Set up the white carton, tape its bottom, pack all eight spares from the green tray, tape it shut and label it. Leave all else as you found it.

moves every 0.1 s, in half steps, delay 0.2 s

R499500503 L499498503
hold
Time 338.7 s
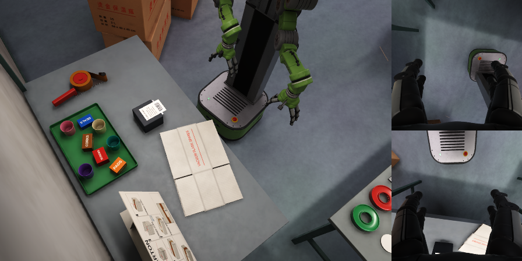C562 R556802508500600500574500432126t518426647i518574647m482574647r482426647e554758583 L624799439500600500426500568126t518574647i518426647m482426647r482574647e626758513

R501498502e500498500 Le500512496
R501498502
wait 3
B500501500
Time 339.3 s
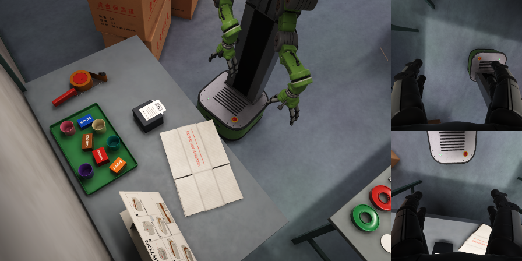C562 R556802508500600500574500432126t518426647i518574647m482574647r482426647e554758583 L624799439500600500427500568126t518574647i518426647m482426647r482574647e626759512

B501505498
B502510495
B503517491
B505523489
B506529486
B507534483
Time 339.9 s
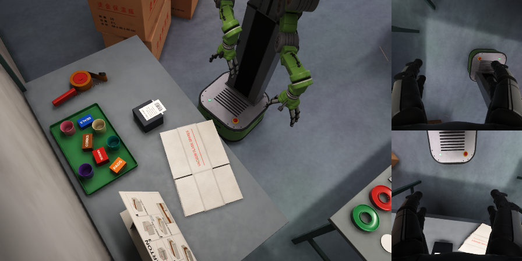C562 R558802505500600500572500431126t518426647i518574647m482574647r482426647e558758578 L624798435500600500428501569126t518574647i518426647m482426647r482574647e629759506

B508540480
B510544479
B511548477
B511552474
B512556472
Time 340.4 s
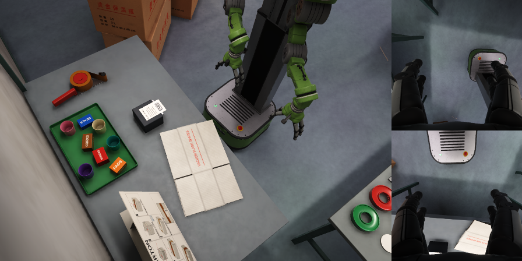C562 R565802492500600500568500426126t518426647i518574647m482574647r482426647e569758567 L626799418500600500432500574126t518574647i518426647m482426647r482574647e635759490

B513559471
B513561471
B513562470
B514563469
B514564468
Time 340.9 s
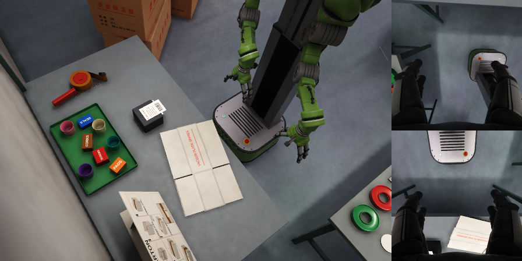C562 R575802467500600500559500419126t518426647i518574647m482574647r482426647e589758539 L628799386500600500441500581126t518574647i518426647m482426647r482574647e645759455

B514564468
B514562469
B514561470
L499498503 B513559471
B512557472
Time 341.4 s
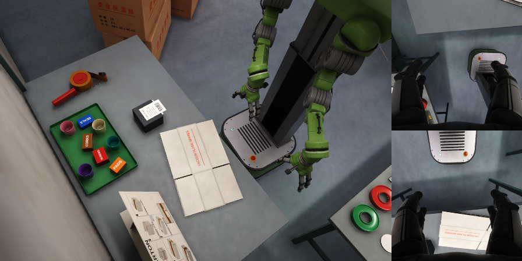C562 R582802442500600500549500413126t518426647i518574647m482574647r482426647e605758511 L625799355500600500452500587126t518574647i518426647m482426647r482574647e650759421

B512554474
B511550476
B510545478
B509541479
B508536482
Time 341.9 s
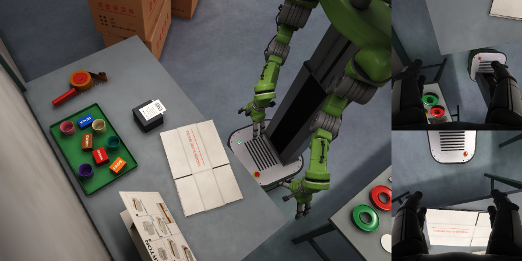C562 R586802419500600500540500408126t518426647i518574647m482574647r482426647e615758487 L619799328500600500461500592126t518574647i518426647m482426647r482574647e651759392

B506531485
B505525488
B504519490
B502513494
B501507497
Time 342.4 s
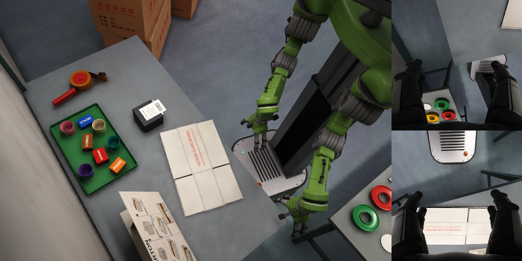C562 R587802406500600500534500406126t518426647i518574647m482574647r482426647e620758473 L615799313500600500466500594126t518574647i518426647m482426647r482574647e651759377

hold
hold
hold
hold
hold
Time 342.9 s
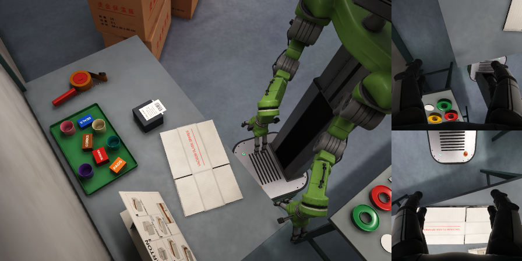C562 R587802404500600500533500406126t518426647i518574647m482574647r482426647e620758471 L614799312500600500467500594126t518574647i518426647m482426647r482574647e651759375

R429494505503490528500t500503500i500498500m500498500r500502500e494512490 L486504504503510505500t500497500i500503500m500503500r500497500e500498500
R356486511507478556500t500508500i500492500m500492500r500508500 L468508509503520510500t500492500i500509500m500509500r500491500
R331476514513474565500t500512500i500488500m500488500r500512500 L460510512504526511500t500488500i500512500m500512500r500488500
R331464514515472568500t500511500i500489500m500489500r500511500 L457510514505528513500t500489500i500511500m500511500r500489500
R338448512518470570500t500508500i500489500m500489500r500511500 L455510515508528514500t500492500i500511500m500511500r500489500
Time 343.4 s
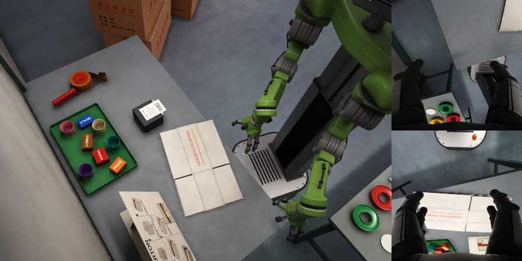C562 R571801405480598502540510409125t518430647i518571647m482571647r482429647e619760469 L611800312497600502474498597125t518571647i518430647m482430647r482570647e650760375

R344432511524470572500t500506500i500489500m500489500r500511500 L457510514508528514500t500494500i500511500m500511500r500489500
R353416508528468572500t500504500i500489500m500489500r500511500e490510494 L459508513506530515500t500495500i500511500m500511500r500489500
R365402503534466573500t500505500i500489500m500489500r500511500 L459510513506530515500t500495500i500511500m500511500r500489500
R382394497538464573500t500507500i500489500m500489500r500511500 L456508512506528515500t500493500i500511500m500511500r500489500
R399392490542464571500t500508500i500489500m500489500r500511500 L454508513506528515500t500492500i500511500m500511500r500489500
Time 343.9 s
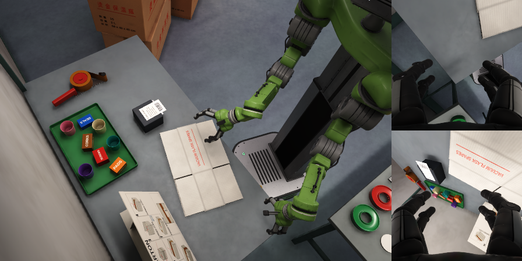C562 R522782407422562504543558431091t518444647i518551647m482551647r482449647e614764465 L597803316485598511505489599091t518556647i518449647m482449647r482551647e647762370

R416392480546466566500t500509500i500489500m500489500r500511500 L455510515506528515500t500491500i500511500m500511500r500489500
R432396471549466564500t500509500i500495500m500495500r500505500 L455510515506528515500t500491500i500505500m500505500r500495500
R450406462553464562500t500509500i500495500m500495500r500505500 L454510513506528515500t500491500i500505500m500505500r500495500
R465418456556464560500t500508500 L454510513505528513500t500492500
R479434449559466556500t500502499i500494499m500494499r500506499 L455510515505528513500t500498499i500507499m500507499r500493499
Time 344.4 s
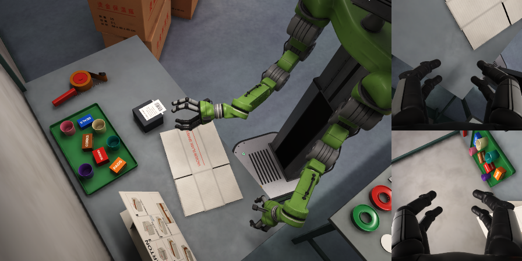C562 R496753400401507488510596475065t518456647i518538647m482538647r482462647e609767463 L584806319477595523533485593065t518544647i518462647m482462647r482538647e642763365

R489450446562466554500t500512497i500479495m500479495r500521495e482490501 L454510516506526515500t500488497i500521495m500521495r500479495
R499472443564464550500t500501500i500499500m500499500r500501500 L454512516506526515500t500499500i500501500m500501500r500499500
R505490441565464547500t500502501i500505501m500505501r500495501 L455512518505528513500t500498501i500495501m500495501r500505501
R511510445566464545500t500497501i500511502m500511502r500489502 L455512518505528513500
R514528450568464541500 L454510516506526515500
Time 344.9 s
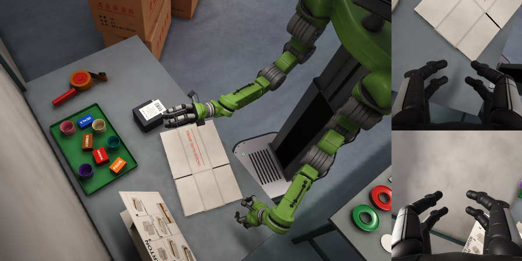C562 R493738384415477452461588527044t518466646i518527645m482527645r482473645e604764463 L570810323474590535558486580044t518534646i518474645m482474645r482526645e635763359

R518552459571464537500 L456510516506526515500
R519570470571464534500 L458512515506528515500
R521588488573462529500 L458510515506530515500i500499500m500499500r500501500
R518602503574462526500 L461508513506530515500
R519614524576460523500 L466508513505528513500
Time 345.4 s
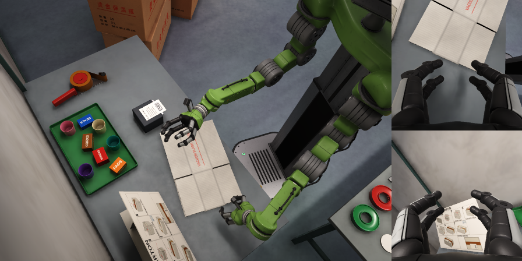C562 R498752371443494418423539550055t518464646i518535647m482535647r482465647e598756463 L557814327474584548579490560054t518535647i518465647m482465647r482535647e626762353

R520620542576460518500 L468506512505526513500
R520624562575460514500 L471504510504526514500
R519624584576458511500 L476504510504524514500
R519618607576458506500 L488502507502514508500
R520608625574460500500 L498498504
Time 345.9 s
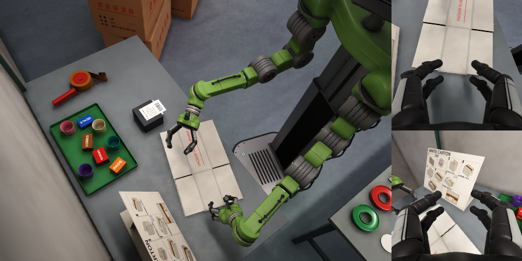C562 R503782378469541414405496532055t518464646i518535647m482535647r482465647e593753464 L549816330478578558592497538055t518535647i518465647m482465647r482535647e618759347

R523592642574460496500 L502498503500500500500
R525578652572460492500
R525566660567462488500e466492506
R522552652562464487500e471504506 Le497500499
R513528597541478490500
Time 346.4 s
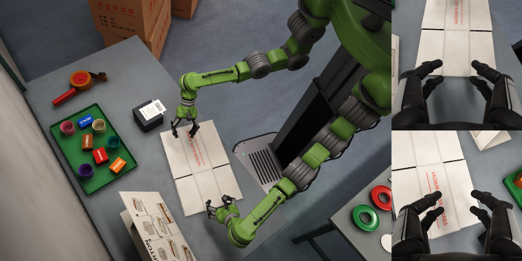C562 R508811414495588452402487486055t518464646i518535647m482535647r482465647e585749467 L547816331480577561595500532055t518535647i518465647m482465647r482535647e615758346

R505508536
hold
R503498501503500501500
hold
hold
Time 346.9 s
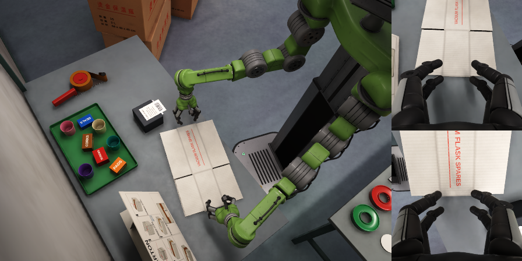C562 R511819436507598480405500468055t518464646i518535647m482535647r482465647e582749468 L547816331480577561595500532055t518535647i518465647m482465647r482535647e615758346

hold
hold
R504498502
L504496502
hold
hold
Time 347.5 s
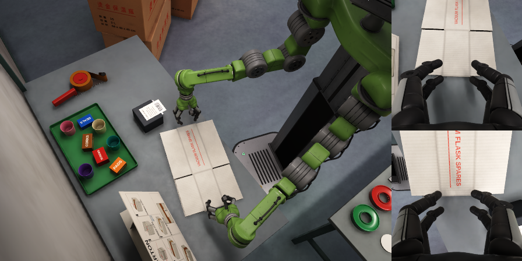C562 R511818436507598480405500468055t518464646i518535647m482535647r482465647e582749468 L547816331480577561595500532055t518535647i518465647m482465647r482535647e615758346

L501498502
hold
R502518499 L501516502
R502550496 L499550503
R504566495 L499566503500502500500
R502562496 L501562502
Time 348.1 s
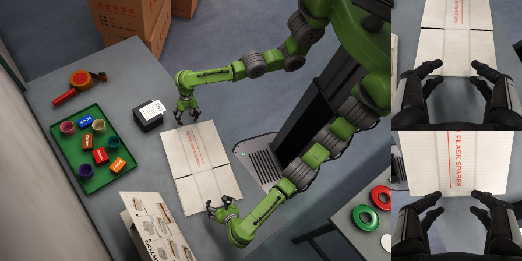C562 R512824435507598480405500468055t518464646i518535647m482535647r482465647e581751467 L547821331480576561595500532055t518535647i518465647m482465647r482535647e615759345

R502550499 L502550503498500501500
R503536501 L502536503
R506520499 L501520509
R506508494 L498506513
R508502493 L502500511
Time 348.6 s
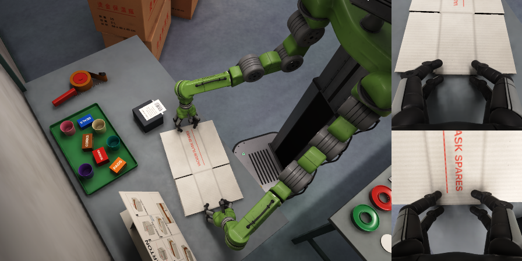C562 R512836434507598480405500468055t518464646i518535646m482535647r482465647e580756467 L546834332480576562595500531055t518535647i518465647m482465647r482535647e612761343

R513502495 L508498505
R527502495 L524498502
R552502490 L547498498
R569502487 L566498494e546530515
R573502487 L570498493e546530515
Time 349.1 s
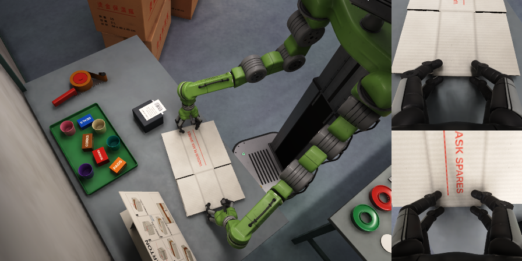C562 R517836433506598481405499468055t518464646i518535646m482536647r482465646e586757467 L551834332480577561595500532055t518535647i518465647m482464647r482535647e617764346

R560502488r500498500 L557498494
R535502493 L532498500
R514502496 L513500502
hold
Ri500501501 Lm500501500r500501500
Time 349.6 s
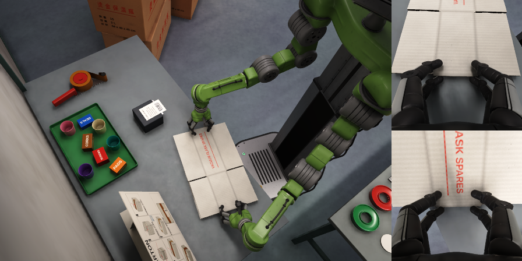C562 R529836431506598481405499468055t518464646i518535646m482536647r482465646e597758469 L563834330480577561595500532055t518535647i518465647m482464647r482535647e625769349

Rr500499501
Ri500502501
R504502500491500496500 L500492507
R503502498480500493500 L498484513
R505500497472500491500i500502500 L497474518
R504500495468500489500i500500499 L495466519
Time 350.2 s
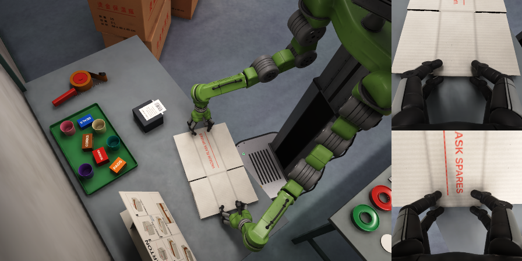C562 R529836431508597477405500468055t518464646i518535647m482535646r482465647e596758470 L563833330480577561595500532055t518535647i518465647m482465646r482536646e626769349

R505500492465500488500 L494452522
R505500492465500488500i500499500 L494434525505500501500
R507500491462500487500m500501501 L494424529
R507500491458500488500 L492424530505502501500r500499501
R506500490457500486500 L492426533507502500500m500499501
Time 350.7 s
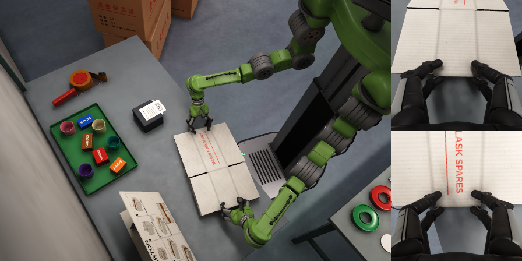C562 R529835432517586451405500468055t518464646i518536647m482535646r482464646e591759474 L563819331479577560595501532055t518535647i518465647m482465646r482536646e627764352

R506500487460500487500r500498501e469518514 L491426536r500499502
R508500482466500490500e477522509 L489428541508500502500
R510500478474500492500 L489432544
R512500472483500494500 L490436546507502500500
R511498475m500501501 L489434541505500501500m500500501
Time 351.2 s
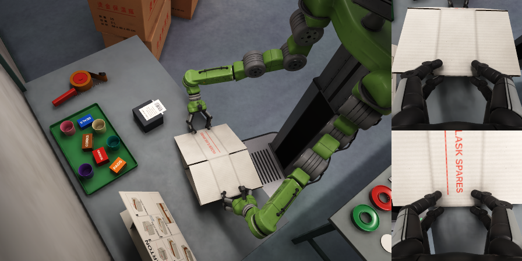C562 R530834430524565428405500468055t518464646i518535647m482535646r482465647e585762477 L561799337479576561595501532055t518535647i518465647m482465646r482536646e627756355

R511498475 L488436542505500501500
R513498474 L489442544
R513498474r500501500 L488450547505502501500
R511498475m500499499r500501499 L486458548
R511500475i500501500 L486468550t500501499m500500499r500499499
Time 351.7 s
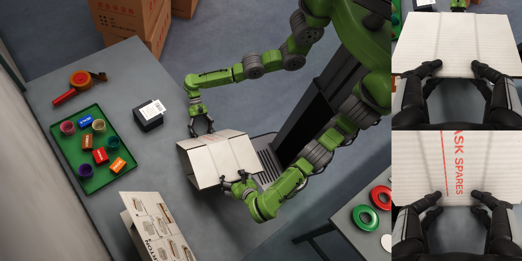C562 R532833423525559423405500469055t518464646i518535646m482536647r482463647e586763476 L557781350478574564595501532055t519535647i518465647m482464647r482536648e628745360

R512500472497498499500 L484476551504500500500
R513500471496498498500 L483486554503500501500e497510518
R513498471495500499500i500501501e501504495 L483492559500500500500e496520521
R512496472494500497500e501496495 L484500563494500497500e496520525
R510494473494500497500e494494494 L480506565485500495500e494516529
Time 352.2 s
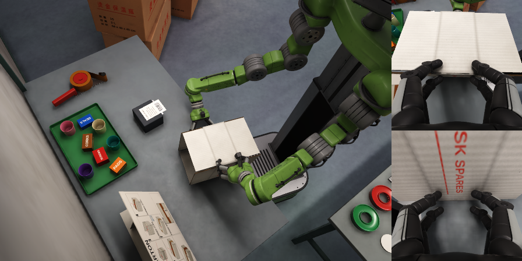C562 R534833416526557422405500468056t518464646i518536646m482535647r482464646e587764474 L552774363478572566595501532055t519536646i518465646m482465646r482535647e628746366

R489486502488510495500 L477516576477500493500t500499501
R454472548480532489500 L472526593474500492500r500501500
R425458586472550484500 L470538603474500492500
R413454605470558481500i500499500 L469550602477500493500
R411452606470558481500 L474554590478500494500
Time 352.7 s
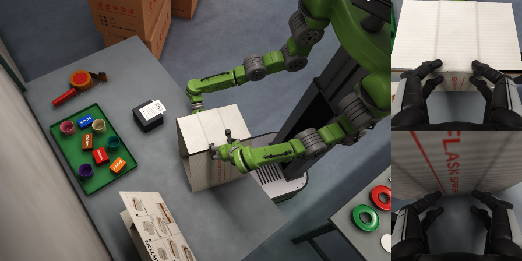C562 R528828419516545412401503484056t518464646i518536647m482535647r482464646e586763478 L545779384483584551595500532055t519535647i518464647m482465646r482535647e625751376

R415454596471556482500 L478554573480500493500
R430462578476548486500 L484546551484500496500
R451470555482536490500 L493530527490500499500
R472482531490522494500 L502518511
R490494511496508498500
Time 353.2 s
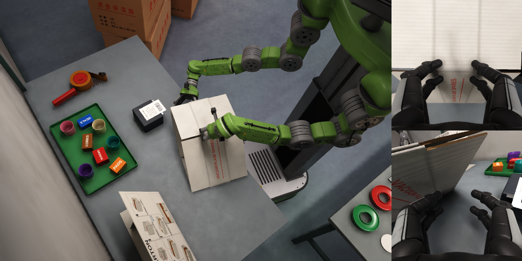C562 R506817442478523405406520527055t518464646i518536647m482535646r482464646e585763487 L538791404488593536595500531054t519535647i518465646m482465646r482536647e620754384

Lt499501500r500500501
R501500497 Lt499502500m500500501
hold
hold
hold
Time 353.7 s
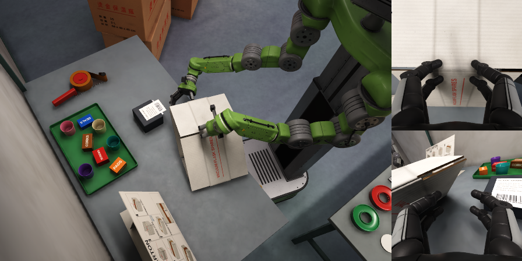C562 R502815447470519407409524534055t518464646i518536647m482535647r482464646e585763489 L538792406488593535595501531054t519535647i518465646m482465646r482535646e619755385

R501498495 Lt499501500
Lr500501500
hold
hold
Lm500499500
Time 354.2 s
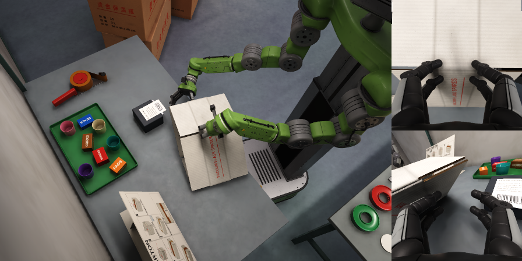C562 R502815446470519407409524534055t518464646i518536647m482535646r482464646e585763488 L538792406488593535595501531055t519535646i518465646m482465647r482535647e620755385

hold
hold
Lt499501501
Li500499501
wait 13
Lt498502501
L506512490
R502498496 L511500475502500499500r500501501
R507498491499500503500e511508496 L517486458508500502500t499502500r500501500
R515494482497498506500e520518491 L522468443515500505500r500499500
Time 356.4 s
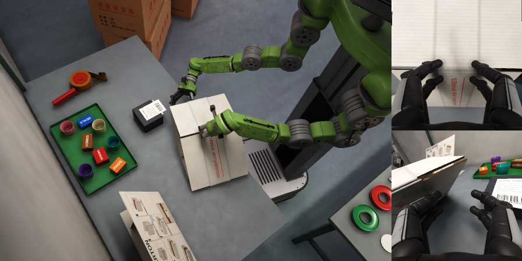C562 R502815446470519407409524534055t518464646i518536647m482535647r482464646e585763488 L538791405488593535595500532055t518535647i518465647m482464647r482536647e620755385

R524490470496494509500e527524486 L525452432517500506500t501500500
R537488453495492515500e534526480 L527452424520502507500t501499500i500501500r500499500
R546486440492490518500e538524478 L528458421520502507500t501498500m500501500
R553484432492488521500 L527464417519500505500e509486464
R556484425490486522500 L529472415519500505500e504492460
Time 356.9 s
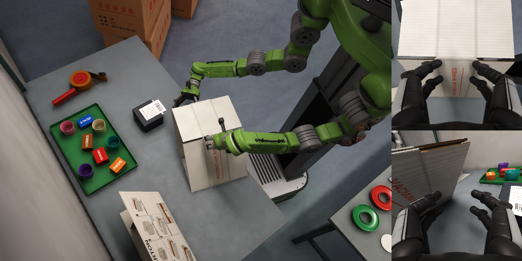C562 R510812436473512404405516528055t518464646i518536647m482535646r482464646e594769484 L544781386483584551595501531057t518536647i518464647m482464647r482535647e626751376

R556484423488486523500 L530478413519500505500
R554484426489488525500 L529484415517500506500
R548486437492488521500 L524482430
R541486448493490516500 L521482446503498501500
R526492469494494510500 L524512442511490510500
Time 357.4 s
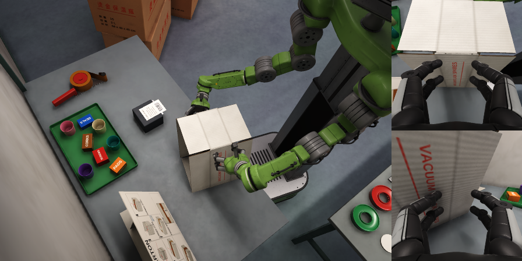C562 R524808416484500401401497516055t518464646i518536647m482535646r482464646e603772478 L552774364478574563595501532055t518536647i518464647m482465647r482535647e628746366

R513496487 L528548433525480522500
R506496494499498503500 L522566431532472527500
R506498494499498503500 L508566439534470531500
L485566455535468533500
L468568470535468533500
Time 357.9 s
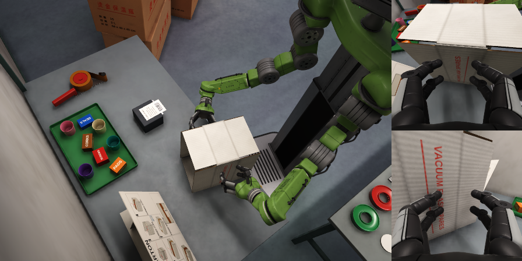C562 R528807411487496401401492513055t518464646i518536647m482535646r482464646e604772477 L556785347453552571586509550055t518535647i518464647m482465647r482535647e636757361

Re497498499 L475568485536466534500e519564509
L489568497538464533500
L509568507538464533500
L519562512535468533500
L515540510521480520500
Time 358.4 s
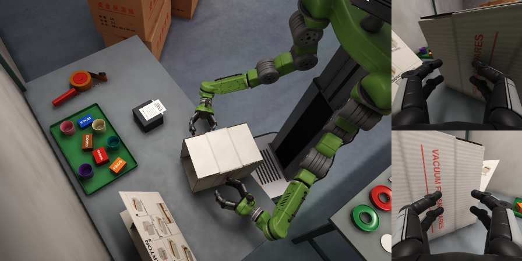C562 R528807411487496401401492513055t518464646i518536647m482535646r482464646e604772477 L550800342425512565566510575055t518535647i518464647m482465647r482535647e640771362

hold
L499500503500498500500
hold
hold
hold
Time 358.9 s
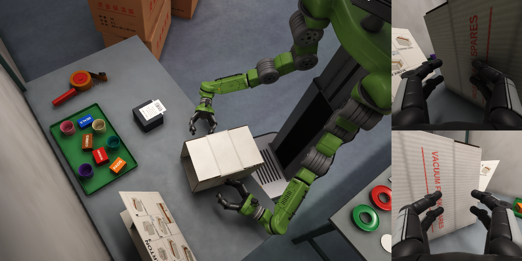C562 R528807411487496401401492513055t518464646i518536647m482535646r482464646e604772477 L552807343417495555555507583055t518535647i518464647m482465647r482535647e643776366

hold
R501498502
R502498503 Lt501501499i500500499
hold
R501500502
hold
Lt499500501
R504496495503500501500 L501502502504504502500
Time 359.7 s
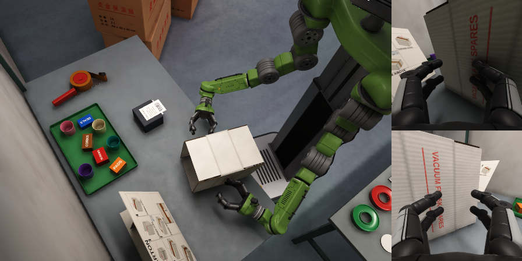C562 R528807411487496401401492513055t518464646i518536647m482535646r482464646e604772477 L552807344417495555555507583055t519536646i518465646m482465647r482535647e644776366

R507494484511500503500 L499504503512508505500
R511494475517500506500 L497508502516512507500
R509492472517500506500 L497510502516514507500
R510494473512500505500 L496506505512510505500
R510498478506500503500 L495500515
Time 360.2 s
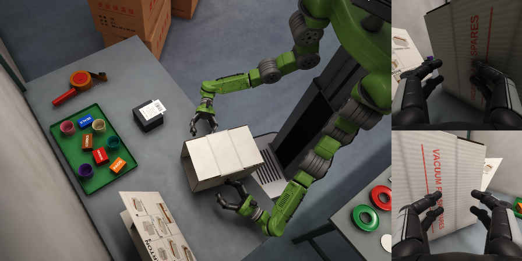C562 R529806408487503401401489512055t518464646i518536647m482535646r482464646e607771477 L552808344420488559559503581055t518536647i518465646m482465647r482535647e640776361

R507502491497500499500 L495494524496502498500
R501502509488500495500 L496490525488502495500
R496504516484500496500t500497501r500498501 L495490526483500494500r500503500
R494504517483500494500t500496501 L493492527481500495500t500506500r500504500
R495494512488500491500t500495501r500497501 L493484523488502491500t501507501
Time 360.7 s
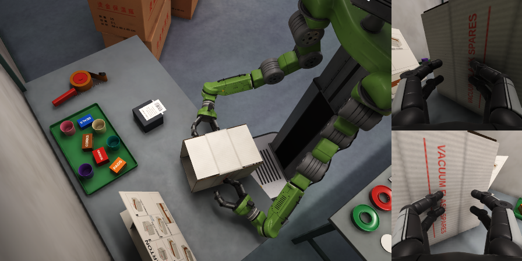C562 R531806404487505401401488512052t518468646i518536647m482535646r482467646e608771476 L550808347423486563563502577050t518531646i518465646m482465647r482532646e638776360

R497474502496498486500r500496501 L492468514498504485500t501508501r500505501
R495458496504496475500t500493502r500495501 L491458508506508475500t501509502r500506501
R493456492511494463500 L488458507512514465500t500510501
R492458491513492455500t500492502r500494502 L485460506516518456500t500510501r500507501
R492462491514492452500 L482464506518518452500t500511501r500507501
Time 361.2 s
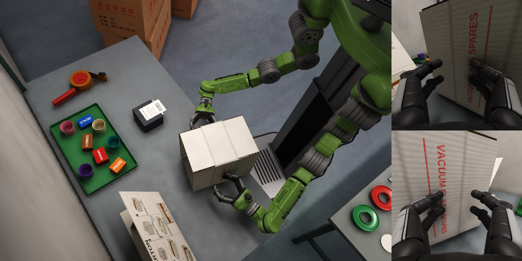C562 R528801407490502400401505510052t518467646i518536647m482535646r482467646e605769477 L548800350426502568567495574051t519532646i518465646m482465647r482533646e639772364

R492472491514494450500t500492501r500494501 L483472507518514452500t500510502
R494482490515496447500r500494501 L486482511519510449500t500510502r500506501
R498490492517498446500t501492501r500493501 L490490511518504448500
R499496494518500448500 L492496510515502447500
R499504494521502448500r500493501 L493506511514498445500
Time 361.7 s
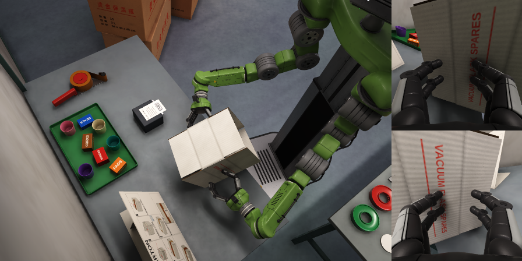C562 R526794407502517402413548507053t518466646i518536647m482535646r482466647e598761476 L545794350441517579565452559055t519535646i518465646m482465647r482536646e631763356

R499512494524506451500r500493501 L494516510511494445500
R501522495529508450500t500492501 L496522509504492444500
R502526496531508454500 L498526508500492444500r500503501
R502530496535508456500t500491501e480488489 L498532508498492445500
R502534496537508460500 L498536508494492446500r500502501
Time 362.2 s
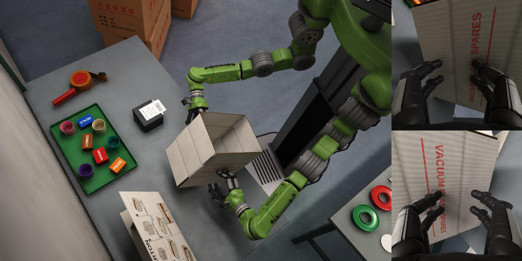C562 R525798408511535407444580523054t518465646i518536647m482535646r482465647e592755475 L544797350452535581530420552055t519536646i518465646m482465647r482537646e626757353

R502540496535508465500 L500540507489494451500
R502544496530504473500 L498544508490496459500
R502540496524502481500r500493500 L498540508493498472500
R504526495 L498528508
R503512501t501490501 L503514501495500496500t499510502
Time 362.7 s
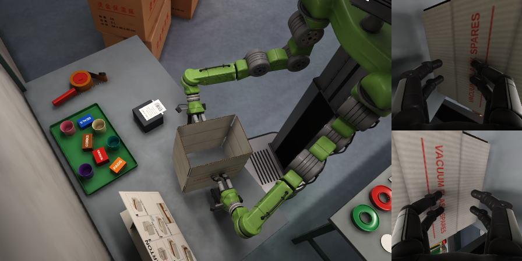C562 R524809409520555419473583549054t518465646i518535647m482535646r482465647e585753472 L545809349467554577492417555054t519534646i518465646m482465647r482535647e619754351

R500504516 L507504489
R498500520 L508500486t499509501r500501500
Rt500505499i500493498m500494499r500507499e499532503 L504498491t500502500r500498500e501512497
Rt499521497i500478495m500479496r500524496 Lt501494499r500497499e501514502
Rt499533492i500463487m500464488r500540488 L503500501t501492499
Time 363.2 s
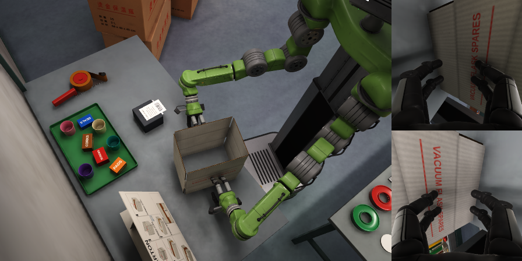C562 R524812412521557421474582552063t519456647i518535647m482535646r482459647e584753472 L545812347469557576489418556063t518544648i518465646m482465647r482538647e619755350

Rt499501500i500507501m500506501r500498501e503534501
Rt500489502r500486503 Lt500497499
hold
hold
R477490504e476504498 L505456488482498506500
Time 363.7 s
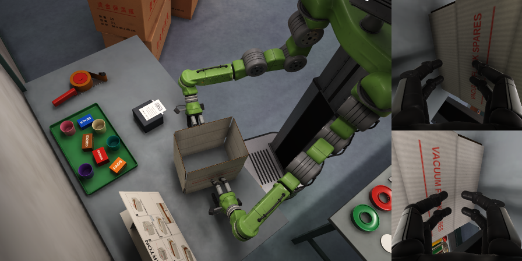C562 R524812411521557421474581552045t518468646i518529646m482529646r482470646e584753472 L546812346469557576489418557055t519536647i518465646m482465647r482535647e619755350

R450480506501500502500e457506498 L506414475464498510500
R434472506502502503500 L500394472454498513500
R428470503504502502500 L490390476450498513500
R425464495505502504500 L480388482446496515500
R427462490509504507500 L471392487447496517500
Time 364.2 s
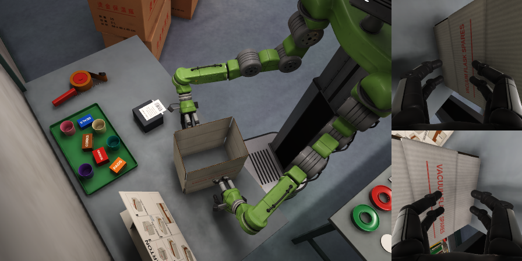C562 R512808412520558421474581553055t518464647i518535646m482535647r482465646e572751471 L545794341463573557493436577055t519536646i518465646m482465647r482535647e626751358

R433460484510504508500 L465398500447498520500
R436454478510504508500 L467402515445496521500
R442452469512506509500 L478410538444494524500
R449450461516506511500 L494420561446492523500
R457448451519506512500 L524440584455492522500
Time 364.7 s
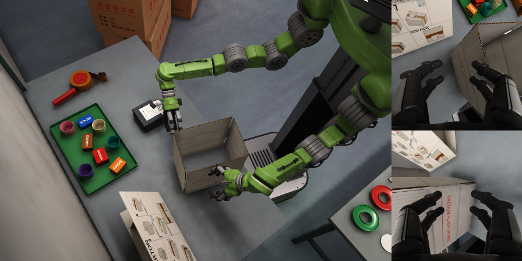C562 R492797407516565425471575559055t518464647i518535646m482535647r482465646e557739466 L536767339447584513496482598055t519536646i518464646m482465647r482535647e629750369

R465448444522506513500 L551460595465492519500
R477452437524506514500 L575482595476492514500
R487454431525506515500 L588498590487492510500
R497460428528506516500 L594514584499494503500
R506464424528506516500 L593524580510496497500
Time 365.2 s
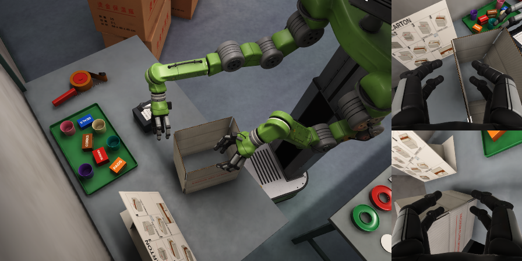C562 R482786395506577437468562572055t518464647i518535646m482535647r482465646e552729457 L545755360434573481489515598055t519536646i518464646m482465647r482535647e645757383

R518470424531506517500 L591534576515496494500
R527474428531506517500 L591544576519494493500
R538478434530504515500 L583558574524492493500
R544482441527502514500 L566572568527492491500
R545488455523502512500 L529578550529492490500
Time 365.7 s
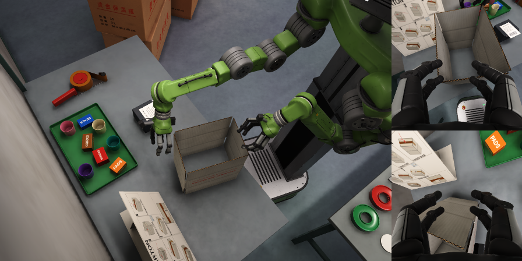C562 R485776374491592462464533588055t518464647i518535646m482535647r482465646e558718436 L572762384435574484483506598055t519536646i518464646m482465647r482535647e676761380

R541492471517502509500 L495572531527492491500
R536496490509502504500 L476544514517494493500
R535498507503500498500 L470514501507498496500
R541496518501500495500e510502506 L464500494503500494500e419562532
R550496522503500489500 L456496489504500491500
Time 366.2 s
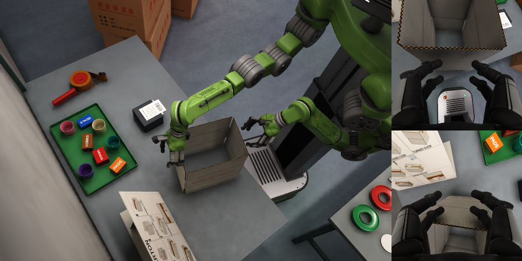C562 R496774365483596477464515592055t518464647i518535646m482535647r482465646e567717430 L574778393440580495476488596055t519536646i518464646m482465647r482535647e677764380

R559508521505500485500r500499500e513578506 L437500479505500488500e438518518
R564526522508498482500e512580505 L427512475504500484500i500499501e410484513
R567550523510498478500e516540507 L427528475502500480500e403494509
R562566522510500478500 L434542479502500480500e413498502
R544580516511500484500 L452562486504498475500
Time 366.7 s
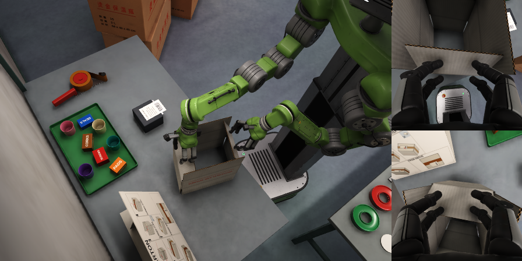C562 R511777371494598481466516593055t518464647i518535646m482535646r482464646e572729433 L559779388449586498474487596054t518535646i518466646m482465647r482535647e652768385

R526578508511500491500 L471568494505498469500i500498501
R508572502509500495500 L491574501506498466500m500498501
R494568497506500499500i500501501 L502578503507500468500i500501500m500495503
R481556495 L516570507509500472500i500501500m500493503
R477544493500500500500i500502501 L527552510509500476500m500494502
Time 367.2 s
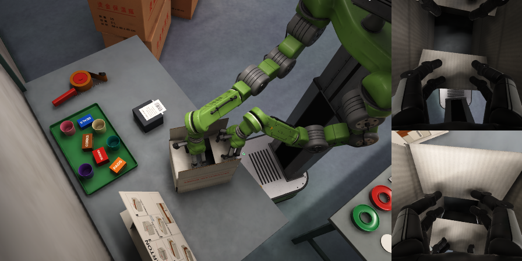C562 R519796374503600491467510594054t518464647i518534646m482535647r482464646e573735431 L551795385475597500469492595056t518536646i518464647m482469645r482535647e637765385

R478530494i500502501 L532538511505500485500m500495501e507496500
R481518495i500502501 L529524511503498494500m500496501e516496500
R489508497i500502501 L521514508
hold
Lm500499500
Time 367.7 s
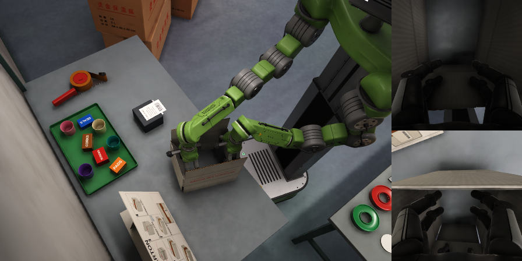C562 R513806372504600492467509594055t518464647i518535647m482535647r482464646e568734428 L557806387490599506468492594055t518536646i518464647m482462647r482535646e638763385

R502496503 L500500500m500501500
R518478508 L485482495498500508500
R536456514 L469458491494500517500
R539438514497500499500 L472436491491502528500m500501499
R528430512496500498500e517488518 L484424496493502535500
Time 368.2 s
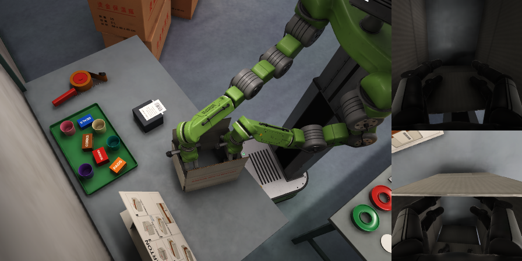C562 R514805372503600492467509594055t518464647i518536647m482535647r482464646e569735429 L556805386488599505468491594055t518536646i518464647m482463647r482536646e638763385

R510424506495500499500e502476508 L501420502494502536500m500501499
R496426500495500499500i500500499 L515426505495502535500
R493452500i500499499 L512454505496500521500
L504484502
hold
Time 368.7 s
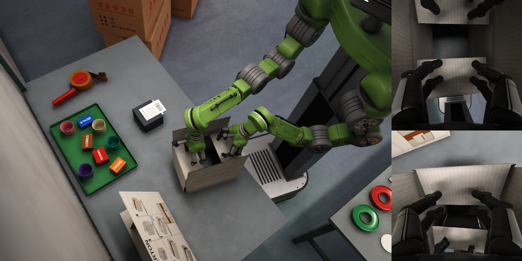C562 R518785374503599487468513594056t518464647i518536647m482535647r482464646e573730433 L552784385458591499473488595055t518536646i518464647m482464646r482536646e646765385

R501498502 L499500503500500500500
hold
L504498502
hold
R499482503495490503500 L497482499493510504500
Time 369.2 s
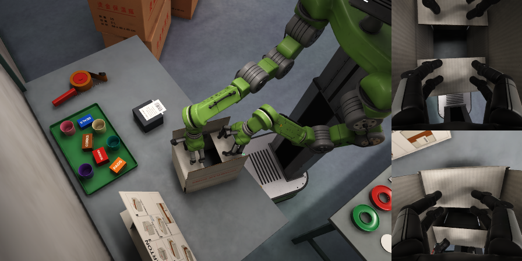C562 R518785373504599487468513594055t518464647i518535646m482535647r482464646e573730433 L552783385457590499472488595055t518536646i518464647m482464646r482536646e646765385

R494448506487470510500 L487450494479528512500
R490422515481454516500 L480426482470544516500
R490412527480444517500e500502532 L475420466466554513500e483492499
R493420544478440518500 L469428444470558508500
R494434561478440518500 L465442421479556503500
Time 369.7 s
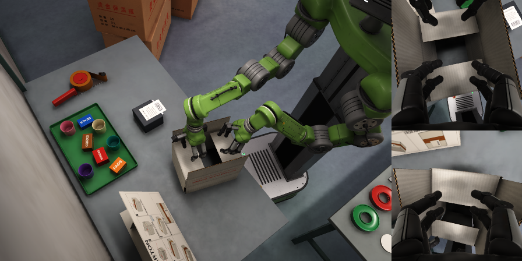C562 R516775374500598479449518584055t518464647i518535646m482535647r482464646e574729436 L549774383450587496492500600055t518536646i518464647m482464646r482536646e644764385

R497456581478442518500 L465454402487556501500
R499480596478444518500 L470468390495558499500
R501504604480446517500 L479484389501560497500
R505528604481448516500e505516539 L489504399506564499500e441470416
R513548590480446517500e507510535 L502528425512566500500e454482422
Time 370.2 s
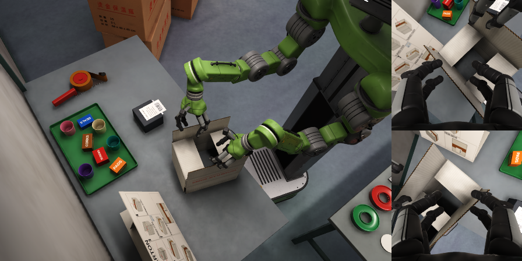C562 R514759395500590457408517535055t518464647i518535646m482535647r482464646e577737456 L540759357450585514550516585055t518536646i518465647m482464646r482536646e626751371

R524562565477444520500 L512550458515568503500
R534562538478444522500 L523564491517562501500
R543552510480444521500 L530566519515552503500
R538534489486456515500 L523550535511536503500
R526516478492478507500 L505524536
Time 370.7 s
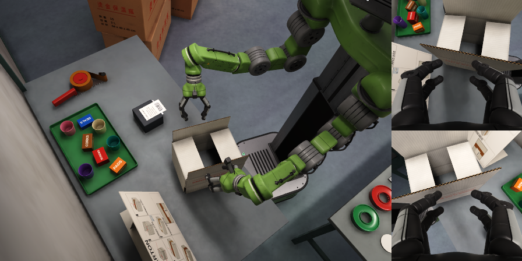C562 R520773411510581442402499482055t518464647i518535646m482535647r482464646e585747468 L542771345469581551590508542055t518536646i518465647m482464646r482536646e620748357

R518502468e488542484 L493502539502504499500e502476520
R516496460e488540479 L487494545
R518498448 L484498556
R522508436 L480508565
R525522436 L483524566
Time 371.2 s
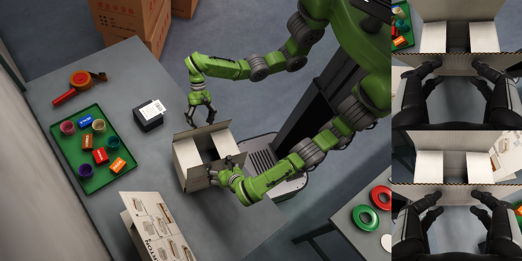C562 R526776403515579440406493467055t518464646i518535646m482535647r482464646e585754464 L542776356475579557595507532055t518535646i518464647m482464646r482536646e620747362

R520534451 L487534552
R513536467 L491536536t501501501
R509532476 L492534526
R506530483 L493530520
R503522489r500500502 L495520512r500501502
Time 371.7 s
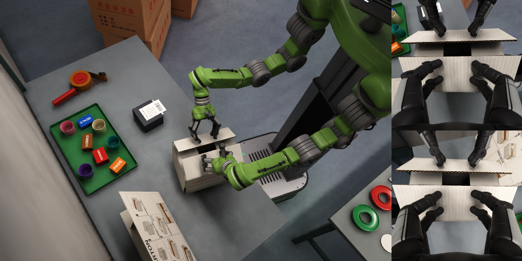C562 R530781391515579441406493467055t518464646i518535646m482535647r482464645e586757460 L539781368476579557595507531055t518536646i518465647m482464646r482535645e620751366

L499512505r500502502
R501510495
Rr500500502 L501506502r500503502
Rr500500502
R502508499
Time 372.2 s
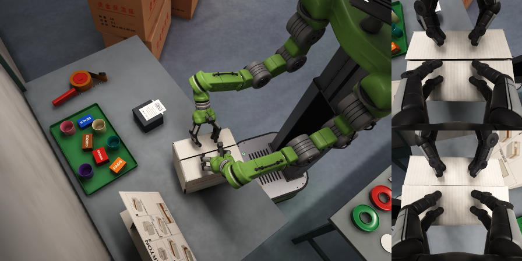C562 R531784389516579441406494467055t518464646i518535646m482535647r482464646e587759460 L538785370476579557595507531055t519536647i518465647m482464646r482534646e620753367

Rr500500502 Lr500504502
hold
R500506500r500499502 L501504502
R499496503 L502494496r500504501
R497482511 L506480490
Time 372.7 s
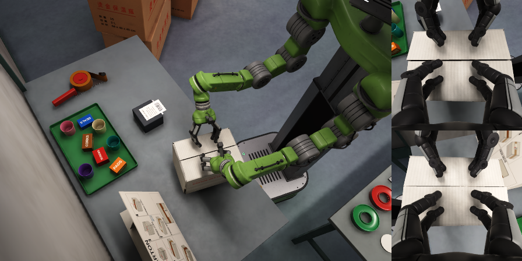C562 R531785389516579440406494467055t518464646i518535646m482535647r482465647e587759460 L538785370476579557595507531055t519536647i518465647m482464646r482534647e620753367

R494468525 L510468478r500504500
R490460538500502500500t500501500i500499500m500498500r500503500 L515458466t500501500i500499500m500499500r500505500
R479472563502512496500t500505500i500495500m500495500r500506499 L507458473494508506500t500505500i500494500m500495501r500509500
R468492591508526493500 L496464489487522513500m500495500r500506499
R463508606511534491500t500501500i500499500m500499500r500503499 L489472502483528515500r500502499
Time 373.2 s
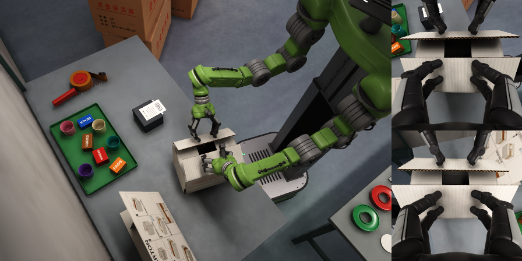C562 R529777395514579440405494469054t518465646i518535646m482535647r482465648e586755463 L539777364475578557595507531056t519536647i518464647m482464646r482539647e620748365

R463514610512536488500t500505499i500492499m500492499r500510498 L484474509481530516500
R464518612512536488500t500501500i500499500m500499500r500500499 L482476513480530514500r500498500
R467520610513538490500t500504499i500495499m500495499r500505499 L481478516480530514500
R472524610513538490500t500500501i500502501m500502501r500496501 L481482516480530514500
R473526609513538490500 L482484517479530512500e479478512
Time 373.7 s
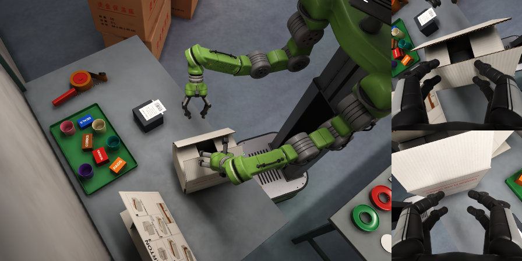C562 R518781424504583445400505501042t518470646i518528646m482528646r482473646e588753473 L535770365479584550597523502066t519541647i518459647m482459646r482542647e613743365

R476528609513538490500 L482484520481528511500e479476515
R479530610514538489500m500501500e499502514 L480486521481528511500e479480515
R483534610513540487500 L480492521478530510500e478486518
R485534609513540490500 L480490521478530510500e481484518
R488536609513540490500 L483490522480530509500
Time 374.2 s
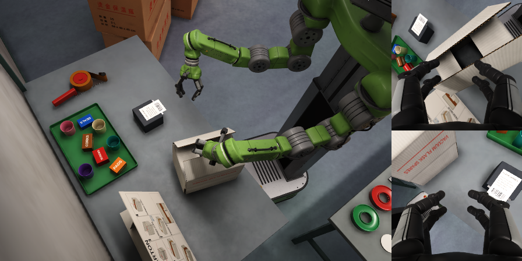C562 R510788455494589455408513537043t518470647i518530647m482530647r482470647e588753481 L529767370482591539590531469066t519541647i518459647m482459646r482541647e608738369

R491534607514540489500 L484490521480530509500
R494534608514540489500 L484492521480530509500e482492520
R494532608514540489500 L485494523479530508500
R497532609514540489500 L487496522479532508500
R498530610514538489500e492504514 L486496520481532507500e484496521
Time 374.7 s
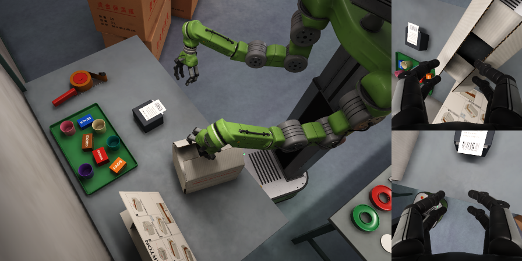C562 R507798482490594467427516567043t518470647i518530647m482530647r482470647e587754486 L524765375484595527576529442066t519541647i518459647m482459646r482541647e604736373

R498526610514538489500 L486496520481530507500e486494520
R496524611514540489500 L489496520481532507500
R497524613516540491500 L491496519481532507500
R496522611514538492500 L491494519481532507500
R498522610513538490500 L492498521481532507500e490502522
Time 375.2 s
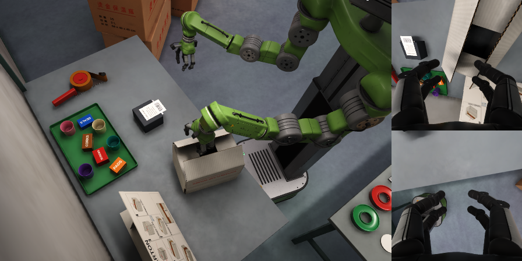C562 R505807516492598483462512592043t518470647i518530647m482530647r482470647e581754498 L519764381484598512550518415066t519541647i518459647m482459646r482541647e599735381

R498522610514540489500 L490498522482532506500
R496522604516538491500 L491496519482532506500
R495518594514534492500 L491496519482530506500
R498510559511522496500 L496498514488520503500
R499502522
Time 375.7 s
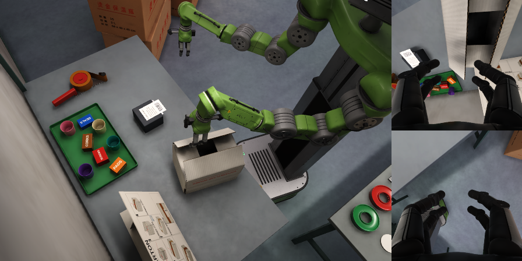C562 R504814546499600496498504600043t518471647i518530647m482530647r482470647e570748511 L516764386481598499521503402066t519541647i518459647m482459646r482541647e597737386

hold
R502494496
Re497522502
hold
hold
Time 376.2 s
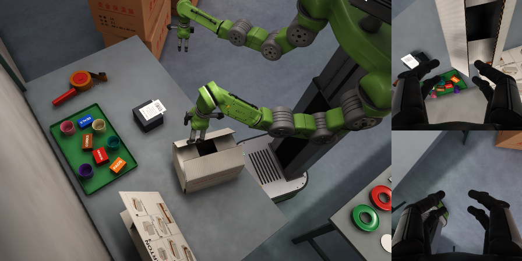C562 R504815552500600500504500600043t518471647i518530647m482530647r482470647e570749511 L515764387480598497515500401066t519541647i518459647m482459646r482541647e597737387

hold
L505498497
hold
hold
hold
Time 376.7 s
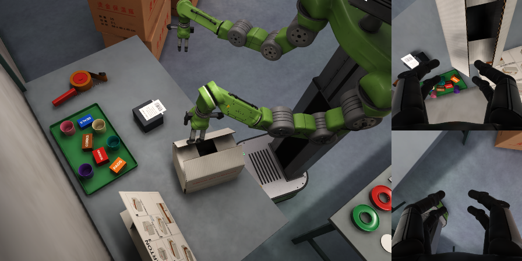C562 R504815552500600500504500600043t518471647i518530647m482530647r482470647e570749511 L515764388480598497515500401066t519541647i518459647m482459646r482541647e597737387

B500499501
B501496503
B502491508
B504485513
B505479517
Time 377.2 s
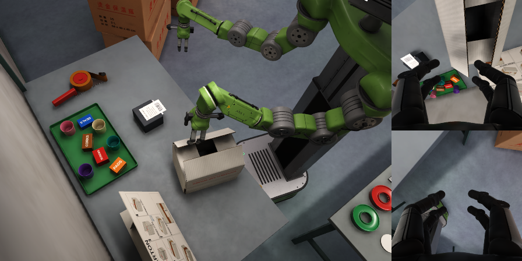C562 R502815552500600500504500600043t518471647i518530647m482530647r482470647e568749512 L515763387480598497516500401066t519541647i518459647m482459646r482541647e596737388

B507474522
B508469526
B510464530
B511460534
B512456537
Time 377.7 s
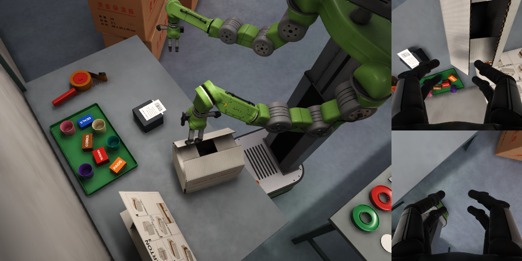C562 R486815550500600500495500600043t518471647i518530647m482530647r482470647e553749517 L511764388480598495523500403066t519541647i518459647m482459646r482541647e592737395

B513453540
B514450543
B515447546
B516444547
B516443549
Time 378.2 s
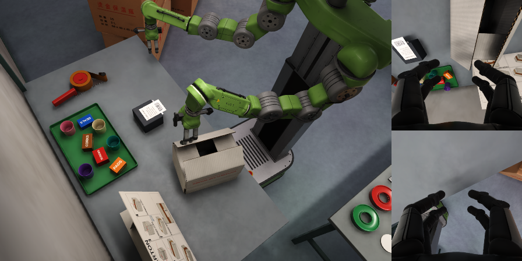C562 R458815545500600500482500598043t518471647i518530647m482530647r482470647e531749520 L506763387481598493536500407066t519541647i518459647m482459646r482541647e585737405

B516442550
B517441550
B517441550
B517442550
B517442550
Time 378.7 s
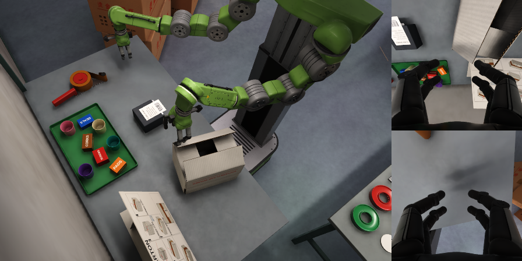C562 R418815530500600500462500593043t518471647i518530647m482530647r482470647e491749520 L497763385483598489555500416066t519541647i518459647m482459646r482541647e570737420

B516443548
B515445547
B515448544
B514451542
B513455539
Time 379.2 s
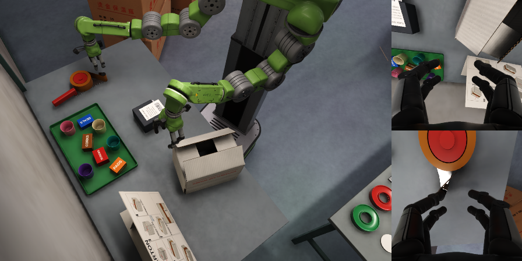C562 R385816509500600500446500584043t518471647i518530647m482530647r482470647e460749513 L489764382486598486569500428066t519541647i518459647m482459646r482541647e555737429

B511458536
L504498500 B510462532
Re493510500 B509466528
B508471524
B506477520
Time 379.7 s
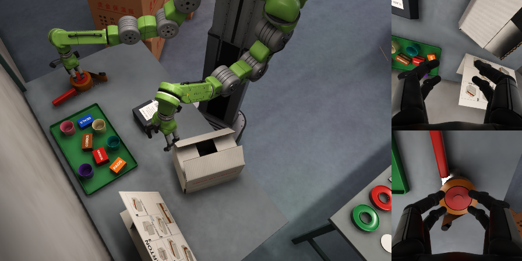C562 R365816491500600500435500576043t518471647i518530647m482530647r482470647e441749506 L485764378487598484578500437066t519541647i518459647m482459646r482541647e545737433

B504482516
B503487511
B502493506
Re492506498
hold
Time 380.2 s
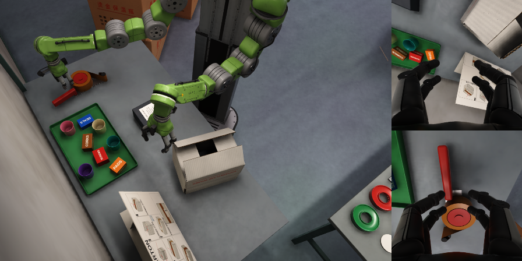C562 R354816480500600500430500571043t518471647i518530647m482530647r482470647e430750501 L482764376489598483582500443066t519541647i518459647m482459646r482541647e539737435

hold
hold
hold
hold
hold
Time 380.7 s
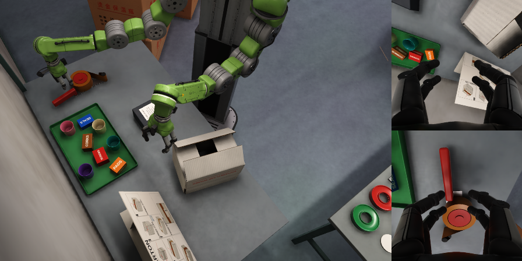C562 R355815480500600500430500571043t518471647i518530647m482530647r482470647e429750501 L483764376488598483582500443066t519541647i518459647m482459646r482541647e539737435

hold
R510530485
R515562470500498500500t500504500i500497500m500497500r500504500
R515568470t500506500i500494500m500495500r500506500
R511556480499498503500t500506500m500495500
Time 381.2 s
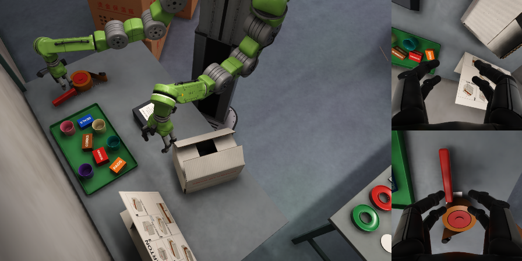C562 R355820478500600500430500571043t518471647i518530647m482530647r482470647e429752499 L482763376488598483582500443066t519541647i518459647m482459646r482541647e539737435

R508546490t500506500i500494500m500495500r500506500
R506536499t500506500i500494500m500495500r500506500
R503518501t500506500i500494500m500495500r500506500
R503502501t500506500i500494500m500495500r500506500
Rt500506500i500494500m500495500r500506500
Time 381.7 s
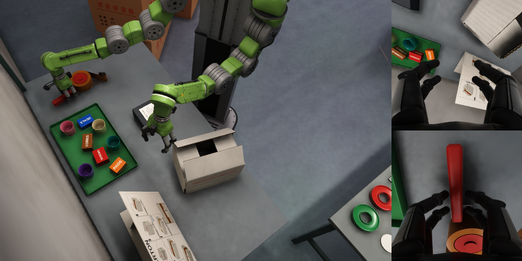C562 R357834474500600500429500570025t518480647i518522647m482523647r482479647e429755498 L482764376489598483582500443066t519541647i518459647m482459646r482541647e539737435

Rt500501500i500494500m500495500r500506500
Rt500500499i500499499m500494499r500503499
Rt500509497i500489496m500490497r500511496
Rt500522490i500472486m500474487r500527486
Rt500532483i500459475m500461476r500541474
Rt500533481i500456471m500457472r500543471
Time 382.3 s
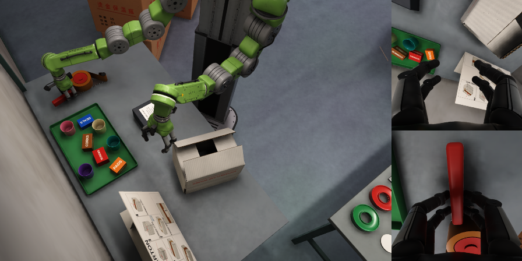C562 R357834474500600500429500570018t518484647i518518647m482518647r482484647e429755498 L482764376489598483582500443066t519541647i518459647m482459646r482541647e538737435

R503494501t500532481m500458473
R503484501
R503470501i500456471r500541472
R503452501
R506436499499498498500
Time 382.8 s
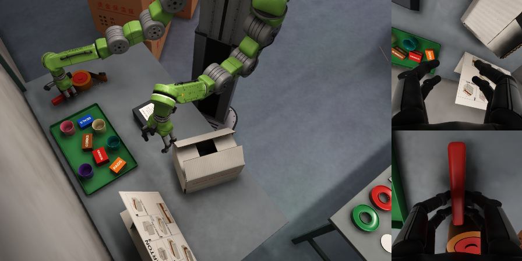C562 R357832474499600499429500570015t519486646i518517646m482517646r482486646e430755498 L482764376489598483582500443066t519541647i518459647m482459646r482541647e539737435

R521420476486486499500
R534412452472472500500 L506498503
R546416433467466499500
R551424421464466498500e520496498 L507498500
R554430415464466498500e518500494
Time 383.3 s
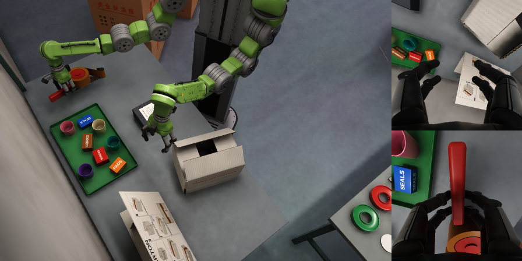C562 R362814466499599484420509559015t519486646i518517646m482517646r482486646e435754500 L482763376489598483582500443066t519541647i518459647m482459646r482541647e539737435

R556434414464468498500t500530483i500456472m500457472 L505500501
R559438412464468498500
R562440412467468499500 L506498503
R564440411467468499500
R566442412465470500500
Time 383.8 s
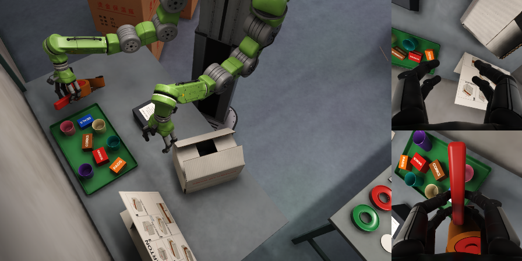C562 R378795439510586450406524523015t519486646i518517646m482517646r482486646e443754499 L483763376489598483582500443066t519541647i518459647m482459646r482541647e539737436

R569442413465470500500 L505498501498500501500
R572442413465470500500 L505498501
R573444415465470500500 L505498501
R574442417465470500500 L505498501
R576442420465470500500 L505498501
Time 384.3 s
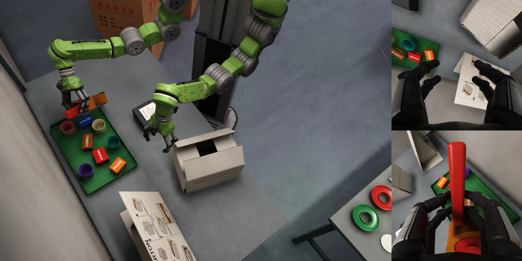C562 R397781415527566430404525488015t519486646i518517646m482517646r482486646e448754495 L484763376488598483582500443066t519541647i518459647m482459646r482541647e539738436

R579442421465470500500 L506498503
R582442422464470502500 L506498503
R583440423464472502500e505506465 L505498501e499498498
R585438427466472501500 L507498500
R586438429464472502500
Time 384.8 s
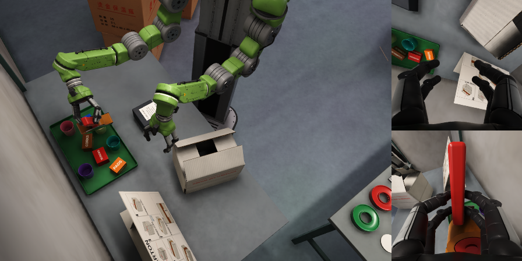C562 R417767395545544423411516458015t519486646i518517646m482517646r482486646e450755489 L484763376488598483582500443066t519541647i518459647m482459646r482541647e540738436

R586438429463472501500
R588438432466472501500 L506500503
R589436434466472501500
R590438433464474502500
R590436433465476504500 L505498501
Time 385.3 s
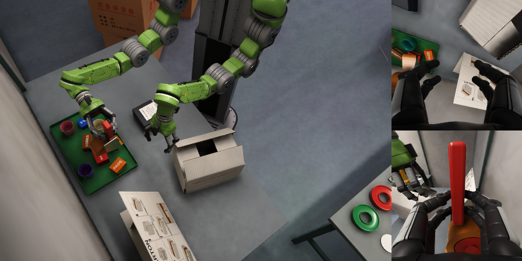C562 R442749374567518428428496431015t519486646i518517646m482517646r482486646e452753476 L485764376488598483582500443066t519541647i518459647m482459646r482541647e540738436

R589436434467476503500
R583438437470478504500 L506498503
R574446445474480504500
R546464468485490502500
R518484492494498501500
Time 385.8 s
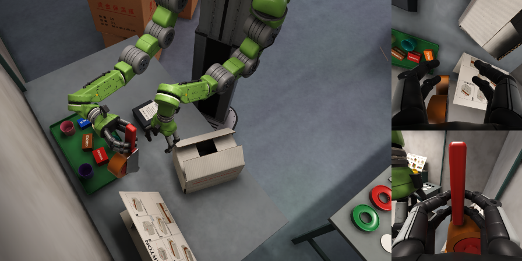C562 R463735359581502441443475422015t519486646i518517646m482517646r482486646e454746462 L485764376488598483582500443066t519541647i518459647m482459646r482541647e541738437

hold
hold
hold
hold
R504496500 L504498500
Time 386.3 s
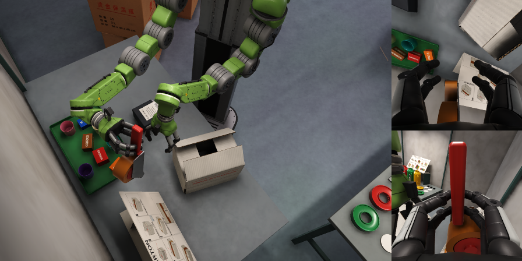C562 R467732356582500443445471421015t519486646i518517646m482517646r482486646e455742458 L485763376488598483582500443066t519541647i518459647m482459646r482541647e541738437

hold
R505496501 L505498501
hold
hold
hold
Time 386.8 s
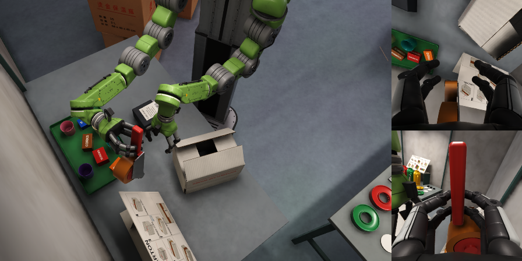C562 R467732355582500443445471421015t519486646i518517646m482517646r482486646e455742458 L486763376488598483582500443066t519541647i518459647m482459646r482541647e541738436

R502496503498500501500 B500502499
B499507495
B497514490
B495523485
B494530480
B493537475
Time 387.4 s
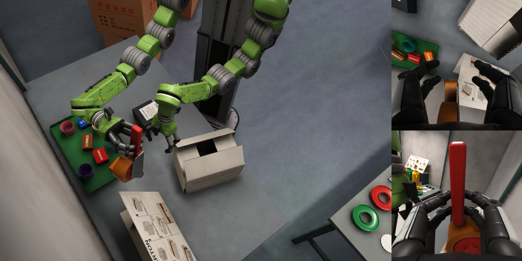C562 R467732357581499441443471423015t519486646i518517646m482517646r482486646e459742459 L487764376488598483581500441066t519541647i518459647m482459646r482541647e545738435

B493544470
Rt500529484i500456471m500457471 B492550466
B491554463
B490558460
B490562457
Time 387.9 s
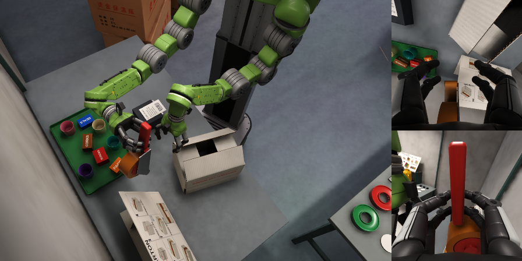C562 R474732360573500432435471430015t519486646i518517646m482517646r482486646e477742462 L496764377486598485573500432066t519541647i518459647m482459646r482541647e559738429

B489566455
B489568454
B489569453
B489569453
B489568454
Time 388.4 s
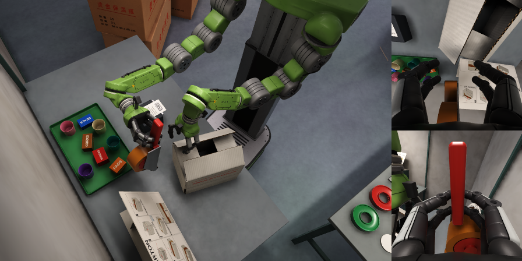C562 R484732363560500420423471443015t519486646i518517646m482517646r482486646e504742464 L508763377483598487560500420066t519541647i518459647m482459646r482541647e579738417

B490566455
B490564456
B490561458
B490557461
B491552465
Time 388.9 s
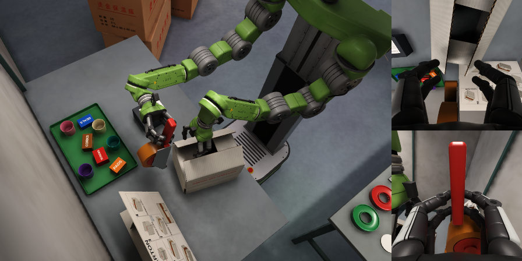C562 R493732364546500411415471456015t519486646i518517646m482517646r482486646e531742460 L519764374481598490546500411066t519541647i518459647m482459646r482541647e596738401

B492546469
B493540473
B494533477
B495526482
B497518487
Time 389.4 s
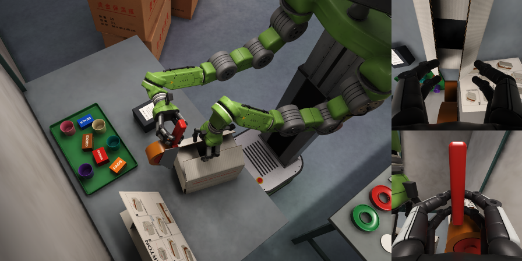C562 R500732364536500407411471466015t519486646i518517646m482517646r482486646e546742456 L527763370480598492536500407066t519541647i518459647m482459646r482541647e605738391

B498511492
hold
hold
hold
hold
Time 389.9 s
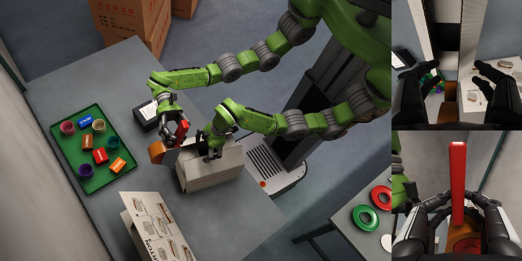C562 R502732364533500405410471469015t519486646i518517646m482517646r482486646e552742454 L529763370480598493533500406066t519541647i518459647m482459646r482541647e609738386

hold
L506498499
hold
hold
hold
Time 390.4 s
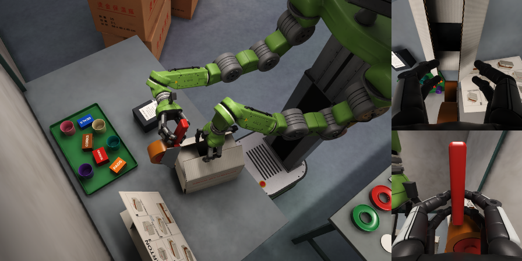C562 R501732365533500406410471469015t519486646i518517646m482517646r482486646e552742454 L529764370480598493533500406066t519541647i518459647m482459646r482541647e609738387

R501496509e497484502 L541512522
R499496514e492486502 L579524544e573528525
R504496511499498503500 L594528554e586532528
L592532553e579534523
L577536543e568534518
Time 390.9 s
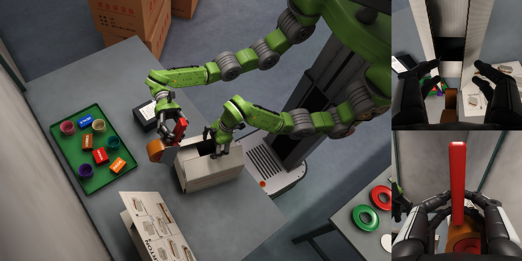C562 R501732367533500406410471468015t519486646i518517646m482517646r482486646e551741455 L541768378479598493533500406066t519541647i518459647m482459646r482541647e622743391

L559540533
L540544521
L525550511
L516554507i500501500
L514550504
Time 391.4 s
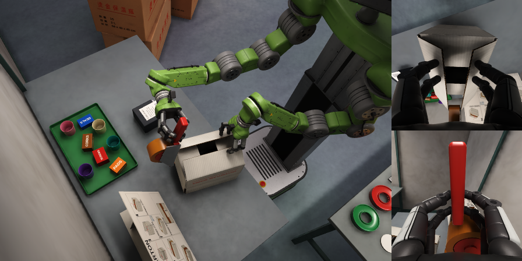C562 R501732366534500406410471468015t519486646i518517646m482517646r482486646e551741455 L555779386480598493533500406067t519541647i518458647m482459646r482541647e637753395

L511546503i500502500
R504496500 L508540502i500502500
L505530501t500501500
hold
Li500499501
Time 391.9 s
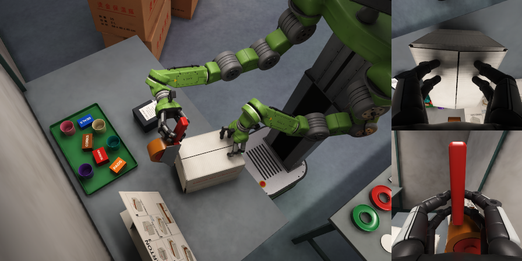C562 R501732367534500406410471468015t519486646i518517646m482517646r482486646e551741455 L556787386480598493533500406063t519540647i518461646m482459646r482541647e639757395

Lt500502500i500498501
R504502500i501455470r501541472 L506512499
R507530496501504497500
R508562493501508495500 Lt500503500i500497501
R500576493502506492500
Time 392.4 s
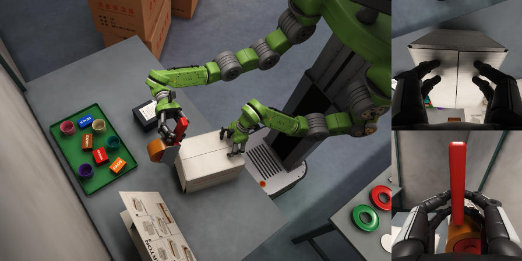C562 R501733367533500406410471468015t519486646i518517646m482517646r482486646e551741455 L556787386480598493533500406063t518539646i518460646m482459646r482541647e639757395

R492572495503502489500
R496558498504502491500 Lt500504501i500497501
R505542501503502494500
R516522504506500483500t499528485m501457471 Li500496501
R522506506510500473500
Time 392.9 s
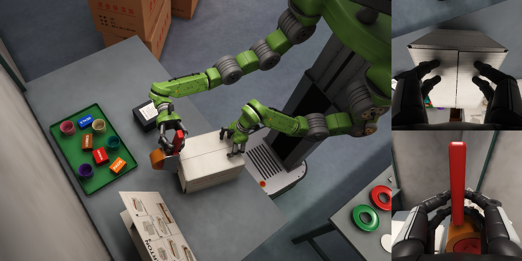C562 R500752365529499404406481471015t519486646i518517646m482517646r482486646e553747455 L556787386480598493533500406064t518540646i518460646m482459646r482541647e639758395

R515498503508500482500 Lt501504501
R508500502504500491500t501530484i501457471r501538475 Li500495502
Lt501505501
hold
Li500494501
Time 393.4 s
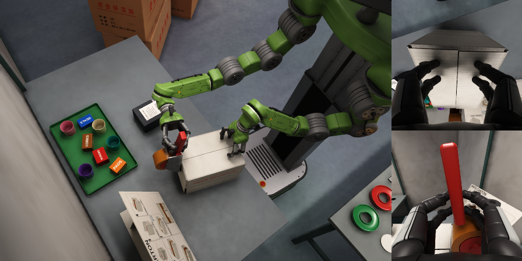C562 R503754366529500404405494471015t517485647i518515646m482519646r482488645e556750456 L557787386480598493533500406064t519540647i518460647m482459646r482541647e639757395

hold
R506494499
R510476501501500497500e503492501 Lt500504500i500493500
R513458502500500500500e508492502
R515448503499500503500e508492502
R518450503499500503500
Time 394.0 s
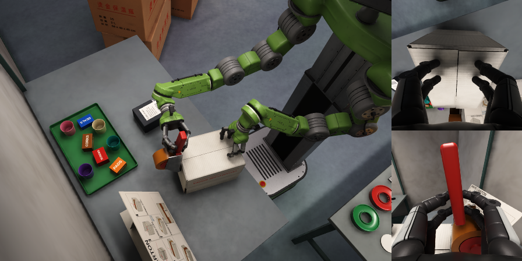C562 R503751366529500404405492471015t517485647i518515646m482519646r482488645e557749457 L556787386481598493533500406067t519542647i518459647m482459646r482541647e640757395

R523454507498500504500
R528462509497500506500 Lt500498500i500503500m500504500r500496500
R531474509497500511500 Lt500493500i500510499m500510499r500490499
R537486511496500514500 Lt500489499i500517498m500516498r500484498
R545498513495498515500 Li500515498m500511498r500489498
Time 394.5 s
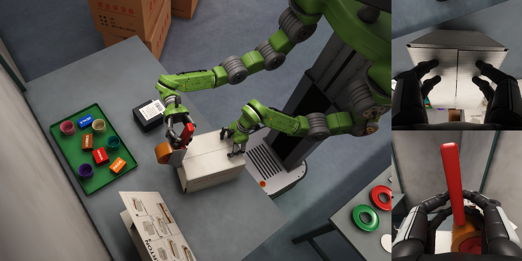C562 R508741368529500404406484471015t517485647i518515646m482519646r482488645e560750458 L557788386481598493533500406070t519543647i518458647m482460646r482541647e640757395

R550498514493498516500 Lt500493500i500506500m500502500r500497500
R554500517494498510500 Lt500498500i500497501m500495501r500505501
R557502518t501531483m500455469 L504504502t500501500i500494501m500493501r500507501
R554502517500500500500 L507494500t500502500i500493501m500493501r500507500
R551502516 L511484491503502501500i500492501r500506500
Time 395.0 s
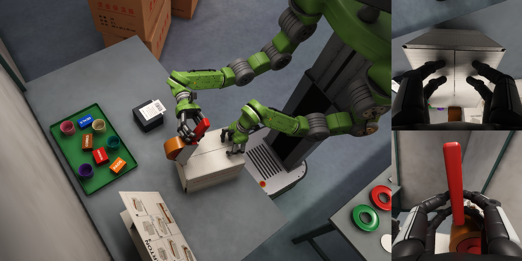C562 R519739372529499404409469472015t518485647i518516646m482518646r482487646e570758462 L557788386480598493533499406049t519536646i518471645m482471645r482529646e640757395

R551502516500498500500m500457471 L510476457511502498500t500501501i500495501m500496501
R554502517499498503500 L504478424521502492500t500504501i500494501m500494501r500506501
R559504517499498505500 L486490397529504490500m500495500
R564504518500498507500 L467506385533504490500e426470425
R568506520498498508500 L452522391530502492500e416474420
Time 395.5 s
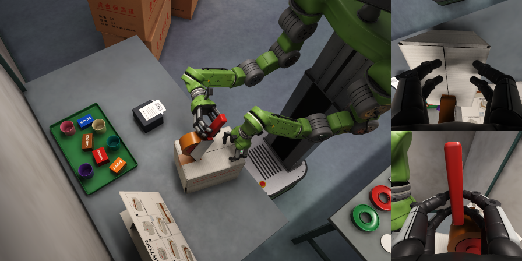C562 R535740377529499404410466473015t518485647i518516646m482517645r482486646e585766468 L558784375484599504531509405062t519539647i518462647m482461647r482539647e635751387

R574508524495498512500e563516523 L444530410524502493500e420476424
R581508527495498515500e570512528 L463530450514500496500
R587510530495498515500e574512535 L489528486
R590512530493498516500 L504518502
R588514532494498517500
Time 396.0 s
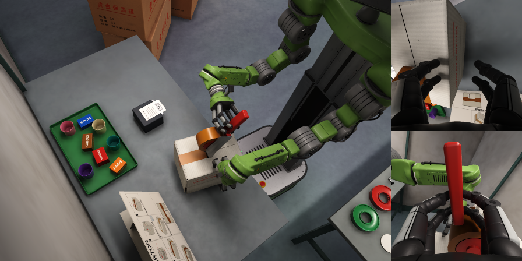C562 R554742383529499404414455475015t518485647i518516646m482517645r482486646e604771476 L547791353492596528531529409066t519541647i518460647m482459646r482541647e619747372

R585514529496498516500 L502504503
R582516526495496515500
R582520526495496515500
R581520527493498516500
R581520527493498516500
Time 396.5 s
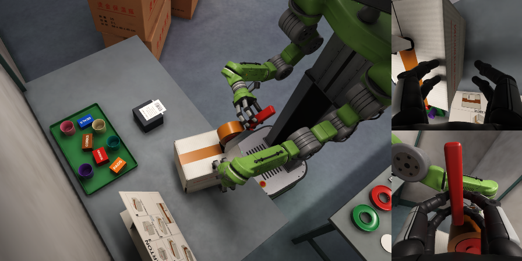C562 R578745391529499404423440477015t518485647i518516646m482517645r482486646e625772487 L547792353491596527531528409067t519541647i518458646m482459646r482541647e620748372

R583520527495498515500
R583522527495498515500
R577524524493498516500
R552536518493498516500
R525544511492498518500m499461474r499543472 Lm500501501
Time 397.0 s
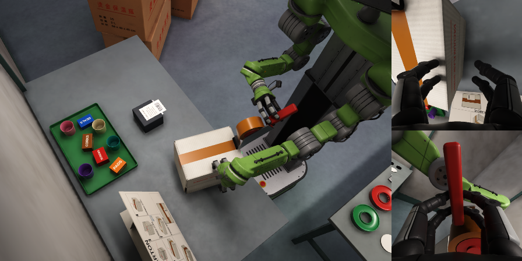C562 R598750398530499405433429480015t518485647i518516646m482517645r482486646e642769499 L547792353491596527531529409067t519541647i518458646m482459646r482541647e620748372

R503538501491498524500 Li500502500
R488524495491500528500
R488532495495500519500 Lm500501500
R496548498m499462475
R500556500
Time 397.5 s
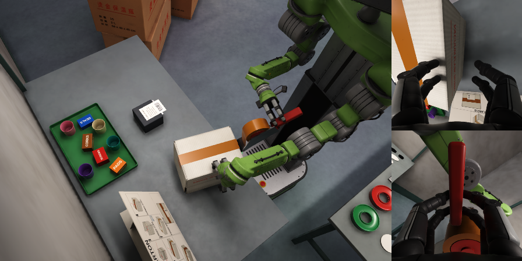C562 R604761400531498405449415486015t519485647i518516646m482514644r482483647e647770504 L547792353490596527531529409066t519541647i518459646m482458647r482541647e619748372

R498550501501500502500
R481518495504500491500
R465482488507500477500 Lm500502500
R460466487512500472500 Li500501501
R466464490510502473500
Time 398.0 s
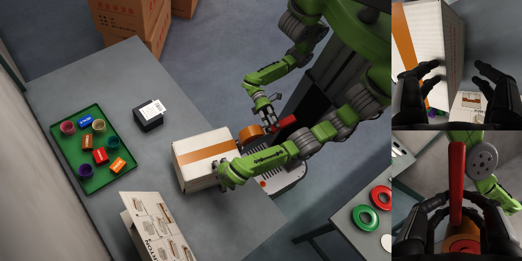C562 R601771399531497405443419484015t519485647i518516646m482514644r482483647e644772501 L547792353490596527531528409066t519541647i518459646m482458647r482541647e619748372

R506462503507502480500
R547464516503500489500
R541478515501500497500i500458472m500462476r500545471
R516490507 Lm500502500
hold
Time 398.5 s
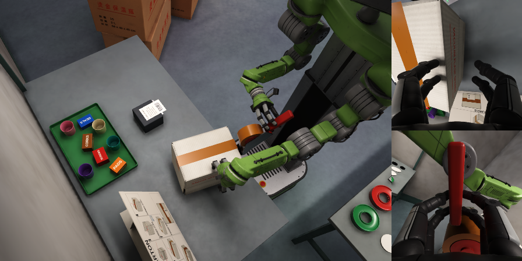C562 R601762399530498405428434478015t519485647i518515646m482514645r482483647e646769503 L547792353491596527531529409067t519541647i518459647m482459647r482541647e620748372

R500498500
hold
hold
R501500502 Li500502500
hold
hold
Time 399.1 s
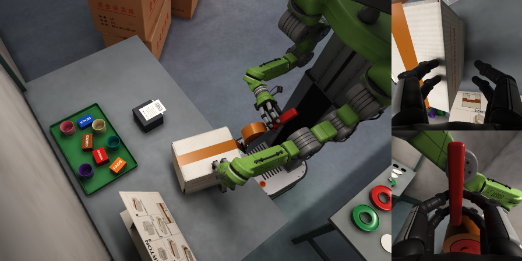C562 R602762400530498405428434478015t519485647i518515646m482514645r482483647e646769503 L547792353491596527531529409067t519541647i518459647m482459647r482541647e620748372

hold
R504492511498494513500
R507486519498488524500
R508484521498486529500 Lm500501500
R507484519497486527500
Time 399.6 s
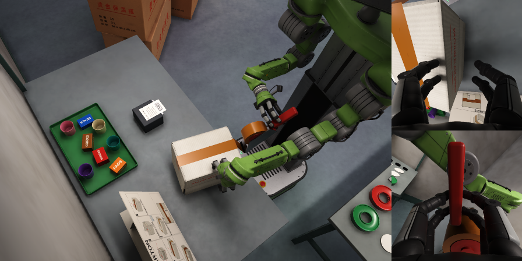C562 R602761402534500406434429476015t519485647i518515646m482514645r482483647e646770501 L547792353491596527531529409067t519541647i518459647m482459647r482541647e620748372

R500486512496492521500t500532482m500463477
R492488502495496515500 Li500502500
R489494497495498515500
R489500497495500515500 Lm500500499
R491500496495500515500
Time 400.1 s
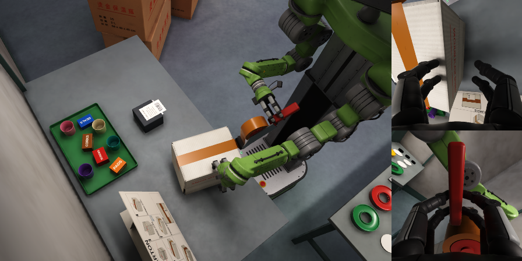C562 R602758404540503408448419474015t519485647i518516646m482514645r482483647e644771497 L547792353491596527531529409067t519541647i518459647m482459647r482541647e620748372

R492500498495500515500
R495500499 Li500503500m500500501
hold
Lm500500501
Li500502500
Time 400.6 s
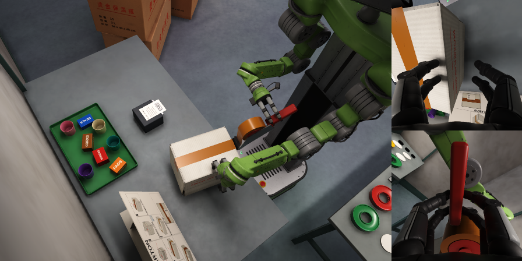C562 R600759403539504408454414477015t519485647i518516646m482513645r482482647e642772495 L547792353490596527531528409066t519541647i518459646m482459647r482541647e619748372

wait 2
Rt499531482m500465478r500546470 L502506503
L502508503
R498500504497498506500
R496506505497496506500 Lm500499500
R495520503
R496534500
R498540501
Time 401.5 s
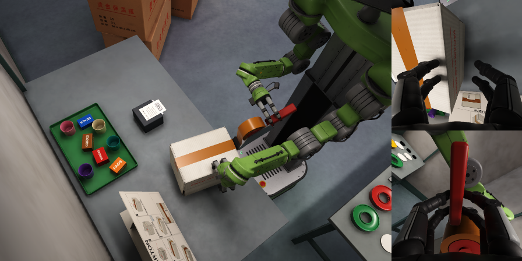C562 R599761404541504409455414476015t519485647i518516646m482514645r482483647e641773494 L547792353490596527531529409066t519541647i518459646m482459646r482541647e619748372

R500540500
R500540500
R500536500
R500522500 Li500502501m500501501
hold
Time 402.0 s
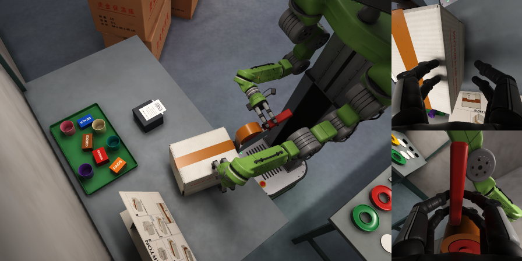C562 R599772404541503409455414476015t519485647i518516646m482513645r482482647e642774495 L547792353490596527531529409067t519541647i518459646m482458646r482541647e619748372

R498500501m501465479r501546469
L502508503m500501500
R496498500499500503500
R484486496503500494500 Li500503501
R470476488507500484500
R463472485509500481500
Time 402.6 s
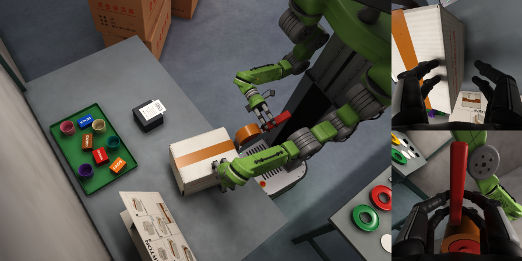C562 R599773404541504409454415476015t519485647i518516646m482514645r482483647e642775495 L547792353490596527531529409067t519541647i518459647m482458647r482541647e619748372

R461470486508500479500
R461470486508500479500
R464472486508500482500
R477482493504500491500 Li500503500
R497492499
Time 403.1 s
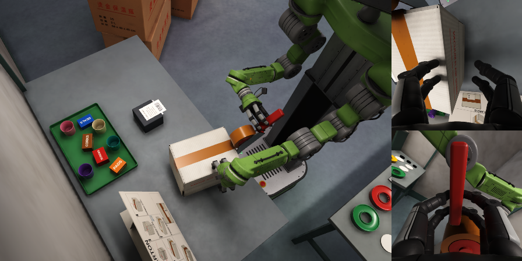C562 R588765399543503410435432467015t519485647i518516646m482514645r482483647e630776489 L547792353490596527531529409067t519541647i518458647m482459647r482541647e619748372

R533490513i501457472m501465479r501546468
R561484524 Li500504500
R547486521t499532481i501457472m501464478r501546467
R519492509i501457472m501464478r501545468
hold
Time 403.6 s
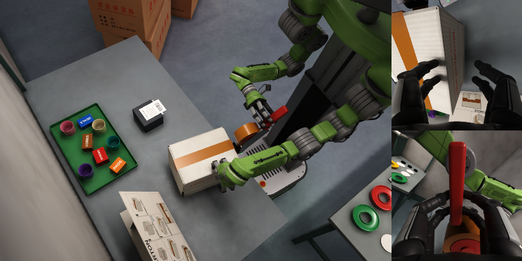C562 R595762402542503410434433467015t519485647i518516646m482514645r482483647e636774491 L547792353490596527531529409067t519541647i518458647m482459647r482541647e620748372

Ri501457472m501464478r501545468
Ri501457472m501464478r501545468
Ri501457472m501464478r501545468 Li500505500
R498512504495500508500i501457472m501464478r501545468
R488538507486500520500i501457472m501464479r501545468
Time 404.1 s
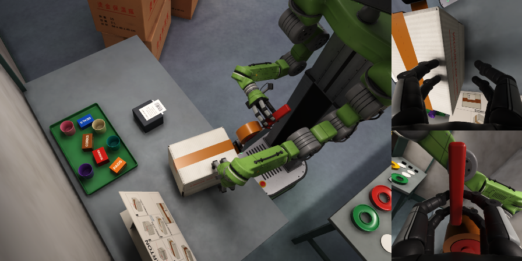C562 R596762403543503410434433467015t518485647i518516646m482515645r482484646e637774492 L547792353490596527531529409067t519541647i518458647m482459647r482541647e619748372

R483544507485500525500 Lm500501500
R488530503488500523500
R480506493494500510500
R459480482506500490500
R445464477513500474500t499531482i501457472m501465480r501546468
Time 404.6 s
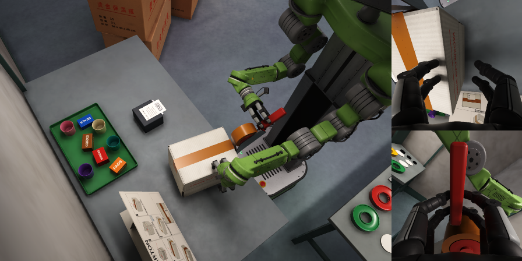C562 R593770403543500410445421474015t519486646i518517646m482514645r482483646e637776491 L547792353490596527531529409067t519541647i518459646m482459646r482541647e619748372

R441460475513502471500
R453468479510502478500i501457472m501465479r501546468
R476484491 Li500504501
hold
hold
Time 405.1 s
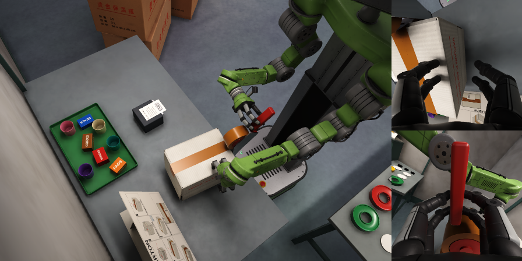C562 R581762398543500410428439466015t519486646i518517646m482514645r482483646e623777485 L547792353490596527531529409066t519541647i518459646m482459646r482541647e619748372

R499498498
R517494506
R550486522
R557484526499500503500i501457472m501463478r501545468
R532490516 Li500504501m500499500
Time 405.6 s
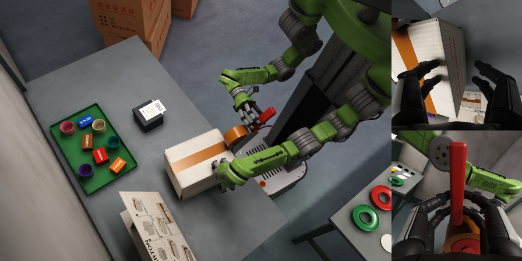C562 R585761400542500409429439467015t518486646i518517646m482515646r482484646e628776487 L547792353490596527531529409066t519541647i518459647m482459646r482541647e619748372

R509496504
hold
hold
L494480501496500500500
R503498501 L480454502495500503500
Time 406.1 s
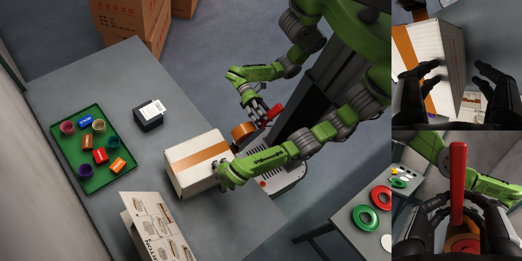C562 R589760402543500410429439466015t518486646i518517646m482515646r482484646e632775489 L547792353490596527531529409066t519541647i518459647m482459646r482541647e619747372

R508498502498500504500 L450450506494498510500i500499500
R515500505497502506500 L423468511492494518500i500497499
R515502505497502506500 L406482514490494522500
R515502505495502508500 L397488514489494525500
R516500504495502508500 L391490516489492529500
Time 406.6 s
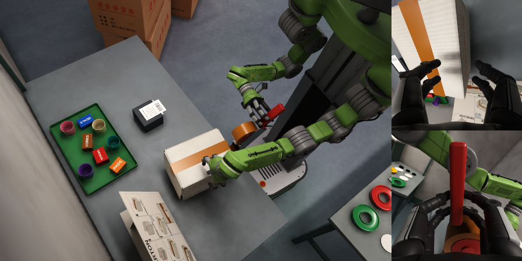C562 R591760402542500409430436468015t518486646i518517646m482515646r482484646e634775490 L531783354480596522531527409065t519541647i518460647m482459646r482541647e611743372

R516502504495500508500 L391490516489492529500i500499500
R517502506496500509500 L391490516489492529500
R516502504496502509500e517488509 L393494515489492529500
R511500503e510488506 L407506511490492527500
R505498501 L425518507492494521500
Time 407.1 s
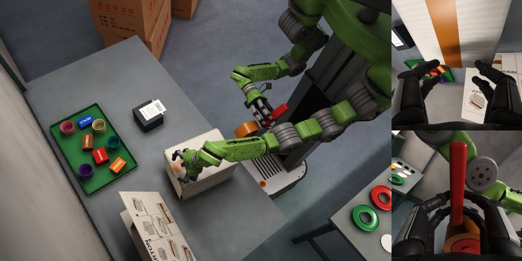C562 R594761403541499409433432471015t518486646i518517646m482515646r482484646e638774492 L503782357459590513530527408066t519541647i518459646m482459646r482541647e601742373

L456516505
hold
hold
hold
hold
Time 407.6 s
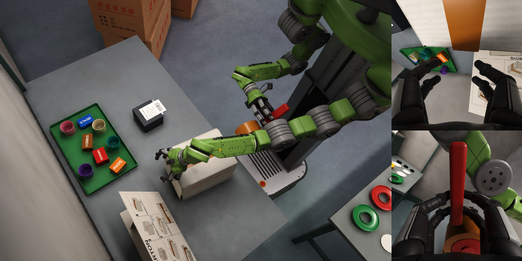C562 R595761403540499408433431472015t518486646i518517646m482515646r482484646e639773493 L489784358449586507530526408066t519541647i518459647m482459646r482541647e594739375

hold
hold
L501498502
L501498502
hold
L503498501
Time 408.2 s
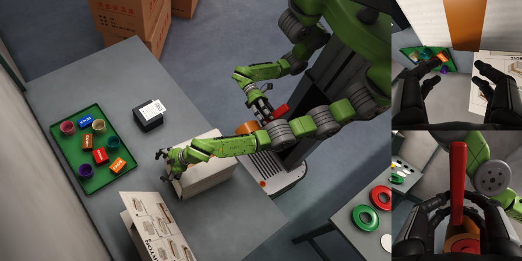C562 R595761403540499408433431472015t518486646i518517646m482515646r482484646e639773493 L489784358449585507530526408066t519541647i518459647m482459646r482541647e595740375

hold
R512500500499502505500e509486507 L499520498e499490498
R530506499495504512500 L491556493501500502500
R534510499494506513500 L494562497
R525508499494504510500e518510519 L508536505499502503500e497504499
R518502499498502508500e510514513 L515508514499506503500
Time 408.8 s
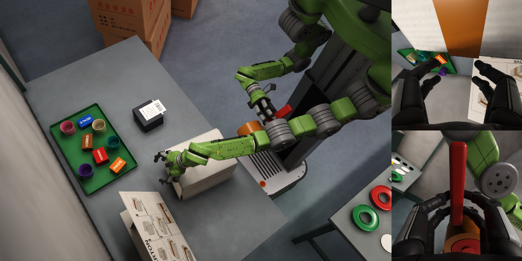C562 R599763403538499407436427475015t518486646i518517646m482515646r482484646e644770497 L487793357448585508530527408066t519541647i518459647m482459646r482541647e593739375

R516500495499504505500 L520502526500508500500
R515500494499504505500 L520500530500512500500
R515502494499504505500 L520500530500514500500
R517500493498506504500 L522500529500514500500
R517500493498506504500 L520500530500514500500
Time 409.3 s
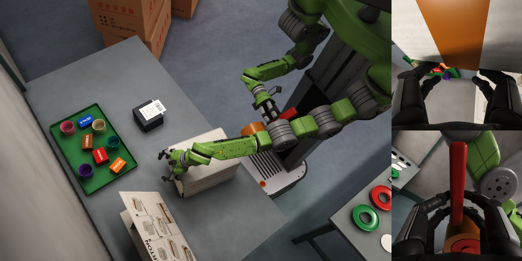C562 R603764402535499406439424478015t518486646i518517646m482515646r482484646e646771500 L491795363448585511522526406066t519541647i518459646m482459646r482541647e597742377

R513500495499504505500 L516500523500510500500
L509498511
L504498502
hold
hold
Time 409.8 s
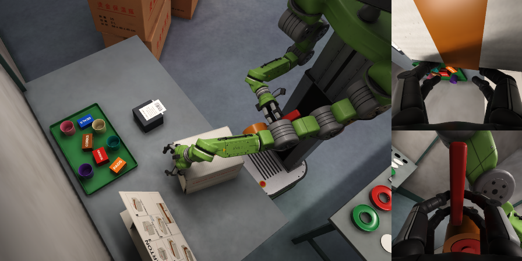C562 R605764400532499405439423480015t518486646i518517646m482515646r482484646e647769506 L494795368449585516515526405066t519541647i518459646m482459646r482541647e600746379

R490502515499494510500 L504498500500496500500
R479506527499490514500e497524451 L504498500500494500500e501500502
R481506518499494517500e492524463 L503498498500496500500
R489502504496498516500 L502498499
R492500498495500515500
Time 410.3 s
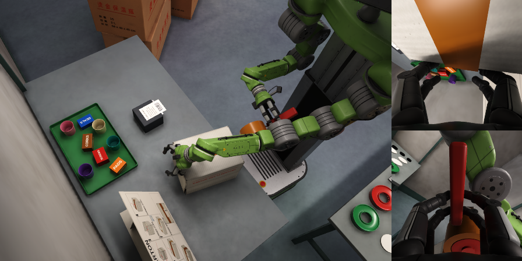C562 R602766403535501406445420478015t518486646i518517646m482515646r482484646e648771500 L494795368449585514517526405066t519541647i518459646m482459646r482541647e601746379

R495502499495500515500
R497510499
R497520499498500508500i501456472m501464479r501546468 L505498501500500500500t500500499
R497526499
R497524499499500505500
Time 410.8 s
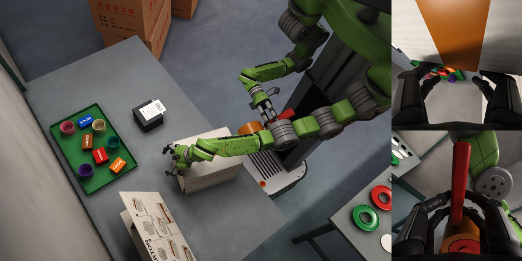C562 R601768403536501407451415480015t519487646i518518646m482514645r482483646e646774498 L494795368449585514518526405066t519541647i518459647m482459646r482541647e600746379

R488508495502500499500
R479488492503500494500
R473480490504500491500 Li500499500
R473480490506500490500i501456472m501465479r501546468
R474478492506500490500
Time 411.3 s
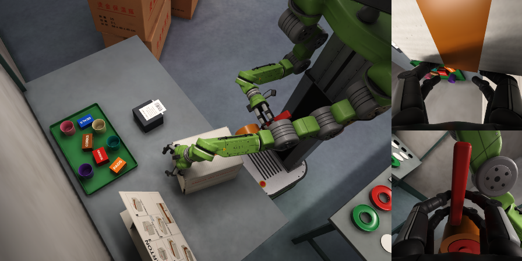C562 R597770402536501407444420478015t519487646i518518646m482514645r482483646e642775496 L494795368449585514518527405066t519541646i518460647m482459646r482541647e600746379

R474478492503502489500 Lt500500501
R474478492503502489500
R476480491504500491500 L505500501i500498500
R483488494502500496500i501456472m501465480r501546468
Ri501456472m501466480r501547468
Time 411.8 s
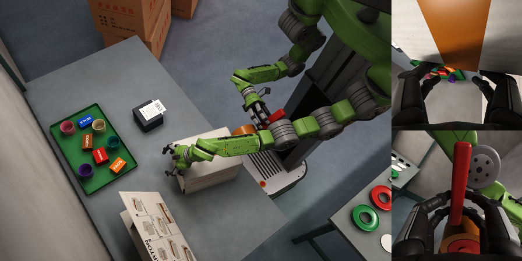C562 R591764399537501407432432473015t519486646i518517646m482513645r482482646e636777492 L494795368449585514518527405066t518541647i518459647m482459646r482541647e600746379

hold
Ri501456472m501466480r501547468
Ri501456472m501466480r501547467 Lt500499499
Ri501456472m501466480r501547467
R503500501i501456472m501466480r501547467
R534492510i501456472m501466480r501547467
R560484518499502505500i501456472m501465480r501546468
R549488515i501456472m501463478r501545467 Lt500501500
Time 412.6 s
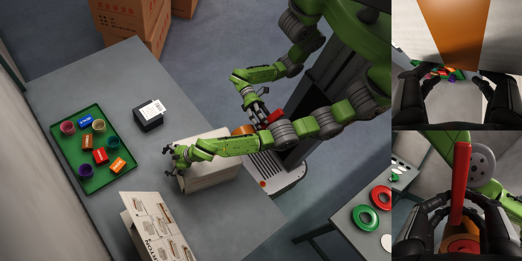C562 R591764399536501407431433473015t519486646i518517646m482514646r482483646e638776493 L494795368449585514518527405065t518540646i518459647m482459646r482541647e600746379

R523494507i501456472m501463478r501545467
Ri501456472m501462478r501545467
Ri501456472m501463478r501545467 Li500501500
Ri501456472m501463478r501545468
Ri501456472m501462478r501545468
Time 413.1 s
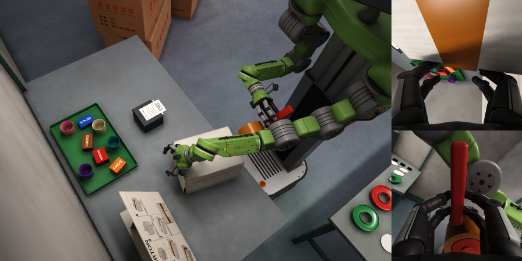C562 R599762402535501406432432473015t518486646i518517646m482515646r482484646e643773497 L494795368449585514518526405067t518541646i518458647m482459646r482541647e601746379

Ri501456472m501462478r501545468 L503484498
Ri501456472m501462478r501545468 L503462489
R503496501i501456472m501462478r501545468 L509444472
Ri501456472m501462478r501545468 L522438450
R496476498501500497500i501456472m501462478r501545468 L540444434
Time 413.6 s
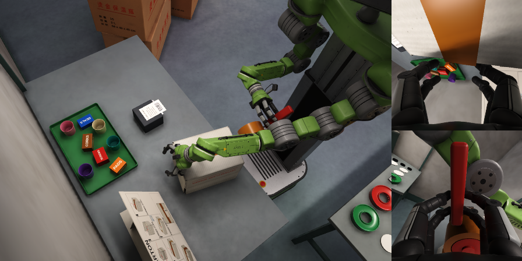C562 R599762402536501407432432473015t518486646i518517646m482515646r482484646e643773497 L494790366449585514518526405067t518541646i518459647m482459646r482541647e600743377

R490436494504500491500i501456472m501462478r501545468 L558456422
R479404492506500487500i501456472m501462478r501545468 L572472421
R470392488505500485500i501456472m501462478r501545468 L580486427
R473412490503500489500i501456472m501462478r501545468 L566494447
R486456496i501456472m501462478r501545468 L532498476
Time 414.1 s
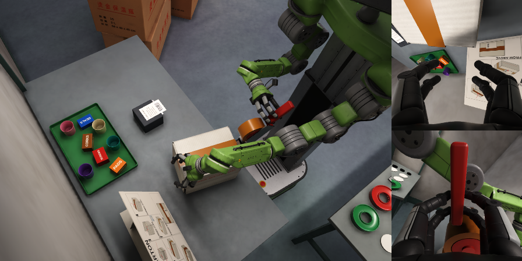C562 R595747400536501407426440471015t518486646i518517646m482515646r482484646e634774491 L508778347449585514518526405067t518541646i518459647m482459646r482541647e610744369

Ri501456472m501462477r501545468 L508500498
Ri501456472m501462477r501545468
Ri501456472m501462477r501545468
R504498502i501456472m501462477r501545468
R505502501504502502500i501456472m501462477r501545468 L504500500500502500500
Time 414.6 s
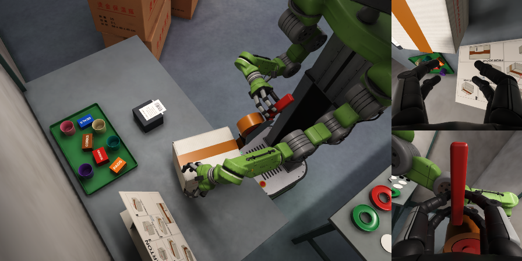C562 R591739399536501407424443470015t518486646i518517646m482516646r482485646e630773489 L514778342449585514518527405067t518541646i518459647m482459646r482541647e612745368

R515528505523504512500i501456472m501462477r501545468 L512504497501512506500
R526556513544506520500i501456472m501462477r501545468 L521508497503524512500
R520568523556508525500i501456472m501462477r501544469e502490511 L527510495504530514500e511508491
R507572531560508527500i501456472m501462477r501544469e487496505 L529512494504530514500
R487574538560510527500i501456472m501462477r501545468e483492503 L527516495504530514500
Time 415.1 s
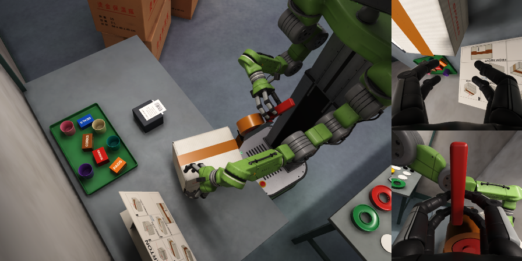C562 R595748401531525409428444460015t518486646i518517646m482516646r482485646e633771492 L517779342447582521505528404067t518541646i518459647m482459646r482541647e616747366

R476568542556510525500i501456472m501461477r501545468e483486503 L526518496503528512500e513522483
R482540529535506516500i501456472m501461477r501545468e487488501 L518510499502518508500e507518489
R494512510i501456472m501461476r501544468e493496500
R501498502502500503500e496498500
Re497498499
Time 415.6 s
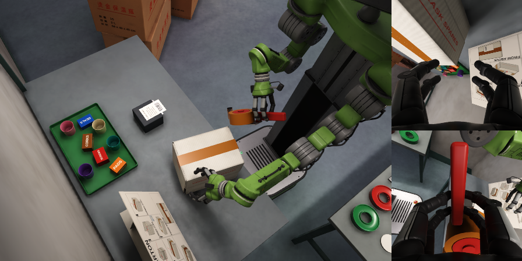C562 R591766410516567427433453442015t518486646i518517646m482516646r482485646e630770493 L523783341445575536481530407067t518541646i518459647m482459646r482541647e619751363

hold
R497500506502500503500 L503500501499502503500
R474524522515504510500 L513506499500510507500
R448548538528506516500 L526512496502520511500
R431562548535508519500 L532518495504526514500
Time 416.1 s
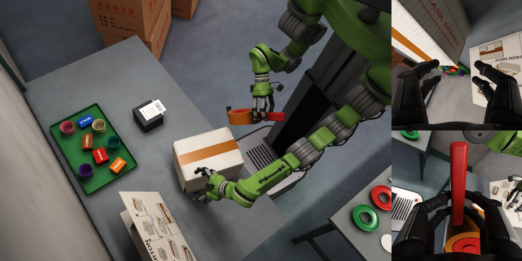C562 R590766410516567428434453442015t518486646i518517646m482516646r482485646e630769493 L523783341445575536480529407067t518541646i518459647m482459646r482541647e619751363

R422568553536508521500t500530483i501456472m501461475r501544468e478512478 L532518495503528517500e507504489
R418568553539510519500e486512488 L533520497502528515500e510510482
R416566550541514518500 L531520501502530515500
R413562549541514518500 L529522502503530517500
R410560548541516518500 L530524503503528517500
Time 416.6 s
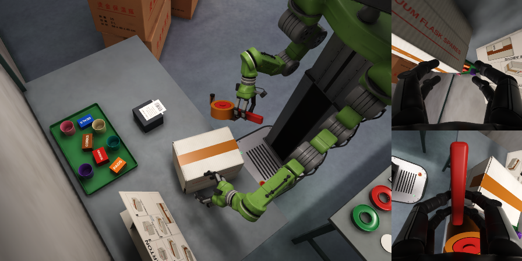C562 R568785424499589454435464433015t519486646i518517646m482516646r482485646e625770487 L531788340446567551452526416067t518541646i518459647m482459646r482541647e623755358

R407556548544518516500i501456472m501460475r501544469 L529526506502528515500
R406550546545518513500 L527528507502530515500
R402544546541520511500 L526530508500528516500
R398542548536520506500 L525532511500528516500
R401544556527516498500 L525532515500528516500
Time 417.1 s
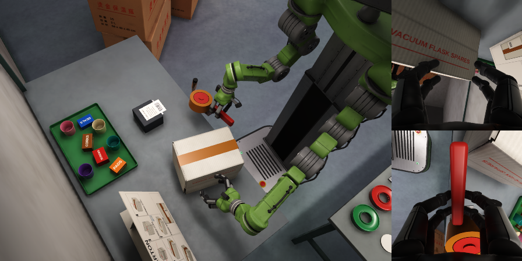C562 R545801436485598488429481432015t519486646i518517646m482516647r482485646e613773480 L538795341452558566430519431067t518541646i518459647m482459646r482541647e623755355

R403550564514510492500i501456472m501460474r501544469 L522532517499528514500
R412558571500504488500 L518530519499526514500
R421564570490502487500 L514526520499526514500
R435560564488500491500 L512524521500524512500
R451552550490498494500i501456472m501459474r501543469 L508520518499518510500
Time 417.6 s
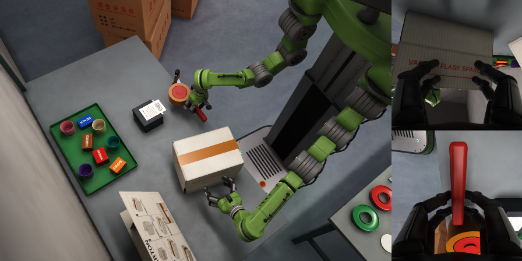C562 R516818454494600506421499439015t518486646i518517646m482517647r482486646e589774474 L544805346463551578411506454067t518541646i518459647m482459646r482541647e620755351

R475548529 L507512512499510505500
R493542509t499529483i501456472m501459473r501543469
R503530501
R502520499501500502500t500523488i501465481m501467482r501535479 L505496501500500500500
R502510499t500508497i500487496m500488496r500513495
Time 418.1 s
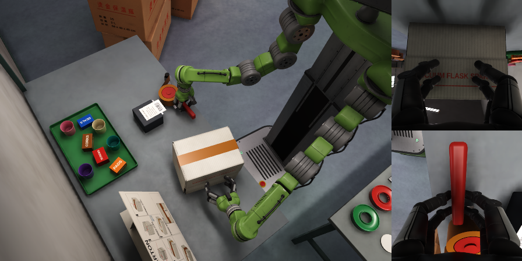C562 R507833462501600499421500438015t518486646i518517646m482517647r482486646e584776476 L545809349470549581406500465067t518541646i518459647m482459646r482541647e618754350

Rt501500500i500501500m500500501r500500501 L503498501
R503504501t500499500i500501500m500501500r500499500
Rt500499500i500502500m500502500r500499500
Rt500499499m500502499r500499499
Rt500494500i500505500m500505500r500495500
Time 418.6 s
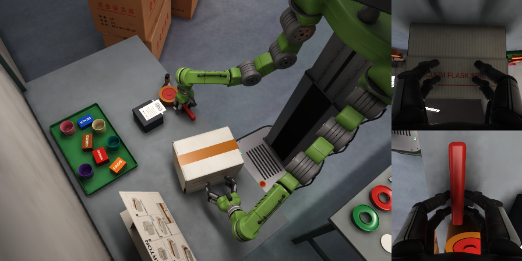C562 R507834462500600500421500438019t519484647i518519647m482518647r482483647e583776476 L546808349470549581406500465067t518541646i518459647m482459646r482541647e618754349

Rt500487500i500512500m500511500r500488500e500510500
Rt500484500i500514500m500513500r500484500
Rt500489500i500509500r500488500
hold
R501494502r500498500
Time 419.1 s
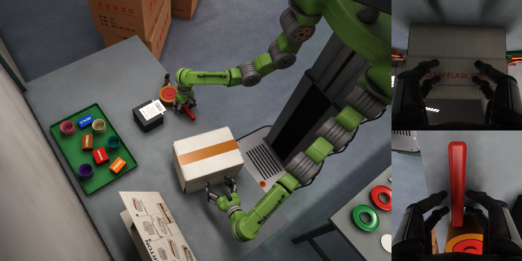C562 R507835462500600500421500438045t518470647i518531647m482530647r482471647e584777476 L546808349470549581406500465067t518541646i518459647m482459646r482541647e618754349

R501478502
R503460501
R503440501
R502430499498496501500t500497500i500503500m500502500r500497500
R503444498492474510500t500492500i500508500m500508500r500492500 L509498499
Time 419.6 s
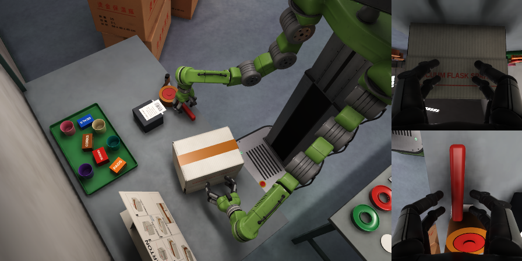C562 R508829462500600500421500438049t518467647i518533647m482533647r482467647e583775476 L546808349470549581406500465067t518541646i518459647m482459646r482541647e618754349

R504466495484450521500t500492500 L516498495
R508476493482438525500e534528515 L520498495e503498498
R508478490480436526500e516516507 L522496494e507498496
R508478486480438526500 L524498493e510504497
R509480483479438527500 L523498491
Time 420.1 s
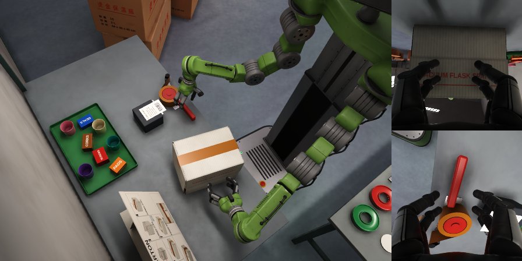C562 R508817460487598486451481415065t519459647i518540647m482540647r482460647e590778479 L549809348470549581406500465067t518541646i518459647m482459646r482541647e620754349

R511482480478438525500 L524500493
R510482478478438525500 L524498493
R512486477479440527500 L523498491
R513488474477440528500 L524498493
R513490471477440528500 L522498494
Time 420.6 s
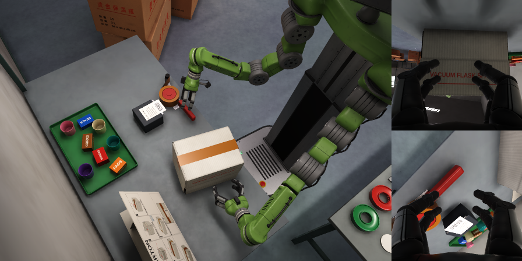C562 R510812454481588456513458410065t519459647i518541647m482541647r482459646e596781482 L555809345469550581406500465067t518541646i518459647m482459646r482541647e624756349

R513492471475440529500 L521498492
R512494470476440530500 L523498491
R514496469476442530500 L524498493
R515496470476442530500 L524498493
R515496470477442532500 L523498491
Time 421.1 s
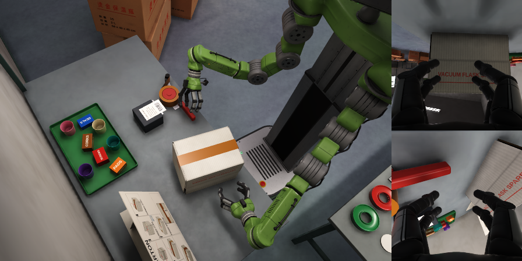C562 R514809444492571430569453444065t519459647i518541647m482541647r482459646e593782483 L560808342469550581406500465067t518541646i518459647m482459646r482541647e627756349

R514498469478442534500 L522500494
R514500469478442534500 L520498495
R515500470480442533500 L518498494
R515500470480442533500 L518498494
R514498469480442533500 L516498495
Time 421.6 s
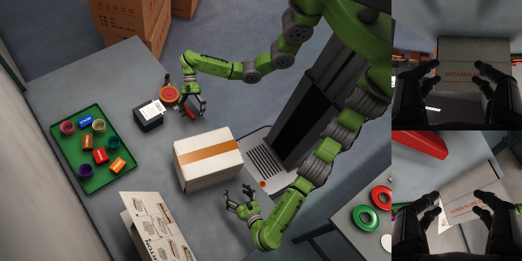C562 R518809435516556418596473501065t519459647i518541647m482541647r482459646e584780483 L566808340469550581406500465067t518541646i518459647m482459646r482541647e630756349

R513498471482446532500 L514498496
R510498482489468520500 L509498499
R504498495497490506500 L505498501
R504498502
hold
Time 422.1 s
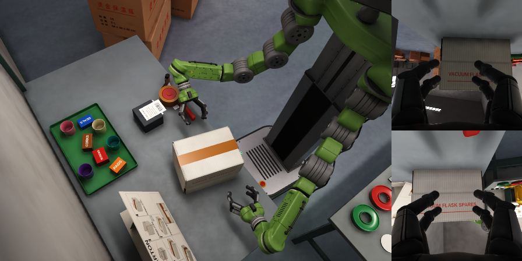C562 R522809428537550422590500543065t518459647i518541647m482541647r482459646e576777480 L569809339470549581406500465067t518541646i518459647m482459646r482541647e631756349

hold
hold
B503503496
B513510486
B524518474
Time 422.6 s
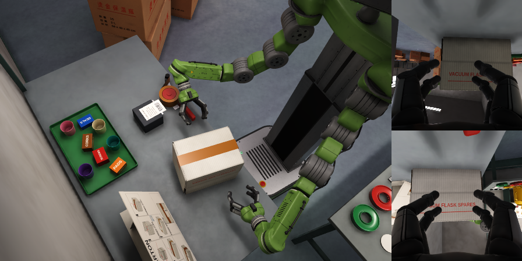C562 R522808429537550422590500543065t519459647i518541647m482541647r482459646e576777480 L569808339470549581406500465067t518541646i518459647m482459646r482541647e631756348

B528521469
B524518473
B513510486
hold
hold
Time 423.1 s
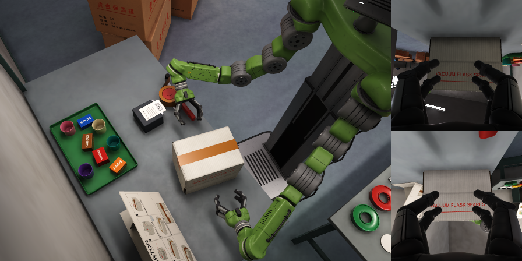C562 R514809426530551419594499535065t519459647i518541647m482541647r482459646e573777474 L552810333477549584404501474067t518541646i518459647m482459646r482541647e616756338

hold
hold
hold
hold
hold
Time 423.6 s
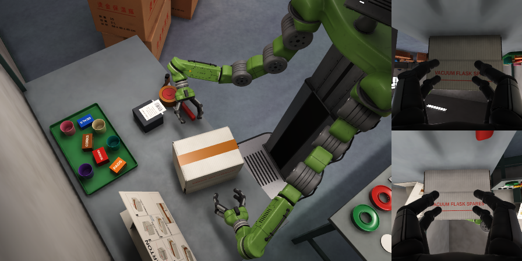C562 R515808429530550419594500535065t519459647i518541647m482541647r482459646e573777475 L554808335477550584404500473067t518541646i518459647m482459646r482541647e616756338

hold
hold
R523496468e515496486 L489496537498494501500
R537498429e534504475 L471496566498490501500
R540500418e536512474 L468496572500488500500
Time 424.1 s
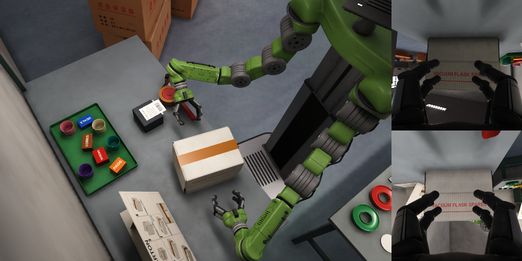C562 R515808427530550419594500535065t519459647i518541647m482541647r482459646e575777473 L553808335476550584404500473067t518541646i518459647m482459646r482541647e617757340

R534500429e530516480 L474498562500490500500
R522498459498500501500 L486498539501494502500
R509498488
L501498502
L502498499500500500500
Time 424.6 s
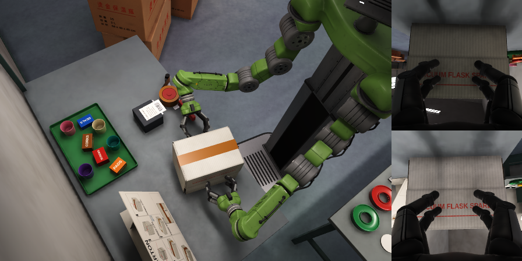C562 R523808410530550419594500535065t519459647i518541647m482541647r482459646e581779469 L546808349470550581406500465067t518541646i518459647m482459646r482541647e620763351

L503498501
R501498502
hold
R499496503
hold
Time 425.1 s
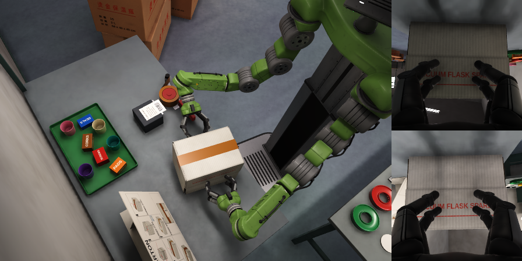C562 R523808410530550419594500535065t519459647i518541647m482541647r482459646e581779469 L546808350470550581406500465067t518541646i518459647m482459646r482541647e621763351

hold
hold
R507502484 L493500511
R512502472500502500500 L487502522
R512502477 L491502519
R506498487 L496496514500502500500
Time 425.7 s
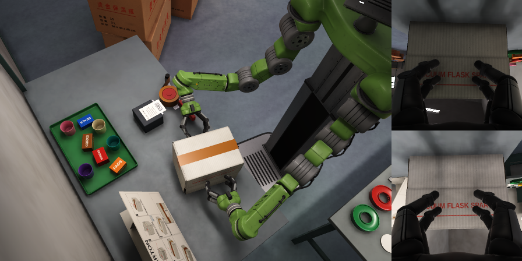C562 R524809408530550419594500535065t519459647i518541647m482541647r482459646e582779468 L545808351470550581406500465067t518541646i518459647m482459646r482541647e620763352

R506484487498500492500 L496484514507500496500m500501501
R506468487495500480500 L495470515516500488500
R506456487493502465500r500499501 L495456515526498478500
R506448487490504452500 L495448515537496469500
R505450485489508439500 L496450516547492461500e464462470
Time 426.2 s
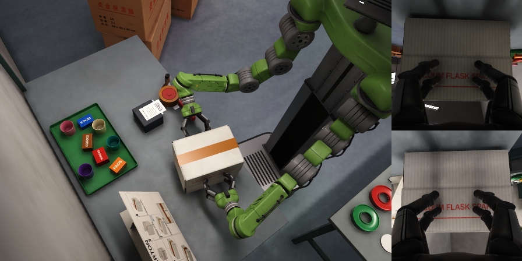C562 R524805407533547418594494534065t519459647i518541647m482541646r482459646e580778468 L544805352472546584406506466067t518541646i518459647m482459646r482542646e618761350

R507456484489512430500m500500502r500500502e481490500 L496458516551488453500m500500502e472484477
R510468485489518423500 L497470518556482449500r500498500e492510491
R512478486493524421500 L499480522555478444500r500498501e510532506
R513486487501522423500 L501486521548480439500e519534517
R513494490512514426500e516506500 L503494517536484435500r500497501e517524518
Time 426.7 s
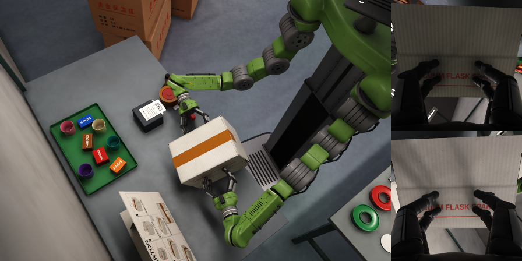C562 R524792405541511409575440527065t519459647i518541647m482540646r482458647e576776469 L543792353473511596425560472067t518541646i518459647m482459646r482542646e613755343

R510502489520508428500m500502502e512508497 L500502516529492432500m500499502e510514513
R507508489524502430500e505504497 L498508513527498431500e498506504
R506514490526498429500r500501500e497498495 L498514513524502430500e494506501
R506516490527498431500m500502501e495496496 L496516514524502430500e491502501
R506520490527498431500e495494496 L498520513524502430500m500499501e490506499
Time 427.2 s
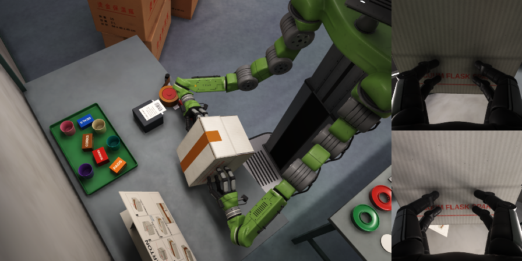C562 R525791405534499406528404510066t519459647i518541647m482540647r482459647e580777470 L543791354465500594472596490067t518541646i518459647m482460647r482542647e615759344

R508522490527498431500m500502501e492494495 L501520513524502430500r500497501e490510499
R508522490527498431500i500499500e492494495 L499522514524502430500e489506497
R508524490527500431500e495494496 L499524514522500431500e491508501
R507526491532508432500e498498497 L501524513518494429500m500498500e511516514
R509528495540514437500 L502524511510486427500r500497500
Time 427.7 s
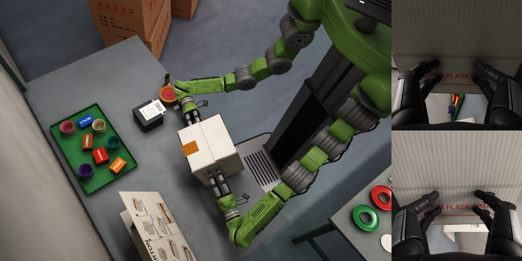C562 R525798405533500406457411485067t519459647i518542647m482541647r482460647e578776469 L543798354465500594543589516066t518541646i518459647m482459647r482542647e614760342

R510530497549520441500 L503528510500480426500
R508534498556522446500i500499501m500499499 L505534509492478423500m500500499r500499499
R507540496558516452500 L502540508487482427500t500499501r500501500
R503546494555512456500i500499502 L498548508485488432500r500502500
R502552492548508463500t500501500 L493552509487492443500t500498501i500498502
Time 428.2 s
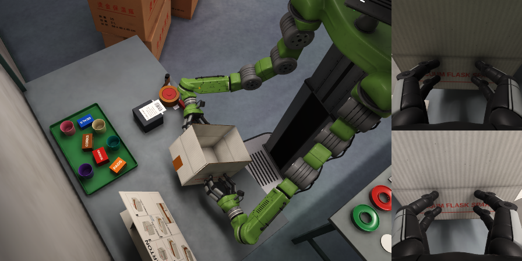C562 R525807406523523405414459469067t518458646i518541645m482542647r482459647e586776470 L544807353457523587586541531066t518542646i518460645m482458647r482539647e622763350

R502554492538504470500t500502500 L493552509489496453500
R504544491529500478500 L495544512490498464500t501498500
R507534491521498485500 L498532513492500475500i500498502
R510522489514498492500i500498502 L499522514495502487500
R510516494t501500501 L500514512
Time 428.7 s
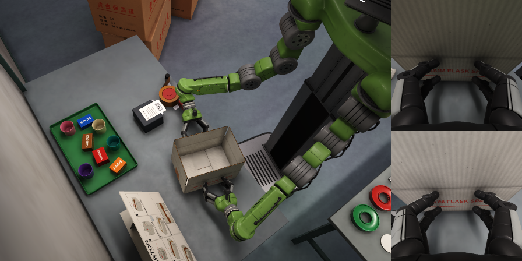C562 R524819407528546416406495467066t518459646i518542646m482541647r482459647e582774468 L544819352467546583594505535066t518541647i518459646m482459646r482540647e618761349

R506514506 L506514499
R499510517 L508510486
R493502516t500499500i500498500 L504500484i500501500
Ri500500499 Lt499501500
Li500502499
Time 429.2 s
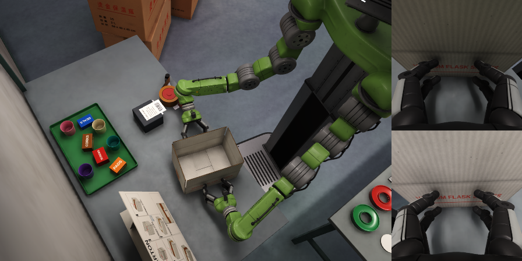C562 R524823409530549418406501466065t519460647i518541648m482541647r482459647e580773468 L544822350470549582594500534067t519540647i518457648m482459646r482540647e615761347

Ri500501499 Li500501499
hold
hold
R482458513505502504500t500501500i500498500m500498500r500502500 L504458486492500498500t500499500i500502500m500502500r500498500
R466416525511502507500t500508499i500489499m500489499r500511499 L504416472484500496500t500492499i500511499m500511499r500489499
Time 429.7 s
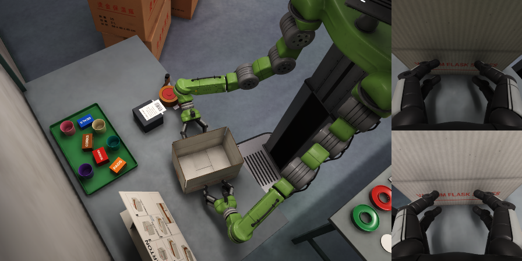C562 R523823409530550419406500466066t519459647i518541647m482541647r482459647e579773468 L545822350471550582594500534066t518541647i518459647m482459646r482540647e615760346

R465390523517502509500t500502500i500498500m500498500r500502500 L502390476479500496500t500498500i500502500m500502500r500498500
R471382510518502508500t500507499i500491499m500491499r500509499 L497380488478500494500t500494499i500509499m500509499r500491499
R486380480521502508500t500498500i500503500m500503500r500497500 L487380513477500493500t500502500i500497500m500497500r500504500
R503388450524502509500i500503500r500497500 L474390539476500491500
R526410422524500509500 L468410568476500491500m500496501
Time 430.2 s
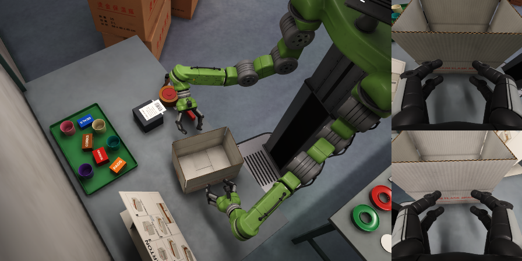C562 R515798413524562425405498468053t519464646i518534646m482534646r482466647e577764467 L544798345472564571594502535054t518536646i518466646m482466646r482534646e619750352

R543438407523498507500 L468436591476500491500
R556486414526498505500e517496458 L475488596475500489500
R560534432529496506500e522514462 L487534584477500488500e496510528
R544564465525496506500 L502562550483500491500
R524568497516496504500 L511564514488500495500
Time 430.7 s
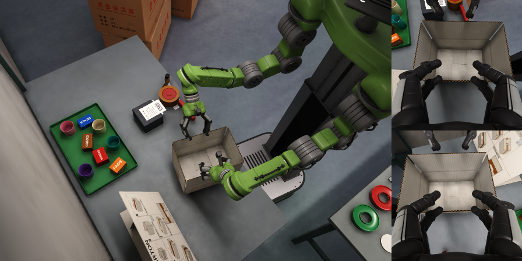C562 R523783394519579441405499467060t519462646i518538646m482538646r482462647e579758458 L537783362478580555594501535059t518538646i518463646m482462647r482538646e618745363

R508546521508498502500 L516544488
R493514532 L516512472498500501500
R487496540 L517496462
R486492548e495494508 L518490457e499504482
R483494554e494494517 L522494447
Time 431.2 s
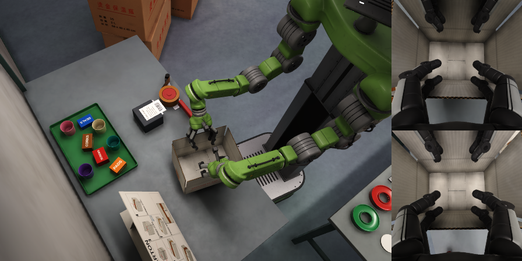C562 R529796393517587453406500465060t519462646i518538646m482538646r482462647e584763457 L539796365483586547594500535059t518538646i518463646m482462647r482538646e620749367

R480502561e492496518 L524502439
R479510559e492500518 L524510442
R481520555e492508514 L521518448e499500487
R488520542e495504508 L516520460e497506483
R491518528 L512516472
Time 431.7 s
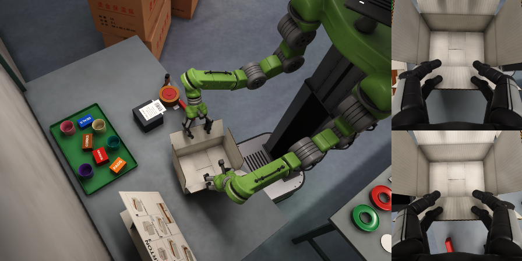C562 R523797408518586453406500465060t519462646i518538646m482538646r482462647e583763462 L544797351482586548594500535059t518538646i518463646m482462647r482538646e621750361

R496512516 L508510486
L504506495m500500499
Lr500500501
hold
R503498498r500500499 L500498504
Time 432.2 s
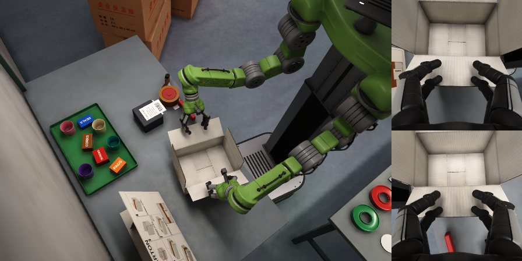C562 R521800413518586453406500465060t519462646i518538646m482538646r482462647e583763463 L546799346482586548594500535060t518538646i518463646m482462647r482538646e621751360

R513480474 L492478530
R521460446 L481460558
R528460430m500500501 L475462573
R524468430t500497500i500503500m500503501r500497500 L475468573498506501500t500503501i500497501m500497501r500503500
R498472462499500503500t500492500i500508500m500508500r500492501 L473468549492534514500t500508501i500491501m500491501r500508500
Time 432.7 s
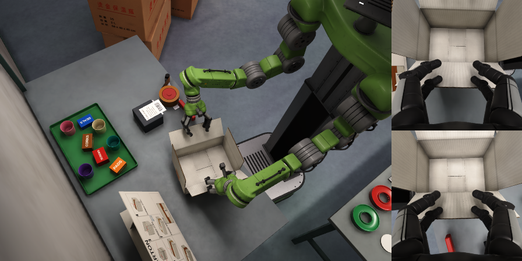C562 R524794405517587453406500465060t519462646i518538646m482538646r482462646e583760460 L543794354482587547594500535060t518538646i518463646m482462646r482538647e620748364

R471474498501502506500 L470464520486566527500t500513500i500486500m500486500r500513499
R455472515503504510500 L473466497482580532500t500517500i500483500m500483500r500517500
R449474521504504511500 L474468480480582533500t500518500i500482500m500482500r500518500
R448476526506504515500 L478472467479582531500i500487500r500513500
R451482531507506517500 L484476454478580529500r500507499
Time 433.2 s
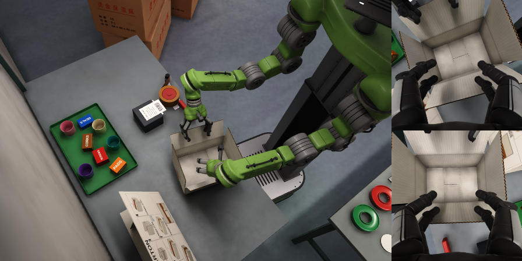C562 R519787400512588455406496467075t519454646i518545646m482545647r482455647e578756457 L535785361488589543597520485090t518554647i518447647m482447647r482553647e611744364

R453492535511508514500e491498501 L491480445479580531500i500497499e472484480
R455502538514506512500e490494499 L494484439479582531500e481480479
R460514538515504510500e490492499 L499488436478582529500e485482479
R460522538517504506500e493494500 L502492436477582528500e491492480
R460530535518504503500e487494498 L506496439477582528500e495504480
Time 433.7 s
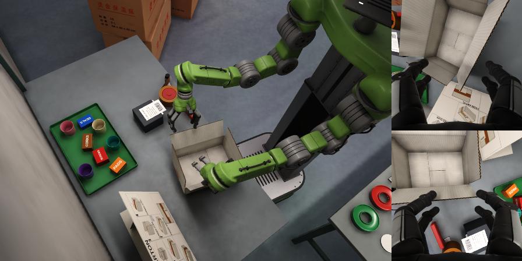C562 R506785408500593462405488470075t519454646i518545646m482546646r482454647e574754457 L532781348492594534556532424110t518563647i518437647m482438647r482562647e605740359

R461534532520504502500 L507498440480582528500
R463536531522502501500 L509502441480582528500
R466538529521500499500 L510506443479582527500
R469542525521500499500 L511510445479582527500
R469544525521500499500 L509514448480584528500
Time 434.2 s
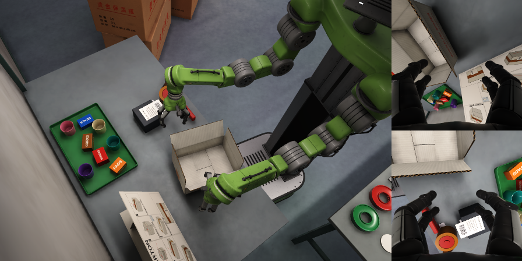C562 R493795419496598481405491471075t519454646i518545646m482546646r482454647e565752455 L533781328487597521469516406110t518563647i518437646m482438647r482563646e604744352

R473546525520500498500 L509518448481584527500
R477546523518500499500 L508518447481582527500
R482542517516500500500 L507522449481582527500
R488534514513500499500 L506522455483576526500
R496518509507500500500 L505512474490546518500
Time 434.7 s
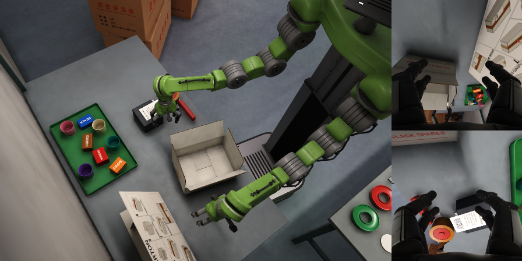C562 R485807425499600497405498470075t519454646i518545646m482546646r482454647e559752453 L534785315479596518414490450110t518563647i518437646m482437647r482563646e606752347

R500504504 L505502492497516506500
hold
L502496503
hold
hold
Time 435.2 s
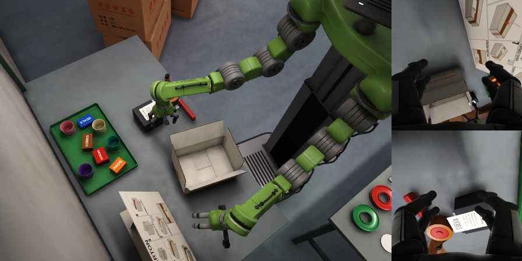C562 R483811427499600503405500470075t519454646i518545646m482546646r482454647e557752452 L535788308473594519404476485110t518563647i518437646m482437647r482563646e607755343

R502500499
hold
hold
hold
R503494501 L502492503
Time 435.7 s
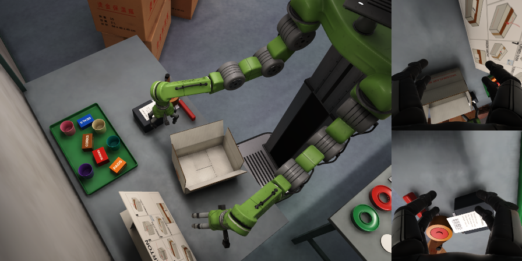C562 R483812427499600503405500470075t519454646i518545646m482546646r482454647e557752452 L535788308473594519404476485110t518563647i518437646m482437647r482563646e607755343

R503482501e496482498 L502482503e497484499
R503470501e496468498 L503472501e497470499
R502468503e496466498 L503468501e497468499
R504480502e496478498 L504478502e497480499
Le497490499
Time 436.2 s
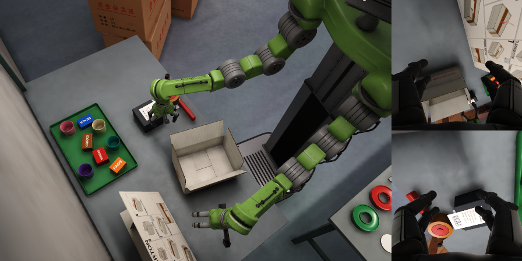C562 R483806427499600503405500470075t519454646i518545646m482546646r482454647e557747452 L535783308473594519404476485110t518563647i518437646m482437647r482563646e607750343

hold
hold
hold
hold
B501498502
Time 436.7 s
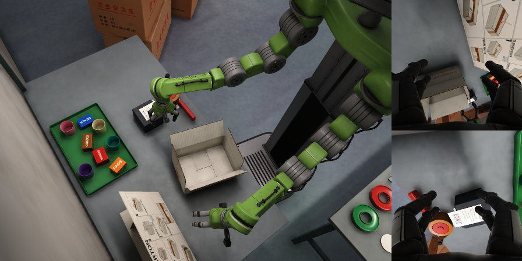C562 R483806427499600503405500470075t519454646i518545646m482546646r482454647e557746452 L535782308473594519404476485110t518563647i518437646m482437647r482563646e607749343

B503492508
B506483516
B509474524
B512466532
B515458539
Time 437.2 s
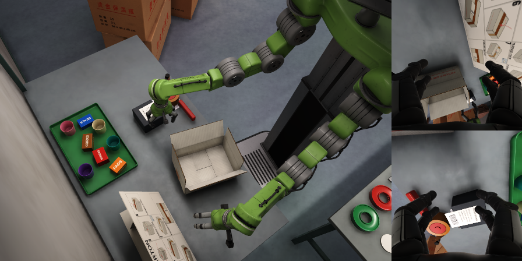C562 R480805424499600503406500465075t519454646i518545646m482546646r482454647e551746452 L536782307472594518405476481110t518563647i518437646m482437647r482563646e606749346

B518451545
B520446551
B522443555
B523440558
B524437560
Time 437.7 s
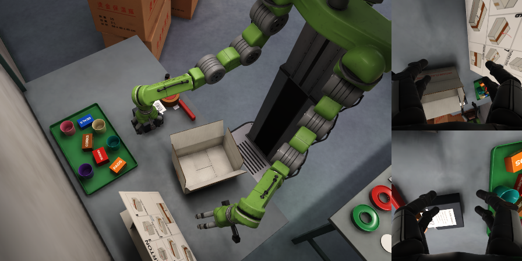C562 R464806415499600503413500451075t519454646i518545646m482546646r482454647e534746454 L538782309470594513409476466110t518563647i518437646m482437647r482563646e603749356

B525436561
B525437560
B524439558
B522441555
B520446552
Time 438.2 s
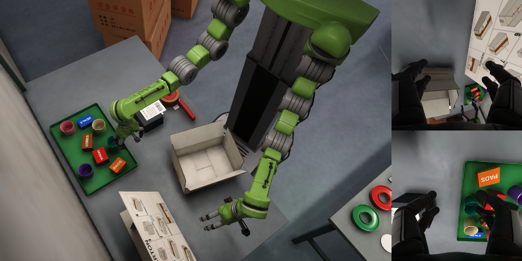C562 R444806395498600503428500431075t519454646i518545646m482546646r482454647e499746449 L542782311468595505420476445110t518563647i518437646m482437647r482563646e592749374

B518452547
B516457540
B513464533
B509473526
B506481518
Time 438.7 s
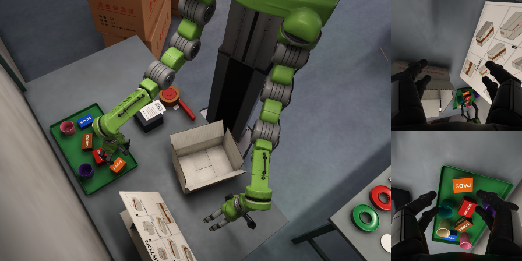C562 R434806380498600502439500420075t519454646i518545646m482546646r482454647e482746443 L544782312467595500430476433110t518563647i518437646m482437647r482563646e585749382

B503490509
hold
hold
hold
hold
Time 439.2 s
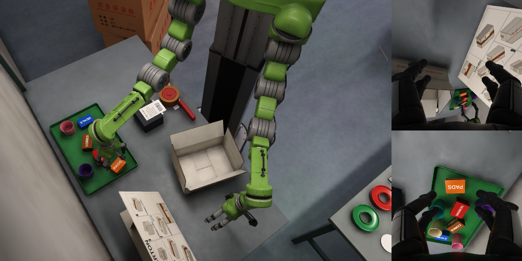C562 R432806376497600502443500418075t519454646i518545646m482546646r482454647e475746440 L545782313467594499433476430110t518563647i518437646m482437647r482563646e582749385

hold
hold
hold
hold
hold
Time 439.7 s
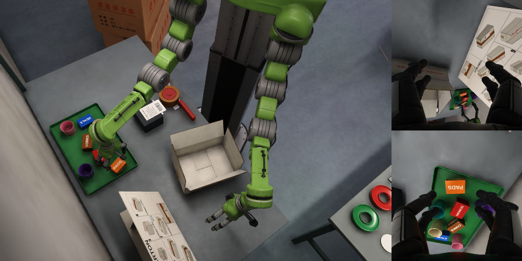C562 R432806376498600502443500418075t519454646i518545646m482546646r482454647e475746440 L545782313467595499433476430110t518563647i518437646m482437647r482563646e581749385

R503540510
R502576515
R499556514
R499516505498500501500
hold
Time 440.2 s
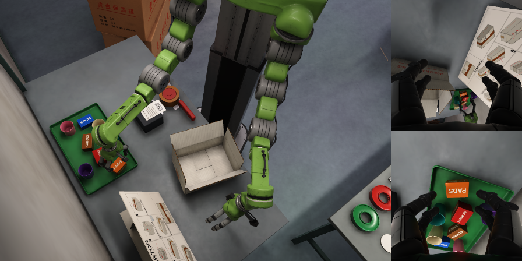C562 R432816377498600503443501418075t519454646i518546646m482546646r482454647e476749441 L545782313467594499433476430110t518563647i518437646m482437647r482563646e581749385

hold
hold
hold
hold
R500498504
hold
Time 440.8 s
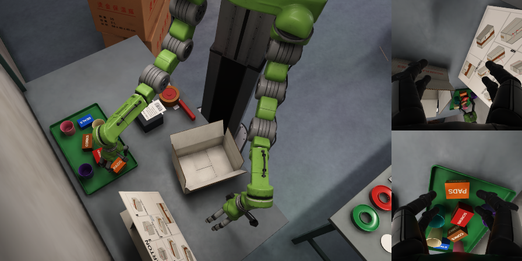C562 R432816377497600502443500418075t519454646i518546646m482546646r482454647e476750442 L545782313467594499433476430110t518563647i518437646m482437647r482563646e581749385

hold
hold
R499534503500498500500
R497568502
R498570501498498501500
R499554503t500503500i500497500m500497500r500502500
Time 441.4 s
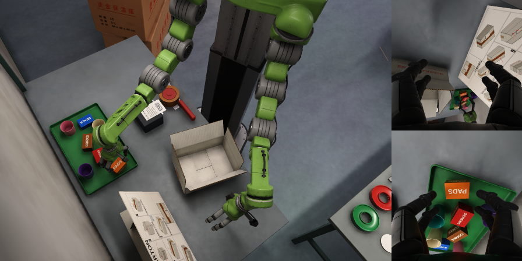C562 R432822378498600502444500417075t519454646i518546646m482546646r482454647e475752441 L545782313467594499433476430110t518563647i518437646m482437647r482563646e581749385

R502540503t500506500i500495500m500491500r500508500
R501526502i500495500m500490500r500510500
R501512502t500505500i500495500m500495500r500505500
Rt500505500i500495500m500499500r500500499
R502500503500500500500t500505500i500495500
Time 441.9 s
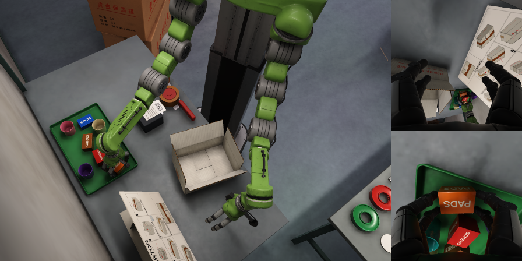C562 R432833378497600502444500417067t519459646i518542646m482540647r482460647e475753440 L545782313467594499433476430110t518563647i518437646m482437647r482563646e581749385

Rt500503500i500495500m500494500r500506500
Rt500509499i500485498m500483498r500517498
Rt500516497i500475495m500474494r500525495
R502498503t500518496i500473494m500472493r500527494
R501488502
R501472502m500474494
R501452502m500475494
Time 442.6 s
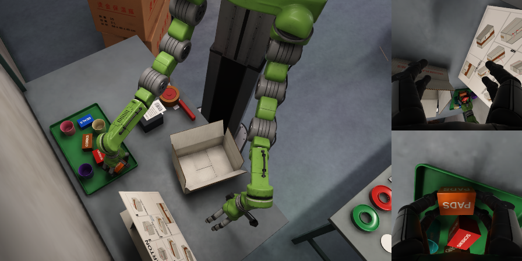C562 R432834378497600502444500417059t519462646i518538646m482537646r482462646e475753440 L545782313467594499433476430110t518563647i518437646m482437647r482563646e581749385

R505438501500494500500i500476495 L502498503
R523432496500466500500 L511498503500498500500
R544434492502436499500 L521498499500496500500
R555436491503422501500m500475495r500525495 L525498499500494500500
R560438488503418501500 L528498500500492500500
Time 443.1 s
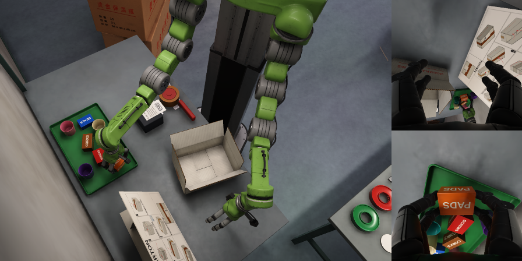C562 R435819377496600501460499409059t519463646i518538646m482537646r482462646e479752443 L546782313467594499434476429110t518563647i518437646m482437647r482563646e582749385

R563440488503416498500e526498496 L528498500498492501500
R564442490503416498500e525498495 L530496499498494501500
R568444490503418498500e526496494 L530498499499494498500
R573446490503418498500t500516497m500476495r500524495 L527498498499492498500
R577450492503418498500 L528498500500492500500
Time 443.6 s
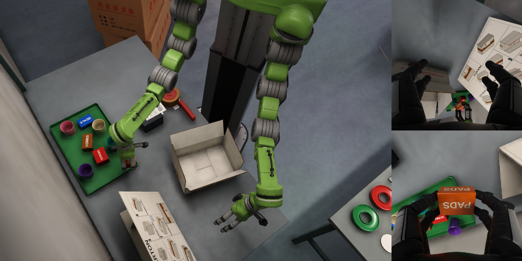C562 R452803374496600499535501406059t519463646i518538646m482537646r482462646e487753444 L554782312467594496439475425110t518563647i518437646m482437647r482563646e586751386

R579452493503420498500 L528496500500494500500
R584454492503420498500 L528498500500494500500
R588458495503420498500 L530498499500494500500
R591460497502420496500 L527498498500494500500
R592464499502420496500 L527498498500494500500
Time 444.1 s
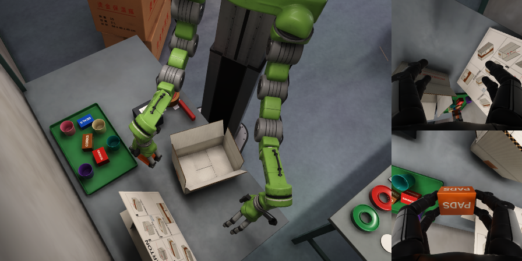C562 R471791371497600499587502450059t519463646i518538646m482537646r482462646e494750444 L561782311468594494443476421110t518563647i518437646m482437647r482563646e589751386

R593468501502422496500 L528498500500494500500
R594472502502422496500 L526498501500494500500
R595474507501422497500 L528498500499492498500
R594478510501422497500 L528498500499492498500
R590484512502420496500 L526498501500494500500
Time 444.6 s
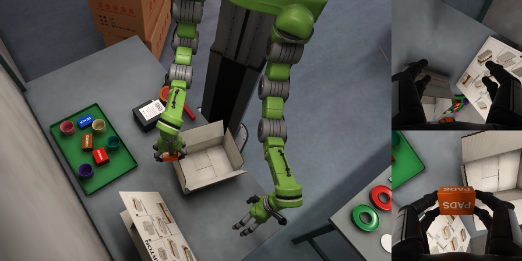C562 R499781371500600499595501530059t519463646i518538646m482537646r482462646e505746444 L570782310468594492449476418110t518563647i518437646m482437647r482563646e593751387

R588488515502420496500 L527496498500494500500
R583492518501420497500 L527496498500494500500
R578496521501418497500 L528498500500494500500
R574500524501418497500 L528498500500494500500
R574502526498418497500 L526498501499494498500
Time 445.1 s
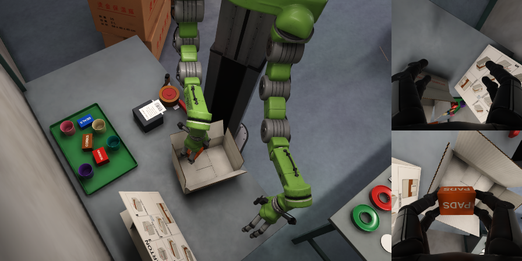C562 R524778375502600500548499588059t519463646i518538646m482537646r482462646e514743446 L577782309468594490454476415110t518563647i518437646m482437647r482563646e596751387

R568506529498416497500 L526498501499494498500
R564510530501416497500 L526498501500492500500
R561514529501416497500 L526496501500492500500
R557524529499424498500 L523498503500494500500
R544558523499462498500 L513498502
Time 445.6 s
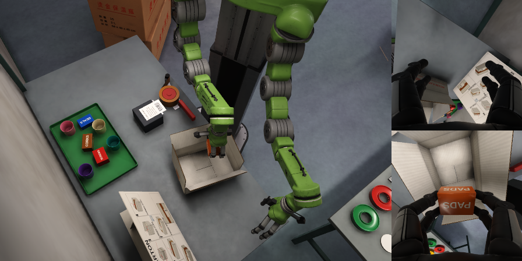C562 R543780382502600502470499595059t519463646i518538646m482537646r482462646e520745450 L585782308469594488459476412110t518563647i518437646m482437647r482563646e599751387

R531594517499504498500
R526610513499522498500
R525612511499524498500 L498498504
R523610512499522498500
R519604509497518499500
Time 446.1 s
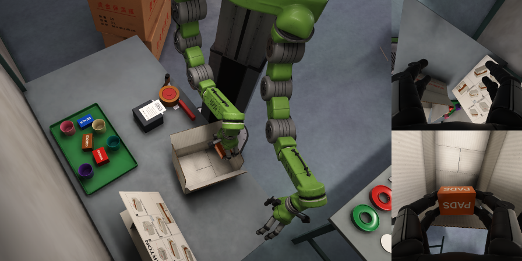C562 R554802386503600503455499589059t519463646i518538646m482537646r482462646e523762454 L588782308469594488461476411110t518563647i518437646m482437647r482563646e600751387

R513596506497512499500
R508586505
R502562503
R499540503t500512498i500482497m500482497r500518497
R498520501t500504499i500494499m500494499r500506499
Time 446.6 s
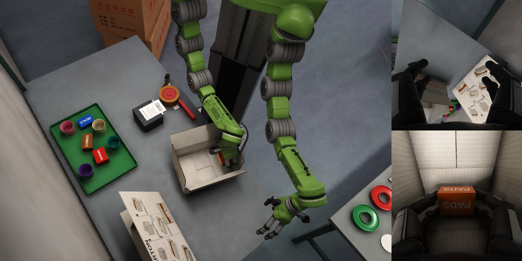C562 R558828388503600503465498594059t519463646i518538646m482537646r482462646e523769456 L588782308469594488461476411110t518563647i518437646m482437647r482563646e600751387

R498508501t500499500i500501500m500501500r500499500
R498502501t500499500i500501500m500501500r500499500
Rt500499500i500501500m500501500r500499500
Rt500498500i500502500m500502500r500498500
R499498503t500495500i500505500m500505500r500495500
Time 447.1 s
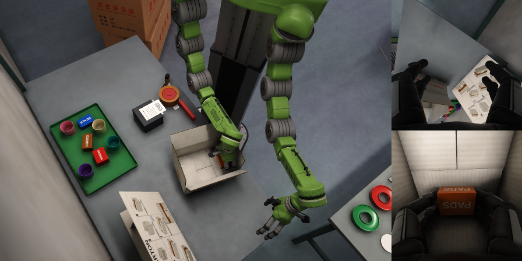C562 R558833388503600502465499594064t519460646i518540646m482540646r482460646e523770457 L588782308469594488461476411110t518563647i518437646m482437647r482563646e600751387

Rt500495500i500505500m500505500r500495500
Ri500503500r500497500
Rt500499500m500501500
hold
hold
R497498502 L498496504
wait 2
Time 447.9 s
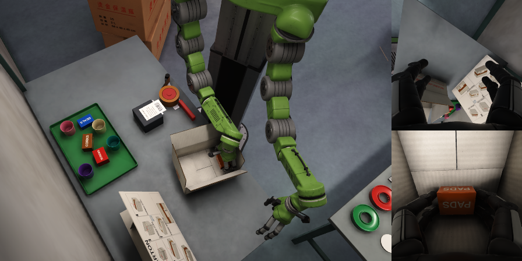C562 R558833388503600502465500594073t519455646i518545646m482544646r482455646e523770457 L588782308469594488461476411110t518563647i518437646m482437647r482563646e600751387

hold
R499484503
R499464503
R501438502
R492422502500502500500t499503500i500497500m500497500r500503500
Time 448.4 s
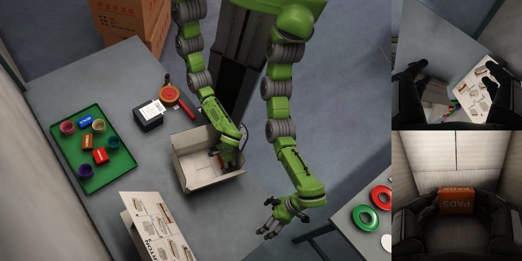C562 R558830388503600501465500594073t519455646i518545646m482544646r482455646e523770457 L587782308469594488461476411110t518563647i518437646m482437647r482563646e600751387

R460416498497516502500
R423420495493530504500t500509499i500488499m500488499r500512499
R400418492491540505500t500503500i500496500m500497500r500504500
R394416490489548504500t500507499i500490499m500490499r500510499
R394418490488552503500t500498501i500502501m500503501r500498501
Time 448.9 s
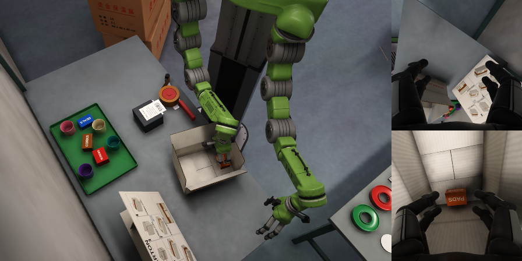C562 R544807386501600495484505599059t518462646i518537646m482537646r482463646e518766459 L587782308469594488461476411110t518563647i518437646m482437647r482563646e600751387

R394420493489554502500
R392426494488560500500t500497501i500505501
R389436496487564498500m500502500
R383448502488566495500r500499500
R380462506487566494500e469472518 Le499502498
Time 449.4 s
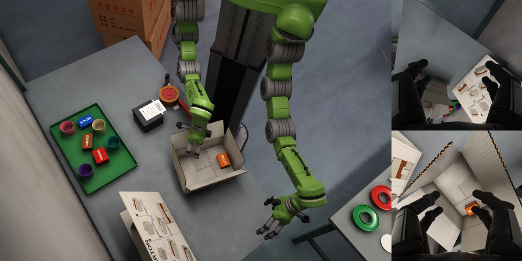C562 R517788383497599485531515594062t518461647i518539647m482539647r482462647e511760462 L587782308469594488461476411110t518563647i518437646m482437647r482563646e600751387

R377480512489566493500e468482517
R373496517492566491500e468498509
R373514521494562490500e467508508
R375524525494558490500e467510508
R377536531497554490500e469510507
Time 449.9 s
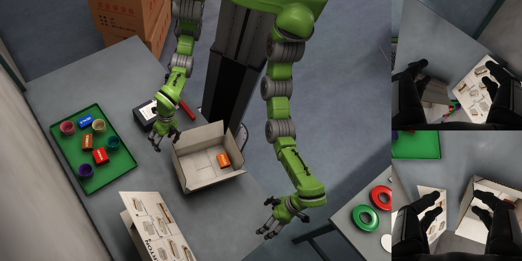C562 R484782385494597478581517556063t518461647i518539647m482539647r482461647e503756466 L587782308469594488461476411110t518563647i518437646m482437647r482563646e600752387

R376544534499550491500
R379550539501548490500
R383556541504546491500
R385562545507542491500
R390564549507538491500
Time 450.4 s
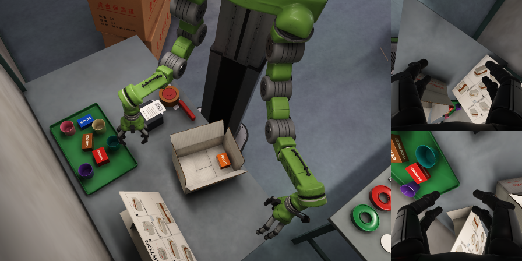C562 R450794393495598481599507511063t518461647i518539647m482539647r482461647e493758467 L587782308469594488461476411110t518563647i518437646m482437647r482563646e600752387

R402560551508536493500
R419554548508530493500
R453532530505516497500
R486510511503506501500
hold
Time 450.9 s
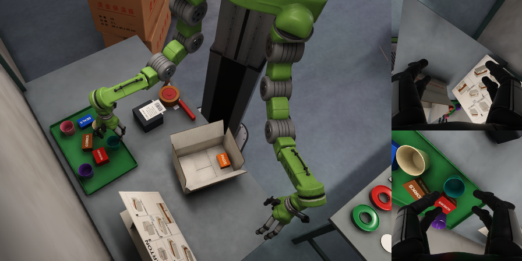C562 R424809405499599489598499479063t518461647i518539647m482539647r482461647e481759465 L587782308469594488461476411110t518563647i518437646m482437647r482563646e600752387

hold
hold
hold
hold
R500500500
hold
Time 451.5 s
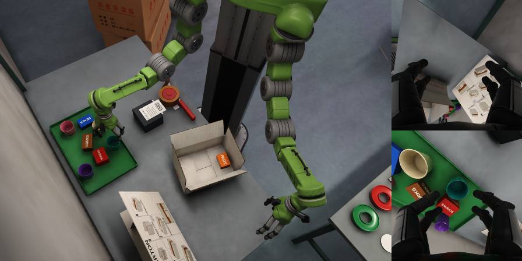C562 R424810405498599490597500478063t518461647i518539647m482539647r482461647e480759465 L587782308469594488461476411110t518563647i518437646m482437647r482563646e600752387

hold
hold
R503534501
R506566499500498500500
R505568501
R501554502498500501500t500503500i500497500m500497500r500503500
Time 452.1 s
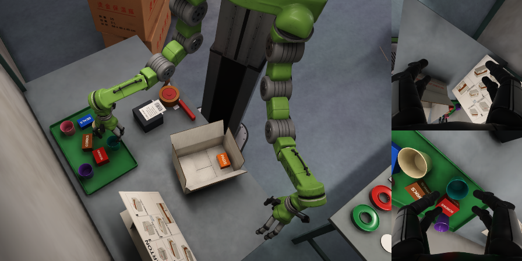C562 R424815405498600490598500478063t518461647i518539647m482539647r482461647e481761465 L587782308469594488461476411110t518563647i518437646m482437647r482563646e600752387

R501540502t500508500i500492500m500492500r500508500
R502528503t500512500i500488500m500488500r500512500
R502514503t500503499i500495499m500495499r500505499
Rt500509498i500486497m500486497r500514497
Rt500515496i500478494m500478494r500522494
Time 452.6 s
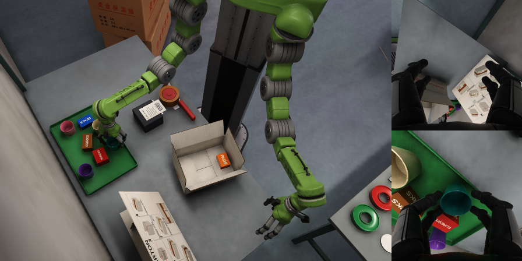C562 R425827405498599490598500478047t518469647i518532647m482532647r482469647e481764465 L587782308469594488461476411110t518563647i518437646m482437647r482563646e600752387

Rt500518495i500474492m500474492r500526492
Rr500526492
hold
Rm500477493
hold
hold
R499498503
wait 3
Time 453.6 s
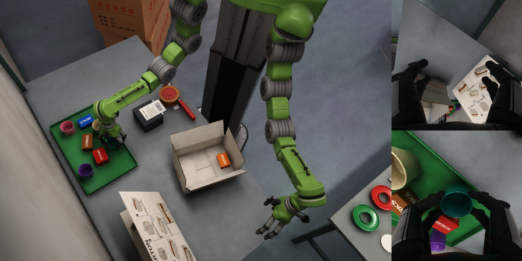C562 R425827405498599490598500478043t519471646i518530646m482529646r482470646e481764465 L587782308469594488461476411110t518563647i518437646m482437647r482563646e600752387

R501486502
R501472502
R501454502
R504436500500498500500
R532422491500492500500
R564414479500484500500
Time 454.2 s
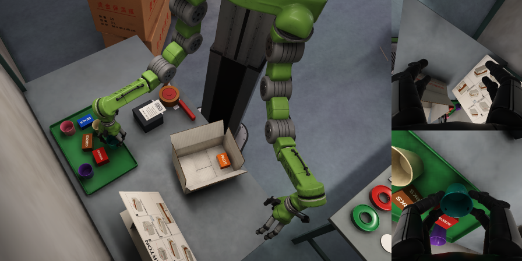C562 R425820404497599489598500478043t519471646i518530646m482529646r482470646e482762465 L587782308469594488461476411110t518563647i518437646m482437647r482563646e600752387

R583412467500480500500
R590418461501478502500
R596426455501480502500
R601436450502482499500e523476477
R604442448501482497500
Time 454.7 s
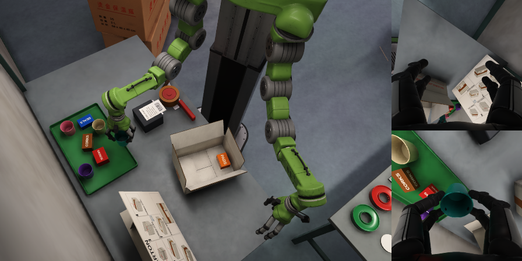C562 R444797397497599489600503494042t519471646i518530646m482529646r482470646e490755464 L587782308469594488461476411110t518563647i518437646m482437647r482563646e600752387

R606448447499482498500
R609452449500484500500
R613456452502484499500
R615458455501486497500
R617460461499486498500
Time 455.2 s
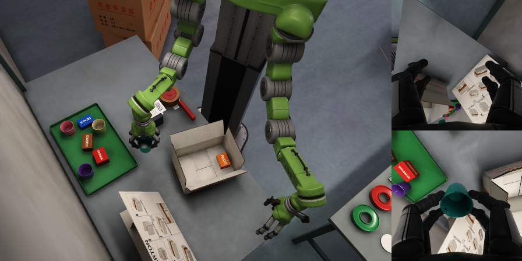C562 R473783382497599489599504510042t519471646i518530646m482529646r482470646e498747457 L587782308469594488461476411110t518563647i518437646m482437647r482563646e600752387

R620460467499486498500
R619462474501486497500
R623468483501486497500
R624480490500486496500
R620506494500482496500e538504482 Le499498498
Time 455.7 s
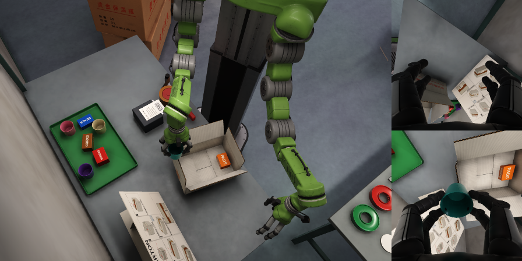C562 R503773373499599489598503522042t519471646i518530646m482529646r482470646e506740452 L587782308469594488461476411110t518563647i518437646m482437647r482563646e600752387

R604536495501482495500e534524482 Le499496498
R559572490500490496500
R514600485498496497500
R493614483
R488614484 L498498504
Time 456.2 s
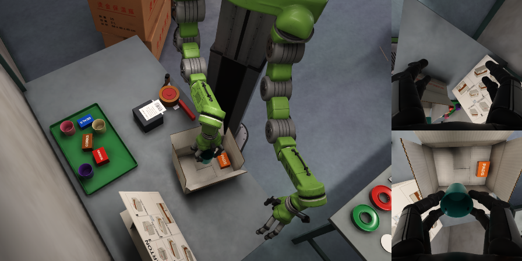C562 R531779370503600491594501534042t519471646i518530646m482529646r482470646e515742448 L588782308469594488461476411110t518563647i518437646m482437647r482563646e600752387

R487610487
R491606489
R493600492
R494588497
R494564501
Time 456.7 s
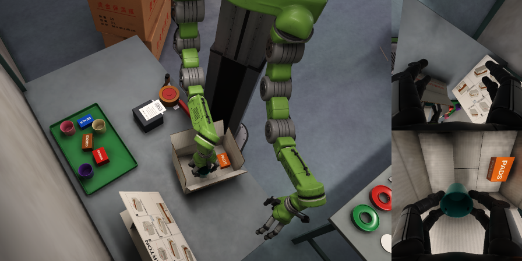C562 R530813365504600491594500535042t519471646i518530646m482529646r482470646e515757447 L587782308469594488461476411110t518563647i518437646m482437647r482563646e600752387

R494540501t500512497i500481495m500482495r500519495
R495522503t500504499i500494499m500494499r500507499
R498510504t500499500i500501500m500501500r500499500
Rt500499500i500501500m500501500r500499500
R498500504500500500500t500498500i500501500m500501500r500498500
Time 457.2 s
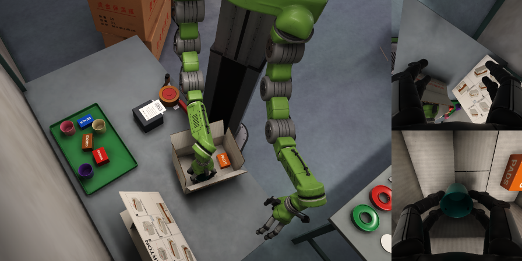C562 R530826365504599490594500535044t519470646i518530646m482530646r482470646e514760447 L587782308469594488461476411110t518563647i518437646m482437647r482563646e600752387

Rt500498500i500502500m500502500r500498500
R498498501t500496500i500504500m500504500r500496500
hold
R499498503
hold
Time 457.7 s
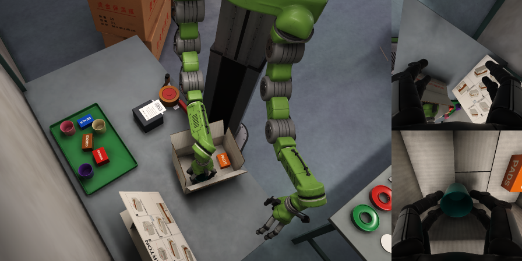C562 R529826364504599490594500535051t519466646i518534646m482533646r482466647e514760447 L587782308469594488461476411110t518563647i518437646m482437647r482563646e600752387

Rm500501500
R499490503
R499474503
R499452503t500499500
R499430503
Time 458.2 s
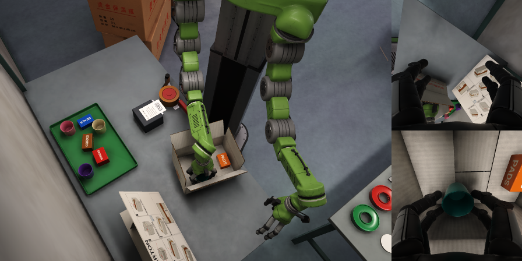C562 R529826365504599490594500535054t519465646i518535646m482535646r482464647e514760447 L587782308469594488461476411110t518563647i518437646m482437647r482563646e600752387

R499410510498506501500t500496500i500504500m500504500r500496500
R495396524498516504500
R480390533497526506500
R457394537497532506500
R428410535496538505500
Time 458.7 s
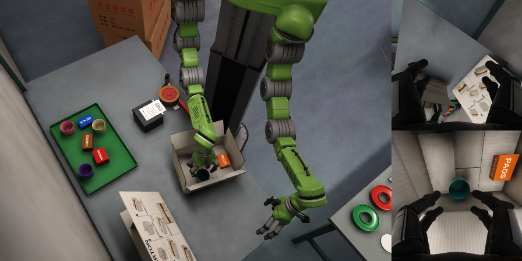C562 R528802367501599487596502527061t519461646i518538646m482538646r482462647e514753451 L587782308469594488461476411110t518563647i518437646m482437647r482563646e600752387

R402434530496542505500
R385458526497542502500
R378476526497540502500e467500515 Le499498498
R374490526497538502500e467506515
R371498530498536501500e466504513
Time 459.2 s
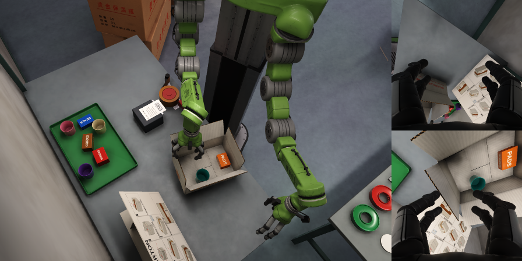C562 R504784375493598483599506491062t519461646i518539646m482539646r482461646e507749458 L587782308469594488461476411110t518563647i518437646m482437647r482563646e600751387

R373504533497534499500e468504512
R375508536497532499500e466510509 Le499498498
R377514543499532498500
R379516546499532498500
R382520551501530497500
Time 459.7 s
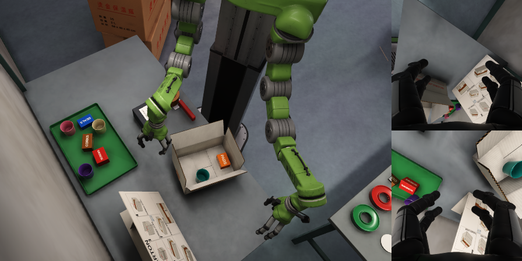C562 R473784382489598484593504462062t519461646i518539646m482539646r482461646e499750462 L587782308469594488461476411110t518563647i518437646m482437647r482563646e600751387

R386524555502530499500
R389526561502530499500
R394532567501528497500
R397536573501526497500
R400540575501524497500
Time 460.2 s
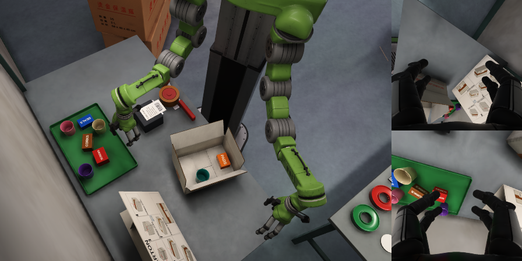C562 R438791397489599488576501436062t519461646i518539646m482539646r482461646e488752465 L587782308469594488461476411110t518563647i518437646m482437647r482563646e600751387

R407546578502524496500
R412550582503524498500
R421552582503522498500
R433550575502518499500
R454538555502512499500
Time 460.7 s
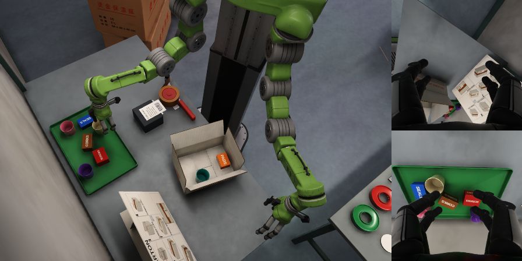C562 R415802416491599492561500421062t519461646i518539646m482539646r482461646e480754468 L587782308469594488461476411110t518563647i518437646m482437647r482563646e600751387

R480518526
hold
hold
hold
hold
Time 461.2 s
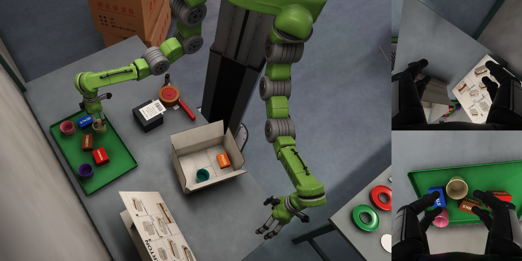C562 R404810427492599494554500416062t519461646i518539646m482539646r482461646e475756471 L587782308469594488461476411110t518563647i518437646m482437647r482563646e600751387

R500536500
R500570500
R500570500501502502500
R500554500t500503500i500497500m500497500r500503500
R501540502498500501500t500508500i500492500m500492500r500508500
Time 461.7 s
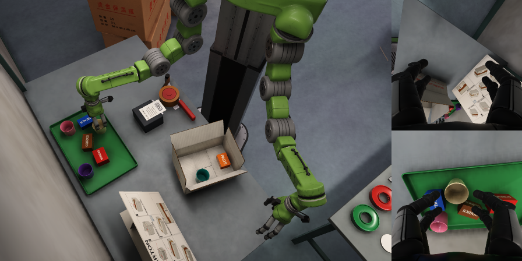C562 R404817427492600494554500416062t519461646i518539646m482539646r482461646e475759471 L587782308469594488461476411110t518563647i518437646m482437647r482563646e600751387

R502526503t500512500i500488500m500488500r500512500
R500512504t500504500i500493500m500493500r500507500
R501504502i500499500m500499500r500501500
Rt500503499i500496499m500495499r500505499
Rt500511498i500486497m500485497r500515497
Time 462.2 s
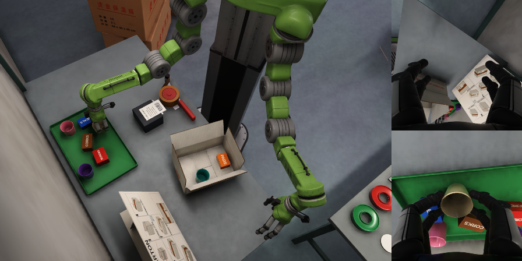C562 R404827427491599494553500415046t519469646i518531646m482532647r482468647e475762471 L587782308469594488461476411110t518563647i518437646m482437647r482563646e600751387

Rt500517496i500476493m500476493r500525493
Rt500518495i500475492m500474492r500526492
R501496502
R499486503
R498474501
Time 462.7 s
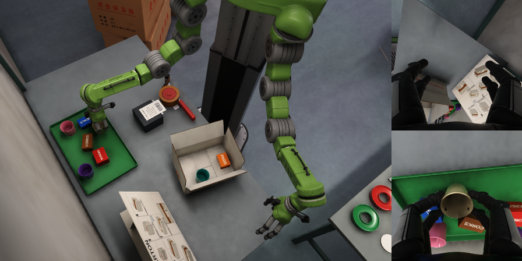C562 R404828426491599494553500415041t519471646i518529646m482530646r482470646e476762471 L587782308469594488461476411110t518563647i518437646m482437647r482563646e600751387

R500454500
R505438497500498500500e500490496 Le499498498
R530424473499486498500
R556416446499472498500
R576418432499466498500
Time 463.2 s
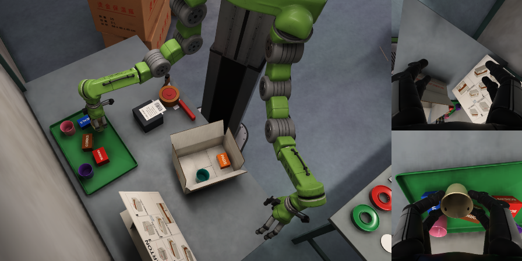C562 R405816425491599494555500416041t519471646i518528646m482530646r482470646e477759470 L587782308470594488461476411110t518563647i518437646m482437647r482563646e600751387

R590426428498464497500
R599436428498464497500
R603444427498466497500
R607450430498468497500
R611456432498468497500
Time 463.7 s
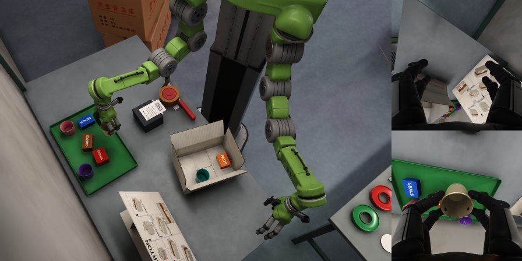C562 R428796406494599490578498438041t519471646i518528646m482530646r482470646e485753466 L587782308469594488461476411110t518563647i518437646m482437647r482563646e600751387

R616460434499466498500
R617462435499466498500
R619466439499468498500e528486472 Le499498498
R622466442499468498500e529484471
R625466447499468498500e531480470
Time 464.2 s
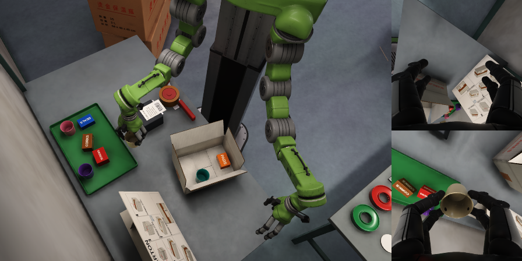C562 R456786390497599488592498462041t519471646i518528646m482530646r482470646e492748462 L587782308469594488461476411110t518563647i518437646m482437647r482563646e600751387

R628468453499468498500e532482467
R627470460499466498500e535484468
R629472466499466498500e537478471 Le501504497
R632476476500466500500e540480474
R634480483500466500500
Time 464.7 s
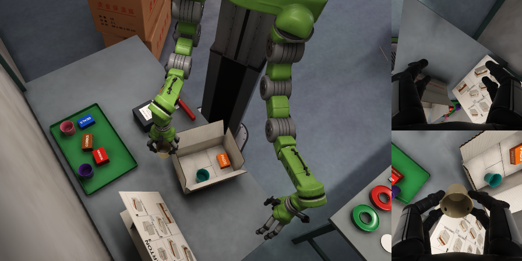C562 R491777375500599487600498491041t519471646i518528646m482530646r482470646e501744454 L587782308469594488461476411110t518563647i518437646m482437647r482563646e600750388

R636486494500466500500
R635496504500468500500
R634508514501470502500
R623522520503474501500
R583560511502484499500
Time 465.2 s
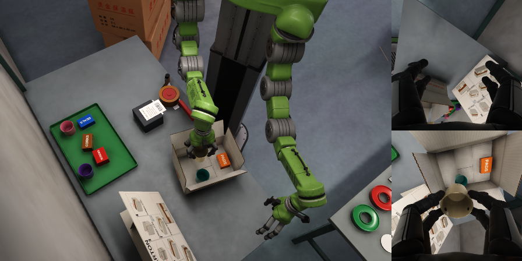C562 R532774372503599489597500525041t519471646i518528646m482530646r482470646e517740450 L587782308469594488461476411110t518563647i518437646m482437647r482563646e600751387

R542596496
R520612491
R516614491
R515612494
R513604495
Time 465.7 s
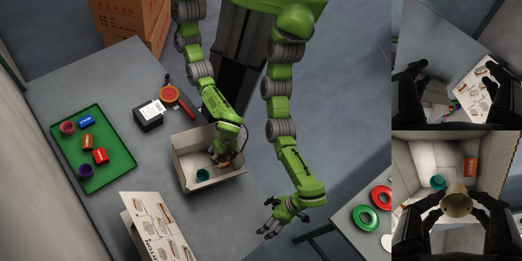C562 R549792373503600491594500535041t519471646i518528646m482530646r482470646e522748449 L587782308469594488461476411110t518563647i518437646m482437647r482563646e600751387

R508598498
R504588500
R498564501
R496538500t499512497i501482495m501481495r501519495
R495522503t500504499i500494499m500493499r500507499
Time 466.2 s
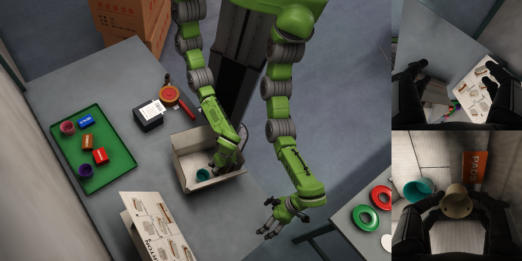C562 R553820371503600491594500535041t519471646i518528646m482530646r482470646e523758449 L588782308469594488461476411110t518563647i518437646m482437647r482563646e600751387

R498510504t500499500i500501500m500501500r500499500
R499504503t500499500i500501500m500501500r500499500
Rt500498500i500501500m500502500r500499500
Rt500498500i500502500m500502500r500498500
Rt500496500i500504500m500504500r500496500
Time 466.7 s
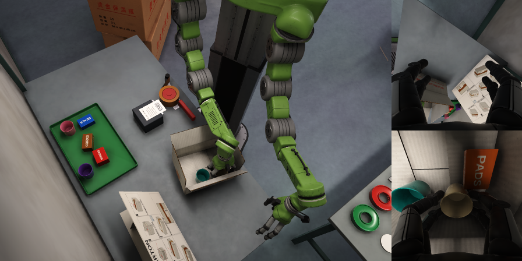C562 R552827371504599490594500535045t519469646i518531646m482532646r482468647e523759449 L587782308469594488461476411110t518563647i518437646m482437647r482563646e600751387

Ri500504500
Rm500502500
Rt499499500i500502500
Rt499499500
R499490503
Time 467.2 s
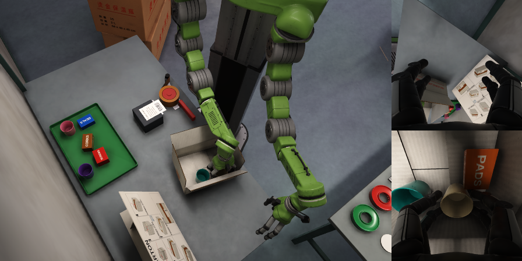C562 R552827371504599490594500535053t519465646i518534646m482535646r482465647e523760449 L587782308469594488461476411110t518563647i518437646m482437647r482563646e600751387

R499474503
R499452503
R499430503m500501500
R481412504500510500500t500494500i500506500m500506500r500494500
R452406510502532499500t500489500i500512500m500512500r500489500e484480505
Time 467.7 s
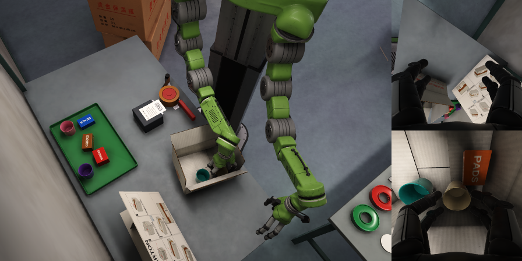C562 R552819371504599490594500535054t519464646i518535646m482535646r482464647e522758450 L587782308469594488461476411110t518563647i518437646m482437647r482563646e600751387

R424406512502548499500t500488500i500513500m500513500r500487500
R407412511503556501500m500509500r500491500
R395422511504560500500i500505500
R388434511504562500500
R381448510503562501500
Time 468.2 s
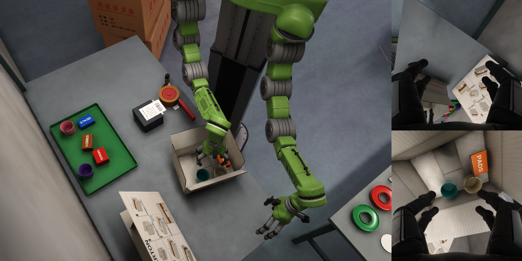C562 R532793373500599490600499492080t519452646i518548646m482548646r482452647e515750453 L587782308469594488461476411110t518563647i518437646m482437647r482563646e600751387

R374462511503560501500
R370476516503560501500
R369488522503558501500
R370500528503556501500
R370508532501554502500
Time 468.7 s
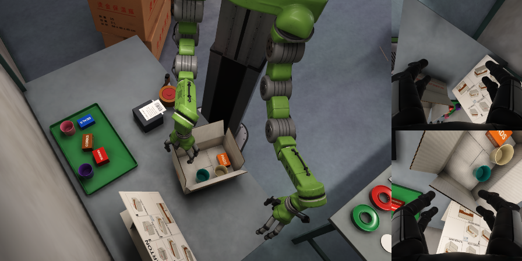C562 R498784376496600493580499440081t519452646i518549646m482549646r482451647e505743455 L587782308469594488461476411110t518563647i518437646m482437647r482563646e600751387

R372512539501552502500
R373520545500552500500e463512512
R376524550500550500500e463518512 Le500500496
R378526553501548502500
R381526558499548503500
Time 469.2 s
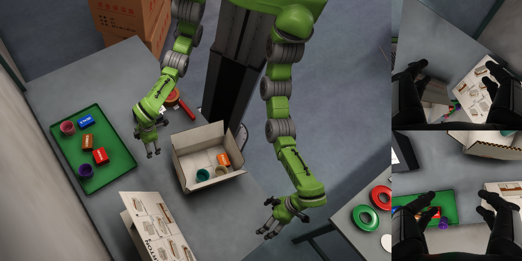C562 R466788385494600496546499411081t519452646i518549646m482549646r482451647e496744458 L587782308469594488461476411110t518563647i518437646m482437647r482563646e600751387

R384530564498546501500
R386530567500546500500
R388532571500548500500
R391532571500548500500
R393534575501548502500
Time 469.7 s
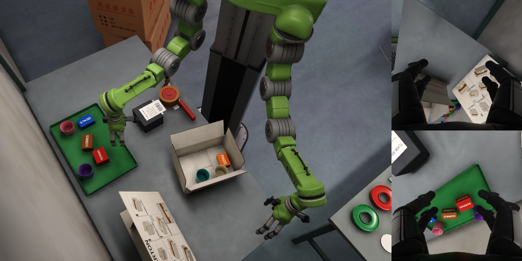C562 R431797403494600499498499400081t519452646i518549646m482549646r482451647e483747462 L587782308469594488461476411110t518563647i518437646m482437647r482563646e600751387

R397536577501550502500
R398538579498552501500
R400540578498554501500
R403544576500558500500
R409548570500558500500
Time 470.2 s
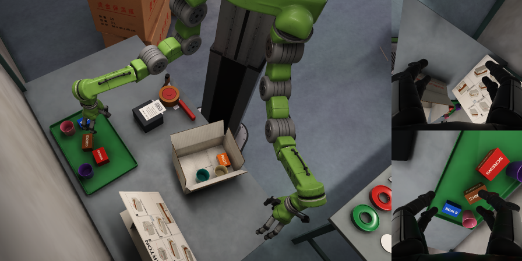C562 R405806421496600501456499410081t519452646i518549646m482549646r482451647e473747465 L587782308469594488461476411110t518563647i518437646m482437647r482563646e600751387

R418548562500558500500
R442536543501544502500
R474516520499520503500
Re500510500 Le499498498
hold
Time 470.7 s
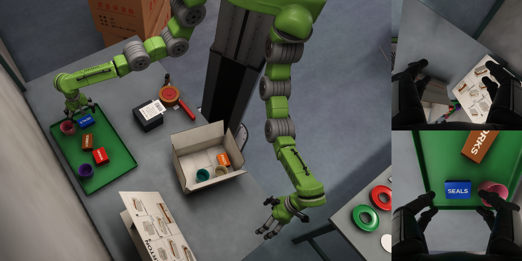C562 R385818436499600503420501441081t519452646i518549646m482549646r482451647e456745466 L587782308470594488461476411110t518563647i518437646m482437647r482563646e600751387

R504498500501500502500
hold
hold
hold
R501524497
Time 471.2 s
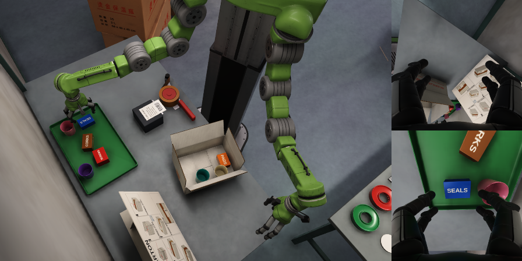C562 R385818436498600503419500441081t519452646i518549646m482549646r482451647e456746467 L587782308469594488461476411110t518563647i518437646m482437647r482563646e600751387

R501548495498498501500
R502554496
R502546499
R503530501
R502514503
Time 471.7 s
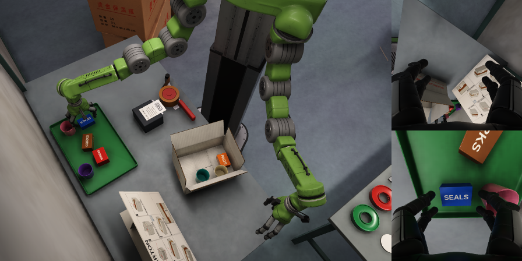C562 R385829435498600503420500441081t519452646i518549646m482549646r482451647e454749466 L587782308469594488461476411110t518563647i518437646m482437647r482563646e600751387

R509504507
R513500511
R516498511
R516498511
hold
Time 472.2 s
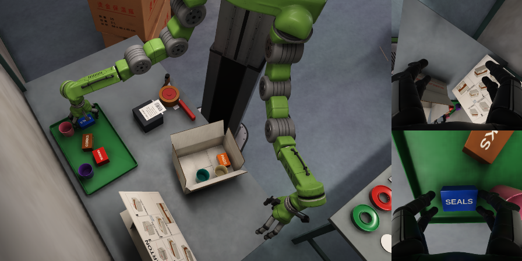C562 R387831437497600502420499441081t519452646i518549646m482549646r482451647e457751467 L587782308469594488461476411110t518563647i518437646m482437647r482563646e600751387

R502502503
R496512498
R492524495t500504500i500497500m500497500r500502500
R495520496t500507500i500494500m500495500r500508500
R500510500m500494500r500510500
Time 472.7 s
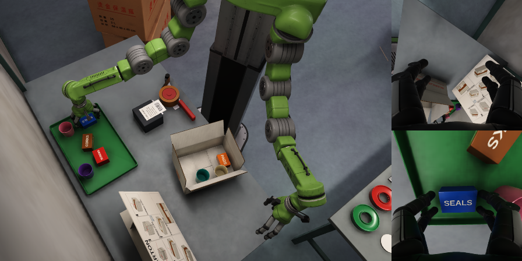C562 R387834437498600503420500441081t519452646i518549646m482549646r482452647e456752467 L587782308469594488461476411110t518563647i518437646m482437647r482563646e600751387

Ri500494500m500495500r500505500
R502498503500500500500t500504500i500495500m500495500r500504500
R501498502t500503500i500495500m500495500r500505499
Rt500510499i500485499m500485499r500516498
Rt500516497i500475496m500476496r500525495
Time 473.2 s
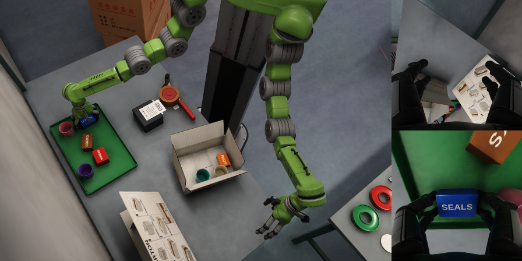C562 R387835436498600503420500441069t519458646i518544646m482543646r482458647e456752466 L587782308469594488461476411110t518563647i518437646m482437647r482563646e600751387

Rt500518497i500473495m500473495r500528494
R501496502
R501486502r500526495
R501472502t500516498i500475496m500475496r500525495
R501454502t500515498i500476496m500476496r500524496
R508436498500498500500i500477496m500477496r500523496
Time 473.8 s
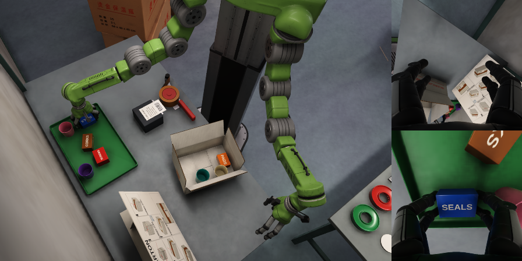C562 R387832436498600503420500440065t519460646i518542646m482541646r482460646e456751467 L587782308470594488461476411110t518563647i518437646m482437647r482563646e600751387

R533422481500488500500m500478497
R562416459501476497500t500514498i500478497
R584426446502470496500
R598440438502468496500e556496488
R606454433500466496500e556502488
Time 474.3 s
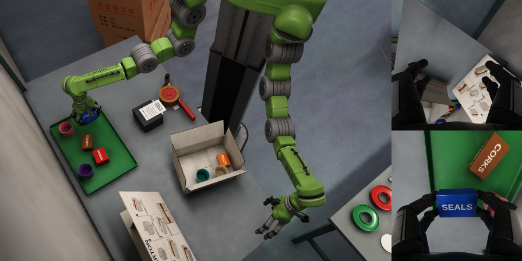C562 R395814430497600502427499431065t519460646i518542646m482541646r482460646e463749467 L587782308470594488461476411110t518563647i518437646m482437647r482563646e600751387

R608462432500466496500
R608468432501466497500
R608470432501466497500
R609468429500466496500
R609466429500466496500
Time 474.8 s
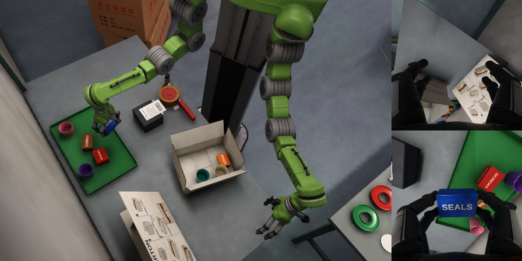C562 R427802410497600502455501411065t519460646i518542646m482541646r482460646e482748464 L587782308469594488461476411110t518563647i518437646m482437647r482563646e600751387

R608464432501464497500
R610462435501464497500
R611460437498466497500
R612458441498466497500
R615460446499466498500e529482471
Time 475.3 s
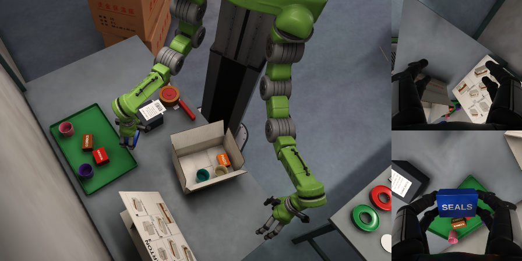C562 R454793393497600502483501401065t519460646i518542646m482541646r482460646e490743461 L587782308469594488461476411110t518563647i518437646m482437647r482563646e600751387

R618462451499468498500e533496469 Le499498498
R622468458499470498500e534494471
R625474464499470498500e539488475
R629482470499472498500e541490478
R628492478499474498500
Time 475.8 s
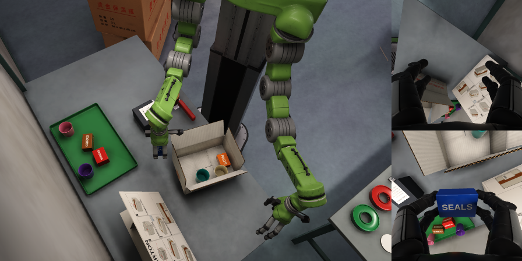C562 R490783379497600500517500401065t519460646i518542646m482541646r482460646e502739453 L587782308469594488461476411110t518563647i518437646m482437647r482563646e600750388

R628500485499476498500
R617514489500480500500
R560554492e522502490 Le499508494
R502594492499496498500
R470612492
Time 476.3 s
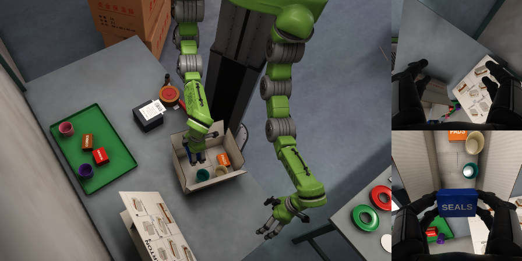C562 R519787374496600500535501406065t519460646i518542646m482541646r482460646e512738450 L588782308469594488461476411110t518563647i518437646m482437647r482563646e600751387

R465612493496500498500
R471610494
R476606495
R483600499
R488588500
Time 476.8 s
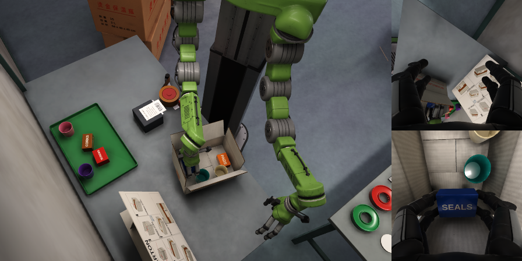C562 R513818371497600500535501406065t519460646i518542646m482541646r482460646e510751449 L587782308469594488461476411110t518563647i518437646m482437647r482563646e600751387

R492564502
R495540503t500511499i500483498m500483498r500517498
R495522503t500504500i500494500m500494500r500506500
R497510502t500499500i500501500m500501500r500499500
Rt500499500i500501500m500501500r500499500
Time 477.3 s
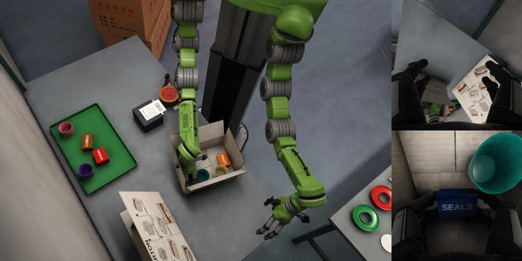C562 R511833371497600499535500406066t519460646i518542646m482542646r482459647e509756448 L587782308469594488461476411110t518563647i518437646m482437647r482563646e600751387

R499500503t500498500i500502500m500502500r500499500
Rt500498500i500502500m500502500r500498500
Rt500494500i500505500m500505500r500495500
Rt500495500r500495500
Ri500502500m500502500
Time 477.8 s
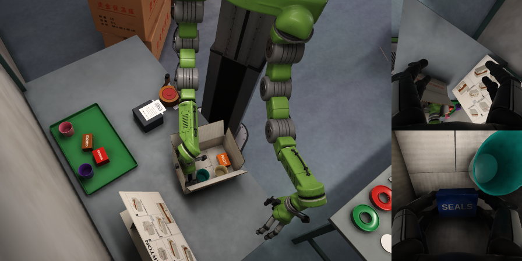C562 R511834371497600499535500406072t519457646i518545647m482545647r482457647e509756448 L587782308469594488461476411110t518563647i518437646m482437647r482563646e600751387

R499496503t500499500
R499482503
R499464503
R499440503
R502418503
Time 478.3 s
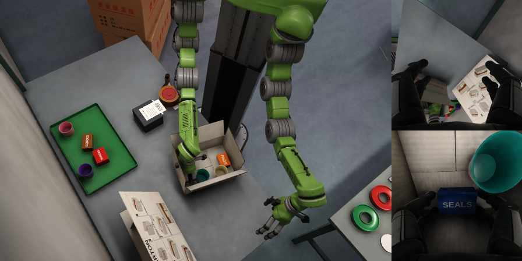C562 R511830371497600498535499406079t519452646i518548647m482548647r482453647e509755448 L587782308469594488461476411110t518563647i518437646m482437647r482563646e600751387

R508396505
R512382509
R508378518
R500382523502502499500t500503500i500497500m500497500r500503500
R491386519499512494500t500505500i500495500m500495500r500505500
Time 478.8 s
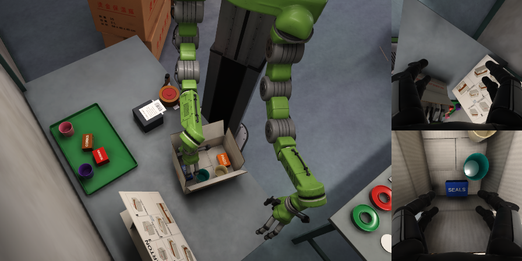C562 R513805372497600497535499406079t519452646i518548647m482548647r482453647e510748450 L587782308469594488461476411110t518563647i518437646m482437647r482563646e600751387

R474394511495524487500t500505500i500495500m500495500
R434426514497534483500t500504500i500495500m500495500r500505500
R391464520500542484500t500501500i500498500m500498500r500502500
R373498529501546486500t500506500i500491500m500491500r500509500
R371518534503544489500t500502500i500498500m500498500r500502500
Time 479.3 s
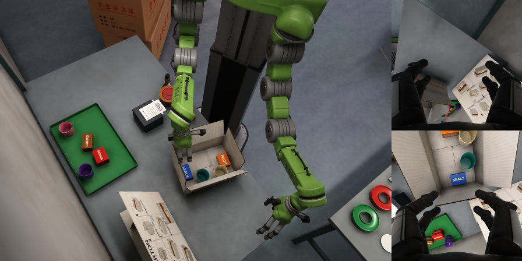C562 R500780376507600493511493401068t519458646i518542647m482542647r482458647e503735456 L587782308469594488461476411110t518563647i518437646m482437647r482563646e600751387

R377530540504540491500t500506499i500492499m500492499r500508499
R382532544505540492500t500499500i500501500m500502500r500498500
R382536551507540496500t500499500m500502500r500498500
R384536555507540496500
R388536562508540498500i500502500
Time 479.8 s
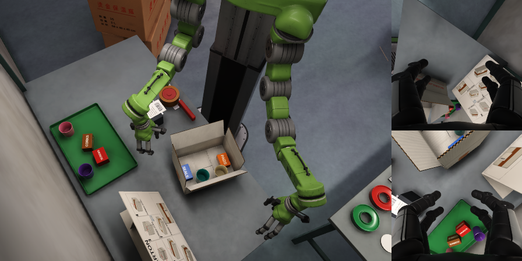C562 R466787387514599493471497404060t519461646i518538646m482538646r482462646e492737460 L587782308469594488461476411110t518563647i518437646m482437647r482563646e600751387

R391534567508540498500
R394534572508540498500
R398532579509540499500
R402528586510540501500
R408524592510540501500
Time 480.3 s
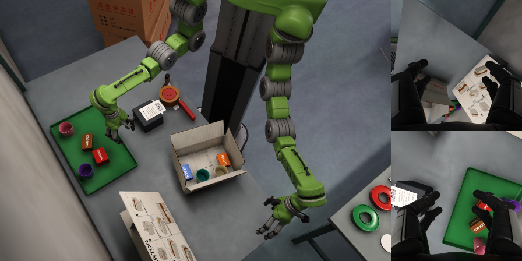C562 R436797405516599495437506422063t519461646i518539646m482539646r482461647e480738463 L587782308469594488461476411110t518563647i518437646m482437647r482563646e600751387

R413520596511540503500
R418518602511540503500
R424514607511540503500
R431510611510538506500
R436508617511536507500
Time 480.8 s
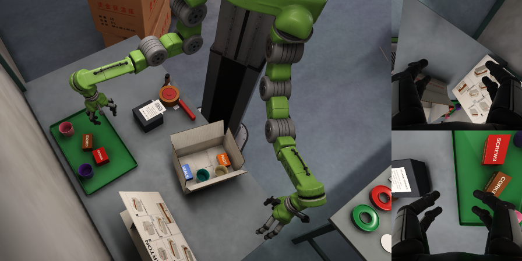C562 R412803431515599498413512453063t519461646i518539646m482539646r482461647e471738470 L587782308469594488461476411110t518563647i518437646m482437647r482563646e600751387

R440506619511534507500
R446506620510534508500
R449506623511532510500
R452508623512526512500
R455512620511522514500
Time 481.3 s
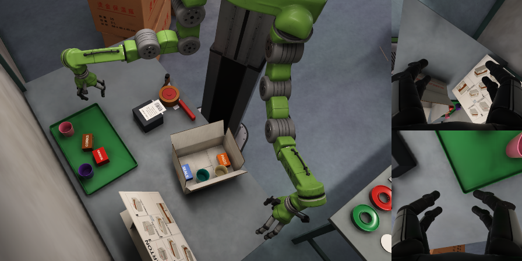C562 R397805460510599502402510482063t519461646i518539646m482539646r482461647e466739478 L587782308469594488461476411110t518563647i518437646m482437647r482563646e600751387

R456518610511520514500
R462522592510516513500
R476514554507508508500
R491502517
hold
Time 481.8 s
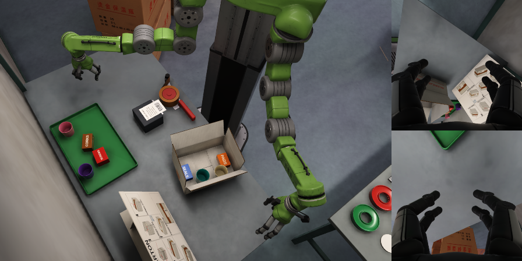C562 R385810490501600509400501502063t519461646i518539646m482539646r482461647e461743488 L587782308469594488461476411110t518563647i518437646m482437647r482563646e600751387

R502498499
R502498499501500502500
hold
R501500502 B499499503
B496495512
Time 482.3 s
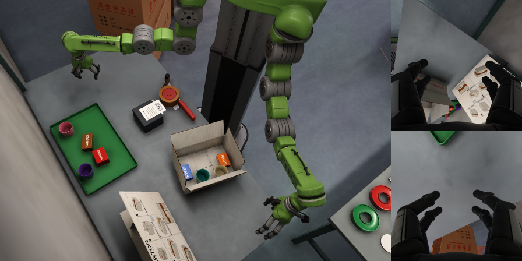C562 R385810490500599510400500502063t519461646i518539646m482539646r482461647e461743488 L587782308469594488461476411110t518563647i518437646m482437647r482563646e600751387

B492490526
B488485540
B484481551
B481477560
B480474567
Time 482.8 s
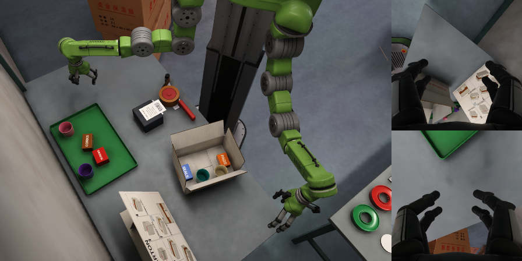C562 R382810476499599510401500490063t519461646i518539646m482539646r482461647e459743484 L604782319471594485472476407110t518563647i518437646m482437647r482563646e608751400

B479473571
B479472573
B479472573
B480474569
B481476562
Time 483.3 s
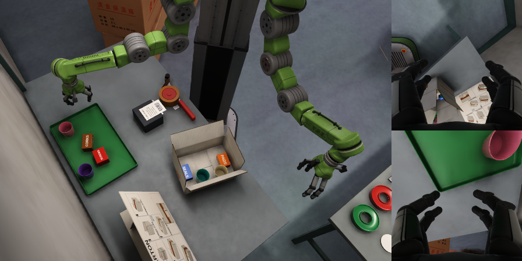C562 R382810446496599510407500464063t519461646i518539646m482539646r482461647e453743473 L638782354476594477497476403110t518563647i518437646m482437647r482563646e620751432

B484480554
B487484544
B490489531
B494494517
hold
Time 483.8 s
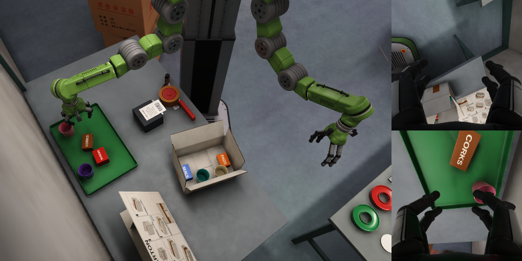C562 R386810426495599509415500448063t519461646i518539646m482539646r482461647e452743466 L654781381481594473515476404110t518563647i518437646m482437647r482563646e623751453

hold
hold
hold
hold
hold
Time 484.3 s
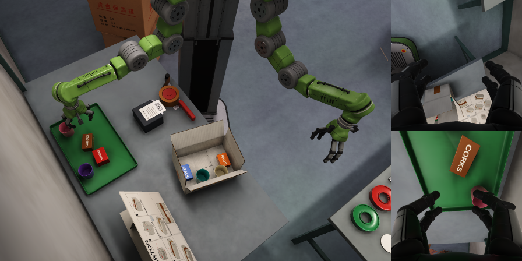C562 R387810424494599509416500446063t519461646i518539646m482539646r482461647e452743465 L656782384481594473517476404110t518563647i518437646m482437647r482563646e623751457

hold
hold
hold
R459490497500498500500
R415484494e430482472 Le499498498
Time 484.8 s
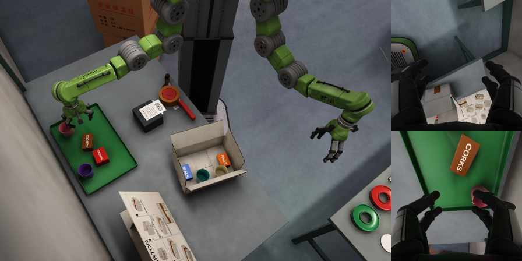C562 R387810424494599509416500446063t519461646i518539646m482539646r482461647e452743465 L656782384481594473517476404110t518563647i518437646m482437647r482563646e623751457

R404494491
R416510491498502501500
R450506494
R487500501
R502496503499500503500
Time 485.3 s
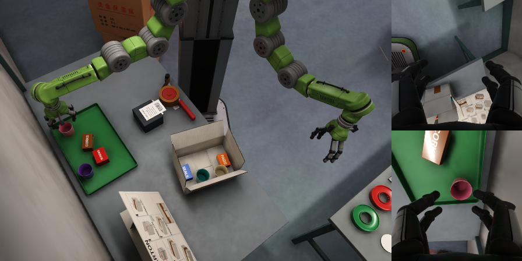C562 R366810421495600509416501446063t519461646i518539646m482539646r482461647e434737457 L655782384481595473516476404110t518563647i518437646m482437647r482563646e623751457

R504496502
hold
hold
hold
hold
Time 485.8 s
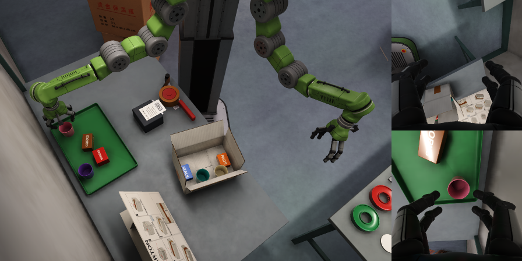C562 R367810421494599509416500446063t519461646i518539646m482539646r482461647e434737457 L656782384481594473517476404110t518563647i518437646m482437647r482563646e623751457

R501500502
hold
R503498501
hold
hold
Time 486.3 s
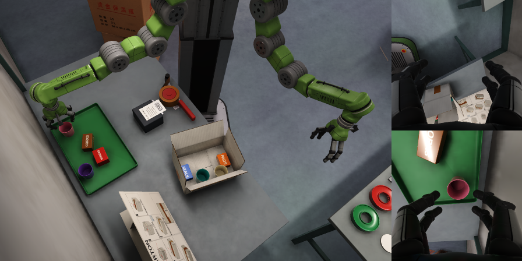C562 R367810421494599509416500446063t519461646i518539646m482539646r482461647e434737457 L656782384481594473517476404110t518563647i518437646m482437647r482563646e623751457

R497532502
R492564502
R495566503
R497554502t500503500i500497500m500497500r500503500
R499540503t500508500i500492500m500492500r500508500
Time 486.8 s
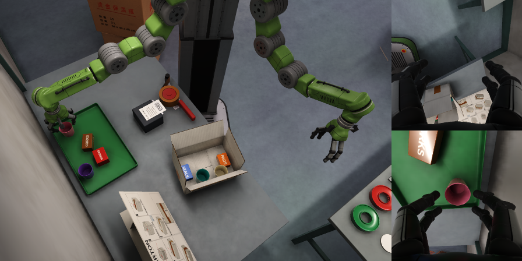C562 R366819421495599509416500446063t519461646i518539646m482539646r482461647e433739456 L656782384481594473517476404110t518563647i518437646m482437647r482563646e623751457

R502524503t500512500i500488500m500488500r500512500
R504510502t500503500i500495500m500495500r500505500
R501502502t500508498i500487497m500487497r500513497
Rt500514496i500479494m500479494r500520494
Rt500518495i500475493m500475493r500524493
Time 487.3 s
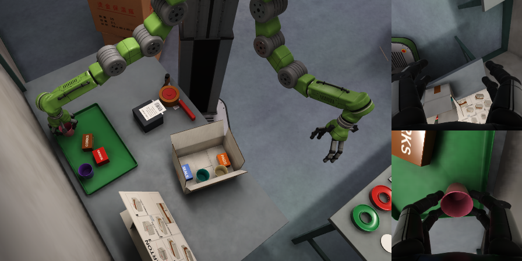C562 R365827421494599509416500446047t519468646i518531646m482531646r482469646e431742456 L656782384481594473517476404110t518563647i518437646m482437647r482563646e623751457

R501498502i500477493m500477493
Rm500478494
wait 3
R504496502
hold
hold
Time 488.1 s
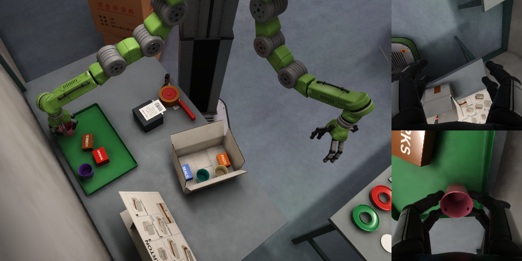C562 R366827421494599509416500446043t519470646i518529646m482529646r482471646e431742456 L656782384481594473517476404110t518563647i518437646m482437647r482563646e623751457

hold
R501486502
R501472502e505502501
R501452502e509504504
R507436500500502500500e512498505
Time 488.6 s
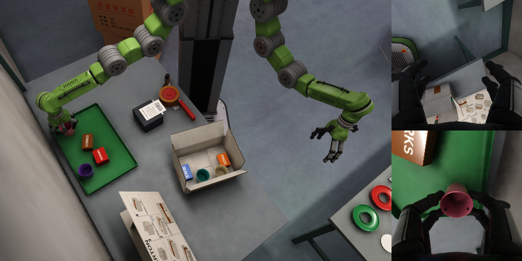C562 R366825421494599508416500446043t519470646i518529646m482529646r482471646e432742456 L656782384481594473517476404110t518563647i518437646m482437647r482563646e623751457

R536422486497504499500
R571416470496506498500
R597426456495508496500
R611440448497508495500
R617452443500506496500
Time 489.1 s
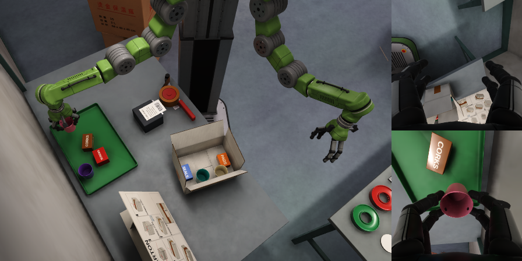C562 R376807417494600506414498449043t519470646i518529646m482529646r482471646e440742458 L656782384481594473517476404110t518563647i518437646m482437647r482563646e623751457

R617458438501506497500
R616464436500506496500
R617466435500506496500
R618464437501506497500
R619464439501506497500e544488476
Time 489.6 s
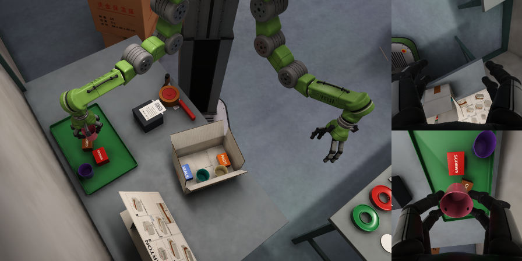C562 R410794398496600505411499455043t519470646i518529646m482529646r482471646e460737456 L656782384481594473517476404110t518563647i518437646m482437647r482563646e623751457

R620466441e541494476
R623466444501504497500e540492474
R624466450501504497500e543488475
R628468457501504497500e544488476
R630470465502504499500e545488478
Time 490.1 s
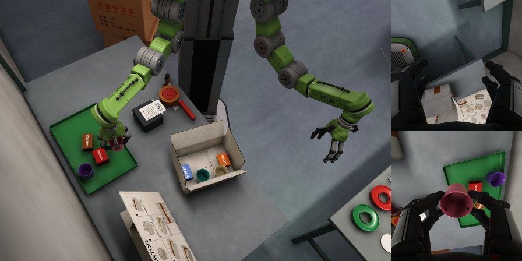C562 R443784383496600505409499458043t519470646i518529646m482529646r482471646e473735451 L656782384481594473517476404110t518563647i518437646m482437647r482563646e623751457

R633474473502504499500e547484481 Le501502497
R636476482502504499500e549488485
R637478491502504499500e549490489
R636482503503504498500e550492494
R635486513503504498500e548488499 Le501500497
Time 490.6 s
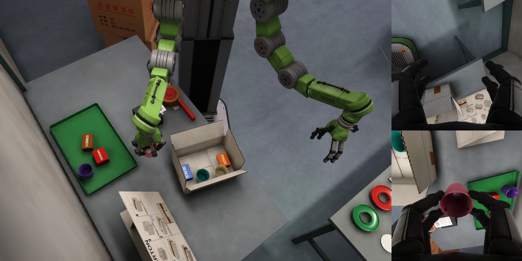C562 R476778377496600507408498461043t519470646i518529646m482529646r482471646e484732448 L656782384481594473517476404110t518563647i518437646m482437647r482563646e623751457

R635490520502504499500e549494504
R635494527502504499500e550494506
R631498534e548494507
R617508538503502498500e543500510
R564550530
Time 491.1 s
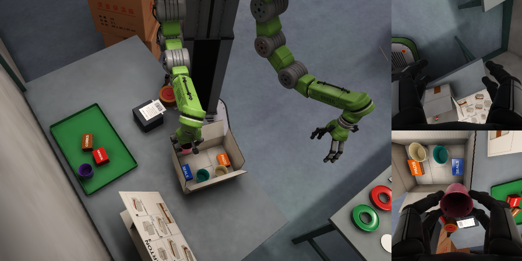C562 R517775382495600509407499464043t519470646i518529646m482529646r482471646e500730450 L656782384481594473517476404110t518563647i518437646m482437647r482563646e623751457

R507592519
R479614515
R476614514e487564522
R479610512
R486606511497500499500
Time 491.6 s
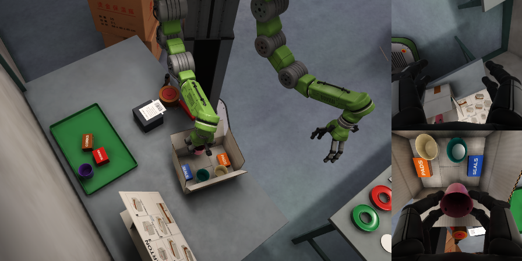C562 R523798388496599511406500465043t519470646i518529646m482529646r482471646e501743454 L656782384481594473516476404110t518563647i518437646m482437647r482563646e623752457

R491598508
R491590505
R492564502i501478494m501479494r501522494
R494538501t499512497i501483496m501484496r501517496
R497520502t500504499i500494499m500494499r500506499
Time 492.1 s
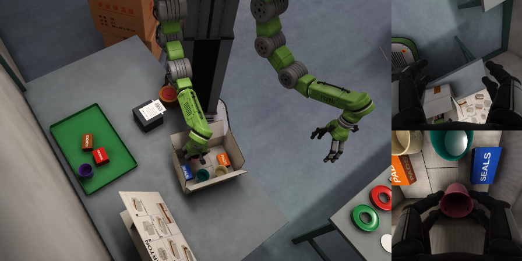C562 R521823389496599510406500465043t519470646i518529646m482529646r482471646e500755457 L656782384481594473517476404110t518563647i518437646m482437647r482563646e623752457

R498510501t500499500i500501500m500501500r500499500
R498504501t500499500i500501500m500501500r500499500
Rt500498500i500501500m500501500r500498500
Rt500498500i500502500m500502500r500498500
Rt500497500i500503500m500503500r500497500
Rt500497500i500503500m500503500r500497500
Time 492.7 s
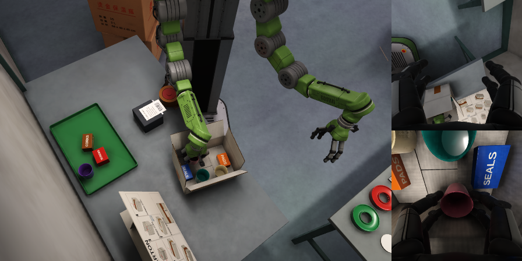C562 R521826389496599510406500465048t519468646i518532646m482531646r482469646e500756457 L656782384481594473517476404110t518563647i518437646m482437647r482563646e623752457

Rt500499500r500498500
Rm500502500r500498500
Ri500501500
R497500502t499499500i500501500
hold
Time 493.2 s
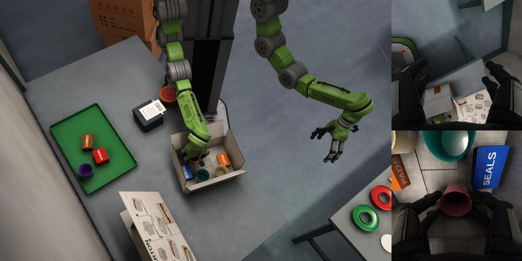C562 R520826389496599509406500465053t519465646i518534646m482534646r482466646e500756457 L656782384481594473517476404110t518563647i518437646m482437647r482563646e623752457

Rm500501501
R497498502t500500501r500499501
hold
hold
R499484503
R499464503
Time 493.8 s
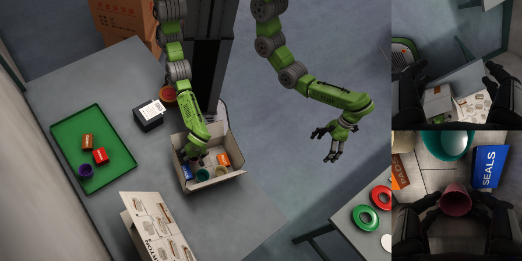C562 R520826389496599509406500465055t518464647i518535646m482536647r482464647e499756457 L656782384481594473517476404110t518563647i518437646m482437647r482563646e623752457

R497440502
R498418501500498500500t500498500i500503501m500502500r500498500
R501400495494486501500t500496500i500504501m500504500r500497500e503468498
R499388487489472504500e505472501
R481386479483460507500
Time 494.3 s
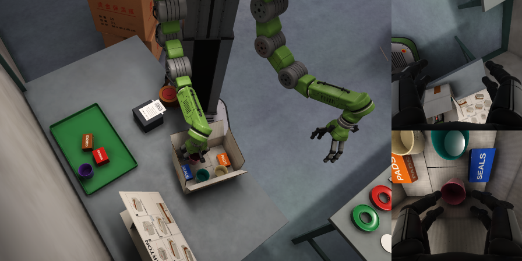C562 R520811389496600508407499463057t518463647i518536647m482536647r482463647e499750458 L656782384481594473517476404110t518563647i518437646m482437647r482563646e623752457

R457394474483452510500
R425418472487450513500
R398444469491450512500
R381468471494454513500
R374486475495458512500e466528490 Le501498497
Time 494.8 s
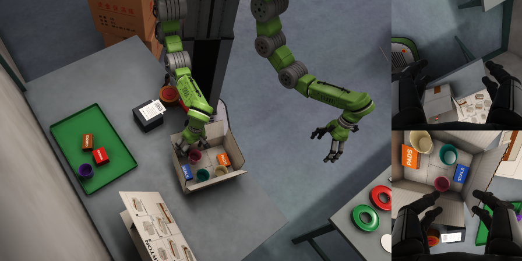C562 R509785381489599490430485430062t518460647i518539647m482539647r482461647e496746459 L656782384481594473517476404110t518563647i518437646m482437647r482563646e623751457

R372502480499460510500e464532486 Le501496497
R371508483501462509500
R371514486501464509500
R370518488503464510500
R371522490505464509500
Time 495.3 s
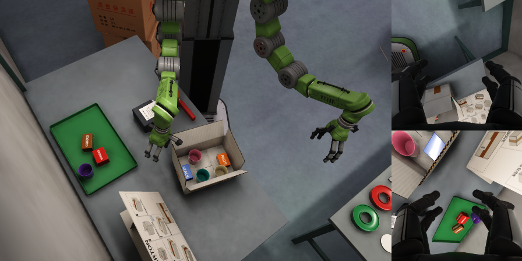C562 R474783374486597483464479409062t518460647i518539647m482540647r482461647e485752456 L656782384481594473517476404110t518563647i518437646m482437647r482563646e623751457

R371526490504466507500
R372530492506466506500
R372532492506464506500
R375536493508462505500
R378540493509460504500
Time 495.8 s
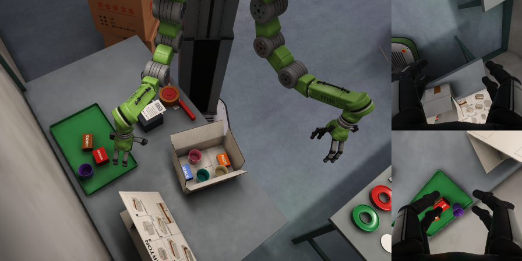C562 R439790371486598484497483401062t518460647i518539647m482540647r482461647e471754449 L656782384481594473517476404110t518563647i518437646m482437647r482563646e623751457

R380546494511456503500
R388554494513452502500
R404560494514452501500
R424558494514454501500
R457534498508472502500
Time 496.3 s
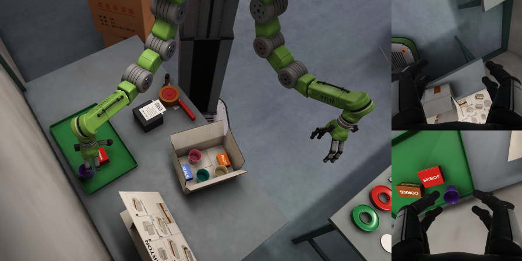C562 R407803369491599491538495408062t518460647i518539647m482540647r482461647e452747438 L656782384481594473517476404110t518563647i518437646m482437647r482563646e623751457

R489510502501490502500
R504500502
hold
hold
hold
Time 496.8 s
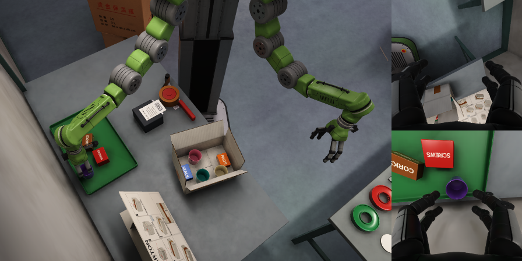C562 R399810368492600495554500416062t518460647i518539647m482540647r482461647e448743435 L656782384481594473517476404110t518563647i518437646m482437647r482563646e623751457

hold
R504500502
hold
hold
hold
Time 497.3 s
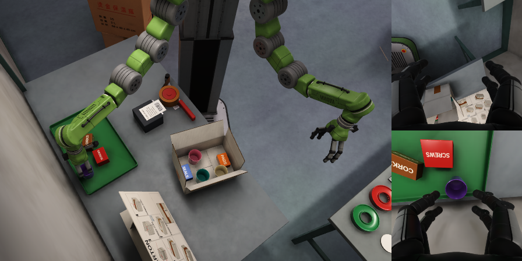C562 R399810368492600495554500416062t518460647i518539647m482540647r482461647e448743435 L656782384481594473517476404110t518563647i518437646m482437647r482563646e623751457

hold
hold
R499534503e498486497
R496566505501500502500
R496568505
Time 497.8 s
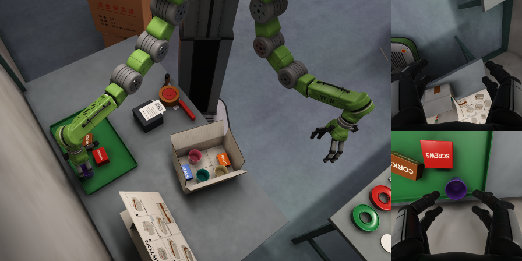C562 R399813368492600495554500416062t518460647i518539647m482540647r482461647e448742434 L656782384481594473517476404110t518563647i518437646m482437647r482563646e623751457

R499556503498500501500t500503500i500497500m500497500r500503500
R500538500t500509500i500491500m500492500r500508500
R501524502t500512500i500488500m500488500r500512500
R502510503t500504499i500495499m500495499r500505499
R502502503t500509498i500487497m500487497r500513497
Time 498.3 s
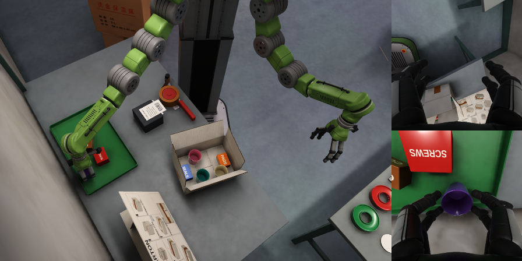C562 R398827368491600495554500416049t518468647i518532647m482533647r482467647e446740431 L656782384481594473517476404110t518563647i518437646m482437647r482563646e623751457

Rt500514496i500478494m500479494r500522494
Rt500517495i500474492m500475493r500526492
Rm500477493
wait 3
R501496506
R501494506
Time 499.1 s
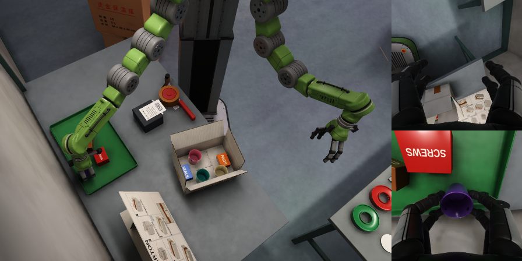C562 R398828368491599495554500416042t519471646i518530646m482529646r482470646e446740431 L656782384481594473517476404110t518563647i518437646m482437647r482563646e623751457

hold
hold
hold
R502486503
R502472503
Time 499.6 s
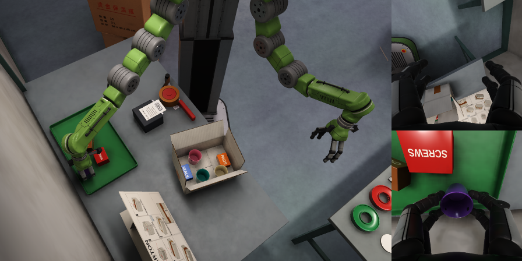C562 R398827368491599495554500416042t519471646i518530646m482529646r482470646e446741432 L656782384481594473517476404110t518563647i518437646m482437647r482563646e623751457

R502454503
R508434502500504500500
R534420503499522498500
R568414504496542498500e543520518
R592420506498552497500e553522520
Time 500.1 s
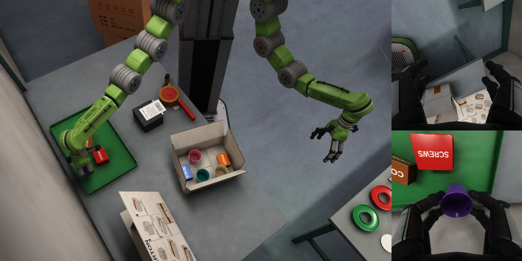C562 R400816368491599494551500414042t519471646i518530646m482529646r482470646e450744436 L656782384481594473517476404110t518563647i518437646m482437647r482563646e623751457

R606430507499552494500
R615442506499550494500
R620450506500550496500
R620454503501548495500
R622458502501546495500
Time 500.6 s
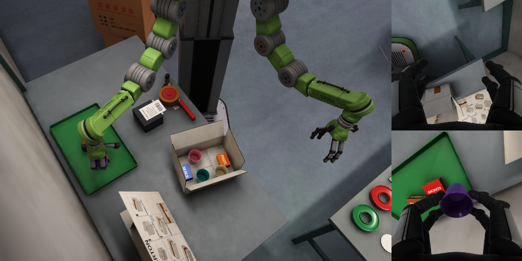C562 R427796369491599495506495400042t519471646i518530646m482529646r482470646e466748442 L656782384481594473517476404110t518563647i518437646m482437647r482563646e623750458

R624460501501544495500
R627460499504542495500
R626462497504542495500
R626462500502542496500
R626464505502542496500
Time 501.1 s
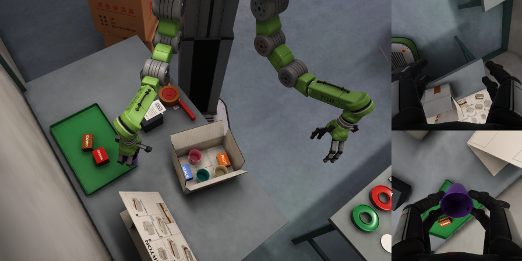C562 R460785370492600499465496406042t519471646i518530646m482529646r482470646e481740444 L656782384481594473517476404110t518563647i518437646m482437647r482563646e623750457

R627466506502542496500
R628470513505542497500
R628472520505540497500e548472495
R626478528503540498500e547488500
R624486536504538500500e547492505
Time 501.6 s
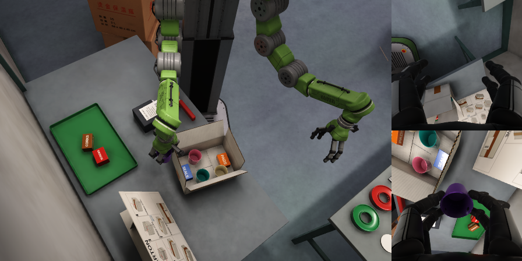C562 R495776372494600504432498427042t519471646i518530646m482529646r482470646e494729445 L656782384481594473517476404110t518563647i518437646m482437647r482563646e623750457

R622492546504538500500e546492510 Le501500497
R618500554504536500500e542498517
R613508561504534500500e540504521
R602520563503530498500e535512524
R563558548502518499500e518530522
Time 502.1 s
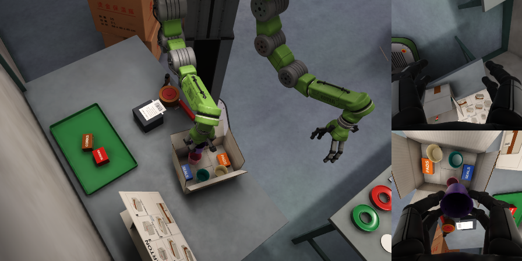C562 R525773382495600508412499452042t519471646i518530646m482529646r482470646e504728449 L656782384481594473517476404110t518563647i518437646m482437647r482563646e623750457

R525596531502506499500
R507614524
R504614523
R503612521
R502606520
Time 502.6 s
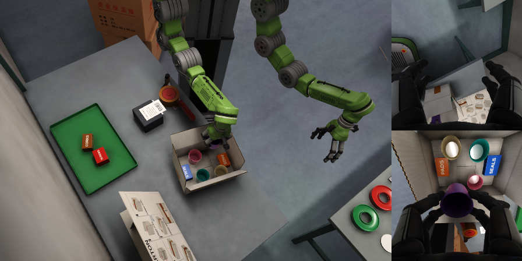C562 R541795394496599510406500466042t519471646i518530646m482529646r482470646e508742456 L656782384481594473517476404110t518563647i518437646m482437647r482563646e623751457

R501598513
R500588507
R498564504
R497540502t500511497i501481495m501483496r501519495
R498520501t500504499i500493499m500494499r500507499
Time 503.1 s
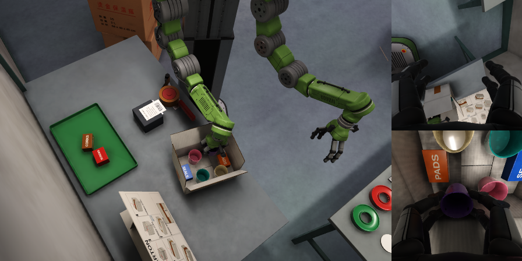C562 R542820397496599511406500466042t519471646i518530646m482529646r482470646e507752458 L656782384481594473517476404110t518563647i518437646m482437647r482563646e623751457

R498510501t500499500i500501500m500501500r500499500
Rt500499500i500501500m500501500r500499500
Rt500498500i500502500m500502500r500498500
R497500502t500498500i500502500m500502500r500498500
Rt500496500i500504500m500504500r500496500
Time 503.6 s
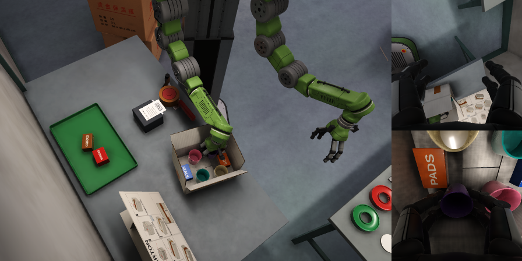C562 R542826397496599510406500465046t519469646i518532647m482531646r482468646e507754458 L656782384481594473517476404110t518563647i518437646m482437647r482563646e623751457

hold
Rr500498500
hold
Rm500501500
Rt500499500
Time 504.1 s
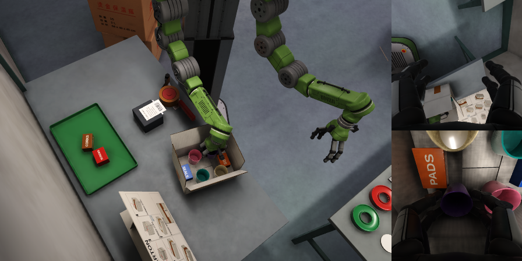C562 R542826397496599510406500465054t519465646i518536647m482535646r482465646e507754458 L656782384481594473517476404110t518563647i518437646m482437647r482563646e623751457

R496500500
hold
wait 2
R498482504
R498464504
R498440501
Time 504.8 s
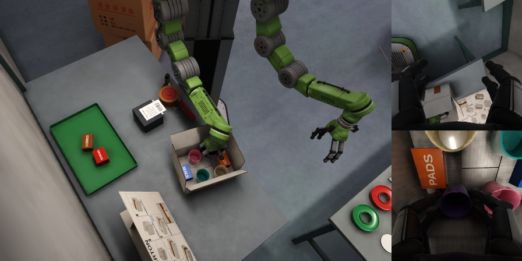C562 R542825397496599510406500465055t519464646i518536647m482535646r482465646e507754459 L656782384481594473517476404110t518563647i518437646m482437647r482563646e623751457

R495420499500498500500t499497500i500503500m500503500r500497500
R474408483498482501500t499491500i500509500m500509500r500491500
R450408467496464505500t500488500i500513500m500513500r500487500
R430412456495454508500
R417416454494450510500i500506500
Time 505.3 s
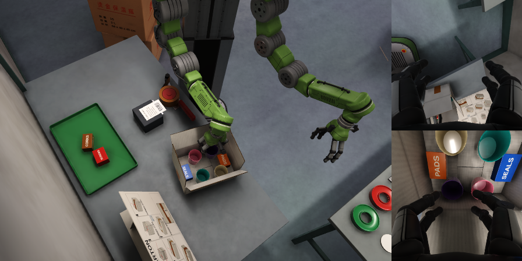C562 R538806394495600507410499457065t518459646i518540647m482540646r482460647e506747459 L656782384481594473517476404110t518563647i518437646m482437647r482563646e623751457

R405424454494448510500
R397436456497446511500e479496480 Le501498497
R387452462499448510500
R378466467499450510500
R375480476501452509500
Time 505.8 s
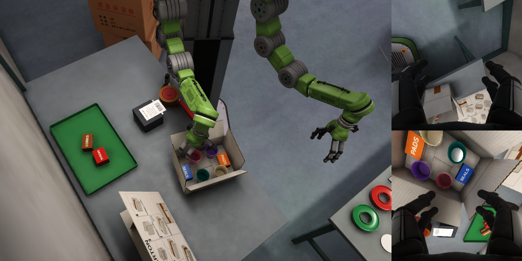C562 R514786381486599498441490420080t519452646i518548647m482548646r482452646e501742455 L656782384481594473517476404110t518563647i518437646m482437647r482563646e623751457

R371492486502454508500
R368504497503456505500
R368512504504460502500
R368520513504462500500
R372528520506464499500
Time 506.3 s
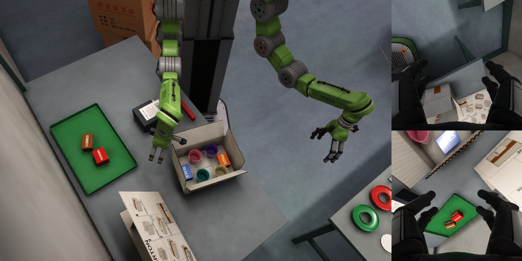C562 R479784376483598493482489402080t519452646i518548647m482548646r482452646e490747454 L656782384481594473517476404110t518563647i518437646m482437647r482563646e623751457

R375536525508466498500
R378544526507470496500
R381552526506472494500
R382558528506472494500
R385564526506474494500
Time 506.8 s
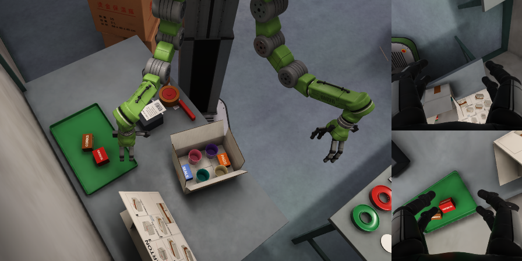C562 R445794381489599495513496401080t519452646i518548647m482548646r482452646e477754455 L656782384481594473517476404110t518563647i518437646m482437647r482563646e623751457

R391568525504476495500
R402566523504478495500
R416558519502482496500
R452534512502490499500
hold
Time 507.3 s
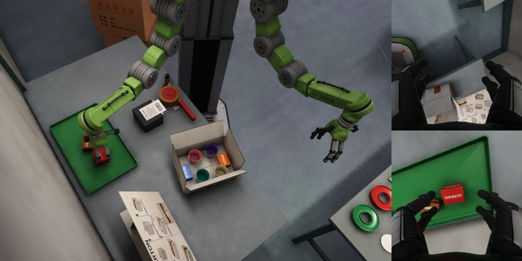C562 R415811387497600499536500407080t519452646i518548647m482548646r482452646e462757452 L656782384481594473517476404110t518563647i518437646m482437647r482563646e623751457

R501498502
R503498501
R502504499498500501500
R499534498498498501500
R499564498498496501500
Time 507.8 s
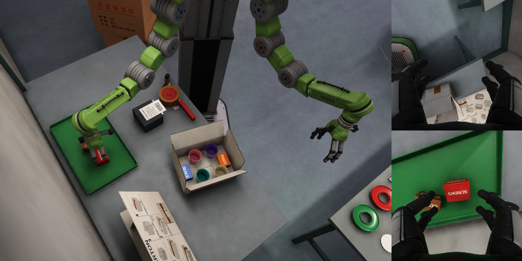C562 R412815388497600499538500408080t519452646i518548647m482548646r482452646e459758451 L656782384481594473517476404110t518563647i518437646m482437647r482563646e623751457

R500568500
R501556502t500504500i500498500m500497500r500503500
R501540502t500507500i500492500m500491500r500509500
R501526502i500489500m500494500r500511500
R501512502t500505500i500495500m500494500r500505500
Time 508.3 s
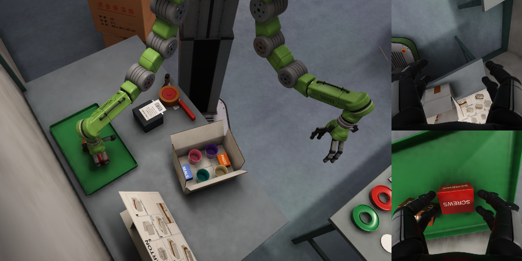C562 R411829388497600498540500408078t519454646i518548647m482547646r482453646e459761451 L656782384481594473517476404110t518563647i518437646m482437647r482563646e623751457

Rt500499500i500495500m500500501r500504500
Rt500506500i500491499m500490499r500509499
Rt500513499i500481497m500480497r500519497
R499502503t500520497i500473494m500472494r500527494
Rr500527495
R499498503i500475495m500474495
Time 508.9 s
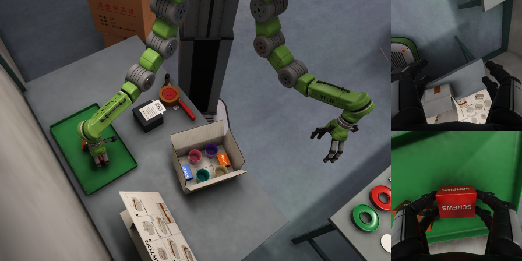C562 R411832388496600498540500408065t519459646i518540647m482541646r482460646e459762451 L656782384481594473517476404110t518563647i518437646m482437647r482563646e623751457

R501488502
R501474502r500525495
R501454502t500517497
R504436500500496500500
R526422494502470499500
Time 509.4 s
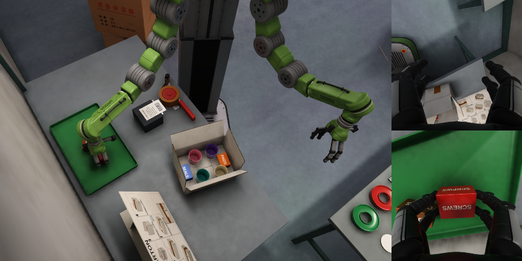C562 R411827388496600498540500408063t519460646i518539646m482540646r482461646e459761452 L656782384481594473517476404110t518563647i518437646m482437647r482563646e623751457

R554418485502440499500
R574420475502428499500
R587428470503426498500
R596438466503424498500
R600444469503426498500
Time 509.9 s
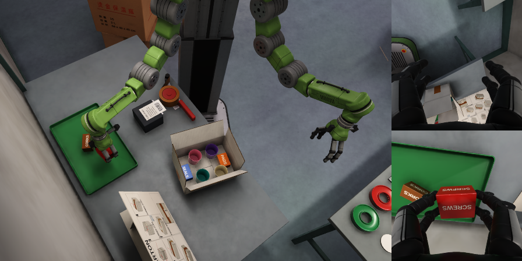C562 R424808384497600497575500433063t519460646i518539646m482540646r482461646e464758452 L656782384481594473517476404110t518563647i518437646m482437647r482563646e623751457

R604448471502426496500
R608450474501428497500
R610454477501428497500
R612458481502428496500e539468487 Le501502497
R614460484502428496500
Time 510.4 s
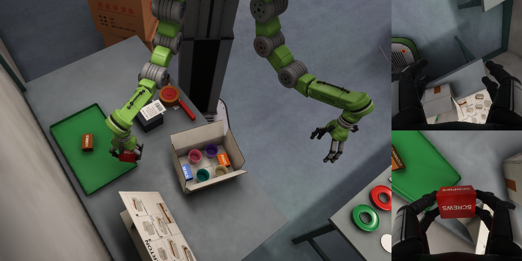C562 R455792375499600497600501503063t519460646i518539646m482540646r482461646e476753448 L656782384481594473517476404110t518563647i518437646m482437647r482563646e623751457

R616462487501428497500
R616466492501430497500
R616466496501430497500
R617468501500430496500
R617472505500430496500
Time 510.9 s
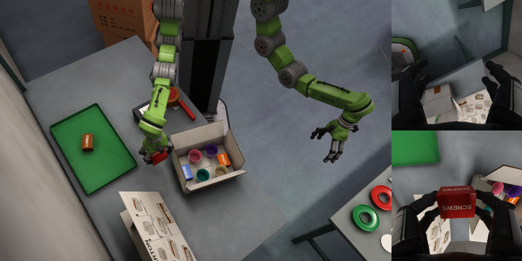C562 R484783372502600499580499560063t519460646i518539646m482540646r482461646e485747446 L656782384481594473517476404110t518563647i518437646m482437647r482563646e623751457

R616476511501428497500
R614478516501428497500
R613482519499428498500
R614488523499428498500
R610494528500428496500
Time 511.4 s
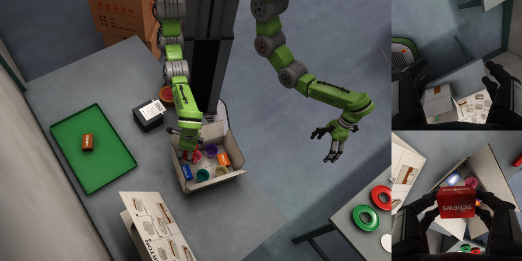C562 R519776375503600501517498599063t519460646i518539646m482540646r482461646e500742445 L656782384481594473517476404110t518563647i518437646m482437647r482563646e623751457

R605502533500426496500
R599516537499424498500
R587528537497430499500
R558554528
R533578517499500498500
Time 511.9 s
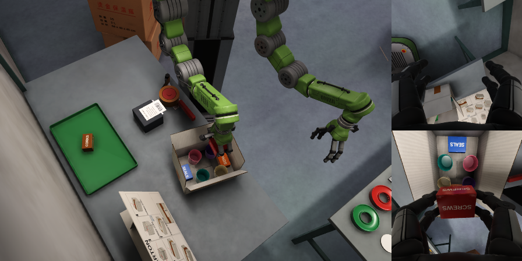C562 R548780384502600503449499586063t519460646i518539646m482540646r482461646e513744446 L656782384481594473517476404110t518563647i518437646m482437647r482563646e623751457

R522588513501518497500
R518588510499520498500
R519588509499520498500
R520588511499520498500
R518582510497516499500
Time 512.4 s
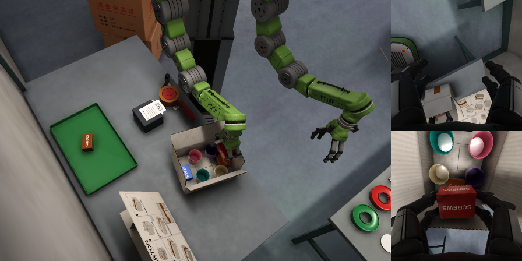C562 R555801387503600503455499589063t519460646i518539646m482540646r482461646e515757449 L656782384481594473517476404110t518563647i518437646m482437647r482563646e623751457

R515574510497512499500
R509558507t499516498i500476496m500475496
R501536502t500512498i500482497m500481497r500518497
R496530505t500504500i500494500m500494500r500507500
R496522505t501500500i500501500m500501500r500501500
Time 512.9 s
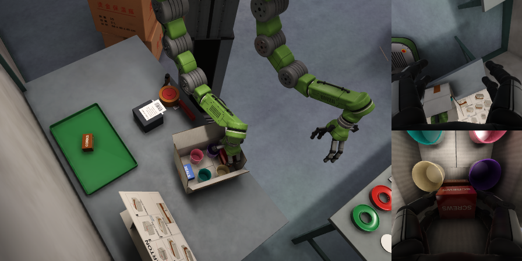C562 R560819389503600502465499594063t519460646i518539646m482540646r482461646e515764451 L656782384481594473517476404110t518563647i518437646m482437647r482563646e623751457

Rt500499500i500501500m500502500r500500499
Rt500499500i500501500m500502500r500500499
Rt500498500i500501500m500502500r500499499
Rt500495500i500505500m500505500r500495500
Rt499494501i500505501m500505501
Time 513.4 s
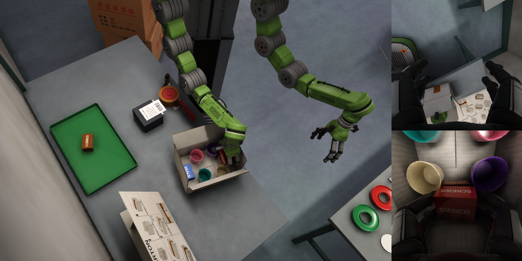C562 R560822389503600501465500594069t519458646i518542646m482543646r482458646e515765452 L656782384481594473517476404110t518563647i518437646m482437647r482563646e623751457

Rt499494501i500505501m500503501
Rt499495501i500501500
Rt499496501m500499500
hold
hold
hold
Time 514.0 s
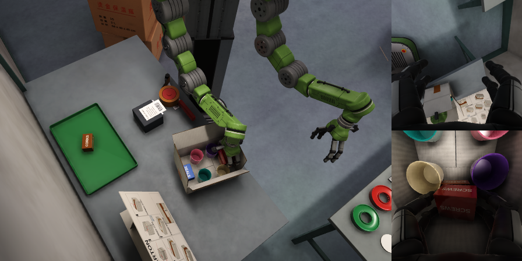C562 R560822389503600501465501594078t518453647i518547647m482547647r482453646e515765453 L656782384481594473517476404110t518563647i518437646m482437647r482563646e623751457

R496490500
R496470500t500499500
R496440500t501502499
R491420501502504499500t501499499i500504500m500503500r500496500
R465412495500524500500t500495499i500507500m500507500r500493500
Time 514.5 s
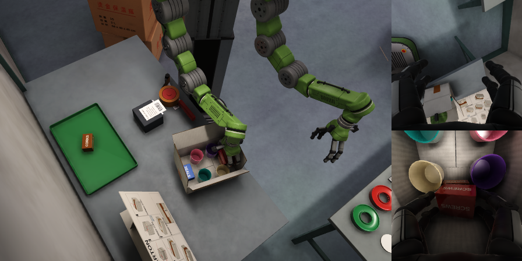C562 R560817389503600501465500594080t518451647i518547646m482547646r482453646e515763452 L656782384481594473517476404110t518563647i518437646m482437647r482563646e623751457

R432414491498546501500t500494500i500507500
R410422486498558501500
R398432484499564503500
R390444483499566503500
R387454485498568501500
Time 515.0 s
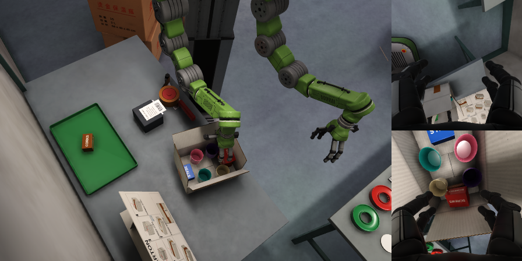C562 R545795386504600498499502600091t518446646i518553646m482553647r482447646e508757453 L656782384481594473517476404110t518563647i518437646m482437647r482563646e623751457

R382464489498568501500
R377472492498566501500
R374482495498566501500
R374488500497566499500
R373496505497564499500
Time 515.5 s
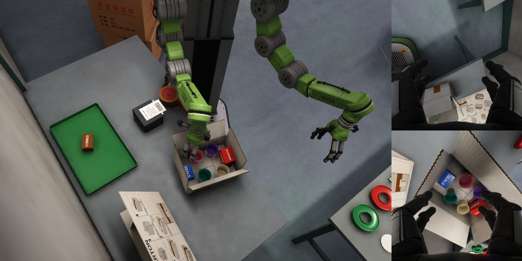C562 R514785382501600494557504582092t518446646i518554646m482553647r482447646e496751456 L656782384481594473517476404110t518563647i518437646m482437647r482563646e623751457

R372500508498562501500
R374502511498562501500
R375506516497562499500
R377510519497560499500
R376514522499560498500
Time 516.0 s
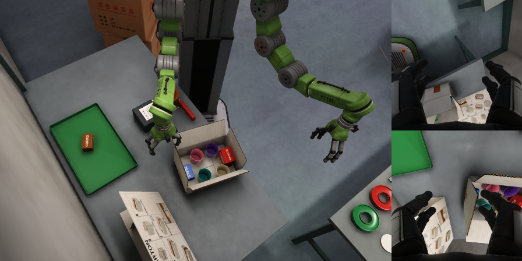C562 R480785383499600492594504535092t518446646i518554646m482553646r482447646e485751460 L656782384481594473517476404110t518563647i518437646m482437647r482563646e623751457

R378516526499560498500
R377518528497560499500
R381522531499562498500
R383524534499562498500
R384528536500562500500
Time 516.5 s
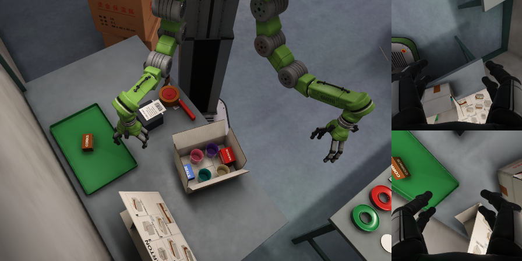C562 R450789388497600492599501484092t518446646i518554646m482553646r482447646e477751462 L656782384481594473517476404110t518563647i518437646m482437647r482563646e623751457

R387532537500562500500e462480502 Le501502497
R390536537499564498500
R392540538500566500500
R397548538500568500500
R405552535500568500500
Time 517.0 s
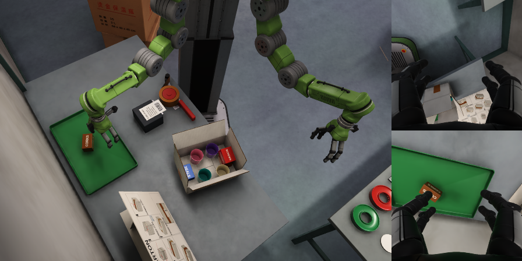C562 R415799399496600495568499426092t518446646i518554646m482553646r482447646e463749461 L656782384481594473517476404110t518563647i518437646m482437647r482563646e623751457

R417558533502566499500
R432556526503558501500
R461534513501536502500
R489510504
hold
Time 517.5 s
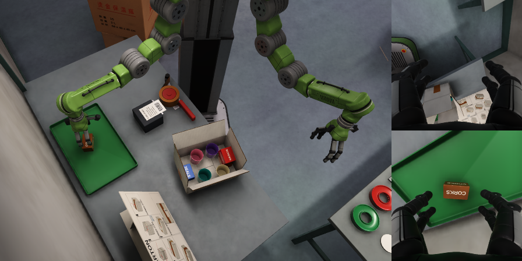C562 R394812406497600499519500402092t518446646i518554646m482553646r482447646e452748459 L656782384481594473517476404110t518563647i518437646m482437647r482563646e623751457

hold
hold
hold
R502500499
hold
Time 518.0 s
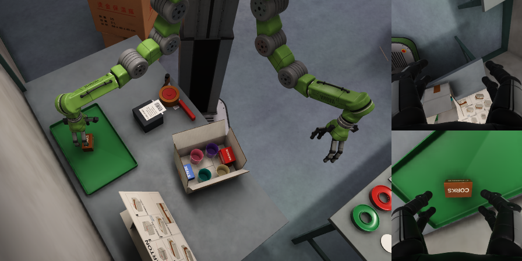C562 R392814407496600499513500401092t518446646i518554646m482553646r482447646e452748459 L656782384481594473517476404110t518563647i518437646m482437647r482563646e623751457

hold
hold
R504532500
R506564499
R503568501
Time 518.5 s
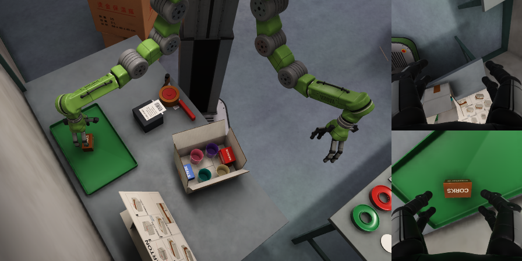C562 R393817406496600499513500401092t518446646i518554646m482553646r482447646e452749459 L656782384481594473517476404110t518563647i518437646m482437647r482563646e623751457

R501556502500500500500t500507500i500497500m500497500r500504500
R501540502t500509500i500491500m500491500r500509500
R502526503t500507500i500488500m500488500r500511500
R499512503t500506500i500494500m500495500r500506500
Rt500505500i500495500m500495500r500505500
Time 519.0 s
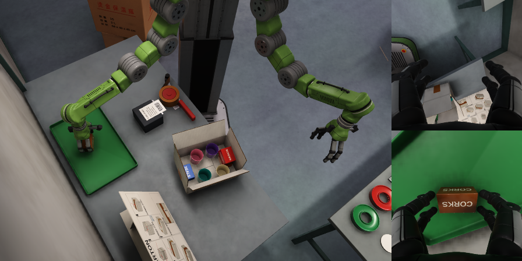C562 R393831406497600500513500401077t518453646i518547646m482547646r482454646e451753458 L656782384481594473517476404110t518563647i518437646m482437647r482563646e623751457

Rt500501500i500491500m500491500r500510500
R501500502t500507500i500480498m500480498r500520498
Rt500514499i500471496m500471496r500528496
Ri500474496m500473496
R501498502i500476496m500475496
R501488502m500476496r500529496
R501474502
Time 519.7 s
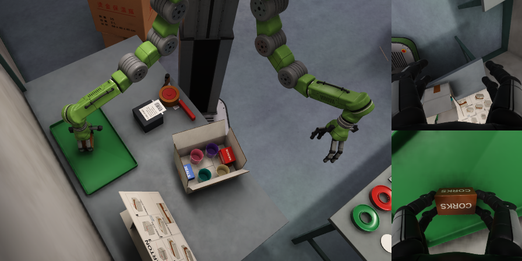C562 R393831406496600500513500401071t518455647i518542646m482542647r482455646e451753458 L656782384481594473517476404110t518563647i518437646m482437647r482563646e623751457

R499452503
R507436500
R539426491500498500500
R576424479502494499500
R602432468502490499500
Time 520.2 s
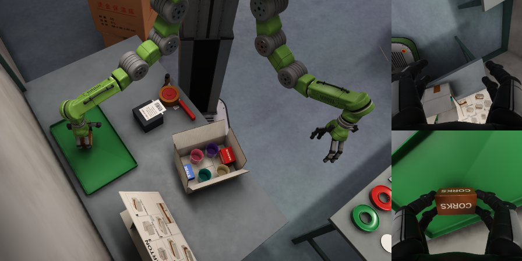C562 R395820406496600499513500401071t518455647i518542646m482542647r482455646e455751459 L656782384481594473517476404110t518563647i518437646m482437647r482563646e623751457

R613444459502490499500
R618454456502492499500
R617458454501494497500e545492494
R618460456501494497500e542488492 Le501502497
R619460458501494497500
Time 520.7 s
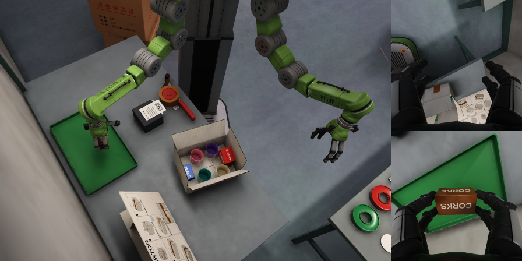C562 R420805397495600499520501402071t518455647i518542646m482542647r482455646e467748461 L656782384481594473517476404110t518563647i518437646m482437647r482563646e623751457

R621460461501494497500
R622460463501494497500
R623458465501494497500e535488481
R623456469501494497500e519502484 Le500494500
R623456472501494497500
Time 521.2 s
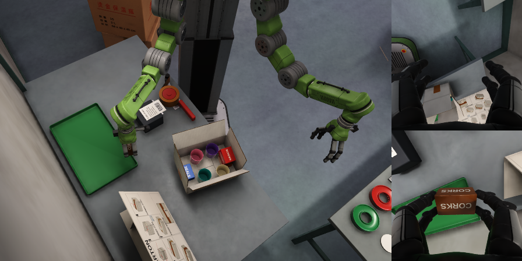C562 R456793385495600499526501403071t518455647i518542646m482542647r482455646e480743458 L656782384481594473517476404110t518563647i518437646m482437647r482563646e623752457

R622456474501494497500
R624456478499494498500
R624456482499494498500
R626462486501494497500
R628472489501496497500
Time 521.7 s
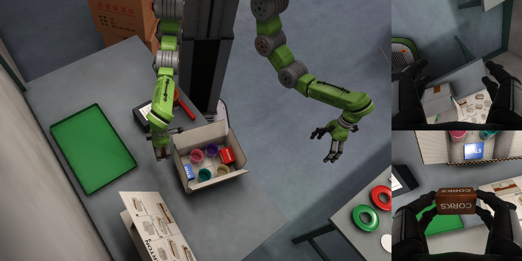C562 R486783378495600499531501405071t518455647i518542646m482542647r482455646e489738454 L656782384481594473517476404110t518563647i518437646m482437647r482563646e623751457

R625492491499496498500
R611518495498496497500
R558552496
R501580495499498498500
R474592492
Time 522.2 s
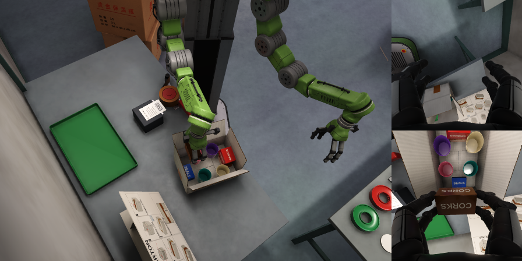C562 R521779375496600499535501406071t518455647i518542646m482542647r482456646e501732449 L656782384481594473517476404110t518563647i518437646m482437647r482563646e623751457

R470594492
R471594494
R472592496
R476586495e492544498
R479578496e494542497 Le502502496
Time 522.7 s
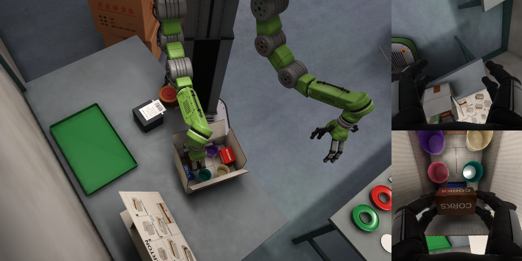C562 R517805372497600500535501407071t518455647i518542646m482542647r482456646e500745448 L656782384481594473517476404110t518563647i518437646m482437647r482563646e623751457

R486558499
R493536500t500511500i500482498m500482498r500522498
R497522502t500504500i500494500m500494500r500507500
R497512502t500499500i500501500m500501500r500499500
Rt500499500i500501500m500501500r500499500
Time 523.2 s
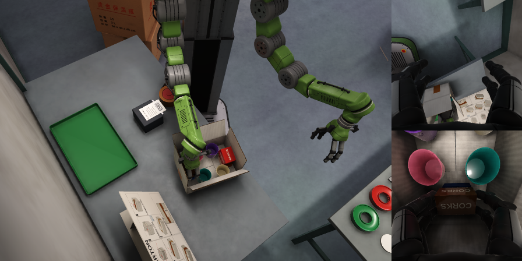C562 R515821371497600499535500407071t518455647i518542646m482542647r482455646e499752447 L656782384481594473517476404110t518563647i518437646m482437647r482563646e623751457

Rt500498500i500501500m500501500r500499500
Rt500498500i500501500m500501500r500498500
Rt500495500i500506500m500506500r500496500
Ri500507500m500507500r500496500
Rt500498500i500505500m500505500r500498500
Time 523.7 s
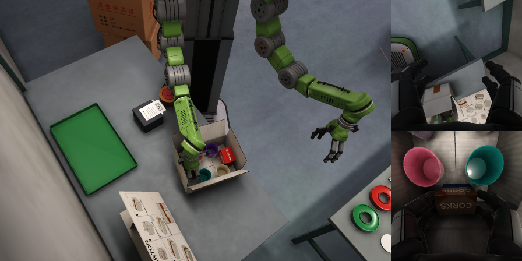C562 R514822371497600499536500407077t518451647i518545647m482545647r482452647e499752447 L656782384481594473517476404110t518563647i518437646m482437647r482563646e623751457

Rt500501500
hold
R498498504
R496498505
hold
hold
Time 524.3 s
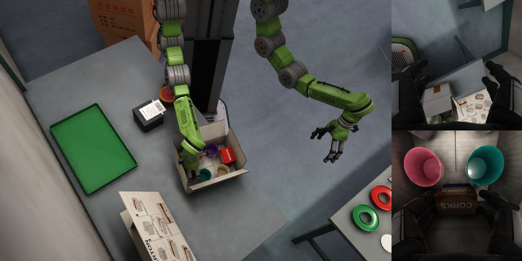C562 R514822372497600499536500407085t518449647i518550647m482551647r482449647e499752448 L656782384481594473517476404110t518563647i518437646m482437647r482563646e623751457

hold
R498484501
R498464501
R498440504
R500418504
R509396507
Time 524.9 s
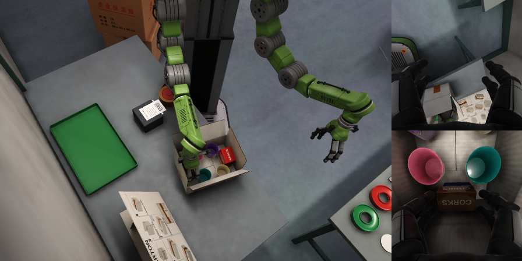C562 R514817372497600499536500407085t518450647i518551647m482551647r482449647e499750448 L656782384481594473517476404110t518563647i518437646m482437647r482563646e623751457

R519386509501496502500t500497500i500503500m500503500r500497500 L495496503
R527408519499472505500t500492500i500508500m500508500r500492500 L479496501502500499500
R531440526497448511500t500488500i500512500m500512500r500488500 L461496497503502498500
R532458530496436514500 L450494494505502497500
R534464534496432516500 L446494495507502496500
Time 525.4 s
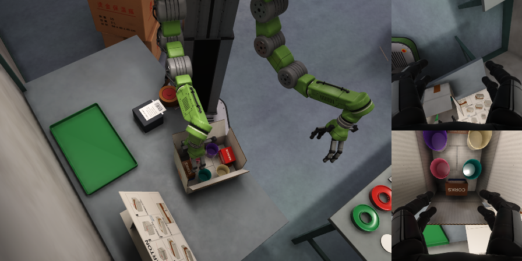C562 R519792375494600496549499413094t518445647i518555647m482555647r482445647e501741451 L653782384481595474516477404110t518563647i518437646m482437647r482563646e621752457

R531472537496434516500 L446494495507502496500
R530476538496434514500 L448494494507502496500
R531480540496434514500 L447494492507502496500
R529482541495434515500e504530535 L445494493508502498500e470480492
R527486542495434515500 L445496493510502497500e473476493
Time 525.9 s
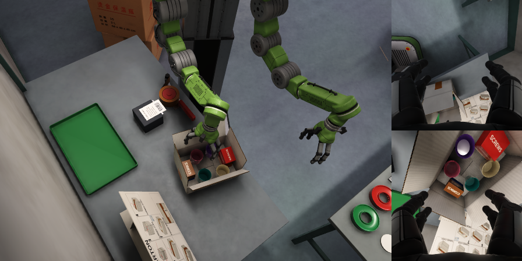C562 R527784382487598486588505453109t518437647i518563647m482563647r482437647e504743459 L641781382484597479514482403110t518563647i518437646m482437647r482563646e615751456

R528486544495434515500 L447496492509504495500e473480490
R528488544495434515500 L447496492509504495500e475484489
R528486544495434515500e497516518 L445496493507502496500e473478493
R528486544496434514500 L446496495507502496500e475480494
R527486547495434515500 L446496495507502496500e474480492
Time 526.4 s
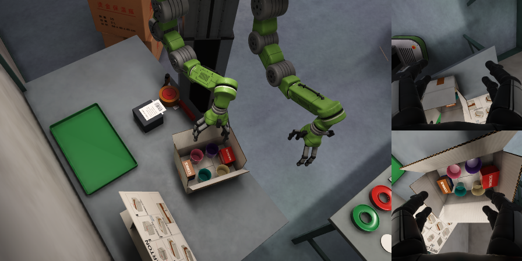C562 R536780395487594469596520520109t518437647i518563647m482563647r482437647e503752472 L625780379488599489511490401110t518563647i518437646m482437647r482563646e605745453

R528486548495434515500 L447498497507502496500e476486491
R527484547495434515500 L447494497505502497500e474486492
R527486547495434515500 L447496497505502497500e475484494
R528484548495436515500 L448496498505502497500e475482494
R529486550497436515500 L446496499505502497500e475486494
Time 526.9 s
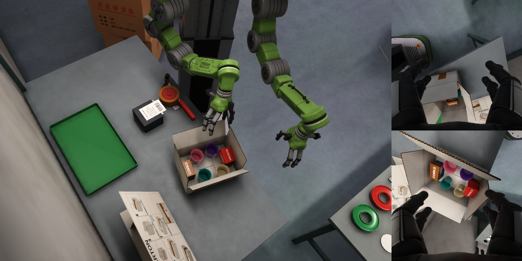C562 R544776405496591459567533567109t518437647i518563647m482563647r482437647e500757480 L612780378491599495509495401110t518563647i518437646m482437647r482563646e600742452

R528488551497434515500 L449494500503502498500e478488494
R528490551495434515500 L456494500502502499500
R526492548495440512500 L463496501502502499500
R516494530498464508500 L479496501502500499500
L494498501
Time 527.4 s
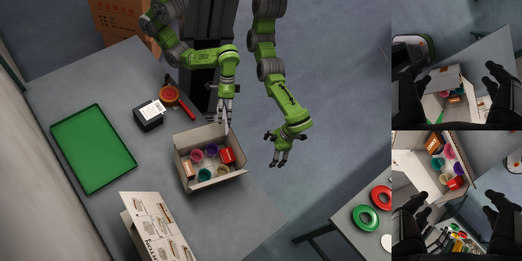C562 R552772419509589456510543590109t518437647i518563647m482563647r482437647e497760485 L599779377494600499507499400110t518563647i518437646m482437647r482563646e593738451

hold
hold
hold
hold
hold
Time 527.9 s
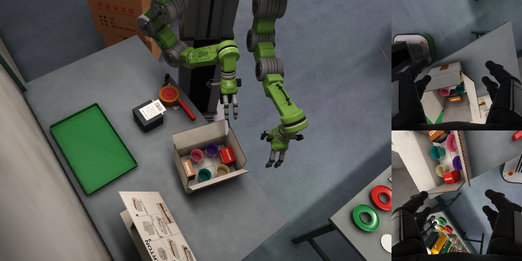C562 R554771422513589457494544590109t518437647i518563647m482563647r482437647e496761486 L597779377494600500507500400110t518563647i518437646m482437647r482563646e592738451

L499498503
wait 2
B500501498
B500505493
B501511485
B502517477
B502523470
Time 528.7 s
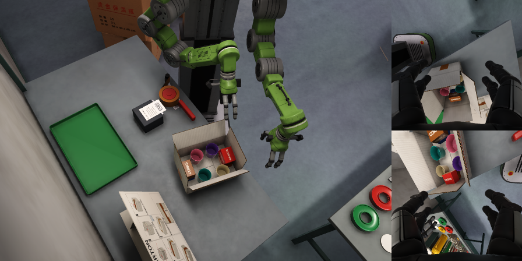C562 R554771422513589457496544590109t518437647i518563647m482563647r482437647e498761487 L595779376495600500505500400110t518563647i518437646m482437647r482563646e593738450

B503529463
B504533455
B504538449
B505542443
R501500502 B506546437
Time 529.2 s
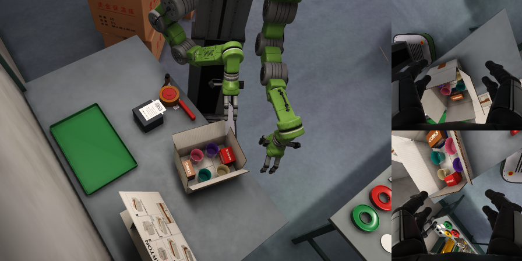C562 R556771420506589456508544590109t518437647i518563647m482563647r482437647e510761493 L591779368494600500491500400110t518563647i518437646m482437647r482563646e599738441

B507550433
B507553429
B508555425
B508557422
B509560419
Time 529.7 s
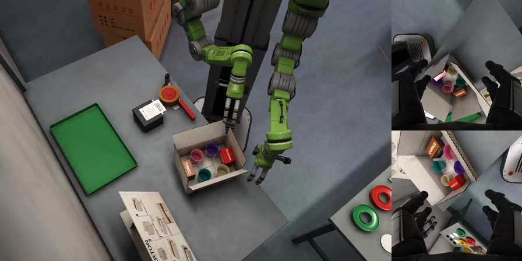C562 R558772416495589456530544585109t518437647i518563647m482563647r482437647e533761497 L579779357495600502467500406110t518563647i518437646m482437647r482563646e604738424

B509561418
B509560418
B509560418
B509560419
B508559420
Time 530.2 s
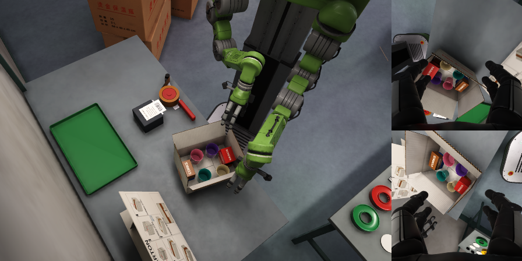C562 R559772410483589459553544573109t518437647i518563647m482563647r482437647e554761496 L562779348495600503442500419110t518563647i518437646m482437647r482563646e606737408

B508556423
B508554426
B507552430
B506549434
B506544440
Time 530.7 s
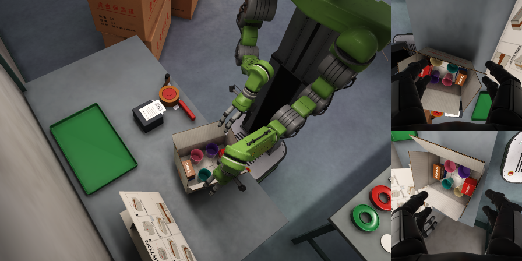C562 R558772404471589466572544554109t518437647i518563647m482563647r482437647e579761488 L543779344497600505420500440110t518563647i518437646m482437647r482563646e602737388

B505540446
B504536451
L500498504 B503531458
B503526465
B502520473
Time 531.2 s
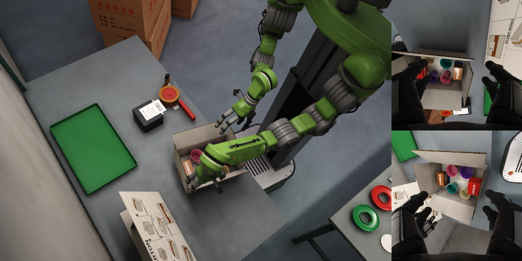C562 R556772400464590474583544535109t518437647i518563647m482563647r482437647e598761475 L527779345498600505408500460110t518563647i518437646m482437647r482563646e595738373

B501514481
B501508488
B500503495
hold
hold
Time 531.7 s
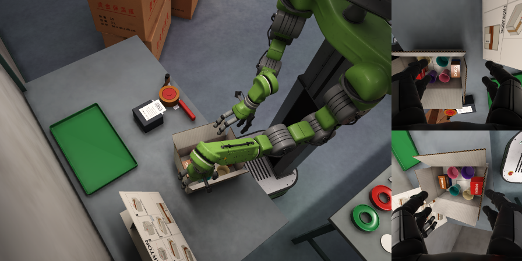C562 R555772398462590477585544529109t518437647i518563647m482563647r482437647e602761471 L522779346498600505405500468110t518563647i518437646m482437647r482563646e592738369

hold
hold
hold
hold
hold
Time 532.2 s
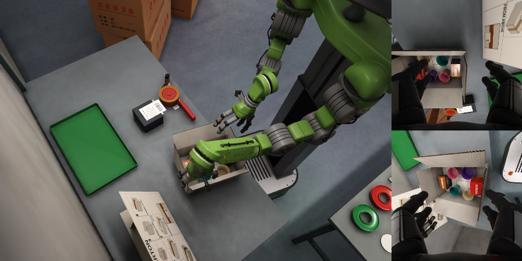C562 R555772399462589476585544529109t518437647i518563647m482563647r482437647e602761471 L522779346498600505405500468110t518563647i518437646m482437647r482563646e592738369

hold
R507510500500498500500 L495508538500498500500
R511520498500496500500 L488518570500496500500
R511522498498494501500 L487522577498496501500
R509518499 L488518570498496501500
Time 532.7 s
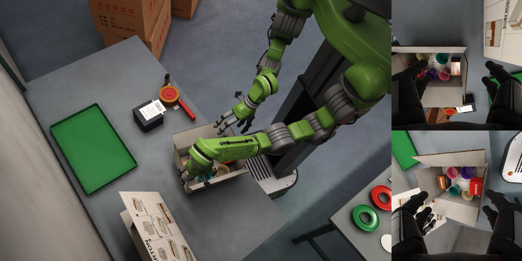C562 R556774398463590476585544530109t518437647i518563647m482563647r482437647e602762472 L520781353498600505406500466110t518563647i518437646m482437647r482563646e592739373

R506512499500498500500 L495510542
L499502514
hold
hold
hold
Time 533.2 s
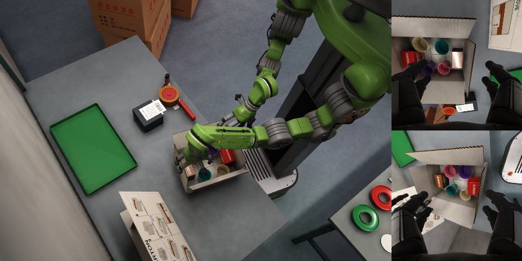C562 R557777398463589475584544532109t518437647i518563647m482563647r482437647e603764473 L518784363498600504406500465110t518563647i518437646m482437647r482563646e592741377

R502498503
R505516504 L500516500
R511546503498498501500 L496546498503498501500
R507564500 L499562498
R497562499500500500500 L510560501500500500500
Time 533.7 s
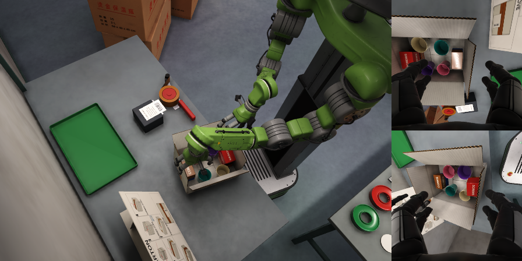C562 R558780398463589475584544532109t518437647i518563647m482563647r482437647e603764474 L518787363498600505407500465110t518563647i518437646m482437647r482563646e592741377

R485542495 L522542506
R474516492 L532516511
R465500488 L539502514
R460500487 L540500516
R456506484 L540504516
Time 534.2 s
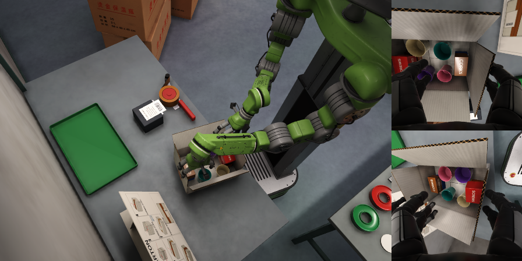C562 R552791396463589475584544532110t518437647i518564647m482563647r482437647e603769475 L523798364498600505407500464111t518564647i518437646m482437647r482564646e599750378

R450514483 L540510516
R450528483i500495501 L536512514t501496500r500496501
R453542484i500493502m500496501 L529512513t501494500
R462546487i500492502 L526518513t500493501r500494502
R477540493i500490503m500497500 L528524512t500492501r500493502
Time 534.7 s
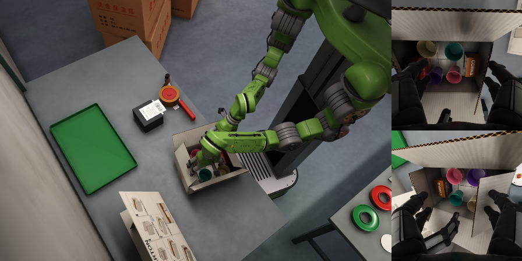C562 R541796392464590475584543532115t518437647i518568645m482566646r482437647e599769469 L532800367497600505407499464115t519567646i518437646m482437647r482567645e607753380

R489530497i500488503m500499500 L530534512r500493502
R497518499i500489503m500501500 L529544513t500492501
R501510502i500491502 L525548511r500494501
R501510502 L517550506t499493502
R494490501499500498500 L509538504
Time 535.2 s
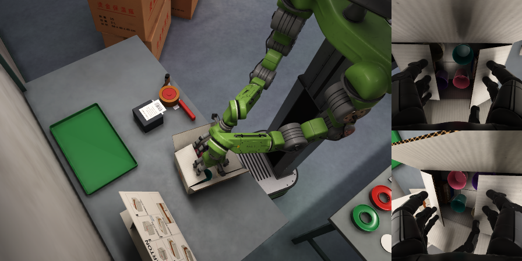C562 R536803390464590475584543532111t518437647i518564646m482563647r482437647e597771467 L539809370497600505407499464111t519563646i518437646m482437647r482563647e615759383

R484450505497498488500 L506528503i500502501
R473418518496496477500i500502500 L506526503500502496500r500502500
R465408539497494472500i500505499 L506526503497502490500i500503502r500504499
R459420564499494470500i500506499 L506526503496502489500t500497501i500504502
R455444585498494473500i500504499 L505524501496502489500i500504502
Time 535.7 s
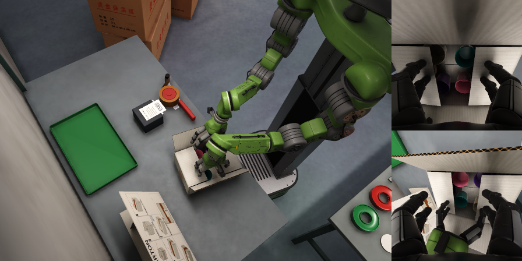C562 R531790394479594473589530534106t518437647i518559648m482563647r482437647e590764463 L539812370503600504407504464110t518561647i518435646m482437646r482561647e612758382

R452480596497496476500 L505522501493502488500t500498501i500505502r500501500
R448514596498498478500 L505520501492502486500t500499500i500505502
R449548574498498480500 L507520500493502488500t500502499
R450576541494500482500 L504520500493502488500t500504499i500504501
R462580506490500483500 L506518499494502490500m500502501r500497501
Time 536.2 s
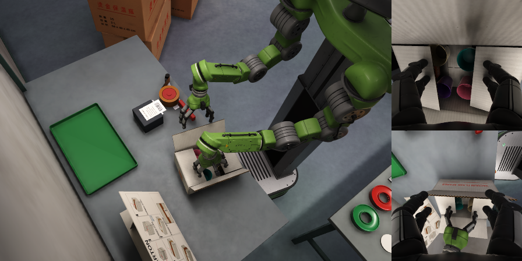C562 R517788417501595470593510536109t518437647i518563647m482563647r482437647e580757468 L539813371516599500408515465107t518559647i518437647m482436646r482565646e605755382

R478564474487502482500
R493534457490502487500 Li500503500m500504502
R509498455495502496500 L509512499497500499500r500497501
R519474449 Lm500505502r500496501
R524468439 Li500502500m500506502
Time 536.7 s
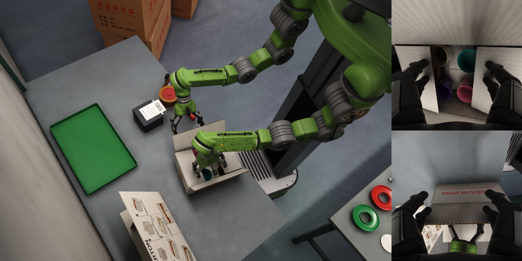C562 R512802413515591462593500536109t518437647i518563647m482563647r482437647e573760466 L539814370521598499408519465109t518563647i518438647m482434646r482564646e603754382

R525474436500500500500
R524488439e496502474 Li500501500m500506502e505506501
R522504443 Li500500499
R520516444 Lm500507502
R521526448m500499500 Li500499500r500499501
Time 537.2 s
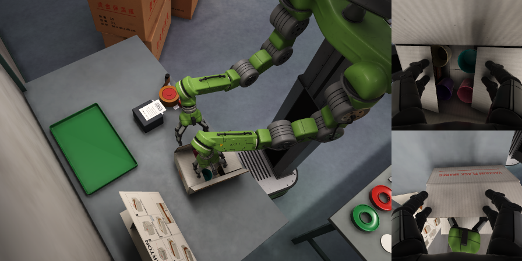C562 R518797396514592462593500536109t518437647i518563647m482564647r482437647e573759459 L539814370521598499408519465108t518563647i518439647m482435646r482562647e602753382

R519538454 Li500498500m500507502
R516540465m500497500 Lr500500501
R512536477 Li500499500
R507532484m500497500
R504526491
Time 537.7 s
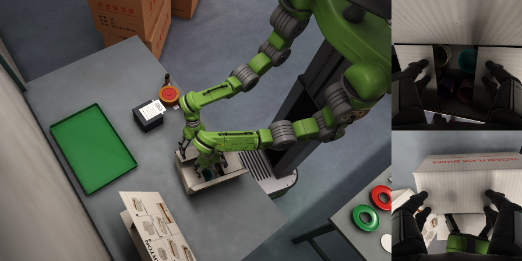C562 R522805386515591462593500536110t518437647i518563647m482564646r482436646e573761456 L539814370520598498408518465109t518563647i518438647m482437647r482562647e603754383

R506522494m500500501 Lr500501500
R505518497
Ri500498501m500501500
hold
Ri500497501
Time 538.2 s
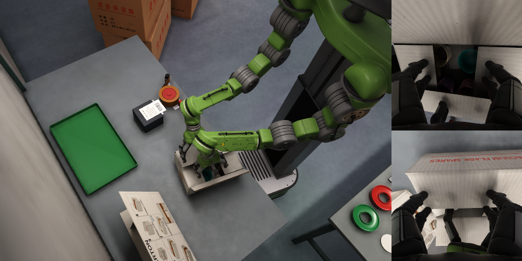C562 R523808384514592462593500536111t518437647i518564646m482563647r482437647e573762455 L539814370520598497408518465109t518563647i518437647m482438647r482562647e603754383

L507488496495490503500t500494500i500506500m500505500r500496500e512506500
L514456489489470516500t500489500i500511500m500510500r500490500
Ri500496501 L524426486487456526500t500489500i500512500m500509499r500490500
L537414488488448530500t500492499i500512500m500510499r500490499
Rt500499499 L545416490491444531500t500495500i500512500m500510500r500489500
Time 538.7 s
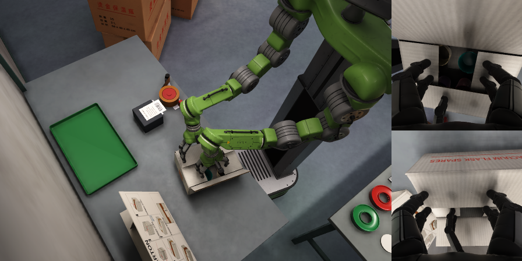C562 R522808384514592462594500535111t518438647i518565646m482563646r482437647e574762455 L542806369509599494415504447091t518553647i518446647m482446647r482554647e612754384

Ri500495502 L551424488495442531500t500496500i500505500m500510500r500489500
L556440485501438530500t500495500i500505500m500505500r500495500
Ri500495502 L559460479505436527500t500493500i500503500m500504500r500496500
Rt500500501 L561484473508436525500t500499500i500508500m500506500r500494500
L560508472512434521500t500489499i500524496m500523496r500477496
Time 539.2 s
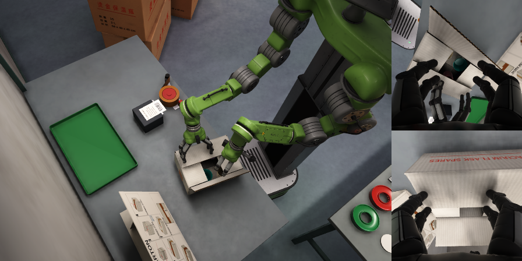C562 R523808384515592463593499536111t518437646i518564646m482563646r482437647e573762455 L554788366486598489453483413074t518546647i518456647m482457647r482543647e632752386

Ri500494502 L551530477516434516500t500499500i500501500m500501500r500499500
L541546487518434510500t500498500
Rt500501500 L530550508518436503500
Ri500494501 L516546530518444499500
L502528543512462497500
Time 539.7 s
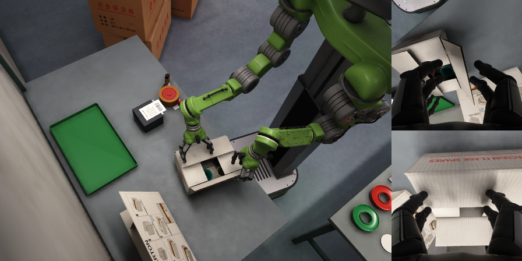C562 R523808384515592463593500536111t518437647i518564647m482563646r482437647e573762455 L568796361478597490521495402064t518541647i518461646m482461647r482539647e652753392

L491500545506482499500
L485484549i500499500
L480484556
L476494561
Ri500493501 L477506560t500498500
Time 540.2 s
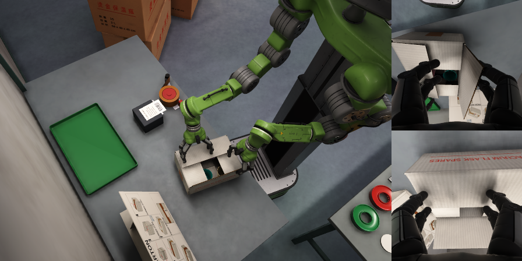C562 R523808384515592463593500536111t518437647i518564646m482563646r482437647e573762455 L566797373481598492539500408067t518542647i518460647m482460647r482542647e652752390

L480518553t500495500i500505500m500505500r500495500
Ri500493502 L483530542t500488499i500514498m500513498r500488498
Ri500493502 L487538533t500484498i500518497m500517497r500484498
L491544524t500490499i500506499m500506499r500495499
L495546515t500494500i500499501r500502501
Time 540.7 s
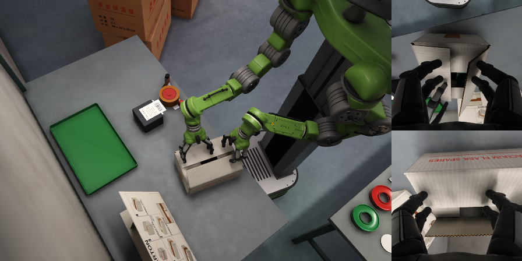C562 R523808384515592463593500536110t518437647i518563646m482563646r482437647e573762455 L560803386481598491539499408056t518542646i518470645m482470645r482535646e648753387

Rt500501500 L498542508t500494500m500496501r500499500
L501532502t500500501i500488502m500488502r500507501
Lt500501501i500487501m500488501r500507500
Ri500496501 L502512499t500502501i500484502
Rt500499500i500497501 Li500486501m500496500
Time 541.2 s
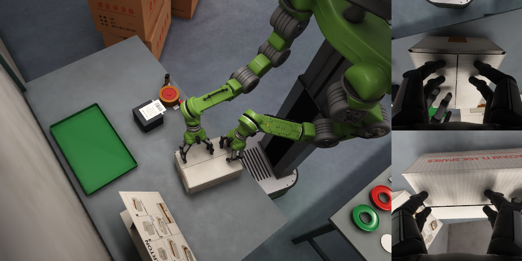C562 R523809384515592462594500535106t518438647i518560647m482563646r482437647e574763455 L559810389481598492539500408056t519539646i518468646m482463647r482537647e647755387

R500500500500500500500i500498501 L501500502500500500500i500487501
Ri500499500 Lt499502500
Ri500499500 Li500493500
Ri500499500 Li500497500
Ri500500501 Li500499500
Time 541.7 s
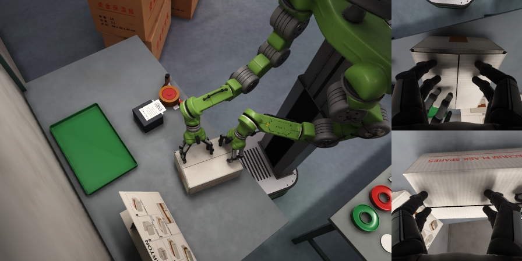C562 R523809384515592463594499535107t518437647i518560647m482563646r482437647e573762455 L559809389481598491539499408072t519542647i518454647m482459647r482541646e647755387

Ri500500501 Li500501500
R501504502i500501500 L502510496i500502500
R503506501498500504500 L503518494501502502500i500503500
R503506501i500502499 L505520492i500505500
Lt500500501i500506500e507512500
R501504502i500503499 Li500508500
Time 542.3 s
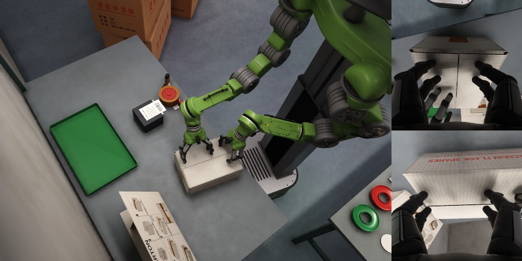C562 R523809384514591462593501536108t518437647i518561647m482563646r482437647e574763455 L559810389480598492538501408073t518541646i518452646m482459647r482541646e647755387

Li500509500
R501504502500500500500 Li500510501
R498486508i500503500 Li500509501
R493462520t500502500i500501500m500498500r500501500 Li500510501
R485466534502520496500t500507500i500492500m500492500r500507500 Li500510501
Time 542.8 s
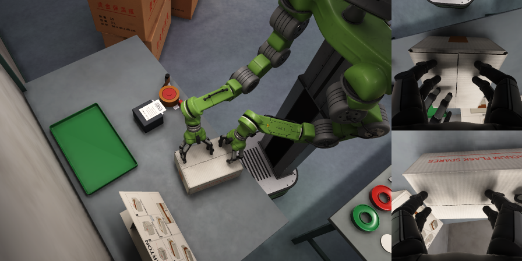C562 R523809384514591462594500535109t518437647i518562647m482563646r482437647e574763455 L559810389481598492538500408070t518541647i518455646m482459647r482541646e647756387

R479494547506548490500t500512500i500488500m500487500r500512500 Li500511501
R477510555509564488500t500511500i500488500m500487500r500512500
R475512556509566488500i500488500m500487500r500512500 Li500511500
R475512556509566488500t500504500i500488500m500487500r500512500 Li500511500
R478514557509568488500t500504500i500488500m500487500r500512500 Lt501499500i500512499
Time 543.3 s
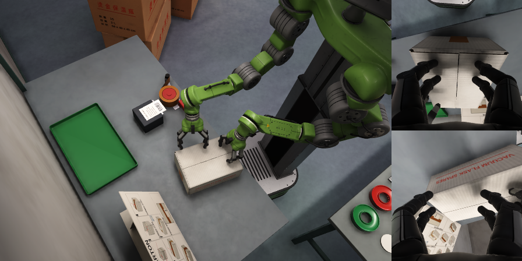C562 R517806398505593462599492493085t518449647i518551647m482549646r482450646e577763462 L559810389480598493538501408069t518542647i518457647m482459647r482541646e647756387

R481512558509568488500t500506500i500488500m500488500r500512500
R483512559509566488500t500508500i500488500m500489500r500512500
R487510557509568488500t500509500i500494500m500495500r500506500 Li500507500
R489510555509568488500t500509500i500495500m500496500r500505500 Li500505501
R493510555509568488500t500512500i500496500m500498500r500504500 Li500504501
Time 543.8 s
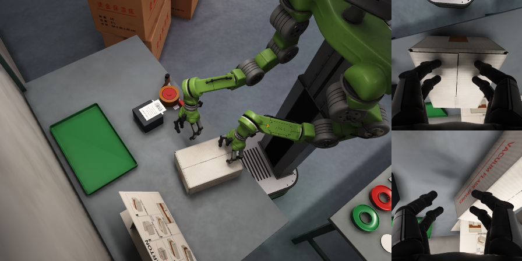C562 R512809412495595469578484439062t518457647i518535647m482533646r482465647e581764467 L559810389480598492538500408062t519541647i518463646m482459647r482541646e647756387

R497510558509568488500t500505499i500490498m500490498r500510498 Lt500500501i500503501
R499508557509568488500t500501500i500499500m500500501r500501500 Li500502501
R499508557507568489500t500503500i500500501m500500501r500500501 Li500501501
R500508558508568490500t500513498i500487497m500487497r500513497 Lt499500500
R501508560507568489500t500501500i500501500m500501500r500499500 Li500500501
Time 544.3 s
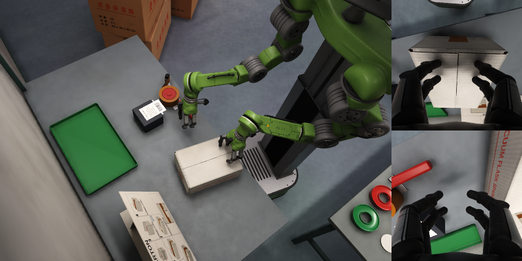C562 R510812430490598483515484402046t518467646i518529646m482529647r482471646e585762471 L559810389480598492538501408062t519541647i518463647m482459647r482541646e647756387

R501508560507568489500t500500501i500502500r500498500 Lt499501500i500499501
R499508561507568489500t500495501
R498508564507566489500 Li500498501
R496508568507566489500 Li500497501
R494508569507566489500 Li500496501
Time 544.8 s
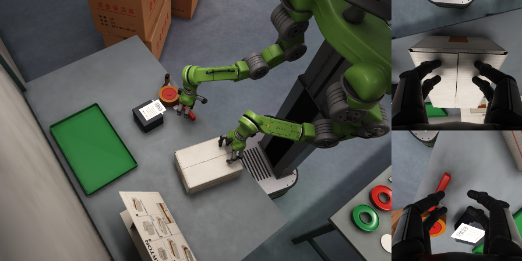C562 R509814448493600495452492413043t518470647i518529646m482529647r482471646e586760474 L559810389480598493539501408062t518541647i518463646m482459647r482541646e647756387

R492508565506564490500 Lt500501500i500495501
R495506547505544492500
R498502520502518496500 Li500494501
hold
Lt500502501i500493501
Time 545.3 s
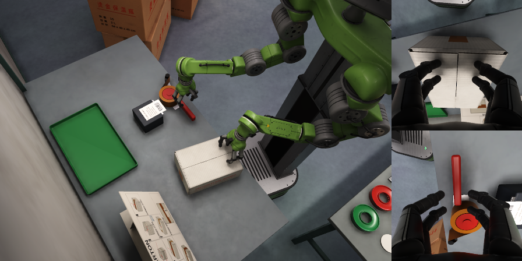C562 R508816462500600500418501442044t518470646i518529646m482530647r482471646e583757476 L559810388480598493539501408062t518540646i518462646m482459647r482541646e647756387

Li500492501
Li500492501
R501500497 Li500491501
R500500496 Lt500503500
Lt500504500i500490501
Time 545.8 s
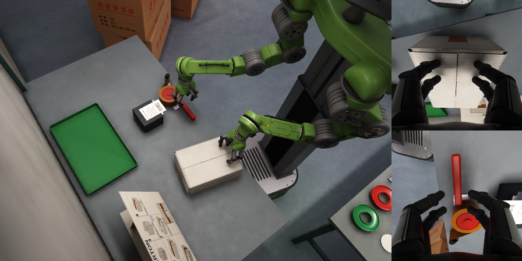C562 R508816462501600500418501443044t518470646i518529646m482530647r482471646e583757476 L559810388480598492538500408062t518540647i518462646m482459647r482541646e647756387

hold
Li500489501
hold
R500510500 Lt500504501i500488501
R499542503500496500500 Lt500505501
R498566504498496501500t500504500i500496500m500496500r500503500 Li500487501
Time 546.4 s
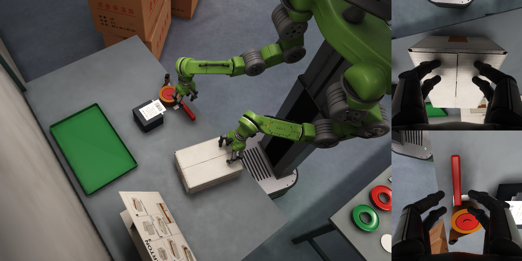C562 R508817461501600500418501443044t518470646i518529646m482530647r482471646e583757476 L559810388480598493538501408062t518540646i518462646m482459647r482541646e647756387

R498566504t500505500i500495500m500495500r500505500
R499554503499498503500m500495500
R500542500t500505500i500495500m500495500r500504500 Li500488500
R500530500t500505500i500495500m500495500r500504500 Lt500505500
R500514500m500495500r500504500
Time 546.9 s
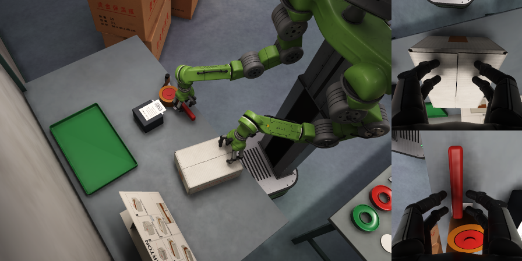C562 R507831462500600500420500441035t518474646i518525646m482525647r482475646e583762476 L559810388480598493538501408065t518540647i518460646m482459647r482541646e647756387

Rt500505500i500495500m500495500r500504500 Li500492501
R502500499t500505500i500496500m500495500r500504500 Li500493501
Ri500496500m500495500r500504500 Lt500505501i500494501
Rt500505500i500495500m500499500r500504500 Li500495501
Rt500499500i500501500m500501500r500504500
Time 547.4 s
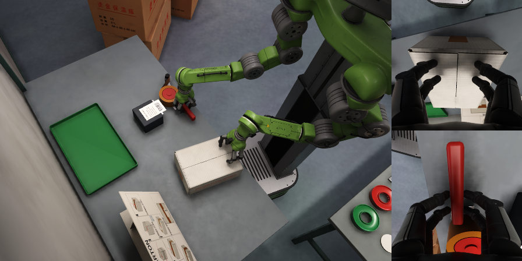C562 R507834462500600500420499440021t518482646i518519646m482519647r482480646e583764476 L559810388480598493538501408070t518541646i518455646m482459647r482541646e647756387

Rt500499500i500501500r500504500 Li500496501
Rt500503499i500496499m500495499r500502500 Li500497501
Rt500516494i500477491m500477491r500520492
R500496500t500527486i500462479m500462479r500534480 Li500498501
R500486500t500532481i500456471m500456471r500542471
R499470498t500531482i500458472m500457472r500541472 Li500499501
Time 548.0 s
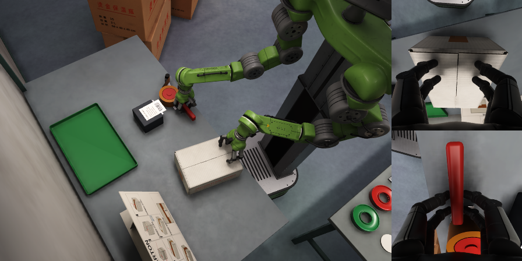C562 R507834462500600499420500440016t518484646i518516646m482517647r482485646e583764476 L559810389480598493538501408069t518541647i518456647m482459647r482541646e647756387

R499452498t500530483r500540473
R504436491503500501500i500457472e505484497 Lt501504500i500499501
R520424463506502503500e516484491 Li500500501
R528418433510506506500
R528418414508508505500 Li500500501
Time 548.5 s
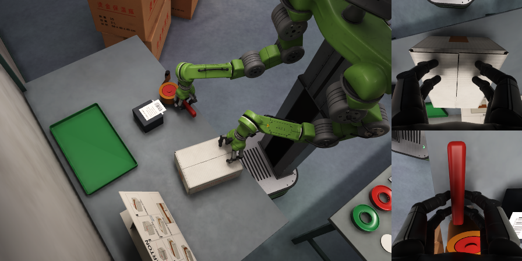C562 R508823461500600500420500441015t519486645i518517646m482517647r482485646e583761476 L559810389480598493538501408069t518542647i518457647m482459647r482541646e647756387

R522418403499508503500 Lt500502500
R506418399486506499500 Li500501501
R490422401474504495500
R479426406462502490500 Li500502501
R472428410453502488500 Lt500502501
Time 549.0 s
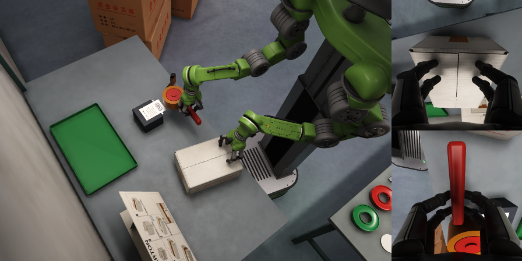C562 R513800434500600492416496446015t519486645i518517646m482517646r482485646e582750470 L559810389480598493538501407070t519542646i518457647m482459647r482541646e647756387

R471428412448500487500 Li500503501
R474426416443498487500 Lt500501501
R477424418443498487500 Li500504501
R482424418445496486500
R486424418445496486500
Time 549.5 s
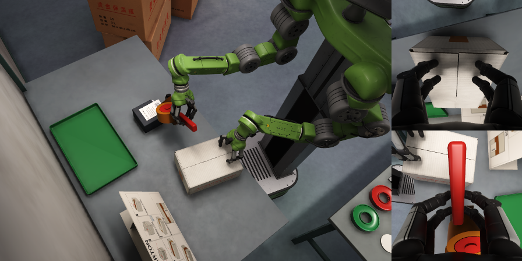C562 R506781409514584447414483451015t519486645i518517646m482516646r482485646e569742467 L559810389480598493538501408069t519542647i518457647m482459647r482541646e647756387

R490424416443496487500 Li500505500
R493426414443496487500
R495430412444494484500 Lt500499500i500506500
R497440409443494482500
R497456409442494481500
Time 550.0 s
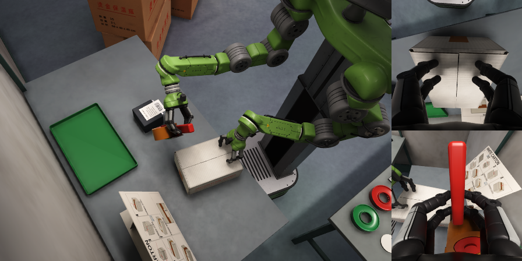C562 R504760385528543414413474458015t519486645i518517646m482516646r482485646e559739464 L559810389480598493538501408069t519542647i518457647m482459647r482541646e647756387

R497482416445492481500 Li500507500
R495500433454494485500e462520462 Le504502500
R498502464474498492500
Lt500499500i500508500
R502494499t500529484m500458471r500540474
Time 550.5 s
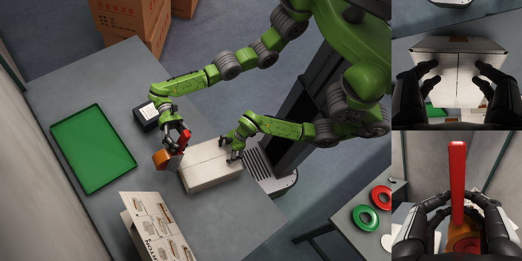C562 R504755366538500408411472464015t519486645i518517646m482516646r482485646e550743455 L559810389481598493538501408069t519542646i518457646m482459647r482541646e648755387

Li500509501
R501508497500502500500
R501540490501508497500e500502500 Lt500498501i500509501e503514501
R501568486503510494500
R496578489504506491500 Li500509500
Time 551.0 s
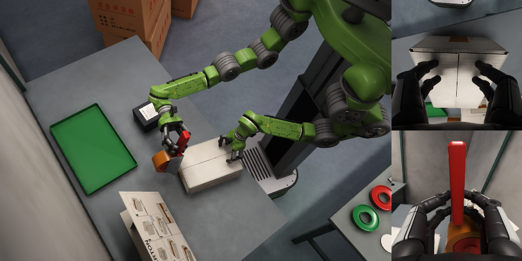C562 R504758365535499406410473466015t519486645i518516646m482516646r482485646e550743455 L558810389480598493538501408069t519542646i518458647m482459647r482541646e648756387

R491572493504502491500 Lt499498500
R496556498503502494500 Lt499498500i500510500
R505538501505502492500 Lt499497500
R515520505509500481500
R517508506512500472500 Lt500497500i500510500
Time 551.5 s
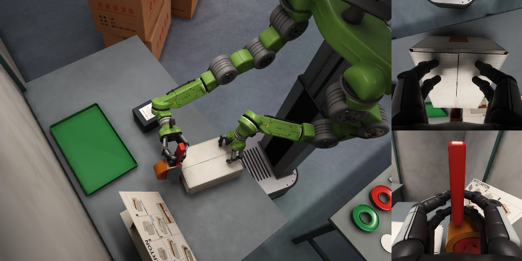C562 R502775364533499405407481468015t519486645i518516646m482516646r482485646e547745453 L559810389480598493538501408068t518542647i518458647m482459647r482541646e647756387

R512500505508500482500
R508494502m500455471r500536477
R509474504502500499500
R515458505501500502500
R516450504499500503500m500454470r500534478 Lt500497500
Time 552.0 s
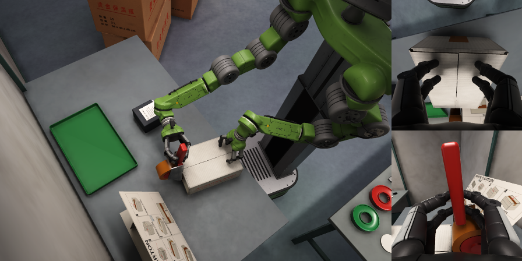C562 R505775365533500405406494467015t517485645i518516646m482520647r482489645e550746454 L558810389480598493538501408067t518541647i518458647m482459647r482541646e648756387

R517452506498500504500 Li500511500
R523456507498500504500
R528464509497500506500
R532478511494500510500 Lt501496500
R539492514494500513500
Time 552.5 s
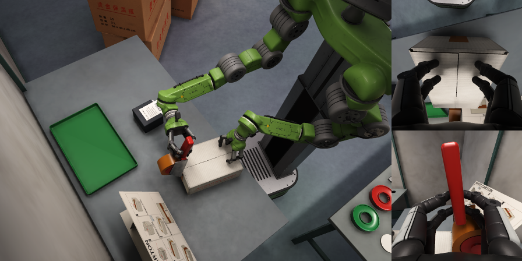C562 R510763367532500405407484468015t518485645i518516646m482519646r482488645e558746458 L558810389480598493538501408067t518542647i518458647m482459647r482541646e647756387

R542498517493498516500
R548502518495498515500
R553502520496500509500 Li500510499
R556502520 L506512494
R553504520i500457471m500454470 L508500493
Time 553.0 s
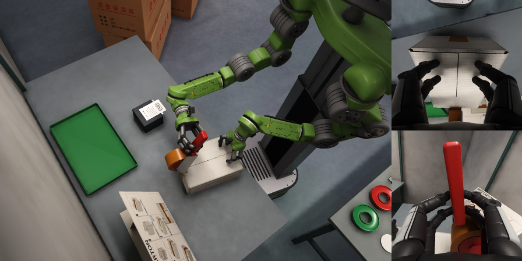C562 R521762371532499405410468470015t518485645i518516646m482518646r482487645e570752464 L558810389480598493538501408066t519541646i518460647m482459647r482541646e647756387

R550504517e522504510 L509490481502502499500e504508502
R551504519500498500500e516494507 L509480448512502497500i500499501e498518508
R557504522499498503500 L504480416522502494500t499502500i500493501e476514510
R563506523499500505500 L488494393530502492500t499503500i500491501
R565506524497500506500 L472512386532504491500
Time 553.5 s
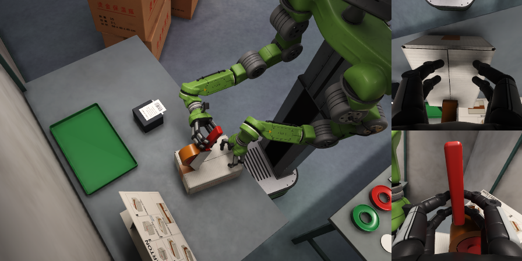C562 R535762377532499405411467470015t518485645i518516646m482518646r482487645e584752470 L560807378483598502537508407056t519538647i518466647m482459647r482541646e646759389

R569508527497498506500 L455524392530504492500t500502500
R575510528497498511500 L451530413522502494500
R580512529495498515500 L472532452510500497500
R585512534493498516500m500456471 L493528488
R589514536492498514500 L503514505
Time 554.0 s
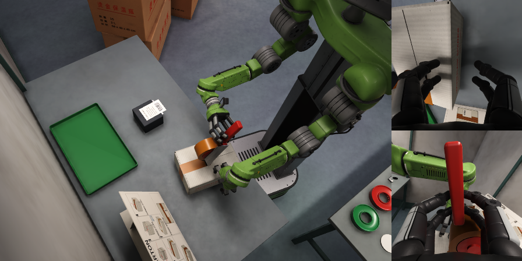C562 R554764384532499405415456472015t518485646i518516646m482518646r482487645e602752479 L550814354490596527536528411065t518541646i518460647m482459647r482541646e623758377

R589516536492496514500m500455470 L506510506
R583516535495496515500 L503510505
R581518531495498515500
R581520531493498516500
R581520531493498516500 Lm500501500
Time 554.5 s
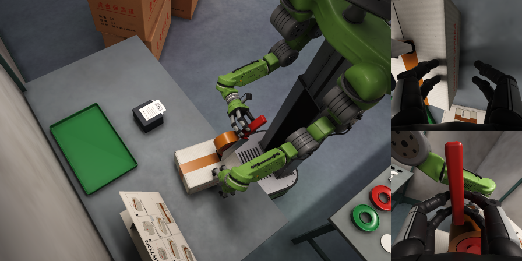C562 R577767394532498405423441475015t518485646i518516646m482518646r482487645e623754490 L550814354489596527536529411067t518541646i518458646m482458647r482541646e623758377

R581522531493498516500 Li500502500
R579522532492498514500
R579520532494498513500 Lm500502500
R573524529495498515500 Li500502501
R552536521493498516500
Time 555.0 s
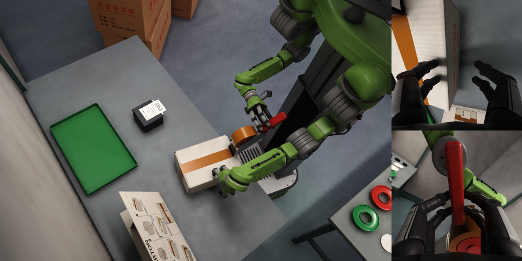C562 R599773403533497406434428479015t518485646i518516646m482517646r482486645e640759504 L550814354489596527535529411067t518541647i518458646m482458646r482541646e623758377

R527534510493498516500m500460473r500541476
R511522503496498509500r500542474 Li500502501
Re505534509
Re507534508
R500498500499500503500r500541475 Lm500502501
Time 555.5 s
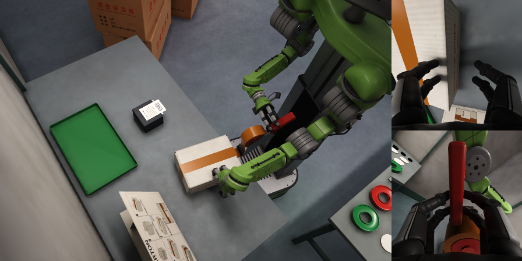C562 R607780406534497406441422481015t519485646i518516646m482514645r482483646e643759510 L550814354489596527535529411067t518541647i518458646m482459646r482541646e623758377

Li500503501
hold
R497498499500498504500 L502512503
R487502498503496510500e498518480 L502514503m500502500e502502503
R481506495503494517500e500514484 Le503506505
R483510494498496524500
R488516495492498526500
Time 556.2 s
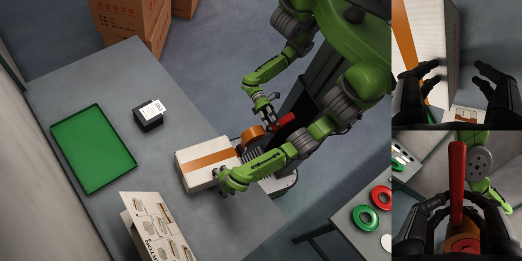C562 R605780406536500407445419479015t519485646i518516646m482514645r482483646e643761507 L550814354488596527535529411067t518541647i518458647m482459647r482541646e623758377

R492528498m500462475 L503514505
R495538499496500509500
R495542499 Li500504500
R494542497
R494542497
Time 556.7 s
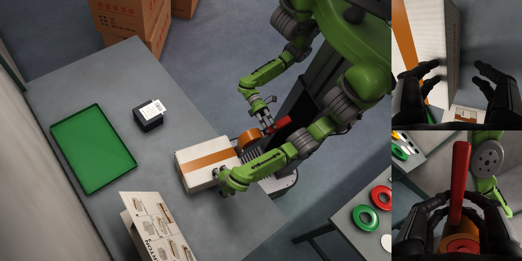C562 R604788405538501407455413480015t520485646i518516646m482512645r482481647e641764504 L550814354488596527536529411067t518541647i518458647m482459647r482541646e623759377

R488532495501502502500 Li500504501m500503500
R473502490505502488500m500464476r500544473
R458474483510502478500
R452462482512502472500
R467460487511502475500
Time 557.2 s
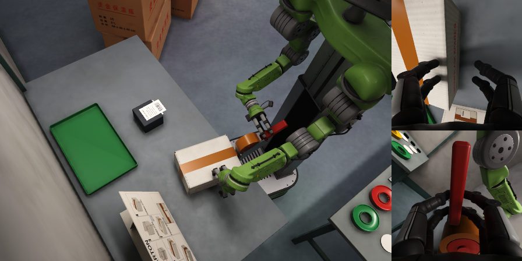C562 R601794404538501407447418478015t520485646i518516646m482512645r482481647e637767501 L550814354488596527536529411066t518541647i518459646m482459647r482541646e623759377

R506460503508500482500
R537464515504500491500r500545472 L503514505496500498500
R530480512 L503514505i500505501
hold
R500498500498500501500
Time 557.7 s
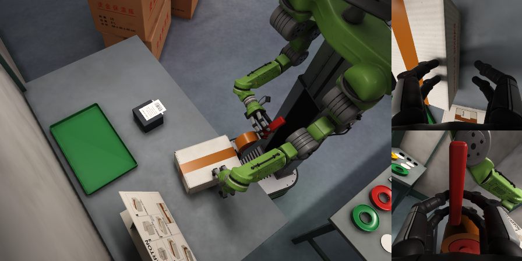C562 R601784404538502407432433471015t519484646i518515645m482513645r482482646e640764503 L550814354488595527536530411067t518541647i518458647m482459647r482541646e623759377

hold
R496486498500500500500 L501510502
R488450495503500494500e500506496 L494498497498500492500
R479414492505500488500 L481482488501500486500
R467394487505500485500 L462464467503500482500i500504500
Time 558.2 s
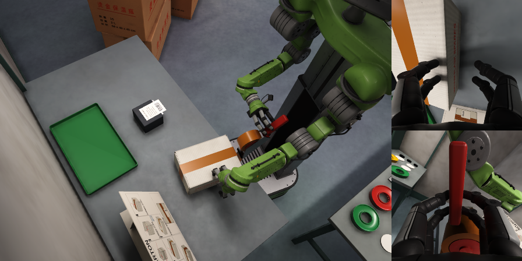C562 R601782404538502407431434471015t519484646i518515645m482513645r482482646e640764503 L550814354489596528536530411067t518541647i518458647m482459647r482541646e621758376

R455400487510504482500 L457458458504500484500i500499499m500499500
R441442498522518475500 L475472473501500490500i500497499m500498500
R429482509536532470500 L493486492
R426498516541538471500 L501492502i500497500
R424504521544540472500 L502490503
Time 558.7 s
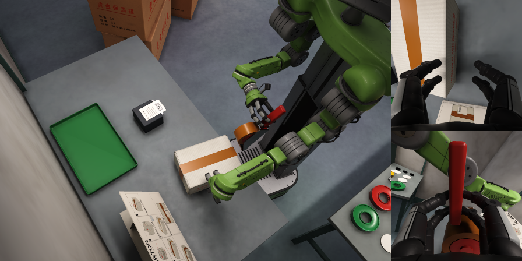C562 R590761401533507406419450468015t519484646i518515645m482513645r482482646e637763498 L543807346501595531539528412063t518541647i518462647m482461647r482541646e608750368

R419510524544542472500i501459472m501463476r501544471 L501492502
R415514525543542475500 L499494498
R414518528544542476500 L497494499
R417522533545542478500 L500492500
R419528536543542479500 L503492501
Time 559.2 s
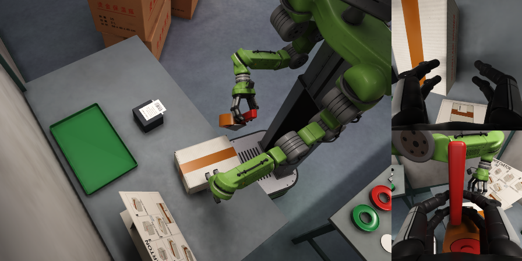C562 R565765407502544410401488492015t519485646i518515645m482514646r482483646e630759490 L543805346501595530539527412066t518541647i518459647m482459647r482541646e608749368

R418530539544542481500 L503492501
R418534542544542484500 L501492502
R419538543543542486500 L501492502
R420542545543540486500 L501492502
R419544548543540486500t499531483i501459473m501461475r501543472 L503490501
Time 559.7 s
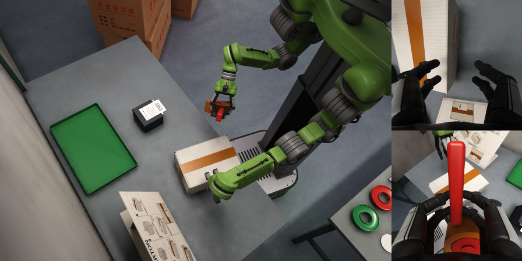C562 R541774418484577438404503529015t519485646i518515645m482514646r482483646e614756484 L542803346501595530539527412066t518541647i518459647m482459647r482541646e608748368

R420548549541542487500 L503490501
R422550553541542490500 L503492501
R422552557537540492500 L501492502
R424552561534540491500 L501492502
R427552569532540491500 L504492502
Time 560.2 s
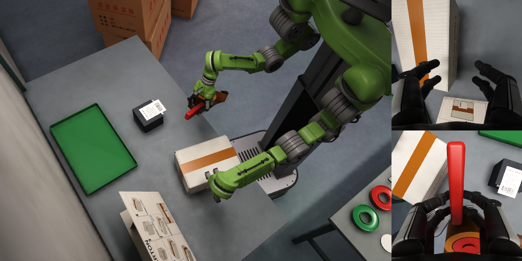C562 R520786430479594473420499560015t518485646i518515645m482515646r482484646e600753478 L542802346501595530539527412066t518541647i518459647m482459647r482541646e608747368

R430550574529540490500 L504492502
R436546584523540491500 L504494502
R442540595517538493500 L504494502
R453536605512536493500 L504492502
R461532611506532494500 L504492502
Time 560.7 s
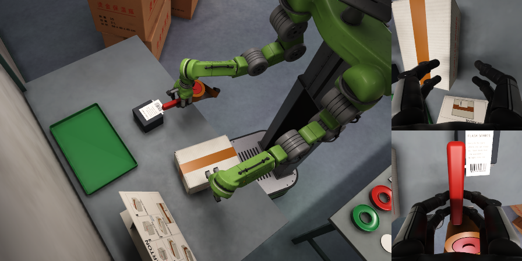C562 R498802452485599506451487586015t518485646i518516645m482515646r482484646e579751472 L542800346501595530539527412066t518541647i518459647m482459647r482541646e608746368

R470528618500526493500 L504492502
R474524622498522492500
R479522622497520495500 L503494501
R482522622495518496500 L503492501
R484522623492516495500 L503492501
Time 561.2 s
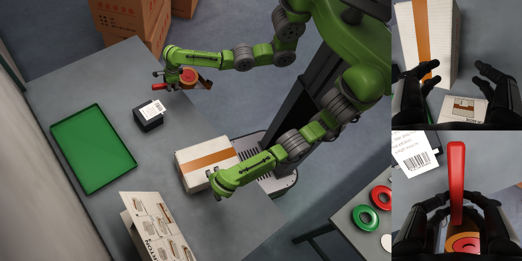C562 R488809480493599510473489596015t518485646i518515645m482515646r482484646e570751478 L543798347501595530539527412066t518541647i518459647m482459647r482541646e608745368

R487522624494514494500 L504494500
R487522624494514494500 L504494500
R488522621492512495500 L503494501
R490520613494510494500 L503496501
R494516592495508496500 L504496500
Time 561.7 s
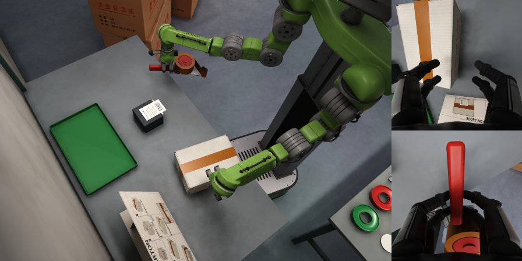C562 R482817517498600502491498600015t518485646i518515645m482515646r482484646e556748496 L543797347501595530539527412066t518541647i518459647m482459647r482541646e608744368

R499506549
Re493542504
Ri501459474m501460474r501542472e497544495
Re495542496
R503496498502500496500
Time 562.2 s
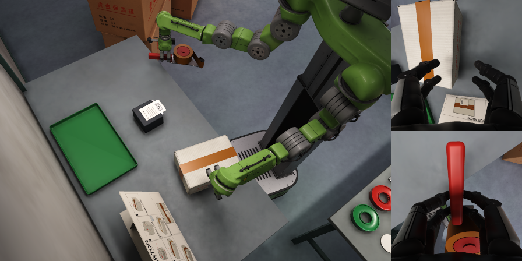C562 R480820533499600498495502600015t518485646i518516645m482515646r482484646e551745503 L543796347501595530539527412066t518541647i518459647m482459647r482541646e608743368

hold
B500498502
B501493506
B502486511
L501498502 B504480517
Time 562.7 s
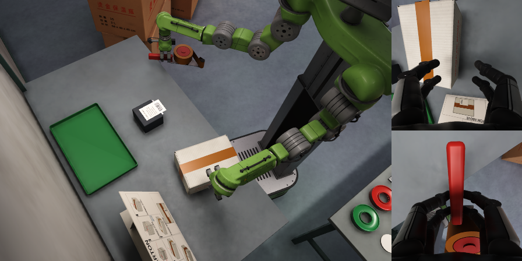C562 R480820532500600499495501600015t518485646i518516645m482515646r482484646e550745503 L543796347501595530539527412066t518541647i518459647m482459647r482541646e608743368

R500500504501500495500 B505474523
B506468527
B507462531
R503494501 B508457536
B509453541
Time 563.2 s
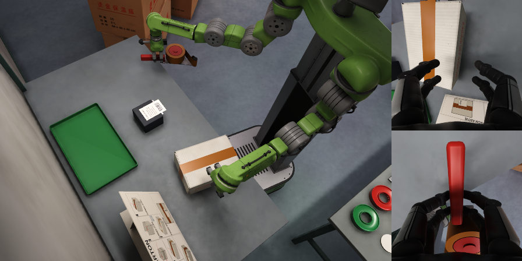C562 R465820531501600500487501599015t518485646i518516645m482515646r482484646e535745508 L544796351498595530546527416066t518541647i518459647m482459647r482541646e606743380

B509449544
B510445546
B511443549
B512440551
B513439552
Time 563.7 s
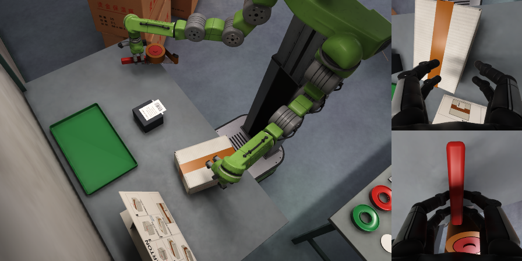C562 R437820524501600500471501596015t518485646i518516645m482515646r482484646e509745513 L544796360493595529560527424066t518541647i518459647m482459647r482541646e601743399

R502496499 B513438553
B513437554
B512438553
Rt500531482m501459473r501542471 B512439552
B512441550
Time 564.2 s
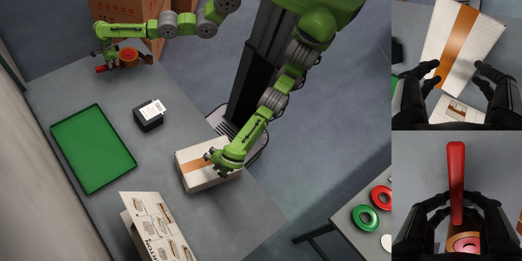C562 R404820509501600500452501588015t518485646i518516645m482515646r482484646e477745513 L542796370488595527574527438066t518541647i518459647m482459647r482541646e590743420

B512443549
B511446546
B509450543
B508454539
B508459535
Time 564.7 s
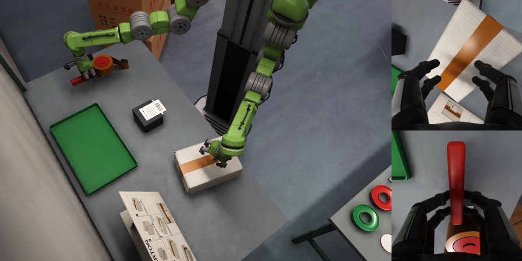C562 R380820492502600500438501578015t518485646i518516646m482515646r482484646e454745509 L539796379483595525583527451066t518541647i518459647m482459647r482541646e580743434

L505498501501500502500 B507464531
B505469526
L504500500 B504475521
B503481516
B502488510
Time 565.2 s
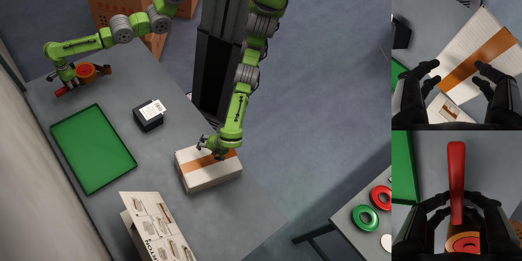C562 R362820476502600500428501569015t519485646i518516646m482515646r482484646e432745502 L536796385480595523589528463066t518541647i518459647m482459647r482541646e568743446

B501494505
hold
hold
Ri501459475m501459473r501542471
hold
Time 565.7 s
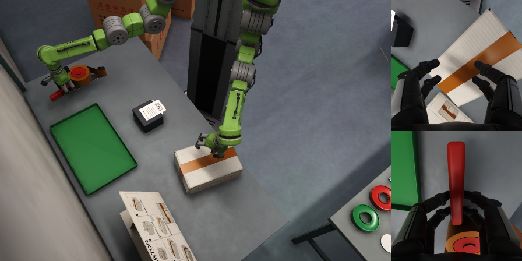C562 R359820472501600500426501567015t519485646i518516646m482515646r482484646e429745501 L535796386479595522590528466066t518541647i518459647m482459647r482541646e566743447

hold
hold
hold
hold
R496522509e488494500
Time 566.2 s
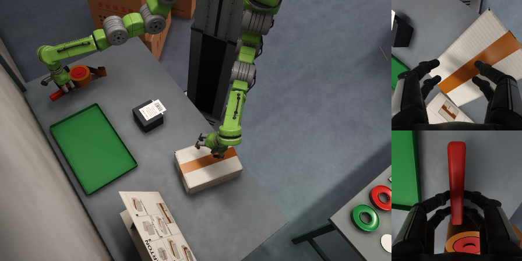C562 R359820472502600500426501567015t519485646i518516646m482515646r482484646e429745501 L535796386479595522590528466066t518541647i518459647m482459647r482541646e566743447

R490548518
R493556516502500499500
R497546506
R504532502
R505518501499500503500t500523488i501467482m501467481r501534480
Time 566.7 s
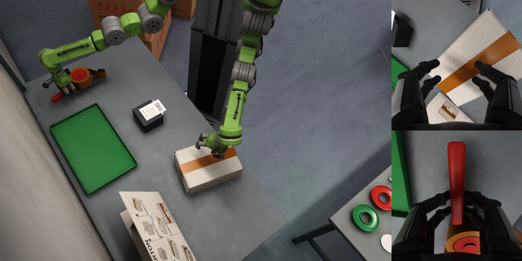C562 R357831474502600500426501567015t519485646i518516646m482515647r482484646e425746501 L535796386479595522590528466066t518541647i518459647m482459647r482541646e566743447

R505508501t500508497i500488496m500488495r500513495
Rt500499500i500500501m500500501r500500501
Rt500499500i500501500m500501500r500499500
R503502501t500499500i500501500m500501500r500499500
Rt500499499i500502499m500502499r500499499
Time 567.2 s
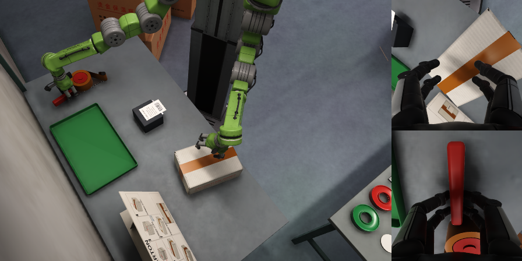C562 R357834474500600500426500567018t519483646i518517647m482517647r482483647e425747501 L535796386479595522590528466066t518541647i518459647m482459647r482541646e566743447

Rt500495500i500505500m500507500r500495500
Rt500487500i500512500m500514500r500487500
Rt500485501i500514500m500515500r500485500
Rt500490501i500510500m500510500r500489500
Rt500496500r500495500
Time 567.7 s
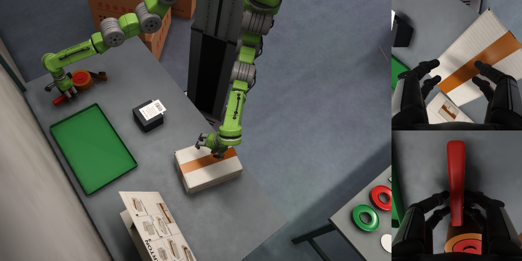C562 R357835474501600500426501567029t519477646i518523647m482523647r482477647e425748501 L535796386479595522590528466066t518541647i518459647m482459647r482541646e566743447

hold
hold
R504496502
hold
R504496502
hold
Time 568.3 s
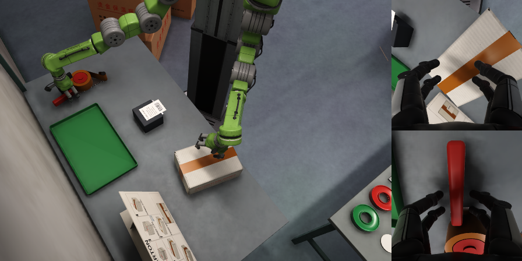C562 R357835474501600500426501567049t519467646i518532647m482533647r482467647e425748501 L535796386479595522590528466066t518541647i518459647m482459647r482541646e566743447

hold
R503478501e503502501
R503456501e508504502
R503436501e511496503
R508426498503500501500t500502500i500497500m500497500r500503500 L499498503500496500500t500497500i500503500m500503500r500497500
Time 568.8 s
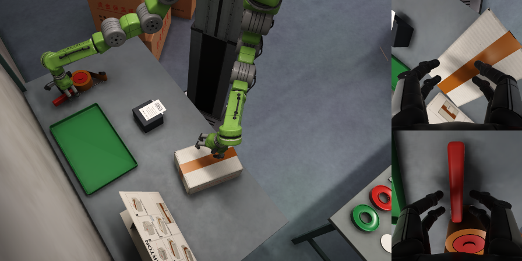C562 R357830475501600500426501567049t519467646i518532647m482533647r482467647e427748502 L535796386479595522590528466066t518541647i518459647m482459647r482541646e566743447

R531424477520502511500t500508500i500492500m500491500r500508500 L476500510503480498500t500492500i500508500m500508500r500491500
R557430455539504523500t500503500i500496499m500495499r500504499 L451500515506460494500t500488500i500512500m500512500r500488500
R583442444546498531500t500513497i500481495m500480495r500519495 L442498516508450493500t500488500i500512500m500512500r500488500
R599458444545490534500t500502500i500497500m500497500r500503500 L438498518508448493500t500488500i500512500m500512500r500488500e483510510
R612474450542484531500t500503501i500497501m500497501r500503501 L439498522508448493500t500498500i500502500m500502500r500499500e481518511
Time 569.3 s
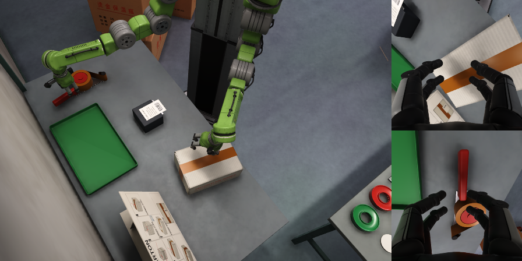C562 R365813469488598518428479566038t519472646i518527646m482527646r482473646e437747498 L527796388478595521596525486049t518532647i518467647m482468647r482533646e565742448

R620482459537478527500t500504500i500495500m500495500r500505500 L440498524506450494500t500491498i500514496m500514496r500487497e484516512
R623486469532472523500t500517494i500477491m500477490r500523491 L438494525506448494500t500498500i500503500m500503500r500498500e482508513
R627490476527468519500t500503499i500497499m500497499r500503499 L437496528506448494500t500496500i500505500m500504500r500496500e481510511
R629488482524464516500t500496502i500508503m500508503r500493503 L437496528506448494500t500497500i500504500m500503500r500496500e481510511
R628486489518460515500m500515506 L439496527506448494500t500485495i500521492m500521492r500479493
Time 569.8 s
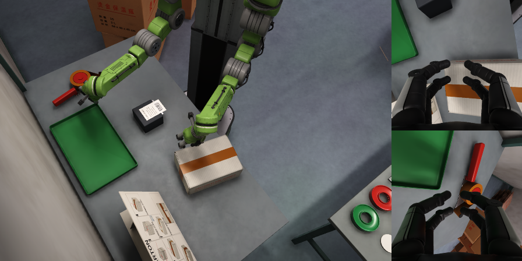C562 R399806457454578542428439534004t519488643i518507641m482507641r482492641e468755497 L508795394476596515590517539027t518522646i518479646m482479646r482522646e559746453

R627484495514458512500t500495502i500509503r500492503 L438496529506448494500t500499500i500502500m500502500r500499500
R627486502511456510500 L438496532504450495500t500503501i500495502m500495502r500504502e479506512
R625486507506454510500 L439494534504448495500t500508503e478510510
R623488511502452511500e519510587 L439492534504448495500
R620494515497450511500e500510586 L441492535504448495500
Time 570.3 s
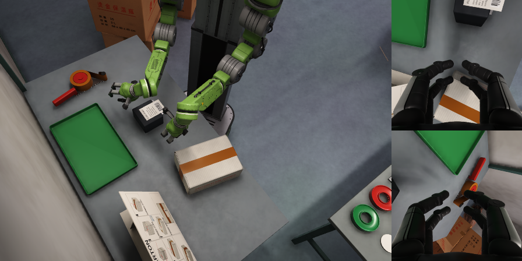C562 R430802456432567528430429501028t519478647i518522647m482522647r482479647e482758512 L492795401476597508565510575019t518518646i518484646m482483646r482517646e554746456

R621502519493450511500e481510578 L444496535504448495500
R619512520489450513500 L444494535502448496500
R616526520487450513500 L444494535502448496500
R612540520482452513500 L449494535504446495500
R604552520479454512500 L453496535505446497500
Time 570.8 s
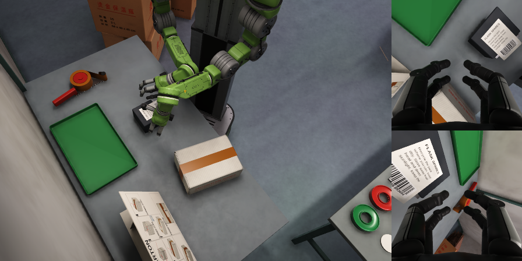C562 R466802459420557482448419474028t519478647i518522647m482522647r482479647e477759536 L475793410479598500517504599024t518520647i518480647m482480647r482520647e546744459

R594564517478458513500 L457496533503448498500
R580564513478464510500 L462496530503452498500
R549542508489478504500 L479496519502470499500
R519516505
hold
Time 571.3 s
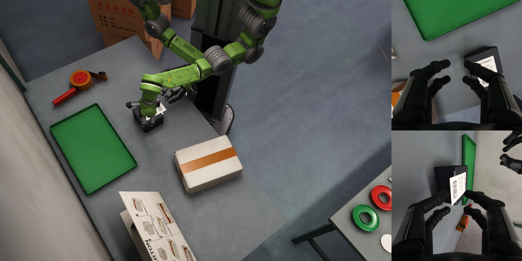C562 R488816462426542447466409475028t519478647i518522647m482522647r482479647e471764531 L464793418484599495474500596024t518520647i518480647m482480647r482520647e539740461

R503500501499500498500
R501500502
R501500502500500500500 L503500501500500500500
R499502498
R481520488
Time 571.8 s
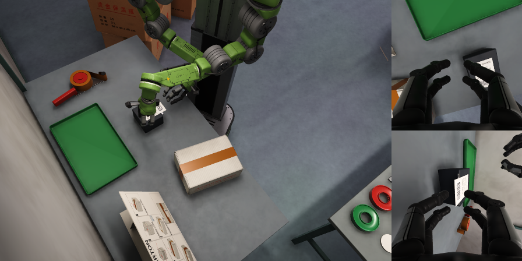C562 R488816462427542446466409475028t519478647i518522647m482522647r482479647e471764531 L464793418484599495473500596024t518520647i518480647m482480647r482520647e539740461

R466534478501500502500t500503500i500497500m500497500r500502500 L501498502
R464526475t500505499i500493498m500492498r500508498
R469514479t500502500i500498500m500498500r500503500
R478504487t500505500i500495500m500495500r500505500
R489500493m500497501r500503501
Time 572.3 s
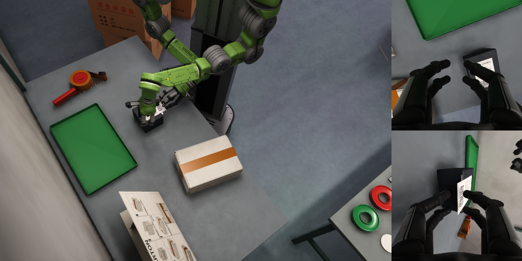C562 R481822457426542447466409475021t519481646i518518646m482518646r482482646e471765534 L464793418484599495473500596024t518520647i518480647m482480647r482520647e539740461

Rt500505500i500496500m500496500r500505500
Rt500505500i500495500m500495500r500505500
Rt500505500i500495500m500495500r500505500
Rt500505500m500495500r500505500
R500498500t500505500i500495500m500495500r500505500
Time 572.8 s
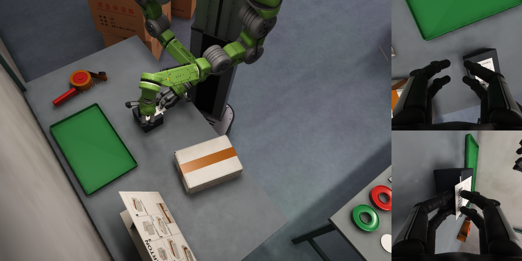C562 R479822456427542447466409475010t519488647i518514646m482513647r482488647e471765535 L464793418484599495473500596024t518520647i518480647m482480647r482520647e539740461

Rt500505500i500495500m500499500r500505500
R504492502t500505500i500495500r500505500
R506484506t500505497i500492496m500490496r500508496
R512468509t500516491i500476486m500474486r500524486
R520452514t500526482i500463473m500461473r500535473
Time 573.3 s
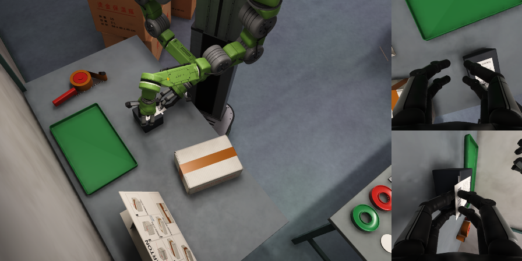C562 R479821456427542447466409475000t519494647i518509647m482510647r482494647e471765535 L464793418484599495473500596024t518520647i518480647m482480647r482520647e539740461

R527440519t500527481i500461471m500460470r500537470
R525430518 L509500499
R485418502498502501500 L538506489e523522503
R438414485497504502500t499525483i500463472 L568510481e544538507
R412422477499504503500 L578512479e549540508
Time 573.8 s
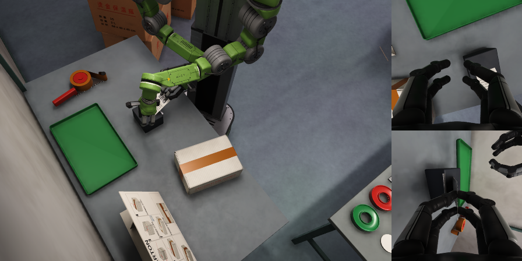C562 R483806459427543446466409475000t519497645i518506645m482506645r482497645e468761535 L465793417484599495473500596024t518520647i518480647m482480647r482520647e539740461

R412436477501502502500 L572512481e542532508
R445462486 L545508490e524518505
R481484495 L515502498
hold
L500500500
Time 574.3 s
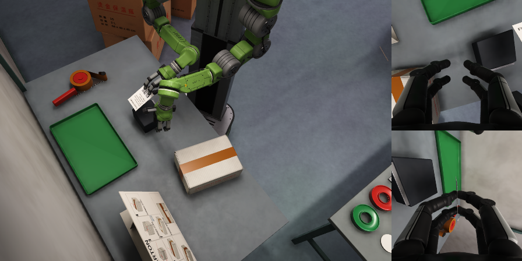C562 R465790454426543448465410475000t518497645i518506645m482506645r482497645e466760549 L481796413483598495473500596024t518520647i518480647m482480647r482520647e550749464

hold
hold
R504500502 L503498501
L504498500
R501500502
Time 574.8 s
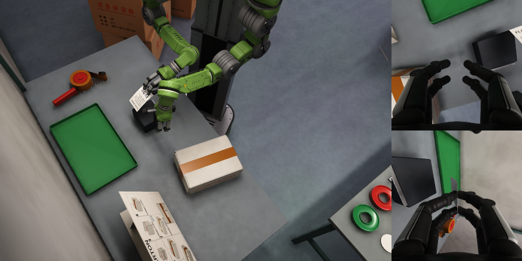C562 R465790454426542448466409476000t518497645i518506645m482506645r482497645e466760549 L481796413484599495473500596024t518520647i518480647m482480647r482520647e550749464

hold
L501500502
Re503558498
hold
R503500501
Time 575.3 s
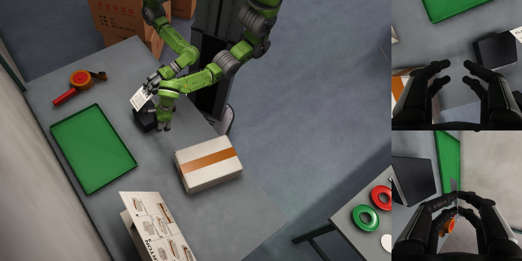C562 R464790454426542448466409476000t518497645i518506645m482506645r482497645e466760549 L481796413484599495473500596024t518520647i518480647m482480647r482520647e550749464

B500502499
B502508497
R503498501 B504516495
L506498499501500502500 B506525492
L509500495 B508533489
B510540486
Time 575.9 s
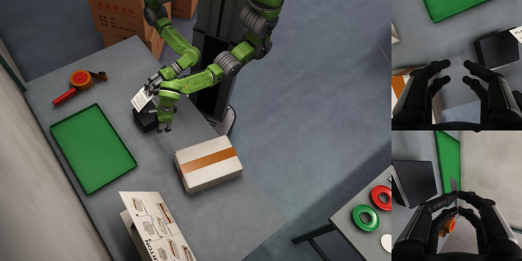C562 R468790452425542449465409476000t518497645i518506645m482506645r482497645e472761546 L484796410484599495475500597024t518520647i518480647m482480647r482520647e555749459

B511547484
B513553482
B515557481
Ri500463473m500461470r500536472 B516561479
B516564478
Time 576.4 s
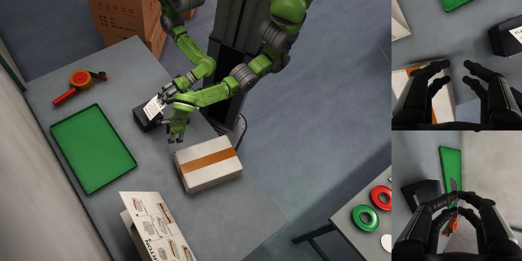C562 R486790439422542453464409478000t518497645i518506645m482506645r482497645e495760533 L499796396483598497481500598024t518520647i518480647m482480647r482520647e572749441

B517567477
B517567477
B517567478
B516566478
B516563478
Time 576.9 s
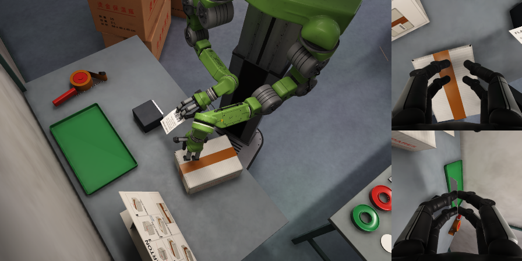C562 R508790419418542460462409482000t518497645i518506645m482506645r482497645e525760513 L517796376483598498489500599024t518520647i518480647m482480647r482520647e594749415

B515559480
B514555482
B512549483
B510543485
B509536488
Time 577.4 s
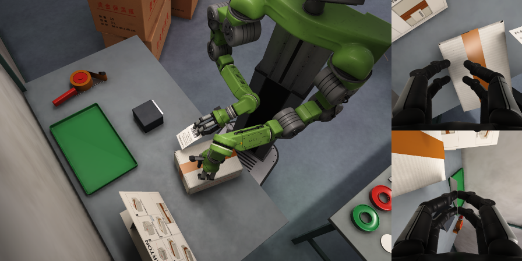C562 R526790401416542467461409484000t518497645i518506645m482506645r482497645e549760493 L532796357482598500497500600024t518520647i518480647m482480647r482520647e611749390

B507529490
Rt500524484m500461469 B505520493
B503512496
hold
hold
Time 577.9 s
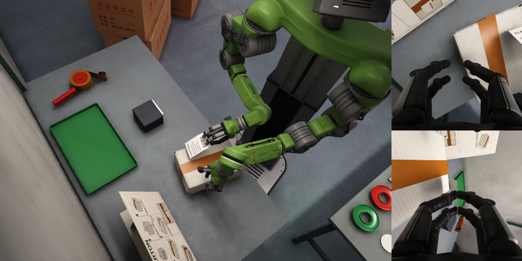C562 R533790392414542470461409486000t519496645i518506645m482506645r482496645e560760484 L538796348482598500500500600024t518520647i518480647m482480647r482520647e618749379

hold
hold
hold
hold
hold
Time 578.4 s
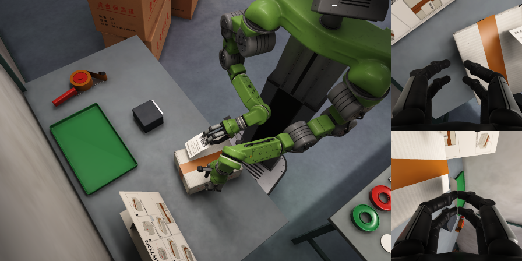C562 R532790393415542469460409486000t519496645i518506645m482506645r482496645e560760484 L537796349483599500500500600024t518520647i518480647m482480647r482520647e618749379

hold
hold
R506496499 L468496533
R513494495 L437496563
R515496494 L428494570
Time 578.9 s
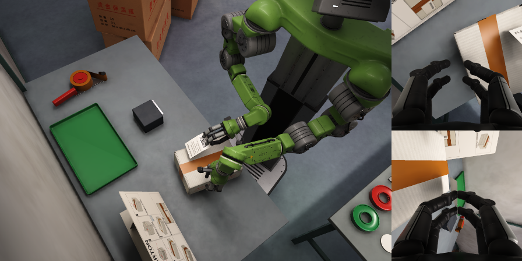C562 R533790393414542470461409486000t519496645i518506645m482506645r482496645e560761484 L535796351483598500500500600024t518520647i518480647m482480647r482520647e616748379

R514496496 L435496564
L462496538
L489496513
R504498500
L504498500
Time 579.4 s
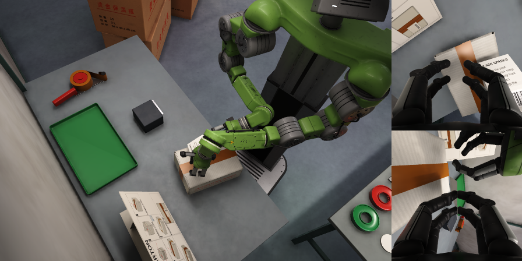C562 R535789392415542469460409486000t519496645i518506645m482506645r482496645e559761481 L521795363483599500500500600024t518520647i518480647m482480647r482520647e606745381

hold
hold
hold
L502500499
Rm500460468
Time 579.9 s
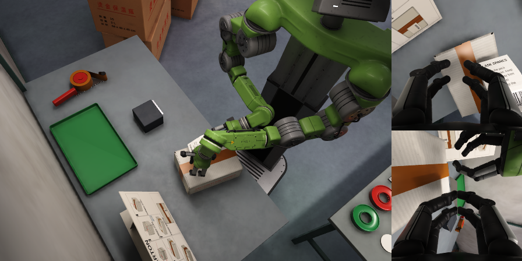C562 R535789391415542470460409486000t519496645i518506645m482506645r482496645e559761481 L521795363483598500500500600024t518520647i518480647m482480647r482520647e606745381

hold
hold
R504520500500500496500 L492504537e496490514
R506540499502500492500e503494501 L482508571500498500500e492492526
R510544501504500491500 L484514575
R512538505503500489500 L491518563
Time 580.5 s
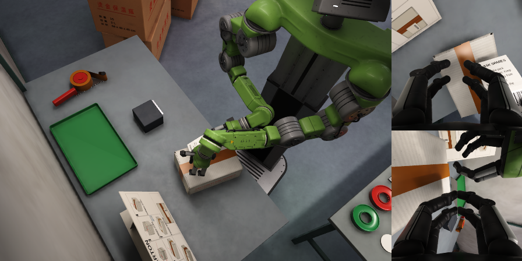C562 R536792391415544470459410486000t519496645i518506645m482506645r482496645e560760481 L519796368483599500500500600024t518520647i518480647m482480647r482520647e605744384

R514532504503500489500 L495520554
R514530504503500489500 L498524548
R510518501 L504536535
R505504501501500497500 L508546521
L509546511
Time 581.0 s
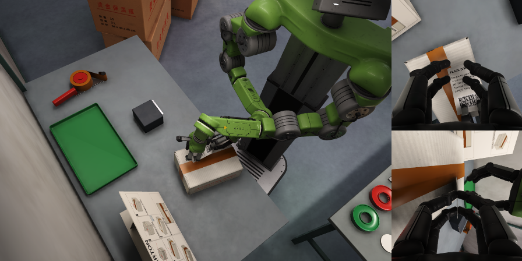C562 R538802392420552471450415483000t519496645i518506645m482506645r482496645e560761481 L517802384483599500499500600024t518520647i518480647m482480647r482520647e604747389

Rt500519489i500471482m500468478r500529481 L506534503
Rt500507497i500489495m500488494r500511495 L504518500
Rt500499500i500501500m500501500r500499500 L504510500
Rt500499500
Rt500498500i500502500m500501500r500498500
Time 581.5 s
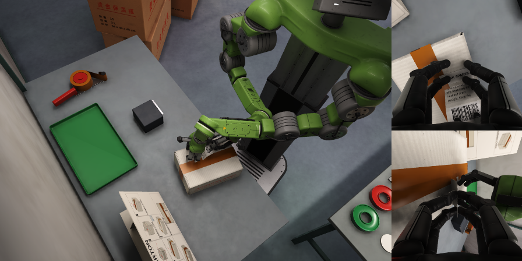C562 R539803392420553471450415483000t519496645i518507645m482507646r482496645e560761481 L517810386483598500499500600024t518520647i518480647m482480646r482520646e605749390

Rt500498500i500502500m500502500r500498500 Lr500501501
Rt500494500i500506500m500506500r500493500
Rt500487500i500509500m500510500r500486500
Rt500485501i500508501r500485501 Lr500502501
Rt500487501i500506501m500506501r500486501
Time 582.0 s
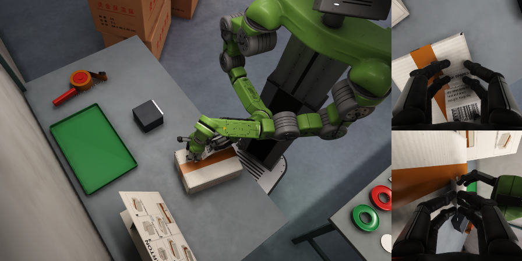C562 R539802392420553471450415483004t519491645i518511645m482511646r482491645e560761481 L517810386483598500499500600024t518520647i518480647m482480646r482520646e605749390

Rt500491501r500490501 Lm500500501
Rt500497500i500499500m500499500r500497500 Lr500502502
Rt500509498i500489496m500489496r500513497
R509498504t500521493i500475489m500475489r500529489 Lm500499501
R520498507t500529487i500464479m500464479r500540479 Lr500503501
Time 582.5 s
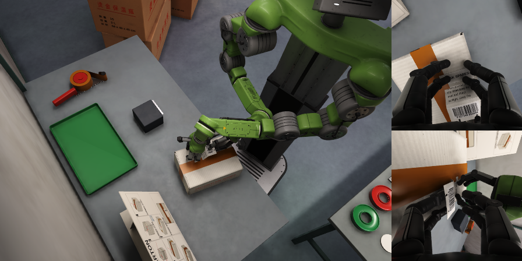C562 R539802392420553471450415483026t519475646i518517646m482518646r482476646e560761481 L517810386483598500499500600025t518520647i518480647m482480646r482520646e605749390

R527498510t500521490i500474484m500474484r500530483 Lm500499501
R535492512t500509496i500491496m500491495r500516492 L504510500498500501500
R543492514t500502500i500499500m500499500r500507497
R549492515t500498501i500503502m500502501r500501500 Lr500504503
R547492516501500502500t500494502i500504501m500504501r500496502 L506510499
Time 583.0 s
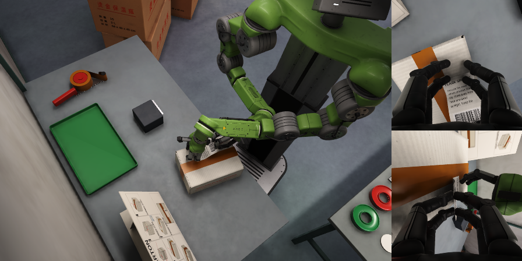C562 R543802394420553471450415483000t519490642i518501640m482502640r482491642e557761480 L517810386483599500499500600025t518520647i518480647m482479647r482519645e605749390

R539494514500500504500t500493503i500505502m500505502r500493503 Lm500499500r500502501
R523496507t500494502i500508503m500507503r500493503 Lr500502501
Rt500496501i500508503m500507503r500493502
Ri500507502m500506502 Lm500500499
Rt500498501i500505502m500505502r500496501 Lm500501500
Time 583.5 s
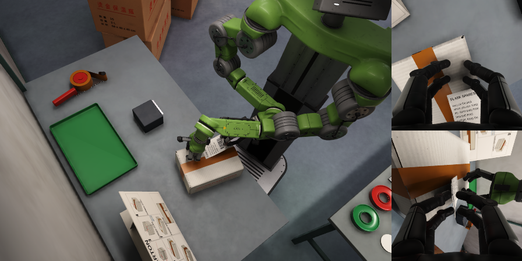C562 R554801398419551470452414483008t519484645i518507643m482509643r482487645e553760474 L517810386482598500499500600025t518520647i518480647m482479647r482521647e605749390

Rt500501500i500499500m500500499r500501499 L505506497m500501500
Rt500510496i500485493m500485493r500516493 L502492496
Rt500522490i500470483m500470483r500531484 L500478496
Rt500526486i500465476m500465477r500536478 L494466497r500500501
Rt500519490i500475483m500473482r500527484 L494464497r500499499
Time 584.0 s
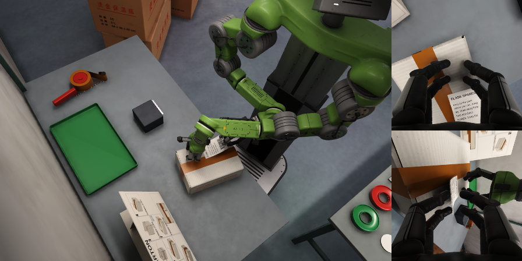C562 R553801398419551471451414483003t519487644i518506642m482507642r482490643e554760474 L517809386483599500499500600025t518520647i518480647m482480646r482522647e605748390

L491464496r500498499
Rr500525485 L492468495
Rt500517490 L496482498
R502498499 L500492500
R499486498499500503500m500474482
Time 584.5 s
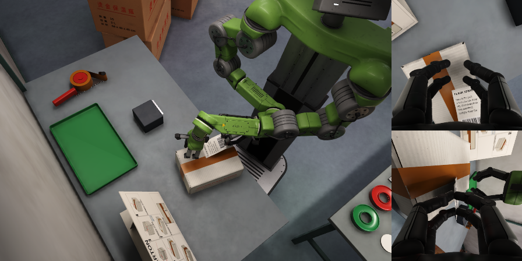C562 R553801398419551471451414483000t519491642i518501640m482503640r482493641e554760474 L515800385482598499499501600025t518520647i518480647m482480646r482521647e602744389

R491476496497500506500
R475482489499500505500
R460496484
R455502483
R458504483t499516491i500475482m500473481r500525486 L504500500
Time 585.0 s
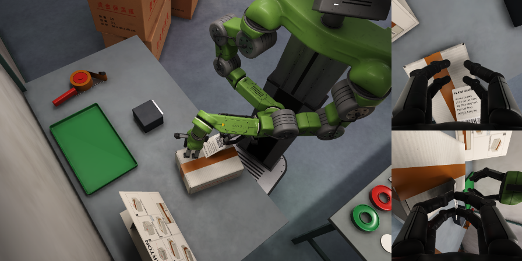C562 R549797396418549471454413484000t519491642i518501640m482503640r482493641e555760477 L515800385483598499499501600025t518520647i518480647m482480646r482521647e602744389

R472516488501500497500 L514508501
R491528496501500495500 L524516502
R502520499 L520512502
R504506500
hold
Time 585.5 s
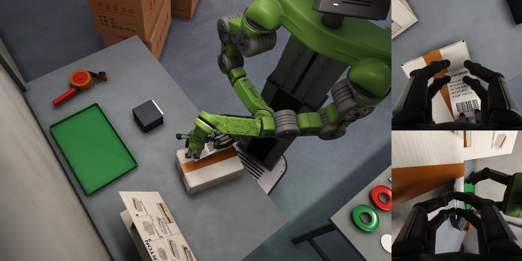C562 R541802393419551472451414483000t518491642i518501640m482503640r482493642e558761480 L517803385483598499499501600025t518520647i518480647m482480646r482521647e606746389

hold
Re500486500 L508518505e505496501
Rt500512494i500481487m500479486r500519491 L512536509e511506503
Rt500504498i500493496m500492496r500507497 L511540507
Rt500499500i500501500m500501500r500500501 L508534505
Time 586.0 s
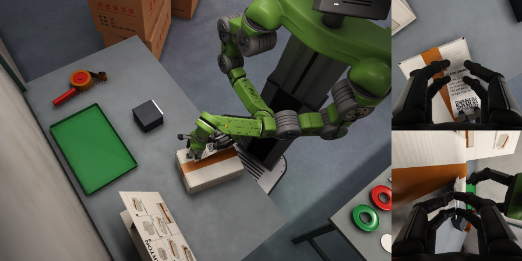C562 R541802393419551471452414483000t518491642i518501640m482503640r482493642e558760480 L518805386483599499499501600025t518520647i518480647m482480646r482521647e607746390

Rt500499500m500501500r500499500 L504516502
Rt500498500i500502500m500502500r500499500 L504510500
R502500499t500498500i500502500m500502500r500498500 Lm500499500
Rt500493501i500509502m500509502r500493501 Lr500502501
Rt500483503i500518505m500517504r500483503 Lm500499501
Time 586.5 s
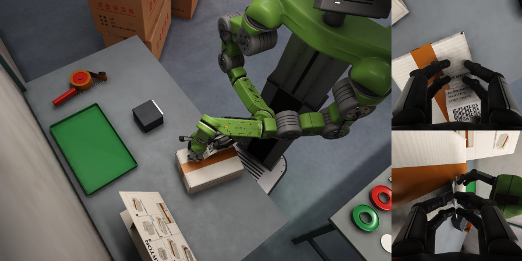C562 R541802393419551471452414483000t518489643i518503640m482505641r482491643e558760480 L519810387482598499500501600025t518520647i518480647m482480646r482519646e607748390

Rt500480503i500519505m500518504r500479503
Rt500481503i500516504m500514504r500479503
Rt500487501i500510502m500509502r500484502 Lr500503502
Rt500492501
Rt500505499i500492498m500492498r500508498
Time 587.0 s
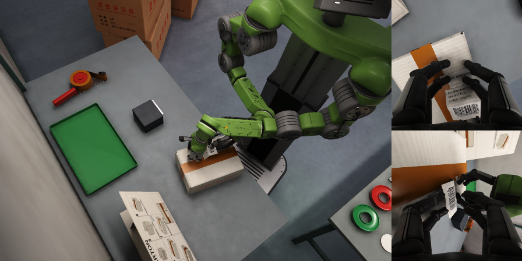C562 R541802393419551471452414483037t518469646i518522645m482523645r482472646e558760480 L519810387483598499499501600025t518520647i518480647m482480646r482519646e607748390

Rt500521496i500475492m500475492r500530492
Rt500533490i500461482m500461482r500545483 Lr500504502
Rt500530489i500465481m500465481r500539482
Rt500492504i500521507m500521507r500484506 Lm500498501
Rt500482507i500534511m500532510r500477508
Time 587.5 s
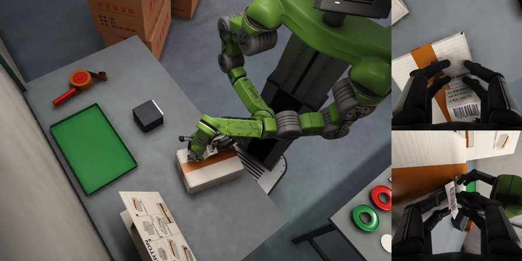C562 R541802393419551471452414483008t518481643i518505640m482506640r482488641e558760480 L519810387483598499499501600025t518520647i518480647m482480646r482519646e607748390

Rt500479506i500539510m500537509r500473507
Rt500492502i500517504m500517503r500478504 Lr500505502
Rt500500499i500502500m500501500r500487501
Rt500499499i500499499m500499499r500488500
R503500501t500492499i500505499m500505499r500486498
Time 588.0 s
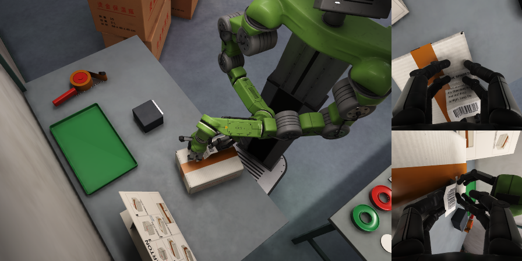C562 R541802393419551471452414483049t518468647i518534647m482534647r482466648e558760480 L519810387483598499500501600025t518520647i518480647m482480646r482519646e607748390

R506498503t500490499 Lm500497501
R506498503t500492499i500506500 Lr500505502
R506498503r500497499 Lr500506503
Rt500499500i500497500m500497500r500496499
Rt500508499i500487498m500488498r500510499
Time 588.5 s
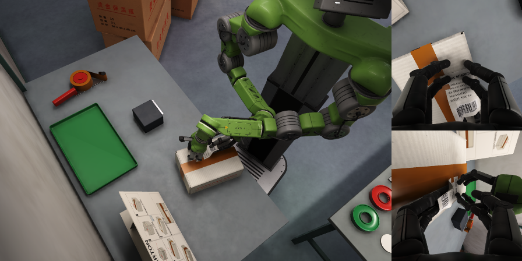C562 R542802394419551471452414483061t518460646i518537647m482537646r482453646e558760479 L519810387483598499499500600025t518520647i518480647m482480646r482520646e607748390

Rt500517498i500477495m500478495r500522498 Lm500497502
Rt500520497i500474493m500474493r500529496
Rt500509499i500489498m500489498r500514499 Lm500497501r500507502
Rt500507500i500493500m500493500r500509499
Ri500500503m500500503r500500501 Lm500496501
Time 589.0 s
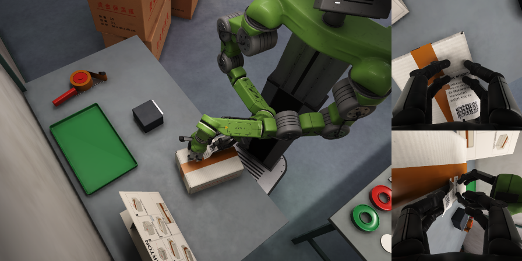C562 R542802394419551471452414483022t519477644i518515642m482515642r482473644e558760479 L519810387483598500499500600025t518520647i518480647m482480647r482520647e607748390

Rt500501502i500502503m500502503r500496502 Lr500507502
Rt500500501r500496501 Lm500496501
Rt500500501i500501501m500501501r500498501
Ri500501501m500501501 Lr500508502
Ri500501501r500499501
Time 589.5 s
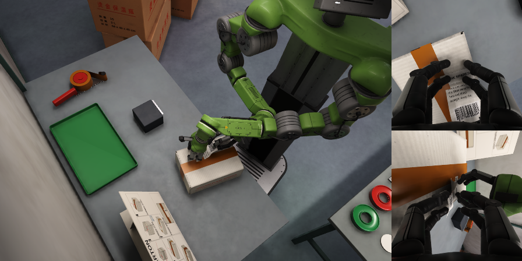C562 R543802394419551471452414483020t518479646i518515645m482516645r482474646e558760479 L519810387483598499499500600025t518520647i518480647m482480647r482520647e607748390

hold
hold
Lm500495501
R500500500
Ri500501500m500501500
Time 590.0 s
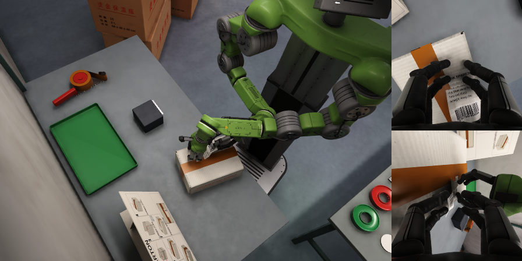C562 R543802394419551471452414483020t518480646i518516646m482516646r482474646e558760479 L519810387483598499499500600025t518520647i518480647m482480647r482520646e607748390

hold
R500500500m500501501 Lr500508503
Rr500499500
hold
Rt500500501
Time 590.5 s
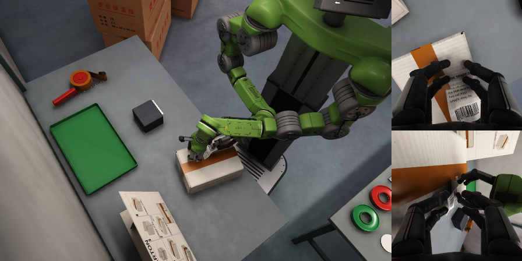C562 R542802394419551471452414483021t518480646i518517646m482518646r482473646e558760479 L519810387483598499499500600025t518520647i518480647m482479647r482520646e607748390

Lm500497501r500509503
hold
Lm500498501
L503512501
L503514501
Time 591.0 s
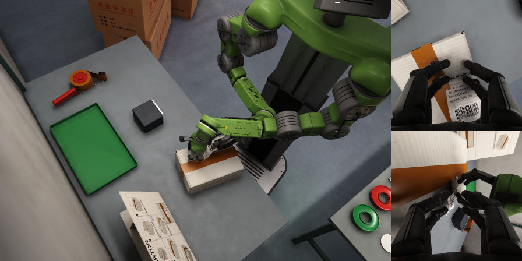C562 R542802394419551471452414483021t518480647i518517646m482518647r482473647e558760479 L519810386483598500499500600025t518520647i518480647m482478647r482520647e607748390

R503500501 L503516501m500499501
R505500501
R509500504
R511500503
R514498504t500501499 Lm500499501
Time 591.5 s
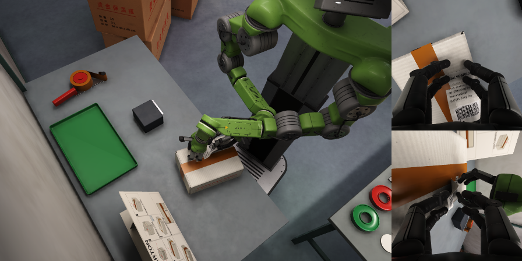C562 R543802394419551471452414483022t519479647i518517646m482518647r482473646e557760479 L519810386483598499500500600025t518520647i518480647m482479647r482520647e607748390

R515496505
R517494506 Lm500499501
R520494507
R518494503t500501499i500505501m500505500r500505500
Rt500495498i500511500m500510500r500499500
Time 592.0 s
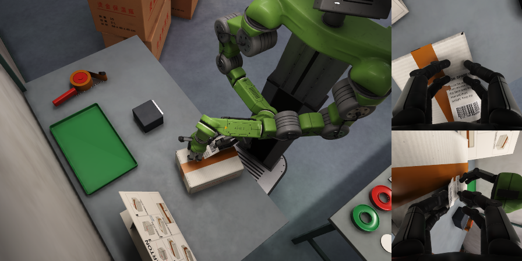C562 R545802396419551472452414483024t518477648i518517646m482518647r482473647e556760478 L519810387483599500500500600025t518520647i518480647m482480647r482522647e607748390

R510496497t500489499i500516501m500515500r500493500
Rt500485500i500517500m500517500r500487500 Lr500507502
Lr500506502
hold
Rt500502500i500498500m500498500r500501500 Lm500497501
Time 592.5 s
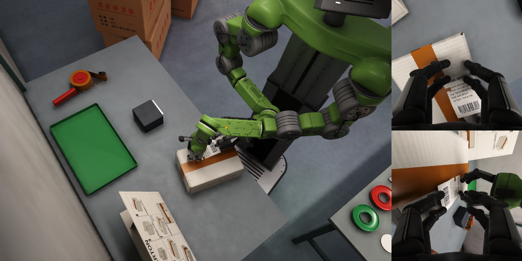C562 R547802396419551471452414483052t518465647i518533647m482533647r482466647e556760477 L519810387482598500500500600025t518520647i518480647m482480647r482522647e607748390

R512496505t500505500i500495500m500495500r500505500
R528494512t500506500i500494500m500494500r500506500e488510488 Lr500505503e505506501
R536492514t500505500i500495500m500495500r500505500e488516484 Le505504501
R535490512t500505500i500495500m500495500r500505500
R525492506500500500500t500505500i500495500m500495500r500505500 Lr500505503
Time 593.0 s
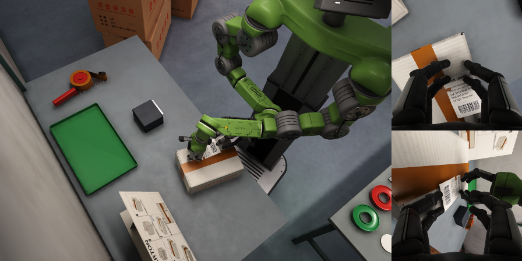C562 R551801398419551471452414483049t518467647i518532647m482533647r482467647e554762475 L519810387482598500500500600025t518520647i518480647m482480647r482522647e607748390

R511498503t500505500i500496500m500495500r500505500 Lr500505502
Rt500506498i500492498m500492498r500508498
Rt500501500i500499500m500499500r500501500 Lr500504502
Rt500498500i500501500m500502500
R493498511i500504501r500496501 L510504501499500498500
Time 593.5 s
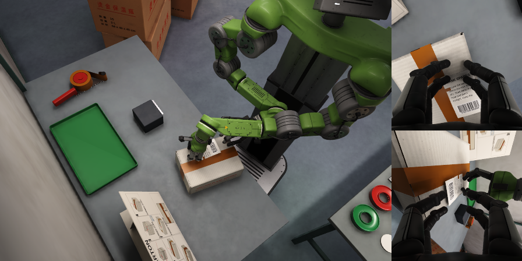C562 R555800399419551471452414483033t518475646i518525646m482524646r482475646e553761473 L519810387482598500500500600025t518520647i518480647m482480647r482521647e607747390

R485494530 L514486504499500494500m500497500
R471492550r500499500 L536478514500500488500m500499500
R457490565 L562480526500500484500m500501499r500499499
R443486569 L571496530499500482500r500496498
R432486566 L562510526499500482500m500502500
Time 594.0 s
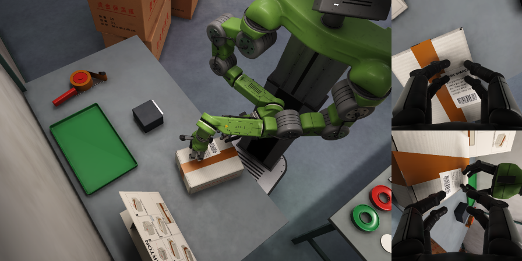C562 R550799407420552470451414483039t518472646i518528647m482528646r482472647e543759480 L525807389489599500499500600025t518520647i518480647m482477647r482525649e610745391

R423488559 L541520515501500486500
R421490551 L517526506m500501500
R437492535 L504520500
R458494520 L504508500
R478496510 L507496500
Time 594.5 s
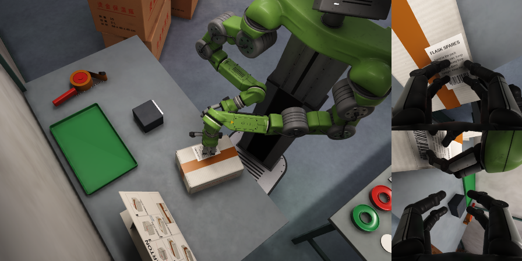C562 R532796422420552470451415483039t518472646i518528647m482528646r482472647e533755499 L535811393500600500500500600025t518520647i518480647m482479647r482521647e613745392

L512482500
R501498497e501496502 L519480505e517506501
R501498497500500500500e499496498 L529494511e527520503
R502500499 L527510510e523520503
L515522505
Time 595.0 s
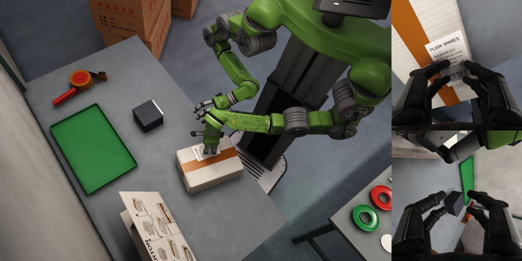C562 R526795425419551471451414483039t518472646i518528647m482528646r482472647e541751510 L538808394500600500500500600025t518520647i518480647m482480647r482521647e617747392

L505518501
hold
L502484499500500500500
Re500498500 L499454498499500503500t500502500i500498500m500499500r500501500e503496501
Re500496500 L492428482499500505500t500507500i500493500m500493500r500507500e495500496
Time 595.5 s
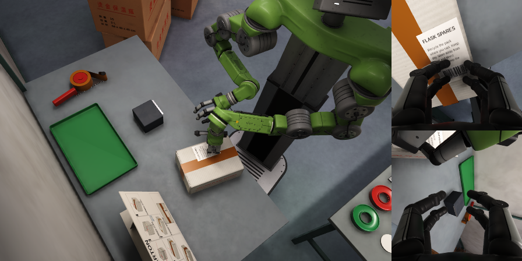C562 R526795425419551471451414483039t518472646i518528647m482528646r482472647e542752511 L541811396500600500500500600025t518520647i518480647m482480646r482520646e618748393

L485422463500500507500t500512500i500488500m500488500r500512500e487490489
L484428445501500506500t500511500i500489500m500489500e484482484
Re502498499 L489438430500500504500e483490480
L496450419499500503500r500503500e486494476
L499456412499500503500
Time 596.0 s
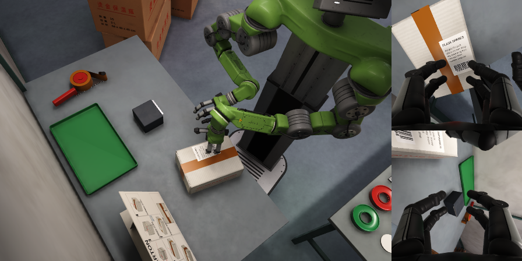C562 R526795425419551471451414483039t518472646i518528647m482528646r482472647e542751510 L538792386494600500500500600047t518532647i518469647m482469647r482531647e616746389

L501460411499500503500
L504462412499500503500
L505472437499500503500
L504488475
hold
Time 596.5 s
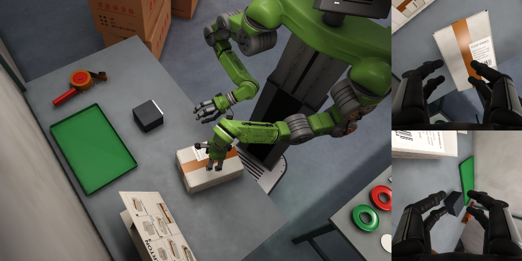C562 R526795425419551471451414483039t518472646i518528647m482528646r482472647e542751510 L537781363491600500500500600050t518533647i518467647m482467647r482533647e613742382

hold
hold
hold
hold
R504498500
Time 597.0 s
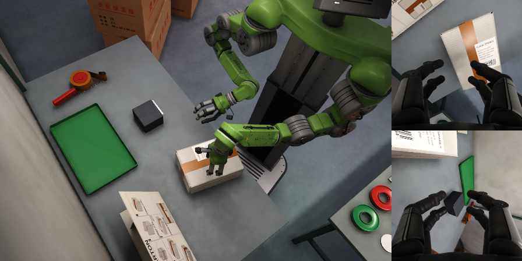C562 R526795425419551471451414483039t518472646i518528647m482528646r482472647e542751510 L537781362491600500500500600050t518533647i518467647m482467647r482533647e613742382

R504498500
hold
hold
hold
hold
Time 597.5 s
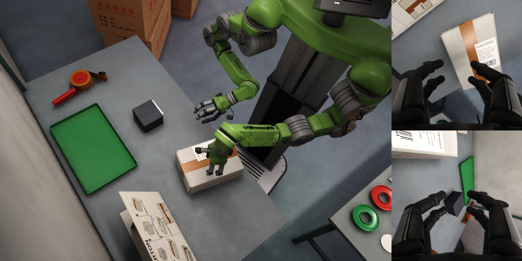C562 R526795425419551471451414483039t518472646i518528647m482528646r482472647e541751510 L537781362491600500500500600050t518533647i518467647m482467647r482533647e613742382

hold
hold
hold
hold
hold
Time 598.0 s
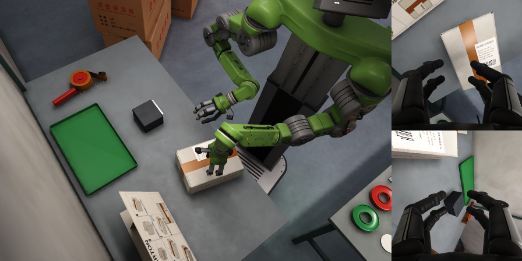C562 R526795425419551471451414483039t518472646i518528647m482528646r482472647e541751510 L537781362491600500500500600050t518533647i518467647m482467647r482533647e613742382

hold
hold
hold
hold
hold
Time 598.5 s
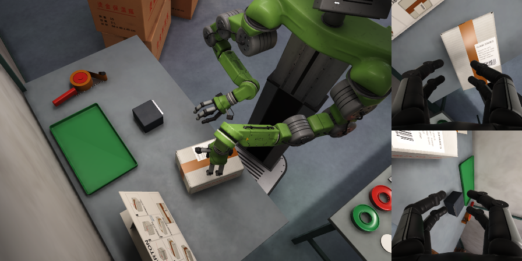C562 R526795425419551471451414483039t518472646i518528647m482528646r482472647e541751510 L537781362491600500500500600050t518533647i518467647m482467647r482533647e613742382

done
